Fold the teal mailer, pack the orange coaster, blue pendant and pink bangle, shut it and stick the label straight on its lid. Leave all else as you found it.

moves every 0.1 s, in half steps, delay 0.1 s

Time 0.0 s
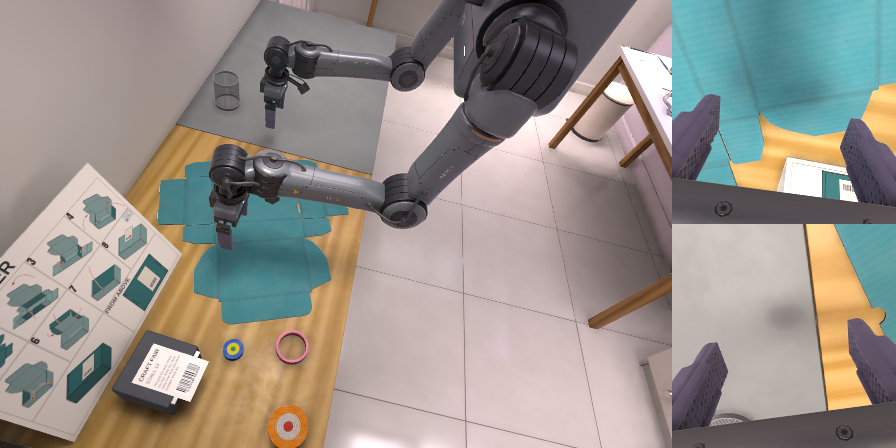C553 R485706502500600500482500402094e576647502 L471698385500600500482500402094e561650381

hold
R500494500 L500494500
R500482500e500482500 L500482500e500482500
R500466500e500464500 L500466500e500464500
R499454501e500456500 L499452501e500456500
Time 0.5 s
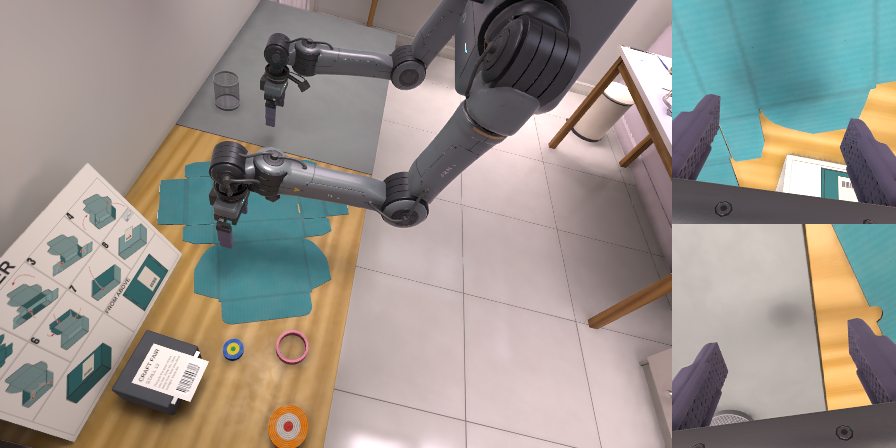C553 R485702502500600500482500402094e576646502 L471695385500600500482500402094e561649381

R500450500e500458500 L500450500e499458499
R500454500e500460500 L500454500e499460499
R500460500e500462500 L500460500e500460500
R500464500e500460500 L500464500e501460501
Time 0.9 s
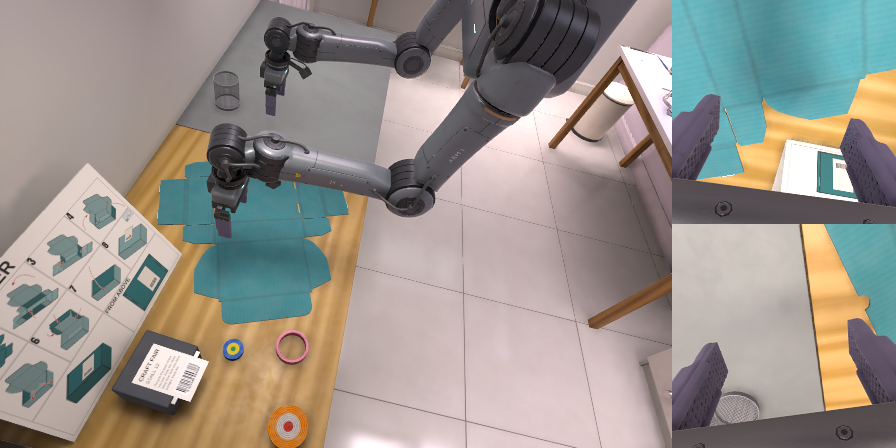C553 R485691502500600500482500402094e576635502 L471683385500600500481500402094e561637381

R500474500e500460500 L500474500e501460501
Re500478500
hold
hold
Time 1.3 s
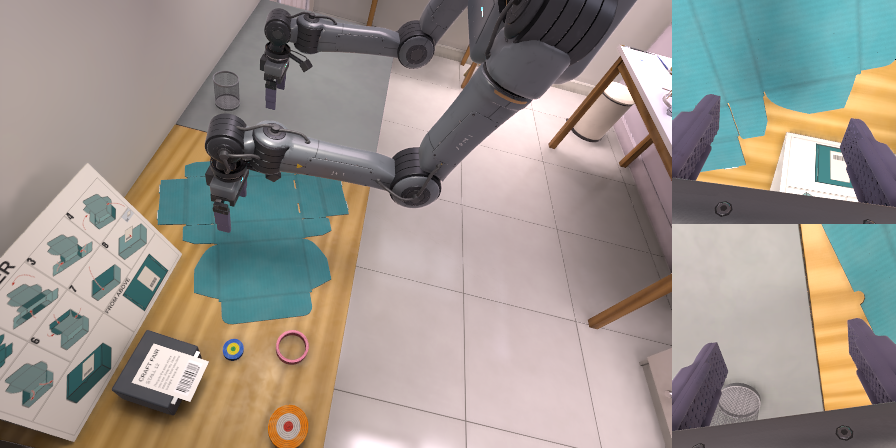C553 R485688502500600500482500402094e575629502 L471680385500600500482500402094e561632381

hold
R500498500
B501500502
B508497512
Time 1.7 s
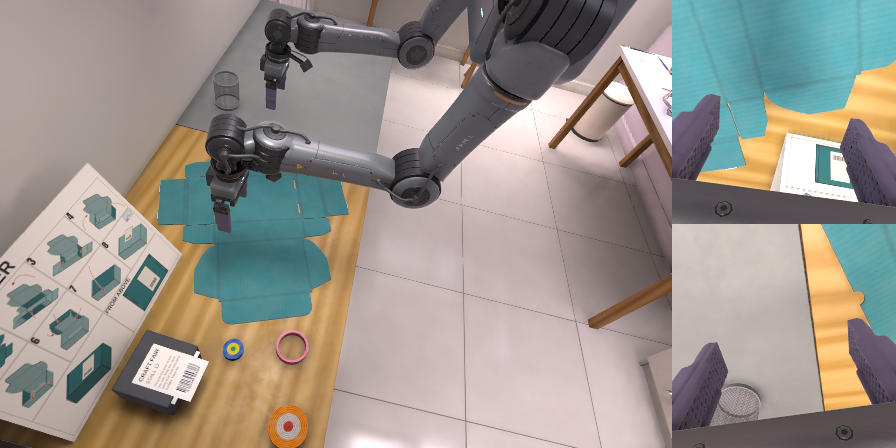C553 R485687502500600500482500402094e576629502 L471680385500600500482500402094e561632381

B520492529
B533489545
B540487556
B542486559
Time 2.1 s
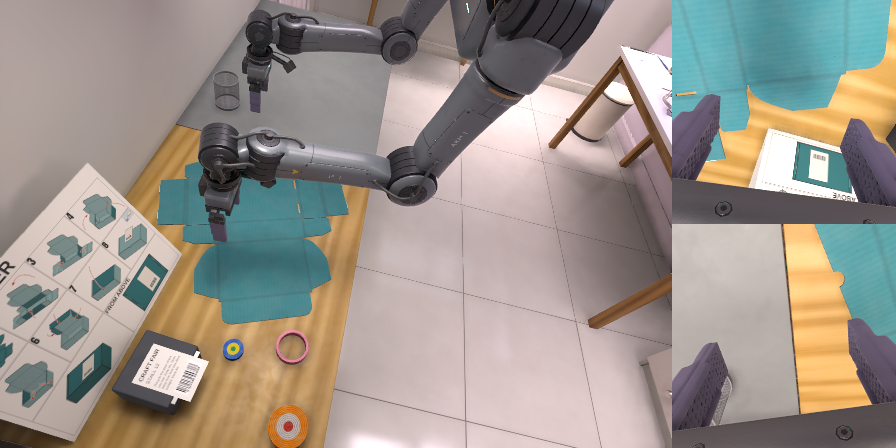C553 R466687493500600500494500400094e556629504 L467680375500600500494500400094e557632382

B539487554
B531490543
B518494526
hold
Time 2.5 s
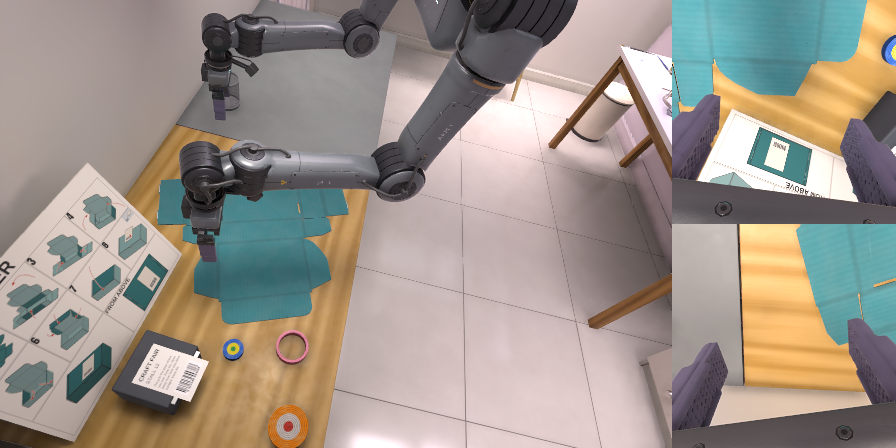C553 R447687481500600500507500400094e537629504 L463680365500600500507500400094e553632384

hold
hold
hold
hold
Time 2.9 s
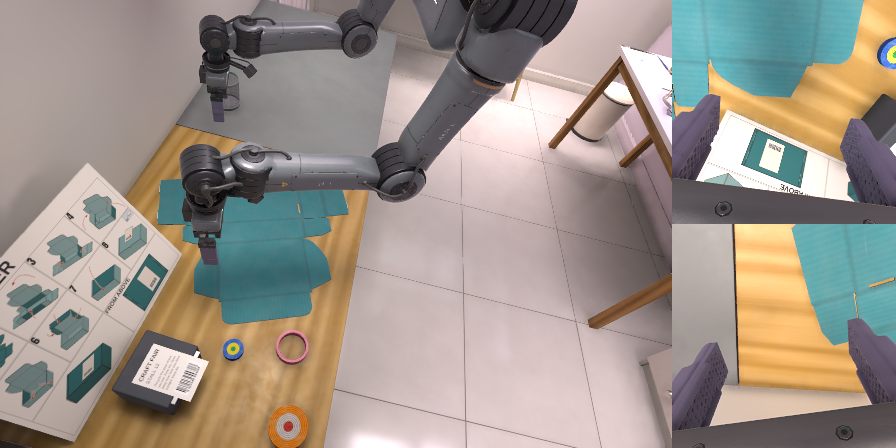C553 R448687481500600500507500400094e535629504 L464680365500600500507500400094e552632383

hold
R504522493 L516528529
R506544486500498500500 L530554557
R512550486500492500500 L539566570500494500500
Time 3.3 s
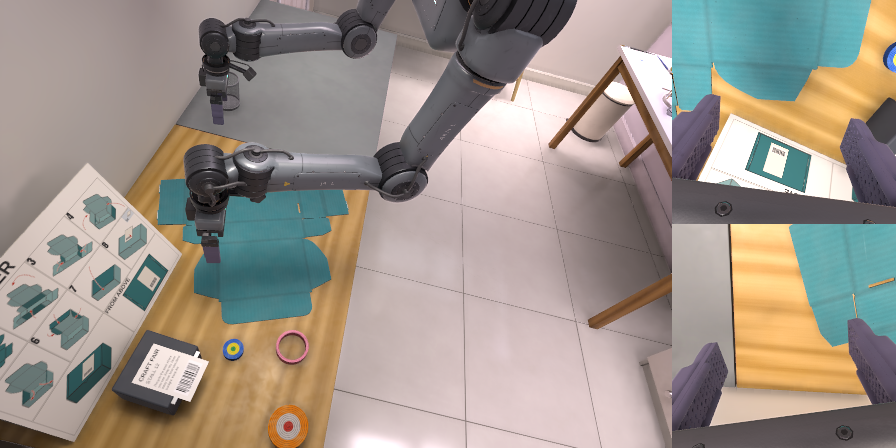C553 R448692479500600500508500400094e535629503 L467686371500600500507500400094e557633385

R507546485499484501500 L535564566499486501500
R506544483497474503500 L534562565499478501500
R507544485498468504500 L535564566500472503500
R507544485500466503500 L535564566500468503500
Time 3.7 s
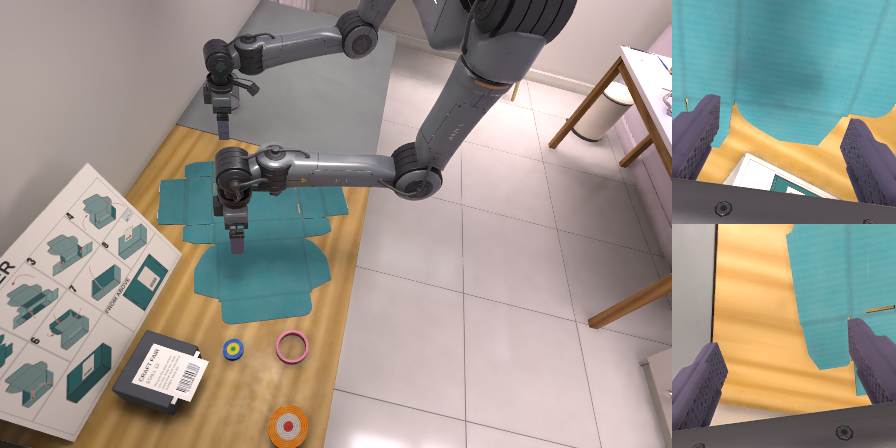C553 R450703476499600499526499403094e535629503 L475701385499600499523499403094e565634389

R507544485499464501500 L535562566500468503500
R505544485497464503500 L534560565500468503500
R507544485498464504500 L536558567497468503500
R507544485498466504500 L538554572497468503500
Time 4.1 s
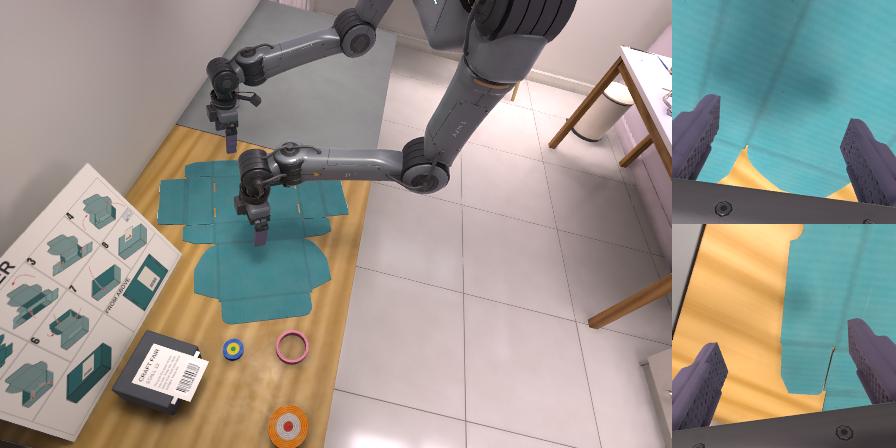C553 R451712473498600498549499413094e534629503 L482713398497600498544499410094e569634393

R509542483497466503500 L539548573500468503500
R509540480499464501500 L539538579500468503500
R512540478499464501500 L542532582500468503500
R511538473497466503500 L542526582497468503500e513492540
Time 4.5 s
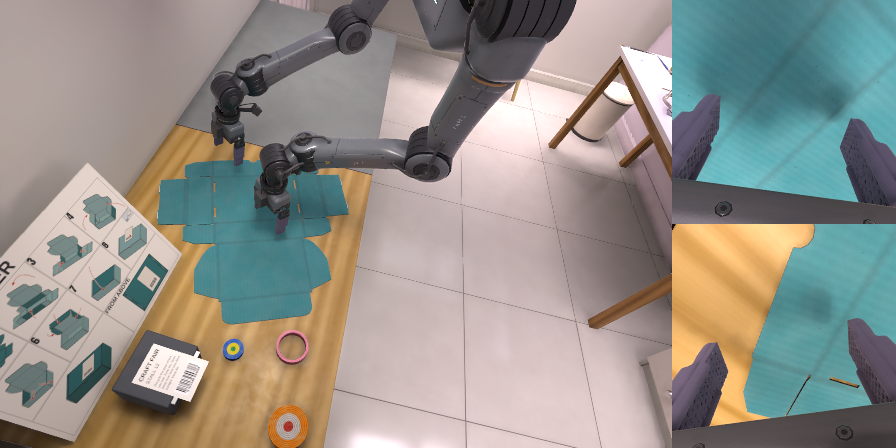C553 R453721469497600496571500429094e530628504 L491723415496600496565500424094e573634401

R513534473497468503500 L542524576499470501500e509496521
R509526483499480501500 L526522547499482501500e503498506
R503520494 L510520513500494500500e497500497
R496516498 L497518500e494502494
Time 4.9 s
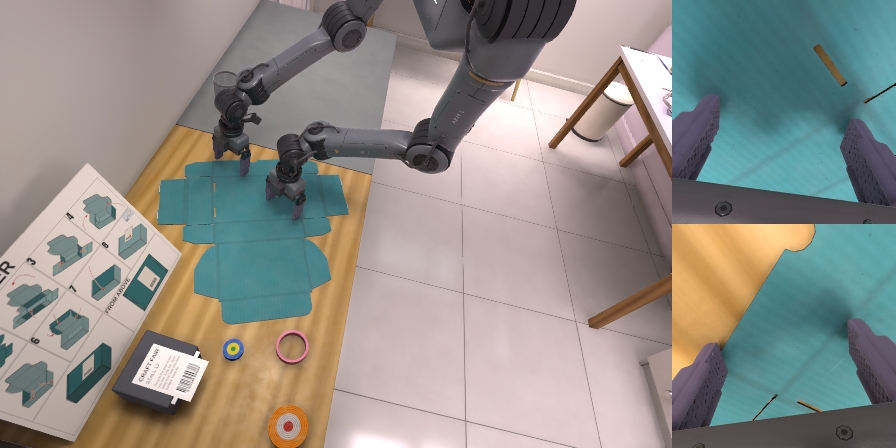C553 R456729464496600494583500444094e525625502 L498728428496600494578500437094e574633407

R500516500 L497516497e494502494
hold
R500502500 L500502500
hold
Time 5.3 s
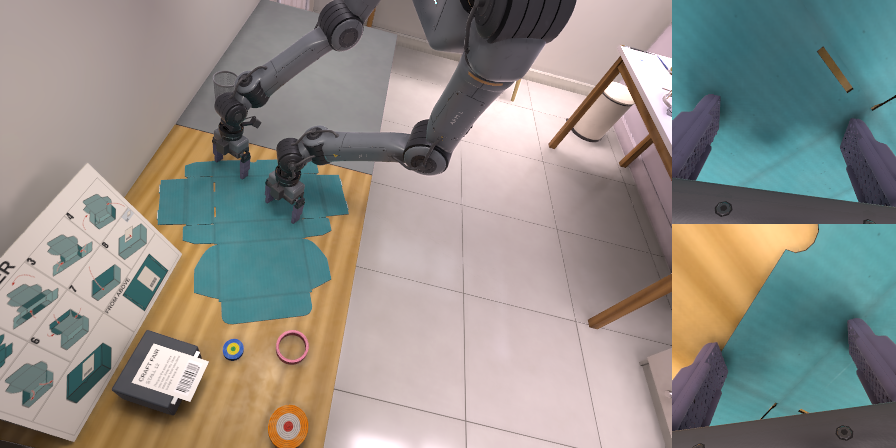C553 R456731464496600494583500444094e524624501 L498731428496600495578500437094e573633406

hold
R500504500 L500504500
R500508500 L500506500
hold
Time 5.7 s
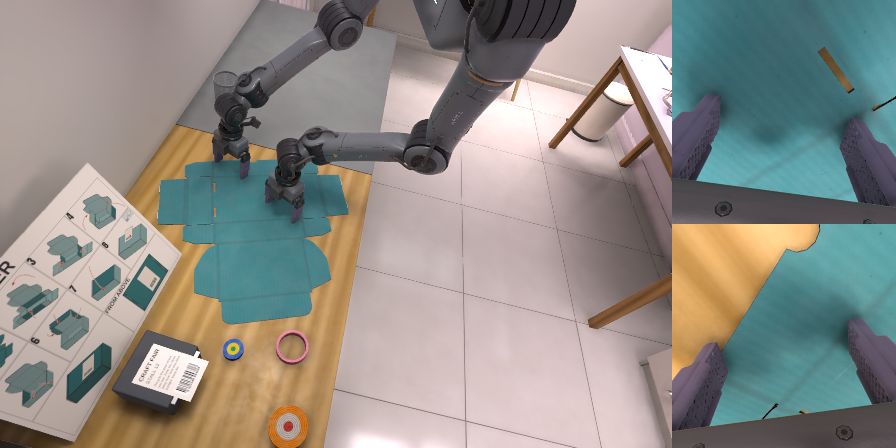C553 R456731464497600494583499444094e523624500 L498731428496600495578500437094e573633406

hold
R525506518501504501500 L519506512499504501500
R549506537500508503500 L538506522499510501500
R565508548500512500500 L549508528500514500500
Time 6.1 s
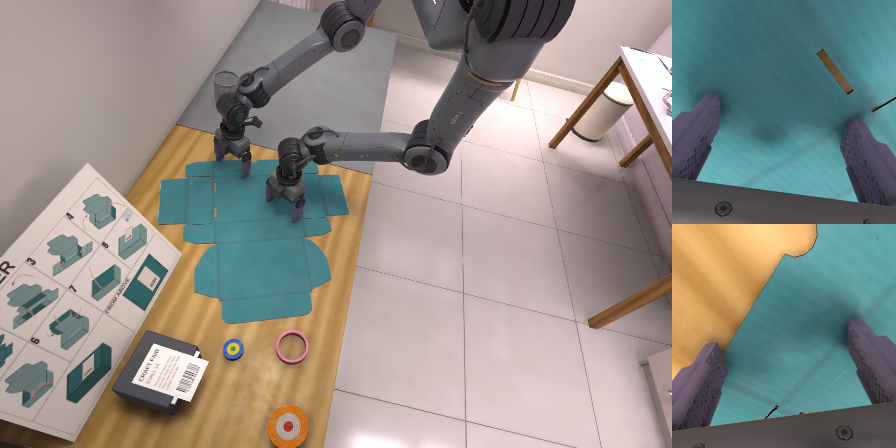C553 R460731468496600494581500441094e531628505 L501731430495600494575500434094e576633406

R564508547500514500500 L546506525501514499500
R564506544503516500500 L542506521501516499500
R568508546503516500500 L541506519500518500500
R567508544501518499500 L536506515500518500500
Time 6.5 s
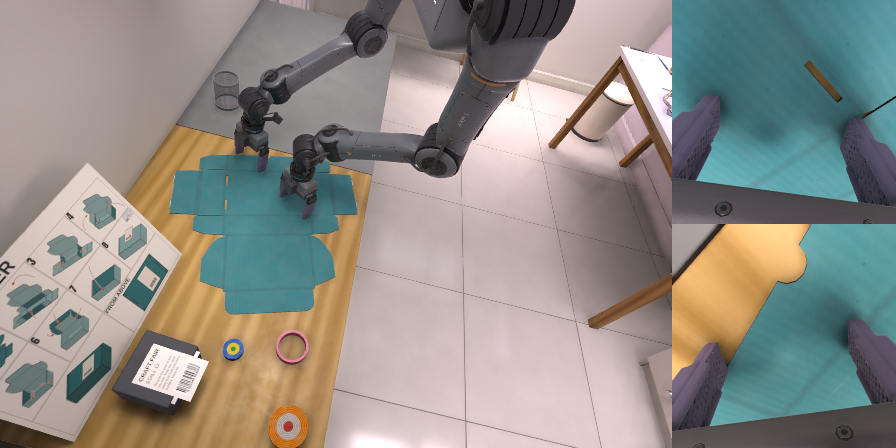C553 R472731476495600494573500432094e547633513 L509731435494600495567500425094e581633404

R570508544501520499500 L538506514500520500500
R570506541503520500500 L534508512500522500500
R571506540503522500500 L529508511500522500500
R571508537503524500500 L527508511501524499500
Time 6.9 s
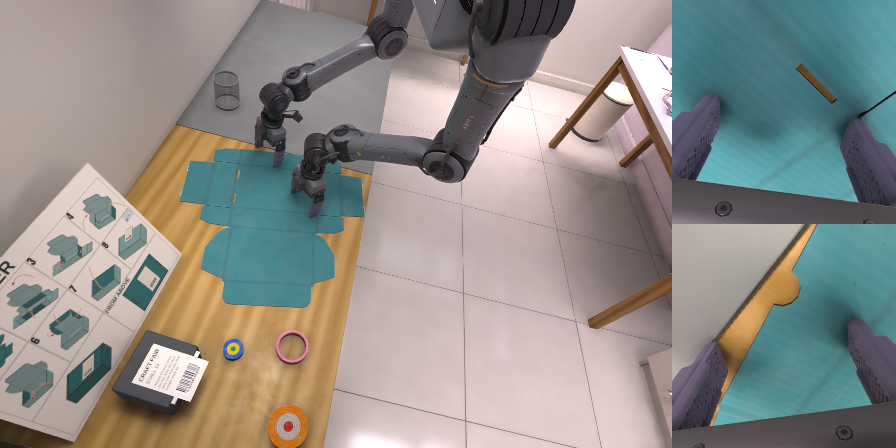C553 R484731484494600495562499422094e559634517 L514731437494600496556500417094e585633402

R568508534503524500500 L524508508501524499500
R547508524501514499500 L517508503500516500500
hold
R510506505
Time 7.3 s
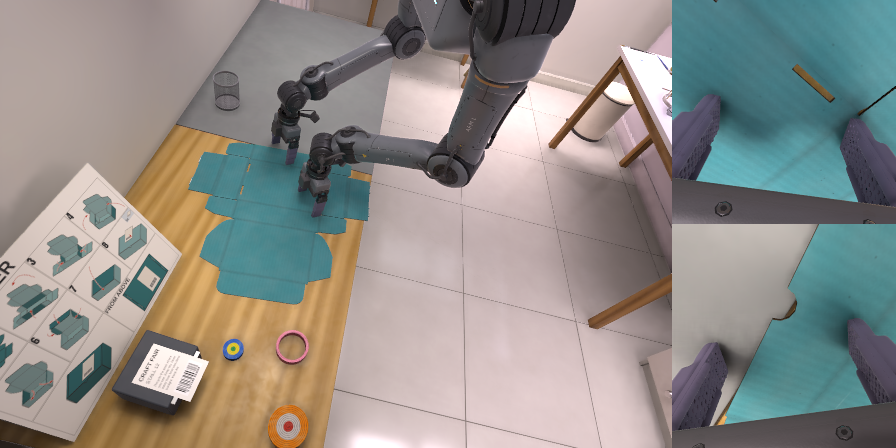C553 R494731489494600495551499414094e572634520 L518731438494600497544500410094e587633399

hold
R507504502
R500492494
R491482481
R477484456
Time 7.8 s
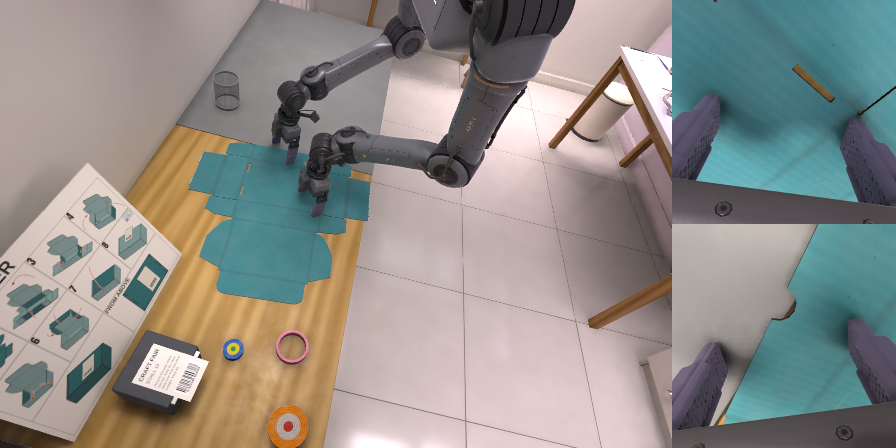C553 R494730488494600496551499414094e572634520 L518731438494600497544500410094e587633399

R469494436
R468500426
R471502428
R480510453
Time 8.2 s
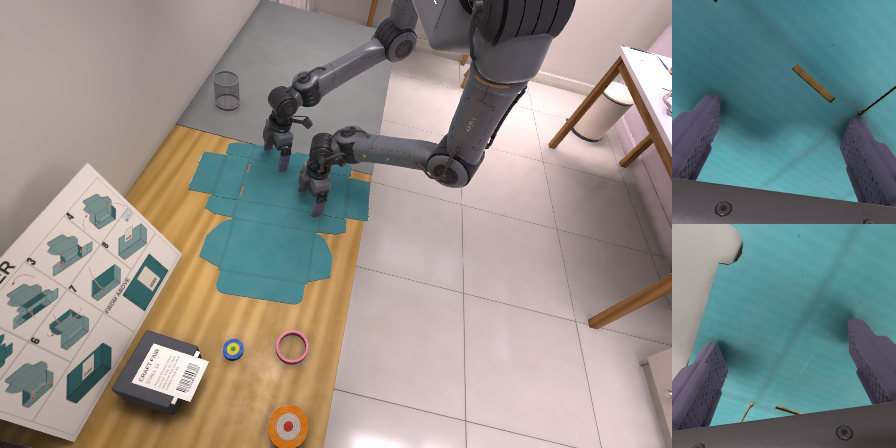C553 R487728475494600496551500414094e564635515 L518731438494600497544500410094e587633399

R492516477
R502518496 L506510497
R508516500 L506512497
R508514503
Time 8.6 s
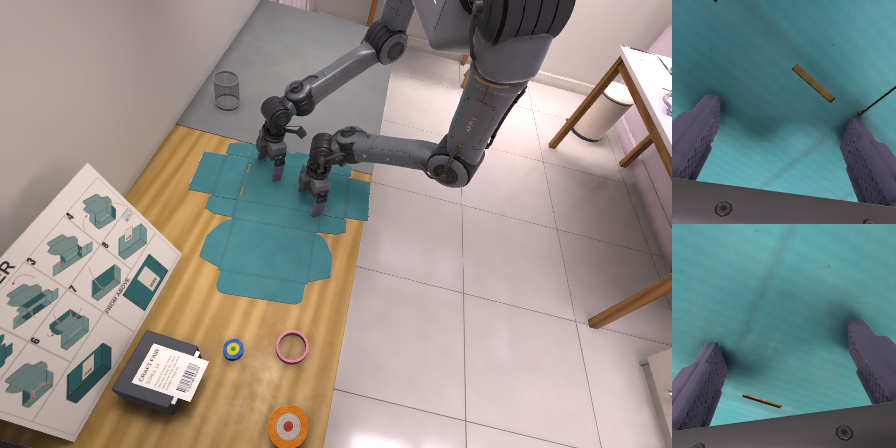C553 R484731469494600496551500414094e558634510 L518731438493600497544500410094e587633399

hold
hold
R531514518500510500500 L518514502500510500500
R553514535500520500500 L530514508500520500500
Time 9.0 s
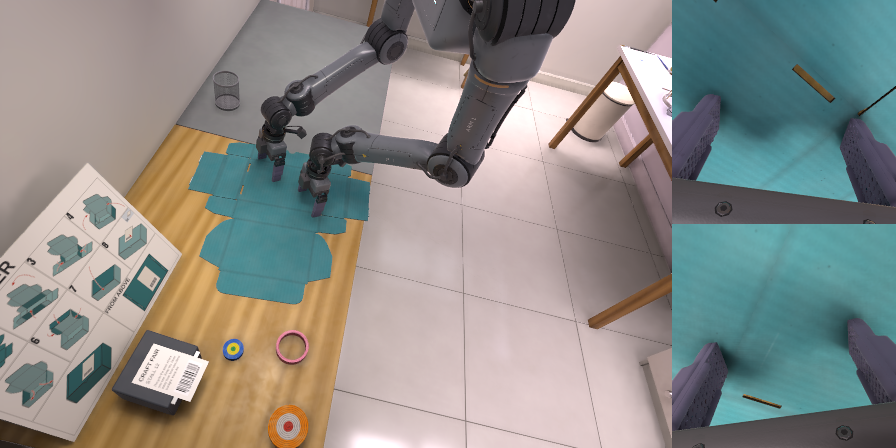C553 R485731469493600496549500413094e560635511 L518731439493600497541500409094e587633398

R571516546501524499500 L538514511500526500500
R575516547501528499500 L537514509501528499500
R572516542502530496500 L527514505501530499500
R566516534502530496500 L520514501500528500500
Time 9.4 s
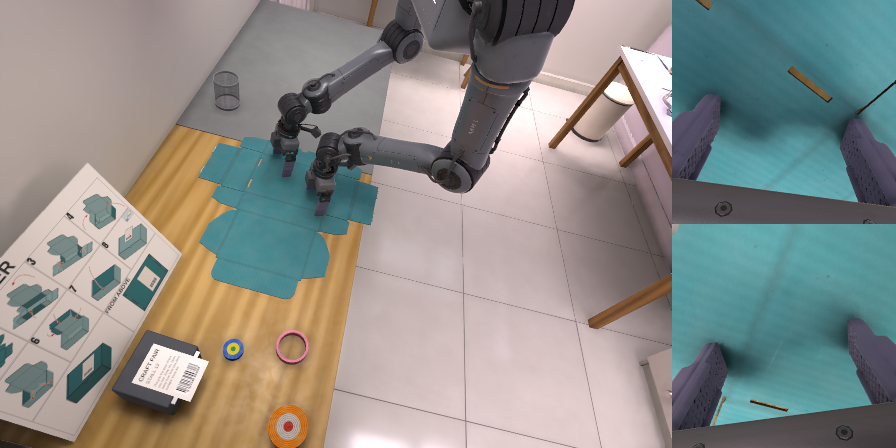C553 R495731476491600497533500406094e570634515 L523731440493600498524500403094e589633395

R546516522502520496500 L514514498500518500500
R528516512
hold
hold
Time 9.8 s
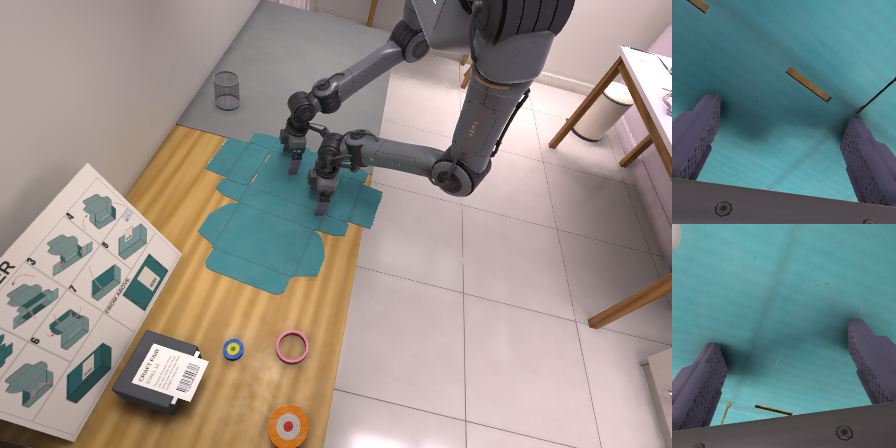C553 R500731479492600498523500403094e577633516 L524731441493600499515500401094e589633393

R541516514502514496500 L510514493500514500500
R559516521500528497500 L512514492500528500500
R567516522500532497500 L509514489500532500500
R565516516502532496500 L505514487500532500500
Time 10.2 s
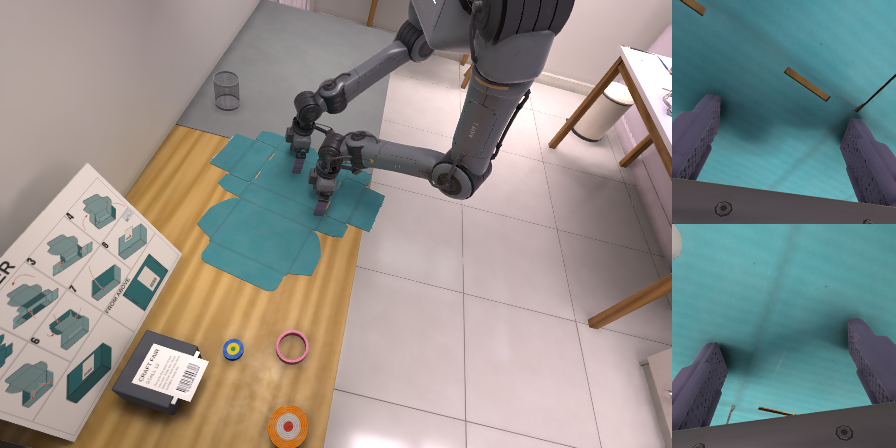C553 R506731482491600499510500401094e581633516 L525731441493600500502500400094e589633391

R563516512500530494500 L499514487500532503500
R562516507499530496500 L493514487500534503500
R558516503500532497500 L488514484501534501500
R551516499500532497500 L482514484500532503500
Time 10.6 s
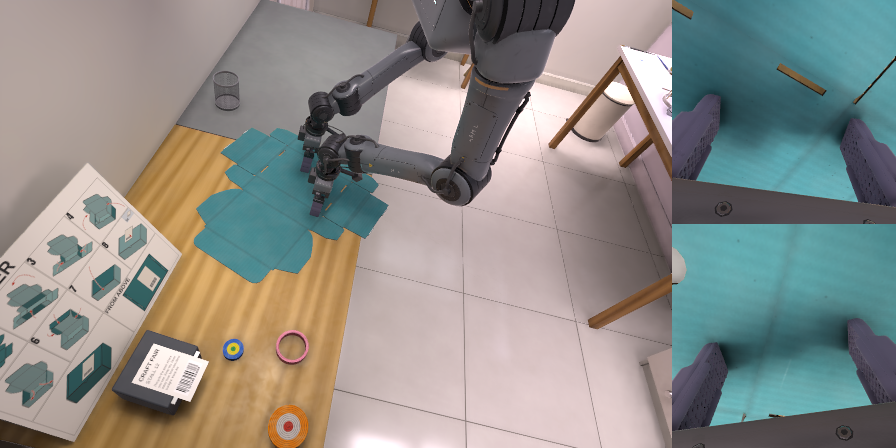C553 R515731484491600501487500401094e590630515 L525731440494600501479500402094e588633387

R548516493499532496500 L474514481501532504500
R547516489499532496500 L471514481501532504500
R543516484499532496500 L467514482501532504500
R539516483499530496500 L467514482501530504500
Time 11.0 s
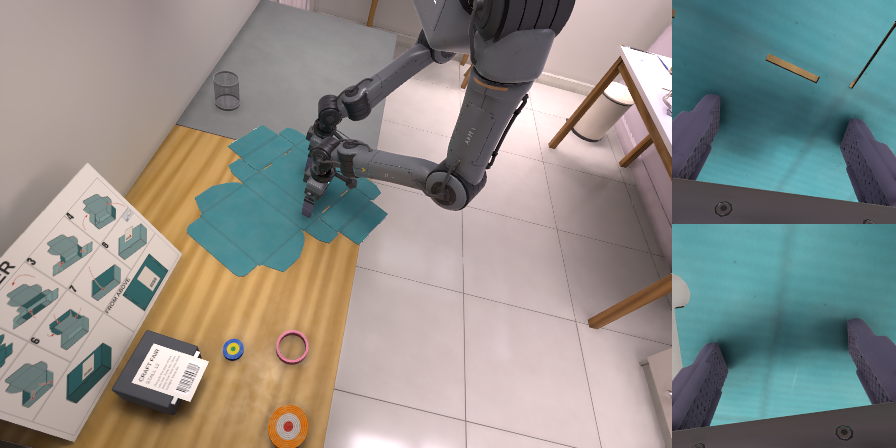C553 R521731483492600503465500406094e595628511 L521731438495600502457500410094e584634384

R532516484499518496500 L475512485501518504500
hold
hold
R509498497 L496496496
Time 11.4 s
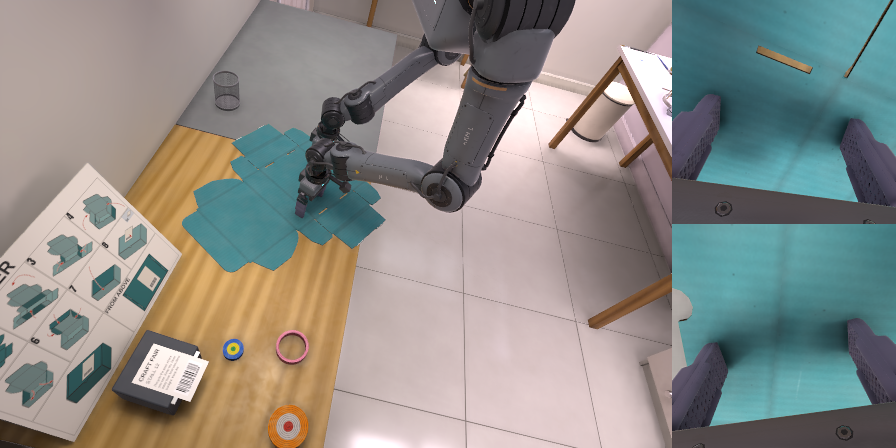C553 R524731481492600504455500411094e597628508 L518731437495600503448500415094e582634382

R494484503497496497500 L502482496
R454482521499476501500 L513482488501498501500
R424492542501452501500 L519492476503492503500
R411498549500442503500 L524500467501490504500
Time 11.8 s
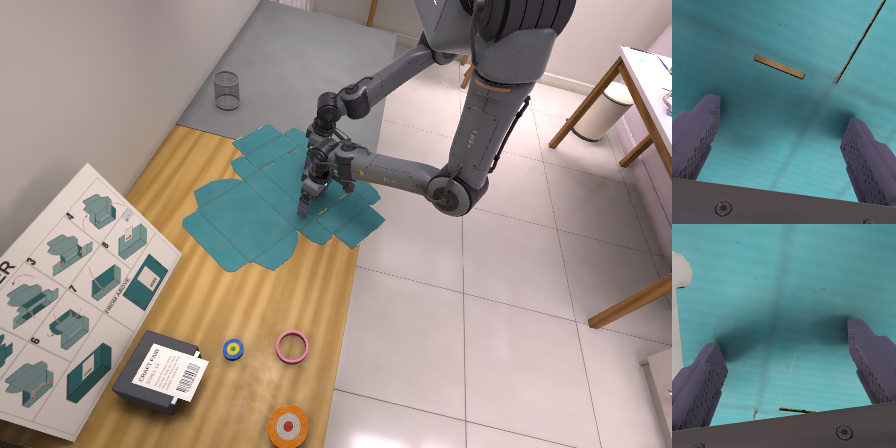C553 R518728484493600502467500406094e596628510 L520728434494600504449500414094e584634380

R414500546499442501500 L528500463500490503500
R415500544500442503500 L529500464501488501500
R414500546500440503500 L525500465503488503500e530488474
R414500546500440503500 L526502464501490501500
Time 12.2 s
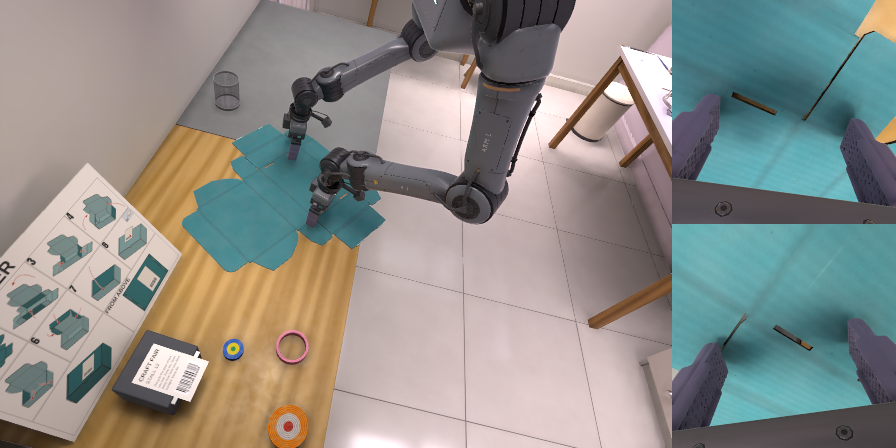C553 R499728494490600499512500401094e583632517 L526728426492600504457500410094e592631375

R420500540500446503500 L525502465501492501500
R453508526500468500500 L515508481501494501500
R487516510500490500500 L506516494
R503518500 L504518499
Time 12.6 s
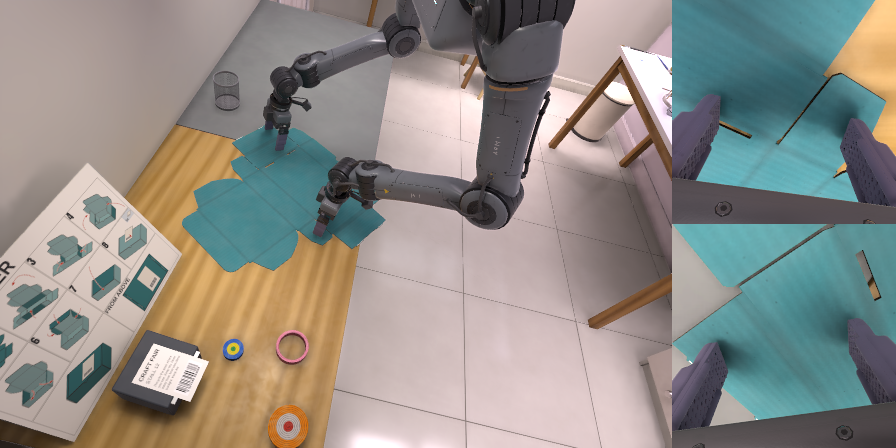C553 R485729502491599496543500410094e569634521 L530729421490599505461501408094e598629370

R503514500 L504516499
R501508501 L501510499
L501508499500500500500
hold
hold
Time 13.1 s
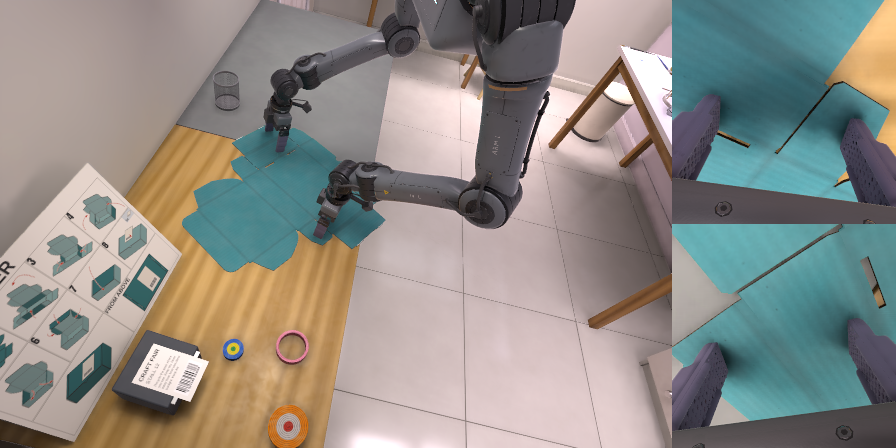C553 R486731502491599495543500410094e569634521 L531731420490599504462500408094e597629371

R522508515500514500500 L479508492500514500500
R540508528500530500500 L455508485500528500500
R552510528500536500500 L440508483500534500500
R555510523501536499500 L438508484501536501500
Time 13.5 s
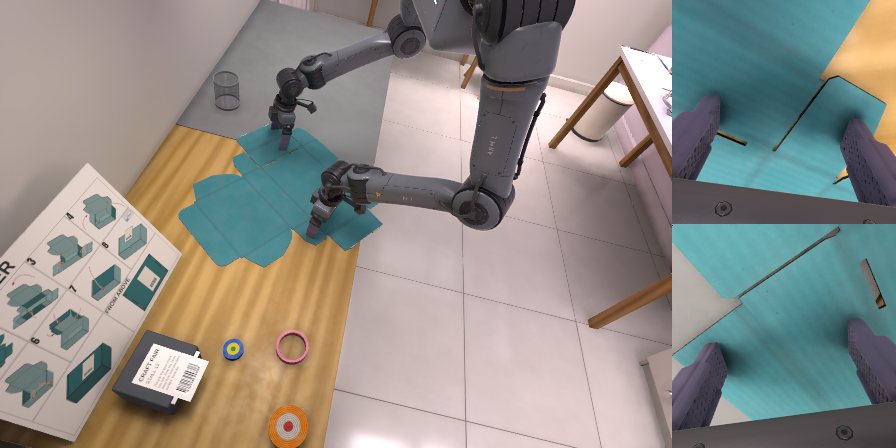C553 R490731505489599497530500405094e573634521 L525731419492600505450500414094e594630370

R558510517501536499500 L435508487501536501500
R555510509500534497500 L434508486501534501500
R551510501500534497500 L430508484501534501500
R548510493500534500500 L433508484501534501500
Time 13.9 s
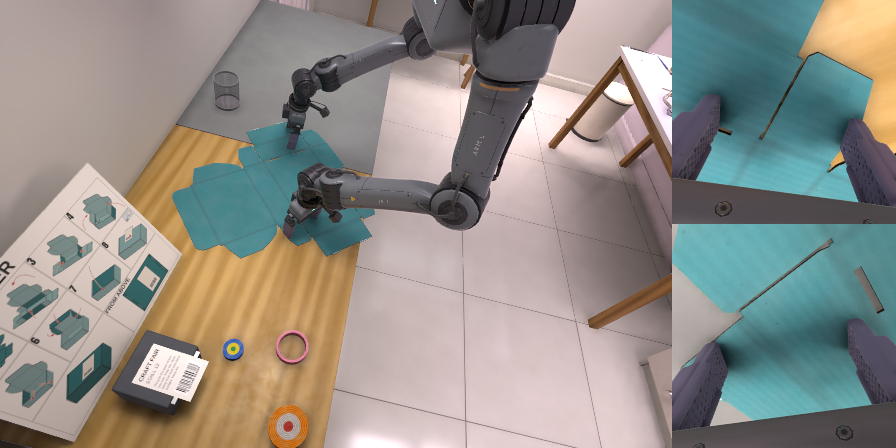C553 R500731508489599499505500400094e584632519 L511731416493600507429500430094e583632370

R546510481500532497500 L433508481501532501500
R543510473500530497500 L435508481501530501500
R535510464499528499500 L437508477501528501500
R528510454500526497500 L436508470501524501500
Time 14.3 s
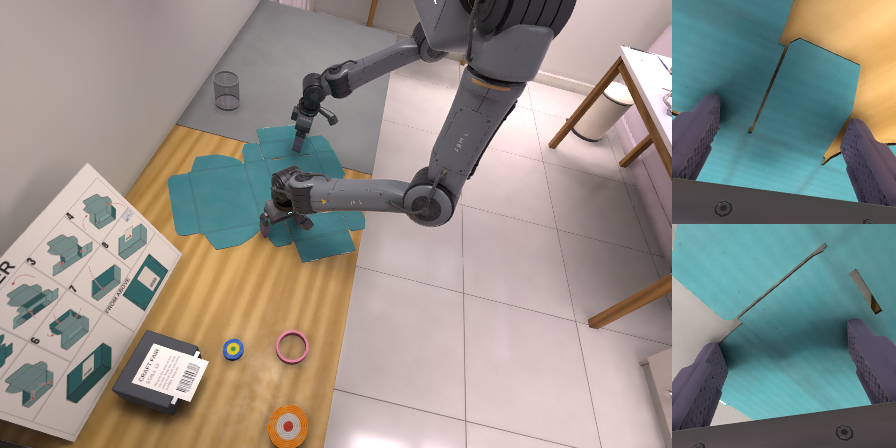C553 R508731505489599502481500402094e591630515 L496731412495599509414501449094e569633371

R517510445501522499500 L442506462500522503500
R514510445500518500500 L452506461498518504500
R511510465 L472506474
R507510485499504499500 L492506488499502501500
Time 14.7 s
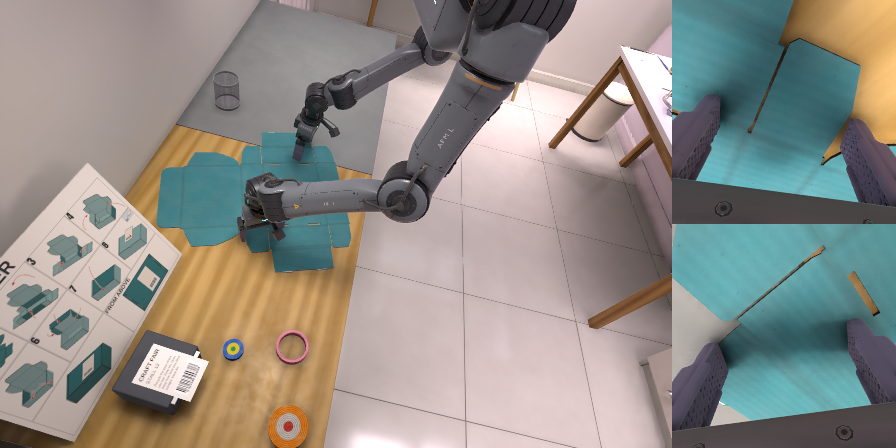C553 R510731495489599504466500406094e591630510 L484731405497599511407501462094e555631371

hold
L500506494498500504500
hold
hold
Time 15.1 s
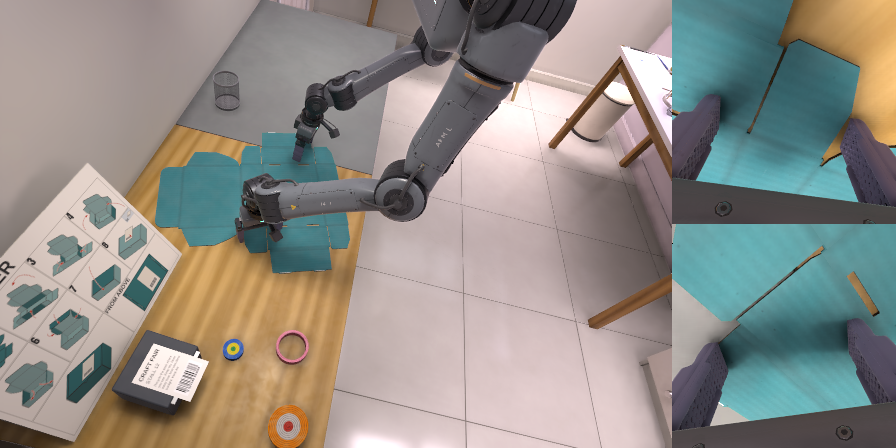C553 R510731495490599503466500406094e591630509 L484731405498599511407502463094e554631371

R506496492 L524478502497496503500
R503484489501498499500 L549454511497492503500
R492484477501490501500 L573464527496480501500
R478494463500480503500 L580484537496468501500
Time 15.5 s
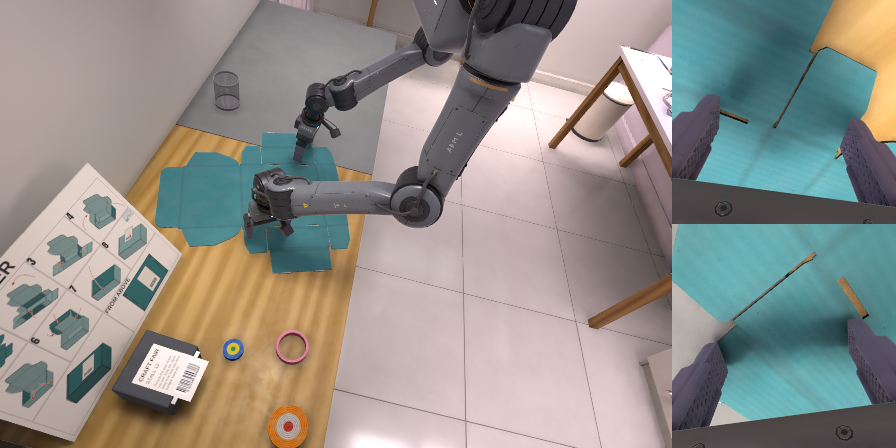C553 R510729492490599504468500405094e592630510 L491725407496600509409501458094e562632369

R473500454500474500500 L587496539496462498500
R474500450500474500500 L588500538496462498500
R472498450500474503500 L587500542496462498500
R474500450500474503500 L588500541496462498500
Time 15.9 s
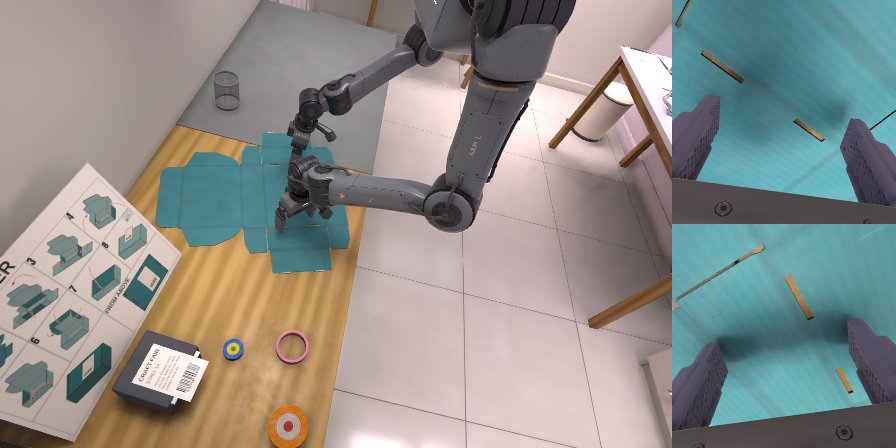C553 R504728481488599501489500401094e584632511 L512724417495600504427499431094e582632368

R473500451500474503500 L587500539496462498500
R473500451499474501500 L585500538496462498500
R473500451500474500500 L587500539496464498500
R476500454501476501500 L585502540496464498500
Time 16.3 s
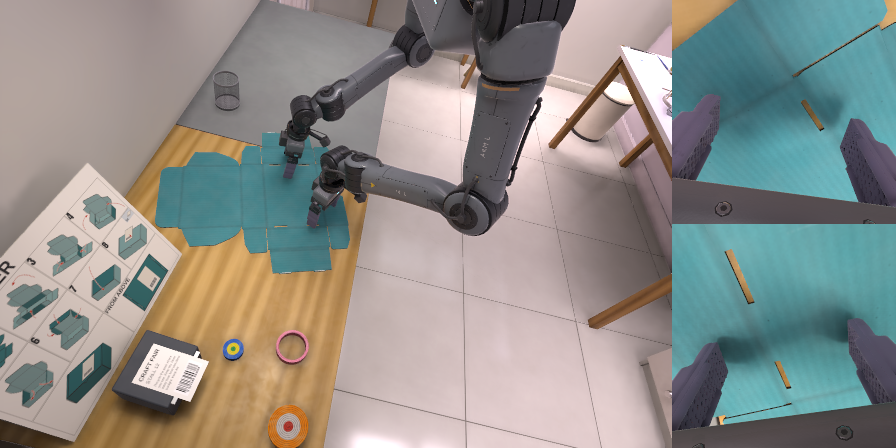C553 R498728471487599499507500400094e578633510 L530724424496600500447498415094e589630367

R487506471499486501500 L569508553496462498500
R496514493 L556516568496462498500
R500518503500498500500 L537524583496462498500
R500516500 L522526578496466498500
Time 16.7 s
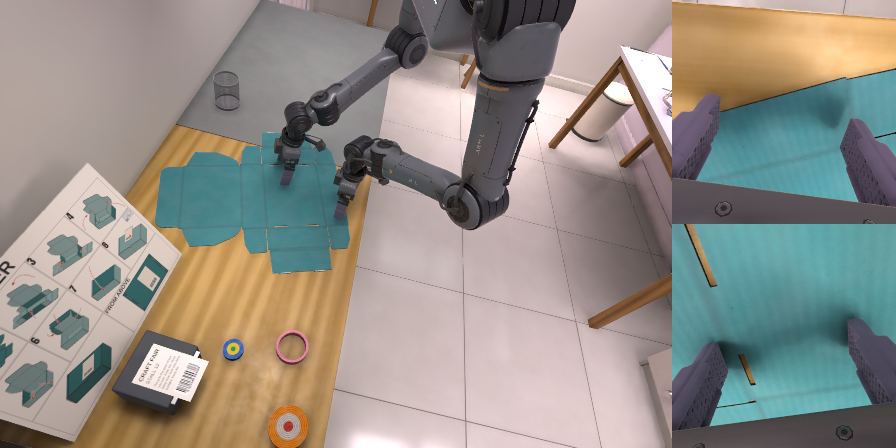C553 R496730467486599498516500401094e572634508 L545726437498600496474495404094e590631370

L510516548497480500500
L502504514
L500500497
L500500500501500499500
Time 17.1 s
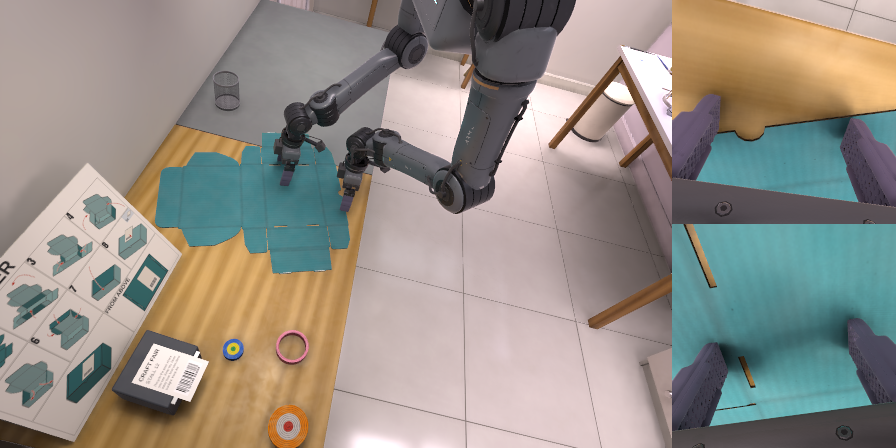C553 R496731466487599498516500401094e572634508 L547729446498600494487494401094e588633381

hold
L500500497
R501512499
R506518503 L497508497
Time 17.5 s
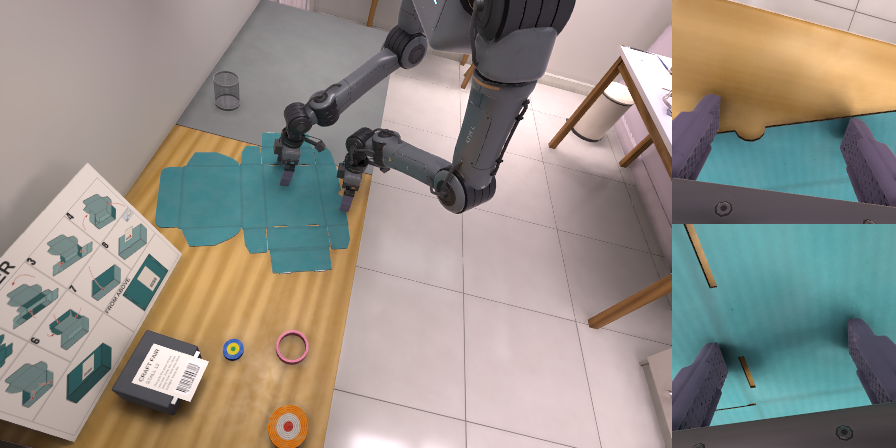C553 R496731466487599498516500401094e572634508 L547729446499600494487494401094e588633381

R511524506 L493516498
R511526506 L483512497
L477500497
L479492495
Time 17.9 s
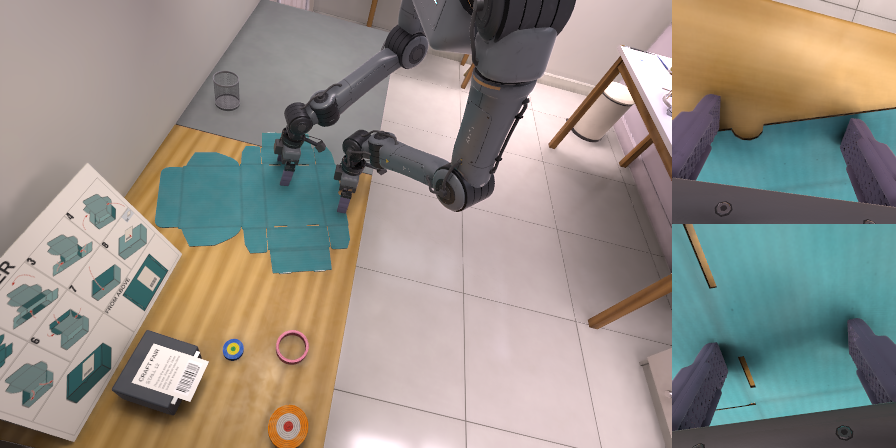C553 R496731466486599498516500401094e572634508 L544731445500600495486495401094e588633383

L479480495
L475472494
L470468495
L468468495
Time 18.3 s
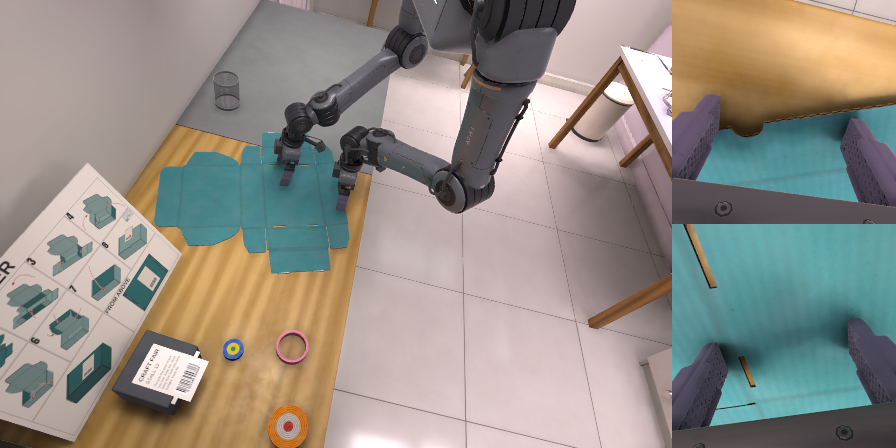C553 R495731466485599498516500401094e572634508 L543727445501600494484494401094e587633381

L472470496
L497484503
L525498506500492506500
L537512507503480503500
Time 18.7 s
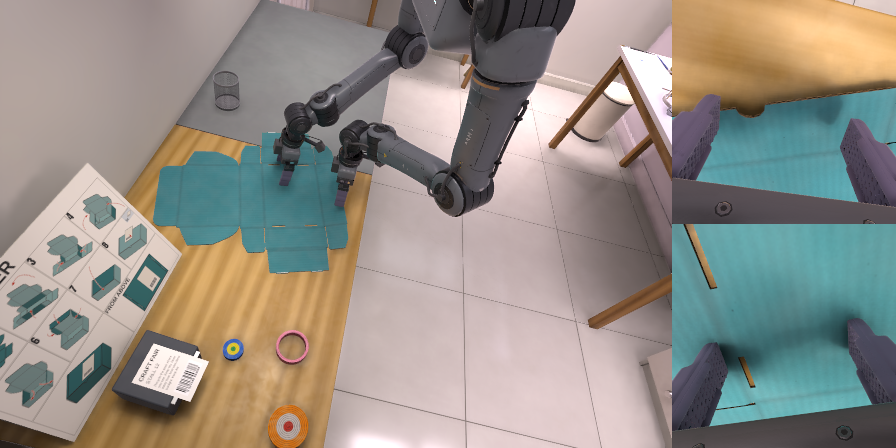C553 R495731466485599498516500401094e572634508 L542723445500600494485494401094e587633379

L535520505507466502500
L528520506507460502500
L524520505507464502500
L514528503506478500500
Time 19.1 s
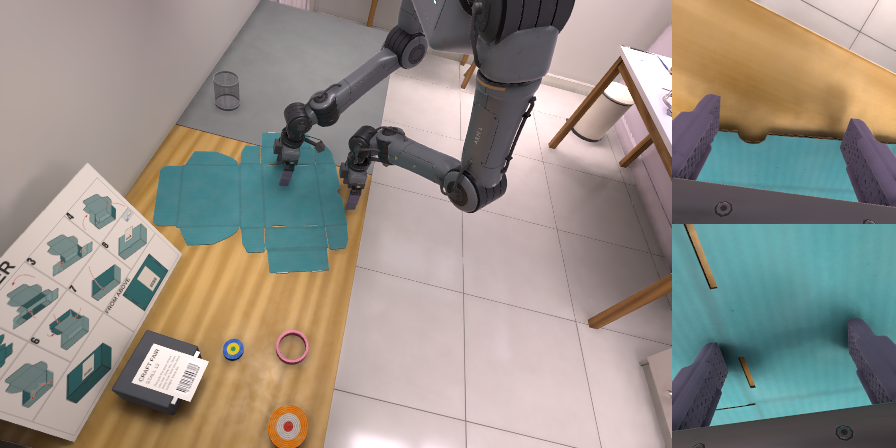C553 R495731466486599498516500401094e572634508 L549727447500600499510499400094e594632382

L506532500
L501520501
hold
L504502499
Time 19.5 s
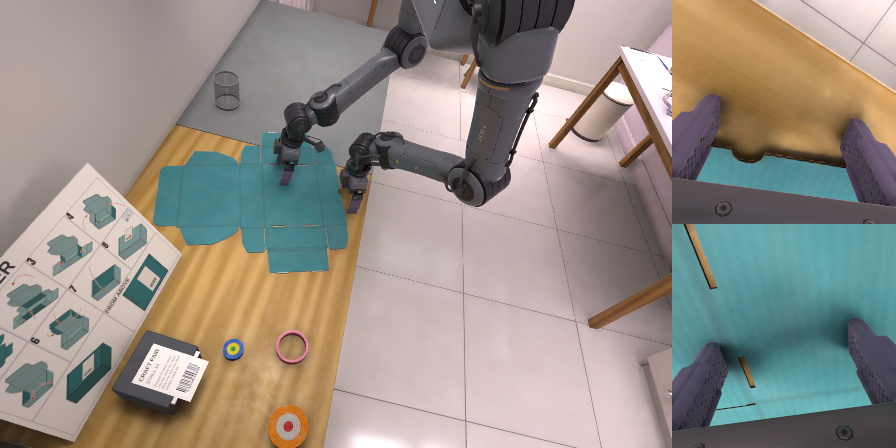C553 R495731466486599498516500401094e572634508 L549732447500600500516500401094e596631386

hold
R515528507 L501502499
R517530509 L487502495500502500500
R515532510 L473502492500504503500
L469500491497502517500
L482498495495500530500
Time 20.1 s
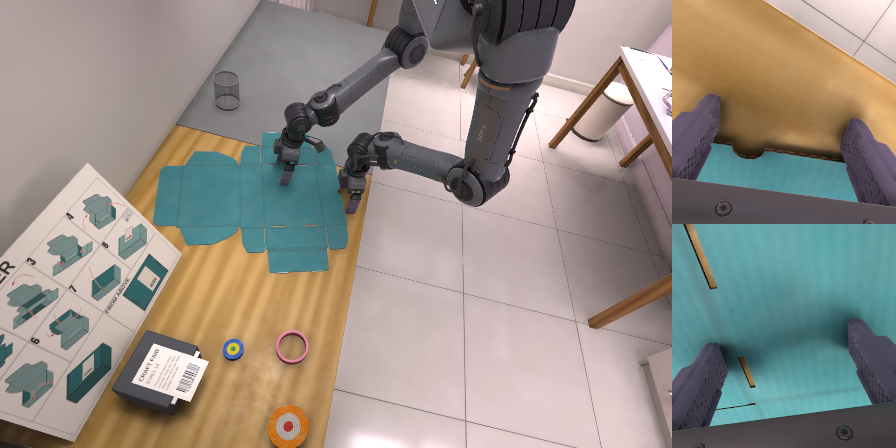C553 R495731466485599498516500401094e572634508 L547732446499600500515500401094e595631386

L479490495495500538500
L473482495495500538500
R518532510 L468468495495500535500e478504485
L461456493496500531500
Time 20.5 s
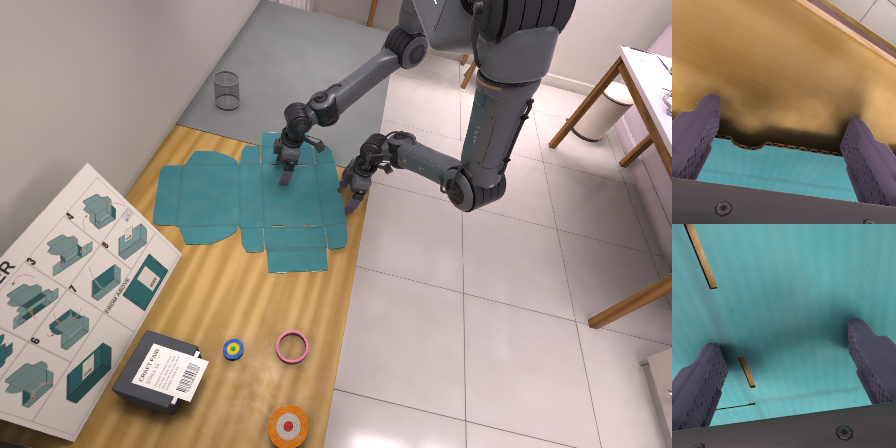C553 R495731467485599498515500401094e572634508 L546730446477597497514500401094e593632382

L448454492498498521500
L439460491
L431474488
L432488487
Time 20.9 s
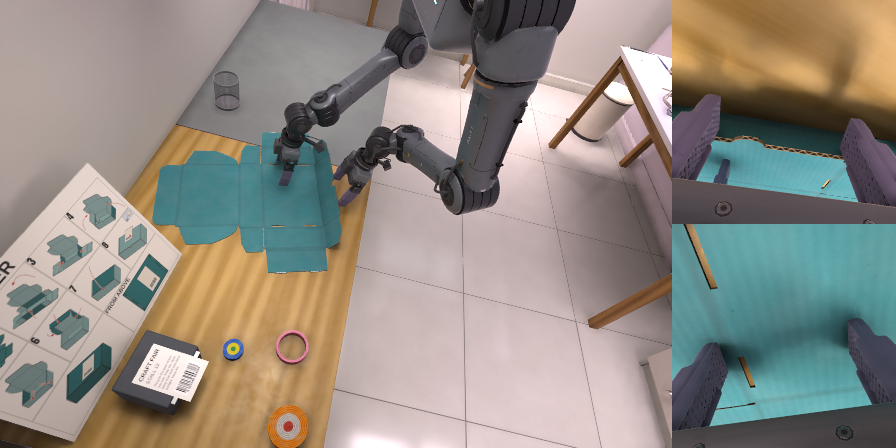C553 R495731467485599498515500401094e572634508 L537720445463593495514500401094e589632379

L434504488
L437516491
L451526492e474504508
L462530492
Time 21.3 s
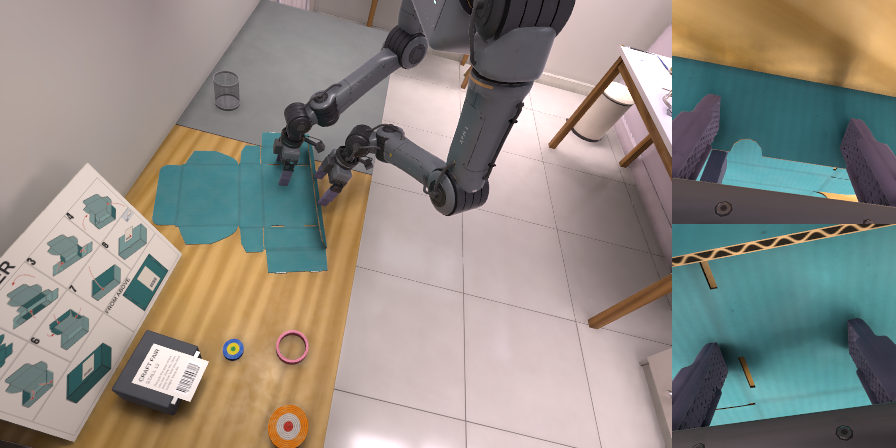C553 R495731467485599498515500401094e572634508 L523721442463593495514500401094e584633379

L479520495
L494506497500500500500
L516486502500500497500
L541464505500500492500
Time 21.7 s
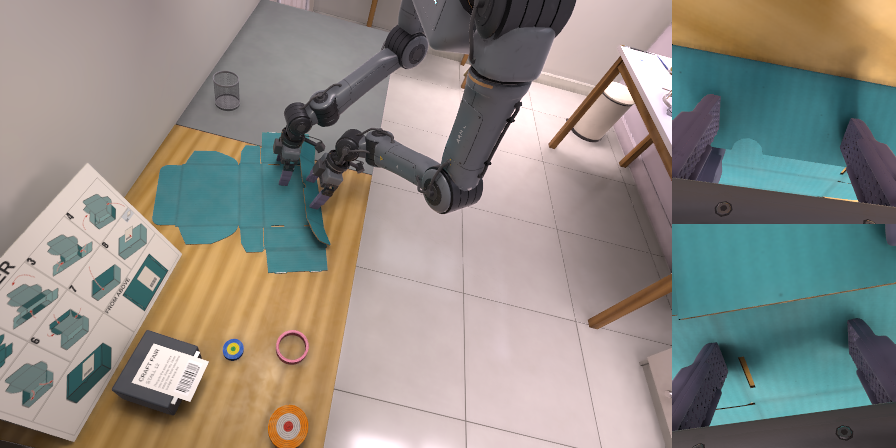C553 R495731467485599498515500401094e572634508 L519724442463593495514500401094e582634380

L562452507503500480500
L575450506505498470460
L580464482503498475460
L582486455502500482460
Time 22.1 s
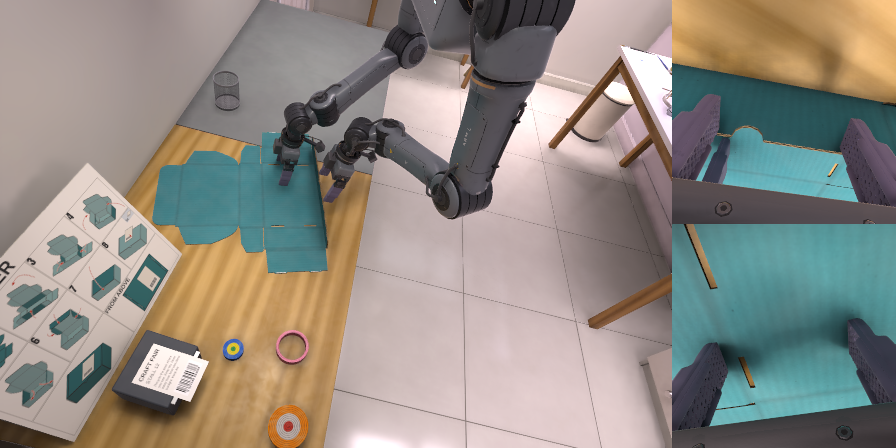C553 R495731467485599498515500401094e572634508 L530715443476597497515500401094e586633376

L570510434502500484500
L549528426502500484460
L528542422503502486460
L513550418502500487460
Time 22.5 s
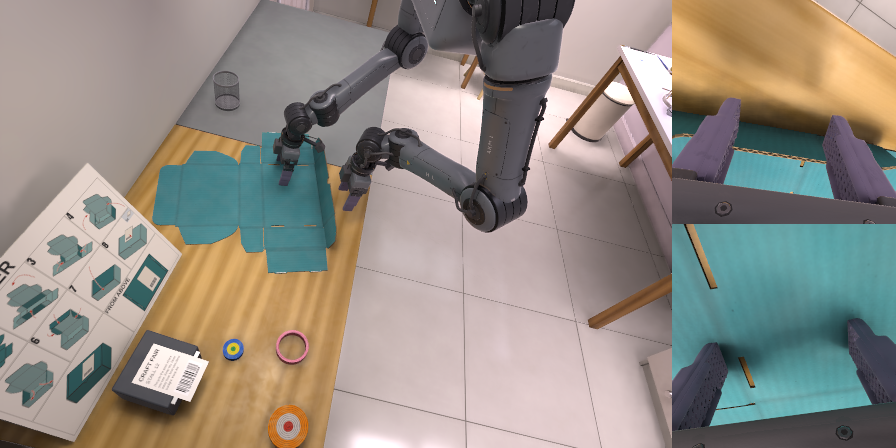C553 R495731467485599498515500401094e572634508 L544716430489599498515500401058e600627367

L508552415502500487460
L505548424502500487460
L505530453502500490460
L506510486502500496470
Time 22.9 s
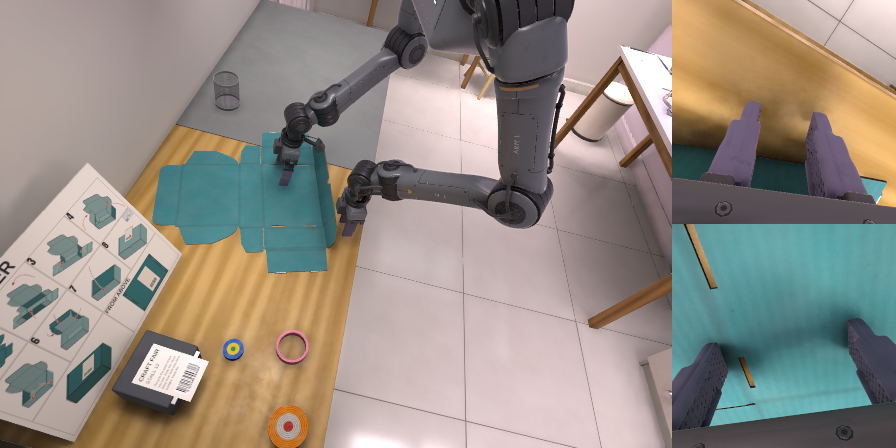C553 R495731467485599498515500401094e572634508 L545727412498600500515500401030e610623369

L506502500500500500500
hold
hold
hold
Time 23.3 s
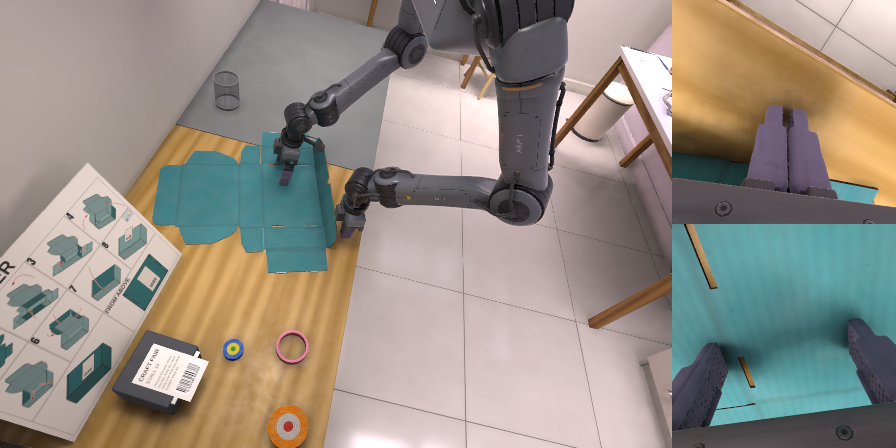C553 R495731467485599498515500401094e572634508 L545728410500600500515500401000e610623370

hold
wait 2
L508500500
hold
hold
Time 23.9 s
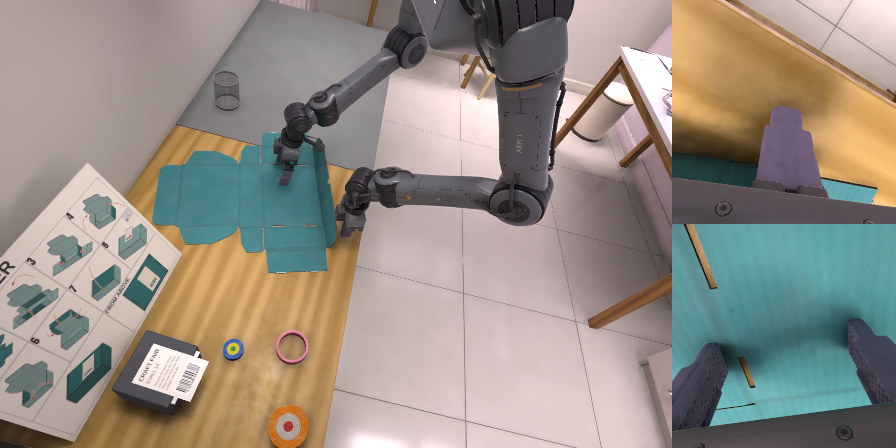C553 R495731467485599498515500401094e572634508 L546728410500600500515500401000e610623370

hold
L482502478500502500500
L459502456
L444500459
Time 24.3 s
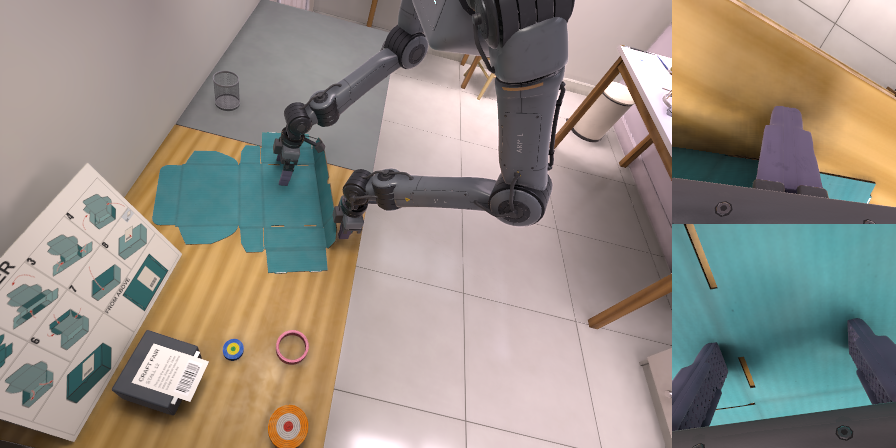C553 R495731467485599498515500401094e572634508 L540728405499600500514500401000e609624370

L441500476
L434500497
L435500515
L444500537
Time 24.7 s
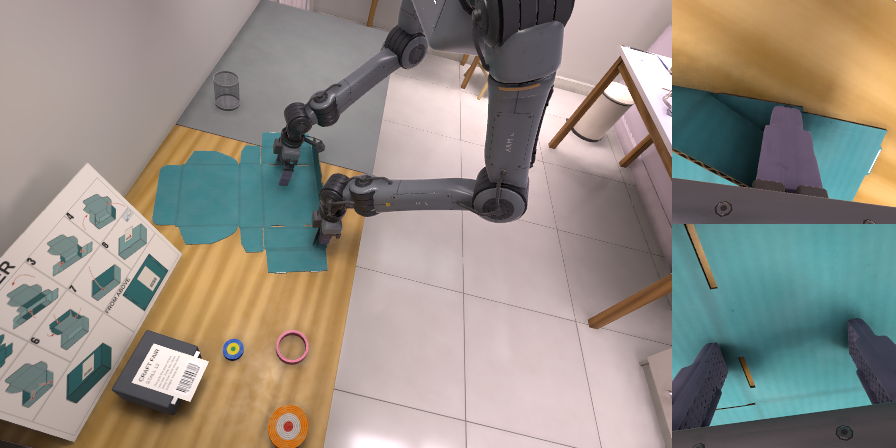C553 R495731467485599498515500401094e572634508 L526728404499600500514500401000e600629375

L453500553
L466500563
L480500569
L500500572
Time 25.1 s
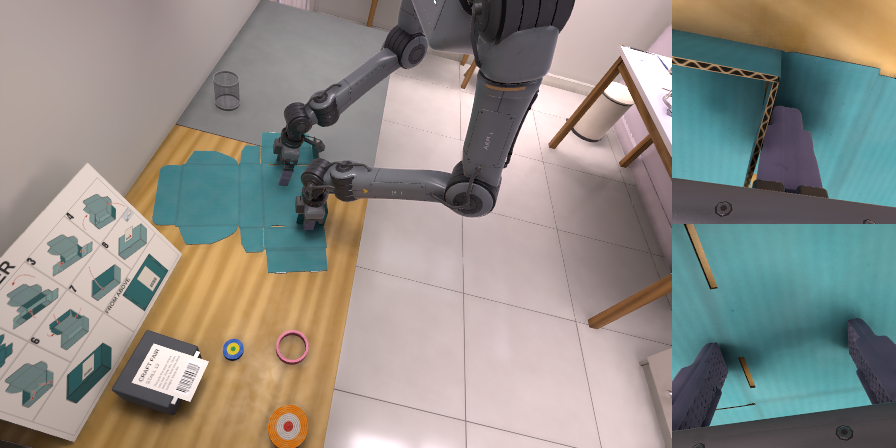C553 R495731467485599498515500401094e572634508 L517728415499600500514500401000e592632379

L515500571
L532502560
L541502546e500500497
L530502526
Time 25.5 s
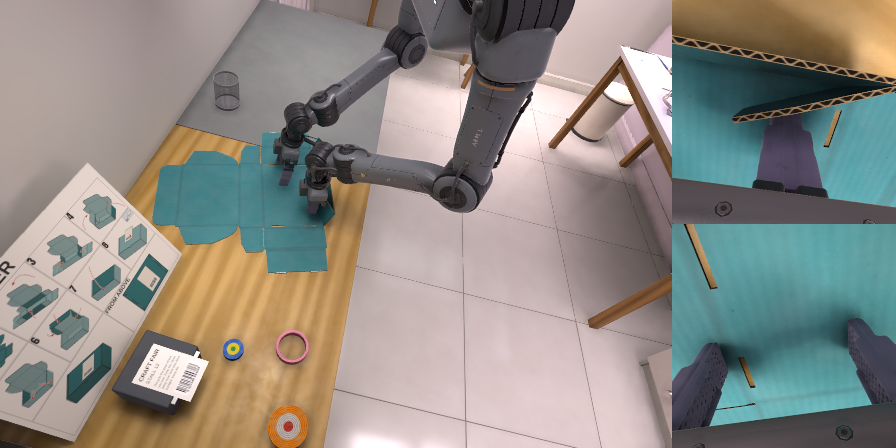C553 R495731467485599498515500401094e572634508 L521728429499600500514500401000e588633382

L508500503
L484500471
L468502440
L477502420
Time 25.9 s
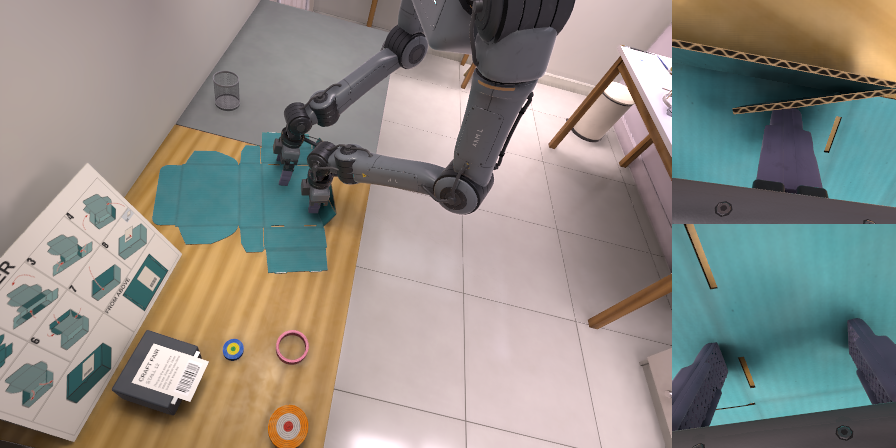C553 R495731467485599498515500401094e572634508 L518728425499600500514500401000e588633381

L494500415
L477498423
L444496435499500499500
L427496443
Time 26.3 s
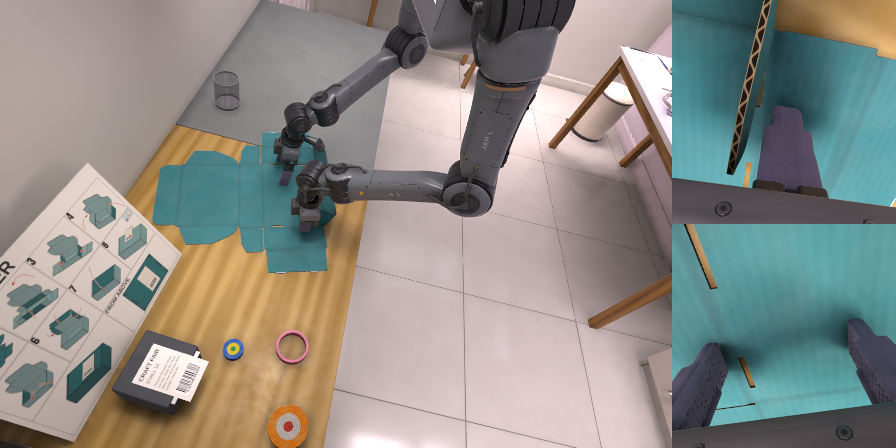C553 R495731467485599498515500401094e572634508 L511727408500600500514500401000e588633380

L429500443
L429504440497500500500
L428504442
L428504442
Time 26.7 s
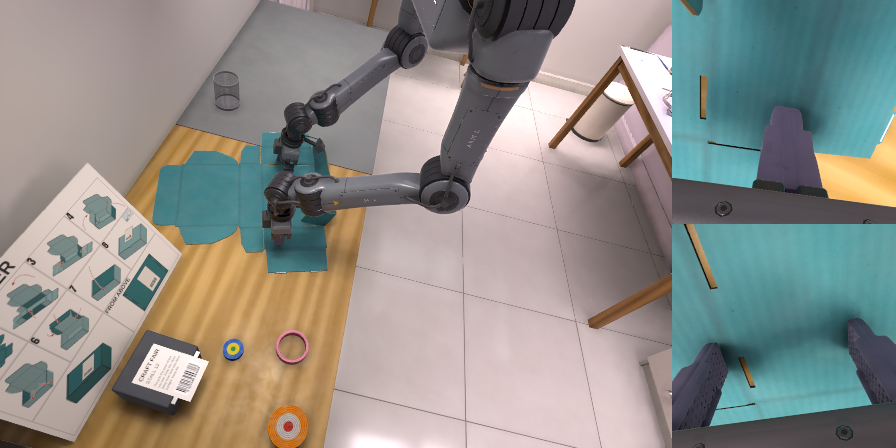C553 R495731467485599498515500401094e572634508 L496728396500600499514499401000e578634381

L435506446
L463504466
hold
L506502500
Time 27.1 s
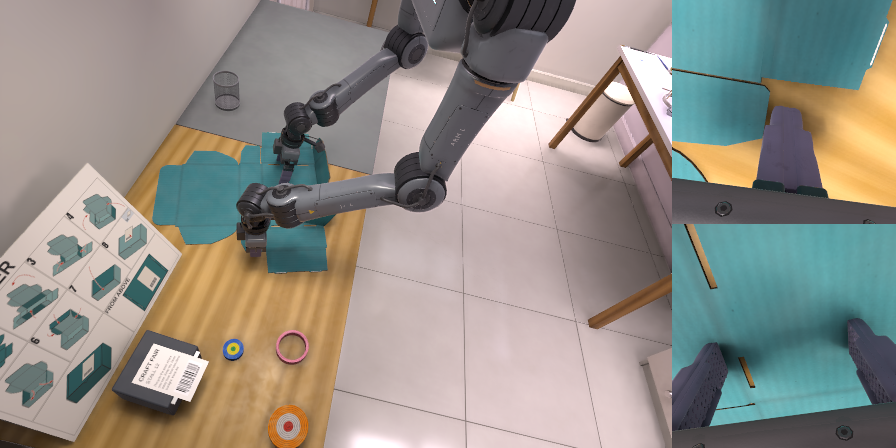C553 R495731467485599498515500401094e572634508 L484728387500600499514499401000e565634380

hold
hold
L507510502
L507516502
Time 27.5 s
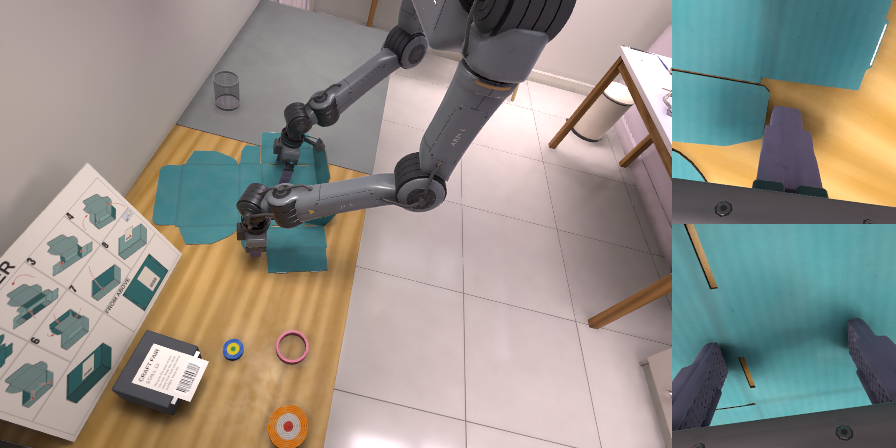C553 R495731467485599498515500401094e572634508 L484728387500600499514499401000e565634380

L506518500
L506516500
L504510513
L502502523503500500500
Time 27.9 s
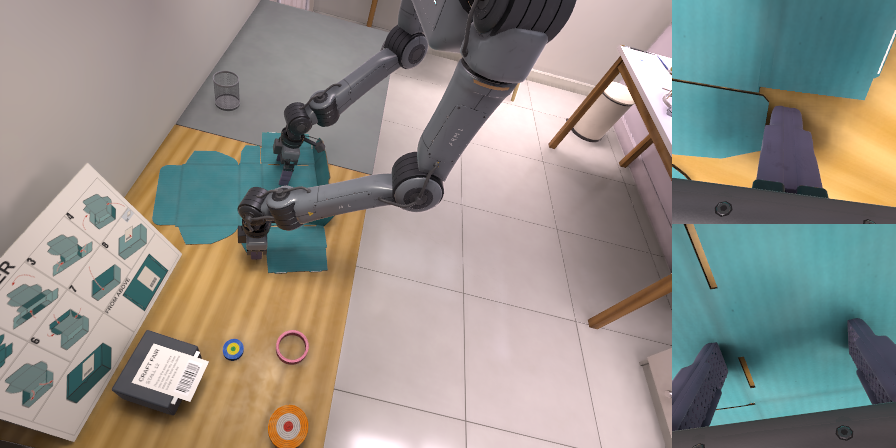C553 R495731467485599498515500401094e572634508 L484732388500600498514498401000e563634381

L502490520
L502476517
L502462523
L501454530
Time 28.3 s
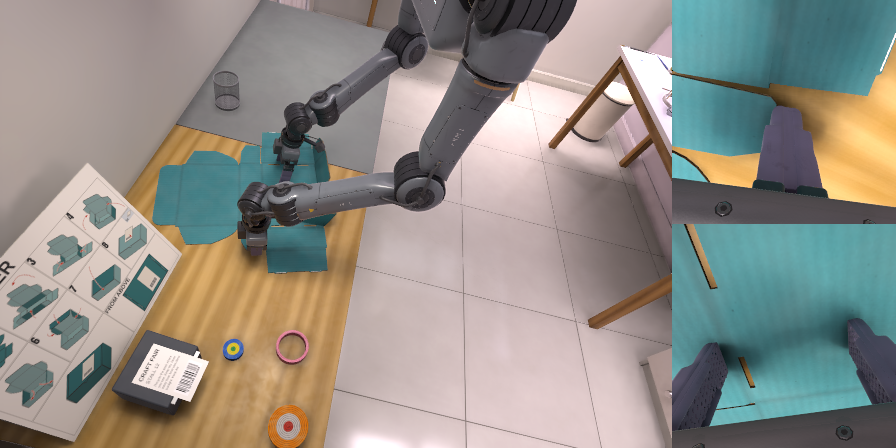C553 R495731467485599498515500401094e572634508 L484728389500600498514498401000e564634381

L499448545
L496448562
L494458580503502506500
L492474593501500513500
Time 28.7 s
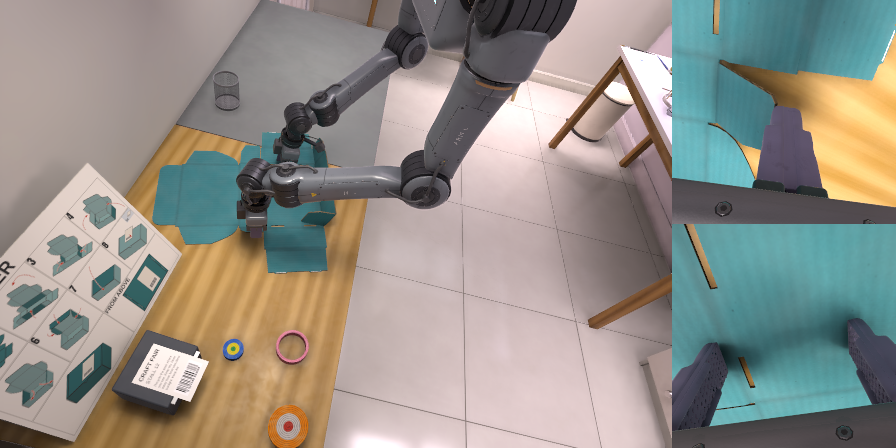C553 R495731467485599498515500401094e572634508 L482715397499600498514498401000e568634383

L492492588501500516500
L491508580500500517500
L492528576498500518500
L497544566500500517500
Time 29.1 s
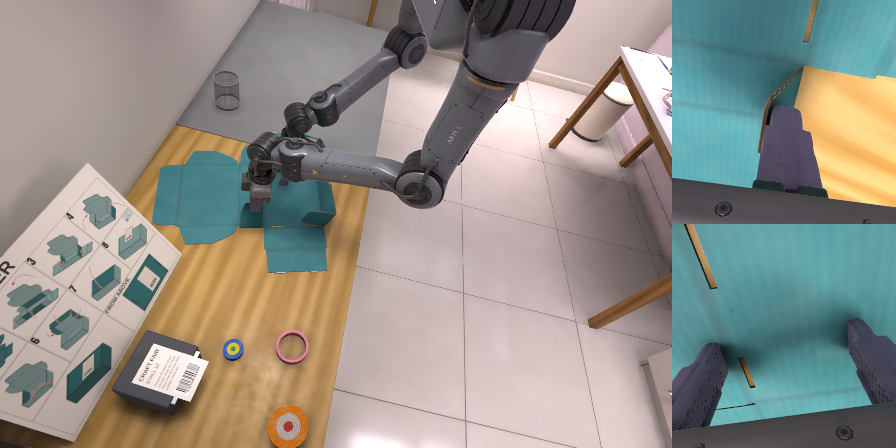C553 R495731467485599498515500401094e572634508 L480715417487599497514499401000e567634383

L499550548
L501550533500500503500
L502540520
L505528509
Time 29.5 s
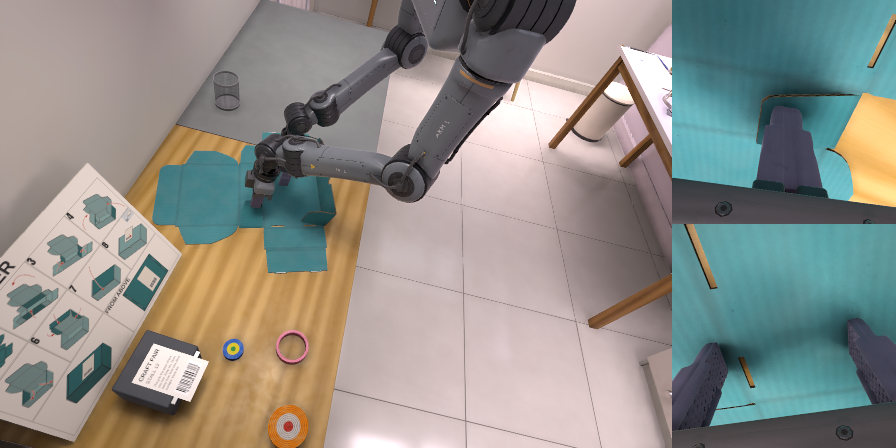C553 R495731467485599498515500401094e572634508 L479726426481598497514499401000e561634386

L506516503
L506502497501500499500
L507472485503500489500
L509442469502500479500
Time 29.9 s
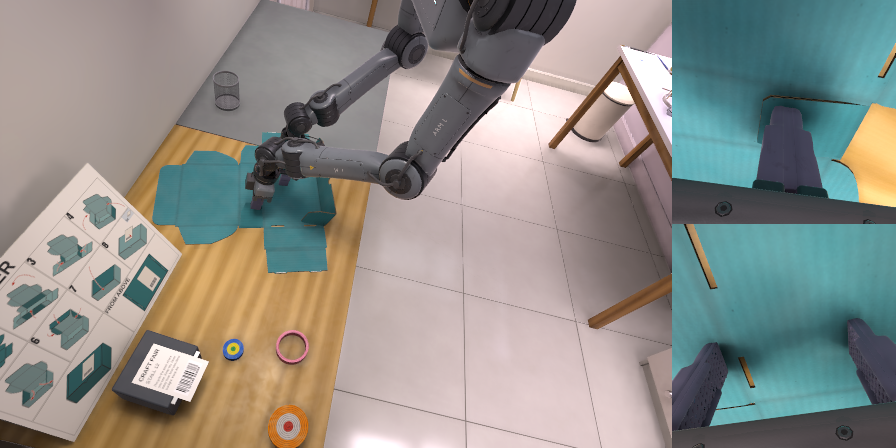C553 R495731467485599498515500401094e572634508 L479725426484599498514500401000e561634387

L508432454502500476500
L506438445503500475530
L489448442503500475500
L472458450503500477500
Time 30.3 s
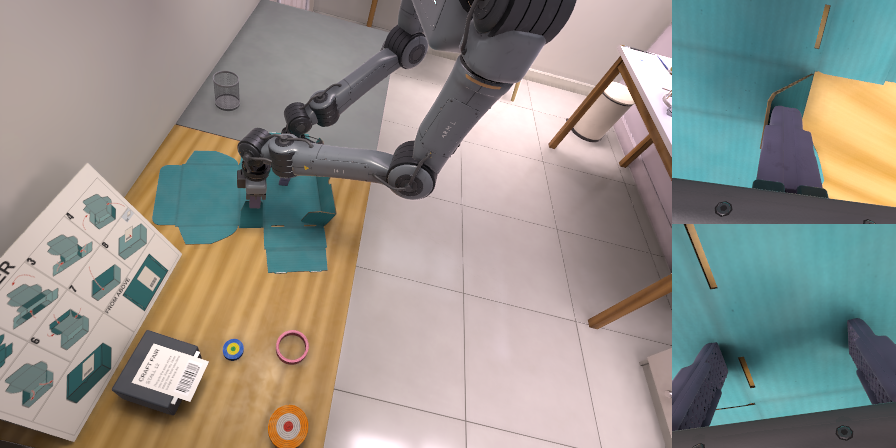C553 R495731467485599498515500401094e572634508 L479713416500600500514500401000e563634388

L478476471503500486500
L497494491500500494500
L506502500
hold
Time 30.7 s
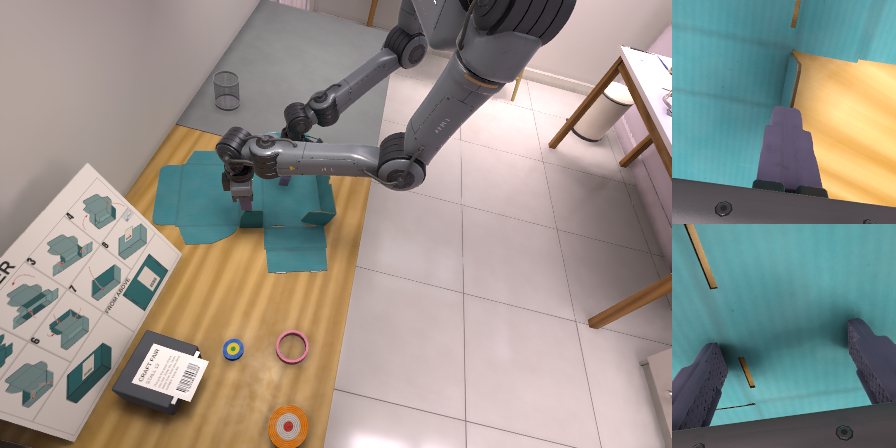C553 R495731467485599498515500401094e572634508 L475709411509600501514500401000e557633392

hold
hold
hold
L504528502500500500496
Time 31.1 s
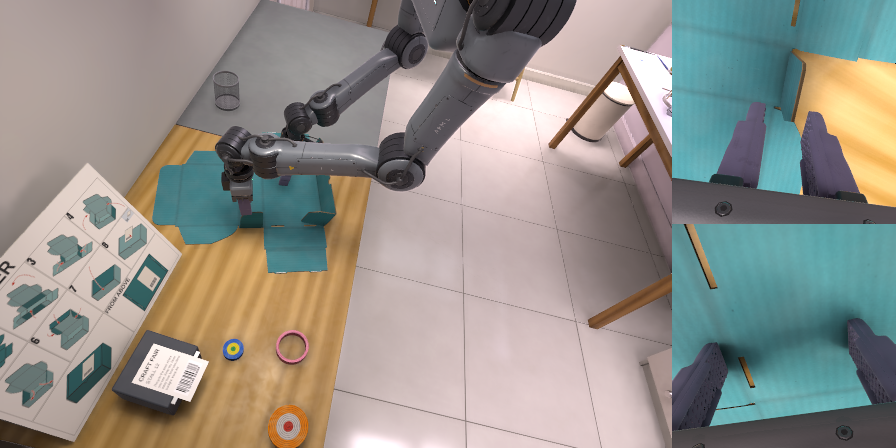C553 R495731467485599498515500401094e572634508 L475708411508600501514500401030e557633392

L504552502
L506538500500500500495
hold
L506502500500500500495
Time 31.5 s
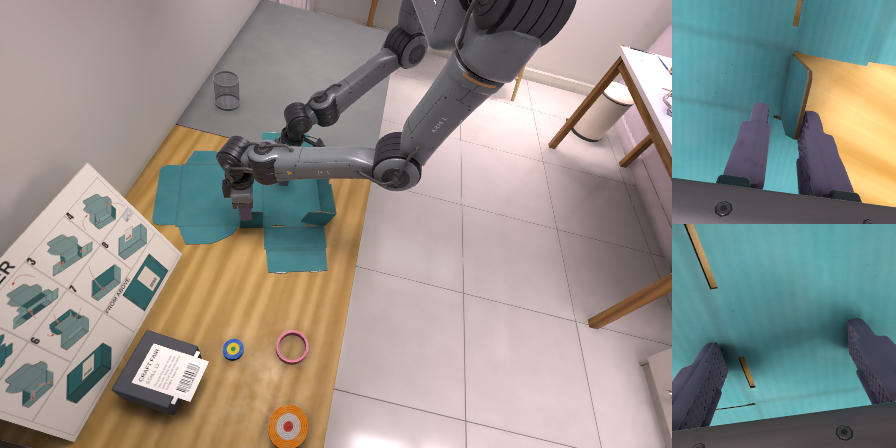C553 R495731467485599498515500401094e572634508 L475715411508600501514500401025e554633392

L506502500
L503502500500500500495
hold
L504500502501500499495
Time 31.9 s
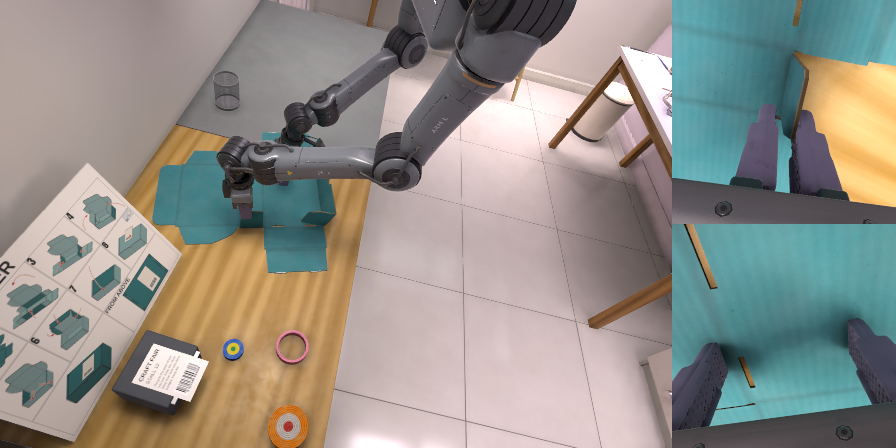C553 R495731467485599498515500401094e572634508 L475715411508600501514500401015e554633391

hold
L506502500500500500497
hold
L504502499499500499497
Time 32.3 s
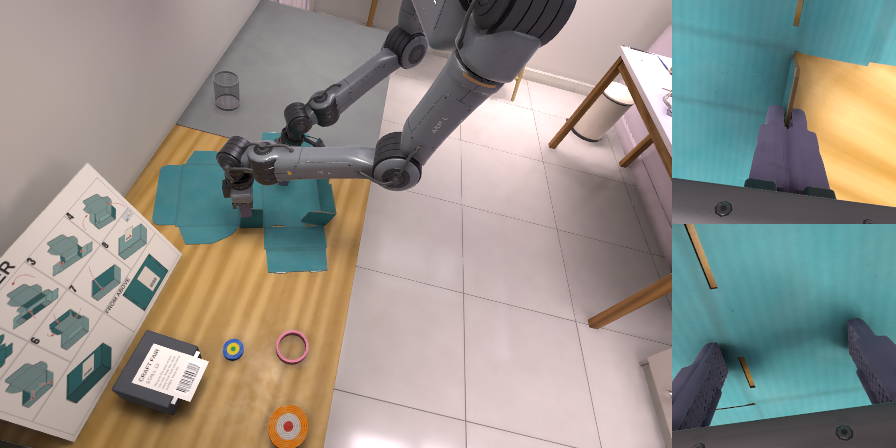C553 R495731467485599498515500401094e572634508 L475715411508600501514500401004e554633392

hold
hold
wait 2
L507500502501500501504
L527490505500500511500
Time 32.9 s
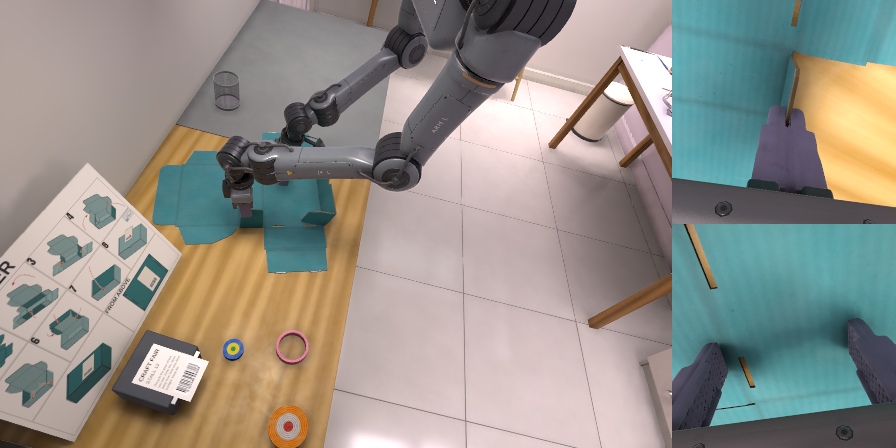C553 R495731467485599498515500401094e572634508 L475715411508600501514499401002e554633391

L549482508498500521500
L566482512497502523500
L570490513498502521504
L572500515499504520500e567490428
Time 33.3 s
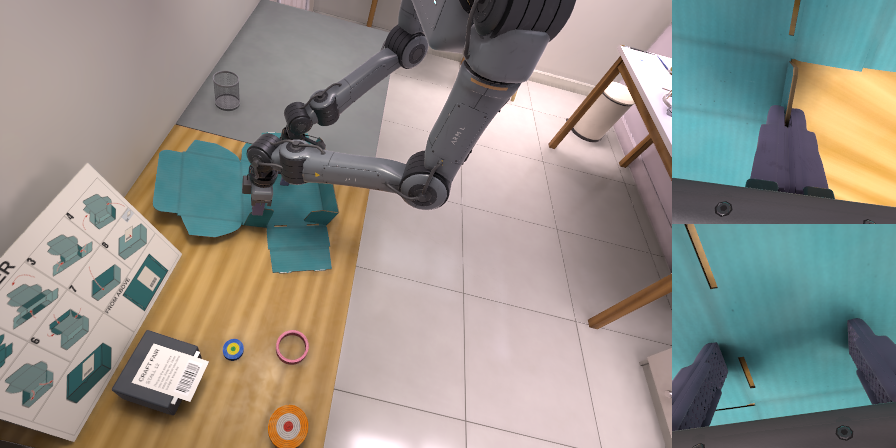C553 R496731467486599497518500402094e573634508 L483712411489599497515499401003e569634383

L575510518499504520504e546484423
L572524523495500518500e521484438
L567536527493492513500e495492463
R508528506 L557544528493484513500e482502492
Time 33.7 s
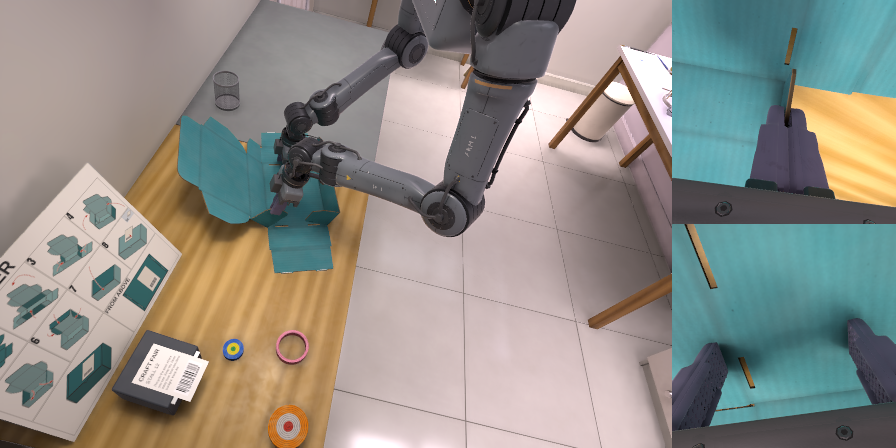C553 R496731467487599497519500402094e572634508 L495713414469595492520498402003e578631365

R506524506 L543546528495478513500e485508522
R503520503 L531544523501480507500e496510534
R500516503 L517538517504486502500
L514540512504490499500
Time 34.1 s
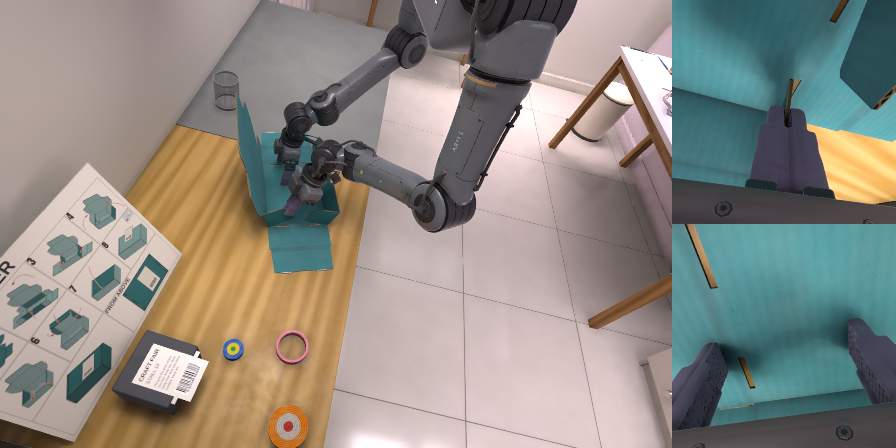C553 R496731467487599497519500402094e572634508 L503719418462591483536498407003e573631366

L514540509504494499500
L510530507
hold
hold
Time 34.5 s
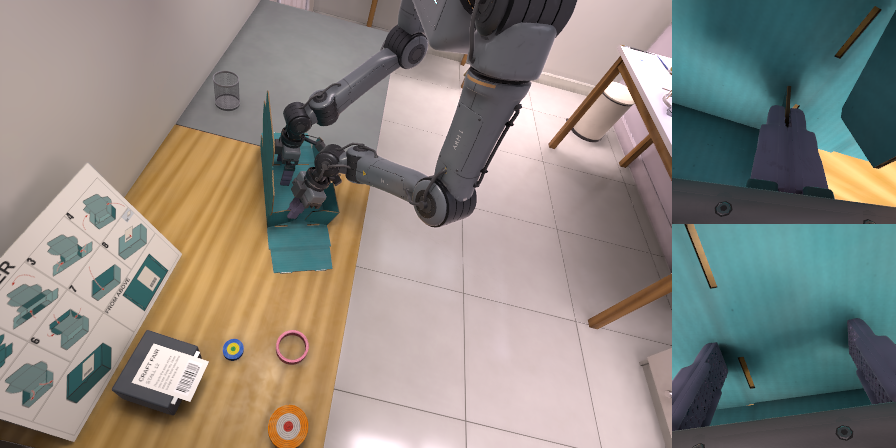C553 R496731467487599498518500402094e572634508 L505724419461590482541500409003e575632371

R500494503 L504516504500502494490
R503470506500504503460 L506518503
R515436519500502503460 L507520502
R532416533500502503460 L509522497
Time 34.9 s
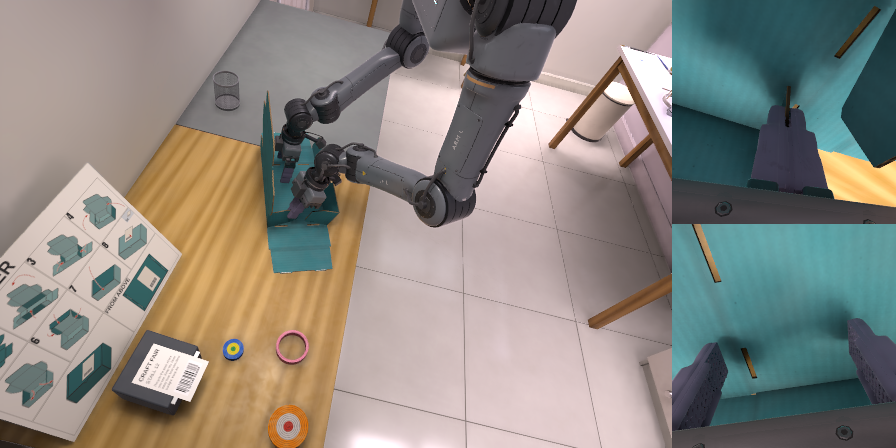C553 R496726467486599498517500401094e573634509 L505724419462591482542500409003e575633371

R547420547500502503500 L510524496
R559434551500500503460 L514526495
R575460559500498503460
R586484562500500503460
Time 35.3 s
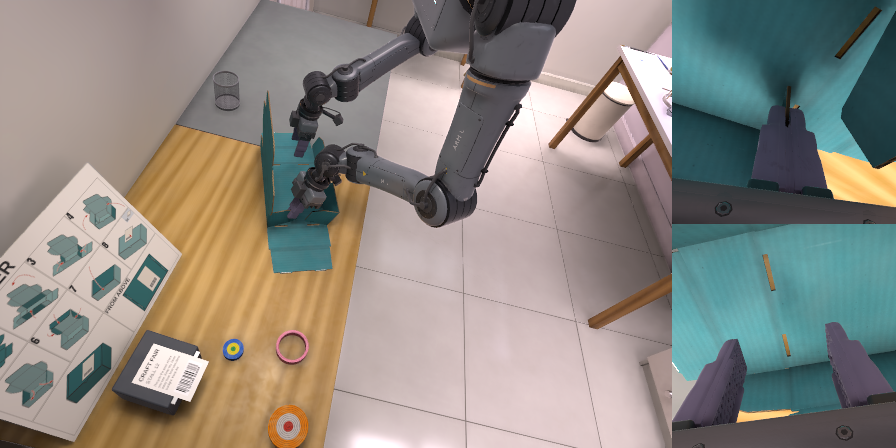C553 R507709477484599497517500401056e587630522 L505724419461591483542501409002e576632370

R592496565500500503460
R589504562500500503460
R576528554500500503500
R560556543
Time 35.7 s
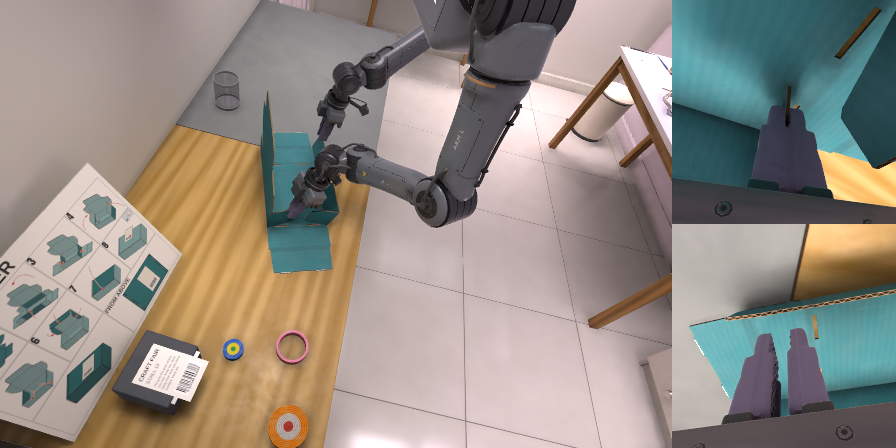C553 R527711492481598497517500401000e609618533 L505724419461591483542501409002e576632370

R536582524500500503500
R508592509
R470560512
R440518521
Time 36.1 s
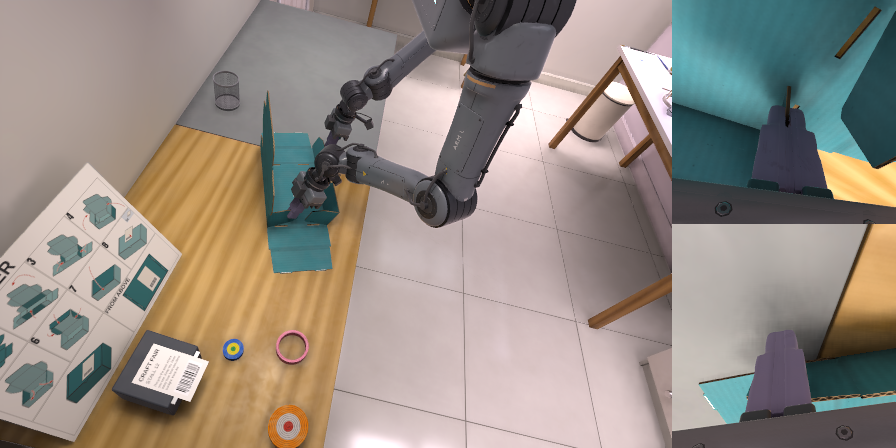C553 R530727495480598497517500401000e608619531 L505724419461591483542501409002e576632370

R429500507
R430500481
R440500457
R455500441 L514528495
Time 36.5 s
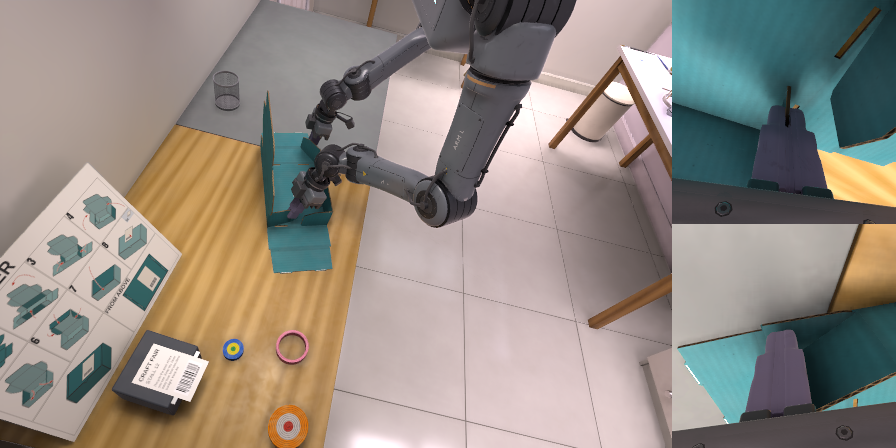C553 R513727492480598497517500401000e595627526 L505724419461591483542501409002e576632370

R475500427
R494500423
R518500425
R536500430
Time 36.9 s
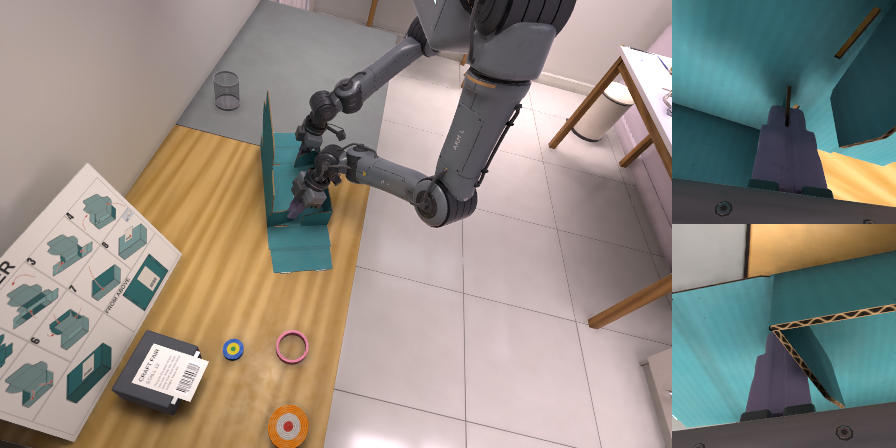C553 R509727478480598497517500401000e589630521 L505724419461591483542501409002e576632370

R554502446
R558502465
R541500486
R511500500
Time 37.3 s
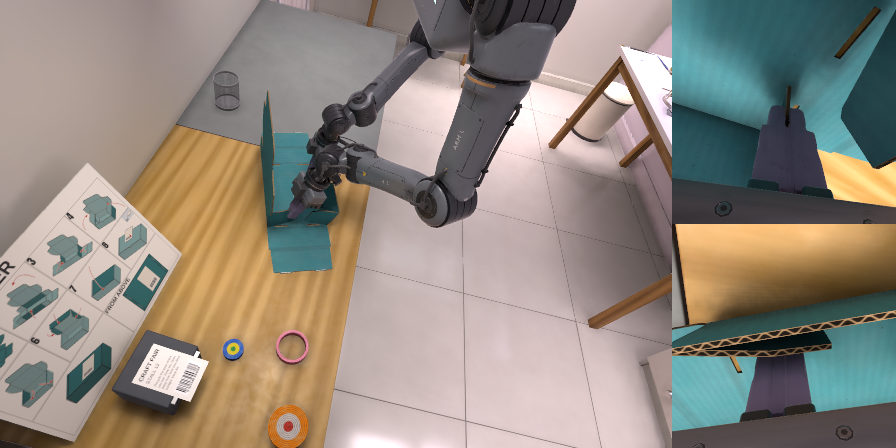C553 R519727467480598497517500401000e590630518 L505724419461591483542501409002e576632370

R480502516
R454502530
R451500547
R465500558
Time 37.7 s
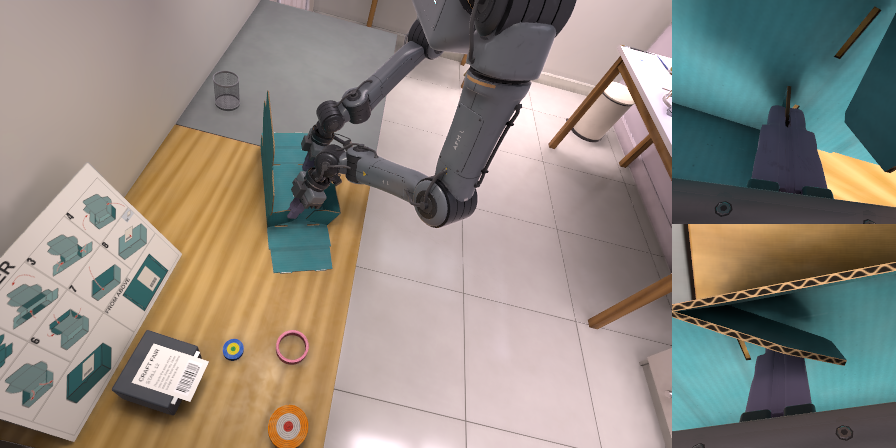C553 R513727471479598497517500401000e589630518 L505724419461591483542501409002e576632370

R484500567
R500500566
R506502541
hold
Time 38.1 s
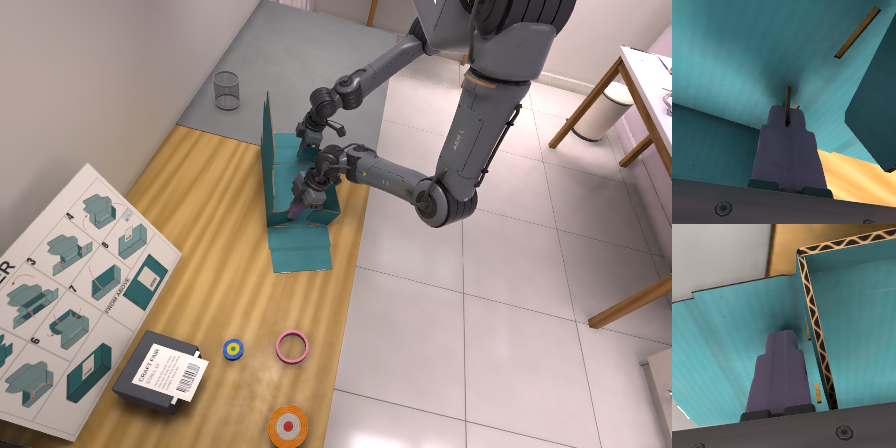C553 R509727485480598497517500401000e591629523 L505724419461591483542501409002e576632370

R503500503
R503500503500500500500
hold
hold
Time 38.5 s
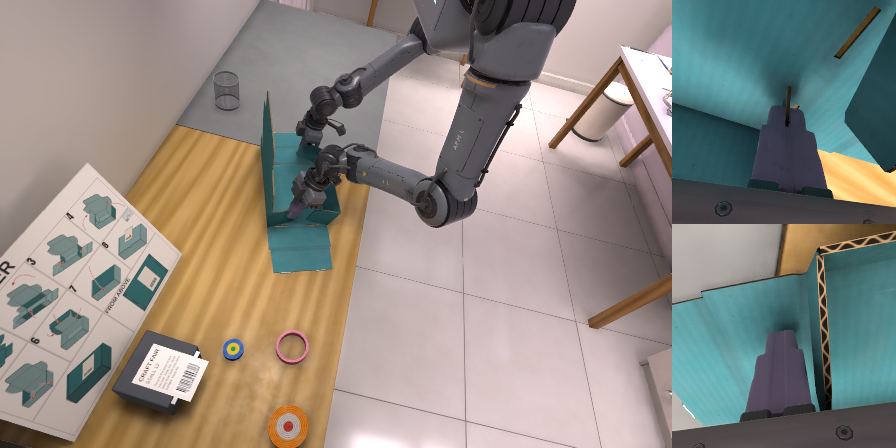C553 R509727485479598497517500401000e591629523 L505724419461591483542501409002e576632370

R478480529497500517500 L513524493
R449458554495500535500
R431454543493500542500 L511522495
R418460515492500541500
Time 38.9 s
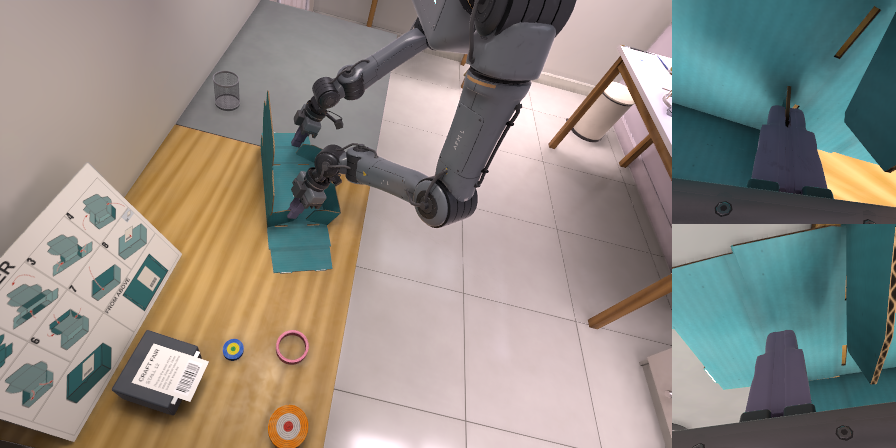C553 R501721492463593494517501401000e594627527 L505724419461591483541501409002e576632370

R408462502492500541500
R405466496493500542500
R406480488493500542500
R411494485492500538500
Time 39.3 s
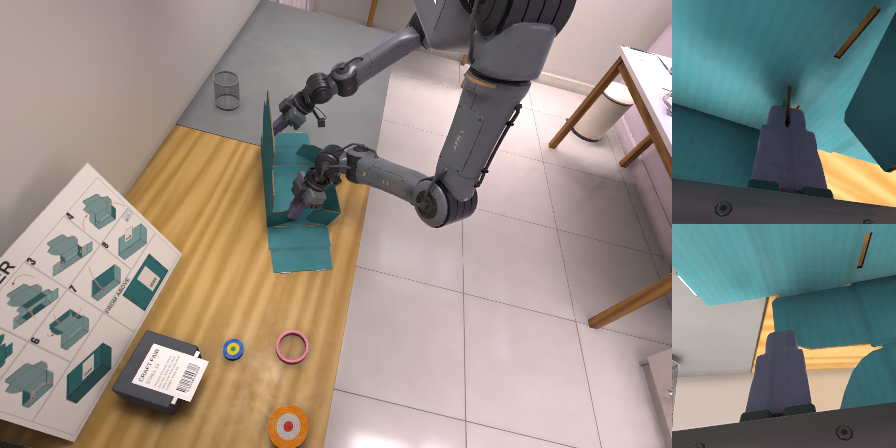C553 R480714492436576489517500401000e590628529 L505724419461591483541501409002e576632370

R442514491495500524500
R484528498500500506500
R534522507503500486500
R566512512505500470500
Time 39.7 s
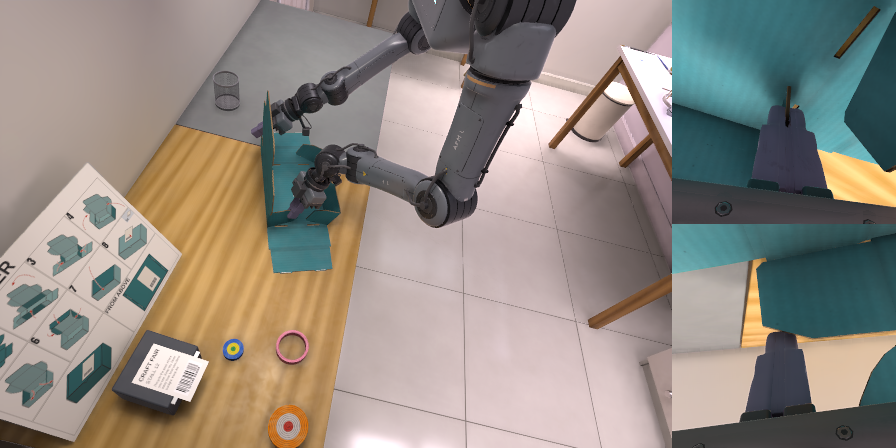C553 R471717491427567488517500401000e582631525 L505724419461591483541501409002e576632370

R576510502508500451500
R574512482510500438500 L511520495
R563510468512500437500 L509512497
R554508455510500444500 L506504500
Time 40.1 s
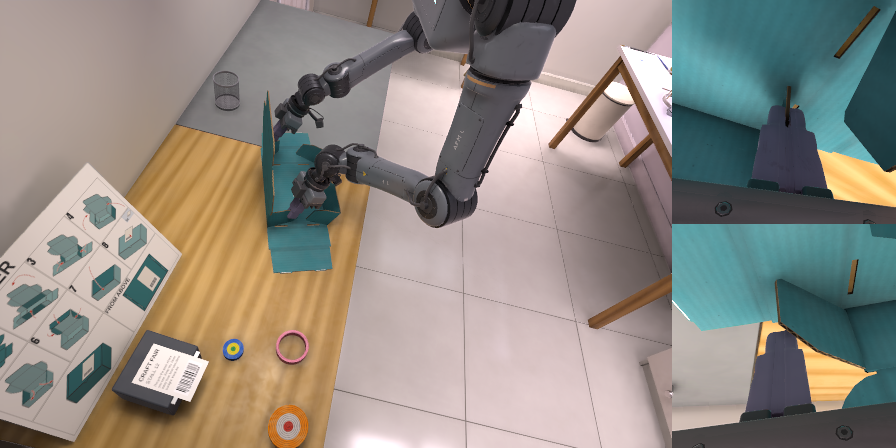C553 R488719488462592494517500401000e584631524 L505724419461591483541500409002e576632370

R540504432507500463500 L506502500
R528502413503500483500
R511500415500500500500 L507512499
R493500432498500510500 L509522495
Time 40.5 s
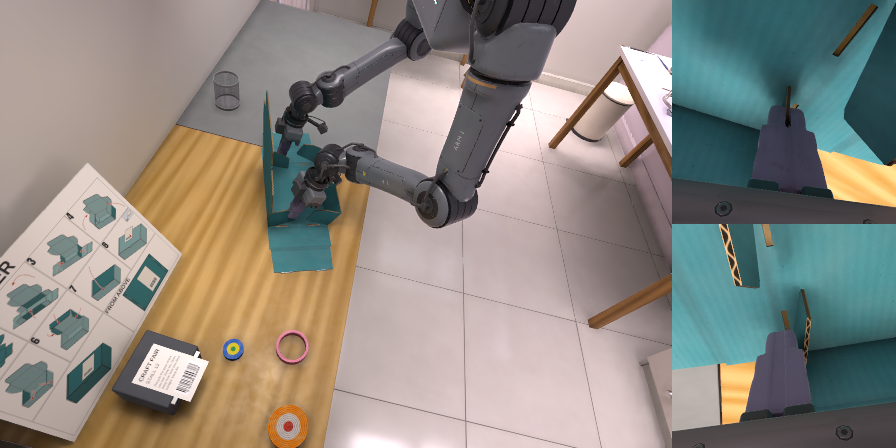C553 R493719471477597496516500401000e578633518 L505724419462591483541500409002e576632370

R479500449498498513500 L509522495
R471498458497498511500 L509522495
R482498475498500507500
R499500499500500500500 L509520495
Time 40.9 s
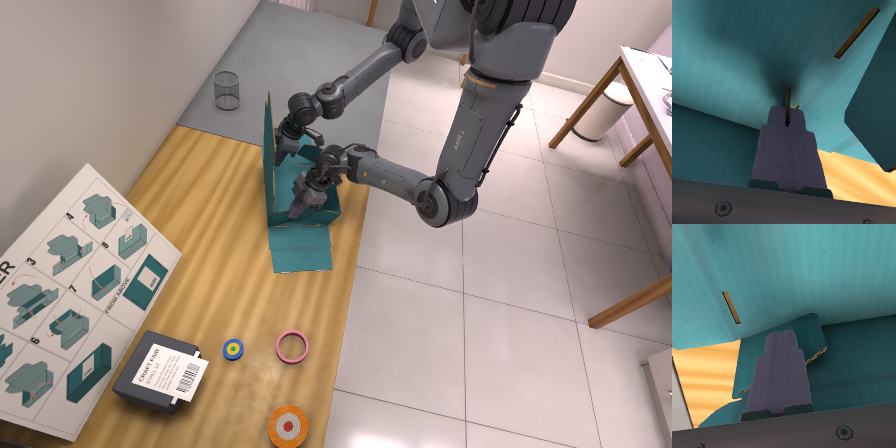C553 R488719462470595495517500401000e573634514 L505724419461591483541500409002e576632370

R522504537502500490500 L506512497
R538504572502500482500 L501504499
R522502590500500486500 L500502500
R499498589502496493500
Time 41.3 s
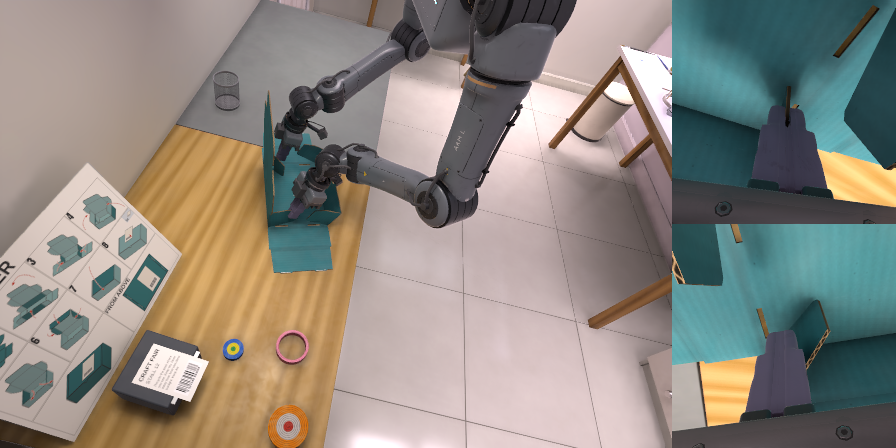C553 R493719473478597496517500401000e577633517 L505723419462591483541500409002e576632370

R498482559504476496500
R508466526507454496500
R511462509509440495500
R514470503509434495540
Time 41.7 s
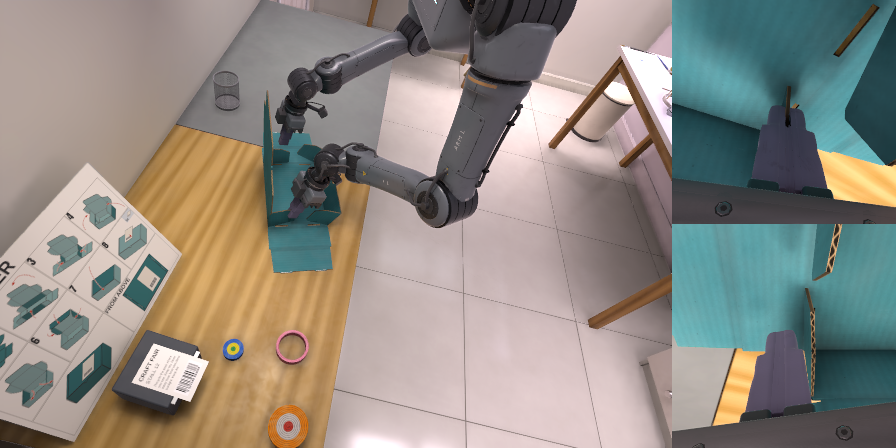C553 R494714483482598495540503409000e581632523 L505723419463591483541500409002e576632370

R518476499507432493540 L504508499
R524480496507430493540 L506514497
R527486494509430495540 L507518496
R530494491509432495540 L509522495
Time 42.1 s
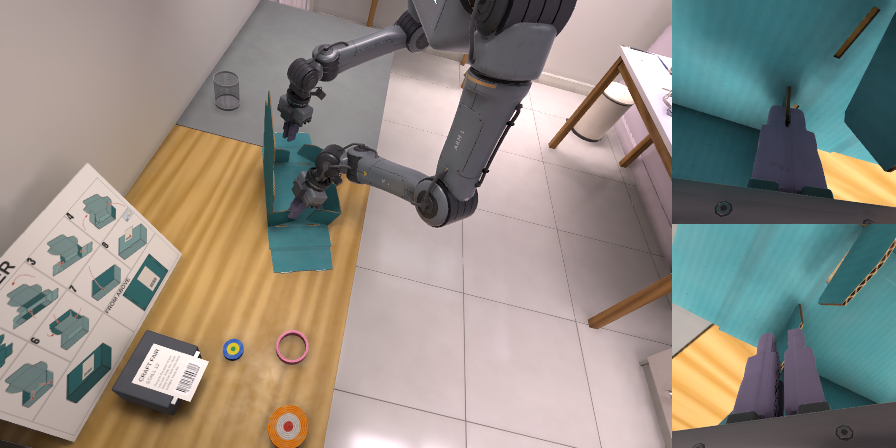C553 R499709483490599494582505442016e581631527 L505724419461591483541500409002e576632370

R531498490509432492540
R531500490509430492540
R531502490509430495534
R531502490509436495500
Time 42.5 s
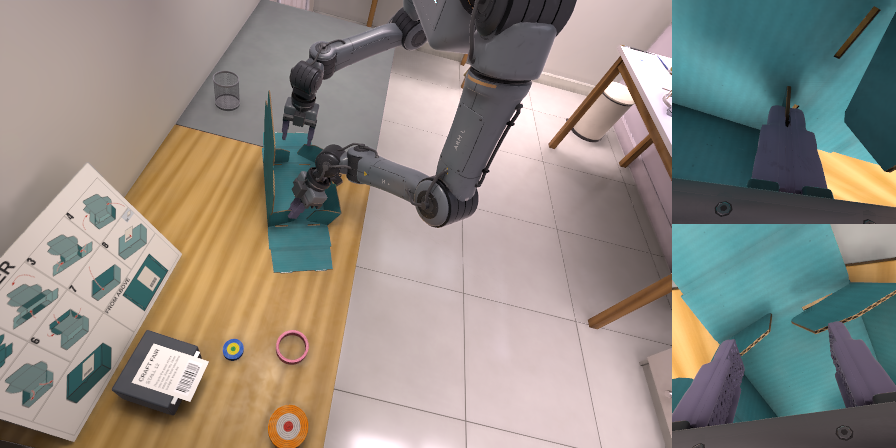C553 R505708481497600497600503493074e578631530 L505724419461591483541500409002e576632370

R519500493504462496500
hold
hold
hold
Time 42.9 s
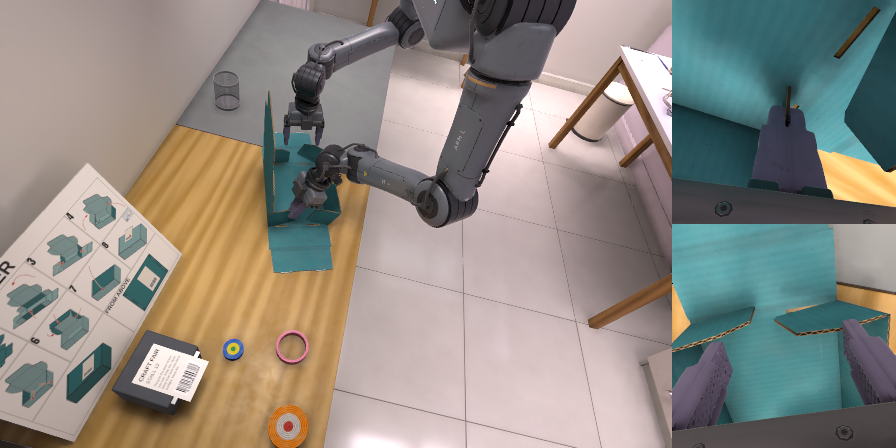C553 R508708479499600500599501517086e575631531 L505724419461591483541500409002e576632370

hold
R504500502
R507500502
hold
hold
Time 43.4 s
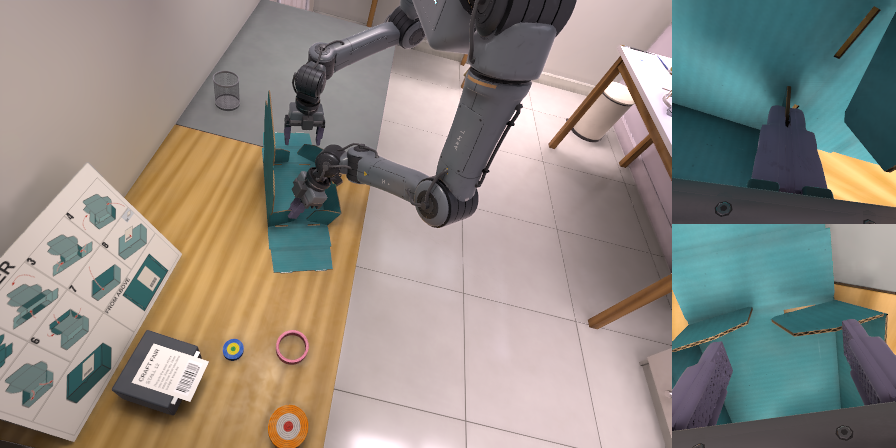C553 R509708479500600500599500516086e575631531 L505724419461591483541500409002e576632370

hold
R510514502
R514526500
R500524500
R482518495
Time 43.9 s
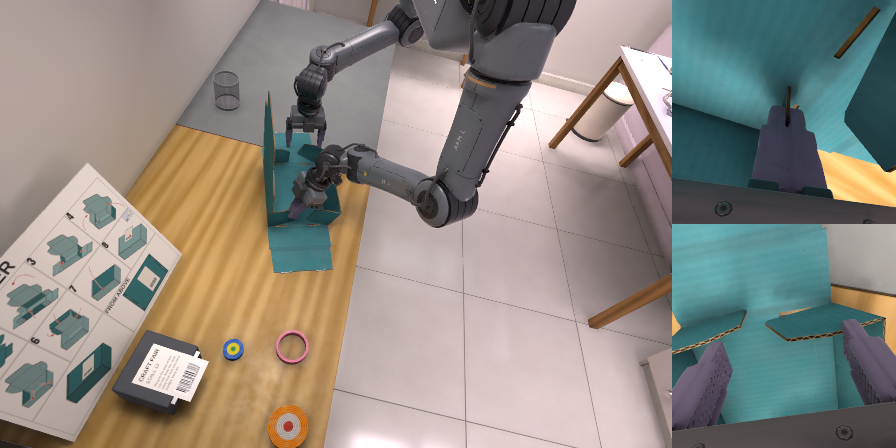C553 R510711479500600500599500517086e574631534 L505724419461591483541500409002e576632370

R475516494
R478520494
R480522494 L509520495
R485524495 L507516496
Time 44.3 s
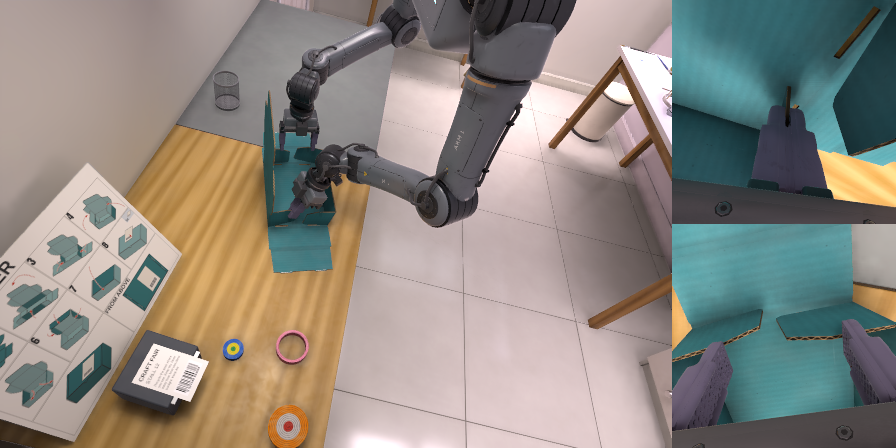C553 R504714478500600500599500516086e569632531 L505724419461591483541500409002e576632370

R497526500 L507512496
R510526505 L509510497
R513524505
hold
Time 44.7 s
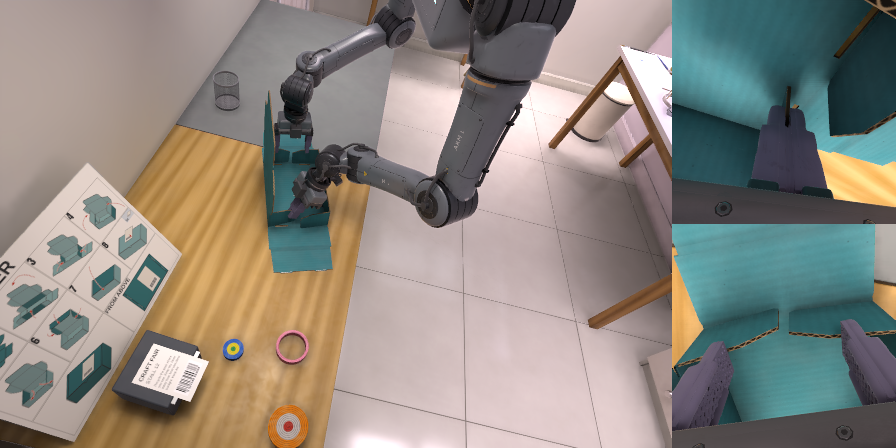C553 R501716477500600500599500517084e565632530 L505724419461591483541500409002e576632370

hold
R514526503 L507506499499502496510
L506502500
L504500502
L504492502
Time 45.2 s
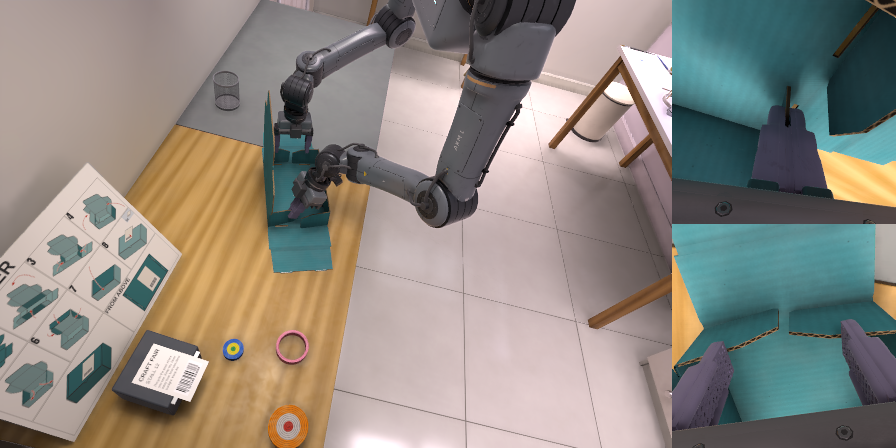C553 R501716477499600500599501517085e565632530 L505724419462591483540500408008e576632370

L504458499
L506426489500500497540e488490456
L518438464502504490540
L529466434502510484540
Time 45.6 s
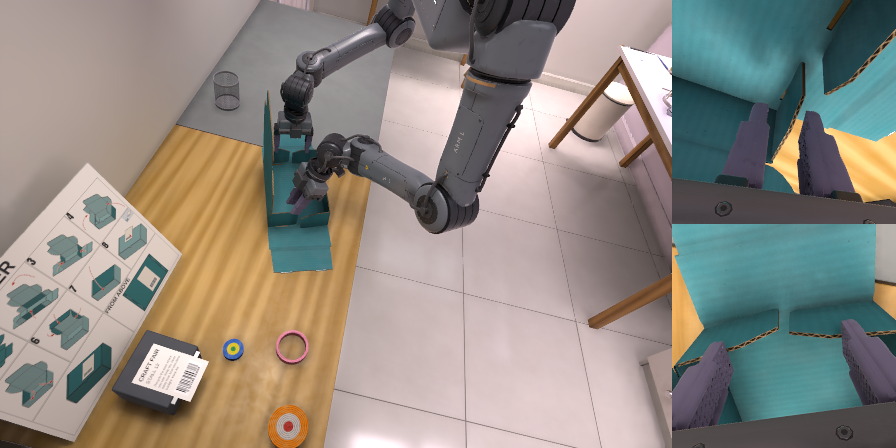C553 R501716477499600500599501517085e565632530 L506713418464592484540499408033e575631365

L538492418505514482540
L535508412506514480500
L532522409503514480500
L525528410503514480500
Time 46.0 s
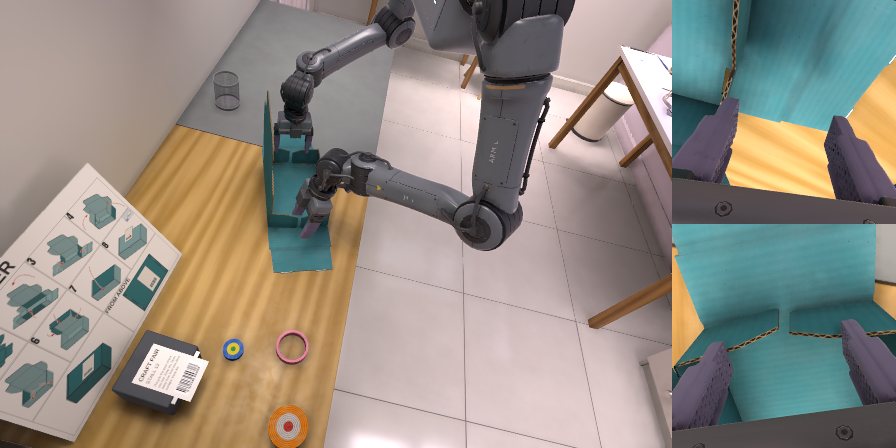C553 R501716477499600500599501517085e565633530 L512712400476596490530497405075e591626356

L524534409506514480500
L524538409506512480500
L522538410503512480500e495510524
L521538414503514480500e476512509
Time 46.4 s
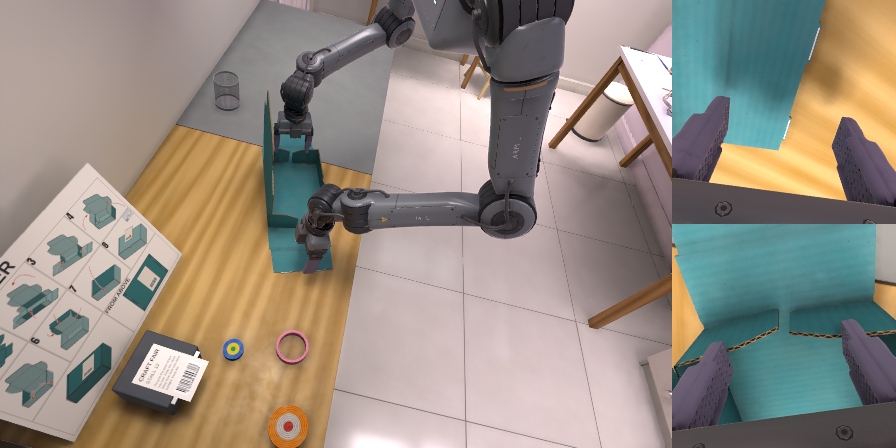C553 R501716477499600500599501517085e565633530 L517720377491600495518497402081e601626364

L517550428506514480500
L513560447505512482500
L508538470503508489500
L505512490
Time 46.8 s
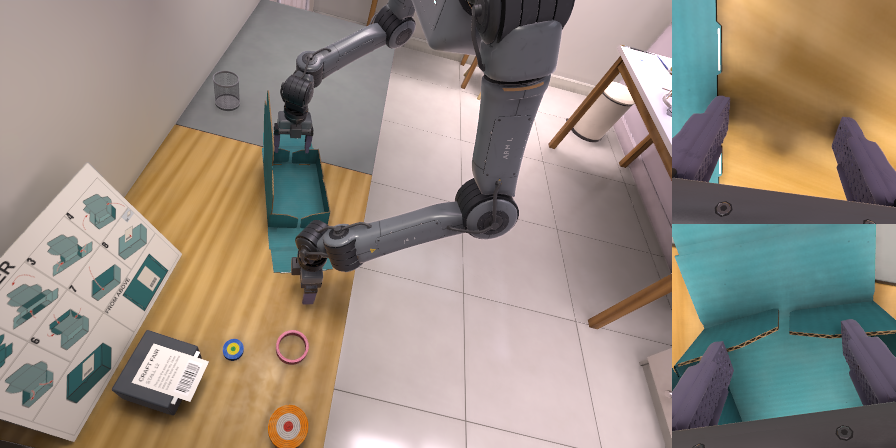C553 R501716477499600500599501517085e565633530 L519731365503600499509499400081e592629364

hold
hold
hold
hold
R516528502 L504504499499500499500
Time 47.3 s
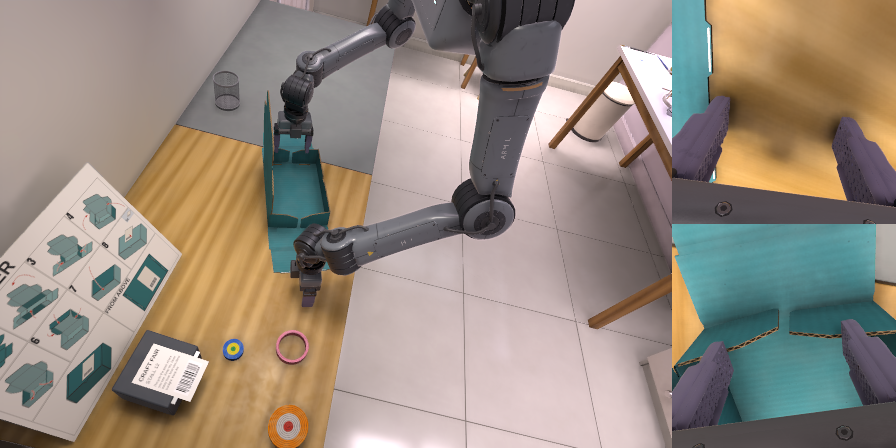C553 R501716477499600500599501516085e565633530 L519731366503600499509499400081e592629364

R516530499 L503506500
L501504510
L501500518500500503500
L500490517497500514500
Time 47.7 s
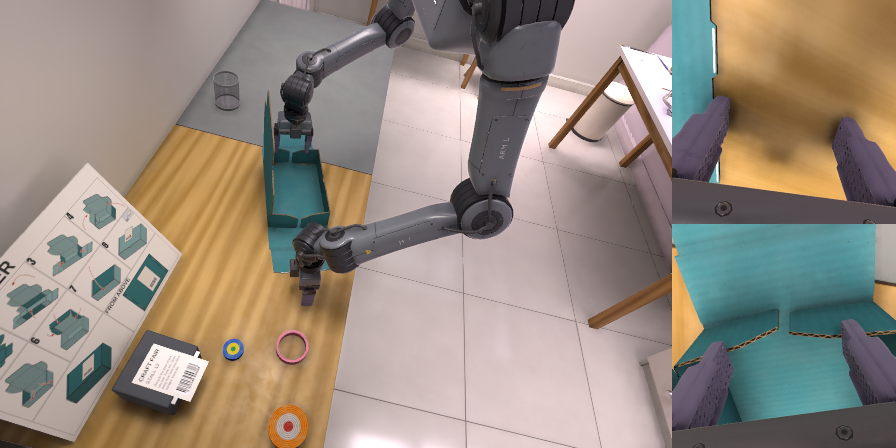C553 R501716477499600500599501516085e565632530 L519731367504600499509498400080e591629364

L500474517495502530500
L499460525496500537500
L500454535499496534500
R516530499 L499458548505494523500
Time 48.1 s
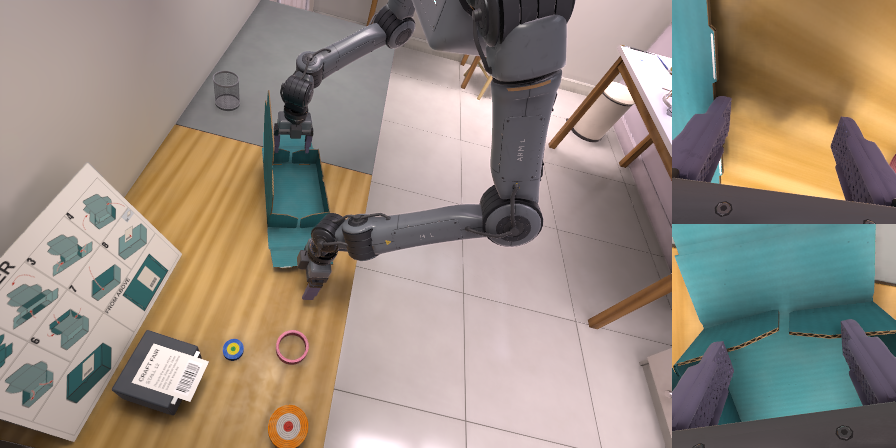C553 R501716477499600501599501516084e565632530 L518724369480598493513495401079e604622357

L496472554508494509500
L493496556507498502500
L493520556
L496544545
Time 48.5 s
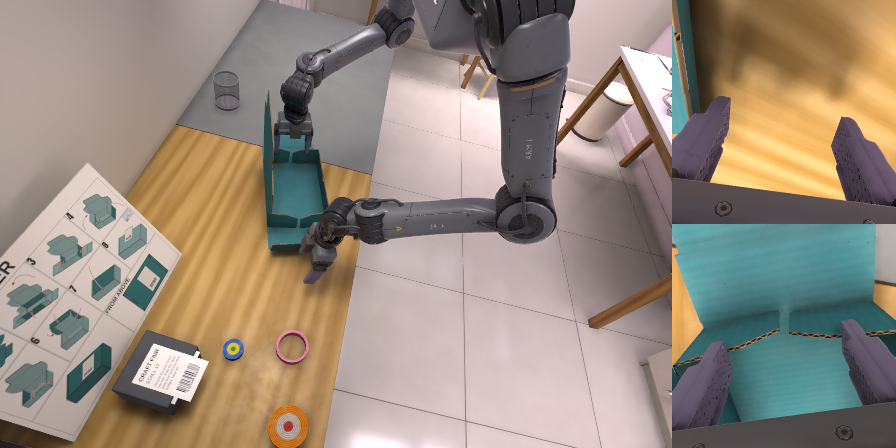C553 R501716477499600501599501517085e565632530 L517720378476597496516500401080e607621358

R504502499500500500500 L504502496
hold
hold
L501500501
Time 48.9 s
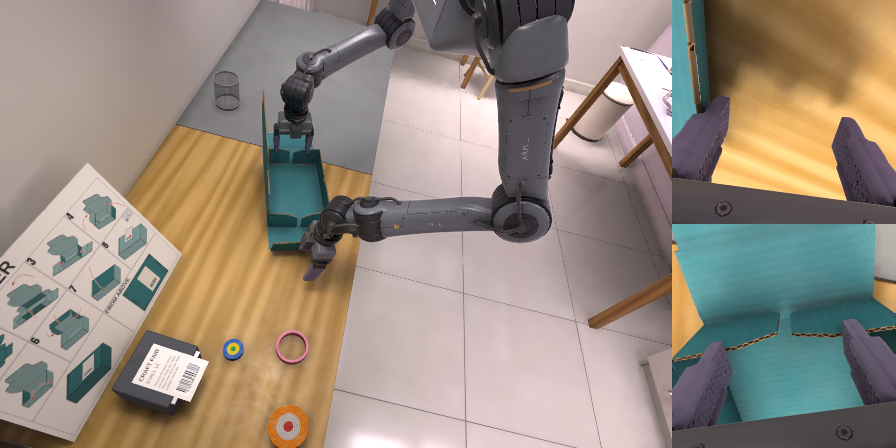C553 R501715477499600501599501517086e565633530 L517721379476597496516500401080e606622360

hold
hold
R507516504 L498492513
R510524507 L494486525
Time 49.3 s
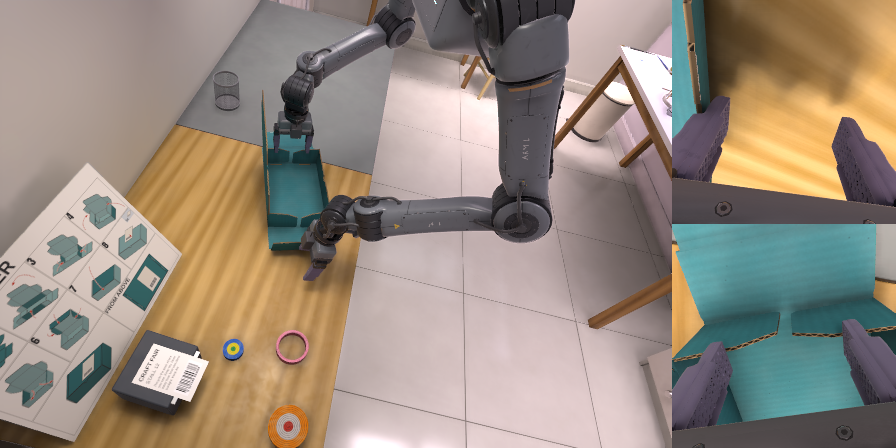C553 R501715477499600500599501517086e565633530 L517721379476597496516500401080e606622359

R513526507 L492492538
L490502542
R513524507 L496516528
L498524510
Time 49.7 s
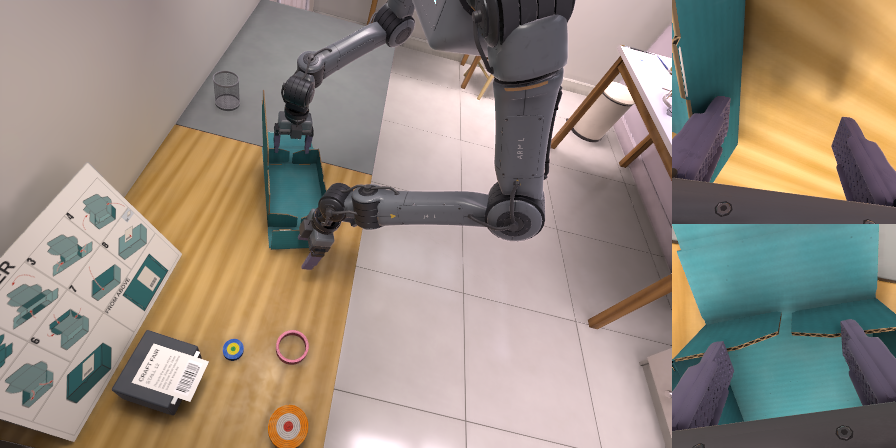C553 R501715477498600500599502517084e565632531 L516719387477597496516500401080e604623361

L500518500
hold
hold
L503502503500500500500
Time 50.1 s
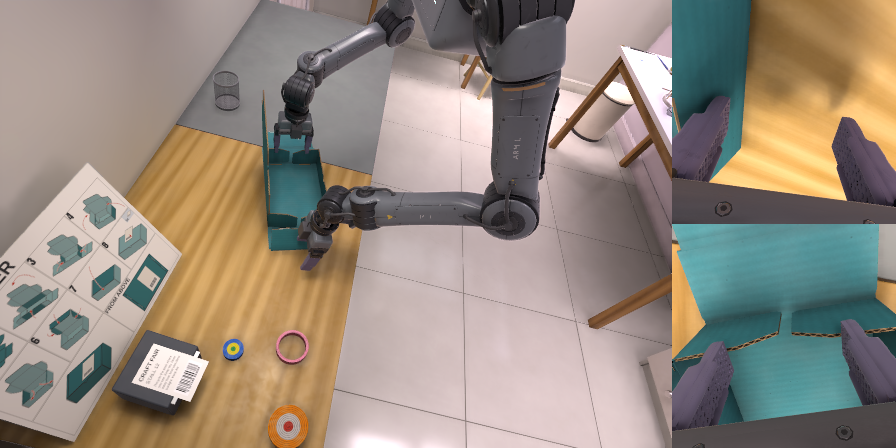C553 R501715477498600500599502517084e565632531 L515722387476597496516500401081e603624362

L503506500
R513526507 L505524487
R514528506 L508540476
L508542482
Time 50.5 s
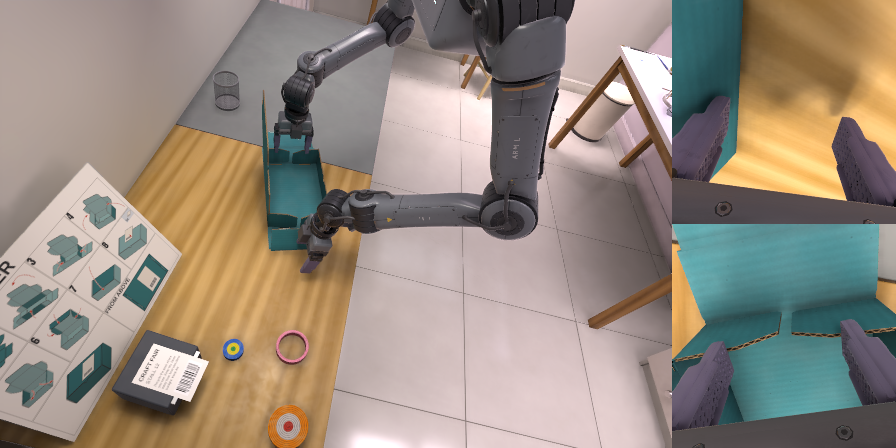C553 R501715477498600500599502517084e565632532 L516727384476597496516500401080e602625362

L506532497
L503518511
L501506521
L499492525
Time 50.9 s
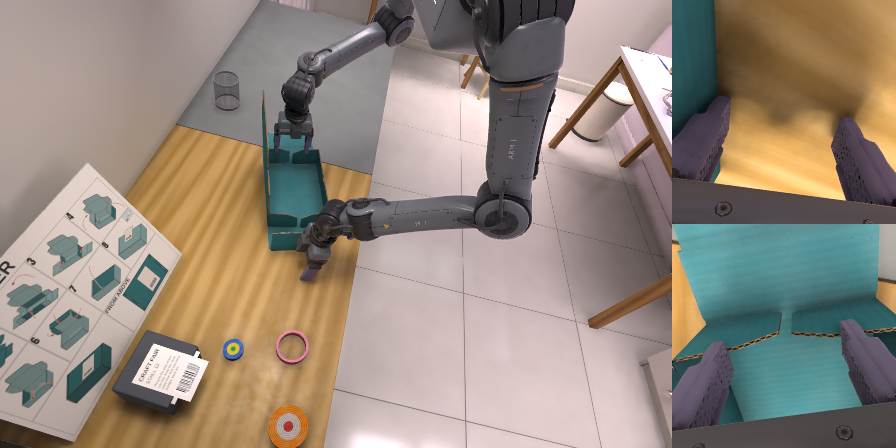C553 R501715477497600500599502517084e565632532 L516730384476597496516500401079e600626363

L501478527
L498462532
L496454540
L494450552
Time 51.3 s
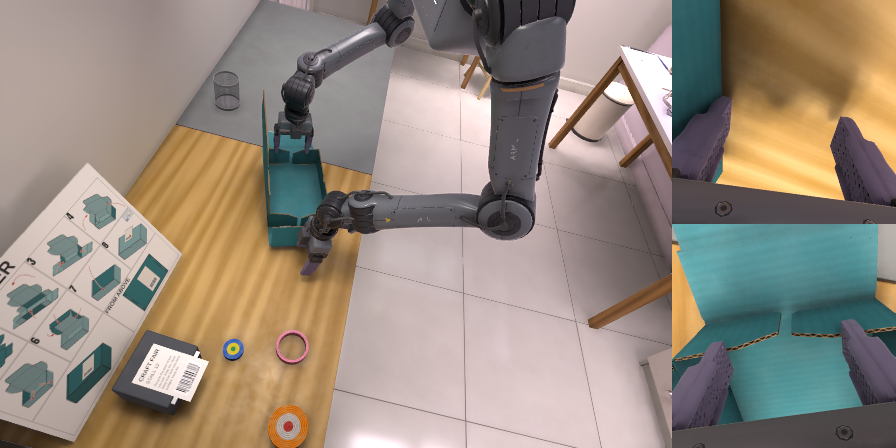C553 R501715477498600501599502517085e565632531 L515723386477597494516498401079e602625362

L494450558
L494454561
L492460571
L490468576501500507500
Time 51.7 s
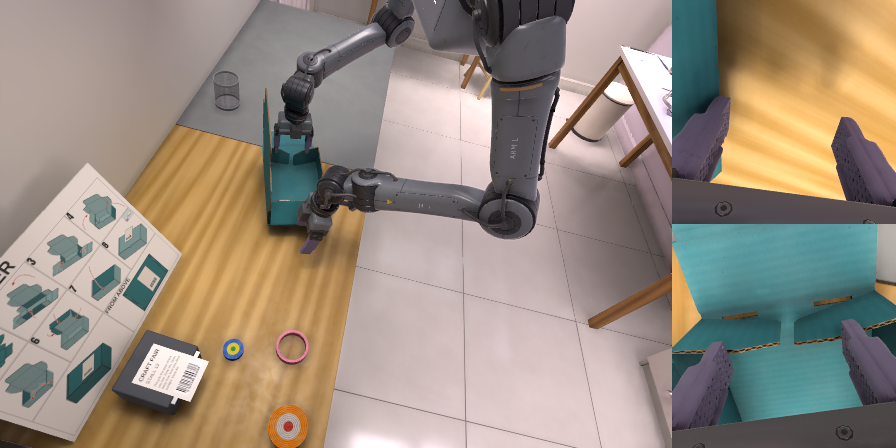C553 R501716477498600501599502517085e565632531 L514713397476597496516499401080e602625363

L487476573498500513500
L483488569498500516500
L481500565498500516500
L490504542500500511500e464512509
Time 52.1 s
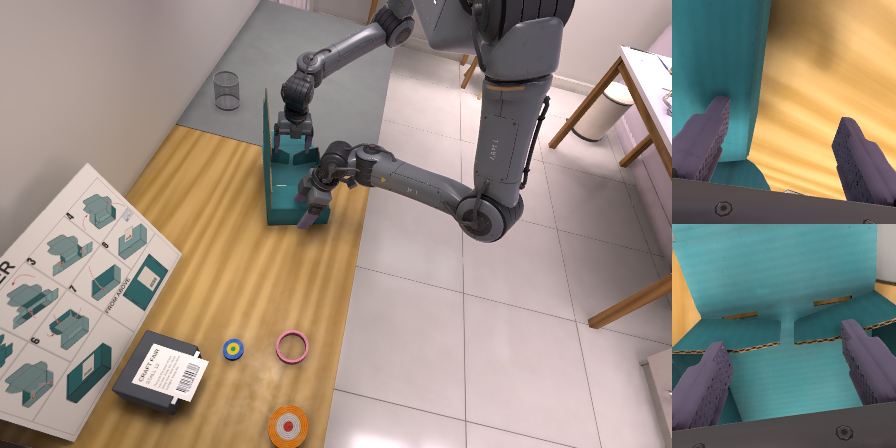C553 R501716477498600501599501517085e565632531 L510709412467594495516500401080e594627362

L498502513
hold
hold
hold
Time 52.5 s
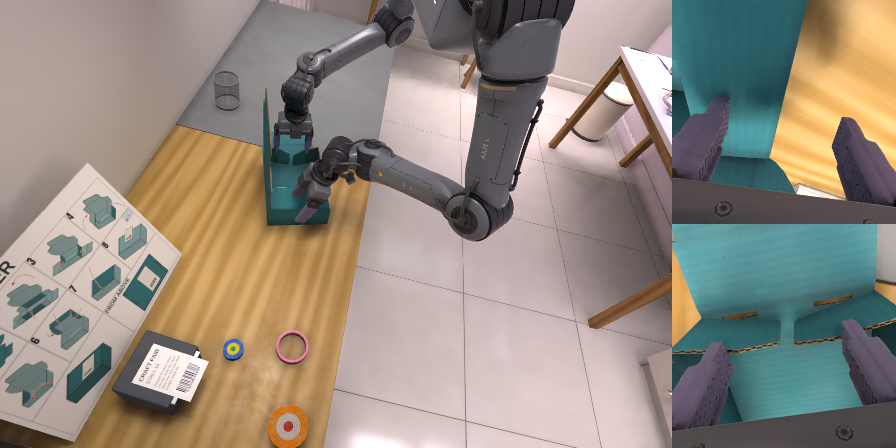C553 R501716477498600501599501516085e565632531 L509710416464593495516501401081e590629362

hold
hold
L501502499
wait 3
L501524516497500508500
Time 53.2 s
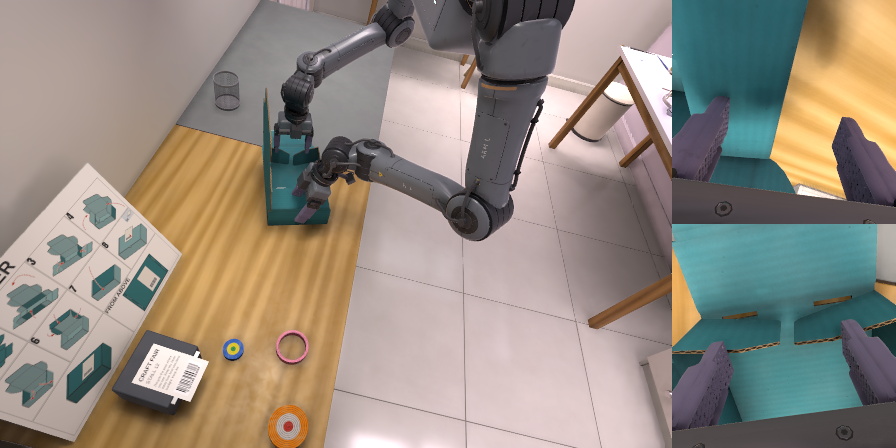C553 R501716477498600501599501516085e565632531 L509710416464593495515501401081e590629362

L501546530495500515489
L502546526491500514500
L504536513486500511478
L504532504483500508500
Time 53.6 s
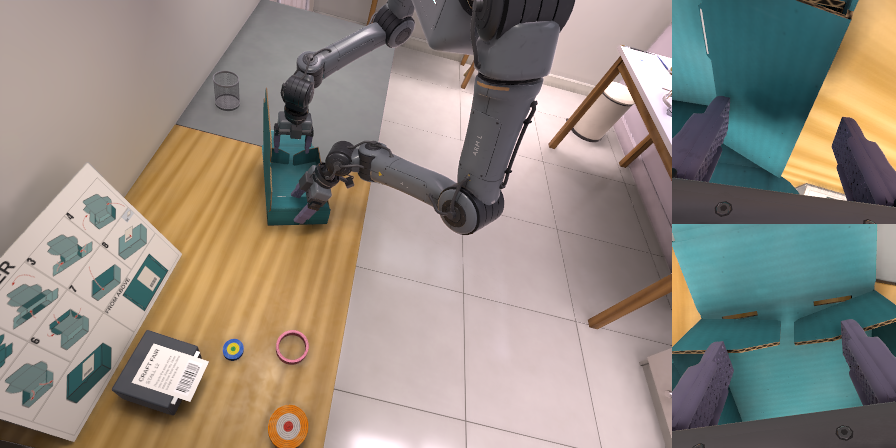C553 R501716477498600501599501516085e565632531 L508717420456590492516498401081e587631368

L504532502481500507472
L504536496479502509500
L506536492480502511460
L508522482488502508460
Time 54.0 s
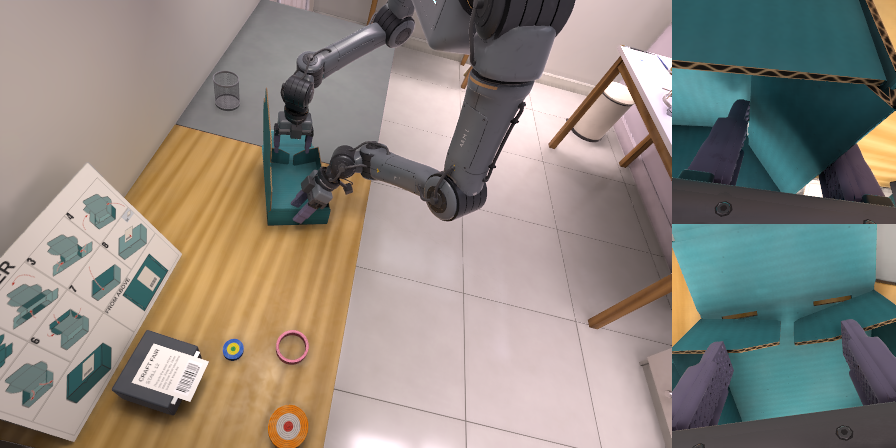C553 R501716477499600501599501516085e565632531 L508725420448583478516484403048e581634379

L509512480497500503490
L509510480497498500490
L507504485499498501490
L506504492510498502490
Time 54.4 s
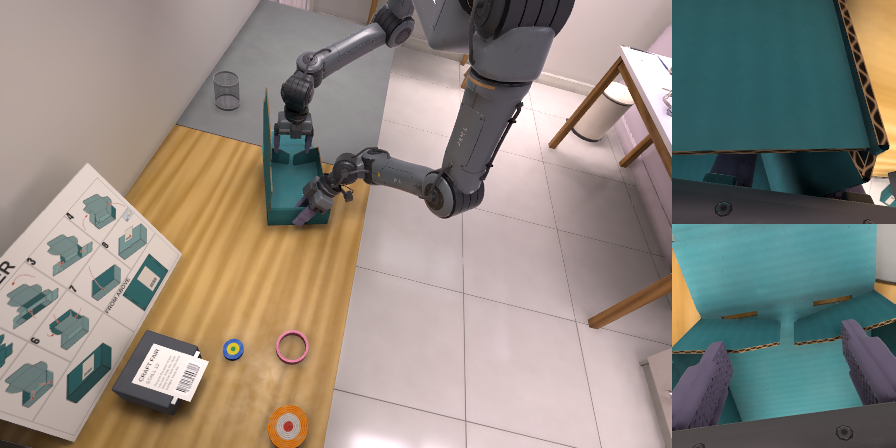C553 R501716477499600500599501517085e565633531 L508726419446581478515483403034e582633377

L506504494523498503465
L504504493517498503500
hold
hold
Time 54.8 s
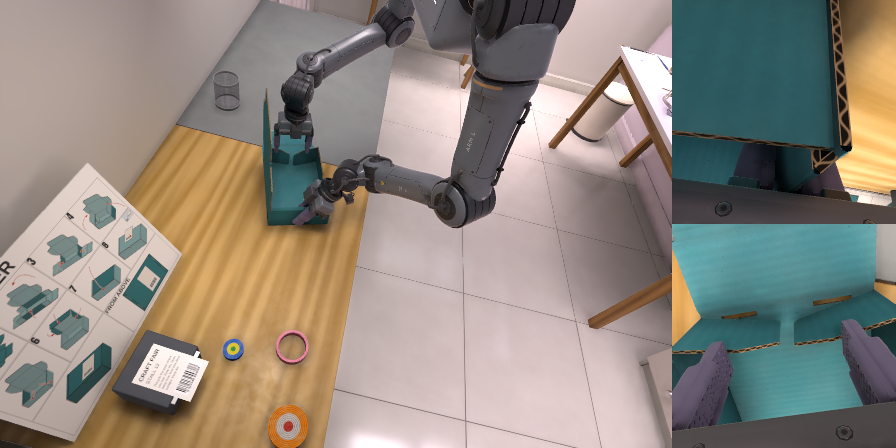C553 R501716477499600501599501517085e565632531 L508727418445583488515497401016e585632371

hold
hold
hold
hold
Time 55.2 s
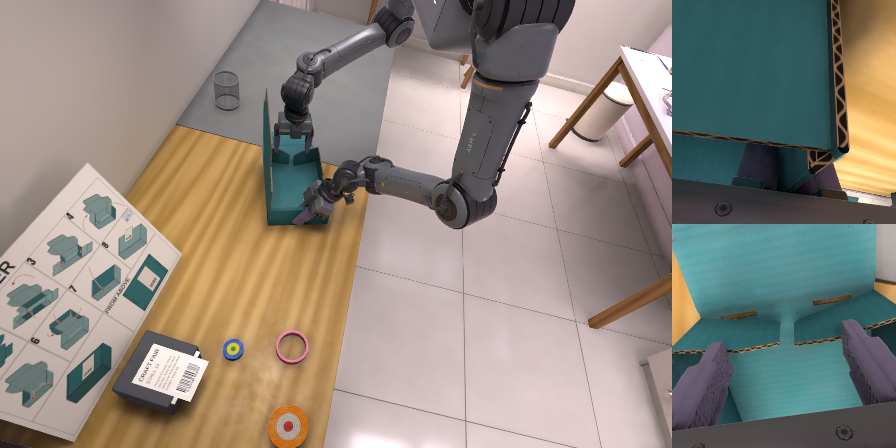C553 R501716477499600501599501517085e565632531 L508727418445583489515497401014e585632371

hold
hold
hold
hold
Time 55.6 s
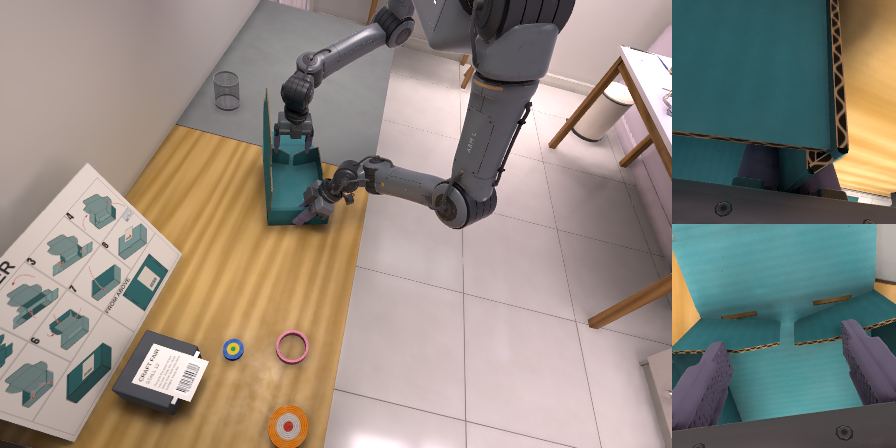C553 R501716477499600501599501517085e565632531 L509727418445583489515497401014e585632371

hold
hold
hold
hold
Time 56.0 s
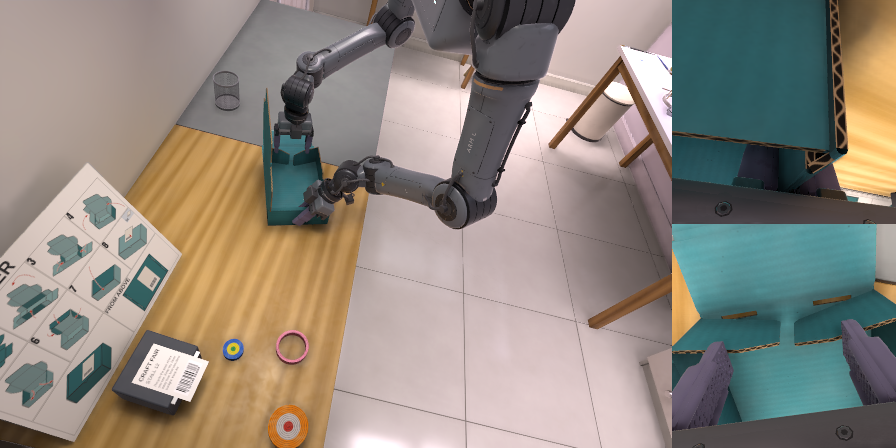C553 R501716477499600501599501517085e565632531 L509727418445583489515497401014e585632371

L501508501500500503508
L503512500506500506500
L504516499
L506522497
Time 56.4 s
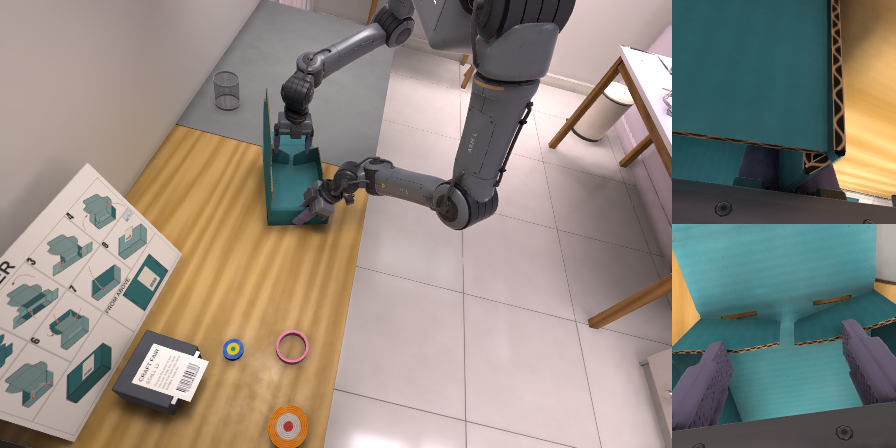C553 R501716477499600501599501517085e565632531 L508727418444582491516500401013e586631370

L507526496
L509528495500500503508
L511532495
L511532495
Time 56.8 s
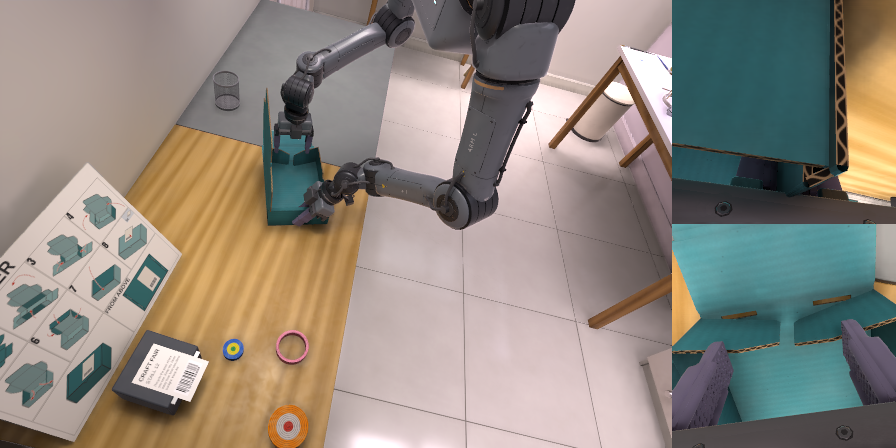C553 R501716477499600501599501517085e565632531 L508728418444582491516500401015e586631370

L510530493
L510528493
hold
hold
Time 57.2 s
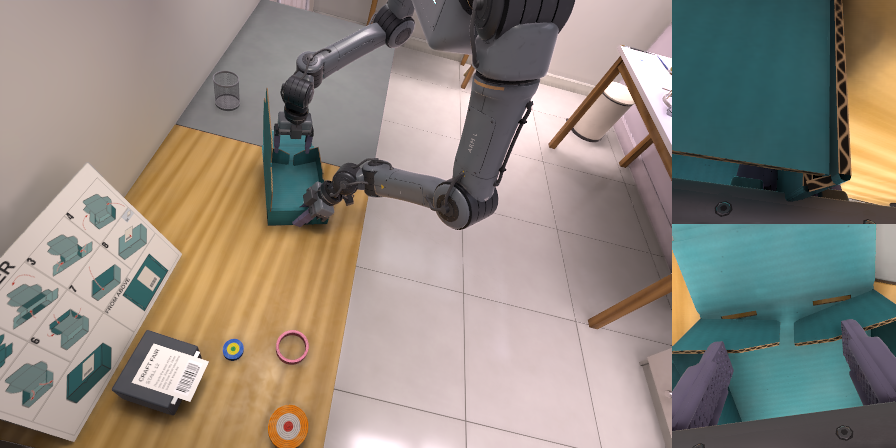C553 R501716477499600501599501517085e565632531 L509728418445583491517501401015e586631370

L512530492
L513532493e490504510
hold
hold
L511528495497502508490
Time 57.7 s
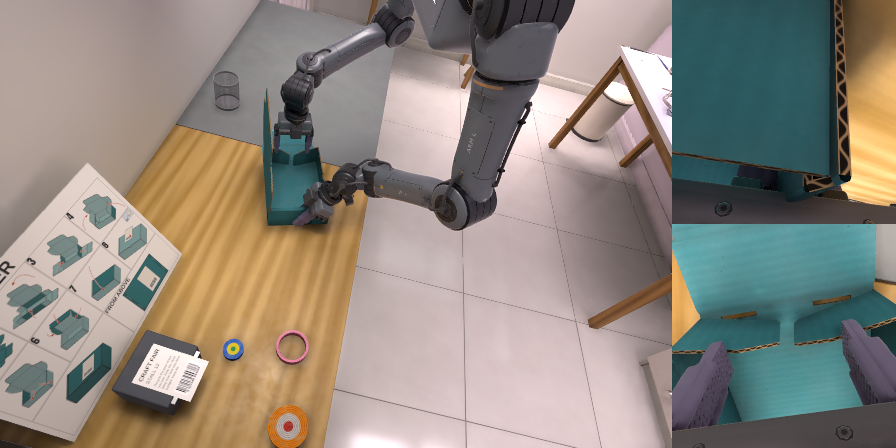C553 R501716477499600501599501517085e565632531 L509729418446584492517501401015e585631370

L511526495
hold
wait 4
L513530493497502508508
L514534492
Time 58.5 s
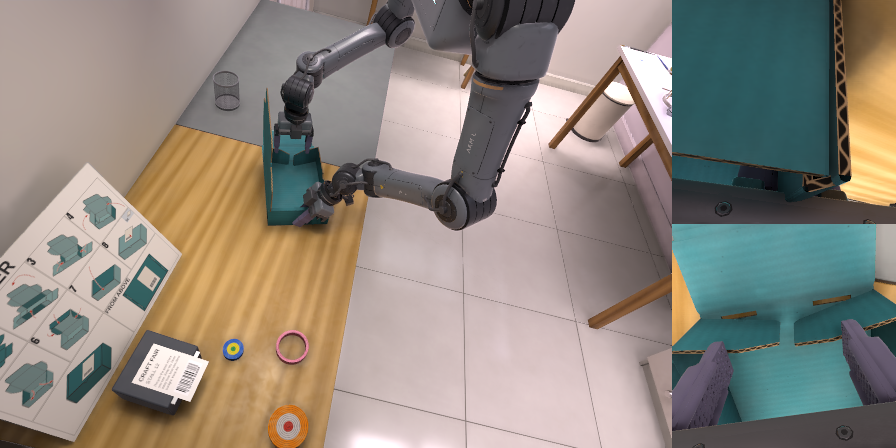C553 R501716477499600501599501517085e565632531 L509729418446584491517500401014e585631370

hold
hold
L514534492497502508508
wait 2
L511528495497502508490
L509522497
L509520497
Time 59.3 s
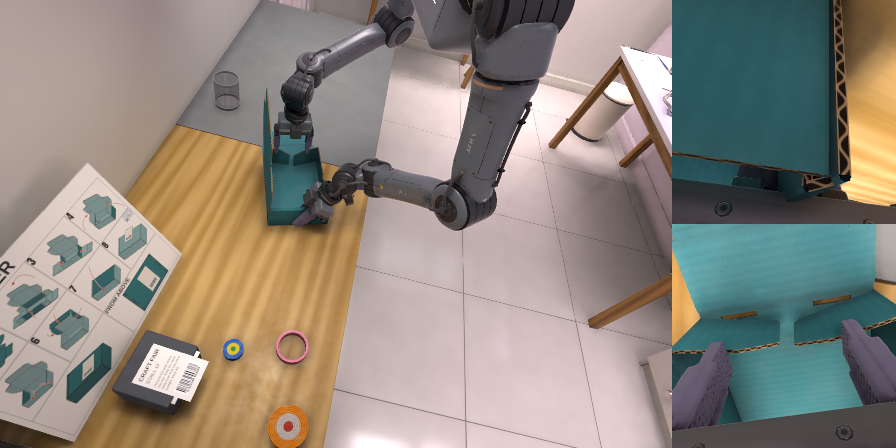C553 R501716477499600501599501517085e565632531 L509729418446584491517500401014e585631370

hold
hold
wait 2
L511528495498502510509
L516536493
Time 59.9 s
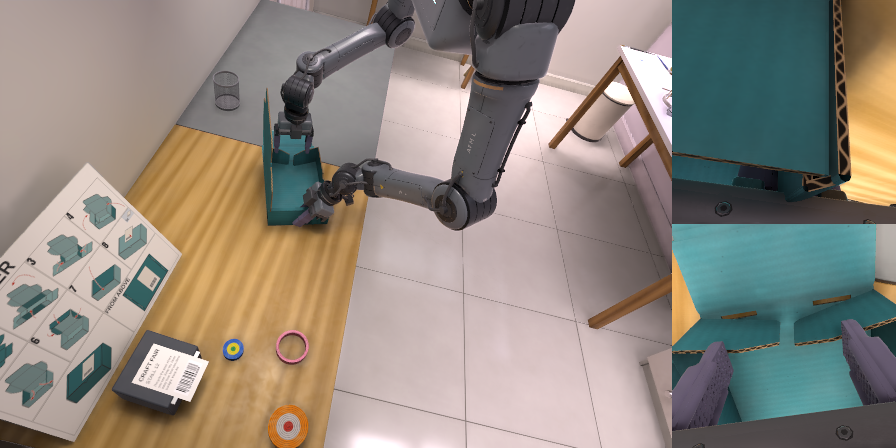C553 R501716477499600501599501517085e565632531 L509729418446584491517500401014e585632370

L516538493
hold
L517536492495502510509
hold
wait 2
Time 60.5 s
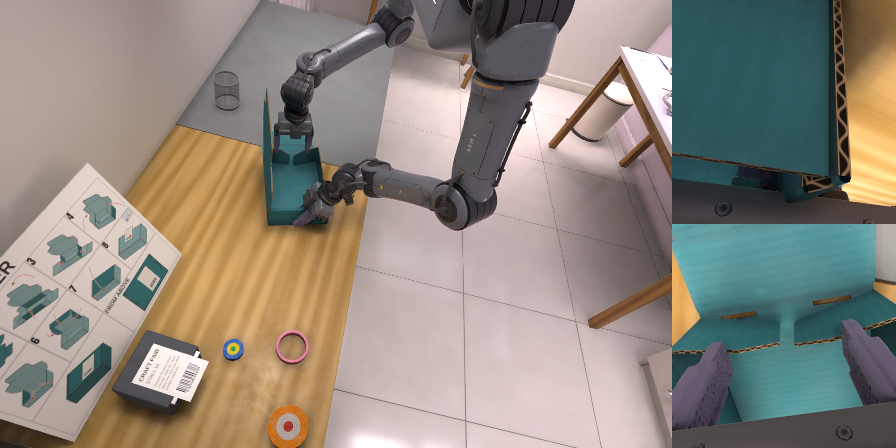C553 R501716477499600501599501517085e565632531 L509729418447584492517501401015e585631370

R513522505 L512528492494502511490
R514518503 L509518492491502511500
L503510492490500510500
L500502492490500510500
L499502493490500510500
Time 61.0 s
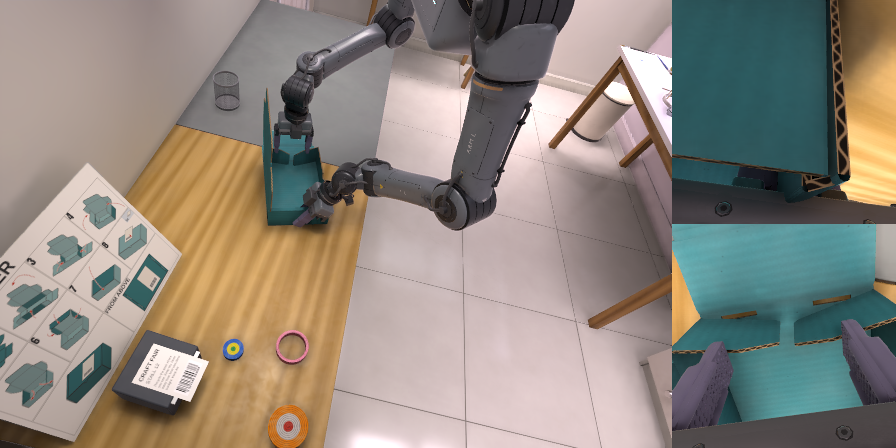C553 R501716477499600500599501517085e565633531 L509729418447584490516499401014e585632370

L499502493490500510500
hold
hold
L502508493491500508507
L504514493
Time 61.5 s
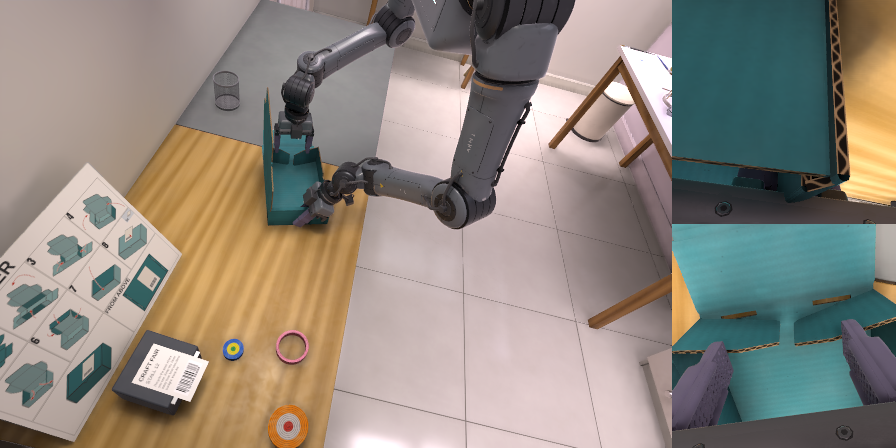C553 R501715477498600500599501517085e565632531 L509729418447584490516498401014e585632370

L507518490
L510524490
L513530490
L516536491
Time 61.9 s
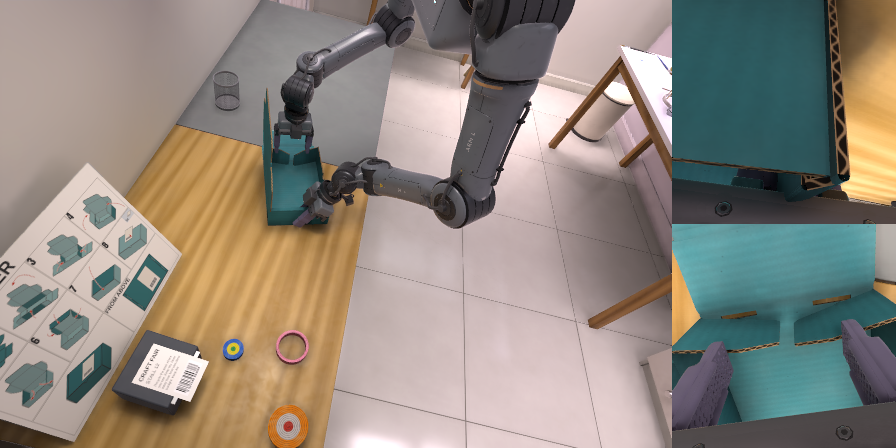C553 R501716477499600501599501516085e565632531 L509729418447584489516497401015e585632371

hold
L516536491493500510507
hold
hold
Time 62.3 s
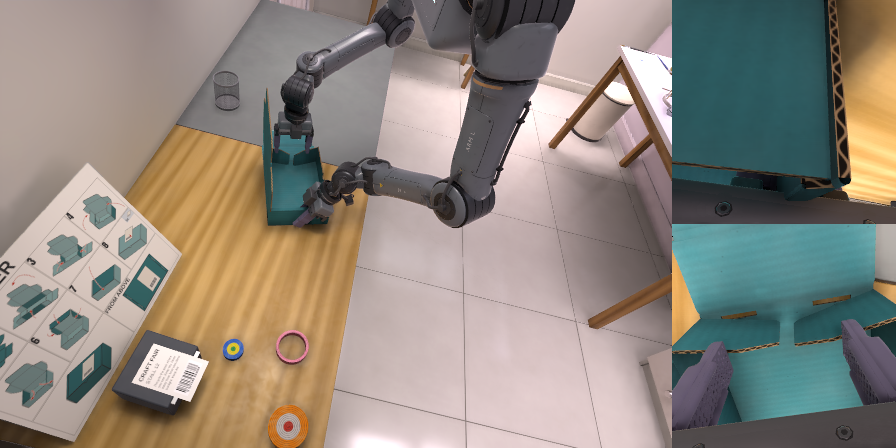C553 R501716477499600501599501517085e565632531 L509729418447584489516497401015e585632371

hold
R514514503 L516532491495500510500
R514496503 L507518496500500508500
R513480507499504499496 L500502500503500509500
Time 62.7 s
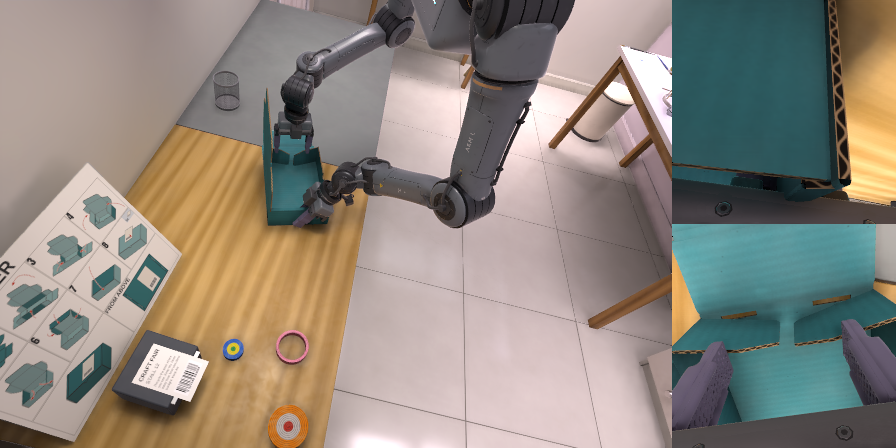C553 R501715477499600501599501517085e565632531 L509729418447584489516497401015e585632371

R500484535494530503500 L497500500503500509500
R484500567493558507500
R482510586491568508500 L496504498500500506500
R482512583488570508500
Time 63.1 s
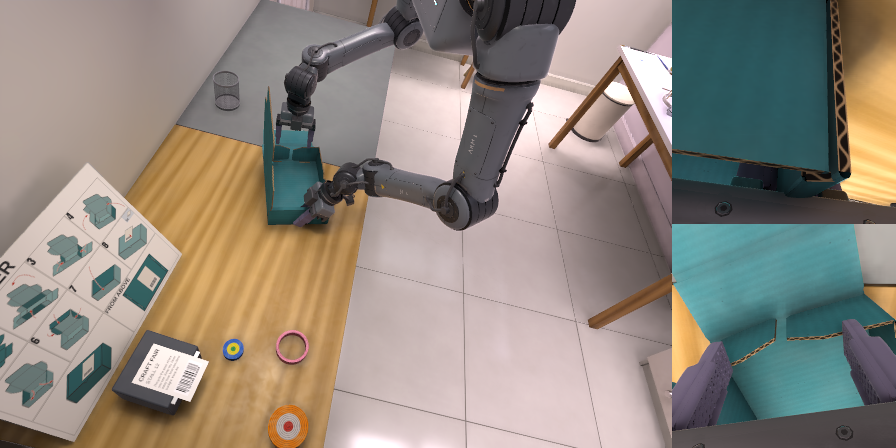C553 R501713485497600498600503494086e573632532 L509728418446584491516500401015e585632370

R484514582490570507500
R484512582490570507500 L496504498498500504507
R482512583490570507500
R482514583491570508500
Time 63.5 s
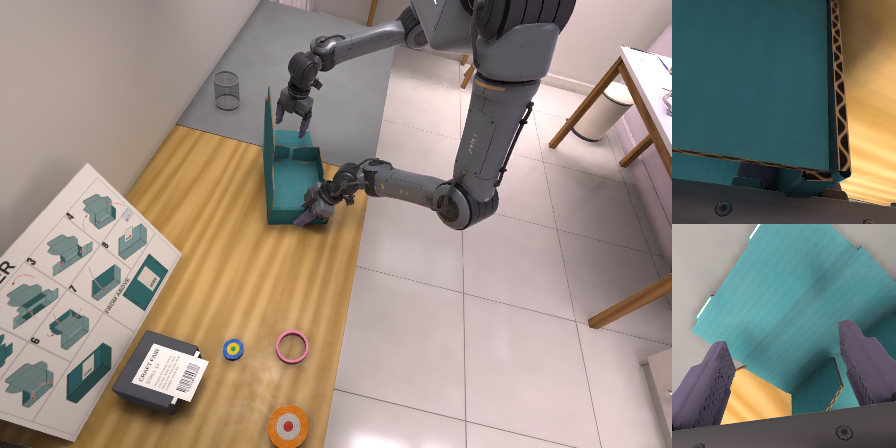C553 R497716506488599493577505437081e585630529 L509728418446584491516500401015e585632370

R484514582491570508500
R484518582490568507500 L496504498500500506500
R484530576491562505500e492508466 L497504497507500507500
R487538568494552506500e484508477 L497506497515500507500
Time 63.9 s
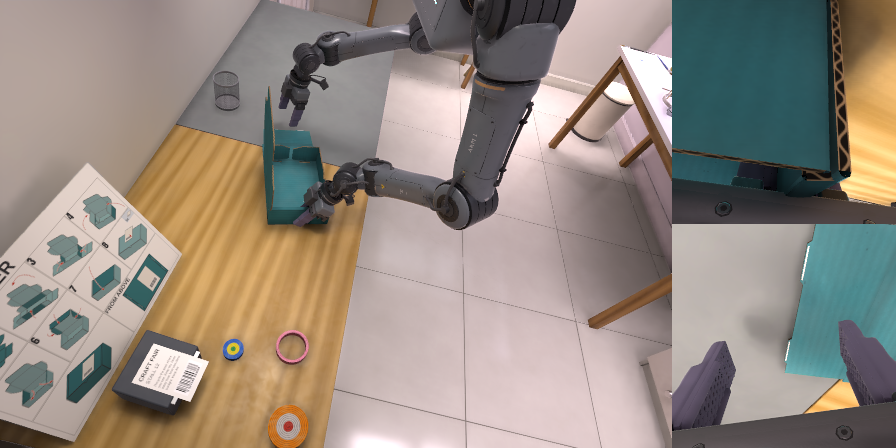C553 R494719522480598493540502408081e587630523 L509728418446584491516500401014e585632370

R495528538497528503500 L497506497518500508500
R498510513500508500500 L497506497517500509500
L497504497510500507500
hold
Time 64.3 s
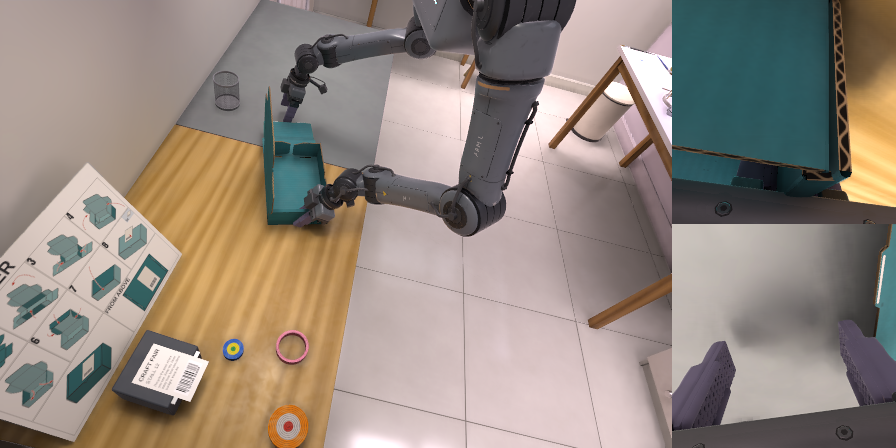C553 R493724531477597496516500401081e584631520 L509728418444583501516512402014e587630365

hold
hold
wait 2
R497502500
hold
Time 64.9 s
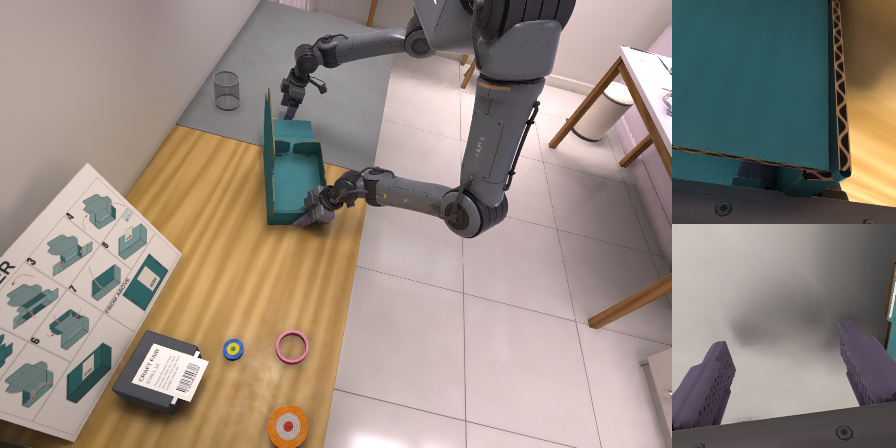C553 R493724531477597496517500401081e585631520 L509728418444583502516513402014e588630364

R497500500
hold
hold
R500498489
R501496477500500503500
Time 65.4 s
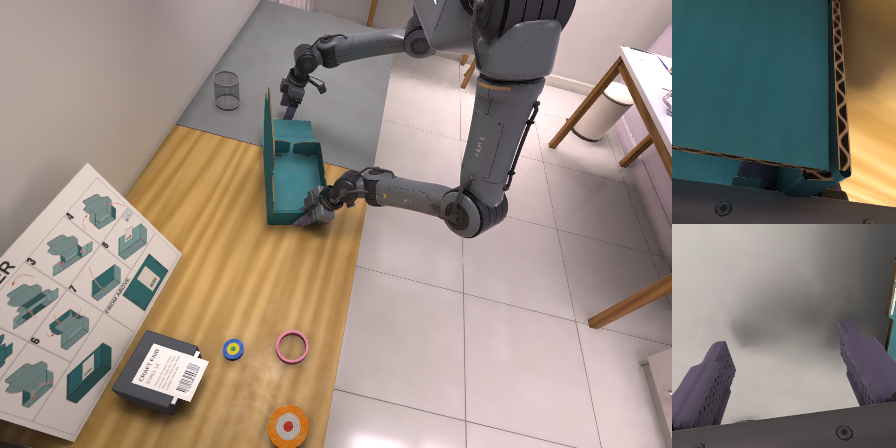C553 R492724531477597496517500401081e584632520 L509728418444583502516513402014e588630364

R503498477 L497506500491500505500
R503498486 L497506500484500504500e485508522
R502490484 L497506503483500502500
R503482477 L497506503484502504500
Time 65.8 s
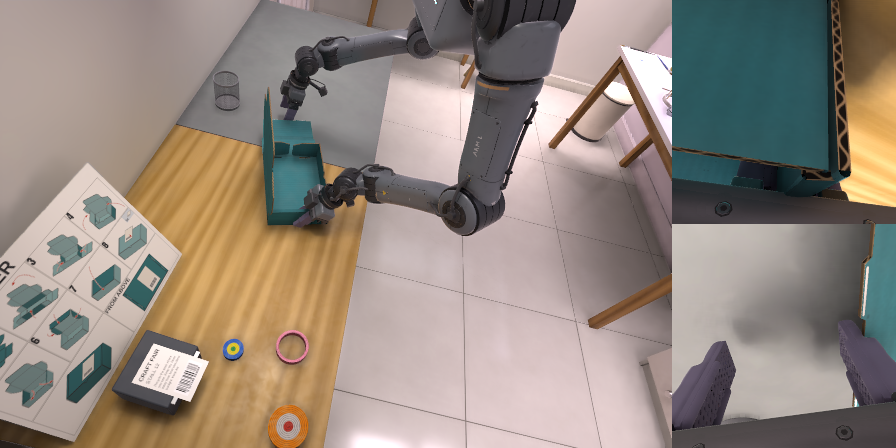C553 R492723527476597496516500401081e586631519 L509728418446584496517506402014e586631368

R506482469 L500510500489502505500
R507486461 L501514499
R508490451 L503514497
R511494445
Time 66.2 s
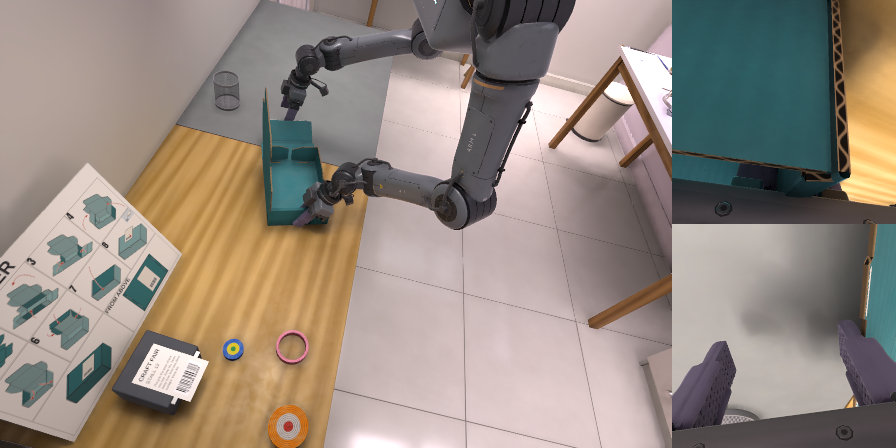C553 R493719522476597496516500401080e589630518 L509729418447584491517500401015e585631370

R513500447
R511506451
R508518470
R504528493
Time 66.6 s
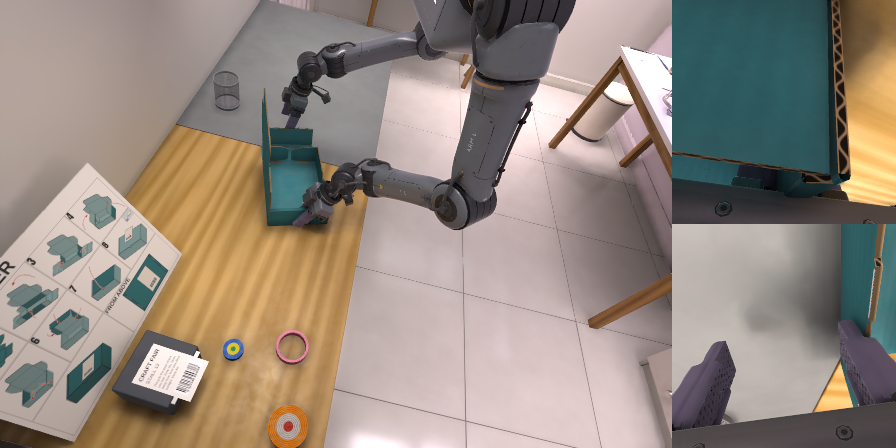C553 R495719511475597496516500401081e591630517 L509729418447584491517500401014e585631370

R501546513
R498550524
R499540520
R501530504
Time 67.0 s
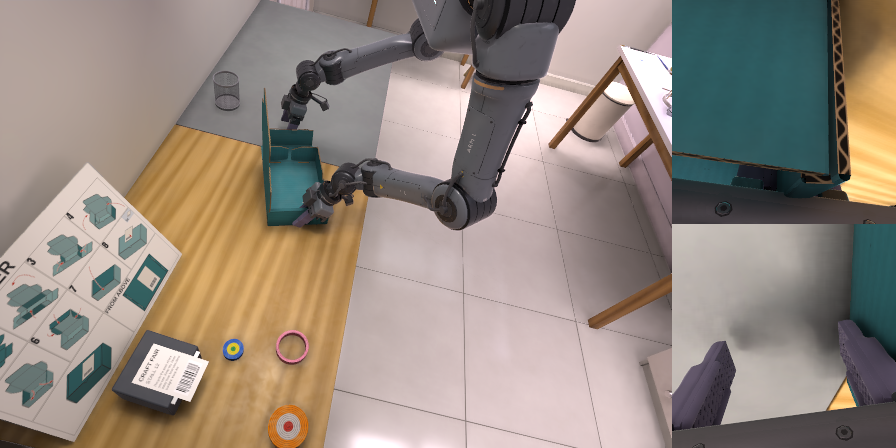C553 R494727513476597496517500401081e588631518 L509729418447584491517500401014e585632370

R502516490
R506502483
R506488483
R506476483
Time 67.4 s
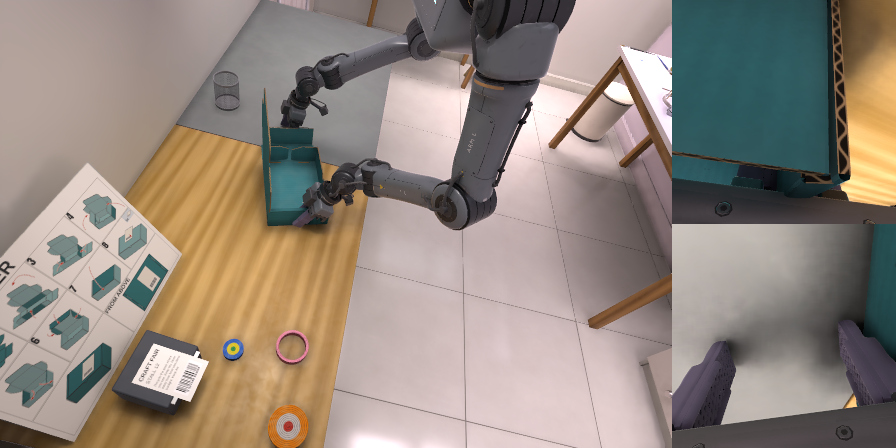C553 R494730512475597496516500401081e587631517 L509729418447584491517500401014e585631370

R508464482
R508454479
R508450468
R510450458
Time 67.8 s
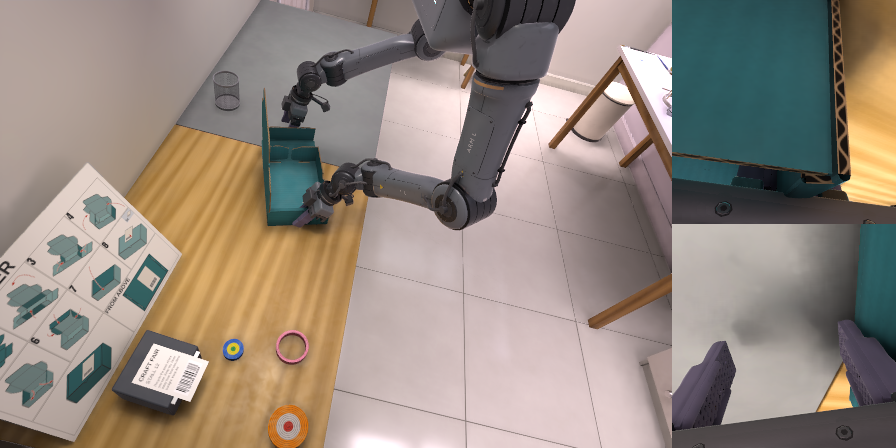C553 R495723509476597496516500401081e590630517 L509729418447584491516500401014e585631370

R511452448
R513456441
R513464435497500506500
R510472432497500511500
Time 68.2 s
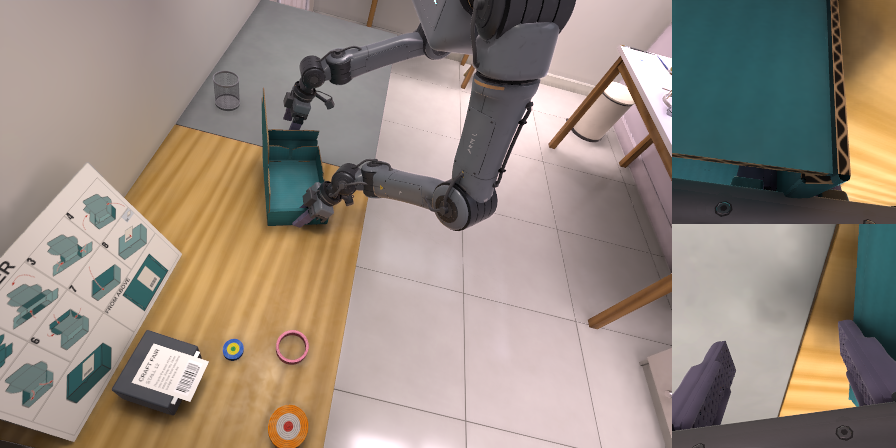C553 R497713498476597496517500401081e594629518 L509729418447584492516501401014e585631369

R506486428498500516500
R505500421495498515500
R510506430493496510500
L501514518497504506507
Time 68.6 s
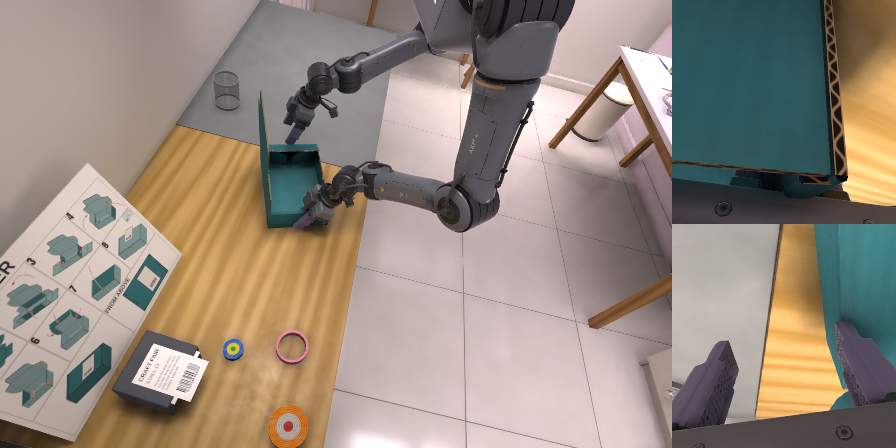C553 R497709487464593498514504401076e594628521 L509729415447584491518501402016e586631367

L503514509498500507507
L501514507
hold
R500500503
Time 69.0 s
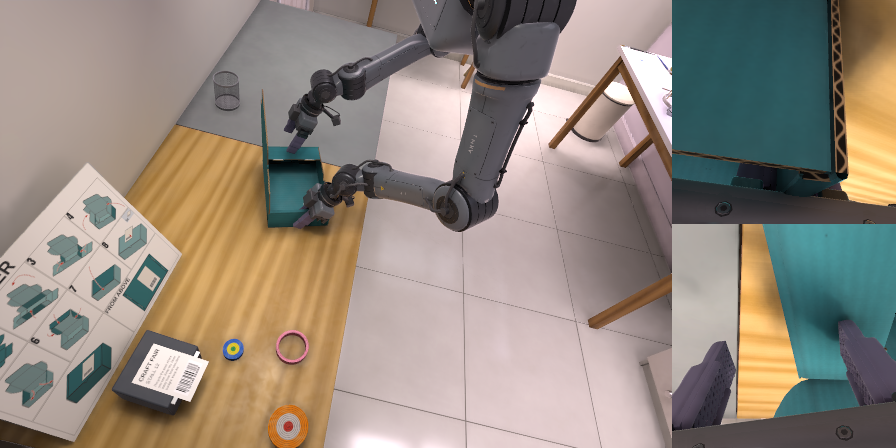C553 R498710480464593494517500401081e595628519 L509729417447584491516500401015e585631369

hold
hold
R499524487498500507500
R496546473498500516489
R498544477502500517500
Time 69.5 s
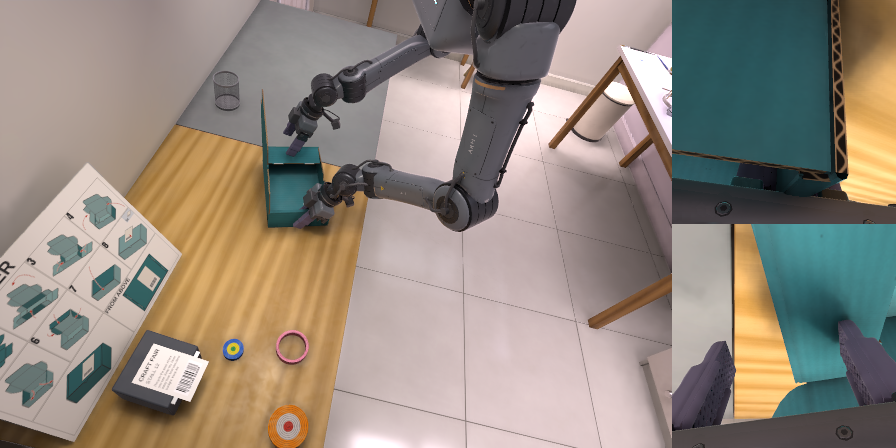C553 R498715477458591493517500401081e594628517 L509729417447584491516500401014e585631369

R500534492509500516477
R503532500514500515500
R501534501515498513471
R501536507517498515500
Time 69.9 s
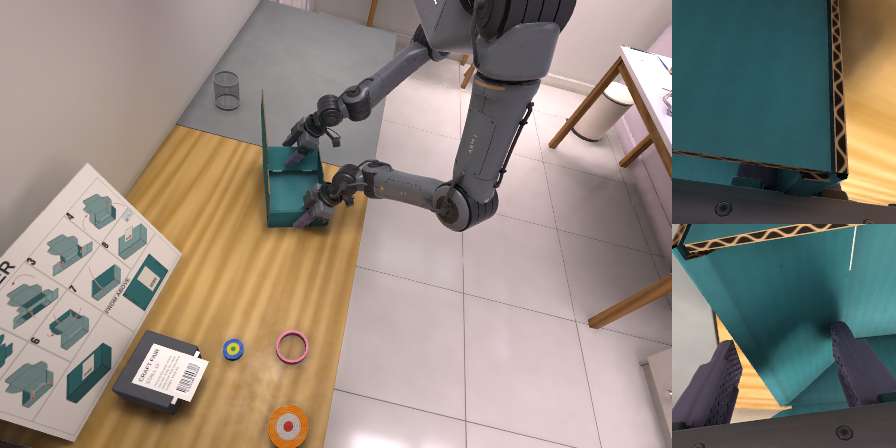C553 R498722475448586500517510402056e591630515 L509729417447584491516500401014e585631369

R501534513515498516460
R499522523510498510460
R501514524503498503490
R502516520504502502490
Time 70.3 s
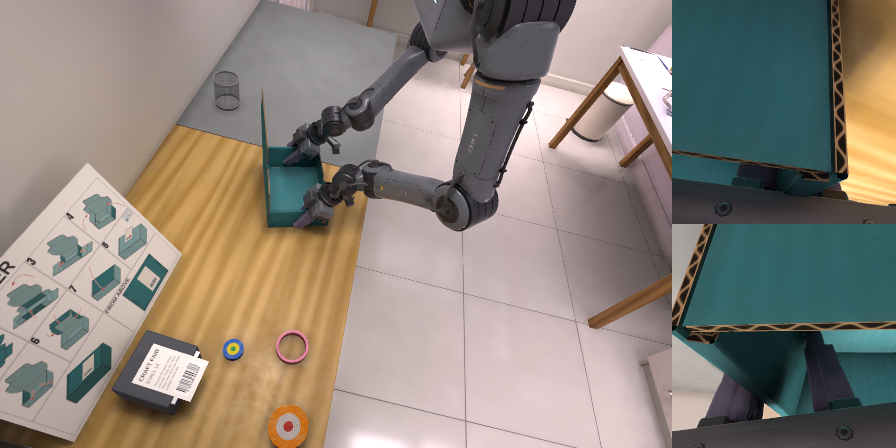C553 R497725478442581504517517403027e590630514 L509729417447584491516500401014e585631369

R506518506503502500491
R506520503492502497491
R499508499479502498470
R503500497483500497500
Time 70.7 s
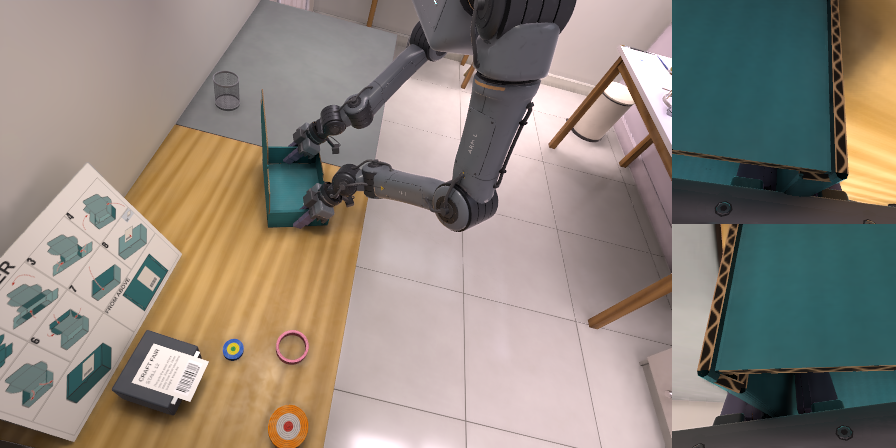C553 R497727479443582496517507402015e591630518 L509729417447584491516500401015e585631369

hold
R501502501
hold
hold
hold
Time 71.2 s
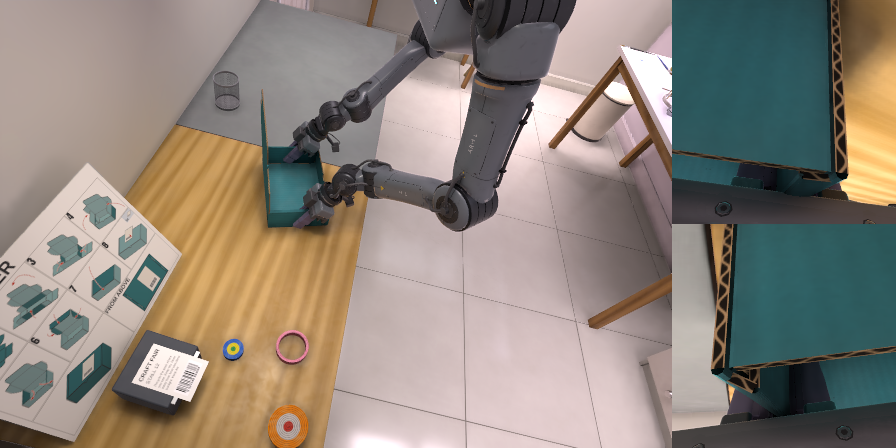C553 R497727478444582493517503402013e591629519 L509729417447584491516500401014e585631369

R500506503506500503507
R500510503504500504500
R501516504
R506522506
R508526506504500504507
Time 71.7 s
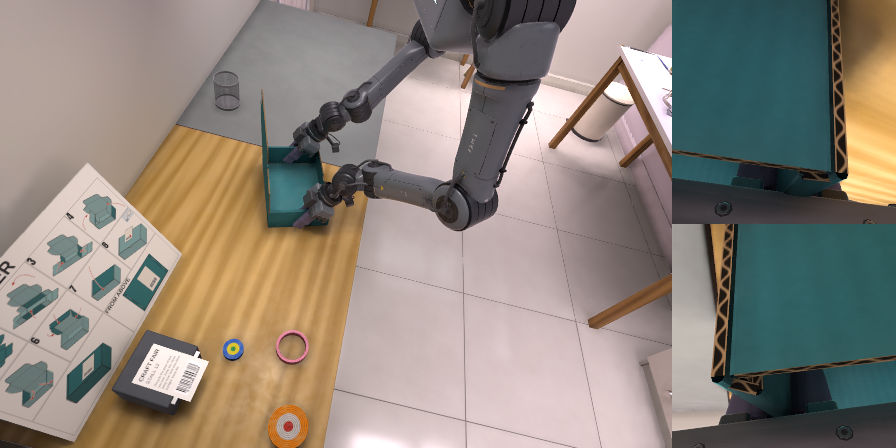C553 R497727478443582493517503402015e591629519 L509729417447584491516500401014e585631369

R510530507
R514534509
R517536509
R517536509
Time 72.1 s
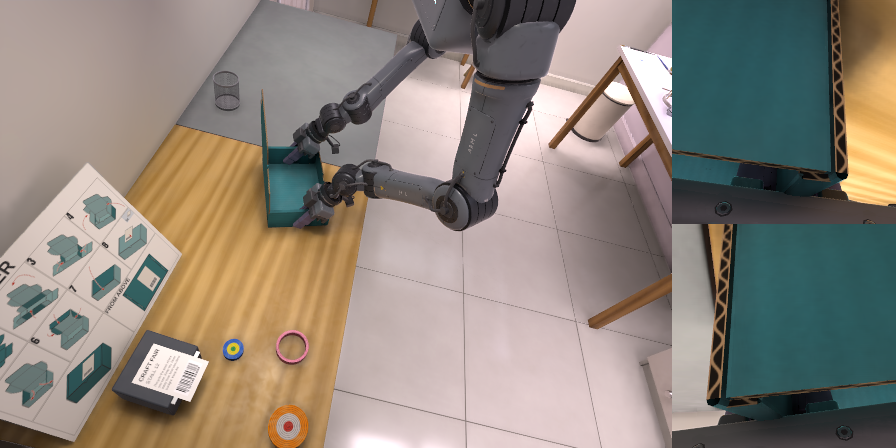C553 R497728478443582493517504401015e591629519 L509729417447584491516500401014e585631369

hold
R514534509
hold
R513530507 L501512507
R506514506497500503500 L500506503
R497498500493500501500 L494498500
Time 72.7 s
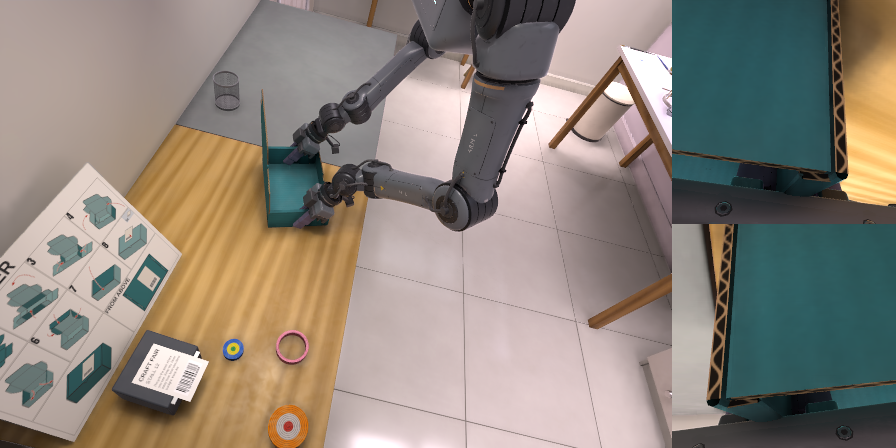C553 R497728478444583494517504402015e591630518 L509729417447584491516500401014e585631369

R494494497494508503500 L476496492500508508500
R490496493497516503500 L455496485500516506500
R491498484500518500500 L448500477500520503500
R495500486500518500500 L452500482500520503500
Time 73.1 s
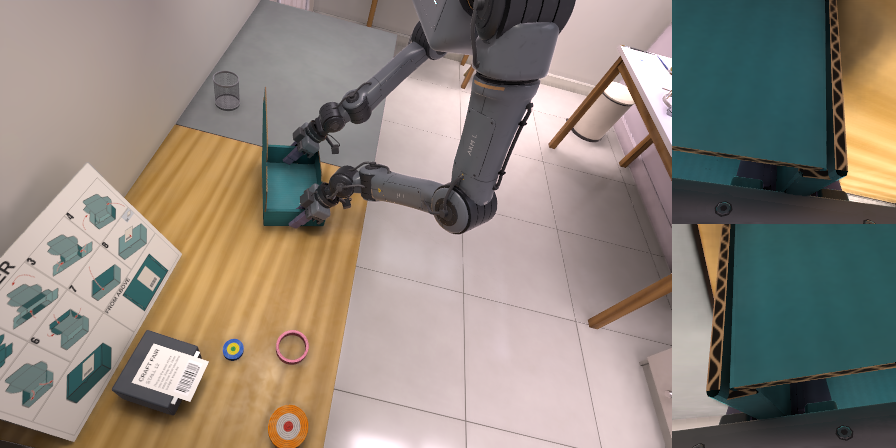C553 R497728478443582494510500401015e591630516 L505728416444583494510500401015e583631366

R500500494500512500500 L473502489
R500500500
hold
L500502500
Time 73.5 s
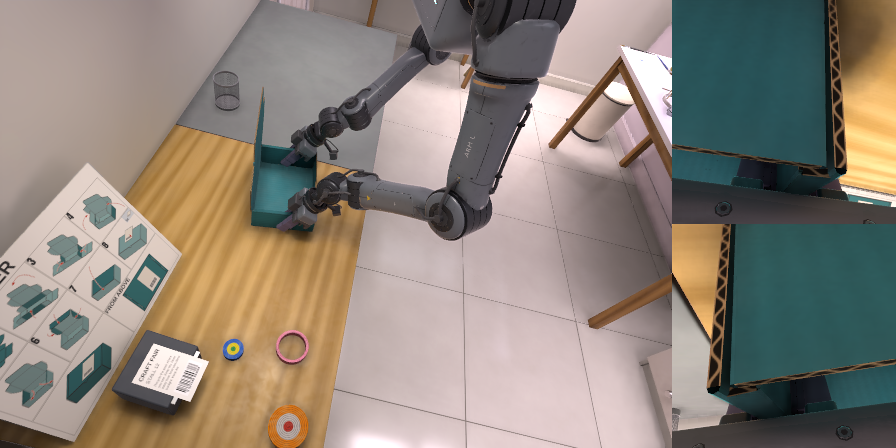C553 R496727476443582499501500400014e590630511 L498728413444583499501500400015e580630362

R501502501500500500520 L500502500500500500520
R506500503 L500500503
R507500504501498499500 L500498506
L500498506500498503500
R501494499 L501494504
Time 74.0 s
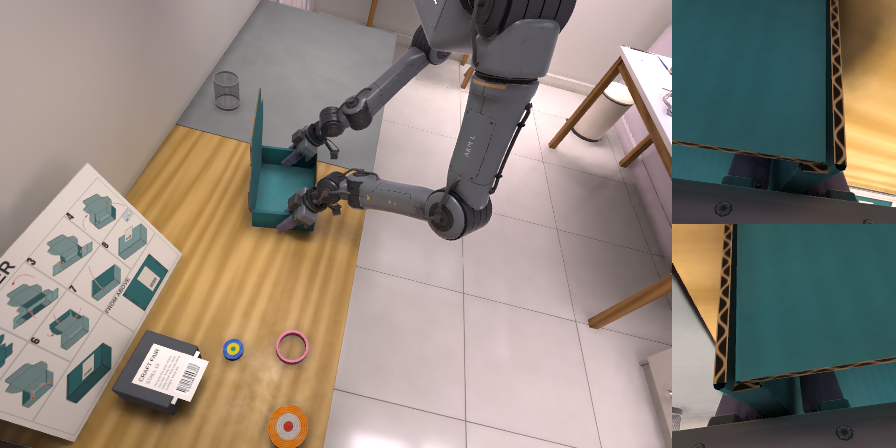C553 R497727476443582499502500400031e591630511 L498728413444583499501500400029e579630362

R507462499 L506462500
R511428500499500499500 L511428497e515484458
R517412506500500492500 L519412491
R517410517502500484500 L519414476
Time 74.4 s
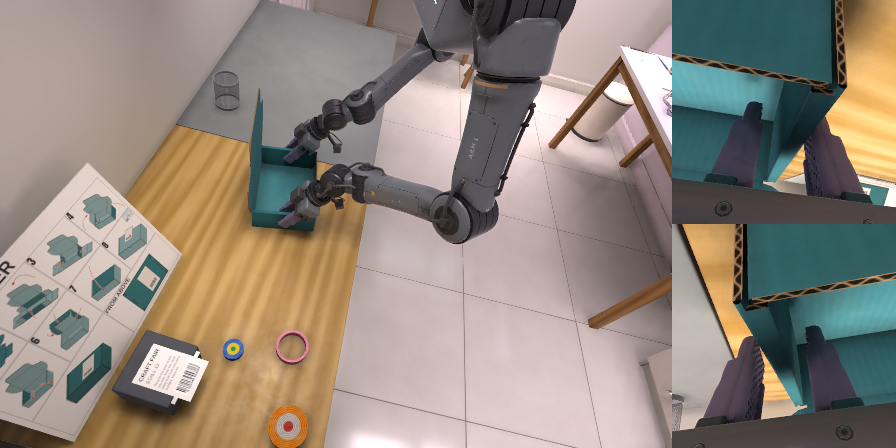C553 R499716477445583499502500400034e598627515 L500716413443582499502500400034e583627355

R511426547501500477500 L516446444500494497500
R505446575499500473500 L512480411502488496540
R498456590499500473500 L508496398503484494540
R499464586501500475500 L510500394503482494540e514458442
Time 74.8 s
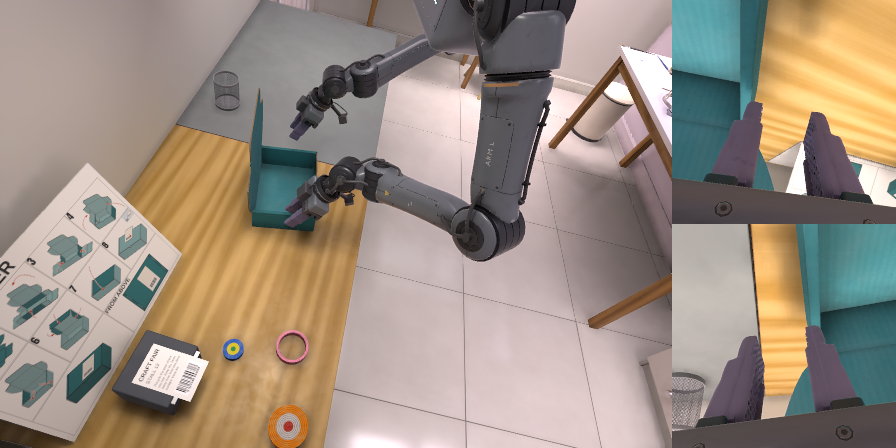C553 R501701489460592499502499400034e602625521 L503706399445584496508501400034e588619342

R500480555502500484500 L511502396503480494540e511456445
R501496518 L510502394503480494540
L510502394502482493540
L510502397503482492534
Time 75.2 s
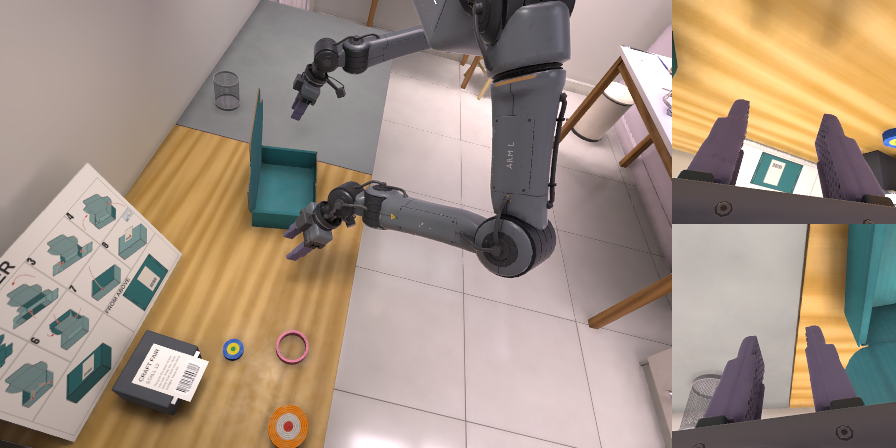C553 R501697498469595499502500400034e603624521 L505707378449586491521502402060e590612333

L510502397504482493500
L510502397503482494500
L511502396502482493500e497462467
L511504398502480493500e494464470
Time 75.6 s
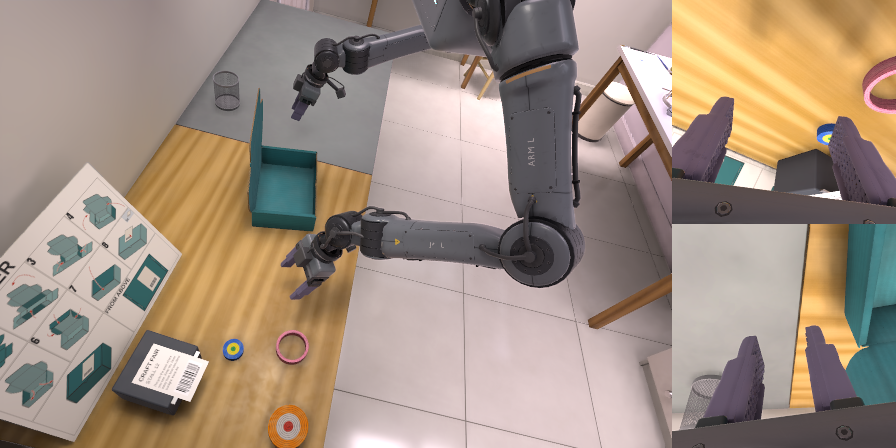C553 R501697498469595499502500400034e603624521 L507707355456589487534503406081e592602325

L510508397503480494500
R500500500 L511514398504482493500
L513520400503482492500
L513524400502482493500
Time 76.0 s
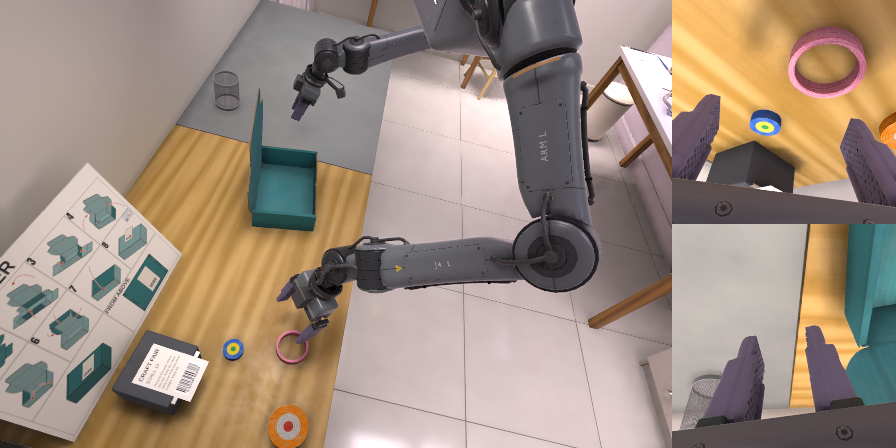C553 R501697498469595499502500400034e603624521 L510709332462591483548503412094e591596320

L514526401502482493500
R500500500 L513526400503482494500
L511526401503480494500
L514526401502480493500e470514503
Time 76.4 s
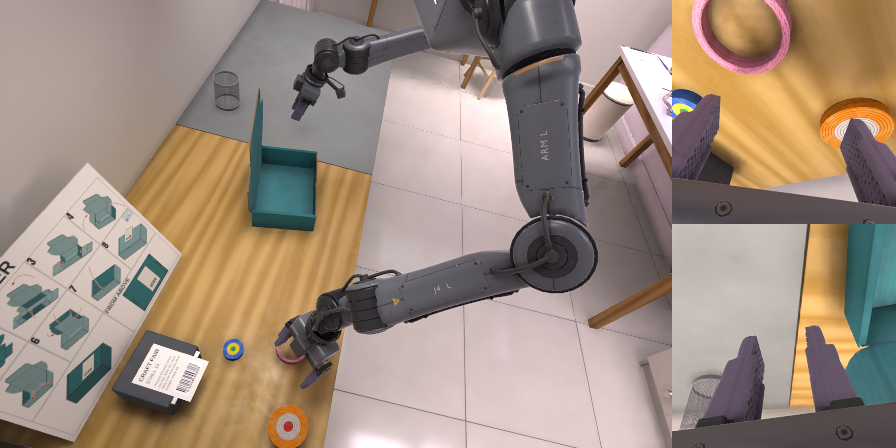C553 R501697498469595499502500400034e603624522 L512715307470593480561502421094e588597320

L513526400502482493500
L511522407502484493500
L509514445502490496500
L503506483
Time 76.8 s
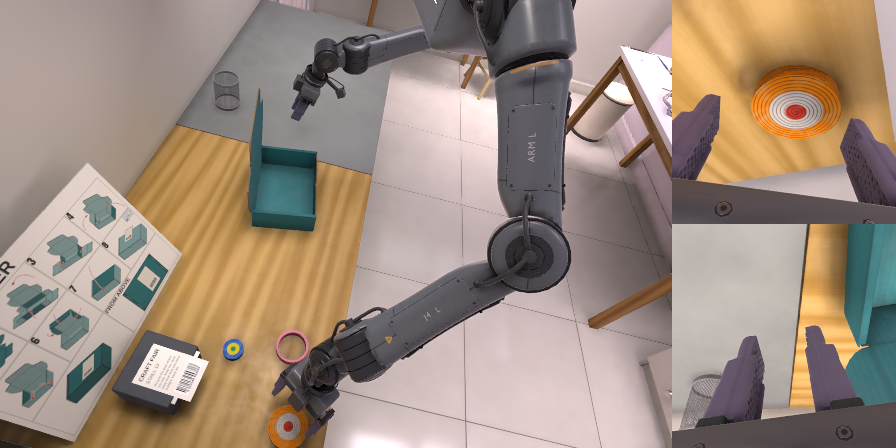C553 R501697498469595499502500400034e603624522 L515720288477595478571500429094e581600321

hold
hold
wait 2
L499498501
hold
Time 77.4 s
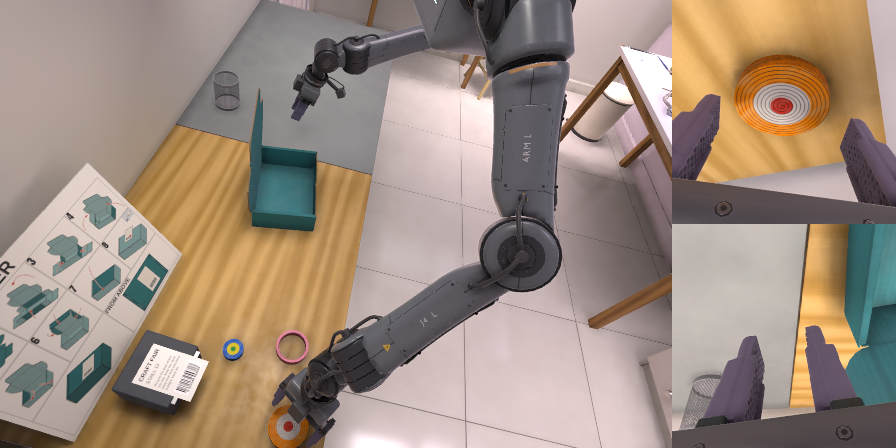C553 R501697498469595499502500400034e603624522 L515721286478595478572500430094e580601322

L497500500
hold
hold
hold
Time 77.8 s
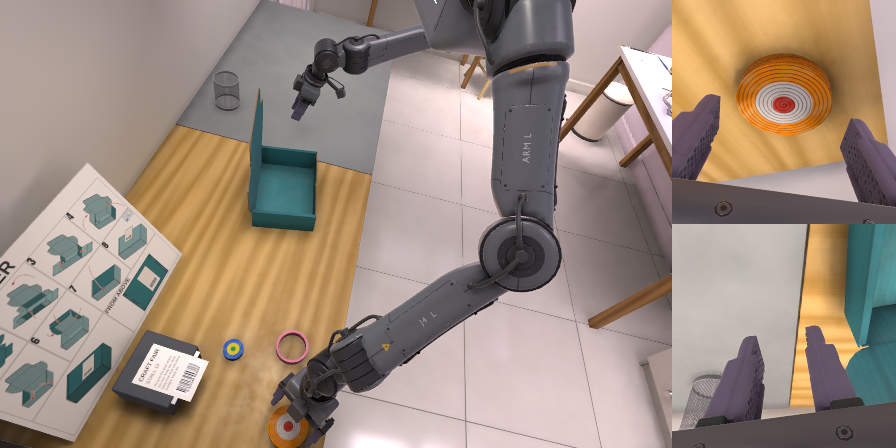C553 R501697498469595499502500400034e603624522 L515721286478595478572500430094e580601322

L494522494500498500500
L489544491500498500497
L489544497
L494530497
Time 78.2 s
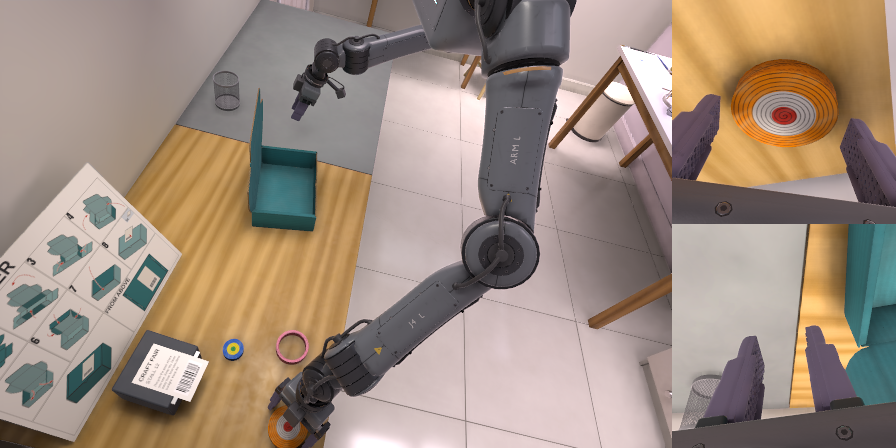C553 R501697499469595499502500400034e603624522 L513728285478595478572500431094e574607326

L497518497
L499510499
L500504500500500500497
hold
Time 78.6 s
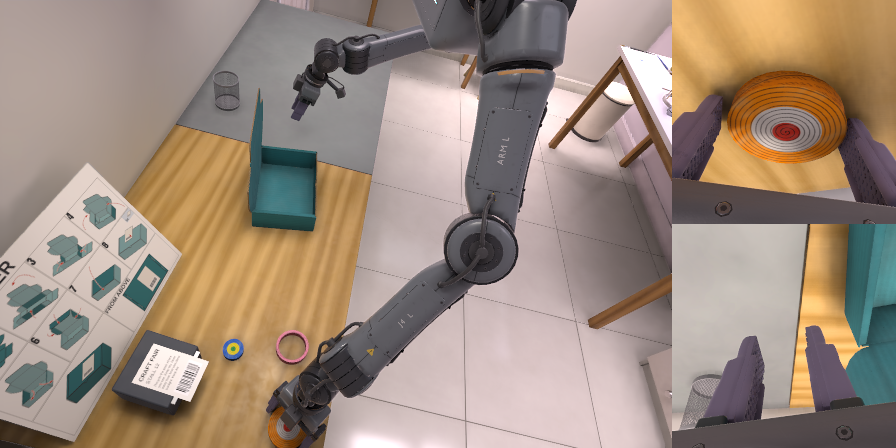C553 R501697498469595499502500400034e603624522 L513730284478595478572500431088e571609328

L500500500500500500497
hold
L500500500500500500497
hold
L500500500500500500497
hold
L500494500
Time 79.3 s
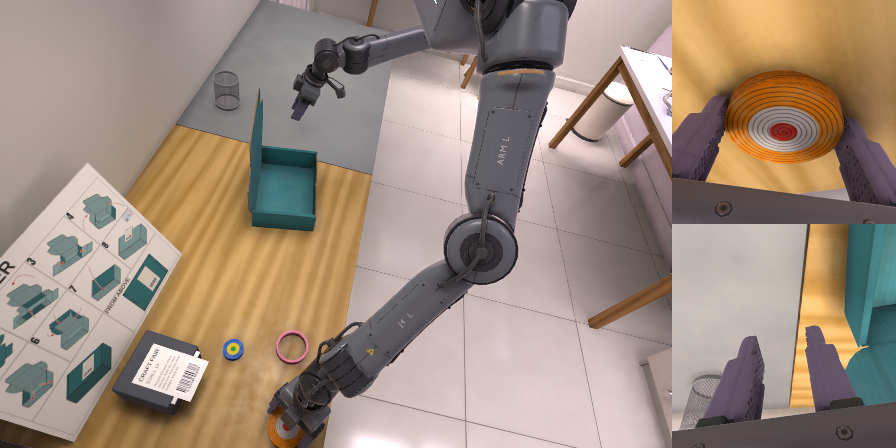C553 R501697498469595499502500400034e603624522 L513730284479595478572500431084e571609328

L500456503
L500420514
L496428545500502500500
L491458583500506500500e535468478
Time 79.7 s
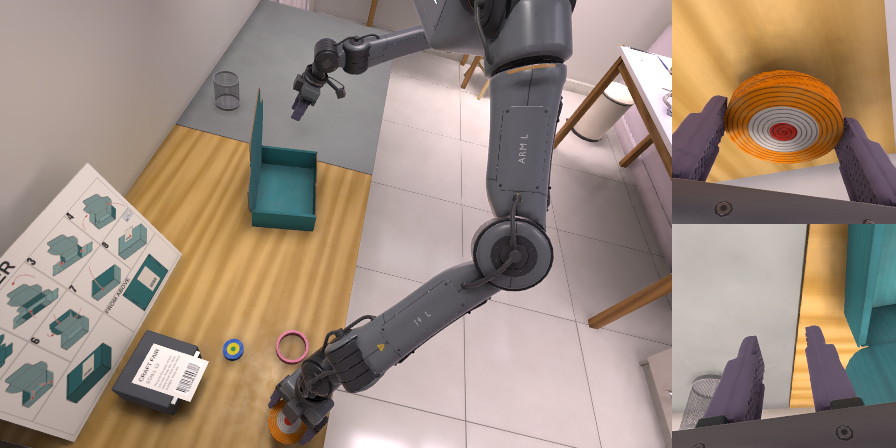C553 R501697498469595499502500400034e603624521 L512719286478595477572500431084e578603323

L490480606501512499500
L492488604501516499500
L490490603500518500500
L489492604501518501500
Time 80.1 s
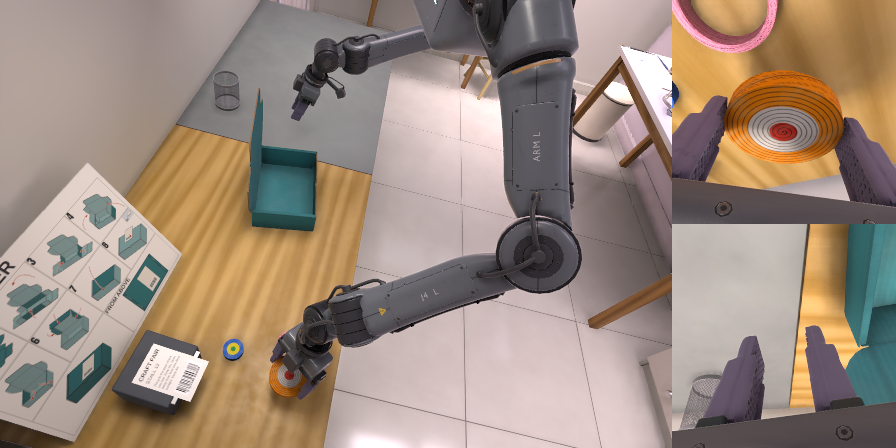C553 R501697498469595499502500400034e603624522 L511714309477595480565499424084e585598320

L490492603501518501500
L490490603500518500500
L490492606500518500500e497514511
L489490604500518500500
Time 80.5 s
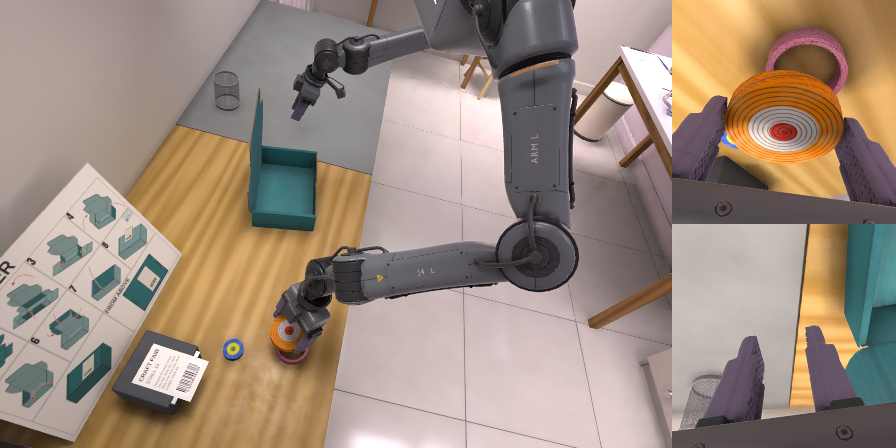C553 R501697498469595499502500400034e603624522 L509712332474595483554500416084e587600322

L489490602500518500500
L490492603500520500500
L489490604501520501500
L489490604501518501500
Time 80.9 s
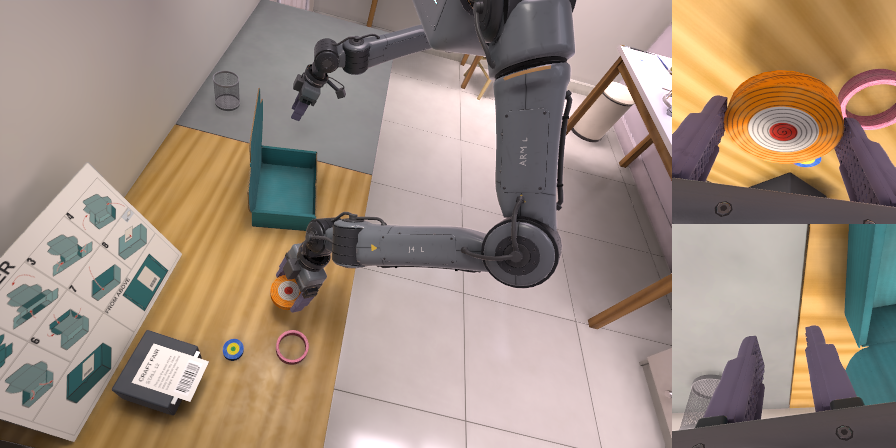C553 R501697498469595499502500400034e603624522 L506710355472595487541500409084e586605326

L490492603501518499500e481532526
L490490603500518500500
L489490602500518500500
L489492604500518500500
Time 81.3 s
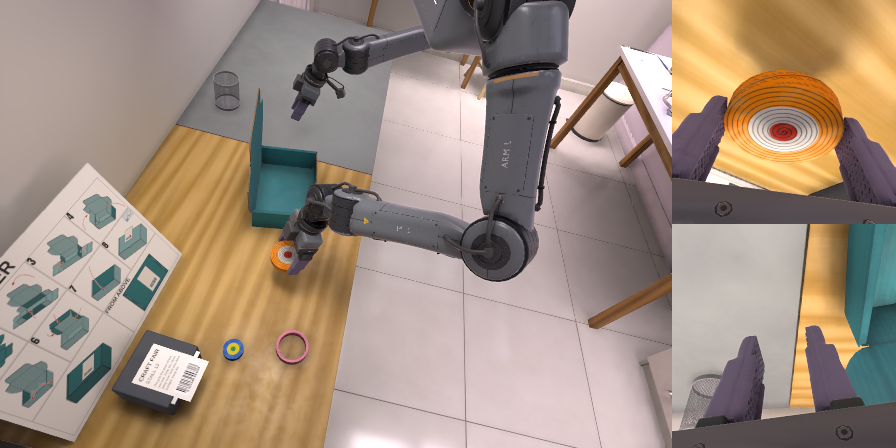C553 R501697498469595499502500400034e603624522 L504708379470595491528500404084e582612332

L486496604500518500500
L487498603500518500500e459532539
L487500603500518500500e454530541
L485500603500518500500e453530547
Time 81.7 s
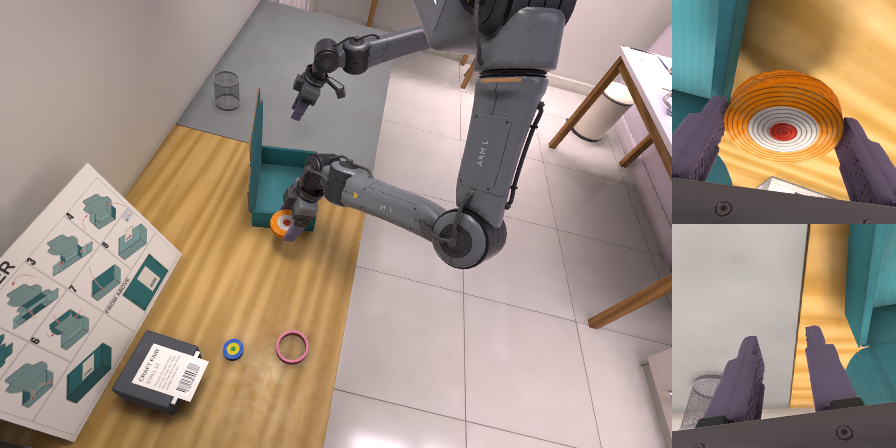C553 R501697498469595499502500400034e603624522 L502707402470595495514500401084e575620341

L486500604503516500500e455528551
L486500604503514500500
L485500603500508500500
L486498604
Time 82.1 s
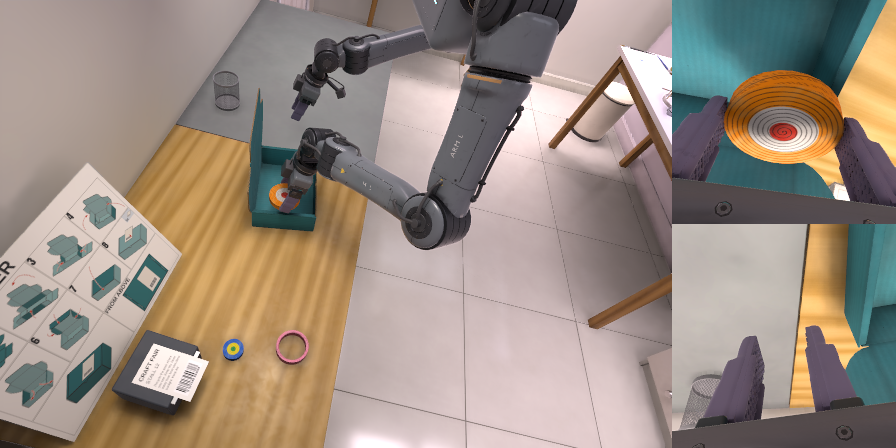C553 R501697498469595499502500400034e603624522 L498707428469595499502500400084e562628356

L486498604
L487504600
L485522589
L484546573
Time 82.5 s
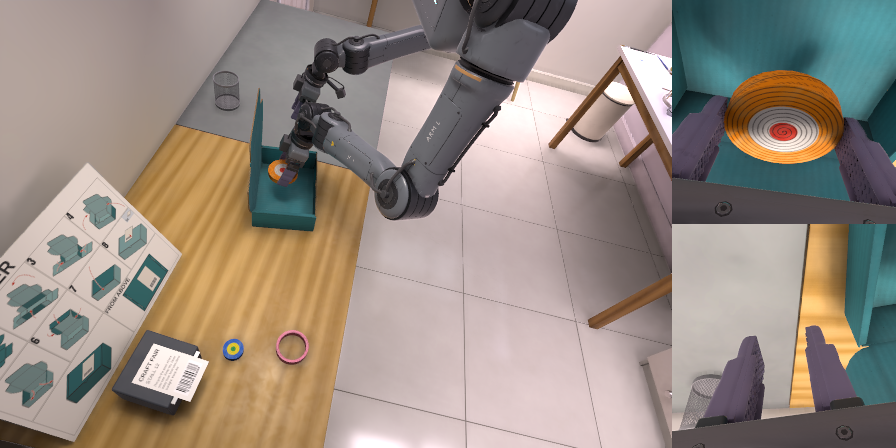C553 R501697498469595499502500400034e603624522 L496708448469595499502500400084e555631369

L486574541
L490588512e480500549
L494568497
L497536497
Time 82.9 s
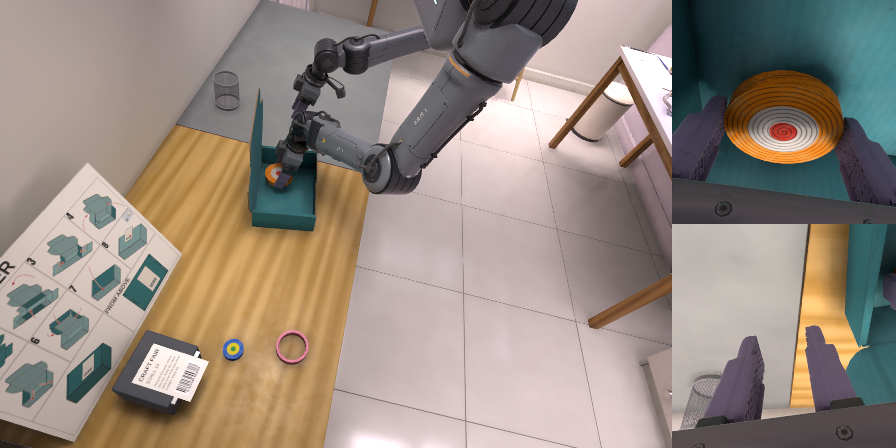C553 R501697498469595499502500400034e603624522 L493726455469595499502500400084e549631386

L501522499
L503520500
L501512499
hold
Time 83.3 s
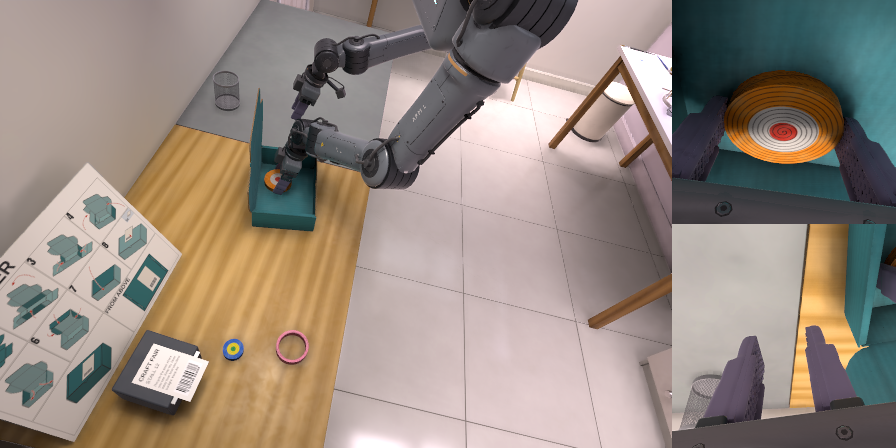C553 R501697498469595499502500400034e603624522 L493730455469595499502500400085e549631388

hold
L500500500500500500509
hold
hold
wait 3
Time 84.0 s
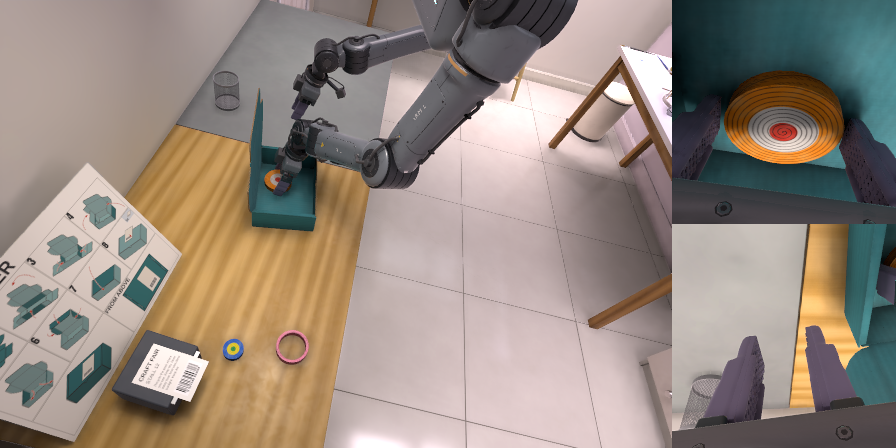C553 R501697498469595499502500400034e603624522 L493730455469595499502500400093e549631388

L501480499
L506444500
L509416497
L513406496
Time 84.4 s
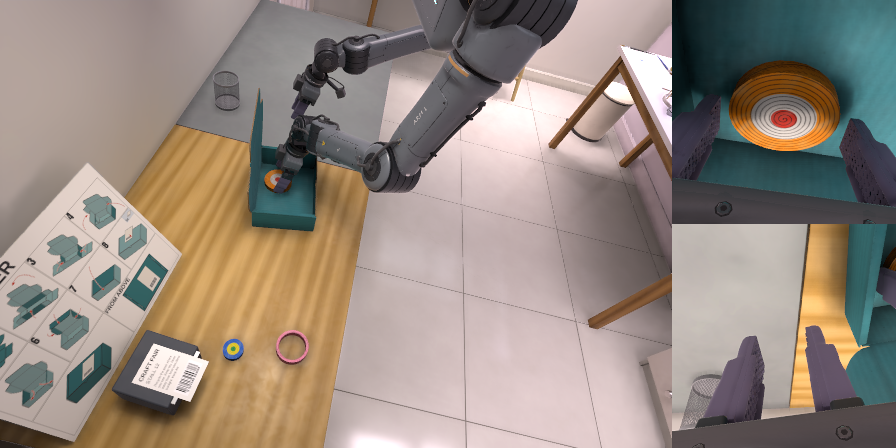C553 R501697498469595499502500400034e603624522 L494721455469595500502500400093e551632382

L511422473499498499500
L502452438499494499500
L492478411500492497497
L491494401500490497500
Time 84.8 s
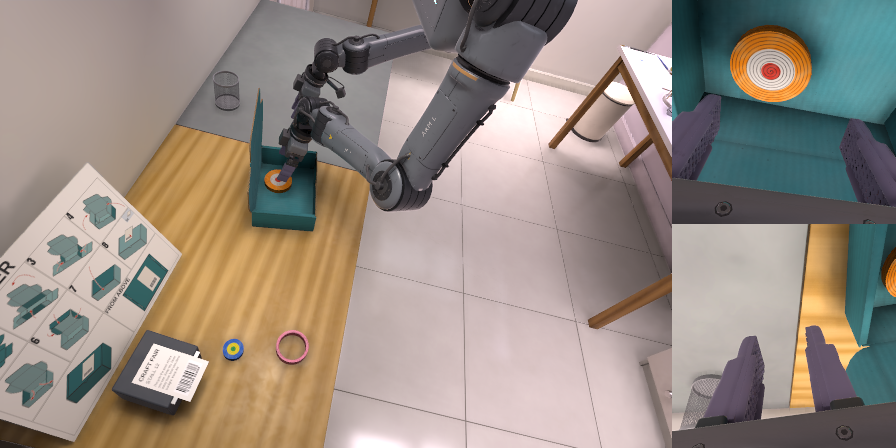C553 R501697498469595499502500400034e603624521 L495707446470595499505500400093e557631370

L491500401500488497500e541492447
L488502401500488497497
L486502401501488499497
L488502401501488499500
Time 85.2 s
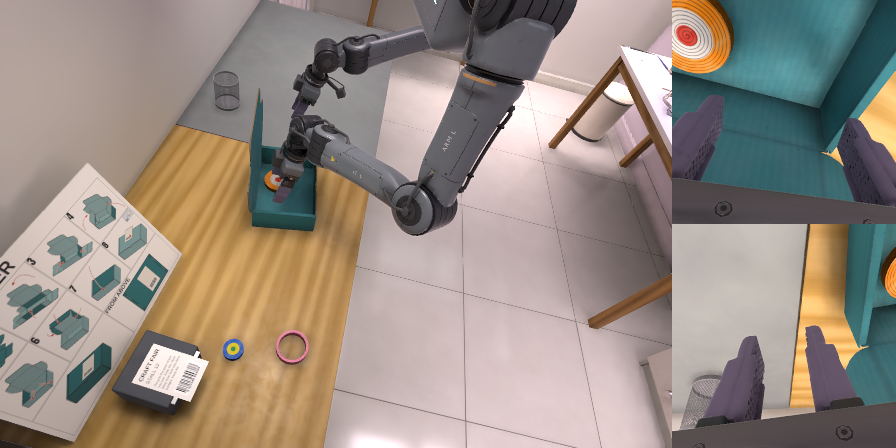C553 R501697498469595499502500400034e603624521 L493706427472596497512500401089e564630362

L488502401500488497497
L488502401500488497500
L490502402500488497497e531494490
L488502401500490497500e523494492
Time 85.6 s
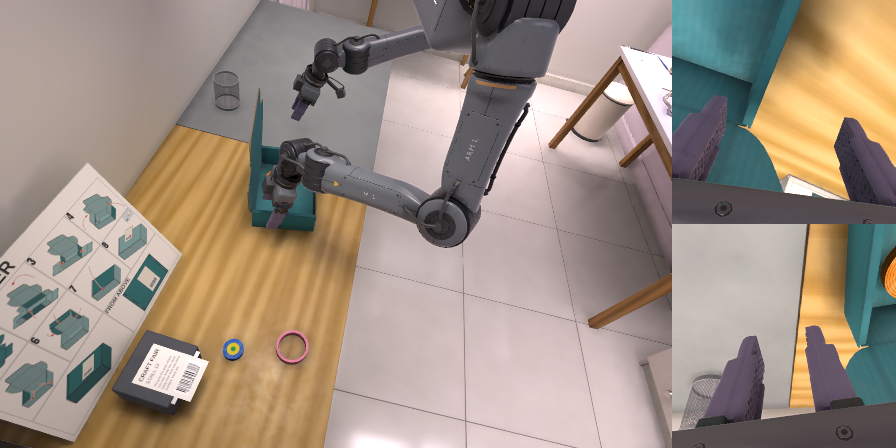C553 R501697498469595499502500400034e603624522 L490707404474597495522501402084e575629357

L488502401500490497497e518498496
L490502402502488496500e513500499
L490506402502488496497e504498499
L490514402500488497500
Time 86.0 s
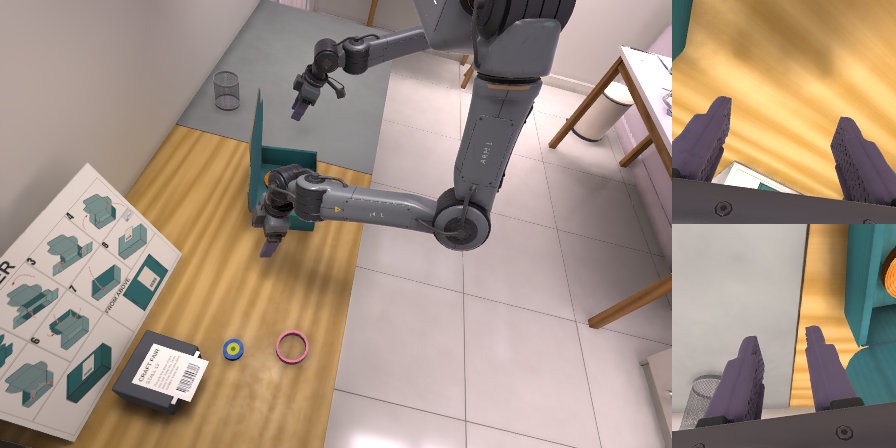C553 R501697498469595499502500400034e603624522 L487707382477597494530501405078e579628356

L491520404500488497497
L491524404500488497500
L491524404500488497497
L491524404500488497500
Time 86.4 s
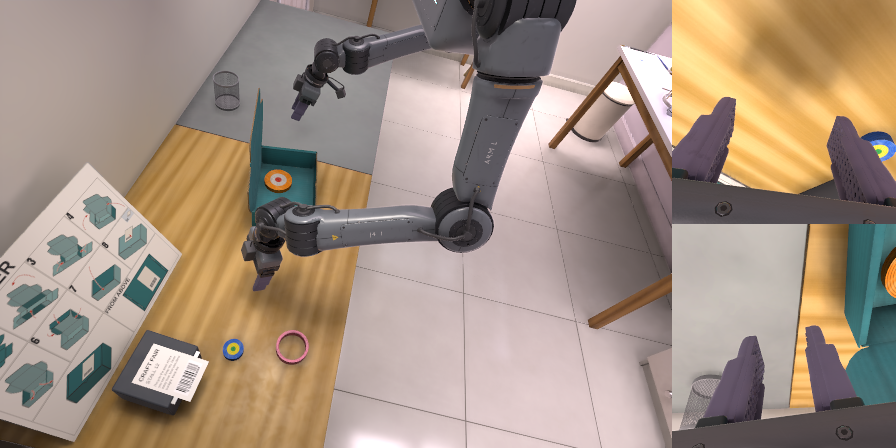C553 R501697498469595499502500400034e603624521 L485712361480598493538501408072e577627354

L491524404500488497497
L491524404500488497500
L493524405500490497497
L493524405500490497500
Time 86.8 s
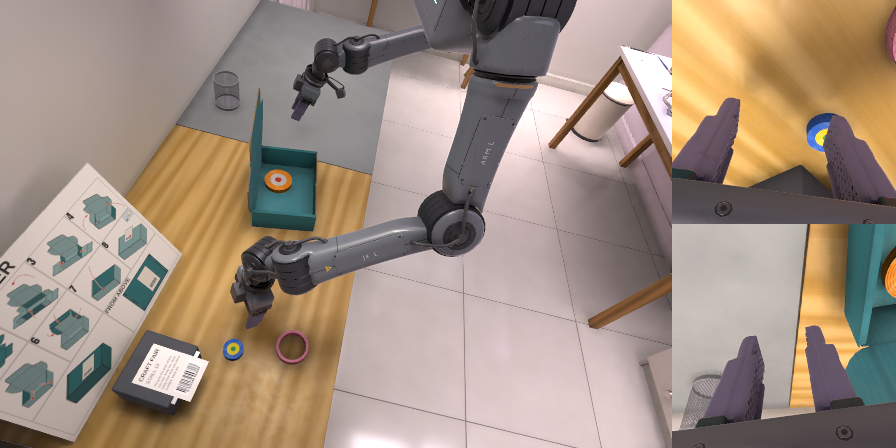C553 R501697498469595499502500400034e603624522 L483718336484598492548500412063e568625349

L493518426500490497500
L497508465
hold
hold
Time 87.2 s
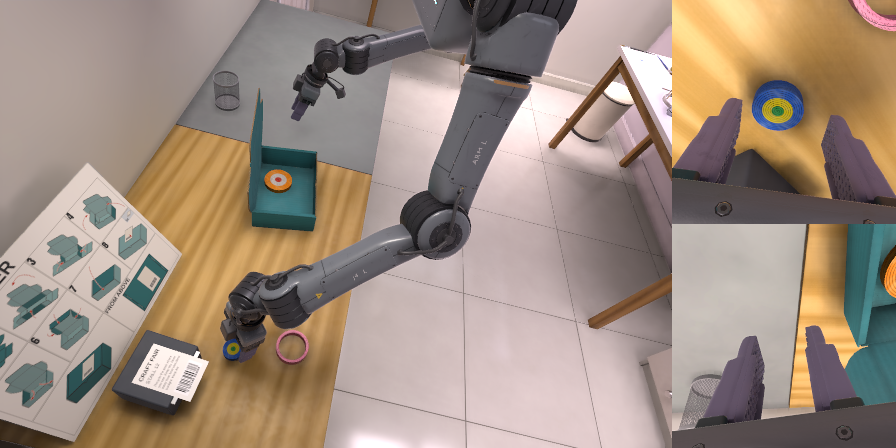C553 R501697498469595499502500400034e603624522 L481721324486599491552500415063e563623347

L501500501500500500497
L494512500500500500497
L484534501
L482542501499500501497
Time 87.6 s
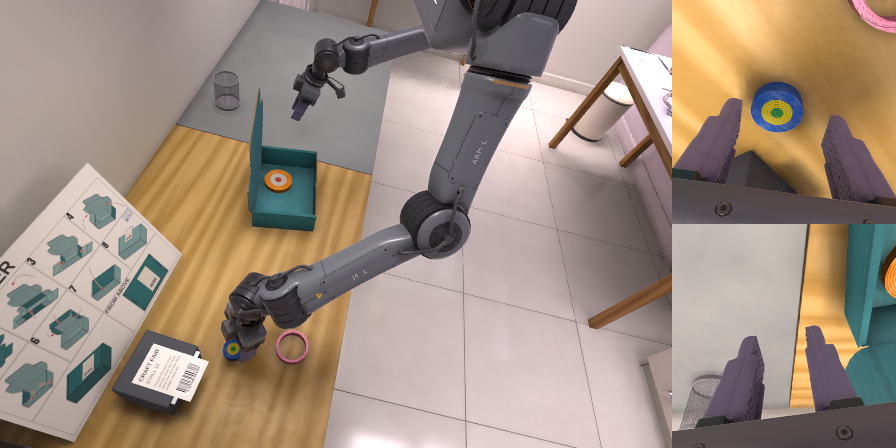C553 R501697498469595499502500400034e603624522 L481722324486599491552500415060e562623347

L487534498
L496524496500500500497
L499516499
L499508501500500500497
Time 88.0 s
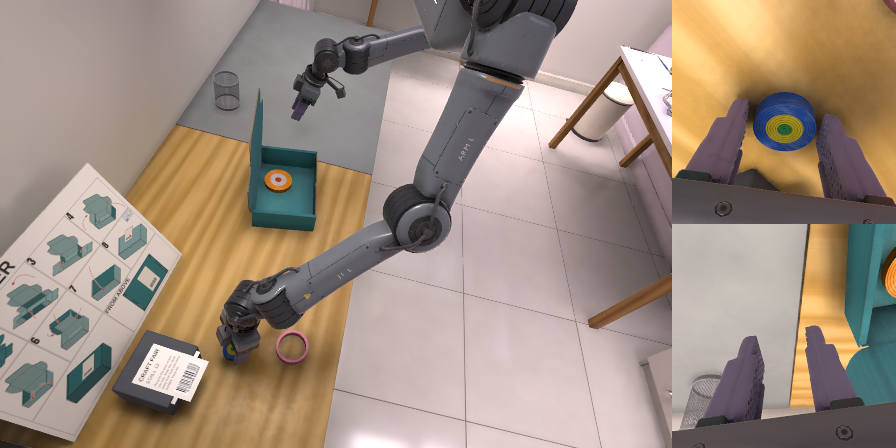C553 R501697498469595499502500400034e603624522 L479730323485599491552500415054e554623349

hold
L500500500500500500497
hold
L501500499500500500497
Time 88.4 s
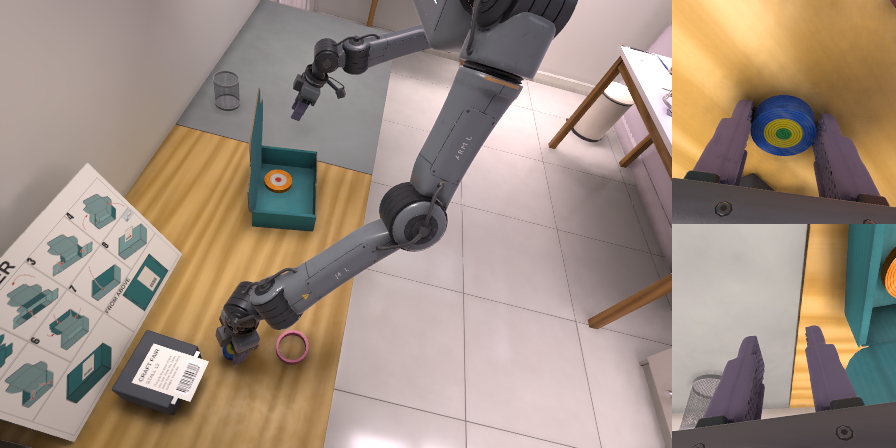C553 R501697498469595499502500400034e603624522 L478731324485599491552500415048e553623350

hold
L500500500500500500497
hold
L500500500500500500497
L500476503
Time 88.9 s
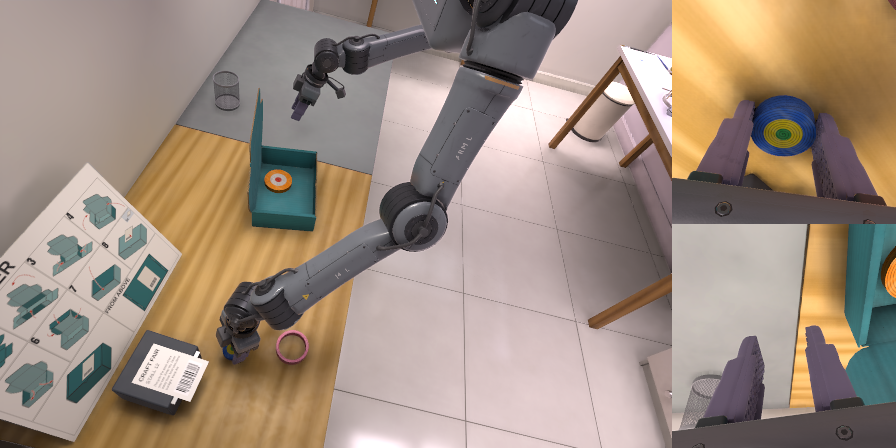C553 R501697498469595499502500400034e603624522 L479731324485599491552500415046e553623350

L501434507
L511422526500504500500e564504483
L524440557500510500500e567508498
L533464584500514500500e563510512
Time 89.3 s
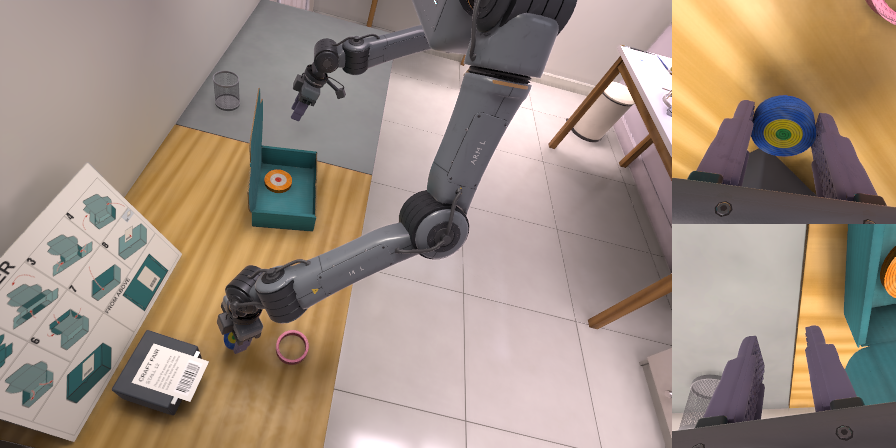C553 R501697498469595499502500400034e603624521 L480718328485598491550500413046e562623347

L537480597500516500500
L536486599500516500500
L537486597500516500500
L537486597501518499500
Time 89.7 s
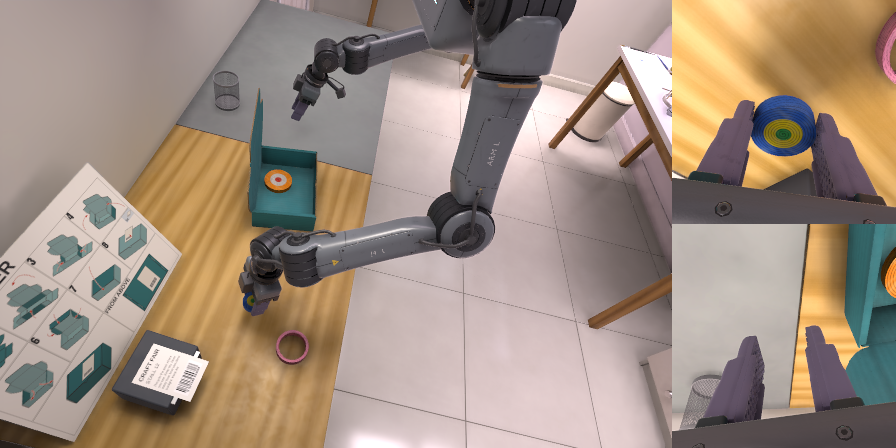C553 R501697498469595499502500400034e603624521 L488713349484598492539499408046e576625350

L537488597501518499500
L534486597501518501500
L536486596501518501500
L534486594500516500500
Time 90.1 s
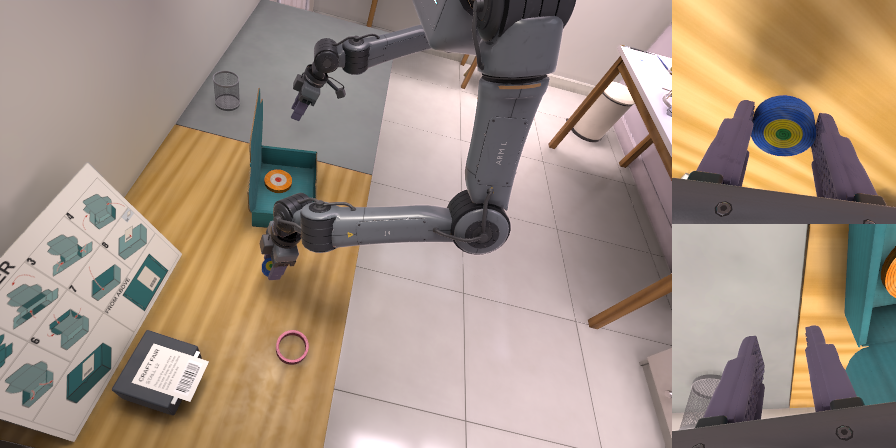C553 R501697498469595499502500400034e603624522 L497710370483598495526500403046e585626353

L531488597500516500500e508500500
L514490599500518500500e489504503
L492494599500518500500e468512516
L473496600500518500500e453518528
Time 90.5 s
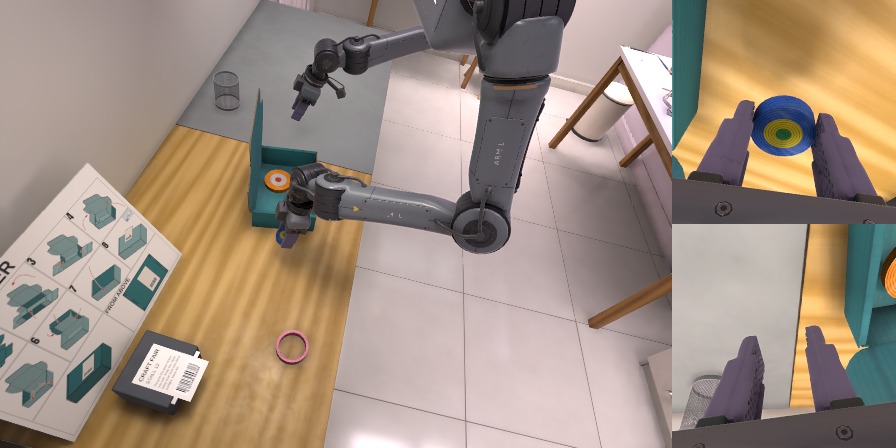C553 R501697498469595499502500400034e603624522 L502707392482598497513499401046e587626354

L466500598500516500500e444520534
L463500598503512500500e440520541
L463500598501506499500e439518547
L465514588500502500500e437514546
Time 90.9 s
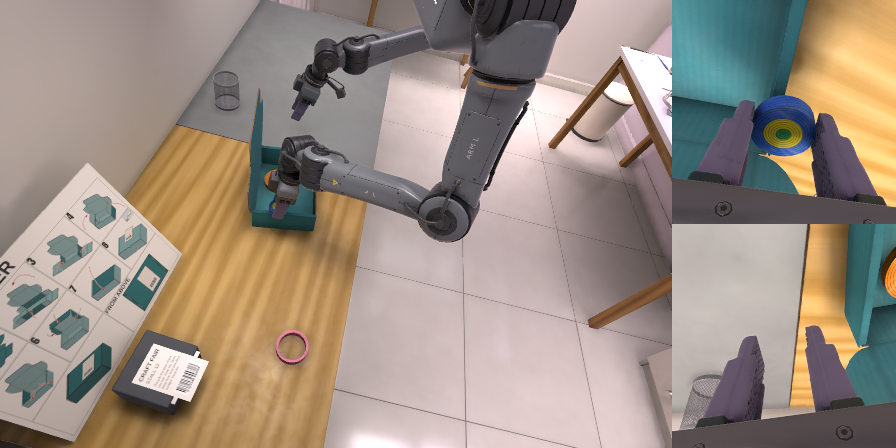C553 R501697498469595499502500400034e603624522 L494707414482598500503500400046e575630361

L468538574
L475564549
L482586522
L491580503
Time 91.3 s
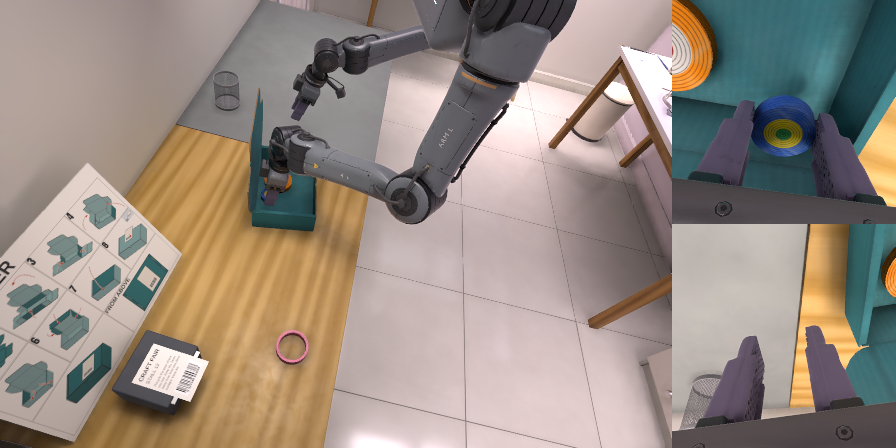C553 R501697498469595499502500400034e603624522 L488718429482598499502500400046e561632371

L497550497
L500528497
L500522500
L500516500
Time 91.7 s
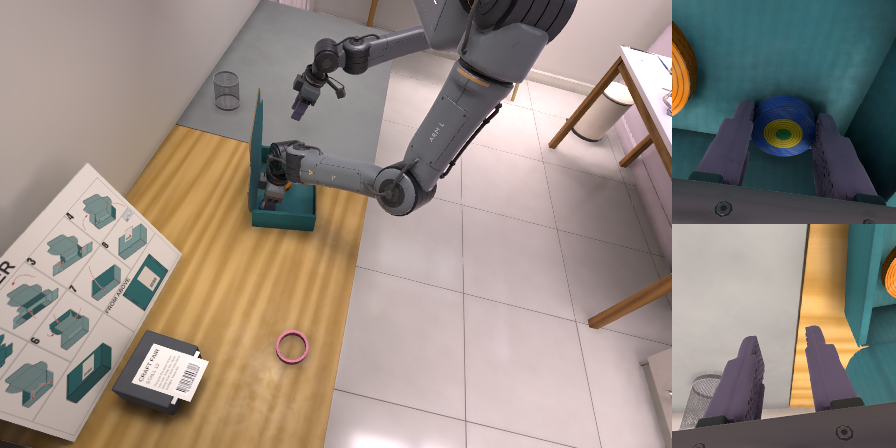C553 R501697498469595499502500400034e603624522 L487729428482598499502500400046e555632375

hold
hold
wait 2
L501500499500500500508
hold
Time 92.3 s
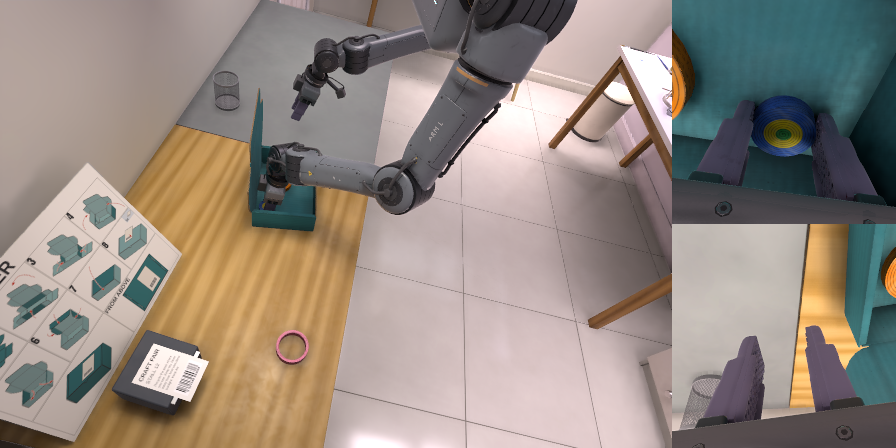C553 R501697498469595499502500400034e603624522 L487730428482598500502500400046e555632375

L500500500
hold
hold
hold
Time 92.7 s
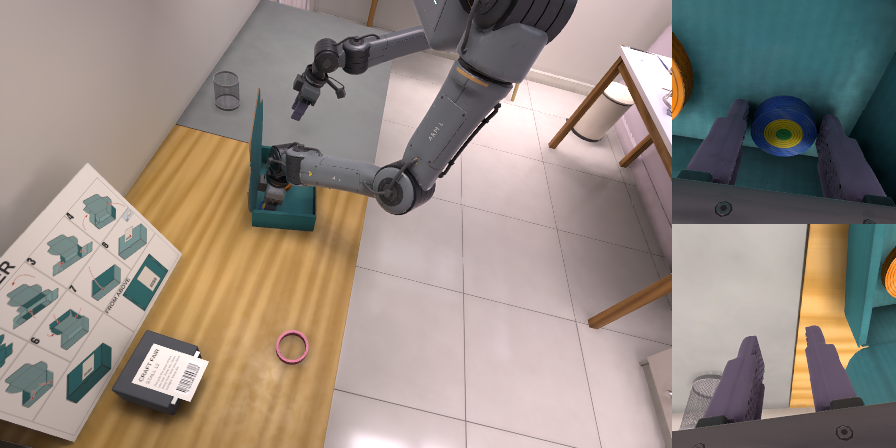C553 R501697498469595499502500400034e603624522 L487730428482598500502500400054e555632375

L501480501
L506442500
L511414497
L516404496
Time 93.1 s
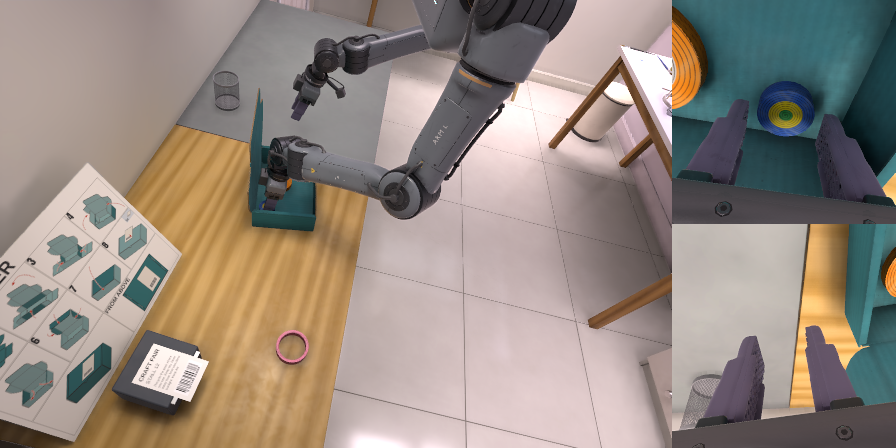C553 R501697498469595499502500400034e603624522 L488721428482598500502500400054e558632373

L518418475
L523450437
L525478407499500499497e556490460
L524496397e552488462
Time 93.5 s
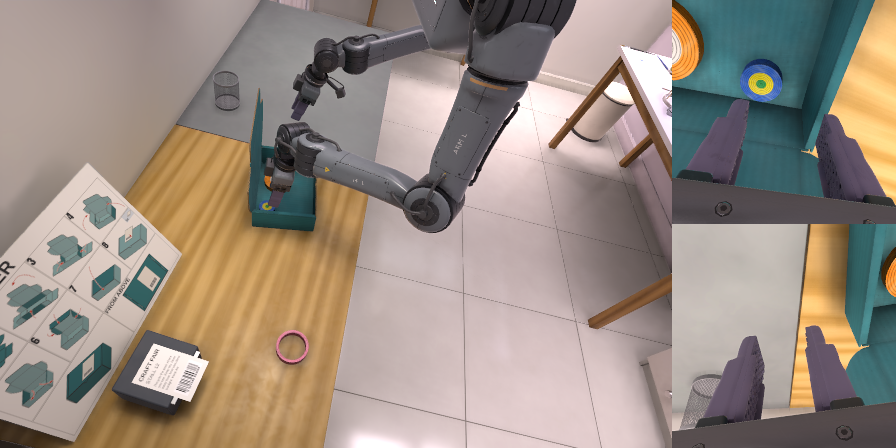C553 R501697498469595499502500400034e603624522 L493707419482598500502500400054e569632367

L521502397e550486466
L525502399500500497500e548486469
L524502397500500497497
L521502397
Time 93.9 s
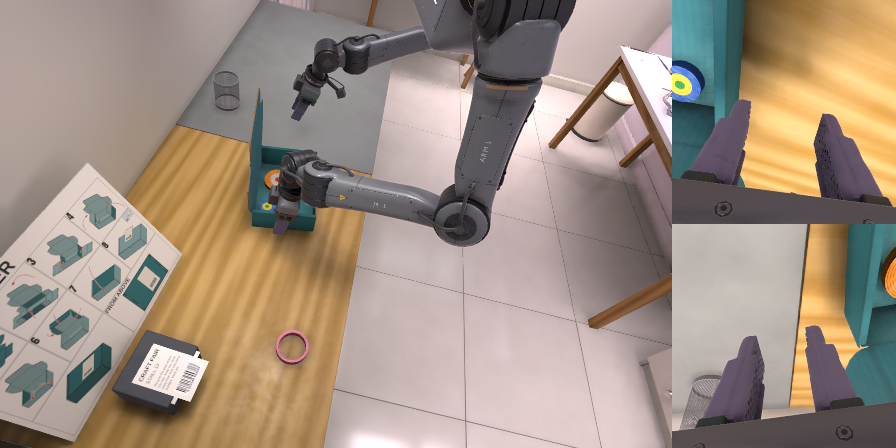C553 R501697498469595499502500400034e603624521 L498707396483599500502500400048e581629359

L522502399500500500497
L524502397
L524502397499500499497
L524504400
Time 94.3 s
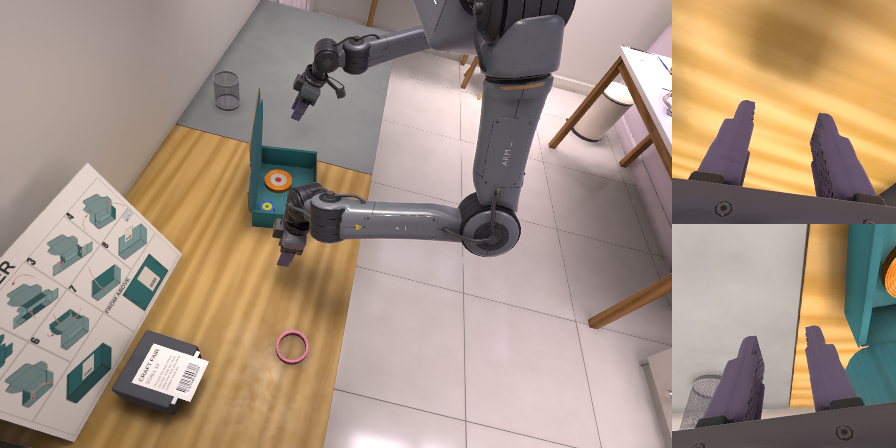C553 R501697498469595499502500400034e603624522 L502707373484599500502500400042e589625352

L522512402500500497497
L525522402
L524526403500500500497
L525530404
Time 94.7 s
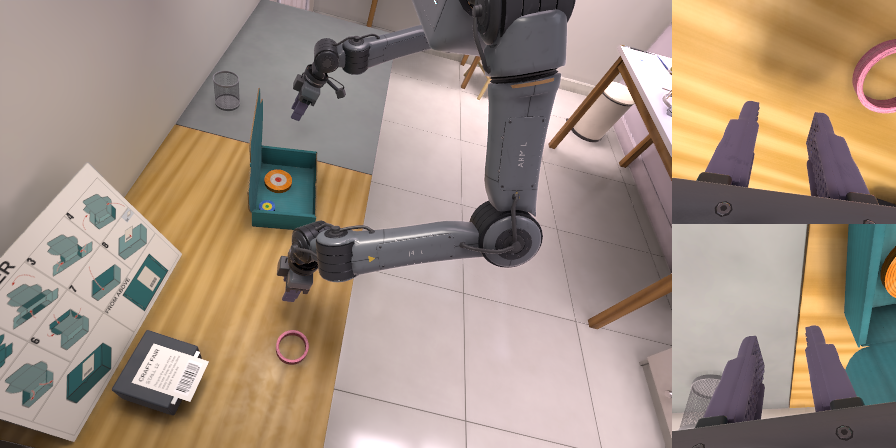C553 R501697498469595499502500400034e603624522 L507710351485599500502500400036e592619344

L525530404499500499497
L524530403
L524528403500500500497
L524528403
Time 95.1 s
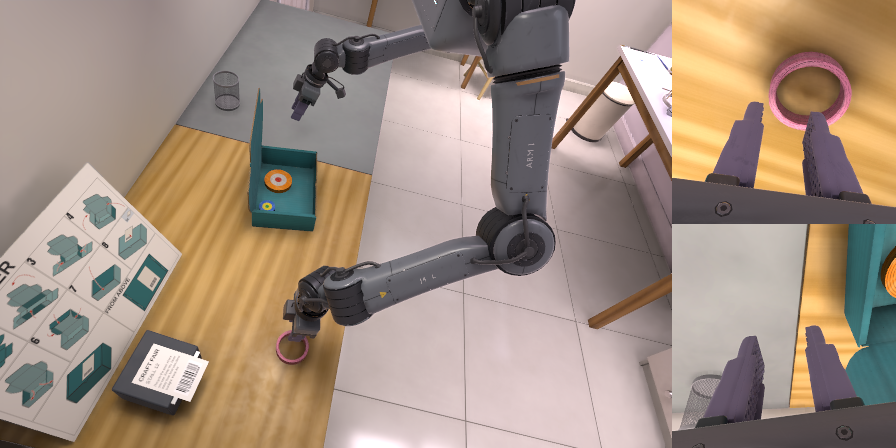C553 R501697498469595499502500400034e603624522 L513717329486599500502500400030e591615337

L519522427499498499497
L509510466
L502502496500500500497
hold
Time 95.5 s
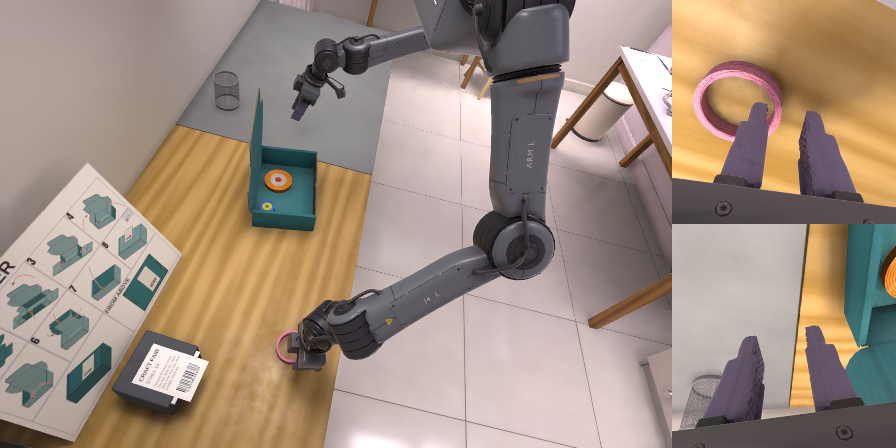C553 R501697498469595499502500400034e603624522 L516721317486599500502500400024e589613334

L501500501500500500497
L494512503
L481530507
L477540508500500500497
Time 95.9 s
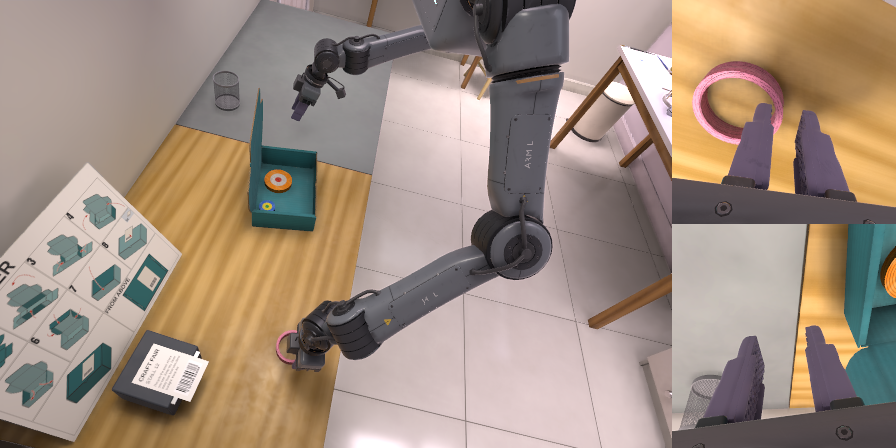C553 R501697498469595499502500400034e603624522 L515723317486599500502500400021e588613334

L484538504
L496530501499500499497
L500518500
L500508500500500500497
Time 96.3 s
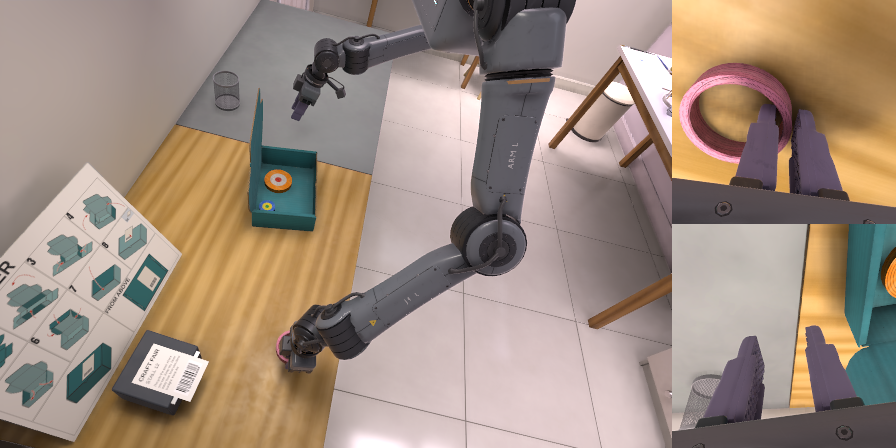C553 R501697498469595499502500400034e603624522 L512730318486599499502500400015e581617337

hold
L500500500500500500497
L500500500
L500500500500500500497
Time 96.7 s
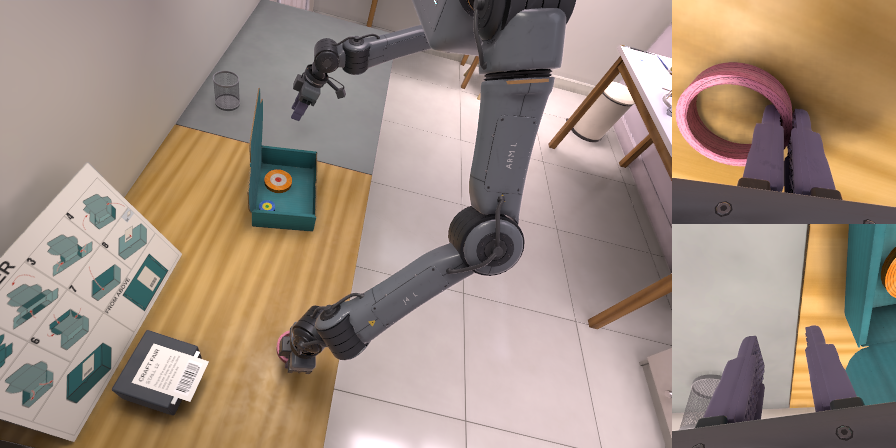C553 R501697498469595499502500400034e603624522 L512731318486599500502500400009e580617338

hold
hold
L500458503
L501418513
L500424541
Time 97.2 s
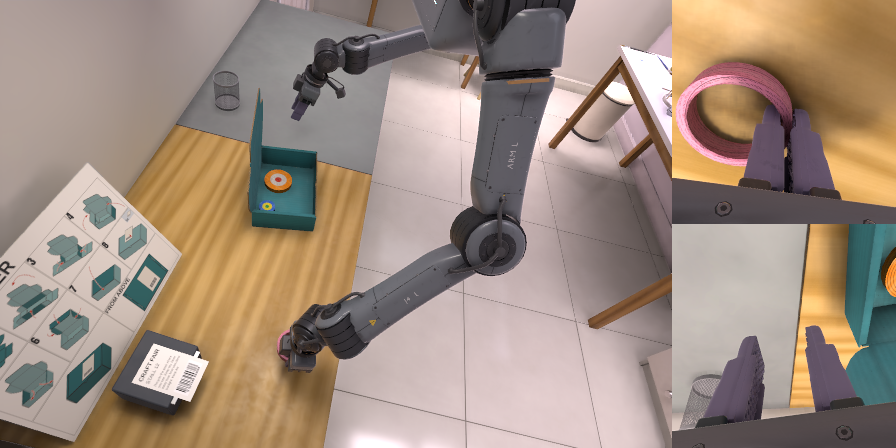C553 R501697499469595499502500400034e603624522 L512728319486599500502500400009e583616337

L498452576
L497472599
L499482600
L497486599
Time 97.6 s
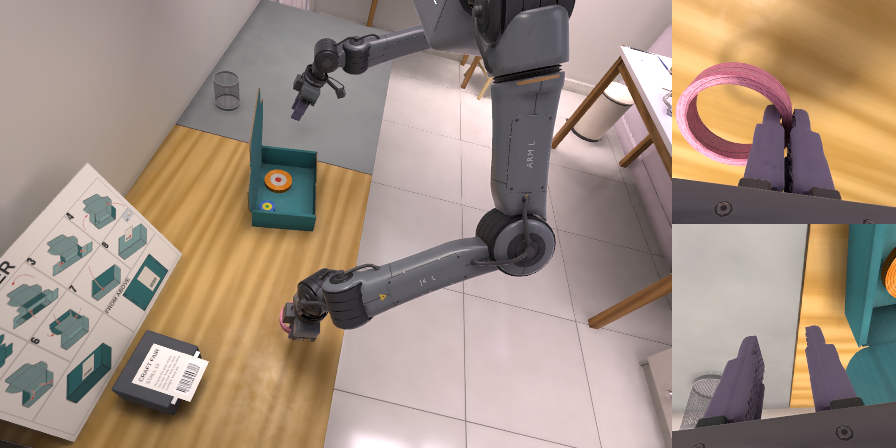C553 R501697498469595499502500400034e603624522 L512715333486599499502500400009e592615337

L497486602
L497486602
L497486599
L497486599
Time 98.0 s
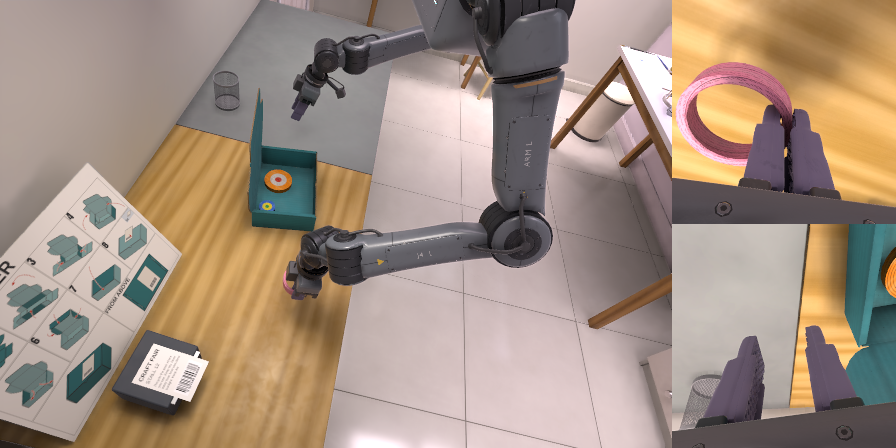C553 R501697498469595499502500400034e603624522 L512712355486599499502500400009e595618344

L499486600
L499486600
L497486599
L493490600
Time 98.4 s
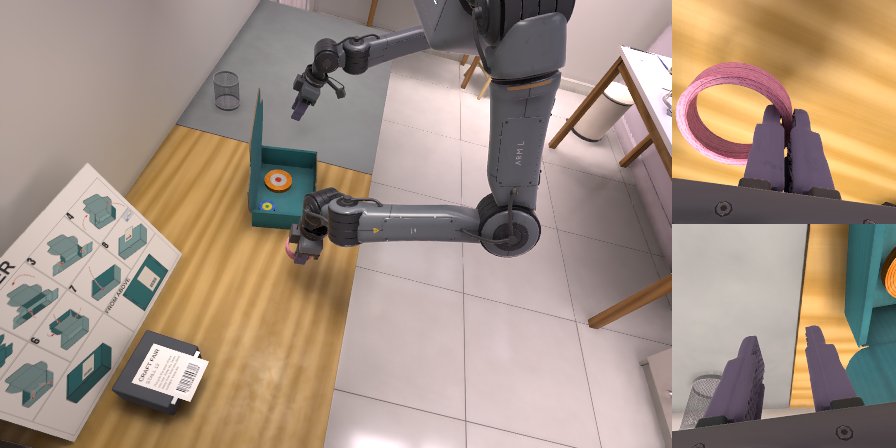C553 R501697498469595499502500400034e603624522 L512709378486599499502500400009e596623352

L490494600
L487498600
L487500600
L486500599
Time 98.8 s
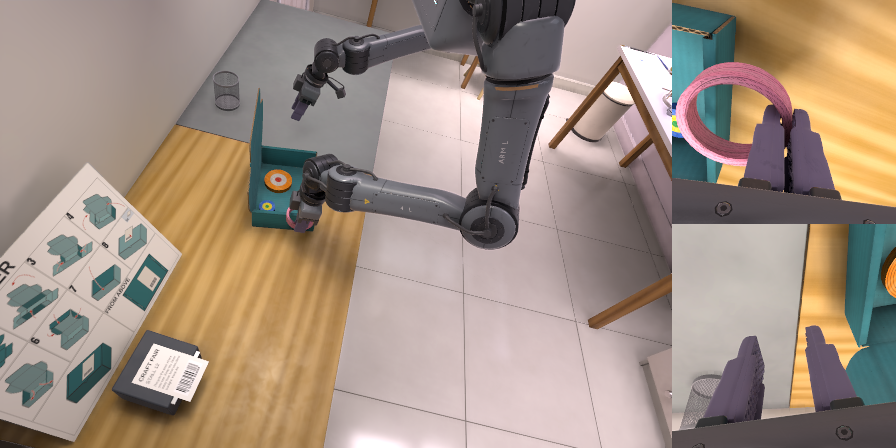C553 R501697498469595499502500400034e603624522 L510707400486599499502500400009e591627358

L486504596
L485528583
L486554563e436510522
L486578535e443508518
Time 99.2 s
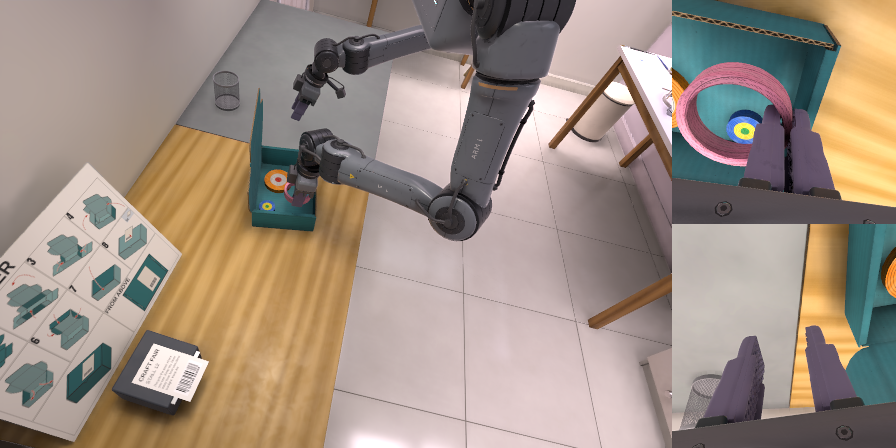C553 R501697498469595499502500400034e603624522 L507712423486599499502500400009e575631365

L487588510
L496564498
L500534497
L500522500
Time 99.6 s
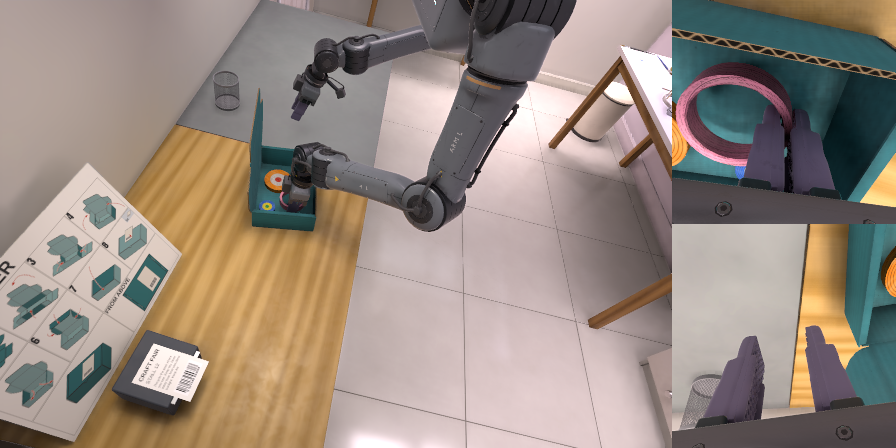C553 R501697498469595499502500400034e603624522 L505726426486599499502500400009e569632368

L500520500
L500512500
hold
hold
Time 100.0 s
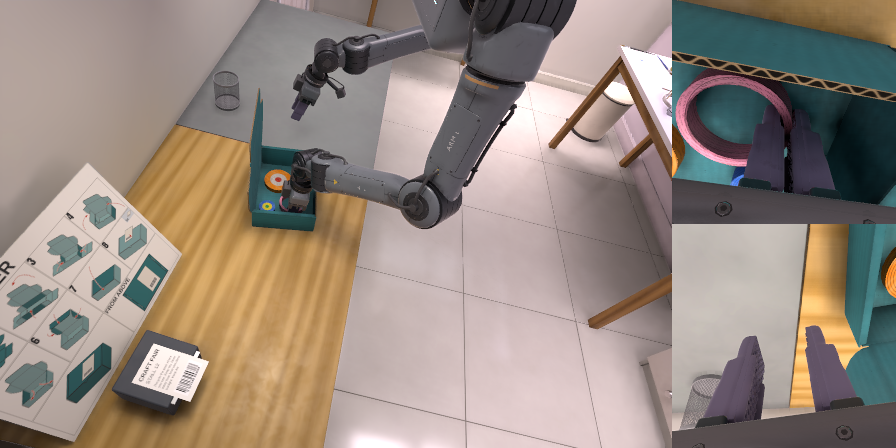C553 R501697498469595499502500400034e603624522 L505730426486599500502500400009e568632369

R521518469500500506532 L500500500500500500509
R540538440500500511500 L500494500
R545554438500500514500 L507462499
R532556450500500517500 L508426500500500500506
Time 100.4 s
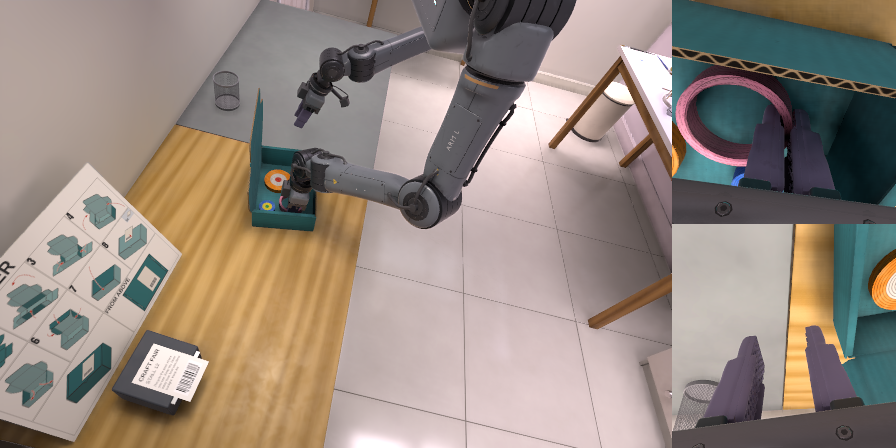C553 R505701492465594499502500400040e604623523 L505730426486599500502500400009e568632369

R518536469 L510408499500500503500
L509402497500500506500
L497400491500500506500
L486402485500500506500
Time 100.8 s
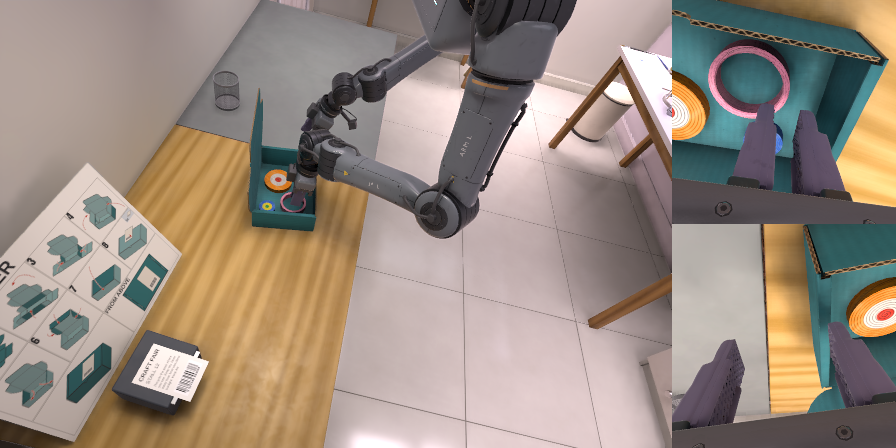C553 R510709485458591499502500400066e605623521 L507711425484599500502500400015e575631363

L478404482500500506500
L471406481498500504500
L467408479498500504500
L467406476500500506500
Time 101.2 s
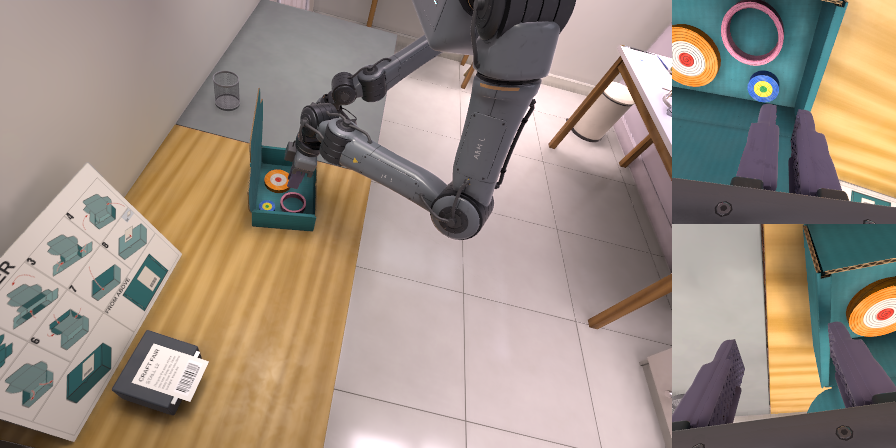C553 R510709485458591499502500400066e606623521 L501687421480598500502500400015e584631368

L468408475500500506500
L467408476498500507500
L464408482e487508565
R500500500 L458412488e467510573
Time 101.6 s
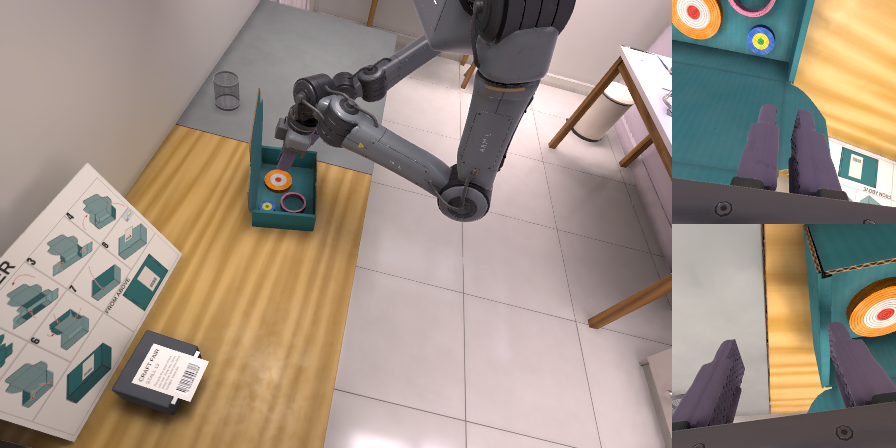C553 R510709485458591499502500400066e606623521 L495669416476597500502500400015e587633378

L445432511499498501500e438510556
L431452535
L426478556
L432498562
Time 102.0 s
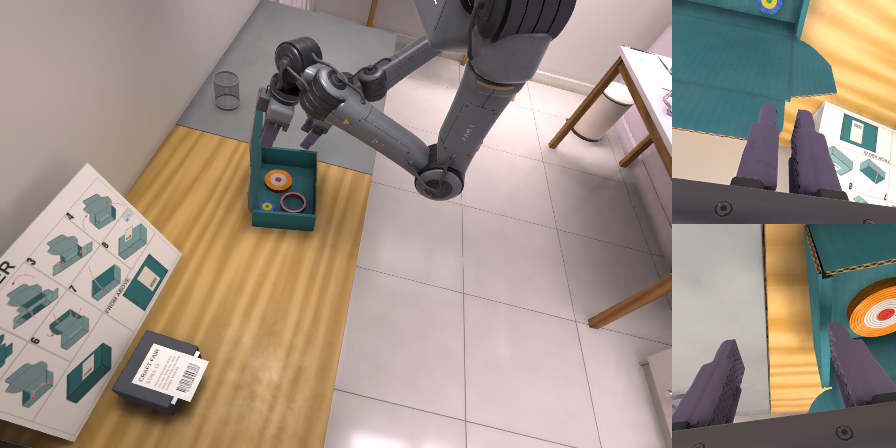C553 R510709485458591499502500400066e606623521 L483653419474597499502500400015e575635391

L459504539
hold
hold
L500500500
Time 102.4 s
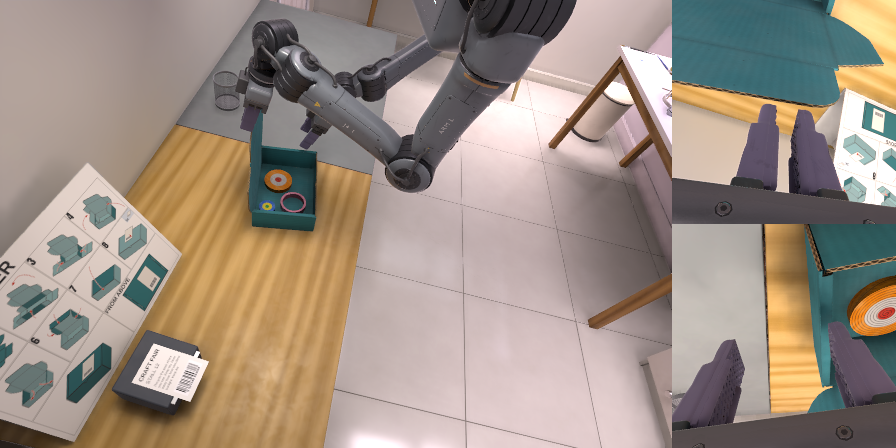C553 R510709485458591499502500400066e606623521 L474653427475597499503499400015e563634393

R500502500 L500500500
R500508500 L503508500
R500514500 L508518500
R500516500 L513522499
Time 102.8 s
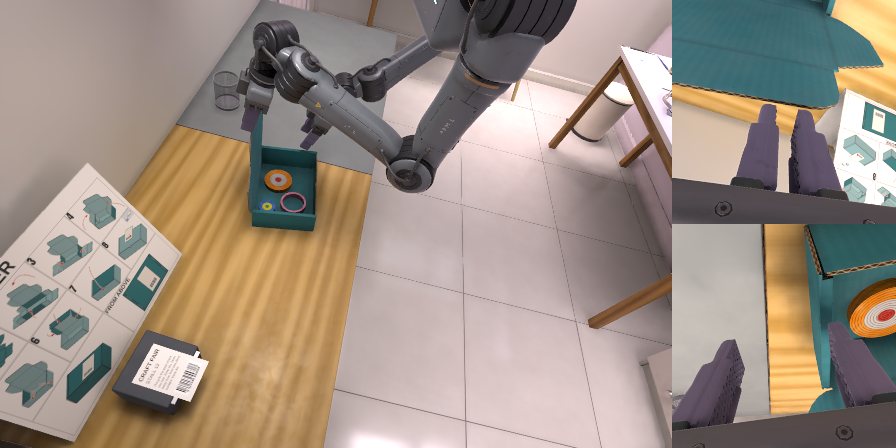C553 R510710485458591499502500400066e605623521 L474654427474597499503500400015e564634392

R500514500 L518518499
R501510501 L531518501
L542522501
L549530503
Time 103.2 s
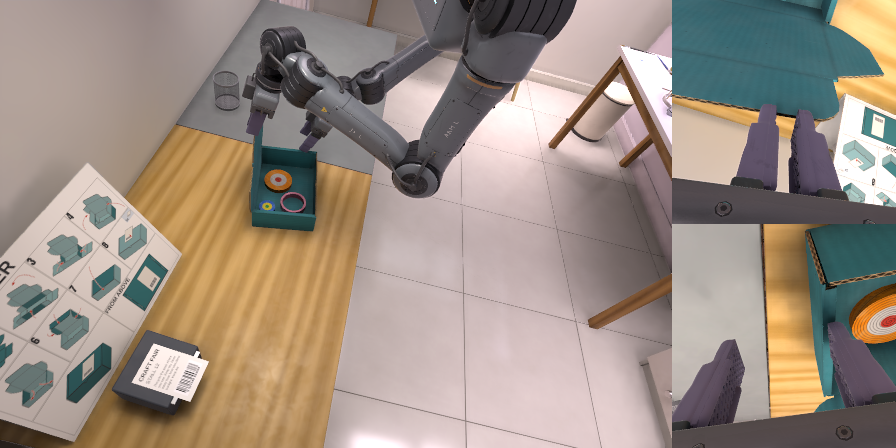C553 R509712485458591499502500400066e605623520 L478655427473596499503500400015e567634390

L551538501
L547552503
L537558501
L525554501
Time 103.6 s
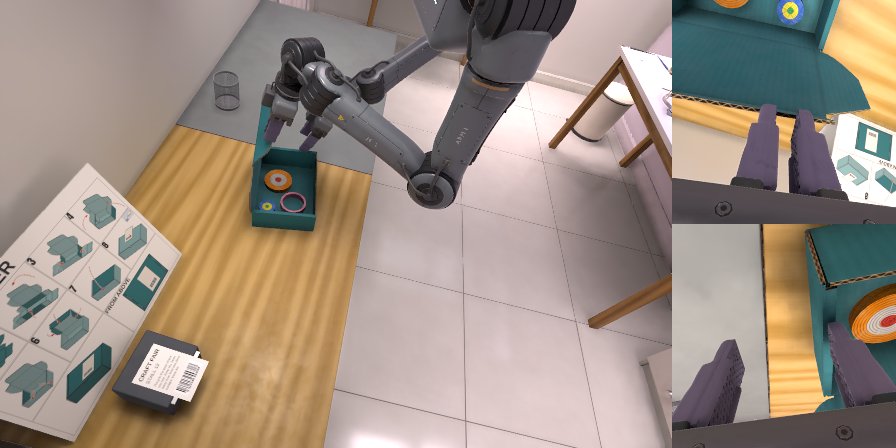C553 R509712485458591498502499400066e605623521 L488661428474597499503500400015e574634383

L517554500
L508556500
L501550499
L499532499
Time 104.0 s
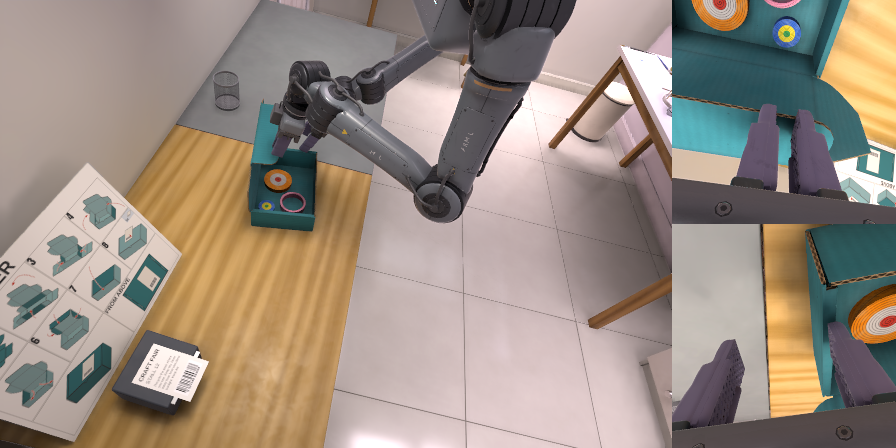C553 R509712485458591498502499400066e605623521 L492672428474597499503500400015e576633374

L499504499
L494460497
R501500501503498500500 L490422490500500500500
R491474503510488505500 L488418467
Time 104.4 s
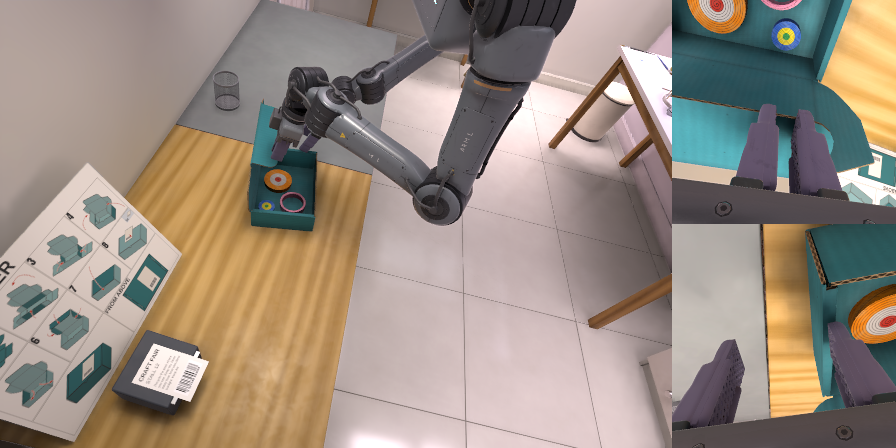C553 R509712485458591498502499400067e605623521 L491669427474597499502500400015e577634378

R477446502514478509500 L487434440499502501500e525502553
R456442503515474510500 L494464418493512507500
R439454505515474510500 L505490404488520514540
R431460502515474510500 L511502396487526518540
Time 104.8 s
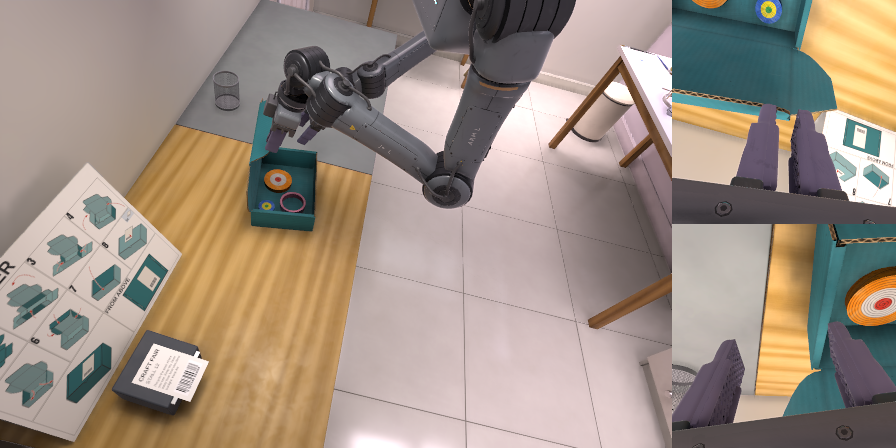C553 R504703486453588500516509402066e603624525 L489658416472596499498499400015e582634384

R433460505515474510500 L508508401487528518540
R440464507514476509500 L498524433487524515540
R450472506511480506500 L485540467488520514540
R453474503510484507500 L478546480490518512540
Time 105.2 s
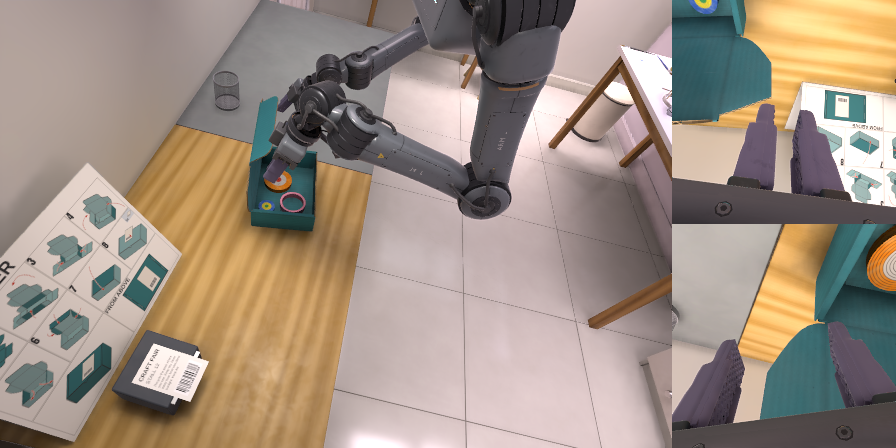C553 R490695487447585500533521408066e593627530 L490661397460591497480488403024e595630374

R455474502510484507500 L477550497493518513527e431438328
R457474505510484507500 L477556514493518513500e417438361
R457476505508484506500 L476560515491518511500e428458422
R473484504506488503500 L471572522490520512500e433480467
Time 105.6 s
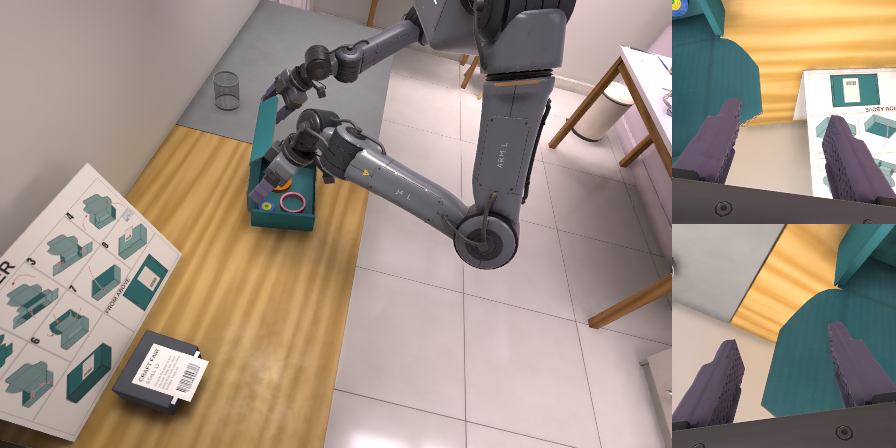C553 R479688488442581499545531416066e584629534 L484673395449586497466477409066e578617337

R490494504 L465582525488524517500e435496493
L476558515491518514500
L493522507
hold
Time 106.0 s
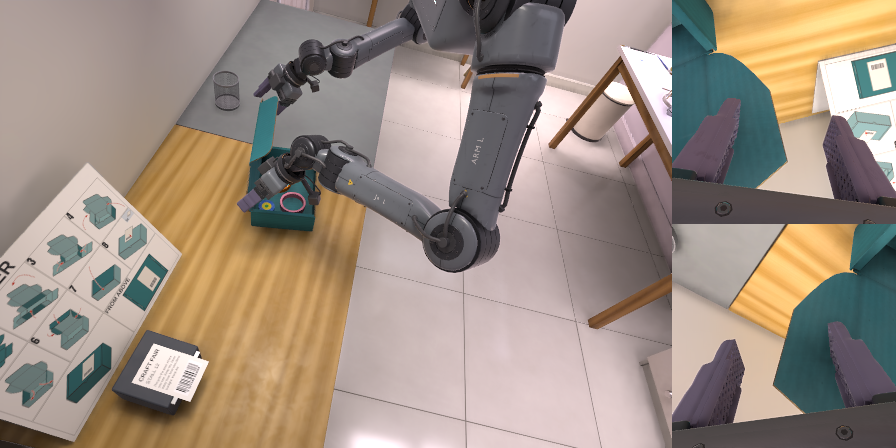C553 R476687489441581498548533418066e583629535 L478686399441581498457467416066e569617336

hold
hold
hold
R501500480500502500500 L498500524499502499500
R502500462 L496500545
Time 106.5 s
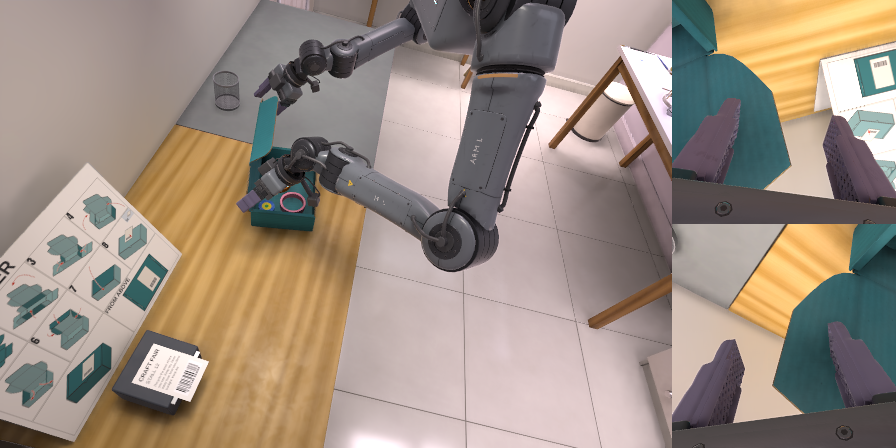C553 R476687488441581499547533418066e583629535 L478687400441581499457467416066e569617336

R502500468 L493498539
R503500477500502500500 L499500525501500499500
R516498482494510497500 L515500519509490497500
R529496481487518495493 L529498519514482498494
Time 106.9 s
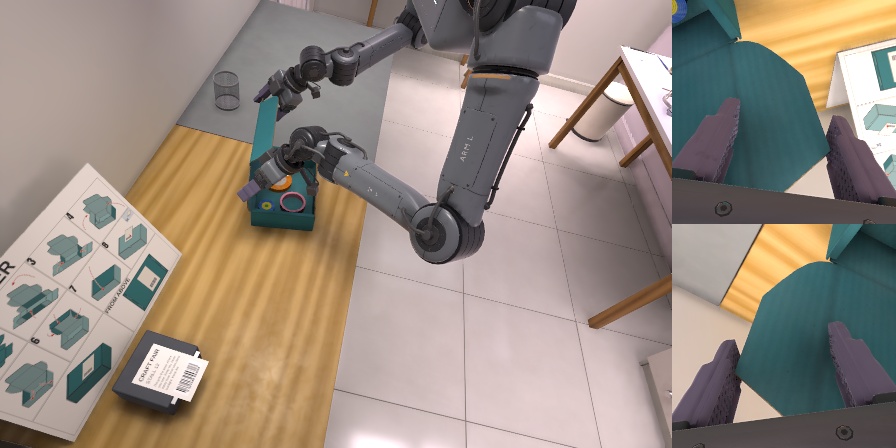C553 R477687482441581500545532417067e581631531 L478687407442581499457468415067e566620341

R530498480485520495500 L531496523516482496500
R523496478485516495500 L523496522514484495500
R520496478487514495500 L518496525514484498500
R520498475487514495490 L519496526514486498488
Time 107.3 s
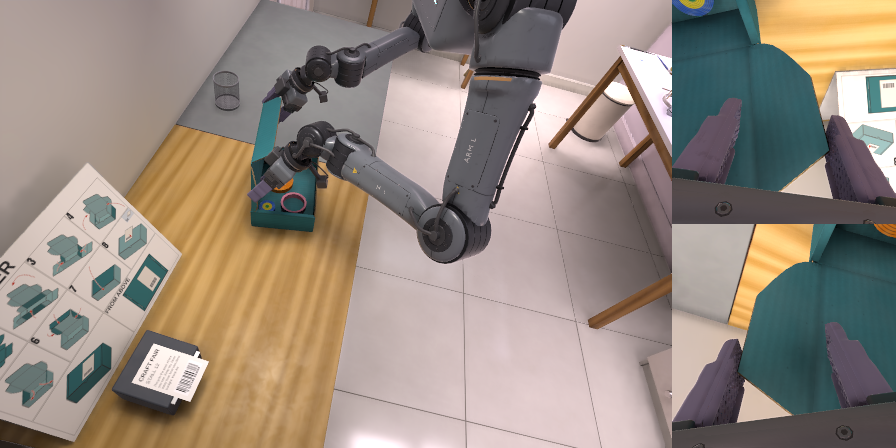C553 R482686480444583500532522408061e585630526 L483686409444583498471478407061e570621343

R517500483487516495500 L517500515513484496500
R513500485487516495500 L515500513511484495500
R512500486489516494500 L512500513510484496500
R512500486489518494481 L511500514511482497481
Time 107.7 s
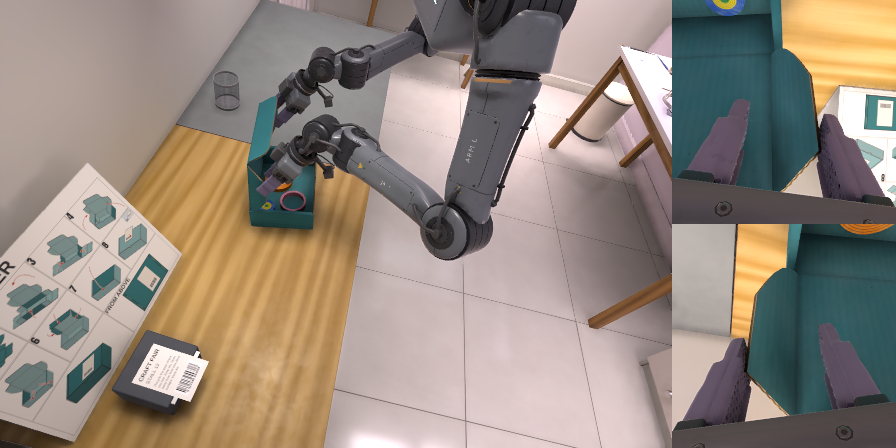C553 R486685477446584500520512403053e588630521 L487685413447585499482487402053e572623346

R512500486487520495500 L511500514516480496500
R510502488485522495477 L511500512514478495478
R507502490487518495500 L508500509511482495500
R504502493493512496480 L506500506507488496480
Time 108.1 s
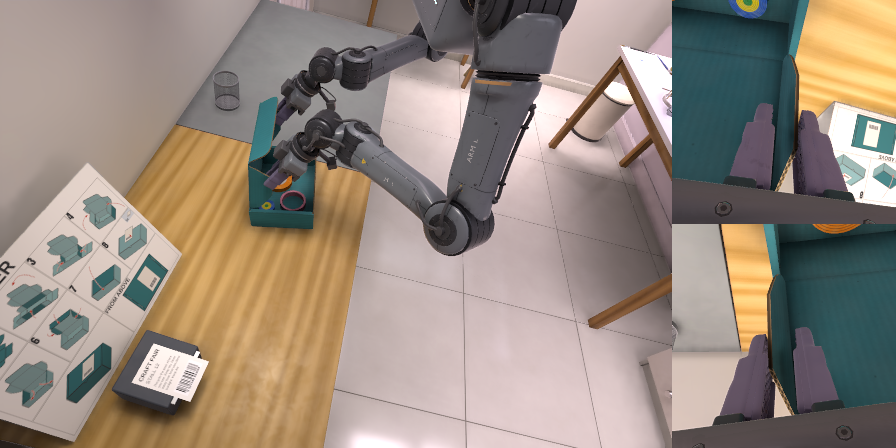C553 R488685474450586499504502400016e590630514 L489685415450587499499498400017e576626351

R504504493496506496500 L506502506503494497500
R502504493 L501502507500498497500
R503504494500500497500
L501502504501502499500
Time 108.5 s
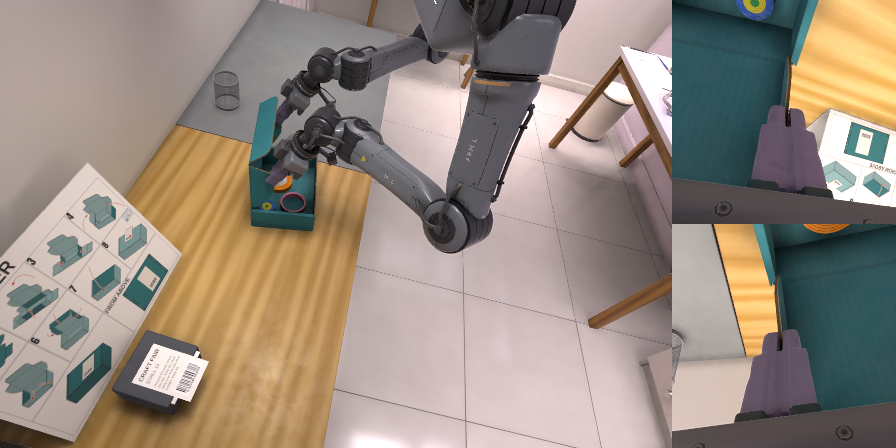C553 R488685474451587500500500400002e590630512 L489685416451587498503499400002e575626352

hold
hold
hold
R516510496501496510500 L514508509501502513500
R530514494501496524500 L527514508501502527500
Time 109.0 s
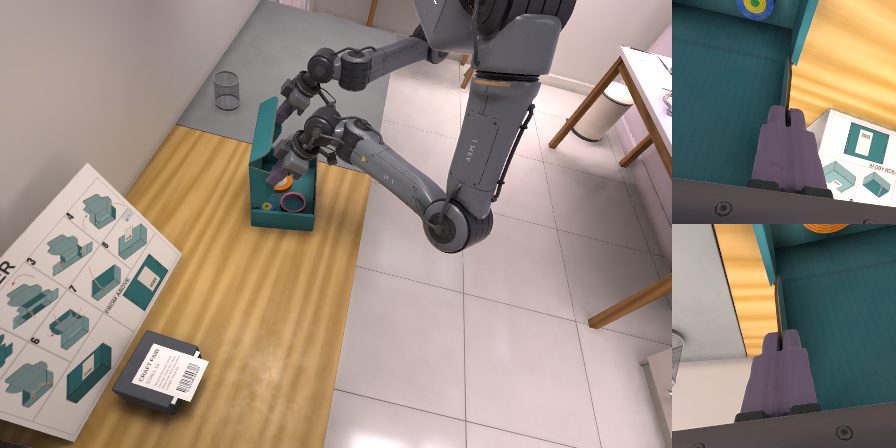C553 R488685474451587500500500400002e590630512 L489685416451587498503500400002e576626352

R538518494501496530500 L537518507502504531500e503490480
R534518492501496530500 L534518507499504531500e516496493
R531520492501496530500 L530520505499504531500
R530522494502496531500 L530522505499504531500
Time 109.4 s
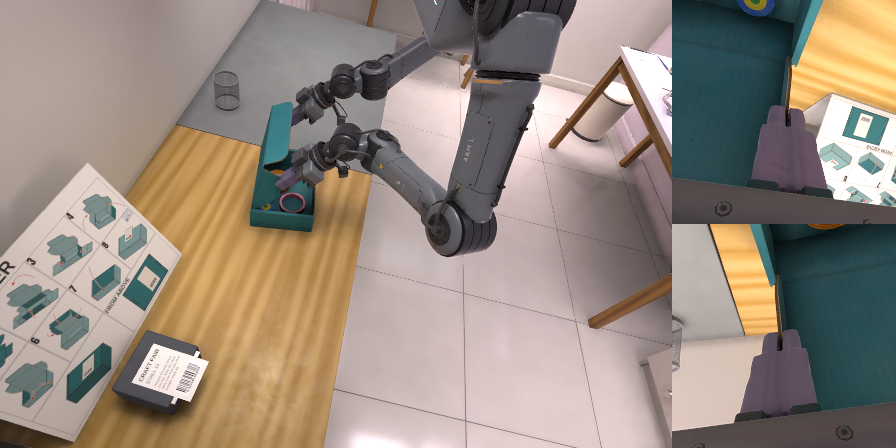C553 R495688473431572500500500400002e602625521 L496689416431572498503501400002e578625349

R530526494501496533500 L530524505499504534500
R528526495501498533500 L527526508498504532500
R526528495502498531500 L525528506498502532500
R524530494502498531500 L524530505499502531500
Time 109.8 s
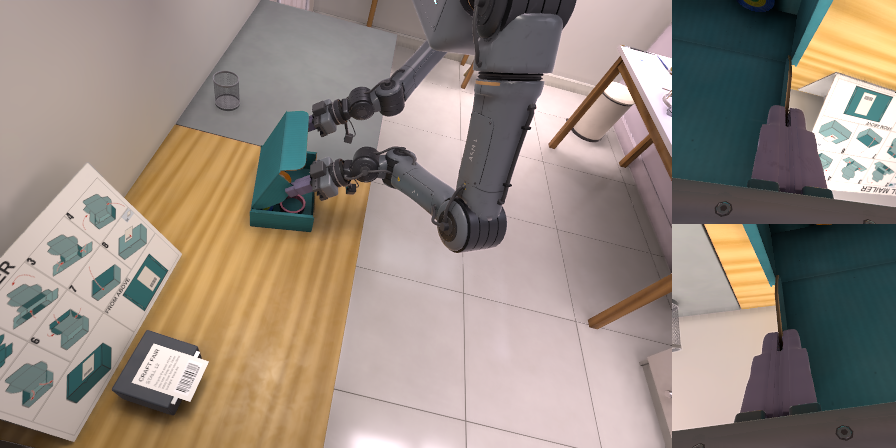C553 R501693473415552500500500400002e605623522 L502694416415552499503501400002e583627355

R523530495502498531500 L521530505498504532500
R520532495503498533500 L520530506498504532500
R517532495502498534500 L517530506498502532500
R514530495502498531500 L515530507499502531500e515518588
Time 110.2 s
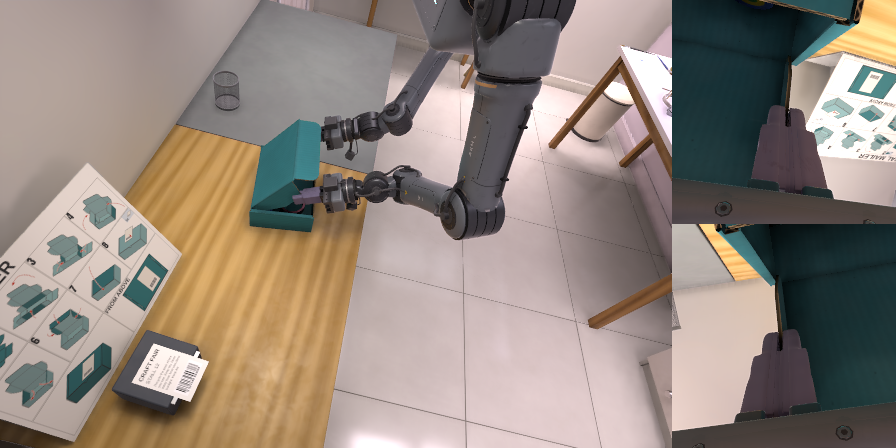C553 R505699473405532500500501400002e603624517 L506700415405533499502502400002e586630363

R510520493502498517500 L510518507498502518500
R504508493501498504500 L506506506
hold
hold
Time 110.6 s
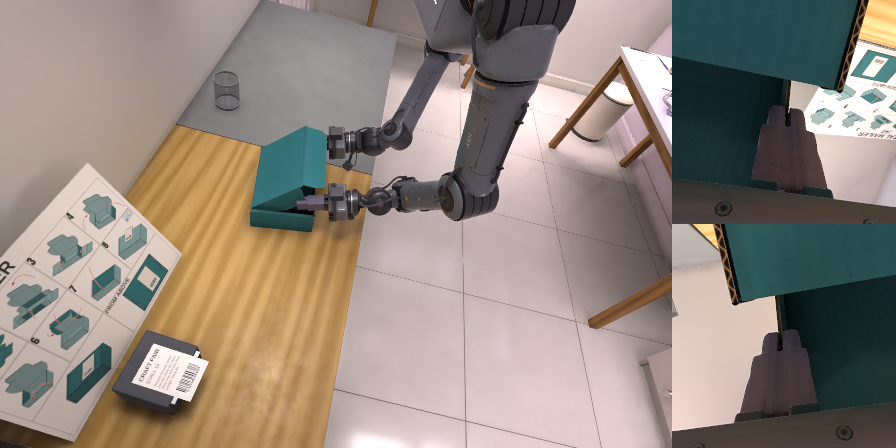C553 R507703473402519500500501400002e599626510 L508704416402519498502502400002e588632375

L501498507499504501520
hold
hold
hold
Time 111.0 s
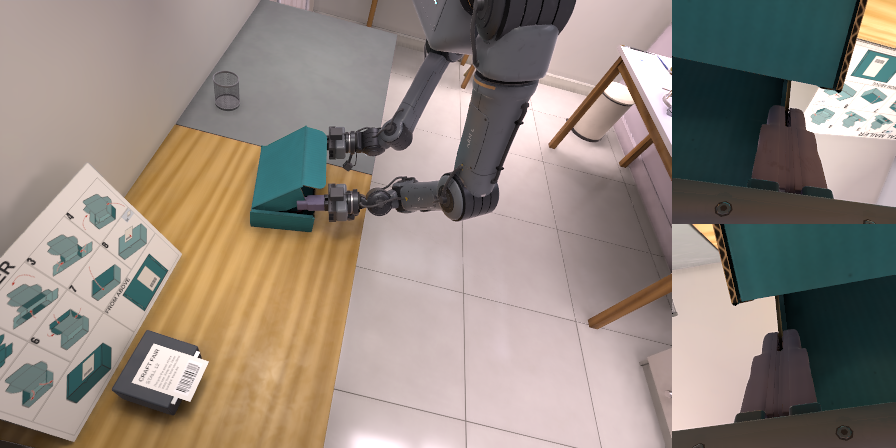C553 R507703473402518500500501400002e599627510 L508704415402519499502502400002e588632375

hold
hold
L504500499
L537494501e538492500
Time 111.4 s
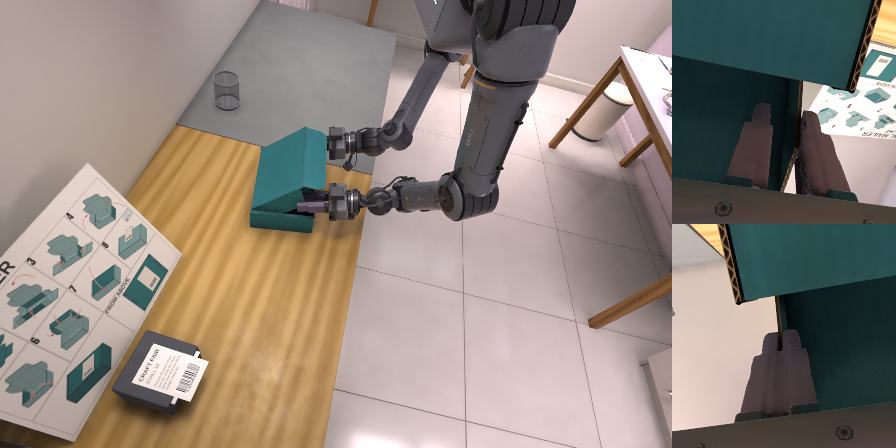C553 R507703473402519499501501400002e599627510 L508704416402518500501502400022e588632375

L574486502496502498528e572482495
L592484501483508494500e578472475
L586480501471516489500e568466452
L563462509454526483500e546460423
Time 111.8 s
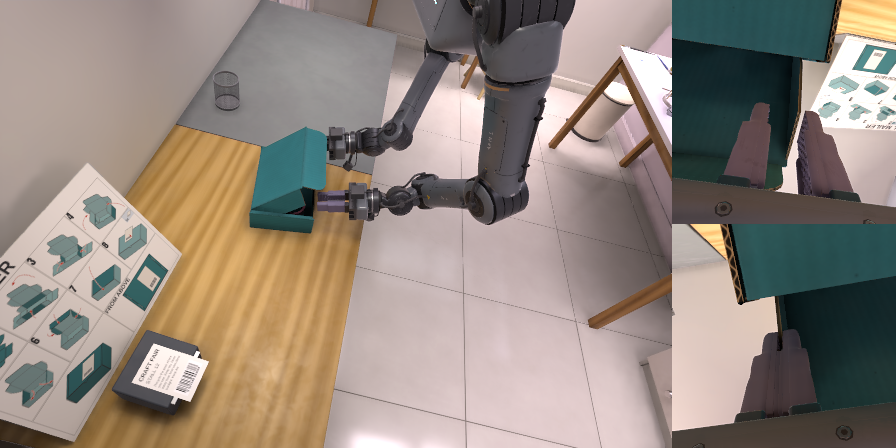C553 R507703473402519499501502400002e599627510 L524701417402522502496493400032e600628373

L541444519441534479500
L519432526436538476500
L506428533434538477500
L490434539434538477500
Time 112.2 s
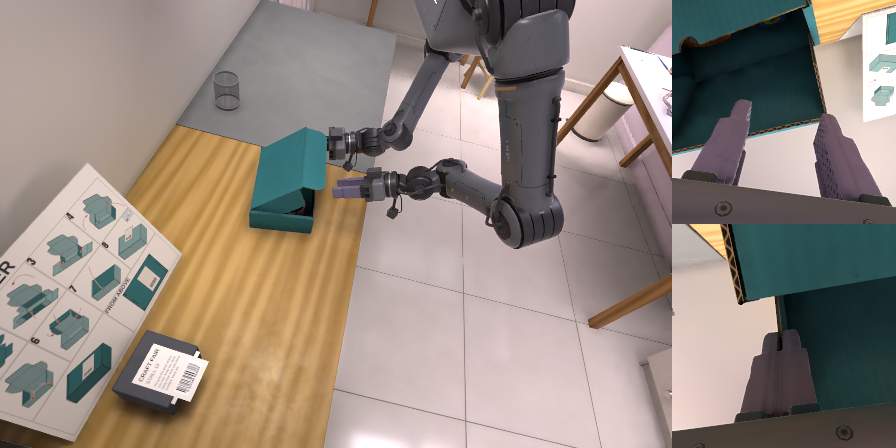C553 R507703472402519499501502400002e599627510 L532688421410542512467454417050e605620354

L475446546434538477500
L456468550434538477500
L441490551434538477500e461546567
L435498551436538476500e454554594
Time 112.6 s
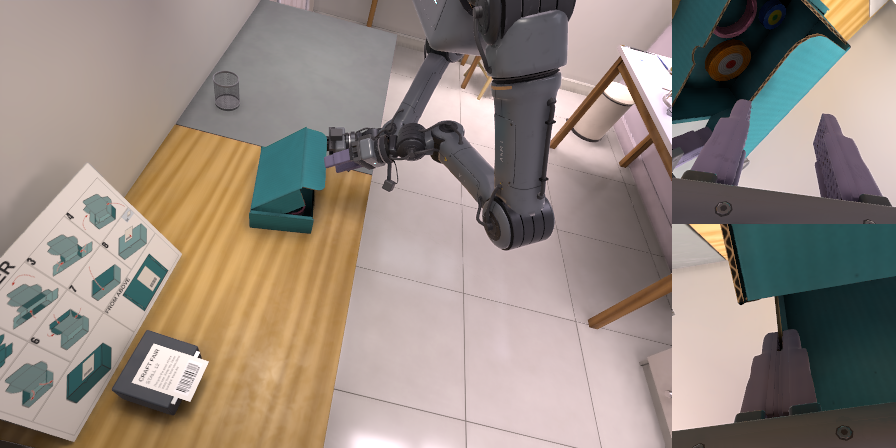C553 R507703472402518499501502400002e599627510 L525679431423563510439431462050e601621353

L439502547440534477500e459548611
L461516529462522486500e482526580
L481526509e508504534
L499522496e514498509
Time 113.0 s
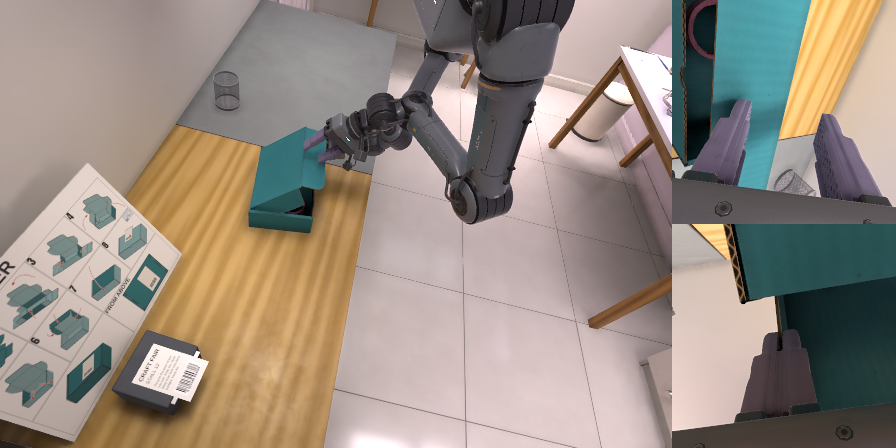C553 R507703473402519499501502400002e599627510 L514681440433574500426433500050e594630373

L501508499500500500500e504498502
hold
hold
R500500500500500500520 L499504499
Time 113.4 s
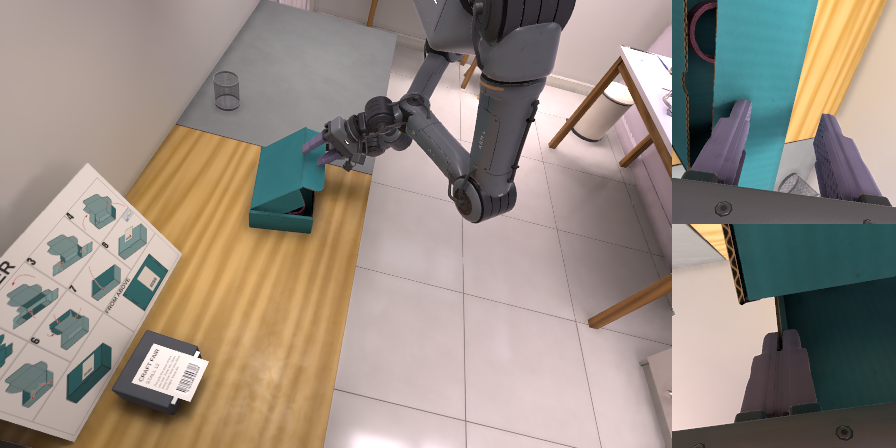C553 R507703472402518499501502400002e599627510 L514683439433574500426433500050e595630374

R506500500 L499506499
R533494499
R556488507499500499500
R547492544499500490500
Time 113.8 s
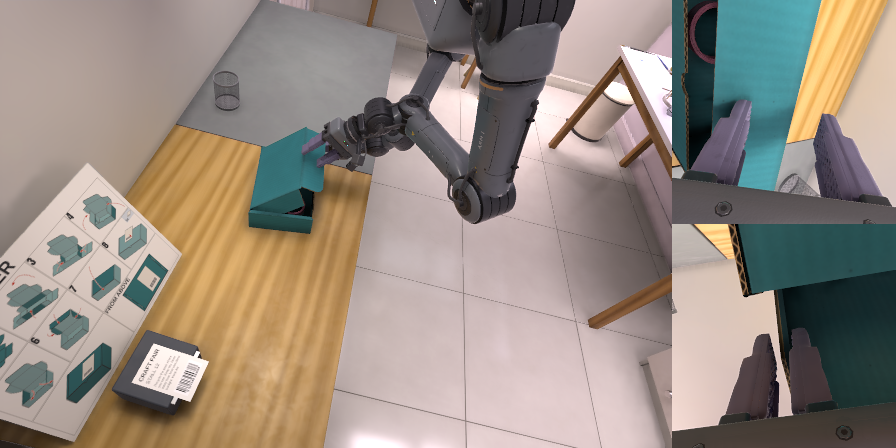C553 R514702473402519499501502400022e604624511 L514684439433574500426433500050e595630374

R515498582499502479500
R488502597501502466500
R471504586500500456500
R446504557498500455500e481488584
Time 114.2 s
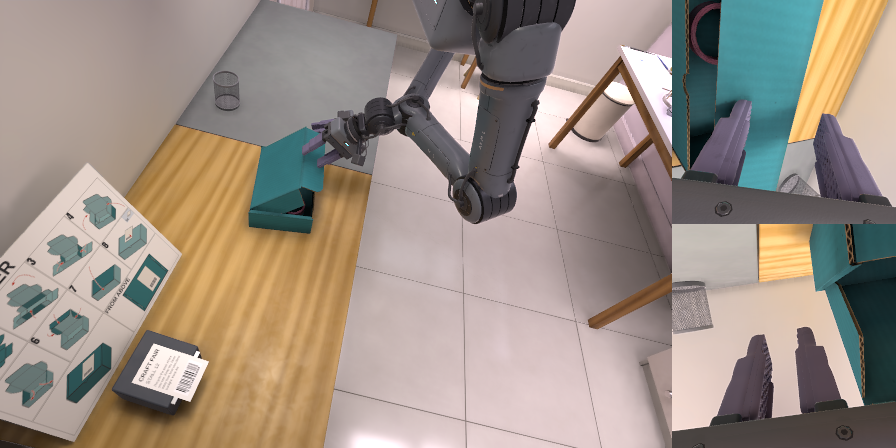C553 R513702492409542500500501400022e609618532 L514684439433574500426433500050e595630374

R423506529498502455500
R409508509500502453500
R409508503500500453500
R411508499498500455500
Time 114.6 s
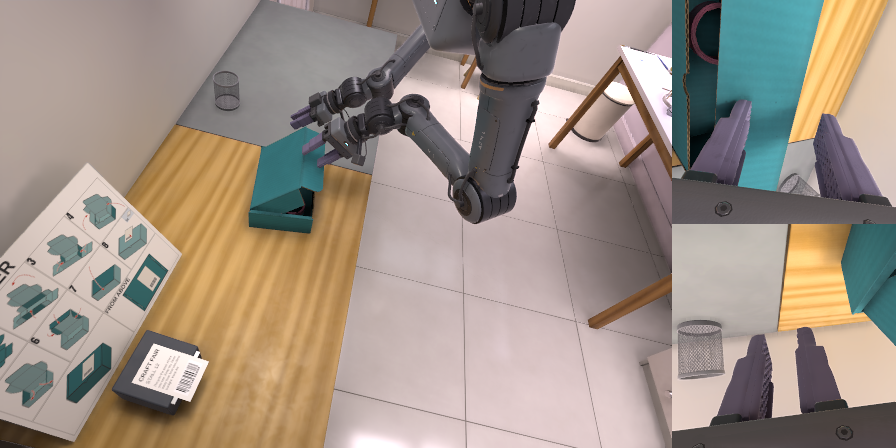C553 R497704495426568500500500400022e601621538 L514684439433574500426433500050e595630374

R412510498501502455540
R415510492501502455540
R421512481498502455540
R440516455500500453540
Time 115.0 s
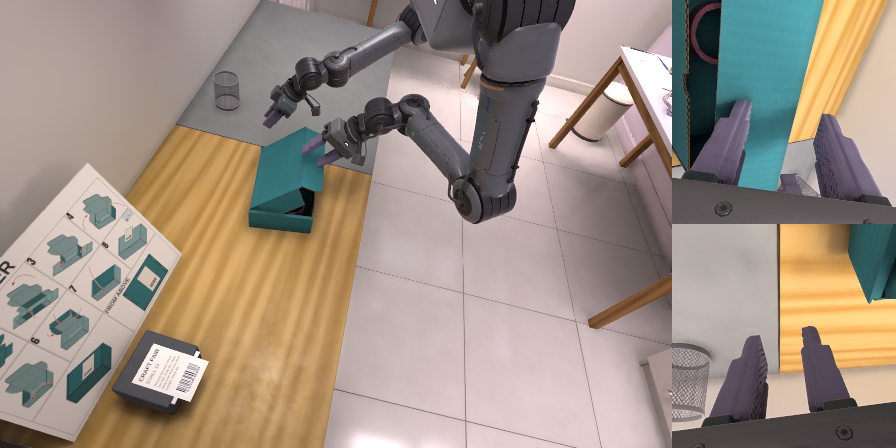C553 R478706494453588501499500400036e583629534 L514684439433574500426433500050e595630374

R462518425500500453540
R481518410498502460532
R494518406499502470500
R501522405500500483500
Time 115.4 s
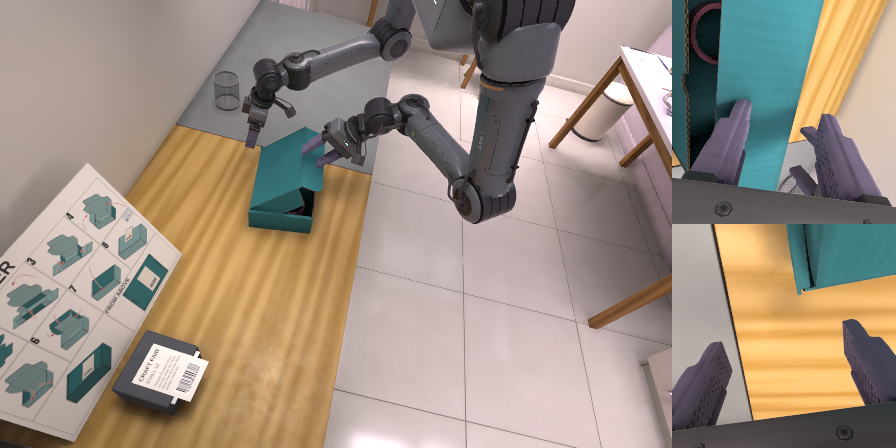C553 R470710475485599500498500400090e558634512 L514684439433574500426433500050e595630374

R501522402
R504526405
R507528414500500500500
R515520449
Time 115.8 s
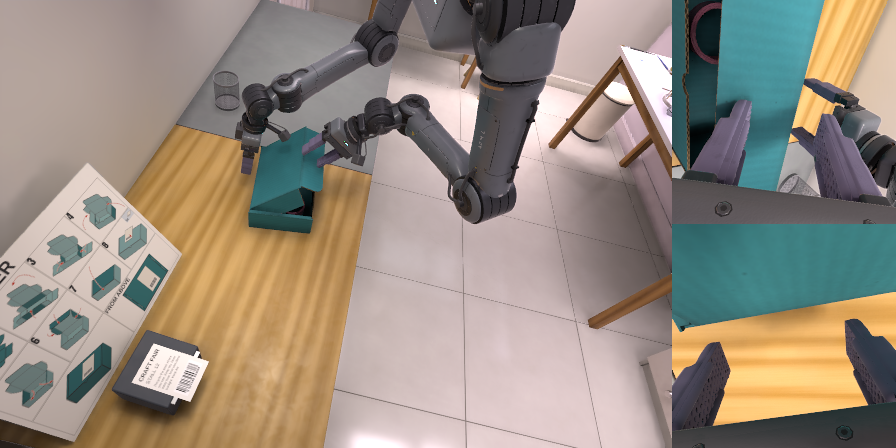C553 R470715457488599501498500400090e550633504 L514684439433574500426433500050e595630374

R522508482
R517502500
R506500500
hold
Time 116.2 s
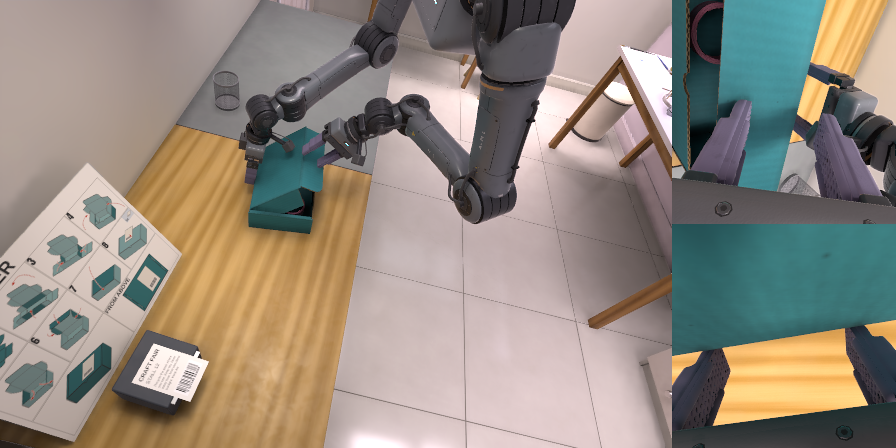C553 R473717452488599501498500400090e550633501 L514684439433574500426433500050e595630374

hold
L502528496500502500500
L503554492500504500496
L505560490
L503554494500500500489
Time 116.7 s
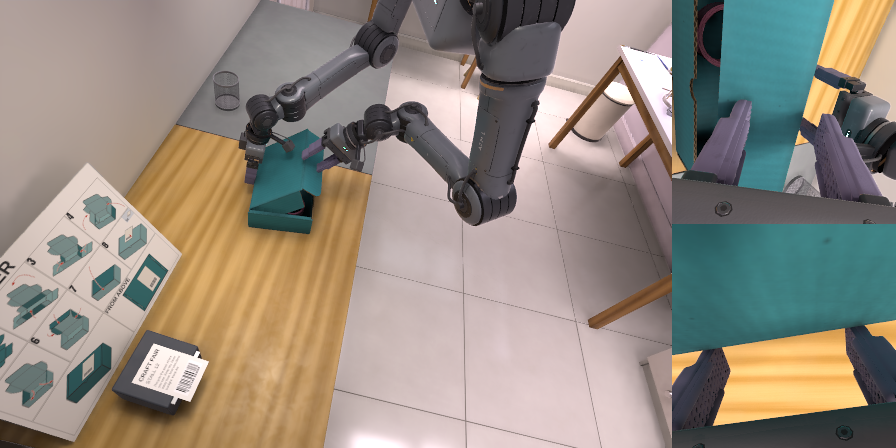C553 R473717452488599500498500400090e550633501 L514689439433574501426433501050e594630372

L496540498
L486528500500500500488
L477516499
L475510499
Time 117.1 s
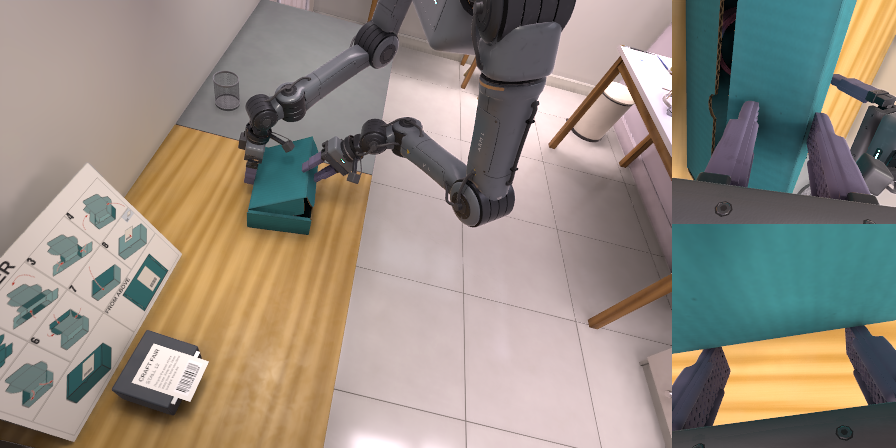C553 R473717452487599500498500400090e550633501 L514698438433574502426433501039e593630372

L480504499
hold
hold
L496500498
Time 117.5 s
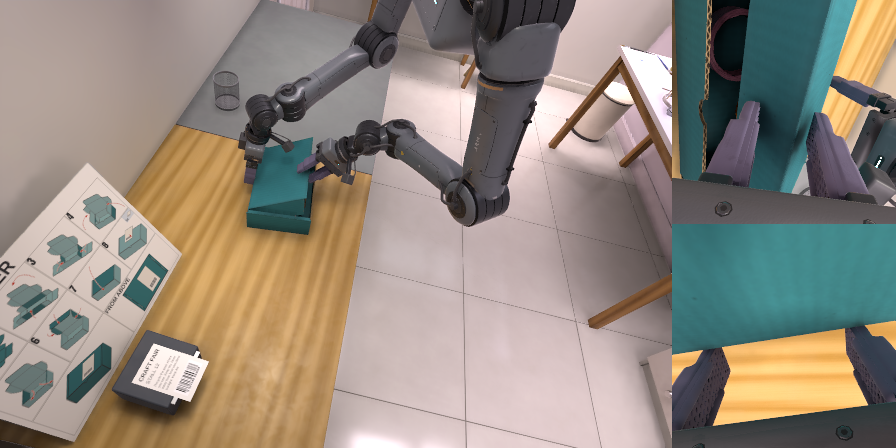C553 R473717452487599500497500400090e550633501 L511700438434575502425434501039e591631372

L496502498
L501512499
L507522499499500501500
L507526499
L506526497
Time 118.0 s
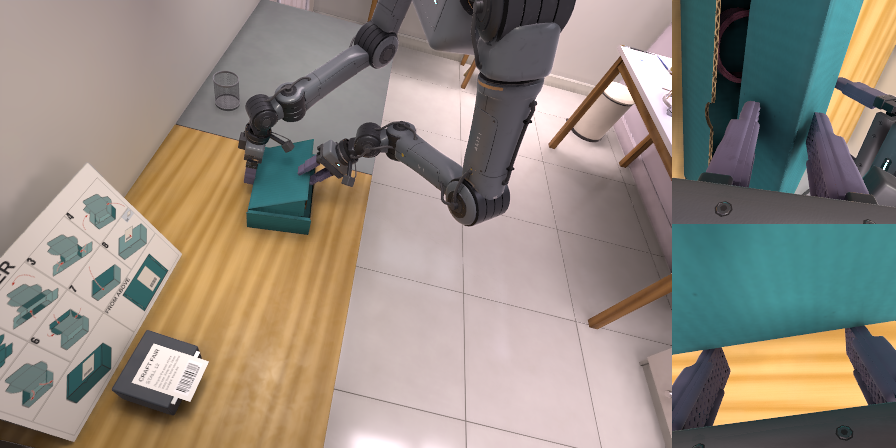C553 R473717452487599500497500400090e550633501 L512703438434575502425434502038e592631373

L504526499499500501497
L504526499500498500508
L501516499
L497506500500500500500
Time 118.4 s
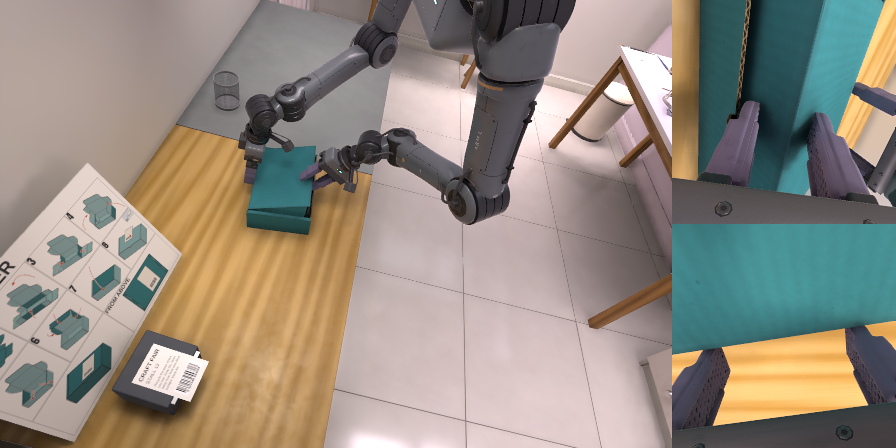C553 R473717452487599500497500400090e550633501 L514707438433574502426433502039e592631373

L496502498
hold
hold
hold
L501502499499500487517
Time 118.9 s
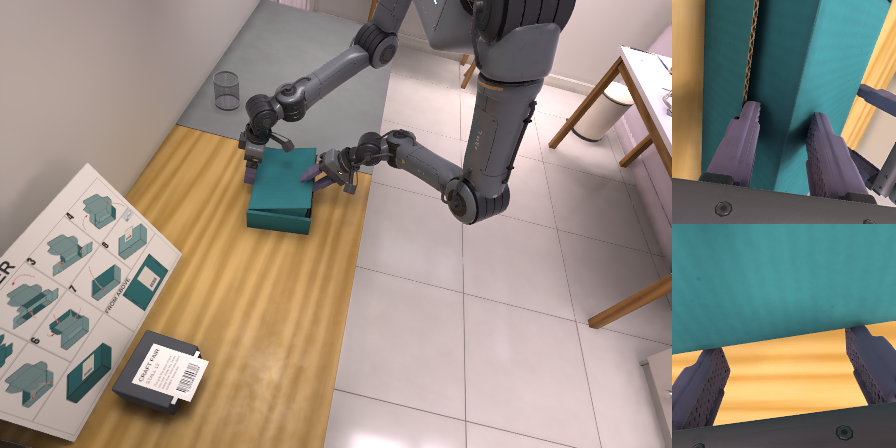C553 R473717452487599500497500400090e550633501 L514708438433575502425433502038e592631373

L507502499499500470500
L511502500500502465500
L514502500499502467500
L511508500499500479500
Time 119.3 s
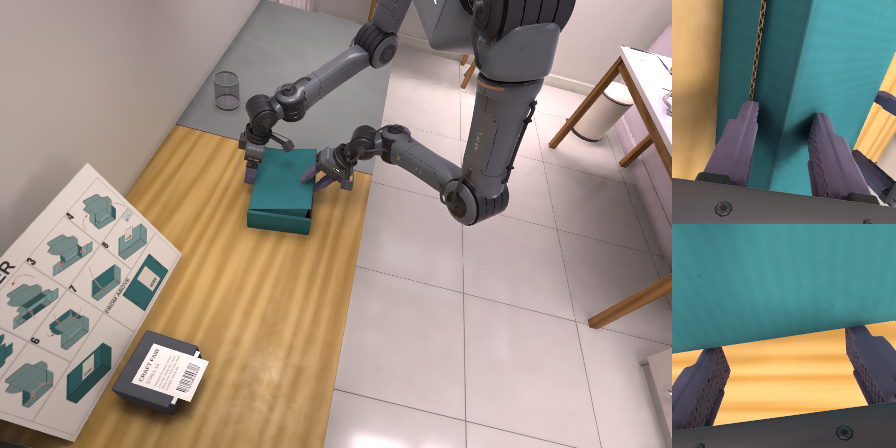C553 R473717452488599500498500400090e550633501 L516709438448585502415448503048e591631373

L507514502
L506522500
L506530500
L504538502
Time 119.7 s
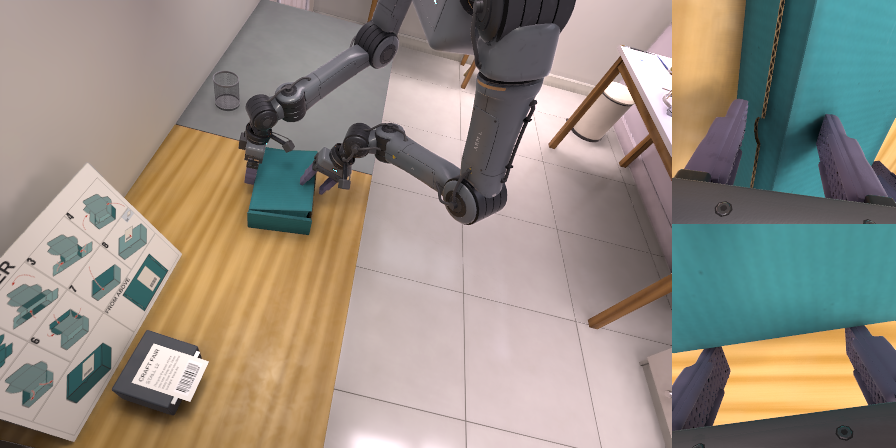C553 R473717452488599500498500400090e550633501 L517712438456590501411455503055e591631374

L503538500
L503524500
hold
L503508500
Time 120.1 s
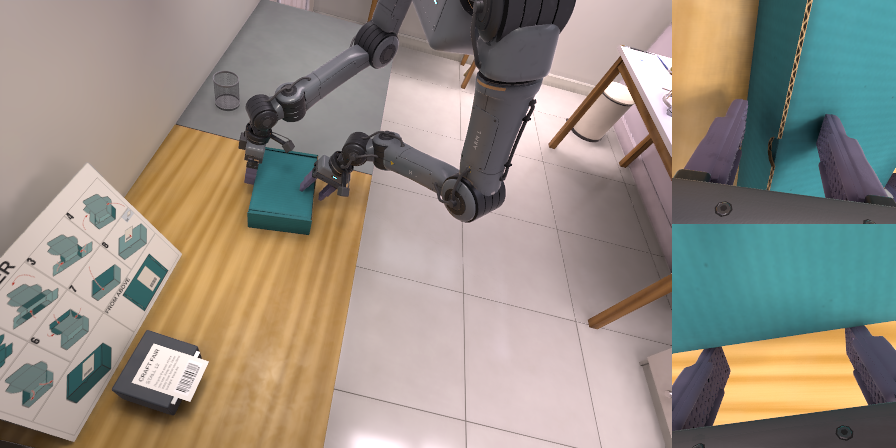C553 R473717452488599500498500400090e550633501 L518718438455589502411455503056e591632375

hold
R501496501 L503504500
R496472501 L506494500
R494444503500500500460 L510478496500502497475
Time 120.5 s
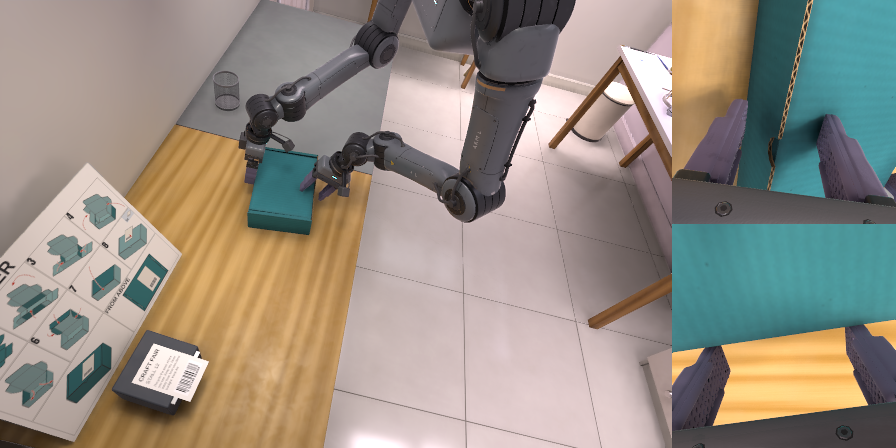C553 R473716452488599500498500400090e550633501 L518718438455589501411455503055e591632375

R509430516501500501460 L520452478501502504500
R529428530500500503460 L528436454503504511500
R542428535500502503500 L522448433502504514500
R540426536500502503460 L501466411501504516500
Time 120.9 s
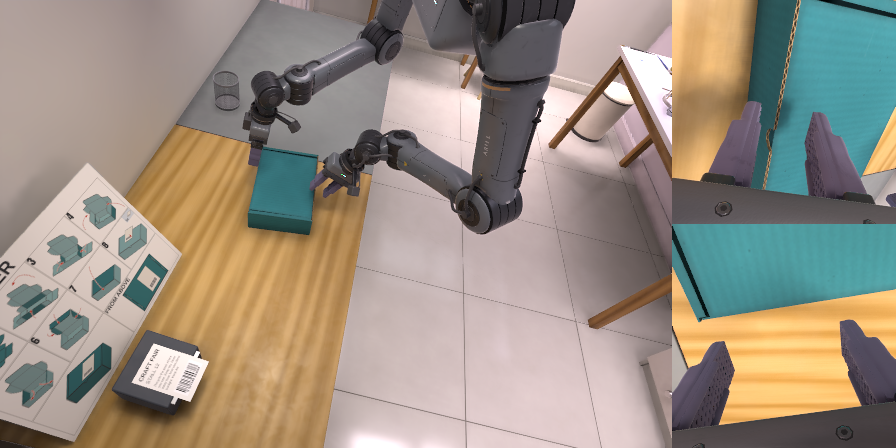C553 R477700457486599500498500400076e554634509 L523707431451587504413451505031e595629367

R536426538500502503467 L486476403501504516500
R537428536 L484482402502504514500e494450404
R539428538501500501500 L486484403502504514500
R534432533500500503500 L483484401502504514500
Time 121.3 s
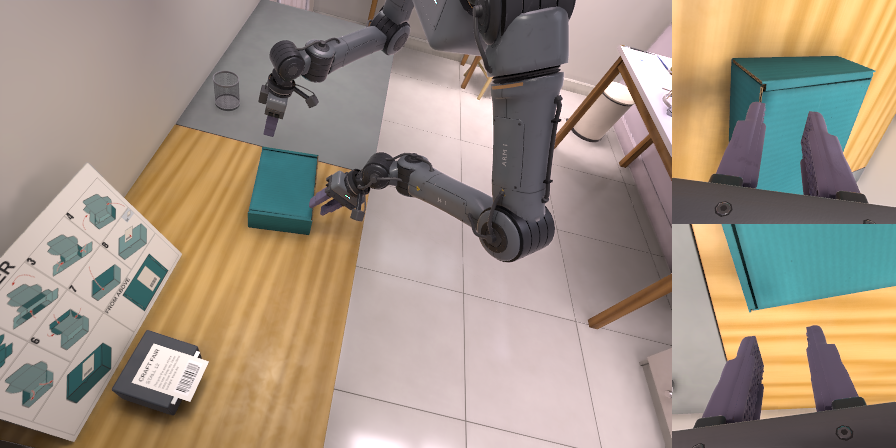C553 R485684465484599500497500400036e561634522 L520702410441581507419441506031e597619346

R523458522501502501500 L486484403502504514500
L483484403502504514500
L477486403501506513500
L473488405500506514500
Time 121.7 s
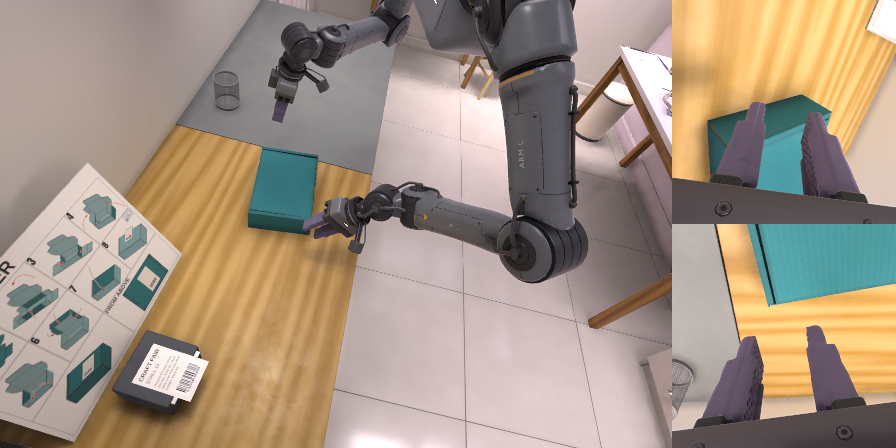C553 R489676468483598501496500400036e562632531 L516699388433574510426433508031e595606329

L467490407501504516500
L461490410502504514500
L456490410502504514500
L454492411502504514500
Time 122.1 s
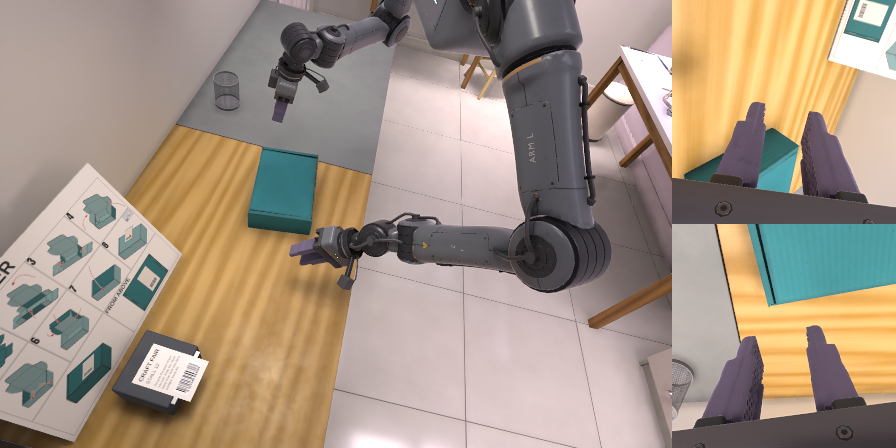C553 R489676468483599501496500400036e561632531 L507696365425565514436424510031e589593318

L454492411502504514500
L456492413501504513500
L454492411501504513500
L456492413502504514500
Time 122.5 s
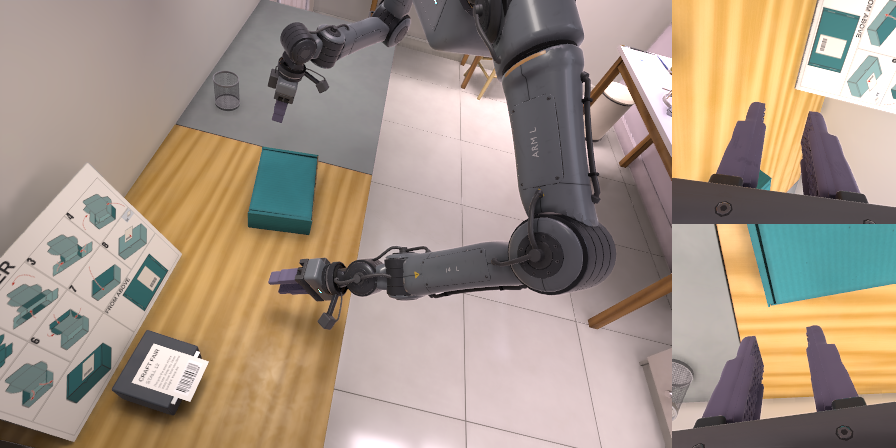C553 R489676468483599501496500400036e561632531 L496694345419556518444417510031e586590315

L457492411502504514500
L457494411501504513500
L454492411501504516500
L454492411502504514500
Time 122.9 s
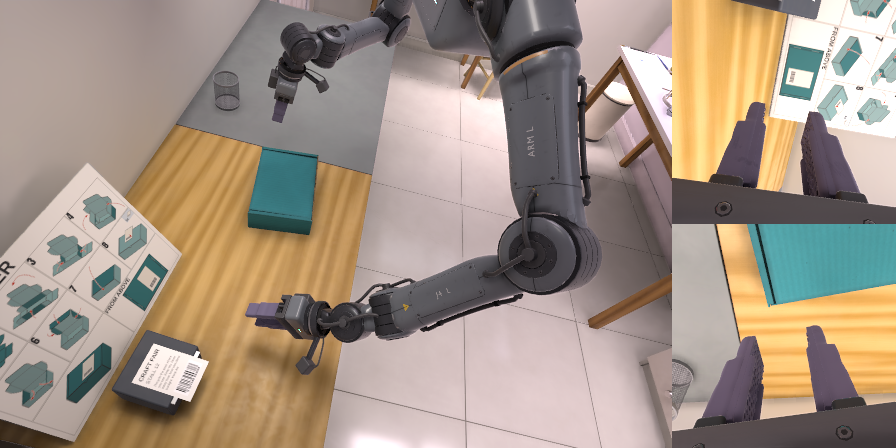C553 R489676468483599501496500400036e561632531 L488693328415548521453412511031e583591315

L457492411501502510500
L454492411500502508500
L456492413
L460492420
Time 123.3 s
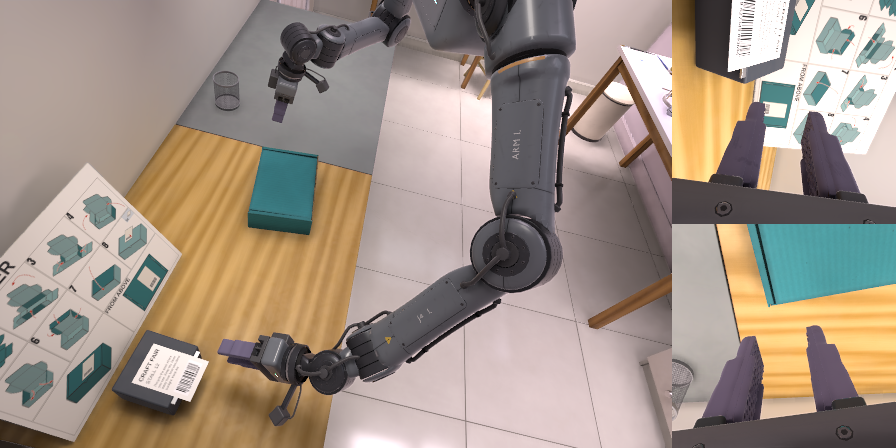C553 R489676469483599501496500400036e561632531 L476691306412541524461409511031e574599319

L476494448
L492500483
hold
hold
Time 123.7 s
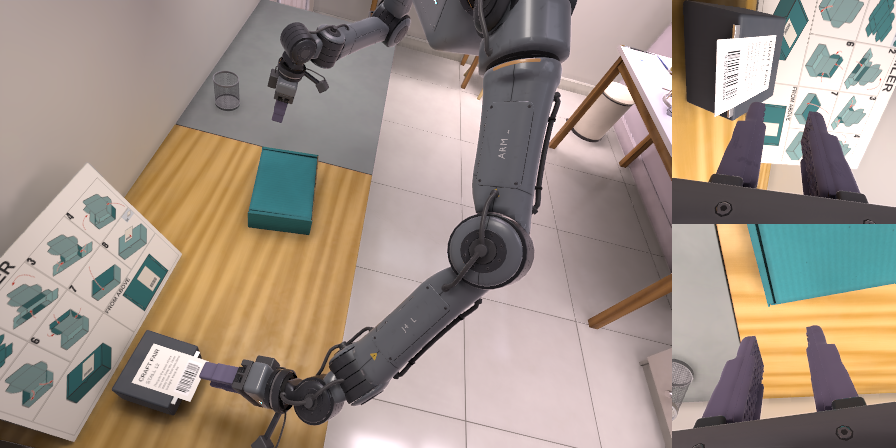C553 R489676468483599501496500400036e561632531 L473690299412541524460409511031e570600320

hold
R500510500e506510497 L500508500e499510499
R500526500e506526497 L500526500e499526499
R501540501e503538500 L501540501e497542503
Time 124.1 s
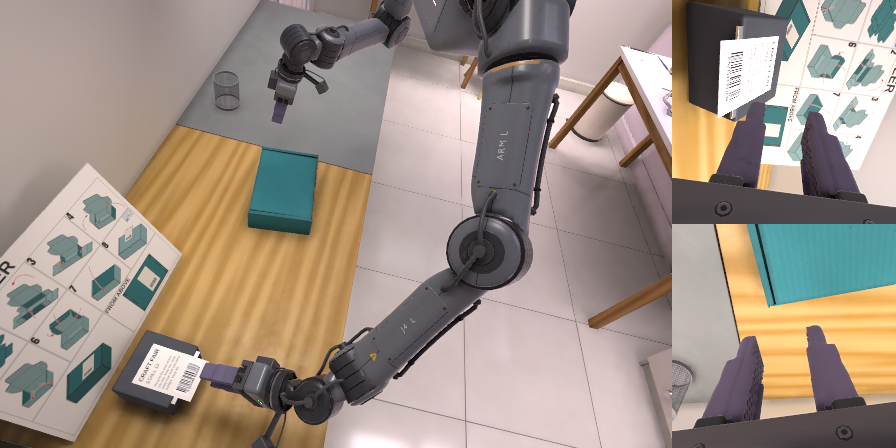C553 R489679468483599501496500400036e562635530 L473693299412541524460409511031e570603320

R500548500e503540500 L500548500e494550508
R500546500e503540500 L500546500e494548506
R500542500e501540499 L499542501e497544503
R500538500e500540500 L500538500e500540500
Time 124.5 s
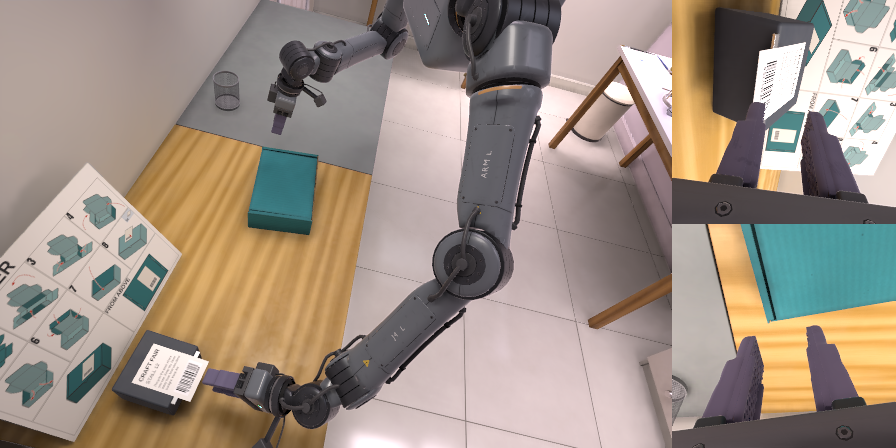C553 R489688469483599501496500400036e563642530 L473702299412541524460409511031e569611322

R500534500e499540501 L500536500e503536497
R500524500e494540503 L500526500e507528490
Re496522501
R499502499
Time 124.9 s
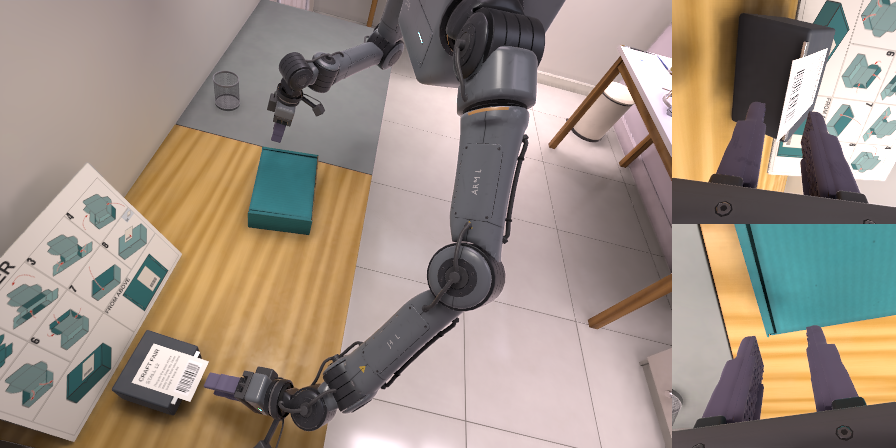C553 R489695469483599501496500400036e562650530 L473709299412541524460409511031e570619321

hold
R500502500
hold
L496504501
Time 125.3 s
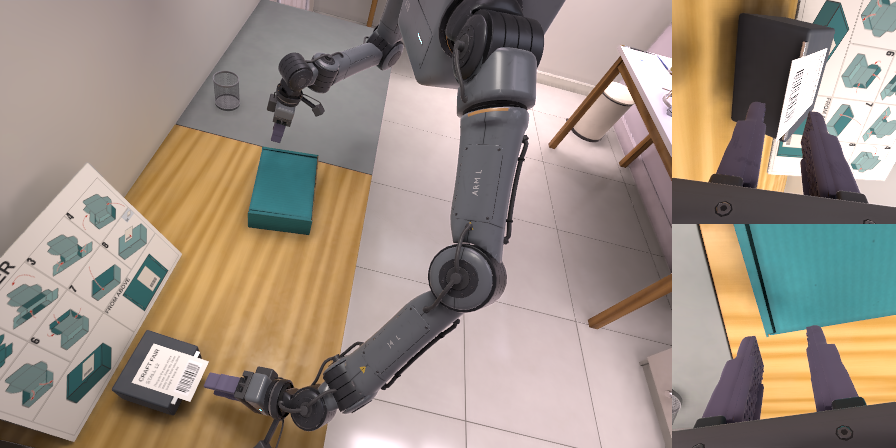C553 R489695469483599501496500400036e562651530 L473709299412541524460409511031e570618320

L474512505501500501500
L456518509
L453514511
L464506509500498500470
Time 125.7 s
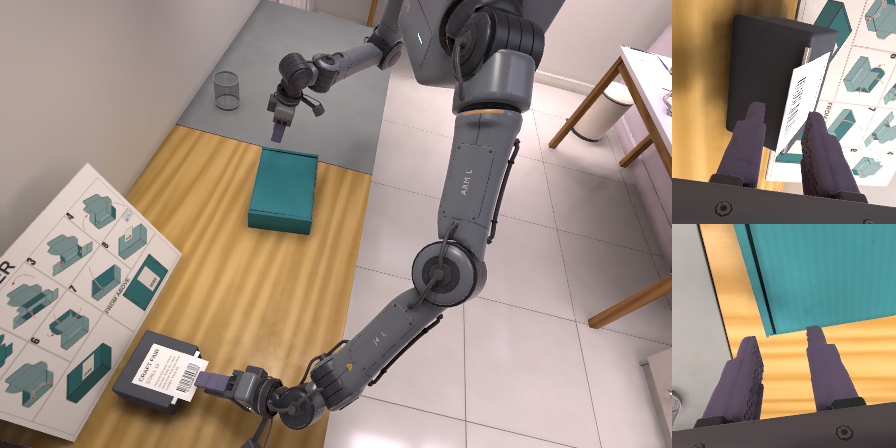C553 R489695469483599501496500400036e562651530 L466711301412540524461408510031e565622323

L482498504
L494494503
L499490499
L499488499
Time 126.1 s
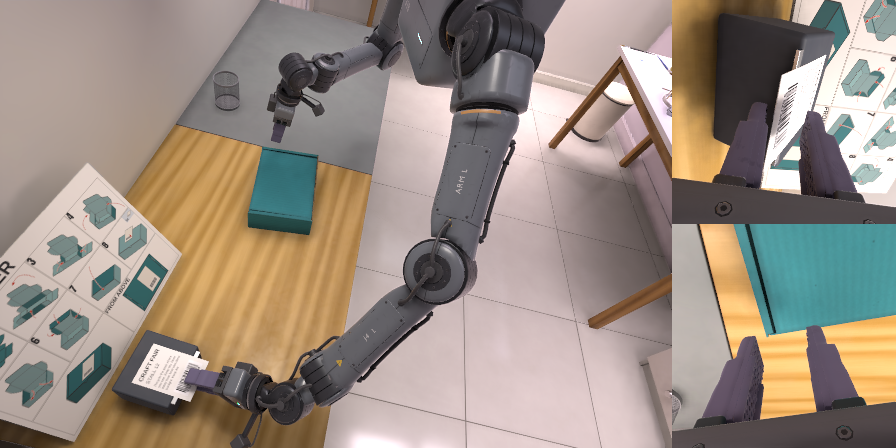C553 R489695468483599501496500400036e562651530 L463710302411540523461408510014e562622324

L499492501
hold
hold
hold
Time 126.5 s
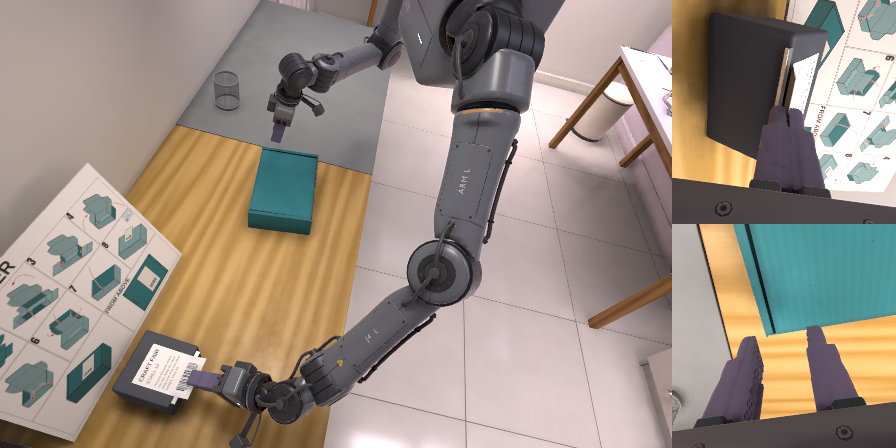C553 R489695468483599501496500400036e562651530 L462709302411540523461408510000e563622323

hold
L503482500
L506456500
L507424504
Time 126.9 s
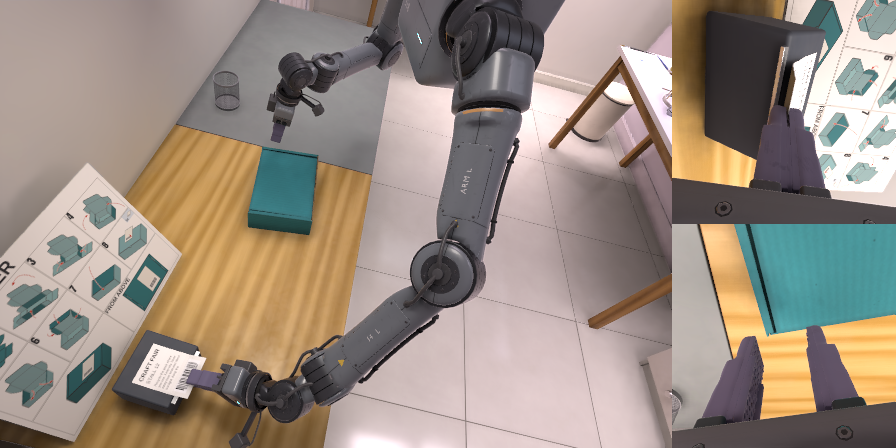C553 R489695469483599501496500400036e562651530 L462706302411540523461408510000e564620322

L509414519
L517438556500500500500
L527472587500498503500
L534496603501496501500
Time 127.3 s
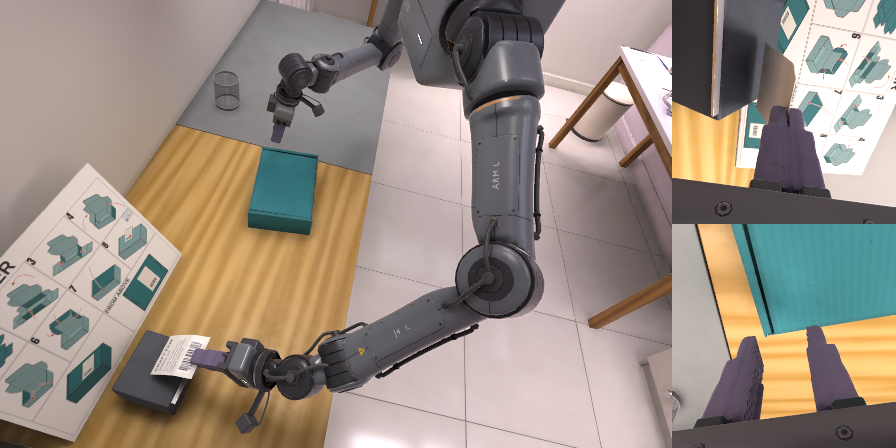C553 R489695468483599501496500400036e562651530 L466692310411541522461409510000e574605312

L533502601501496501500
L531500597500496503500
L534502600500494503500e513508505
L536504601500494503500
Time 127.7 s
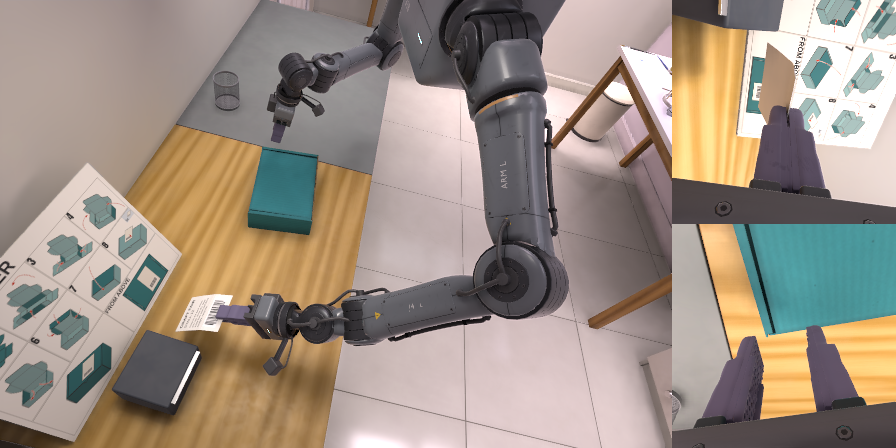C553 R489695468483599501496500400036e562651530 L474692332410540519461408508000e579602311

L533502598500496503500
L533502598501496501500
L533502598501494501500
L534502600500494503500
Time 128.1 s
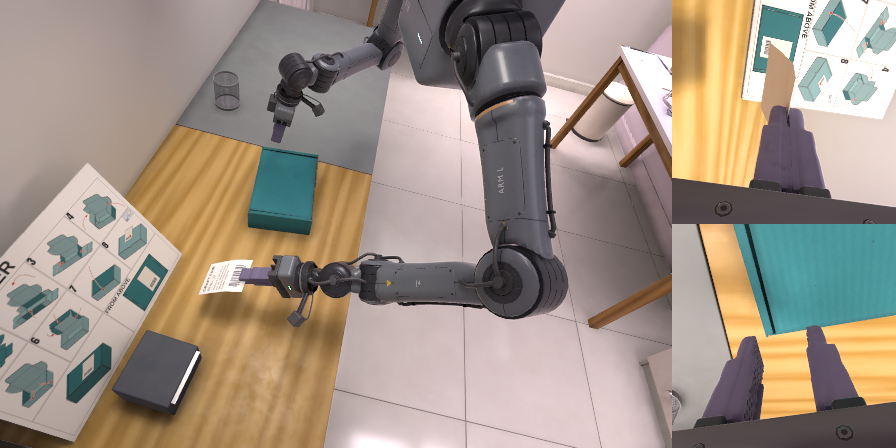C553 R489695468483599501496500400036e562651530 L481692354409538515462408506000e583607314

L534502600500496503500
L533502598501496501500
L533502598501494501500
L533502598500494503500
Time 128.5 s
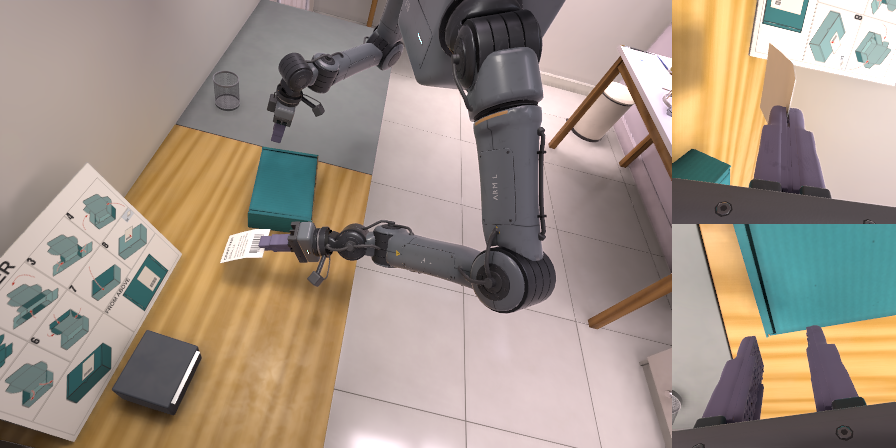C553 R489695468483599501496500400036e562651530 L490693379408537510463407504000e590621325

L534502600500494503500
L533500598500494503500
L533502598501496501500
L534502600501496501500e521548577
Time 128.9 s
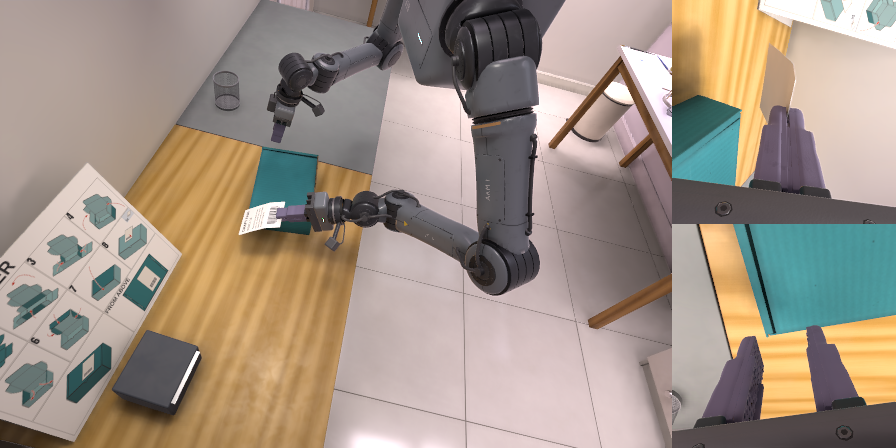C553 R489695468483599501496500400036e562651530 L497693399407536507465407503000e595631336

L533502598500494503500e519546584
L533502598
R502498493 L534502600500498500500
R507496461499500496500 L534502600
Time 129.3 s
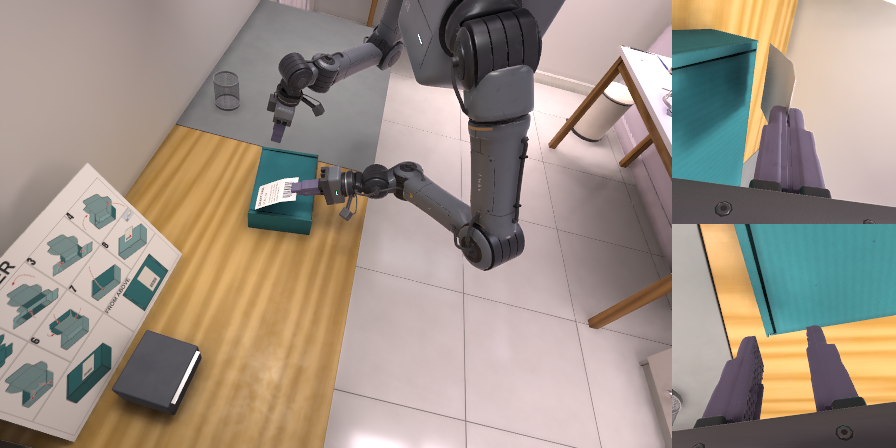C553 R489695468483599501496500400036e562651530 L505693421406534504466406501000e600641354

R513492427499500493500 L530504601
R517488410499500493500 L516508598
R518488417499500493500 L503512593
R511494451500500494500 L498508559
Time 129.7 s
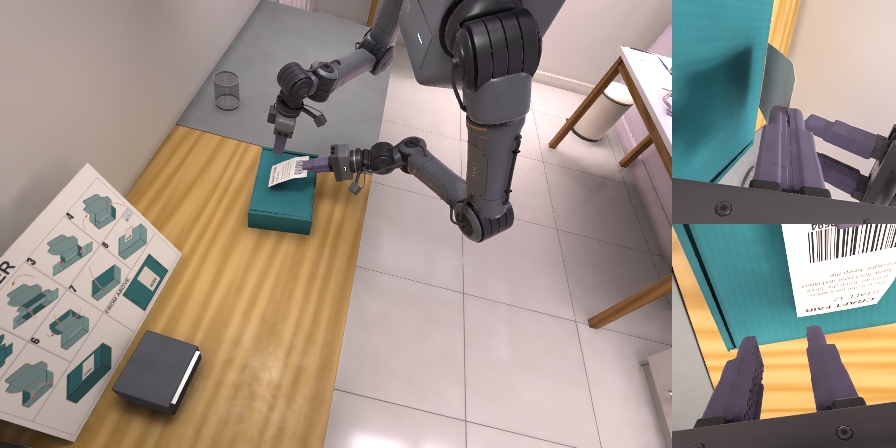C553 R492693453487599500496500400036e555652523 L510695443406534504466406501000e603646374

R503498483
L501502499
hold
L500500500
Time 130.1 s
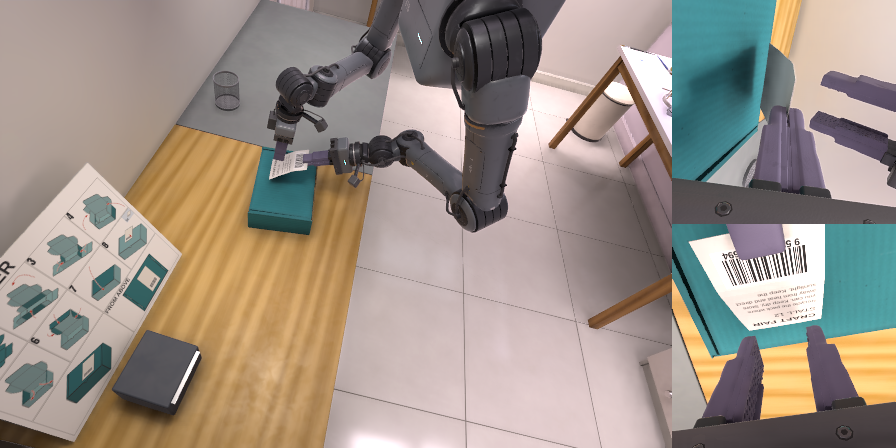C553 R493692448489599501496500400036e552652519 L510696448406535504465406501000e603647382

hold
R500514500 L500514497
R500538500 L504540496
R501556499 L506554497500502500500
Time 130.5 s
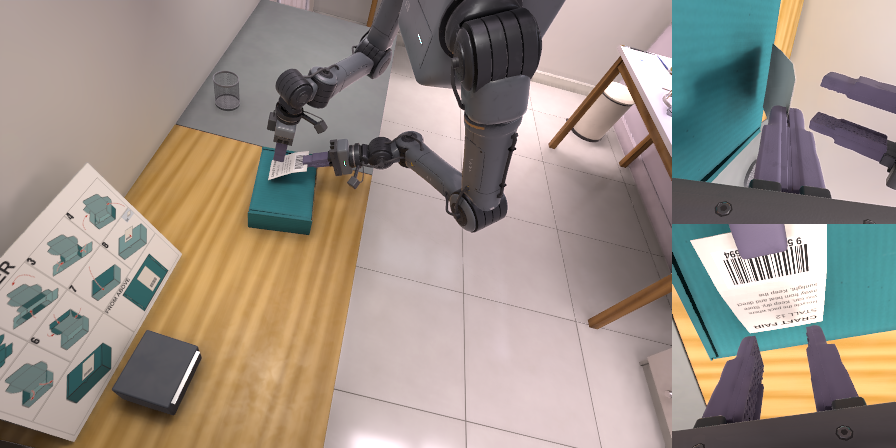C553 R493695448489599501496500400036e553652519 L510698447406535504465406501000e603647382

R501560499 L503552500
R501558499 L500542500
R501558501 L500532500
R500550500 L501522499
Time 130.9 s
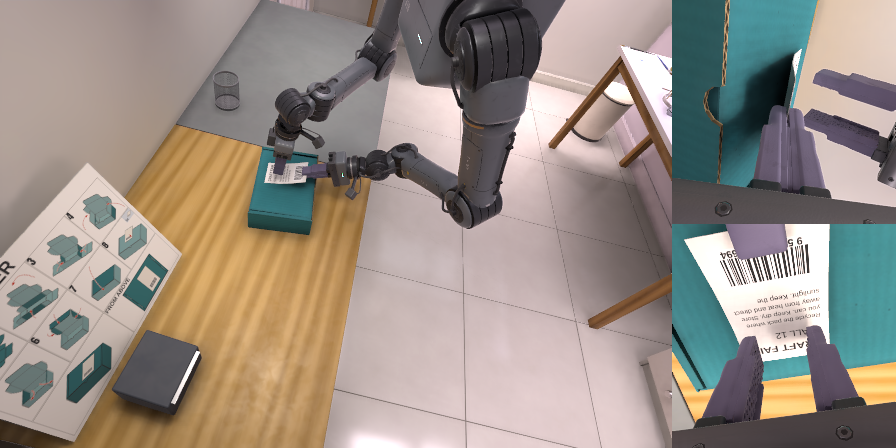C553 R493709448489599501496500400036e557653516 L510709447406534504466406502000e601648385

R500536500
R500522500 L500502500500500500514
L500498500
L500492500
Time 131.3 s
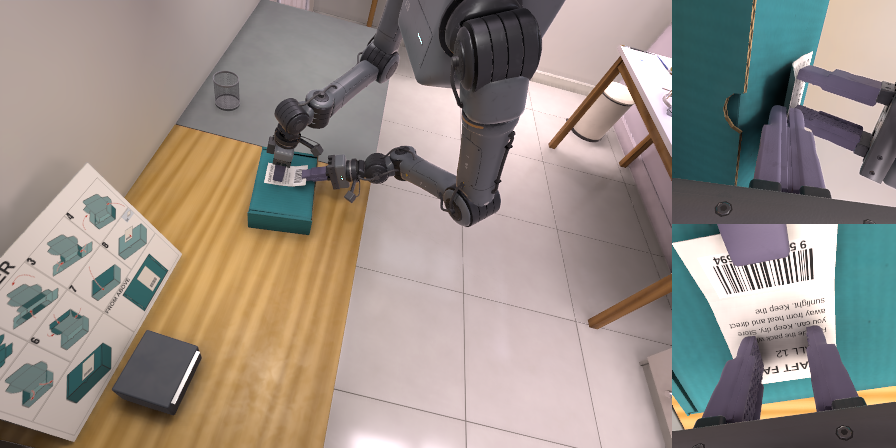C553 R493714448489599500496500400036e558653515 L510711447406535504465406502000e600648386

R501512501500502500500 L500490500
hold
hold
L516500499e502500496
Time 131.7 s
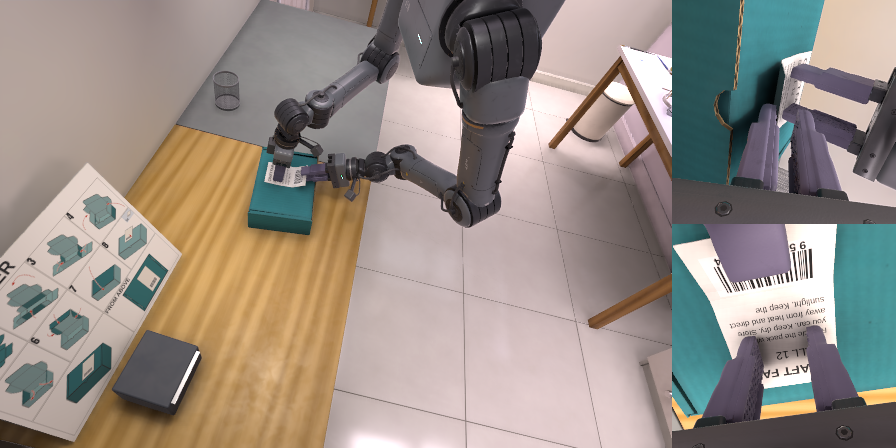C553 R493714448490599500496500400036e559653515 L510710447406535504466406501014e601648385

L541498500
L561494486
L570484466
L561478442
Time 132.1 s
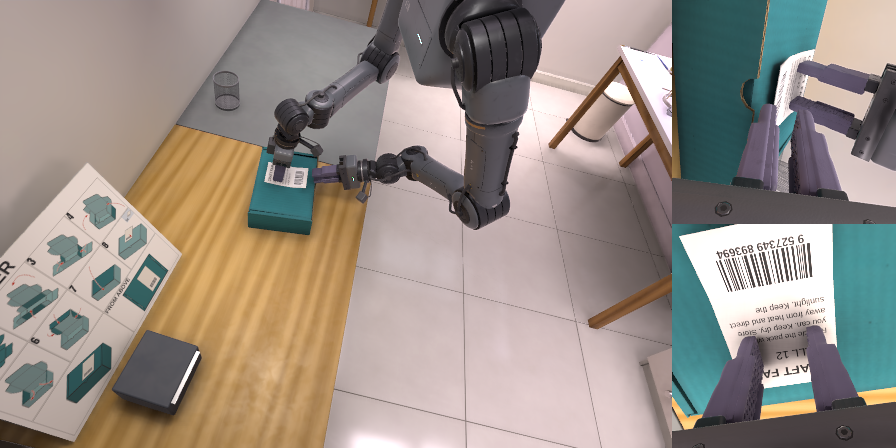C553 R493714448490599500496500400036e558653515 L520708445406535505465406501014e604647383

L543476423
L529476412
L524478409
L522480410
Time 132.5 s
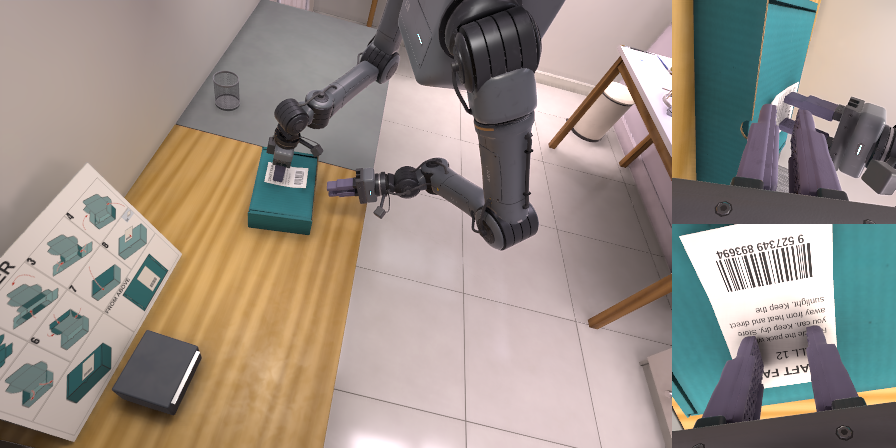C553 R493714448490599500496500400036e558653515 L530703425406535505465406502014e612639362

L521480409e502462418
L516484430
L508492468
hold
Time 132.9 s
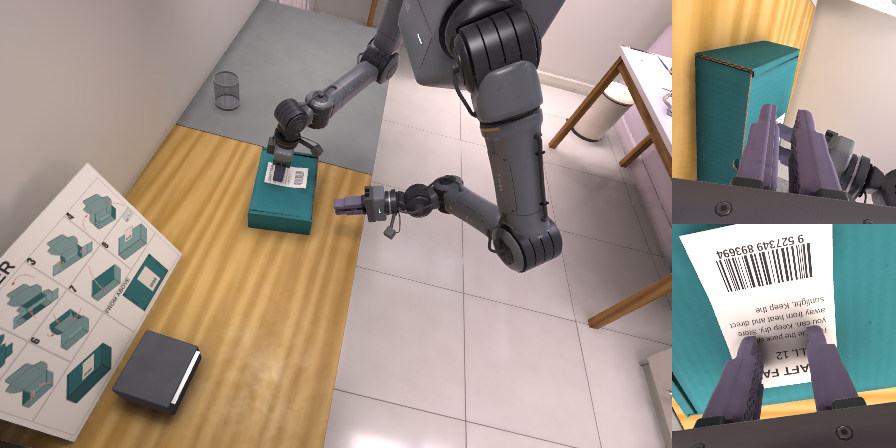C553 R493714448490599500496500400036e558653515 L533699411406535505465406501014e612632350

hold
hold
R487498501500498506500
R473488504500498511500
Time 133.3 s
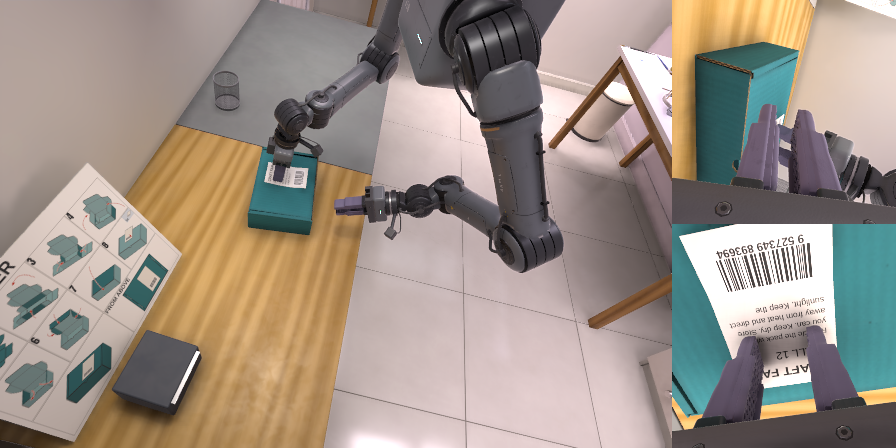C553 R492714448489599500496500400036e558653515 L533699411406534504466406501014e612633350

R453488503500500517500
R446496501501500518500
R465508500500500511500
R489514500
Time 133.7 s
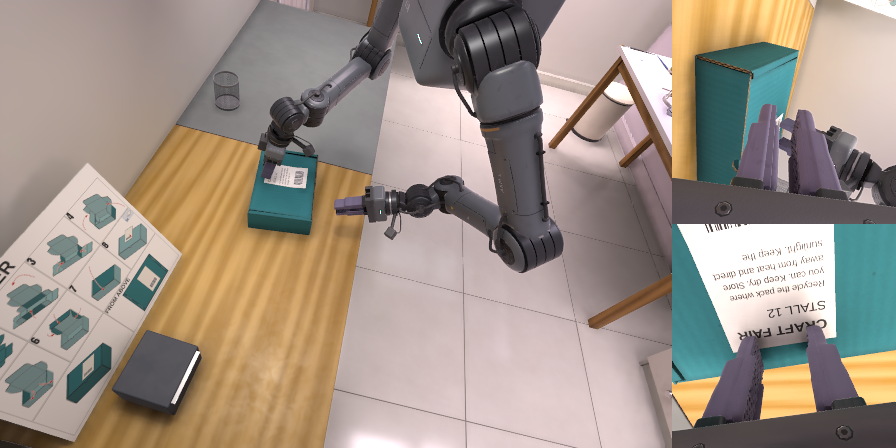C553 R483713449478597501496500400036e552652517 L533699411406534504466406501014e612633350

R503512500
R507510499 L501500499
R523502501500500494500
R545494498499500487500
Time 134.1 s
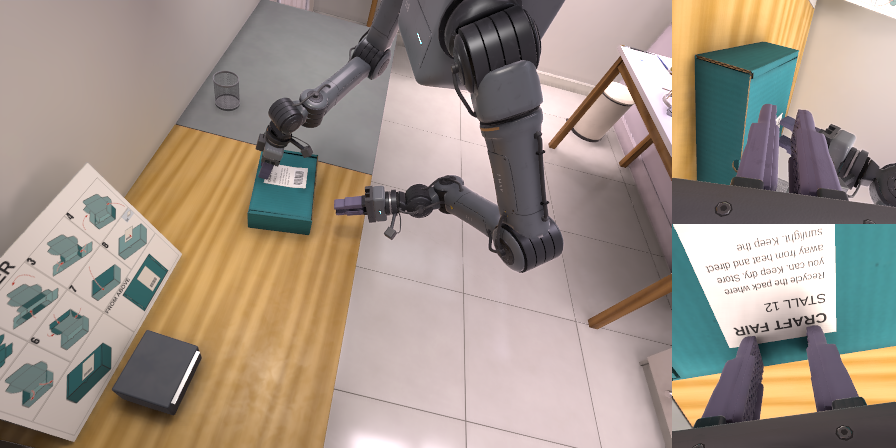C553 R483713449478598501496500400036e552652517 L533699411406534504466406501014e612632350

R568492496499500487500
R581498498499500490500
R588504499500500492500
R582508499500500492500
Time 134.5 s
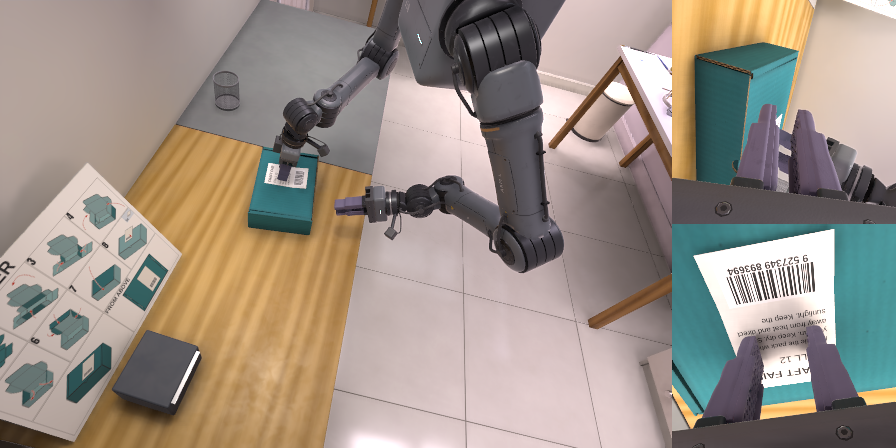C553 R499712448487599500496499400036e558653520 L533699411406534505466406501014e612632350

R548512498
R516518499
R500512500
hold
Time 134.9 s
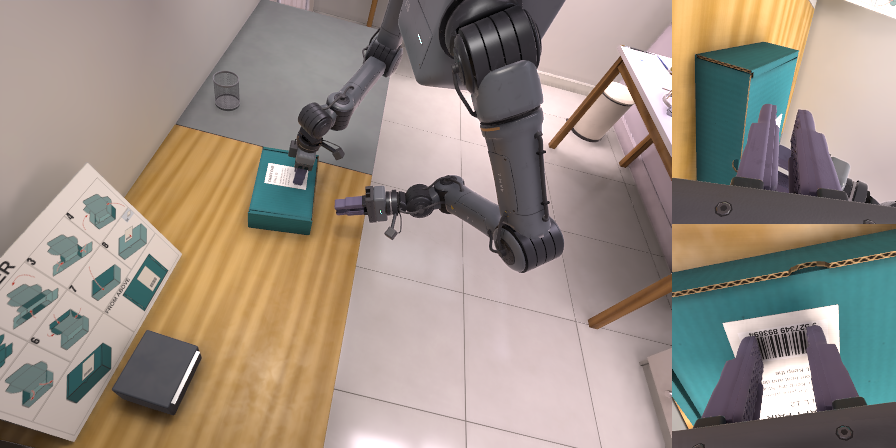C553 R508714448489599500496500400036e562653523 L533699411406534505466406501014e612632350

hold
R499490499 L518490469500500500540
R500468503500500500540 L534482446500500500540
R511444514500500500540 L527486458500500500540
R523432539500500500540 L507496487500500500540
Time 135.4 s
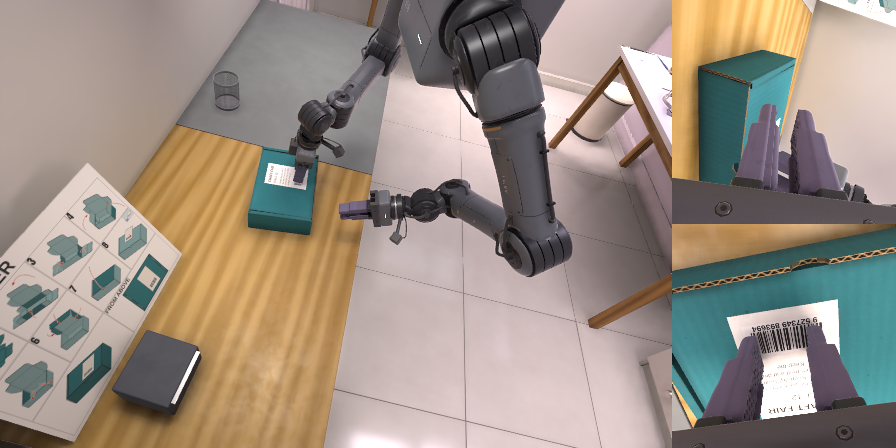C553 R508711448490599500496500400036e561653524 L537697405406535505466406502020e614628345

R524444571500500500540 L498500504500500500540
R523462585500500500538 L499500501500500500540
R523472594 L501500499500500500531
R520472597
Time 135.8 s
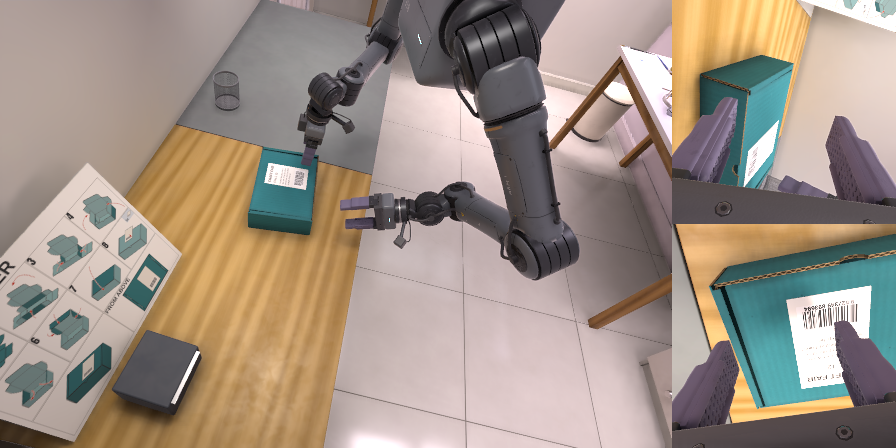C553 R513699461490599500496500400076e564649538 L538697404406535505465406502077e614627343

R520472597
R517476588
R510486554
R502496517
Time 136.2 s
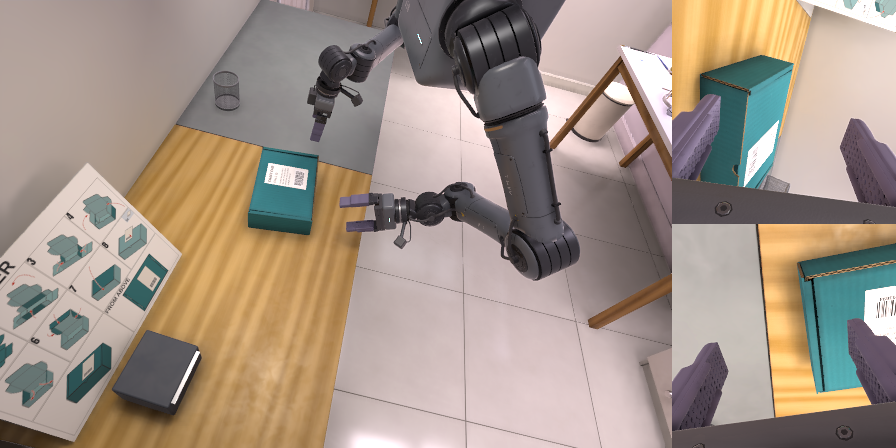C553 R518693482490599500496499400094e580642551 L538697404406535505465406502094e614627343

hold
hold
hold
hold
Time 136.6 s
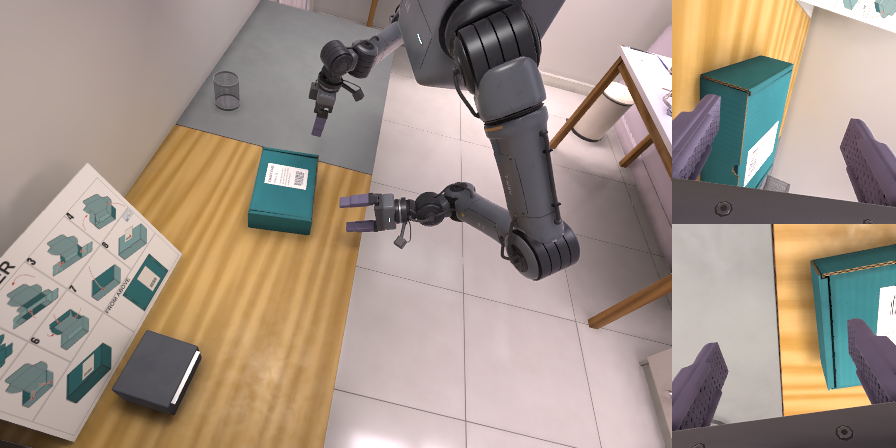C553 R518692485490599500496500400094e581641552 L538697403406535505465406502094e614627343

hold
hold
hold
hold
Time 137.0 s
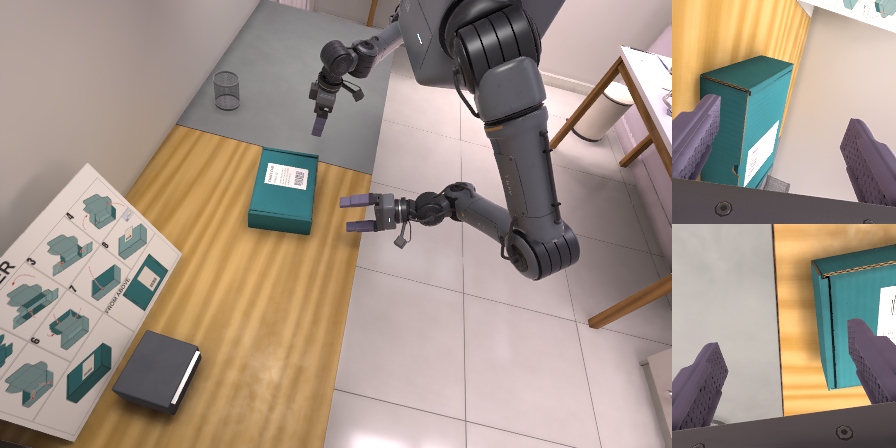C553 R518692485490599500496500400094e581641552 L538697403406535505465406502094e614627343

hold
hold
hold
hold
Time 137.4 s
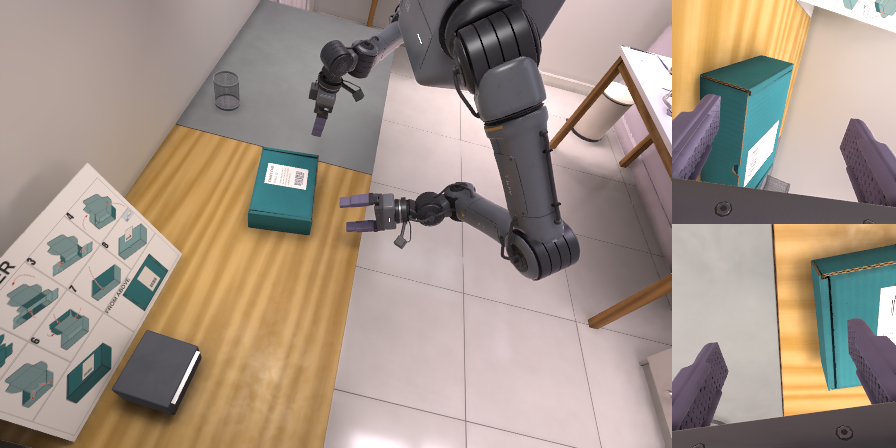C553 R518692485490599500496500400094e581641552 L538697403406535505465406502094e614627343

done
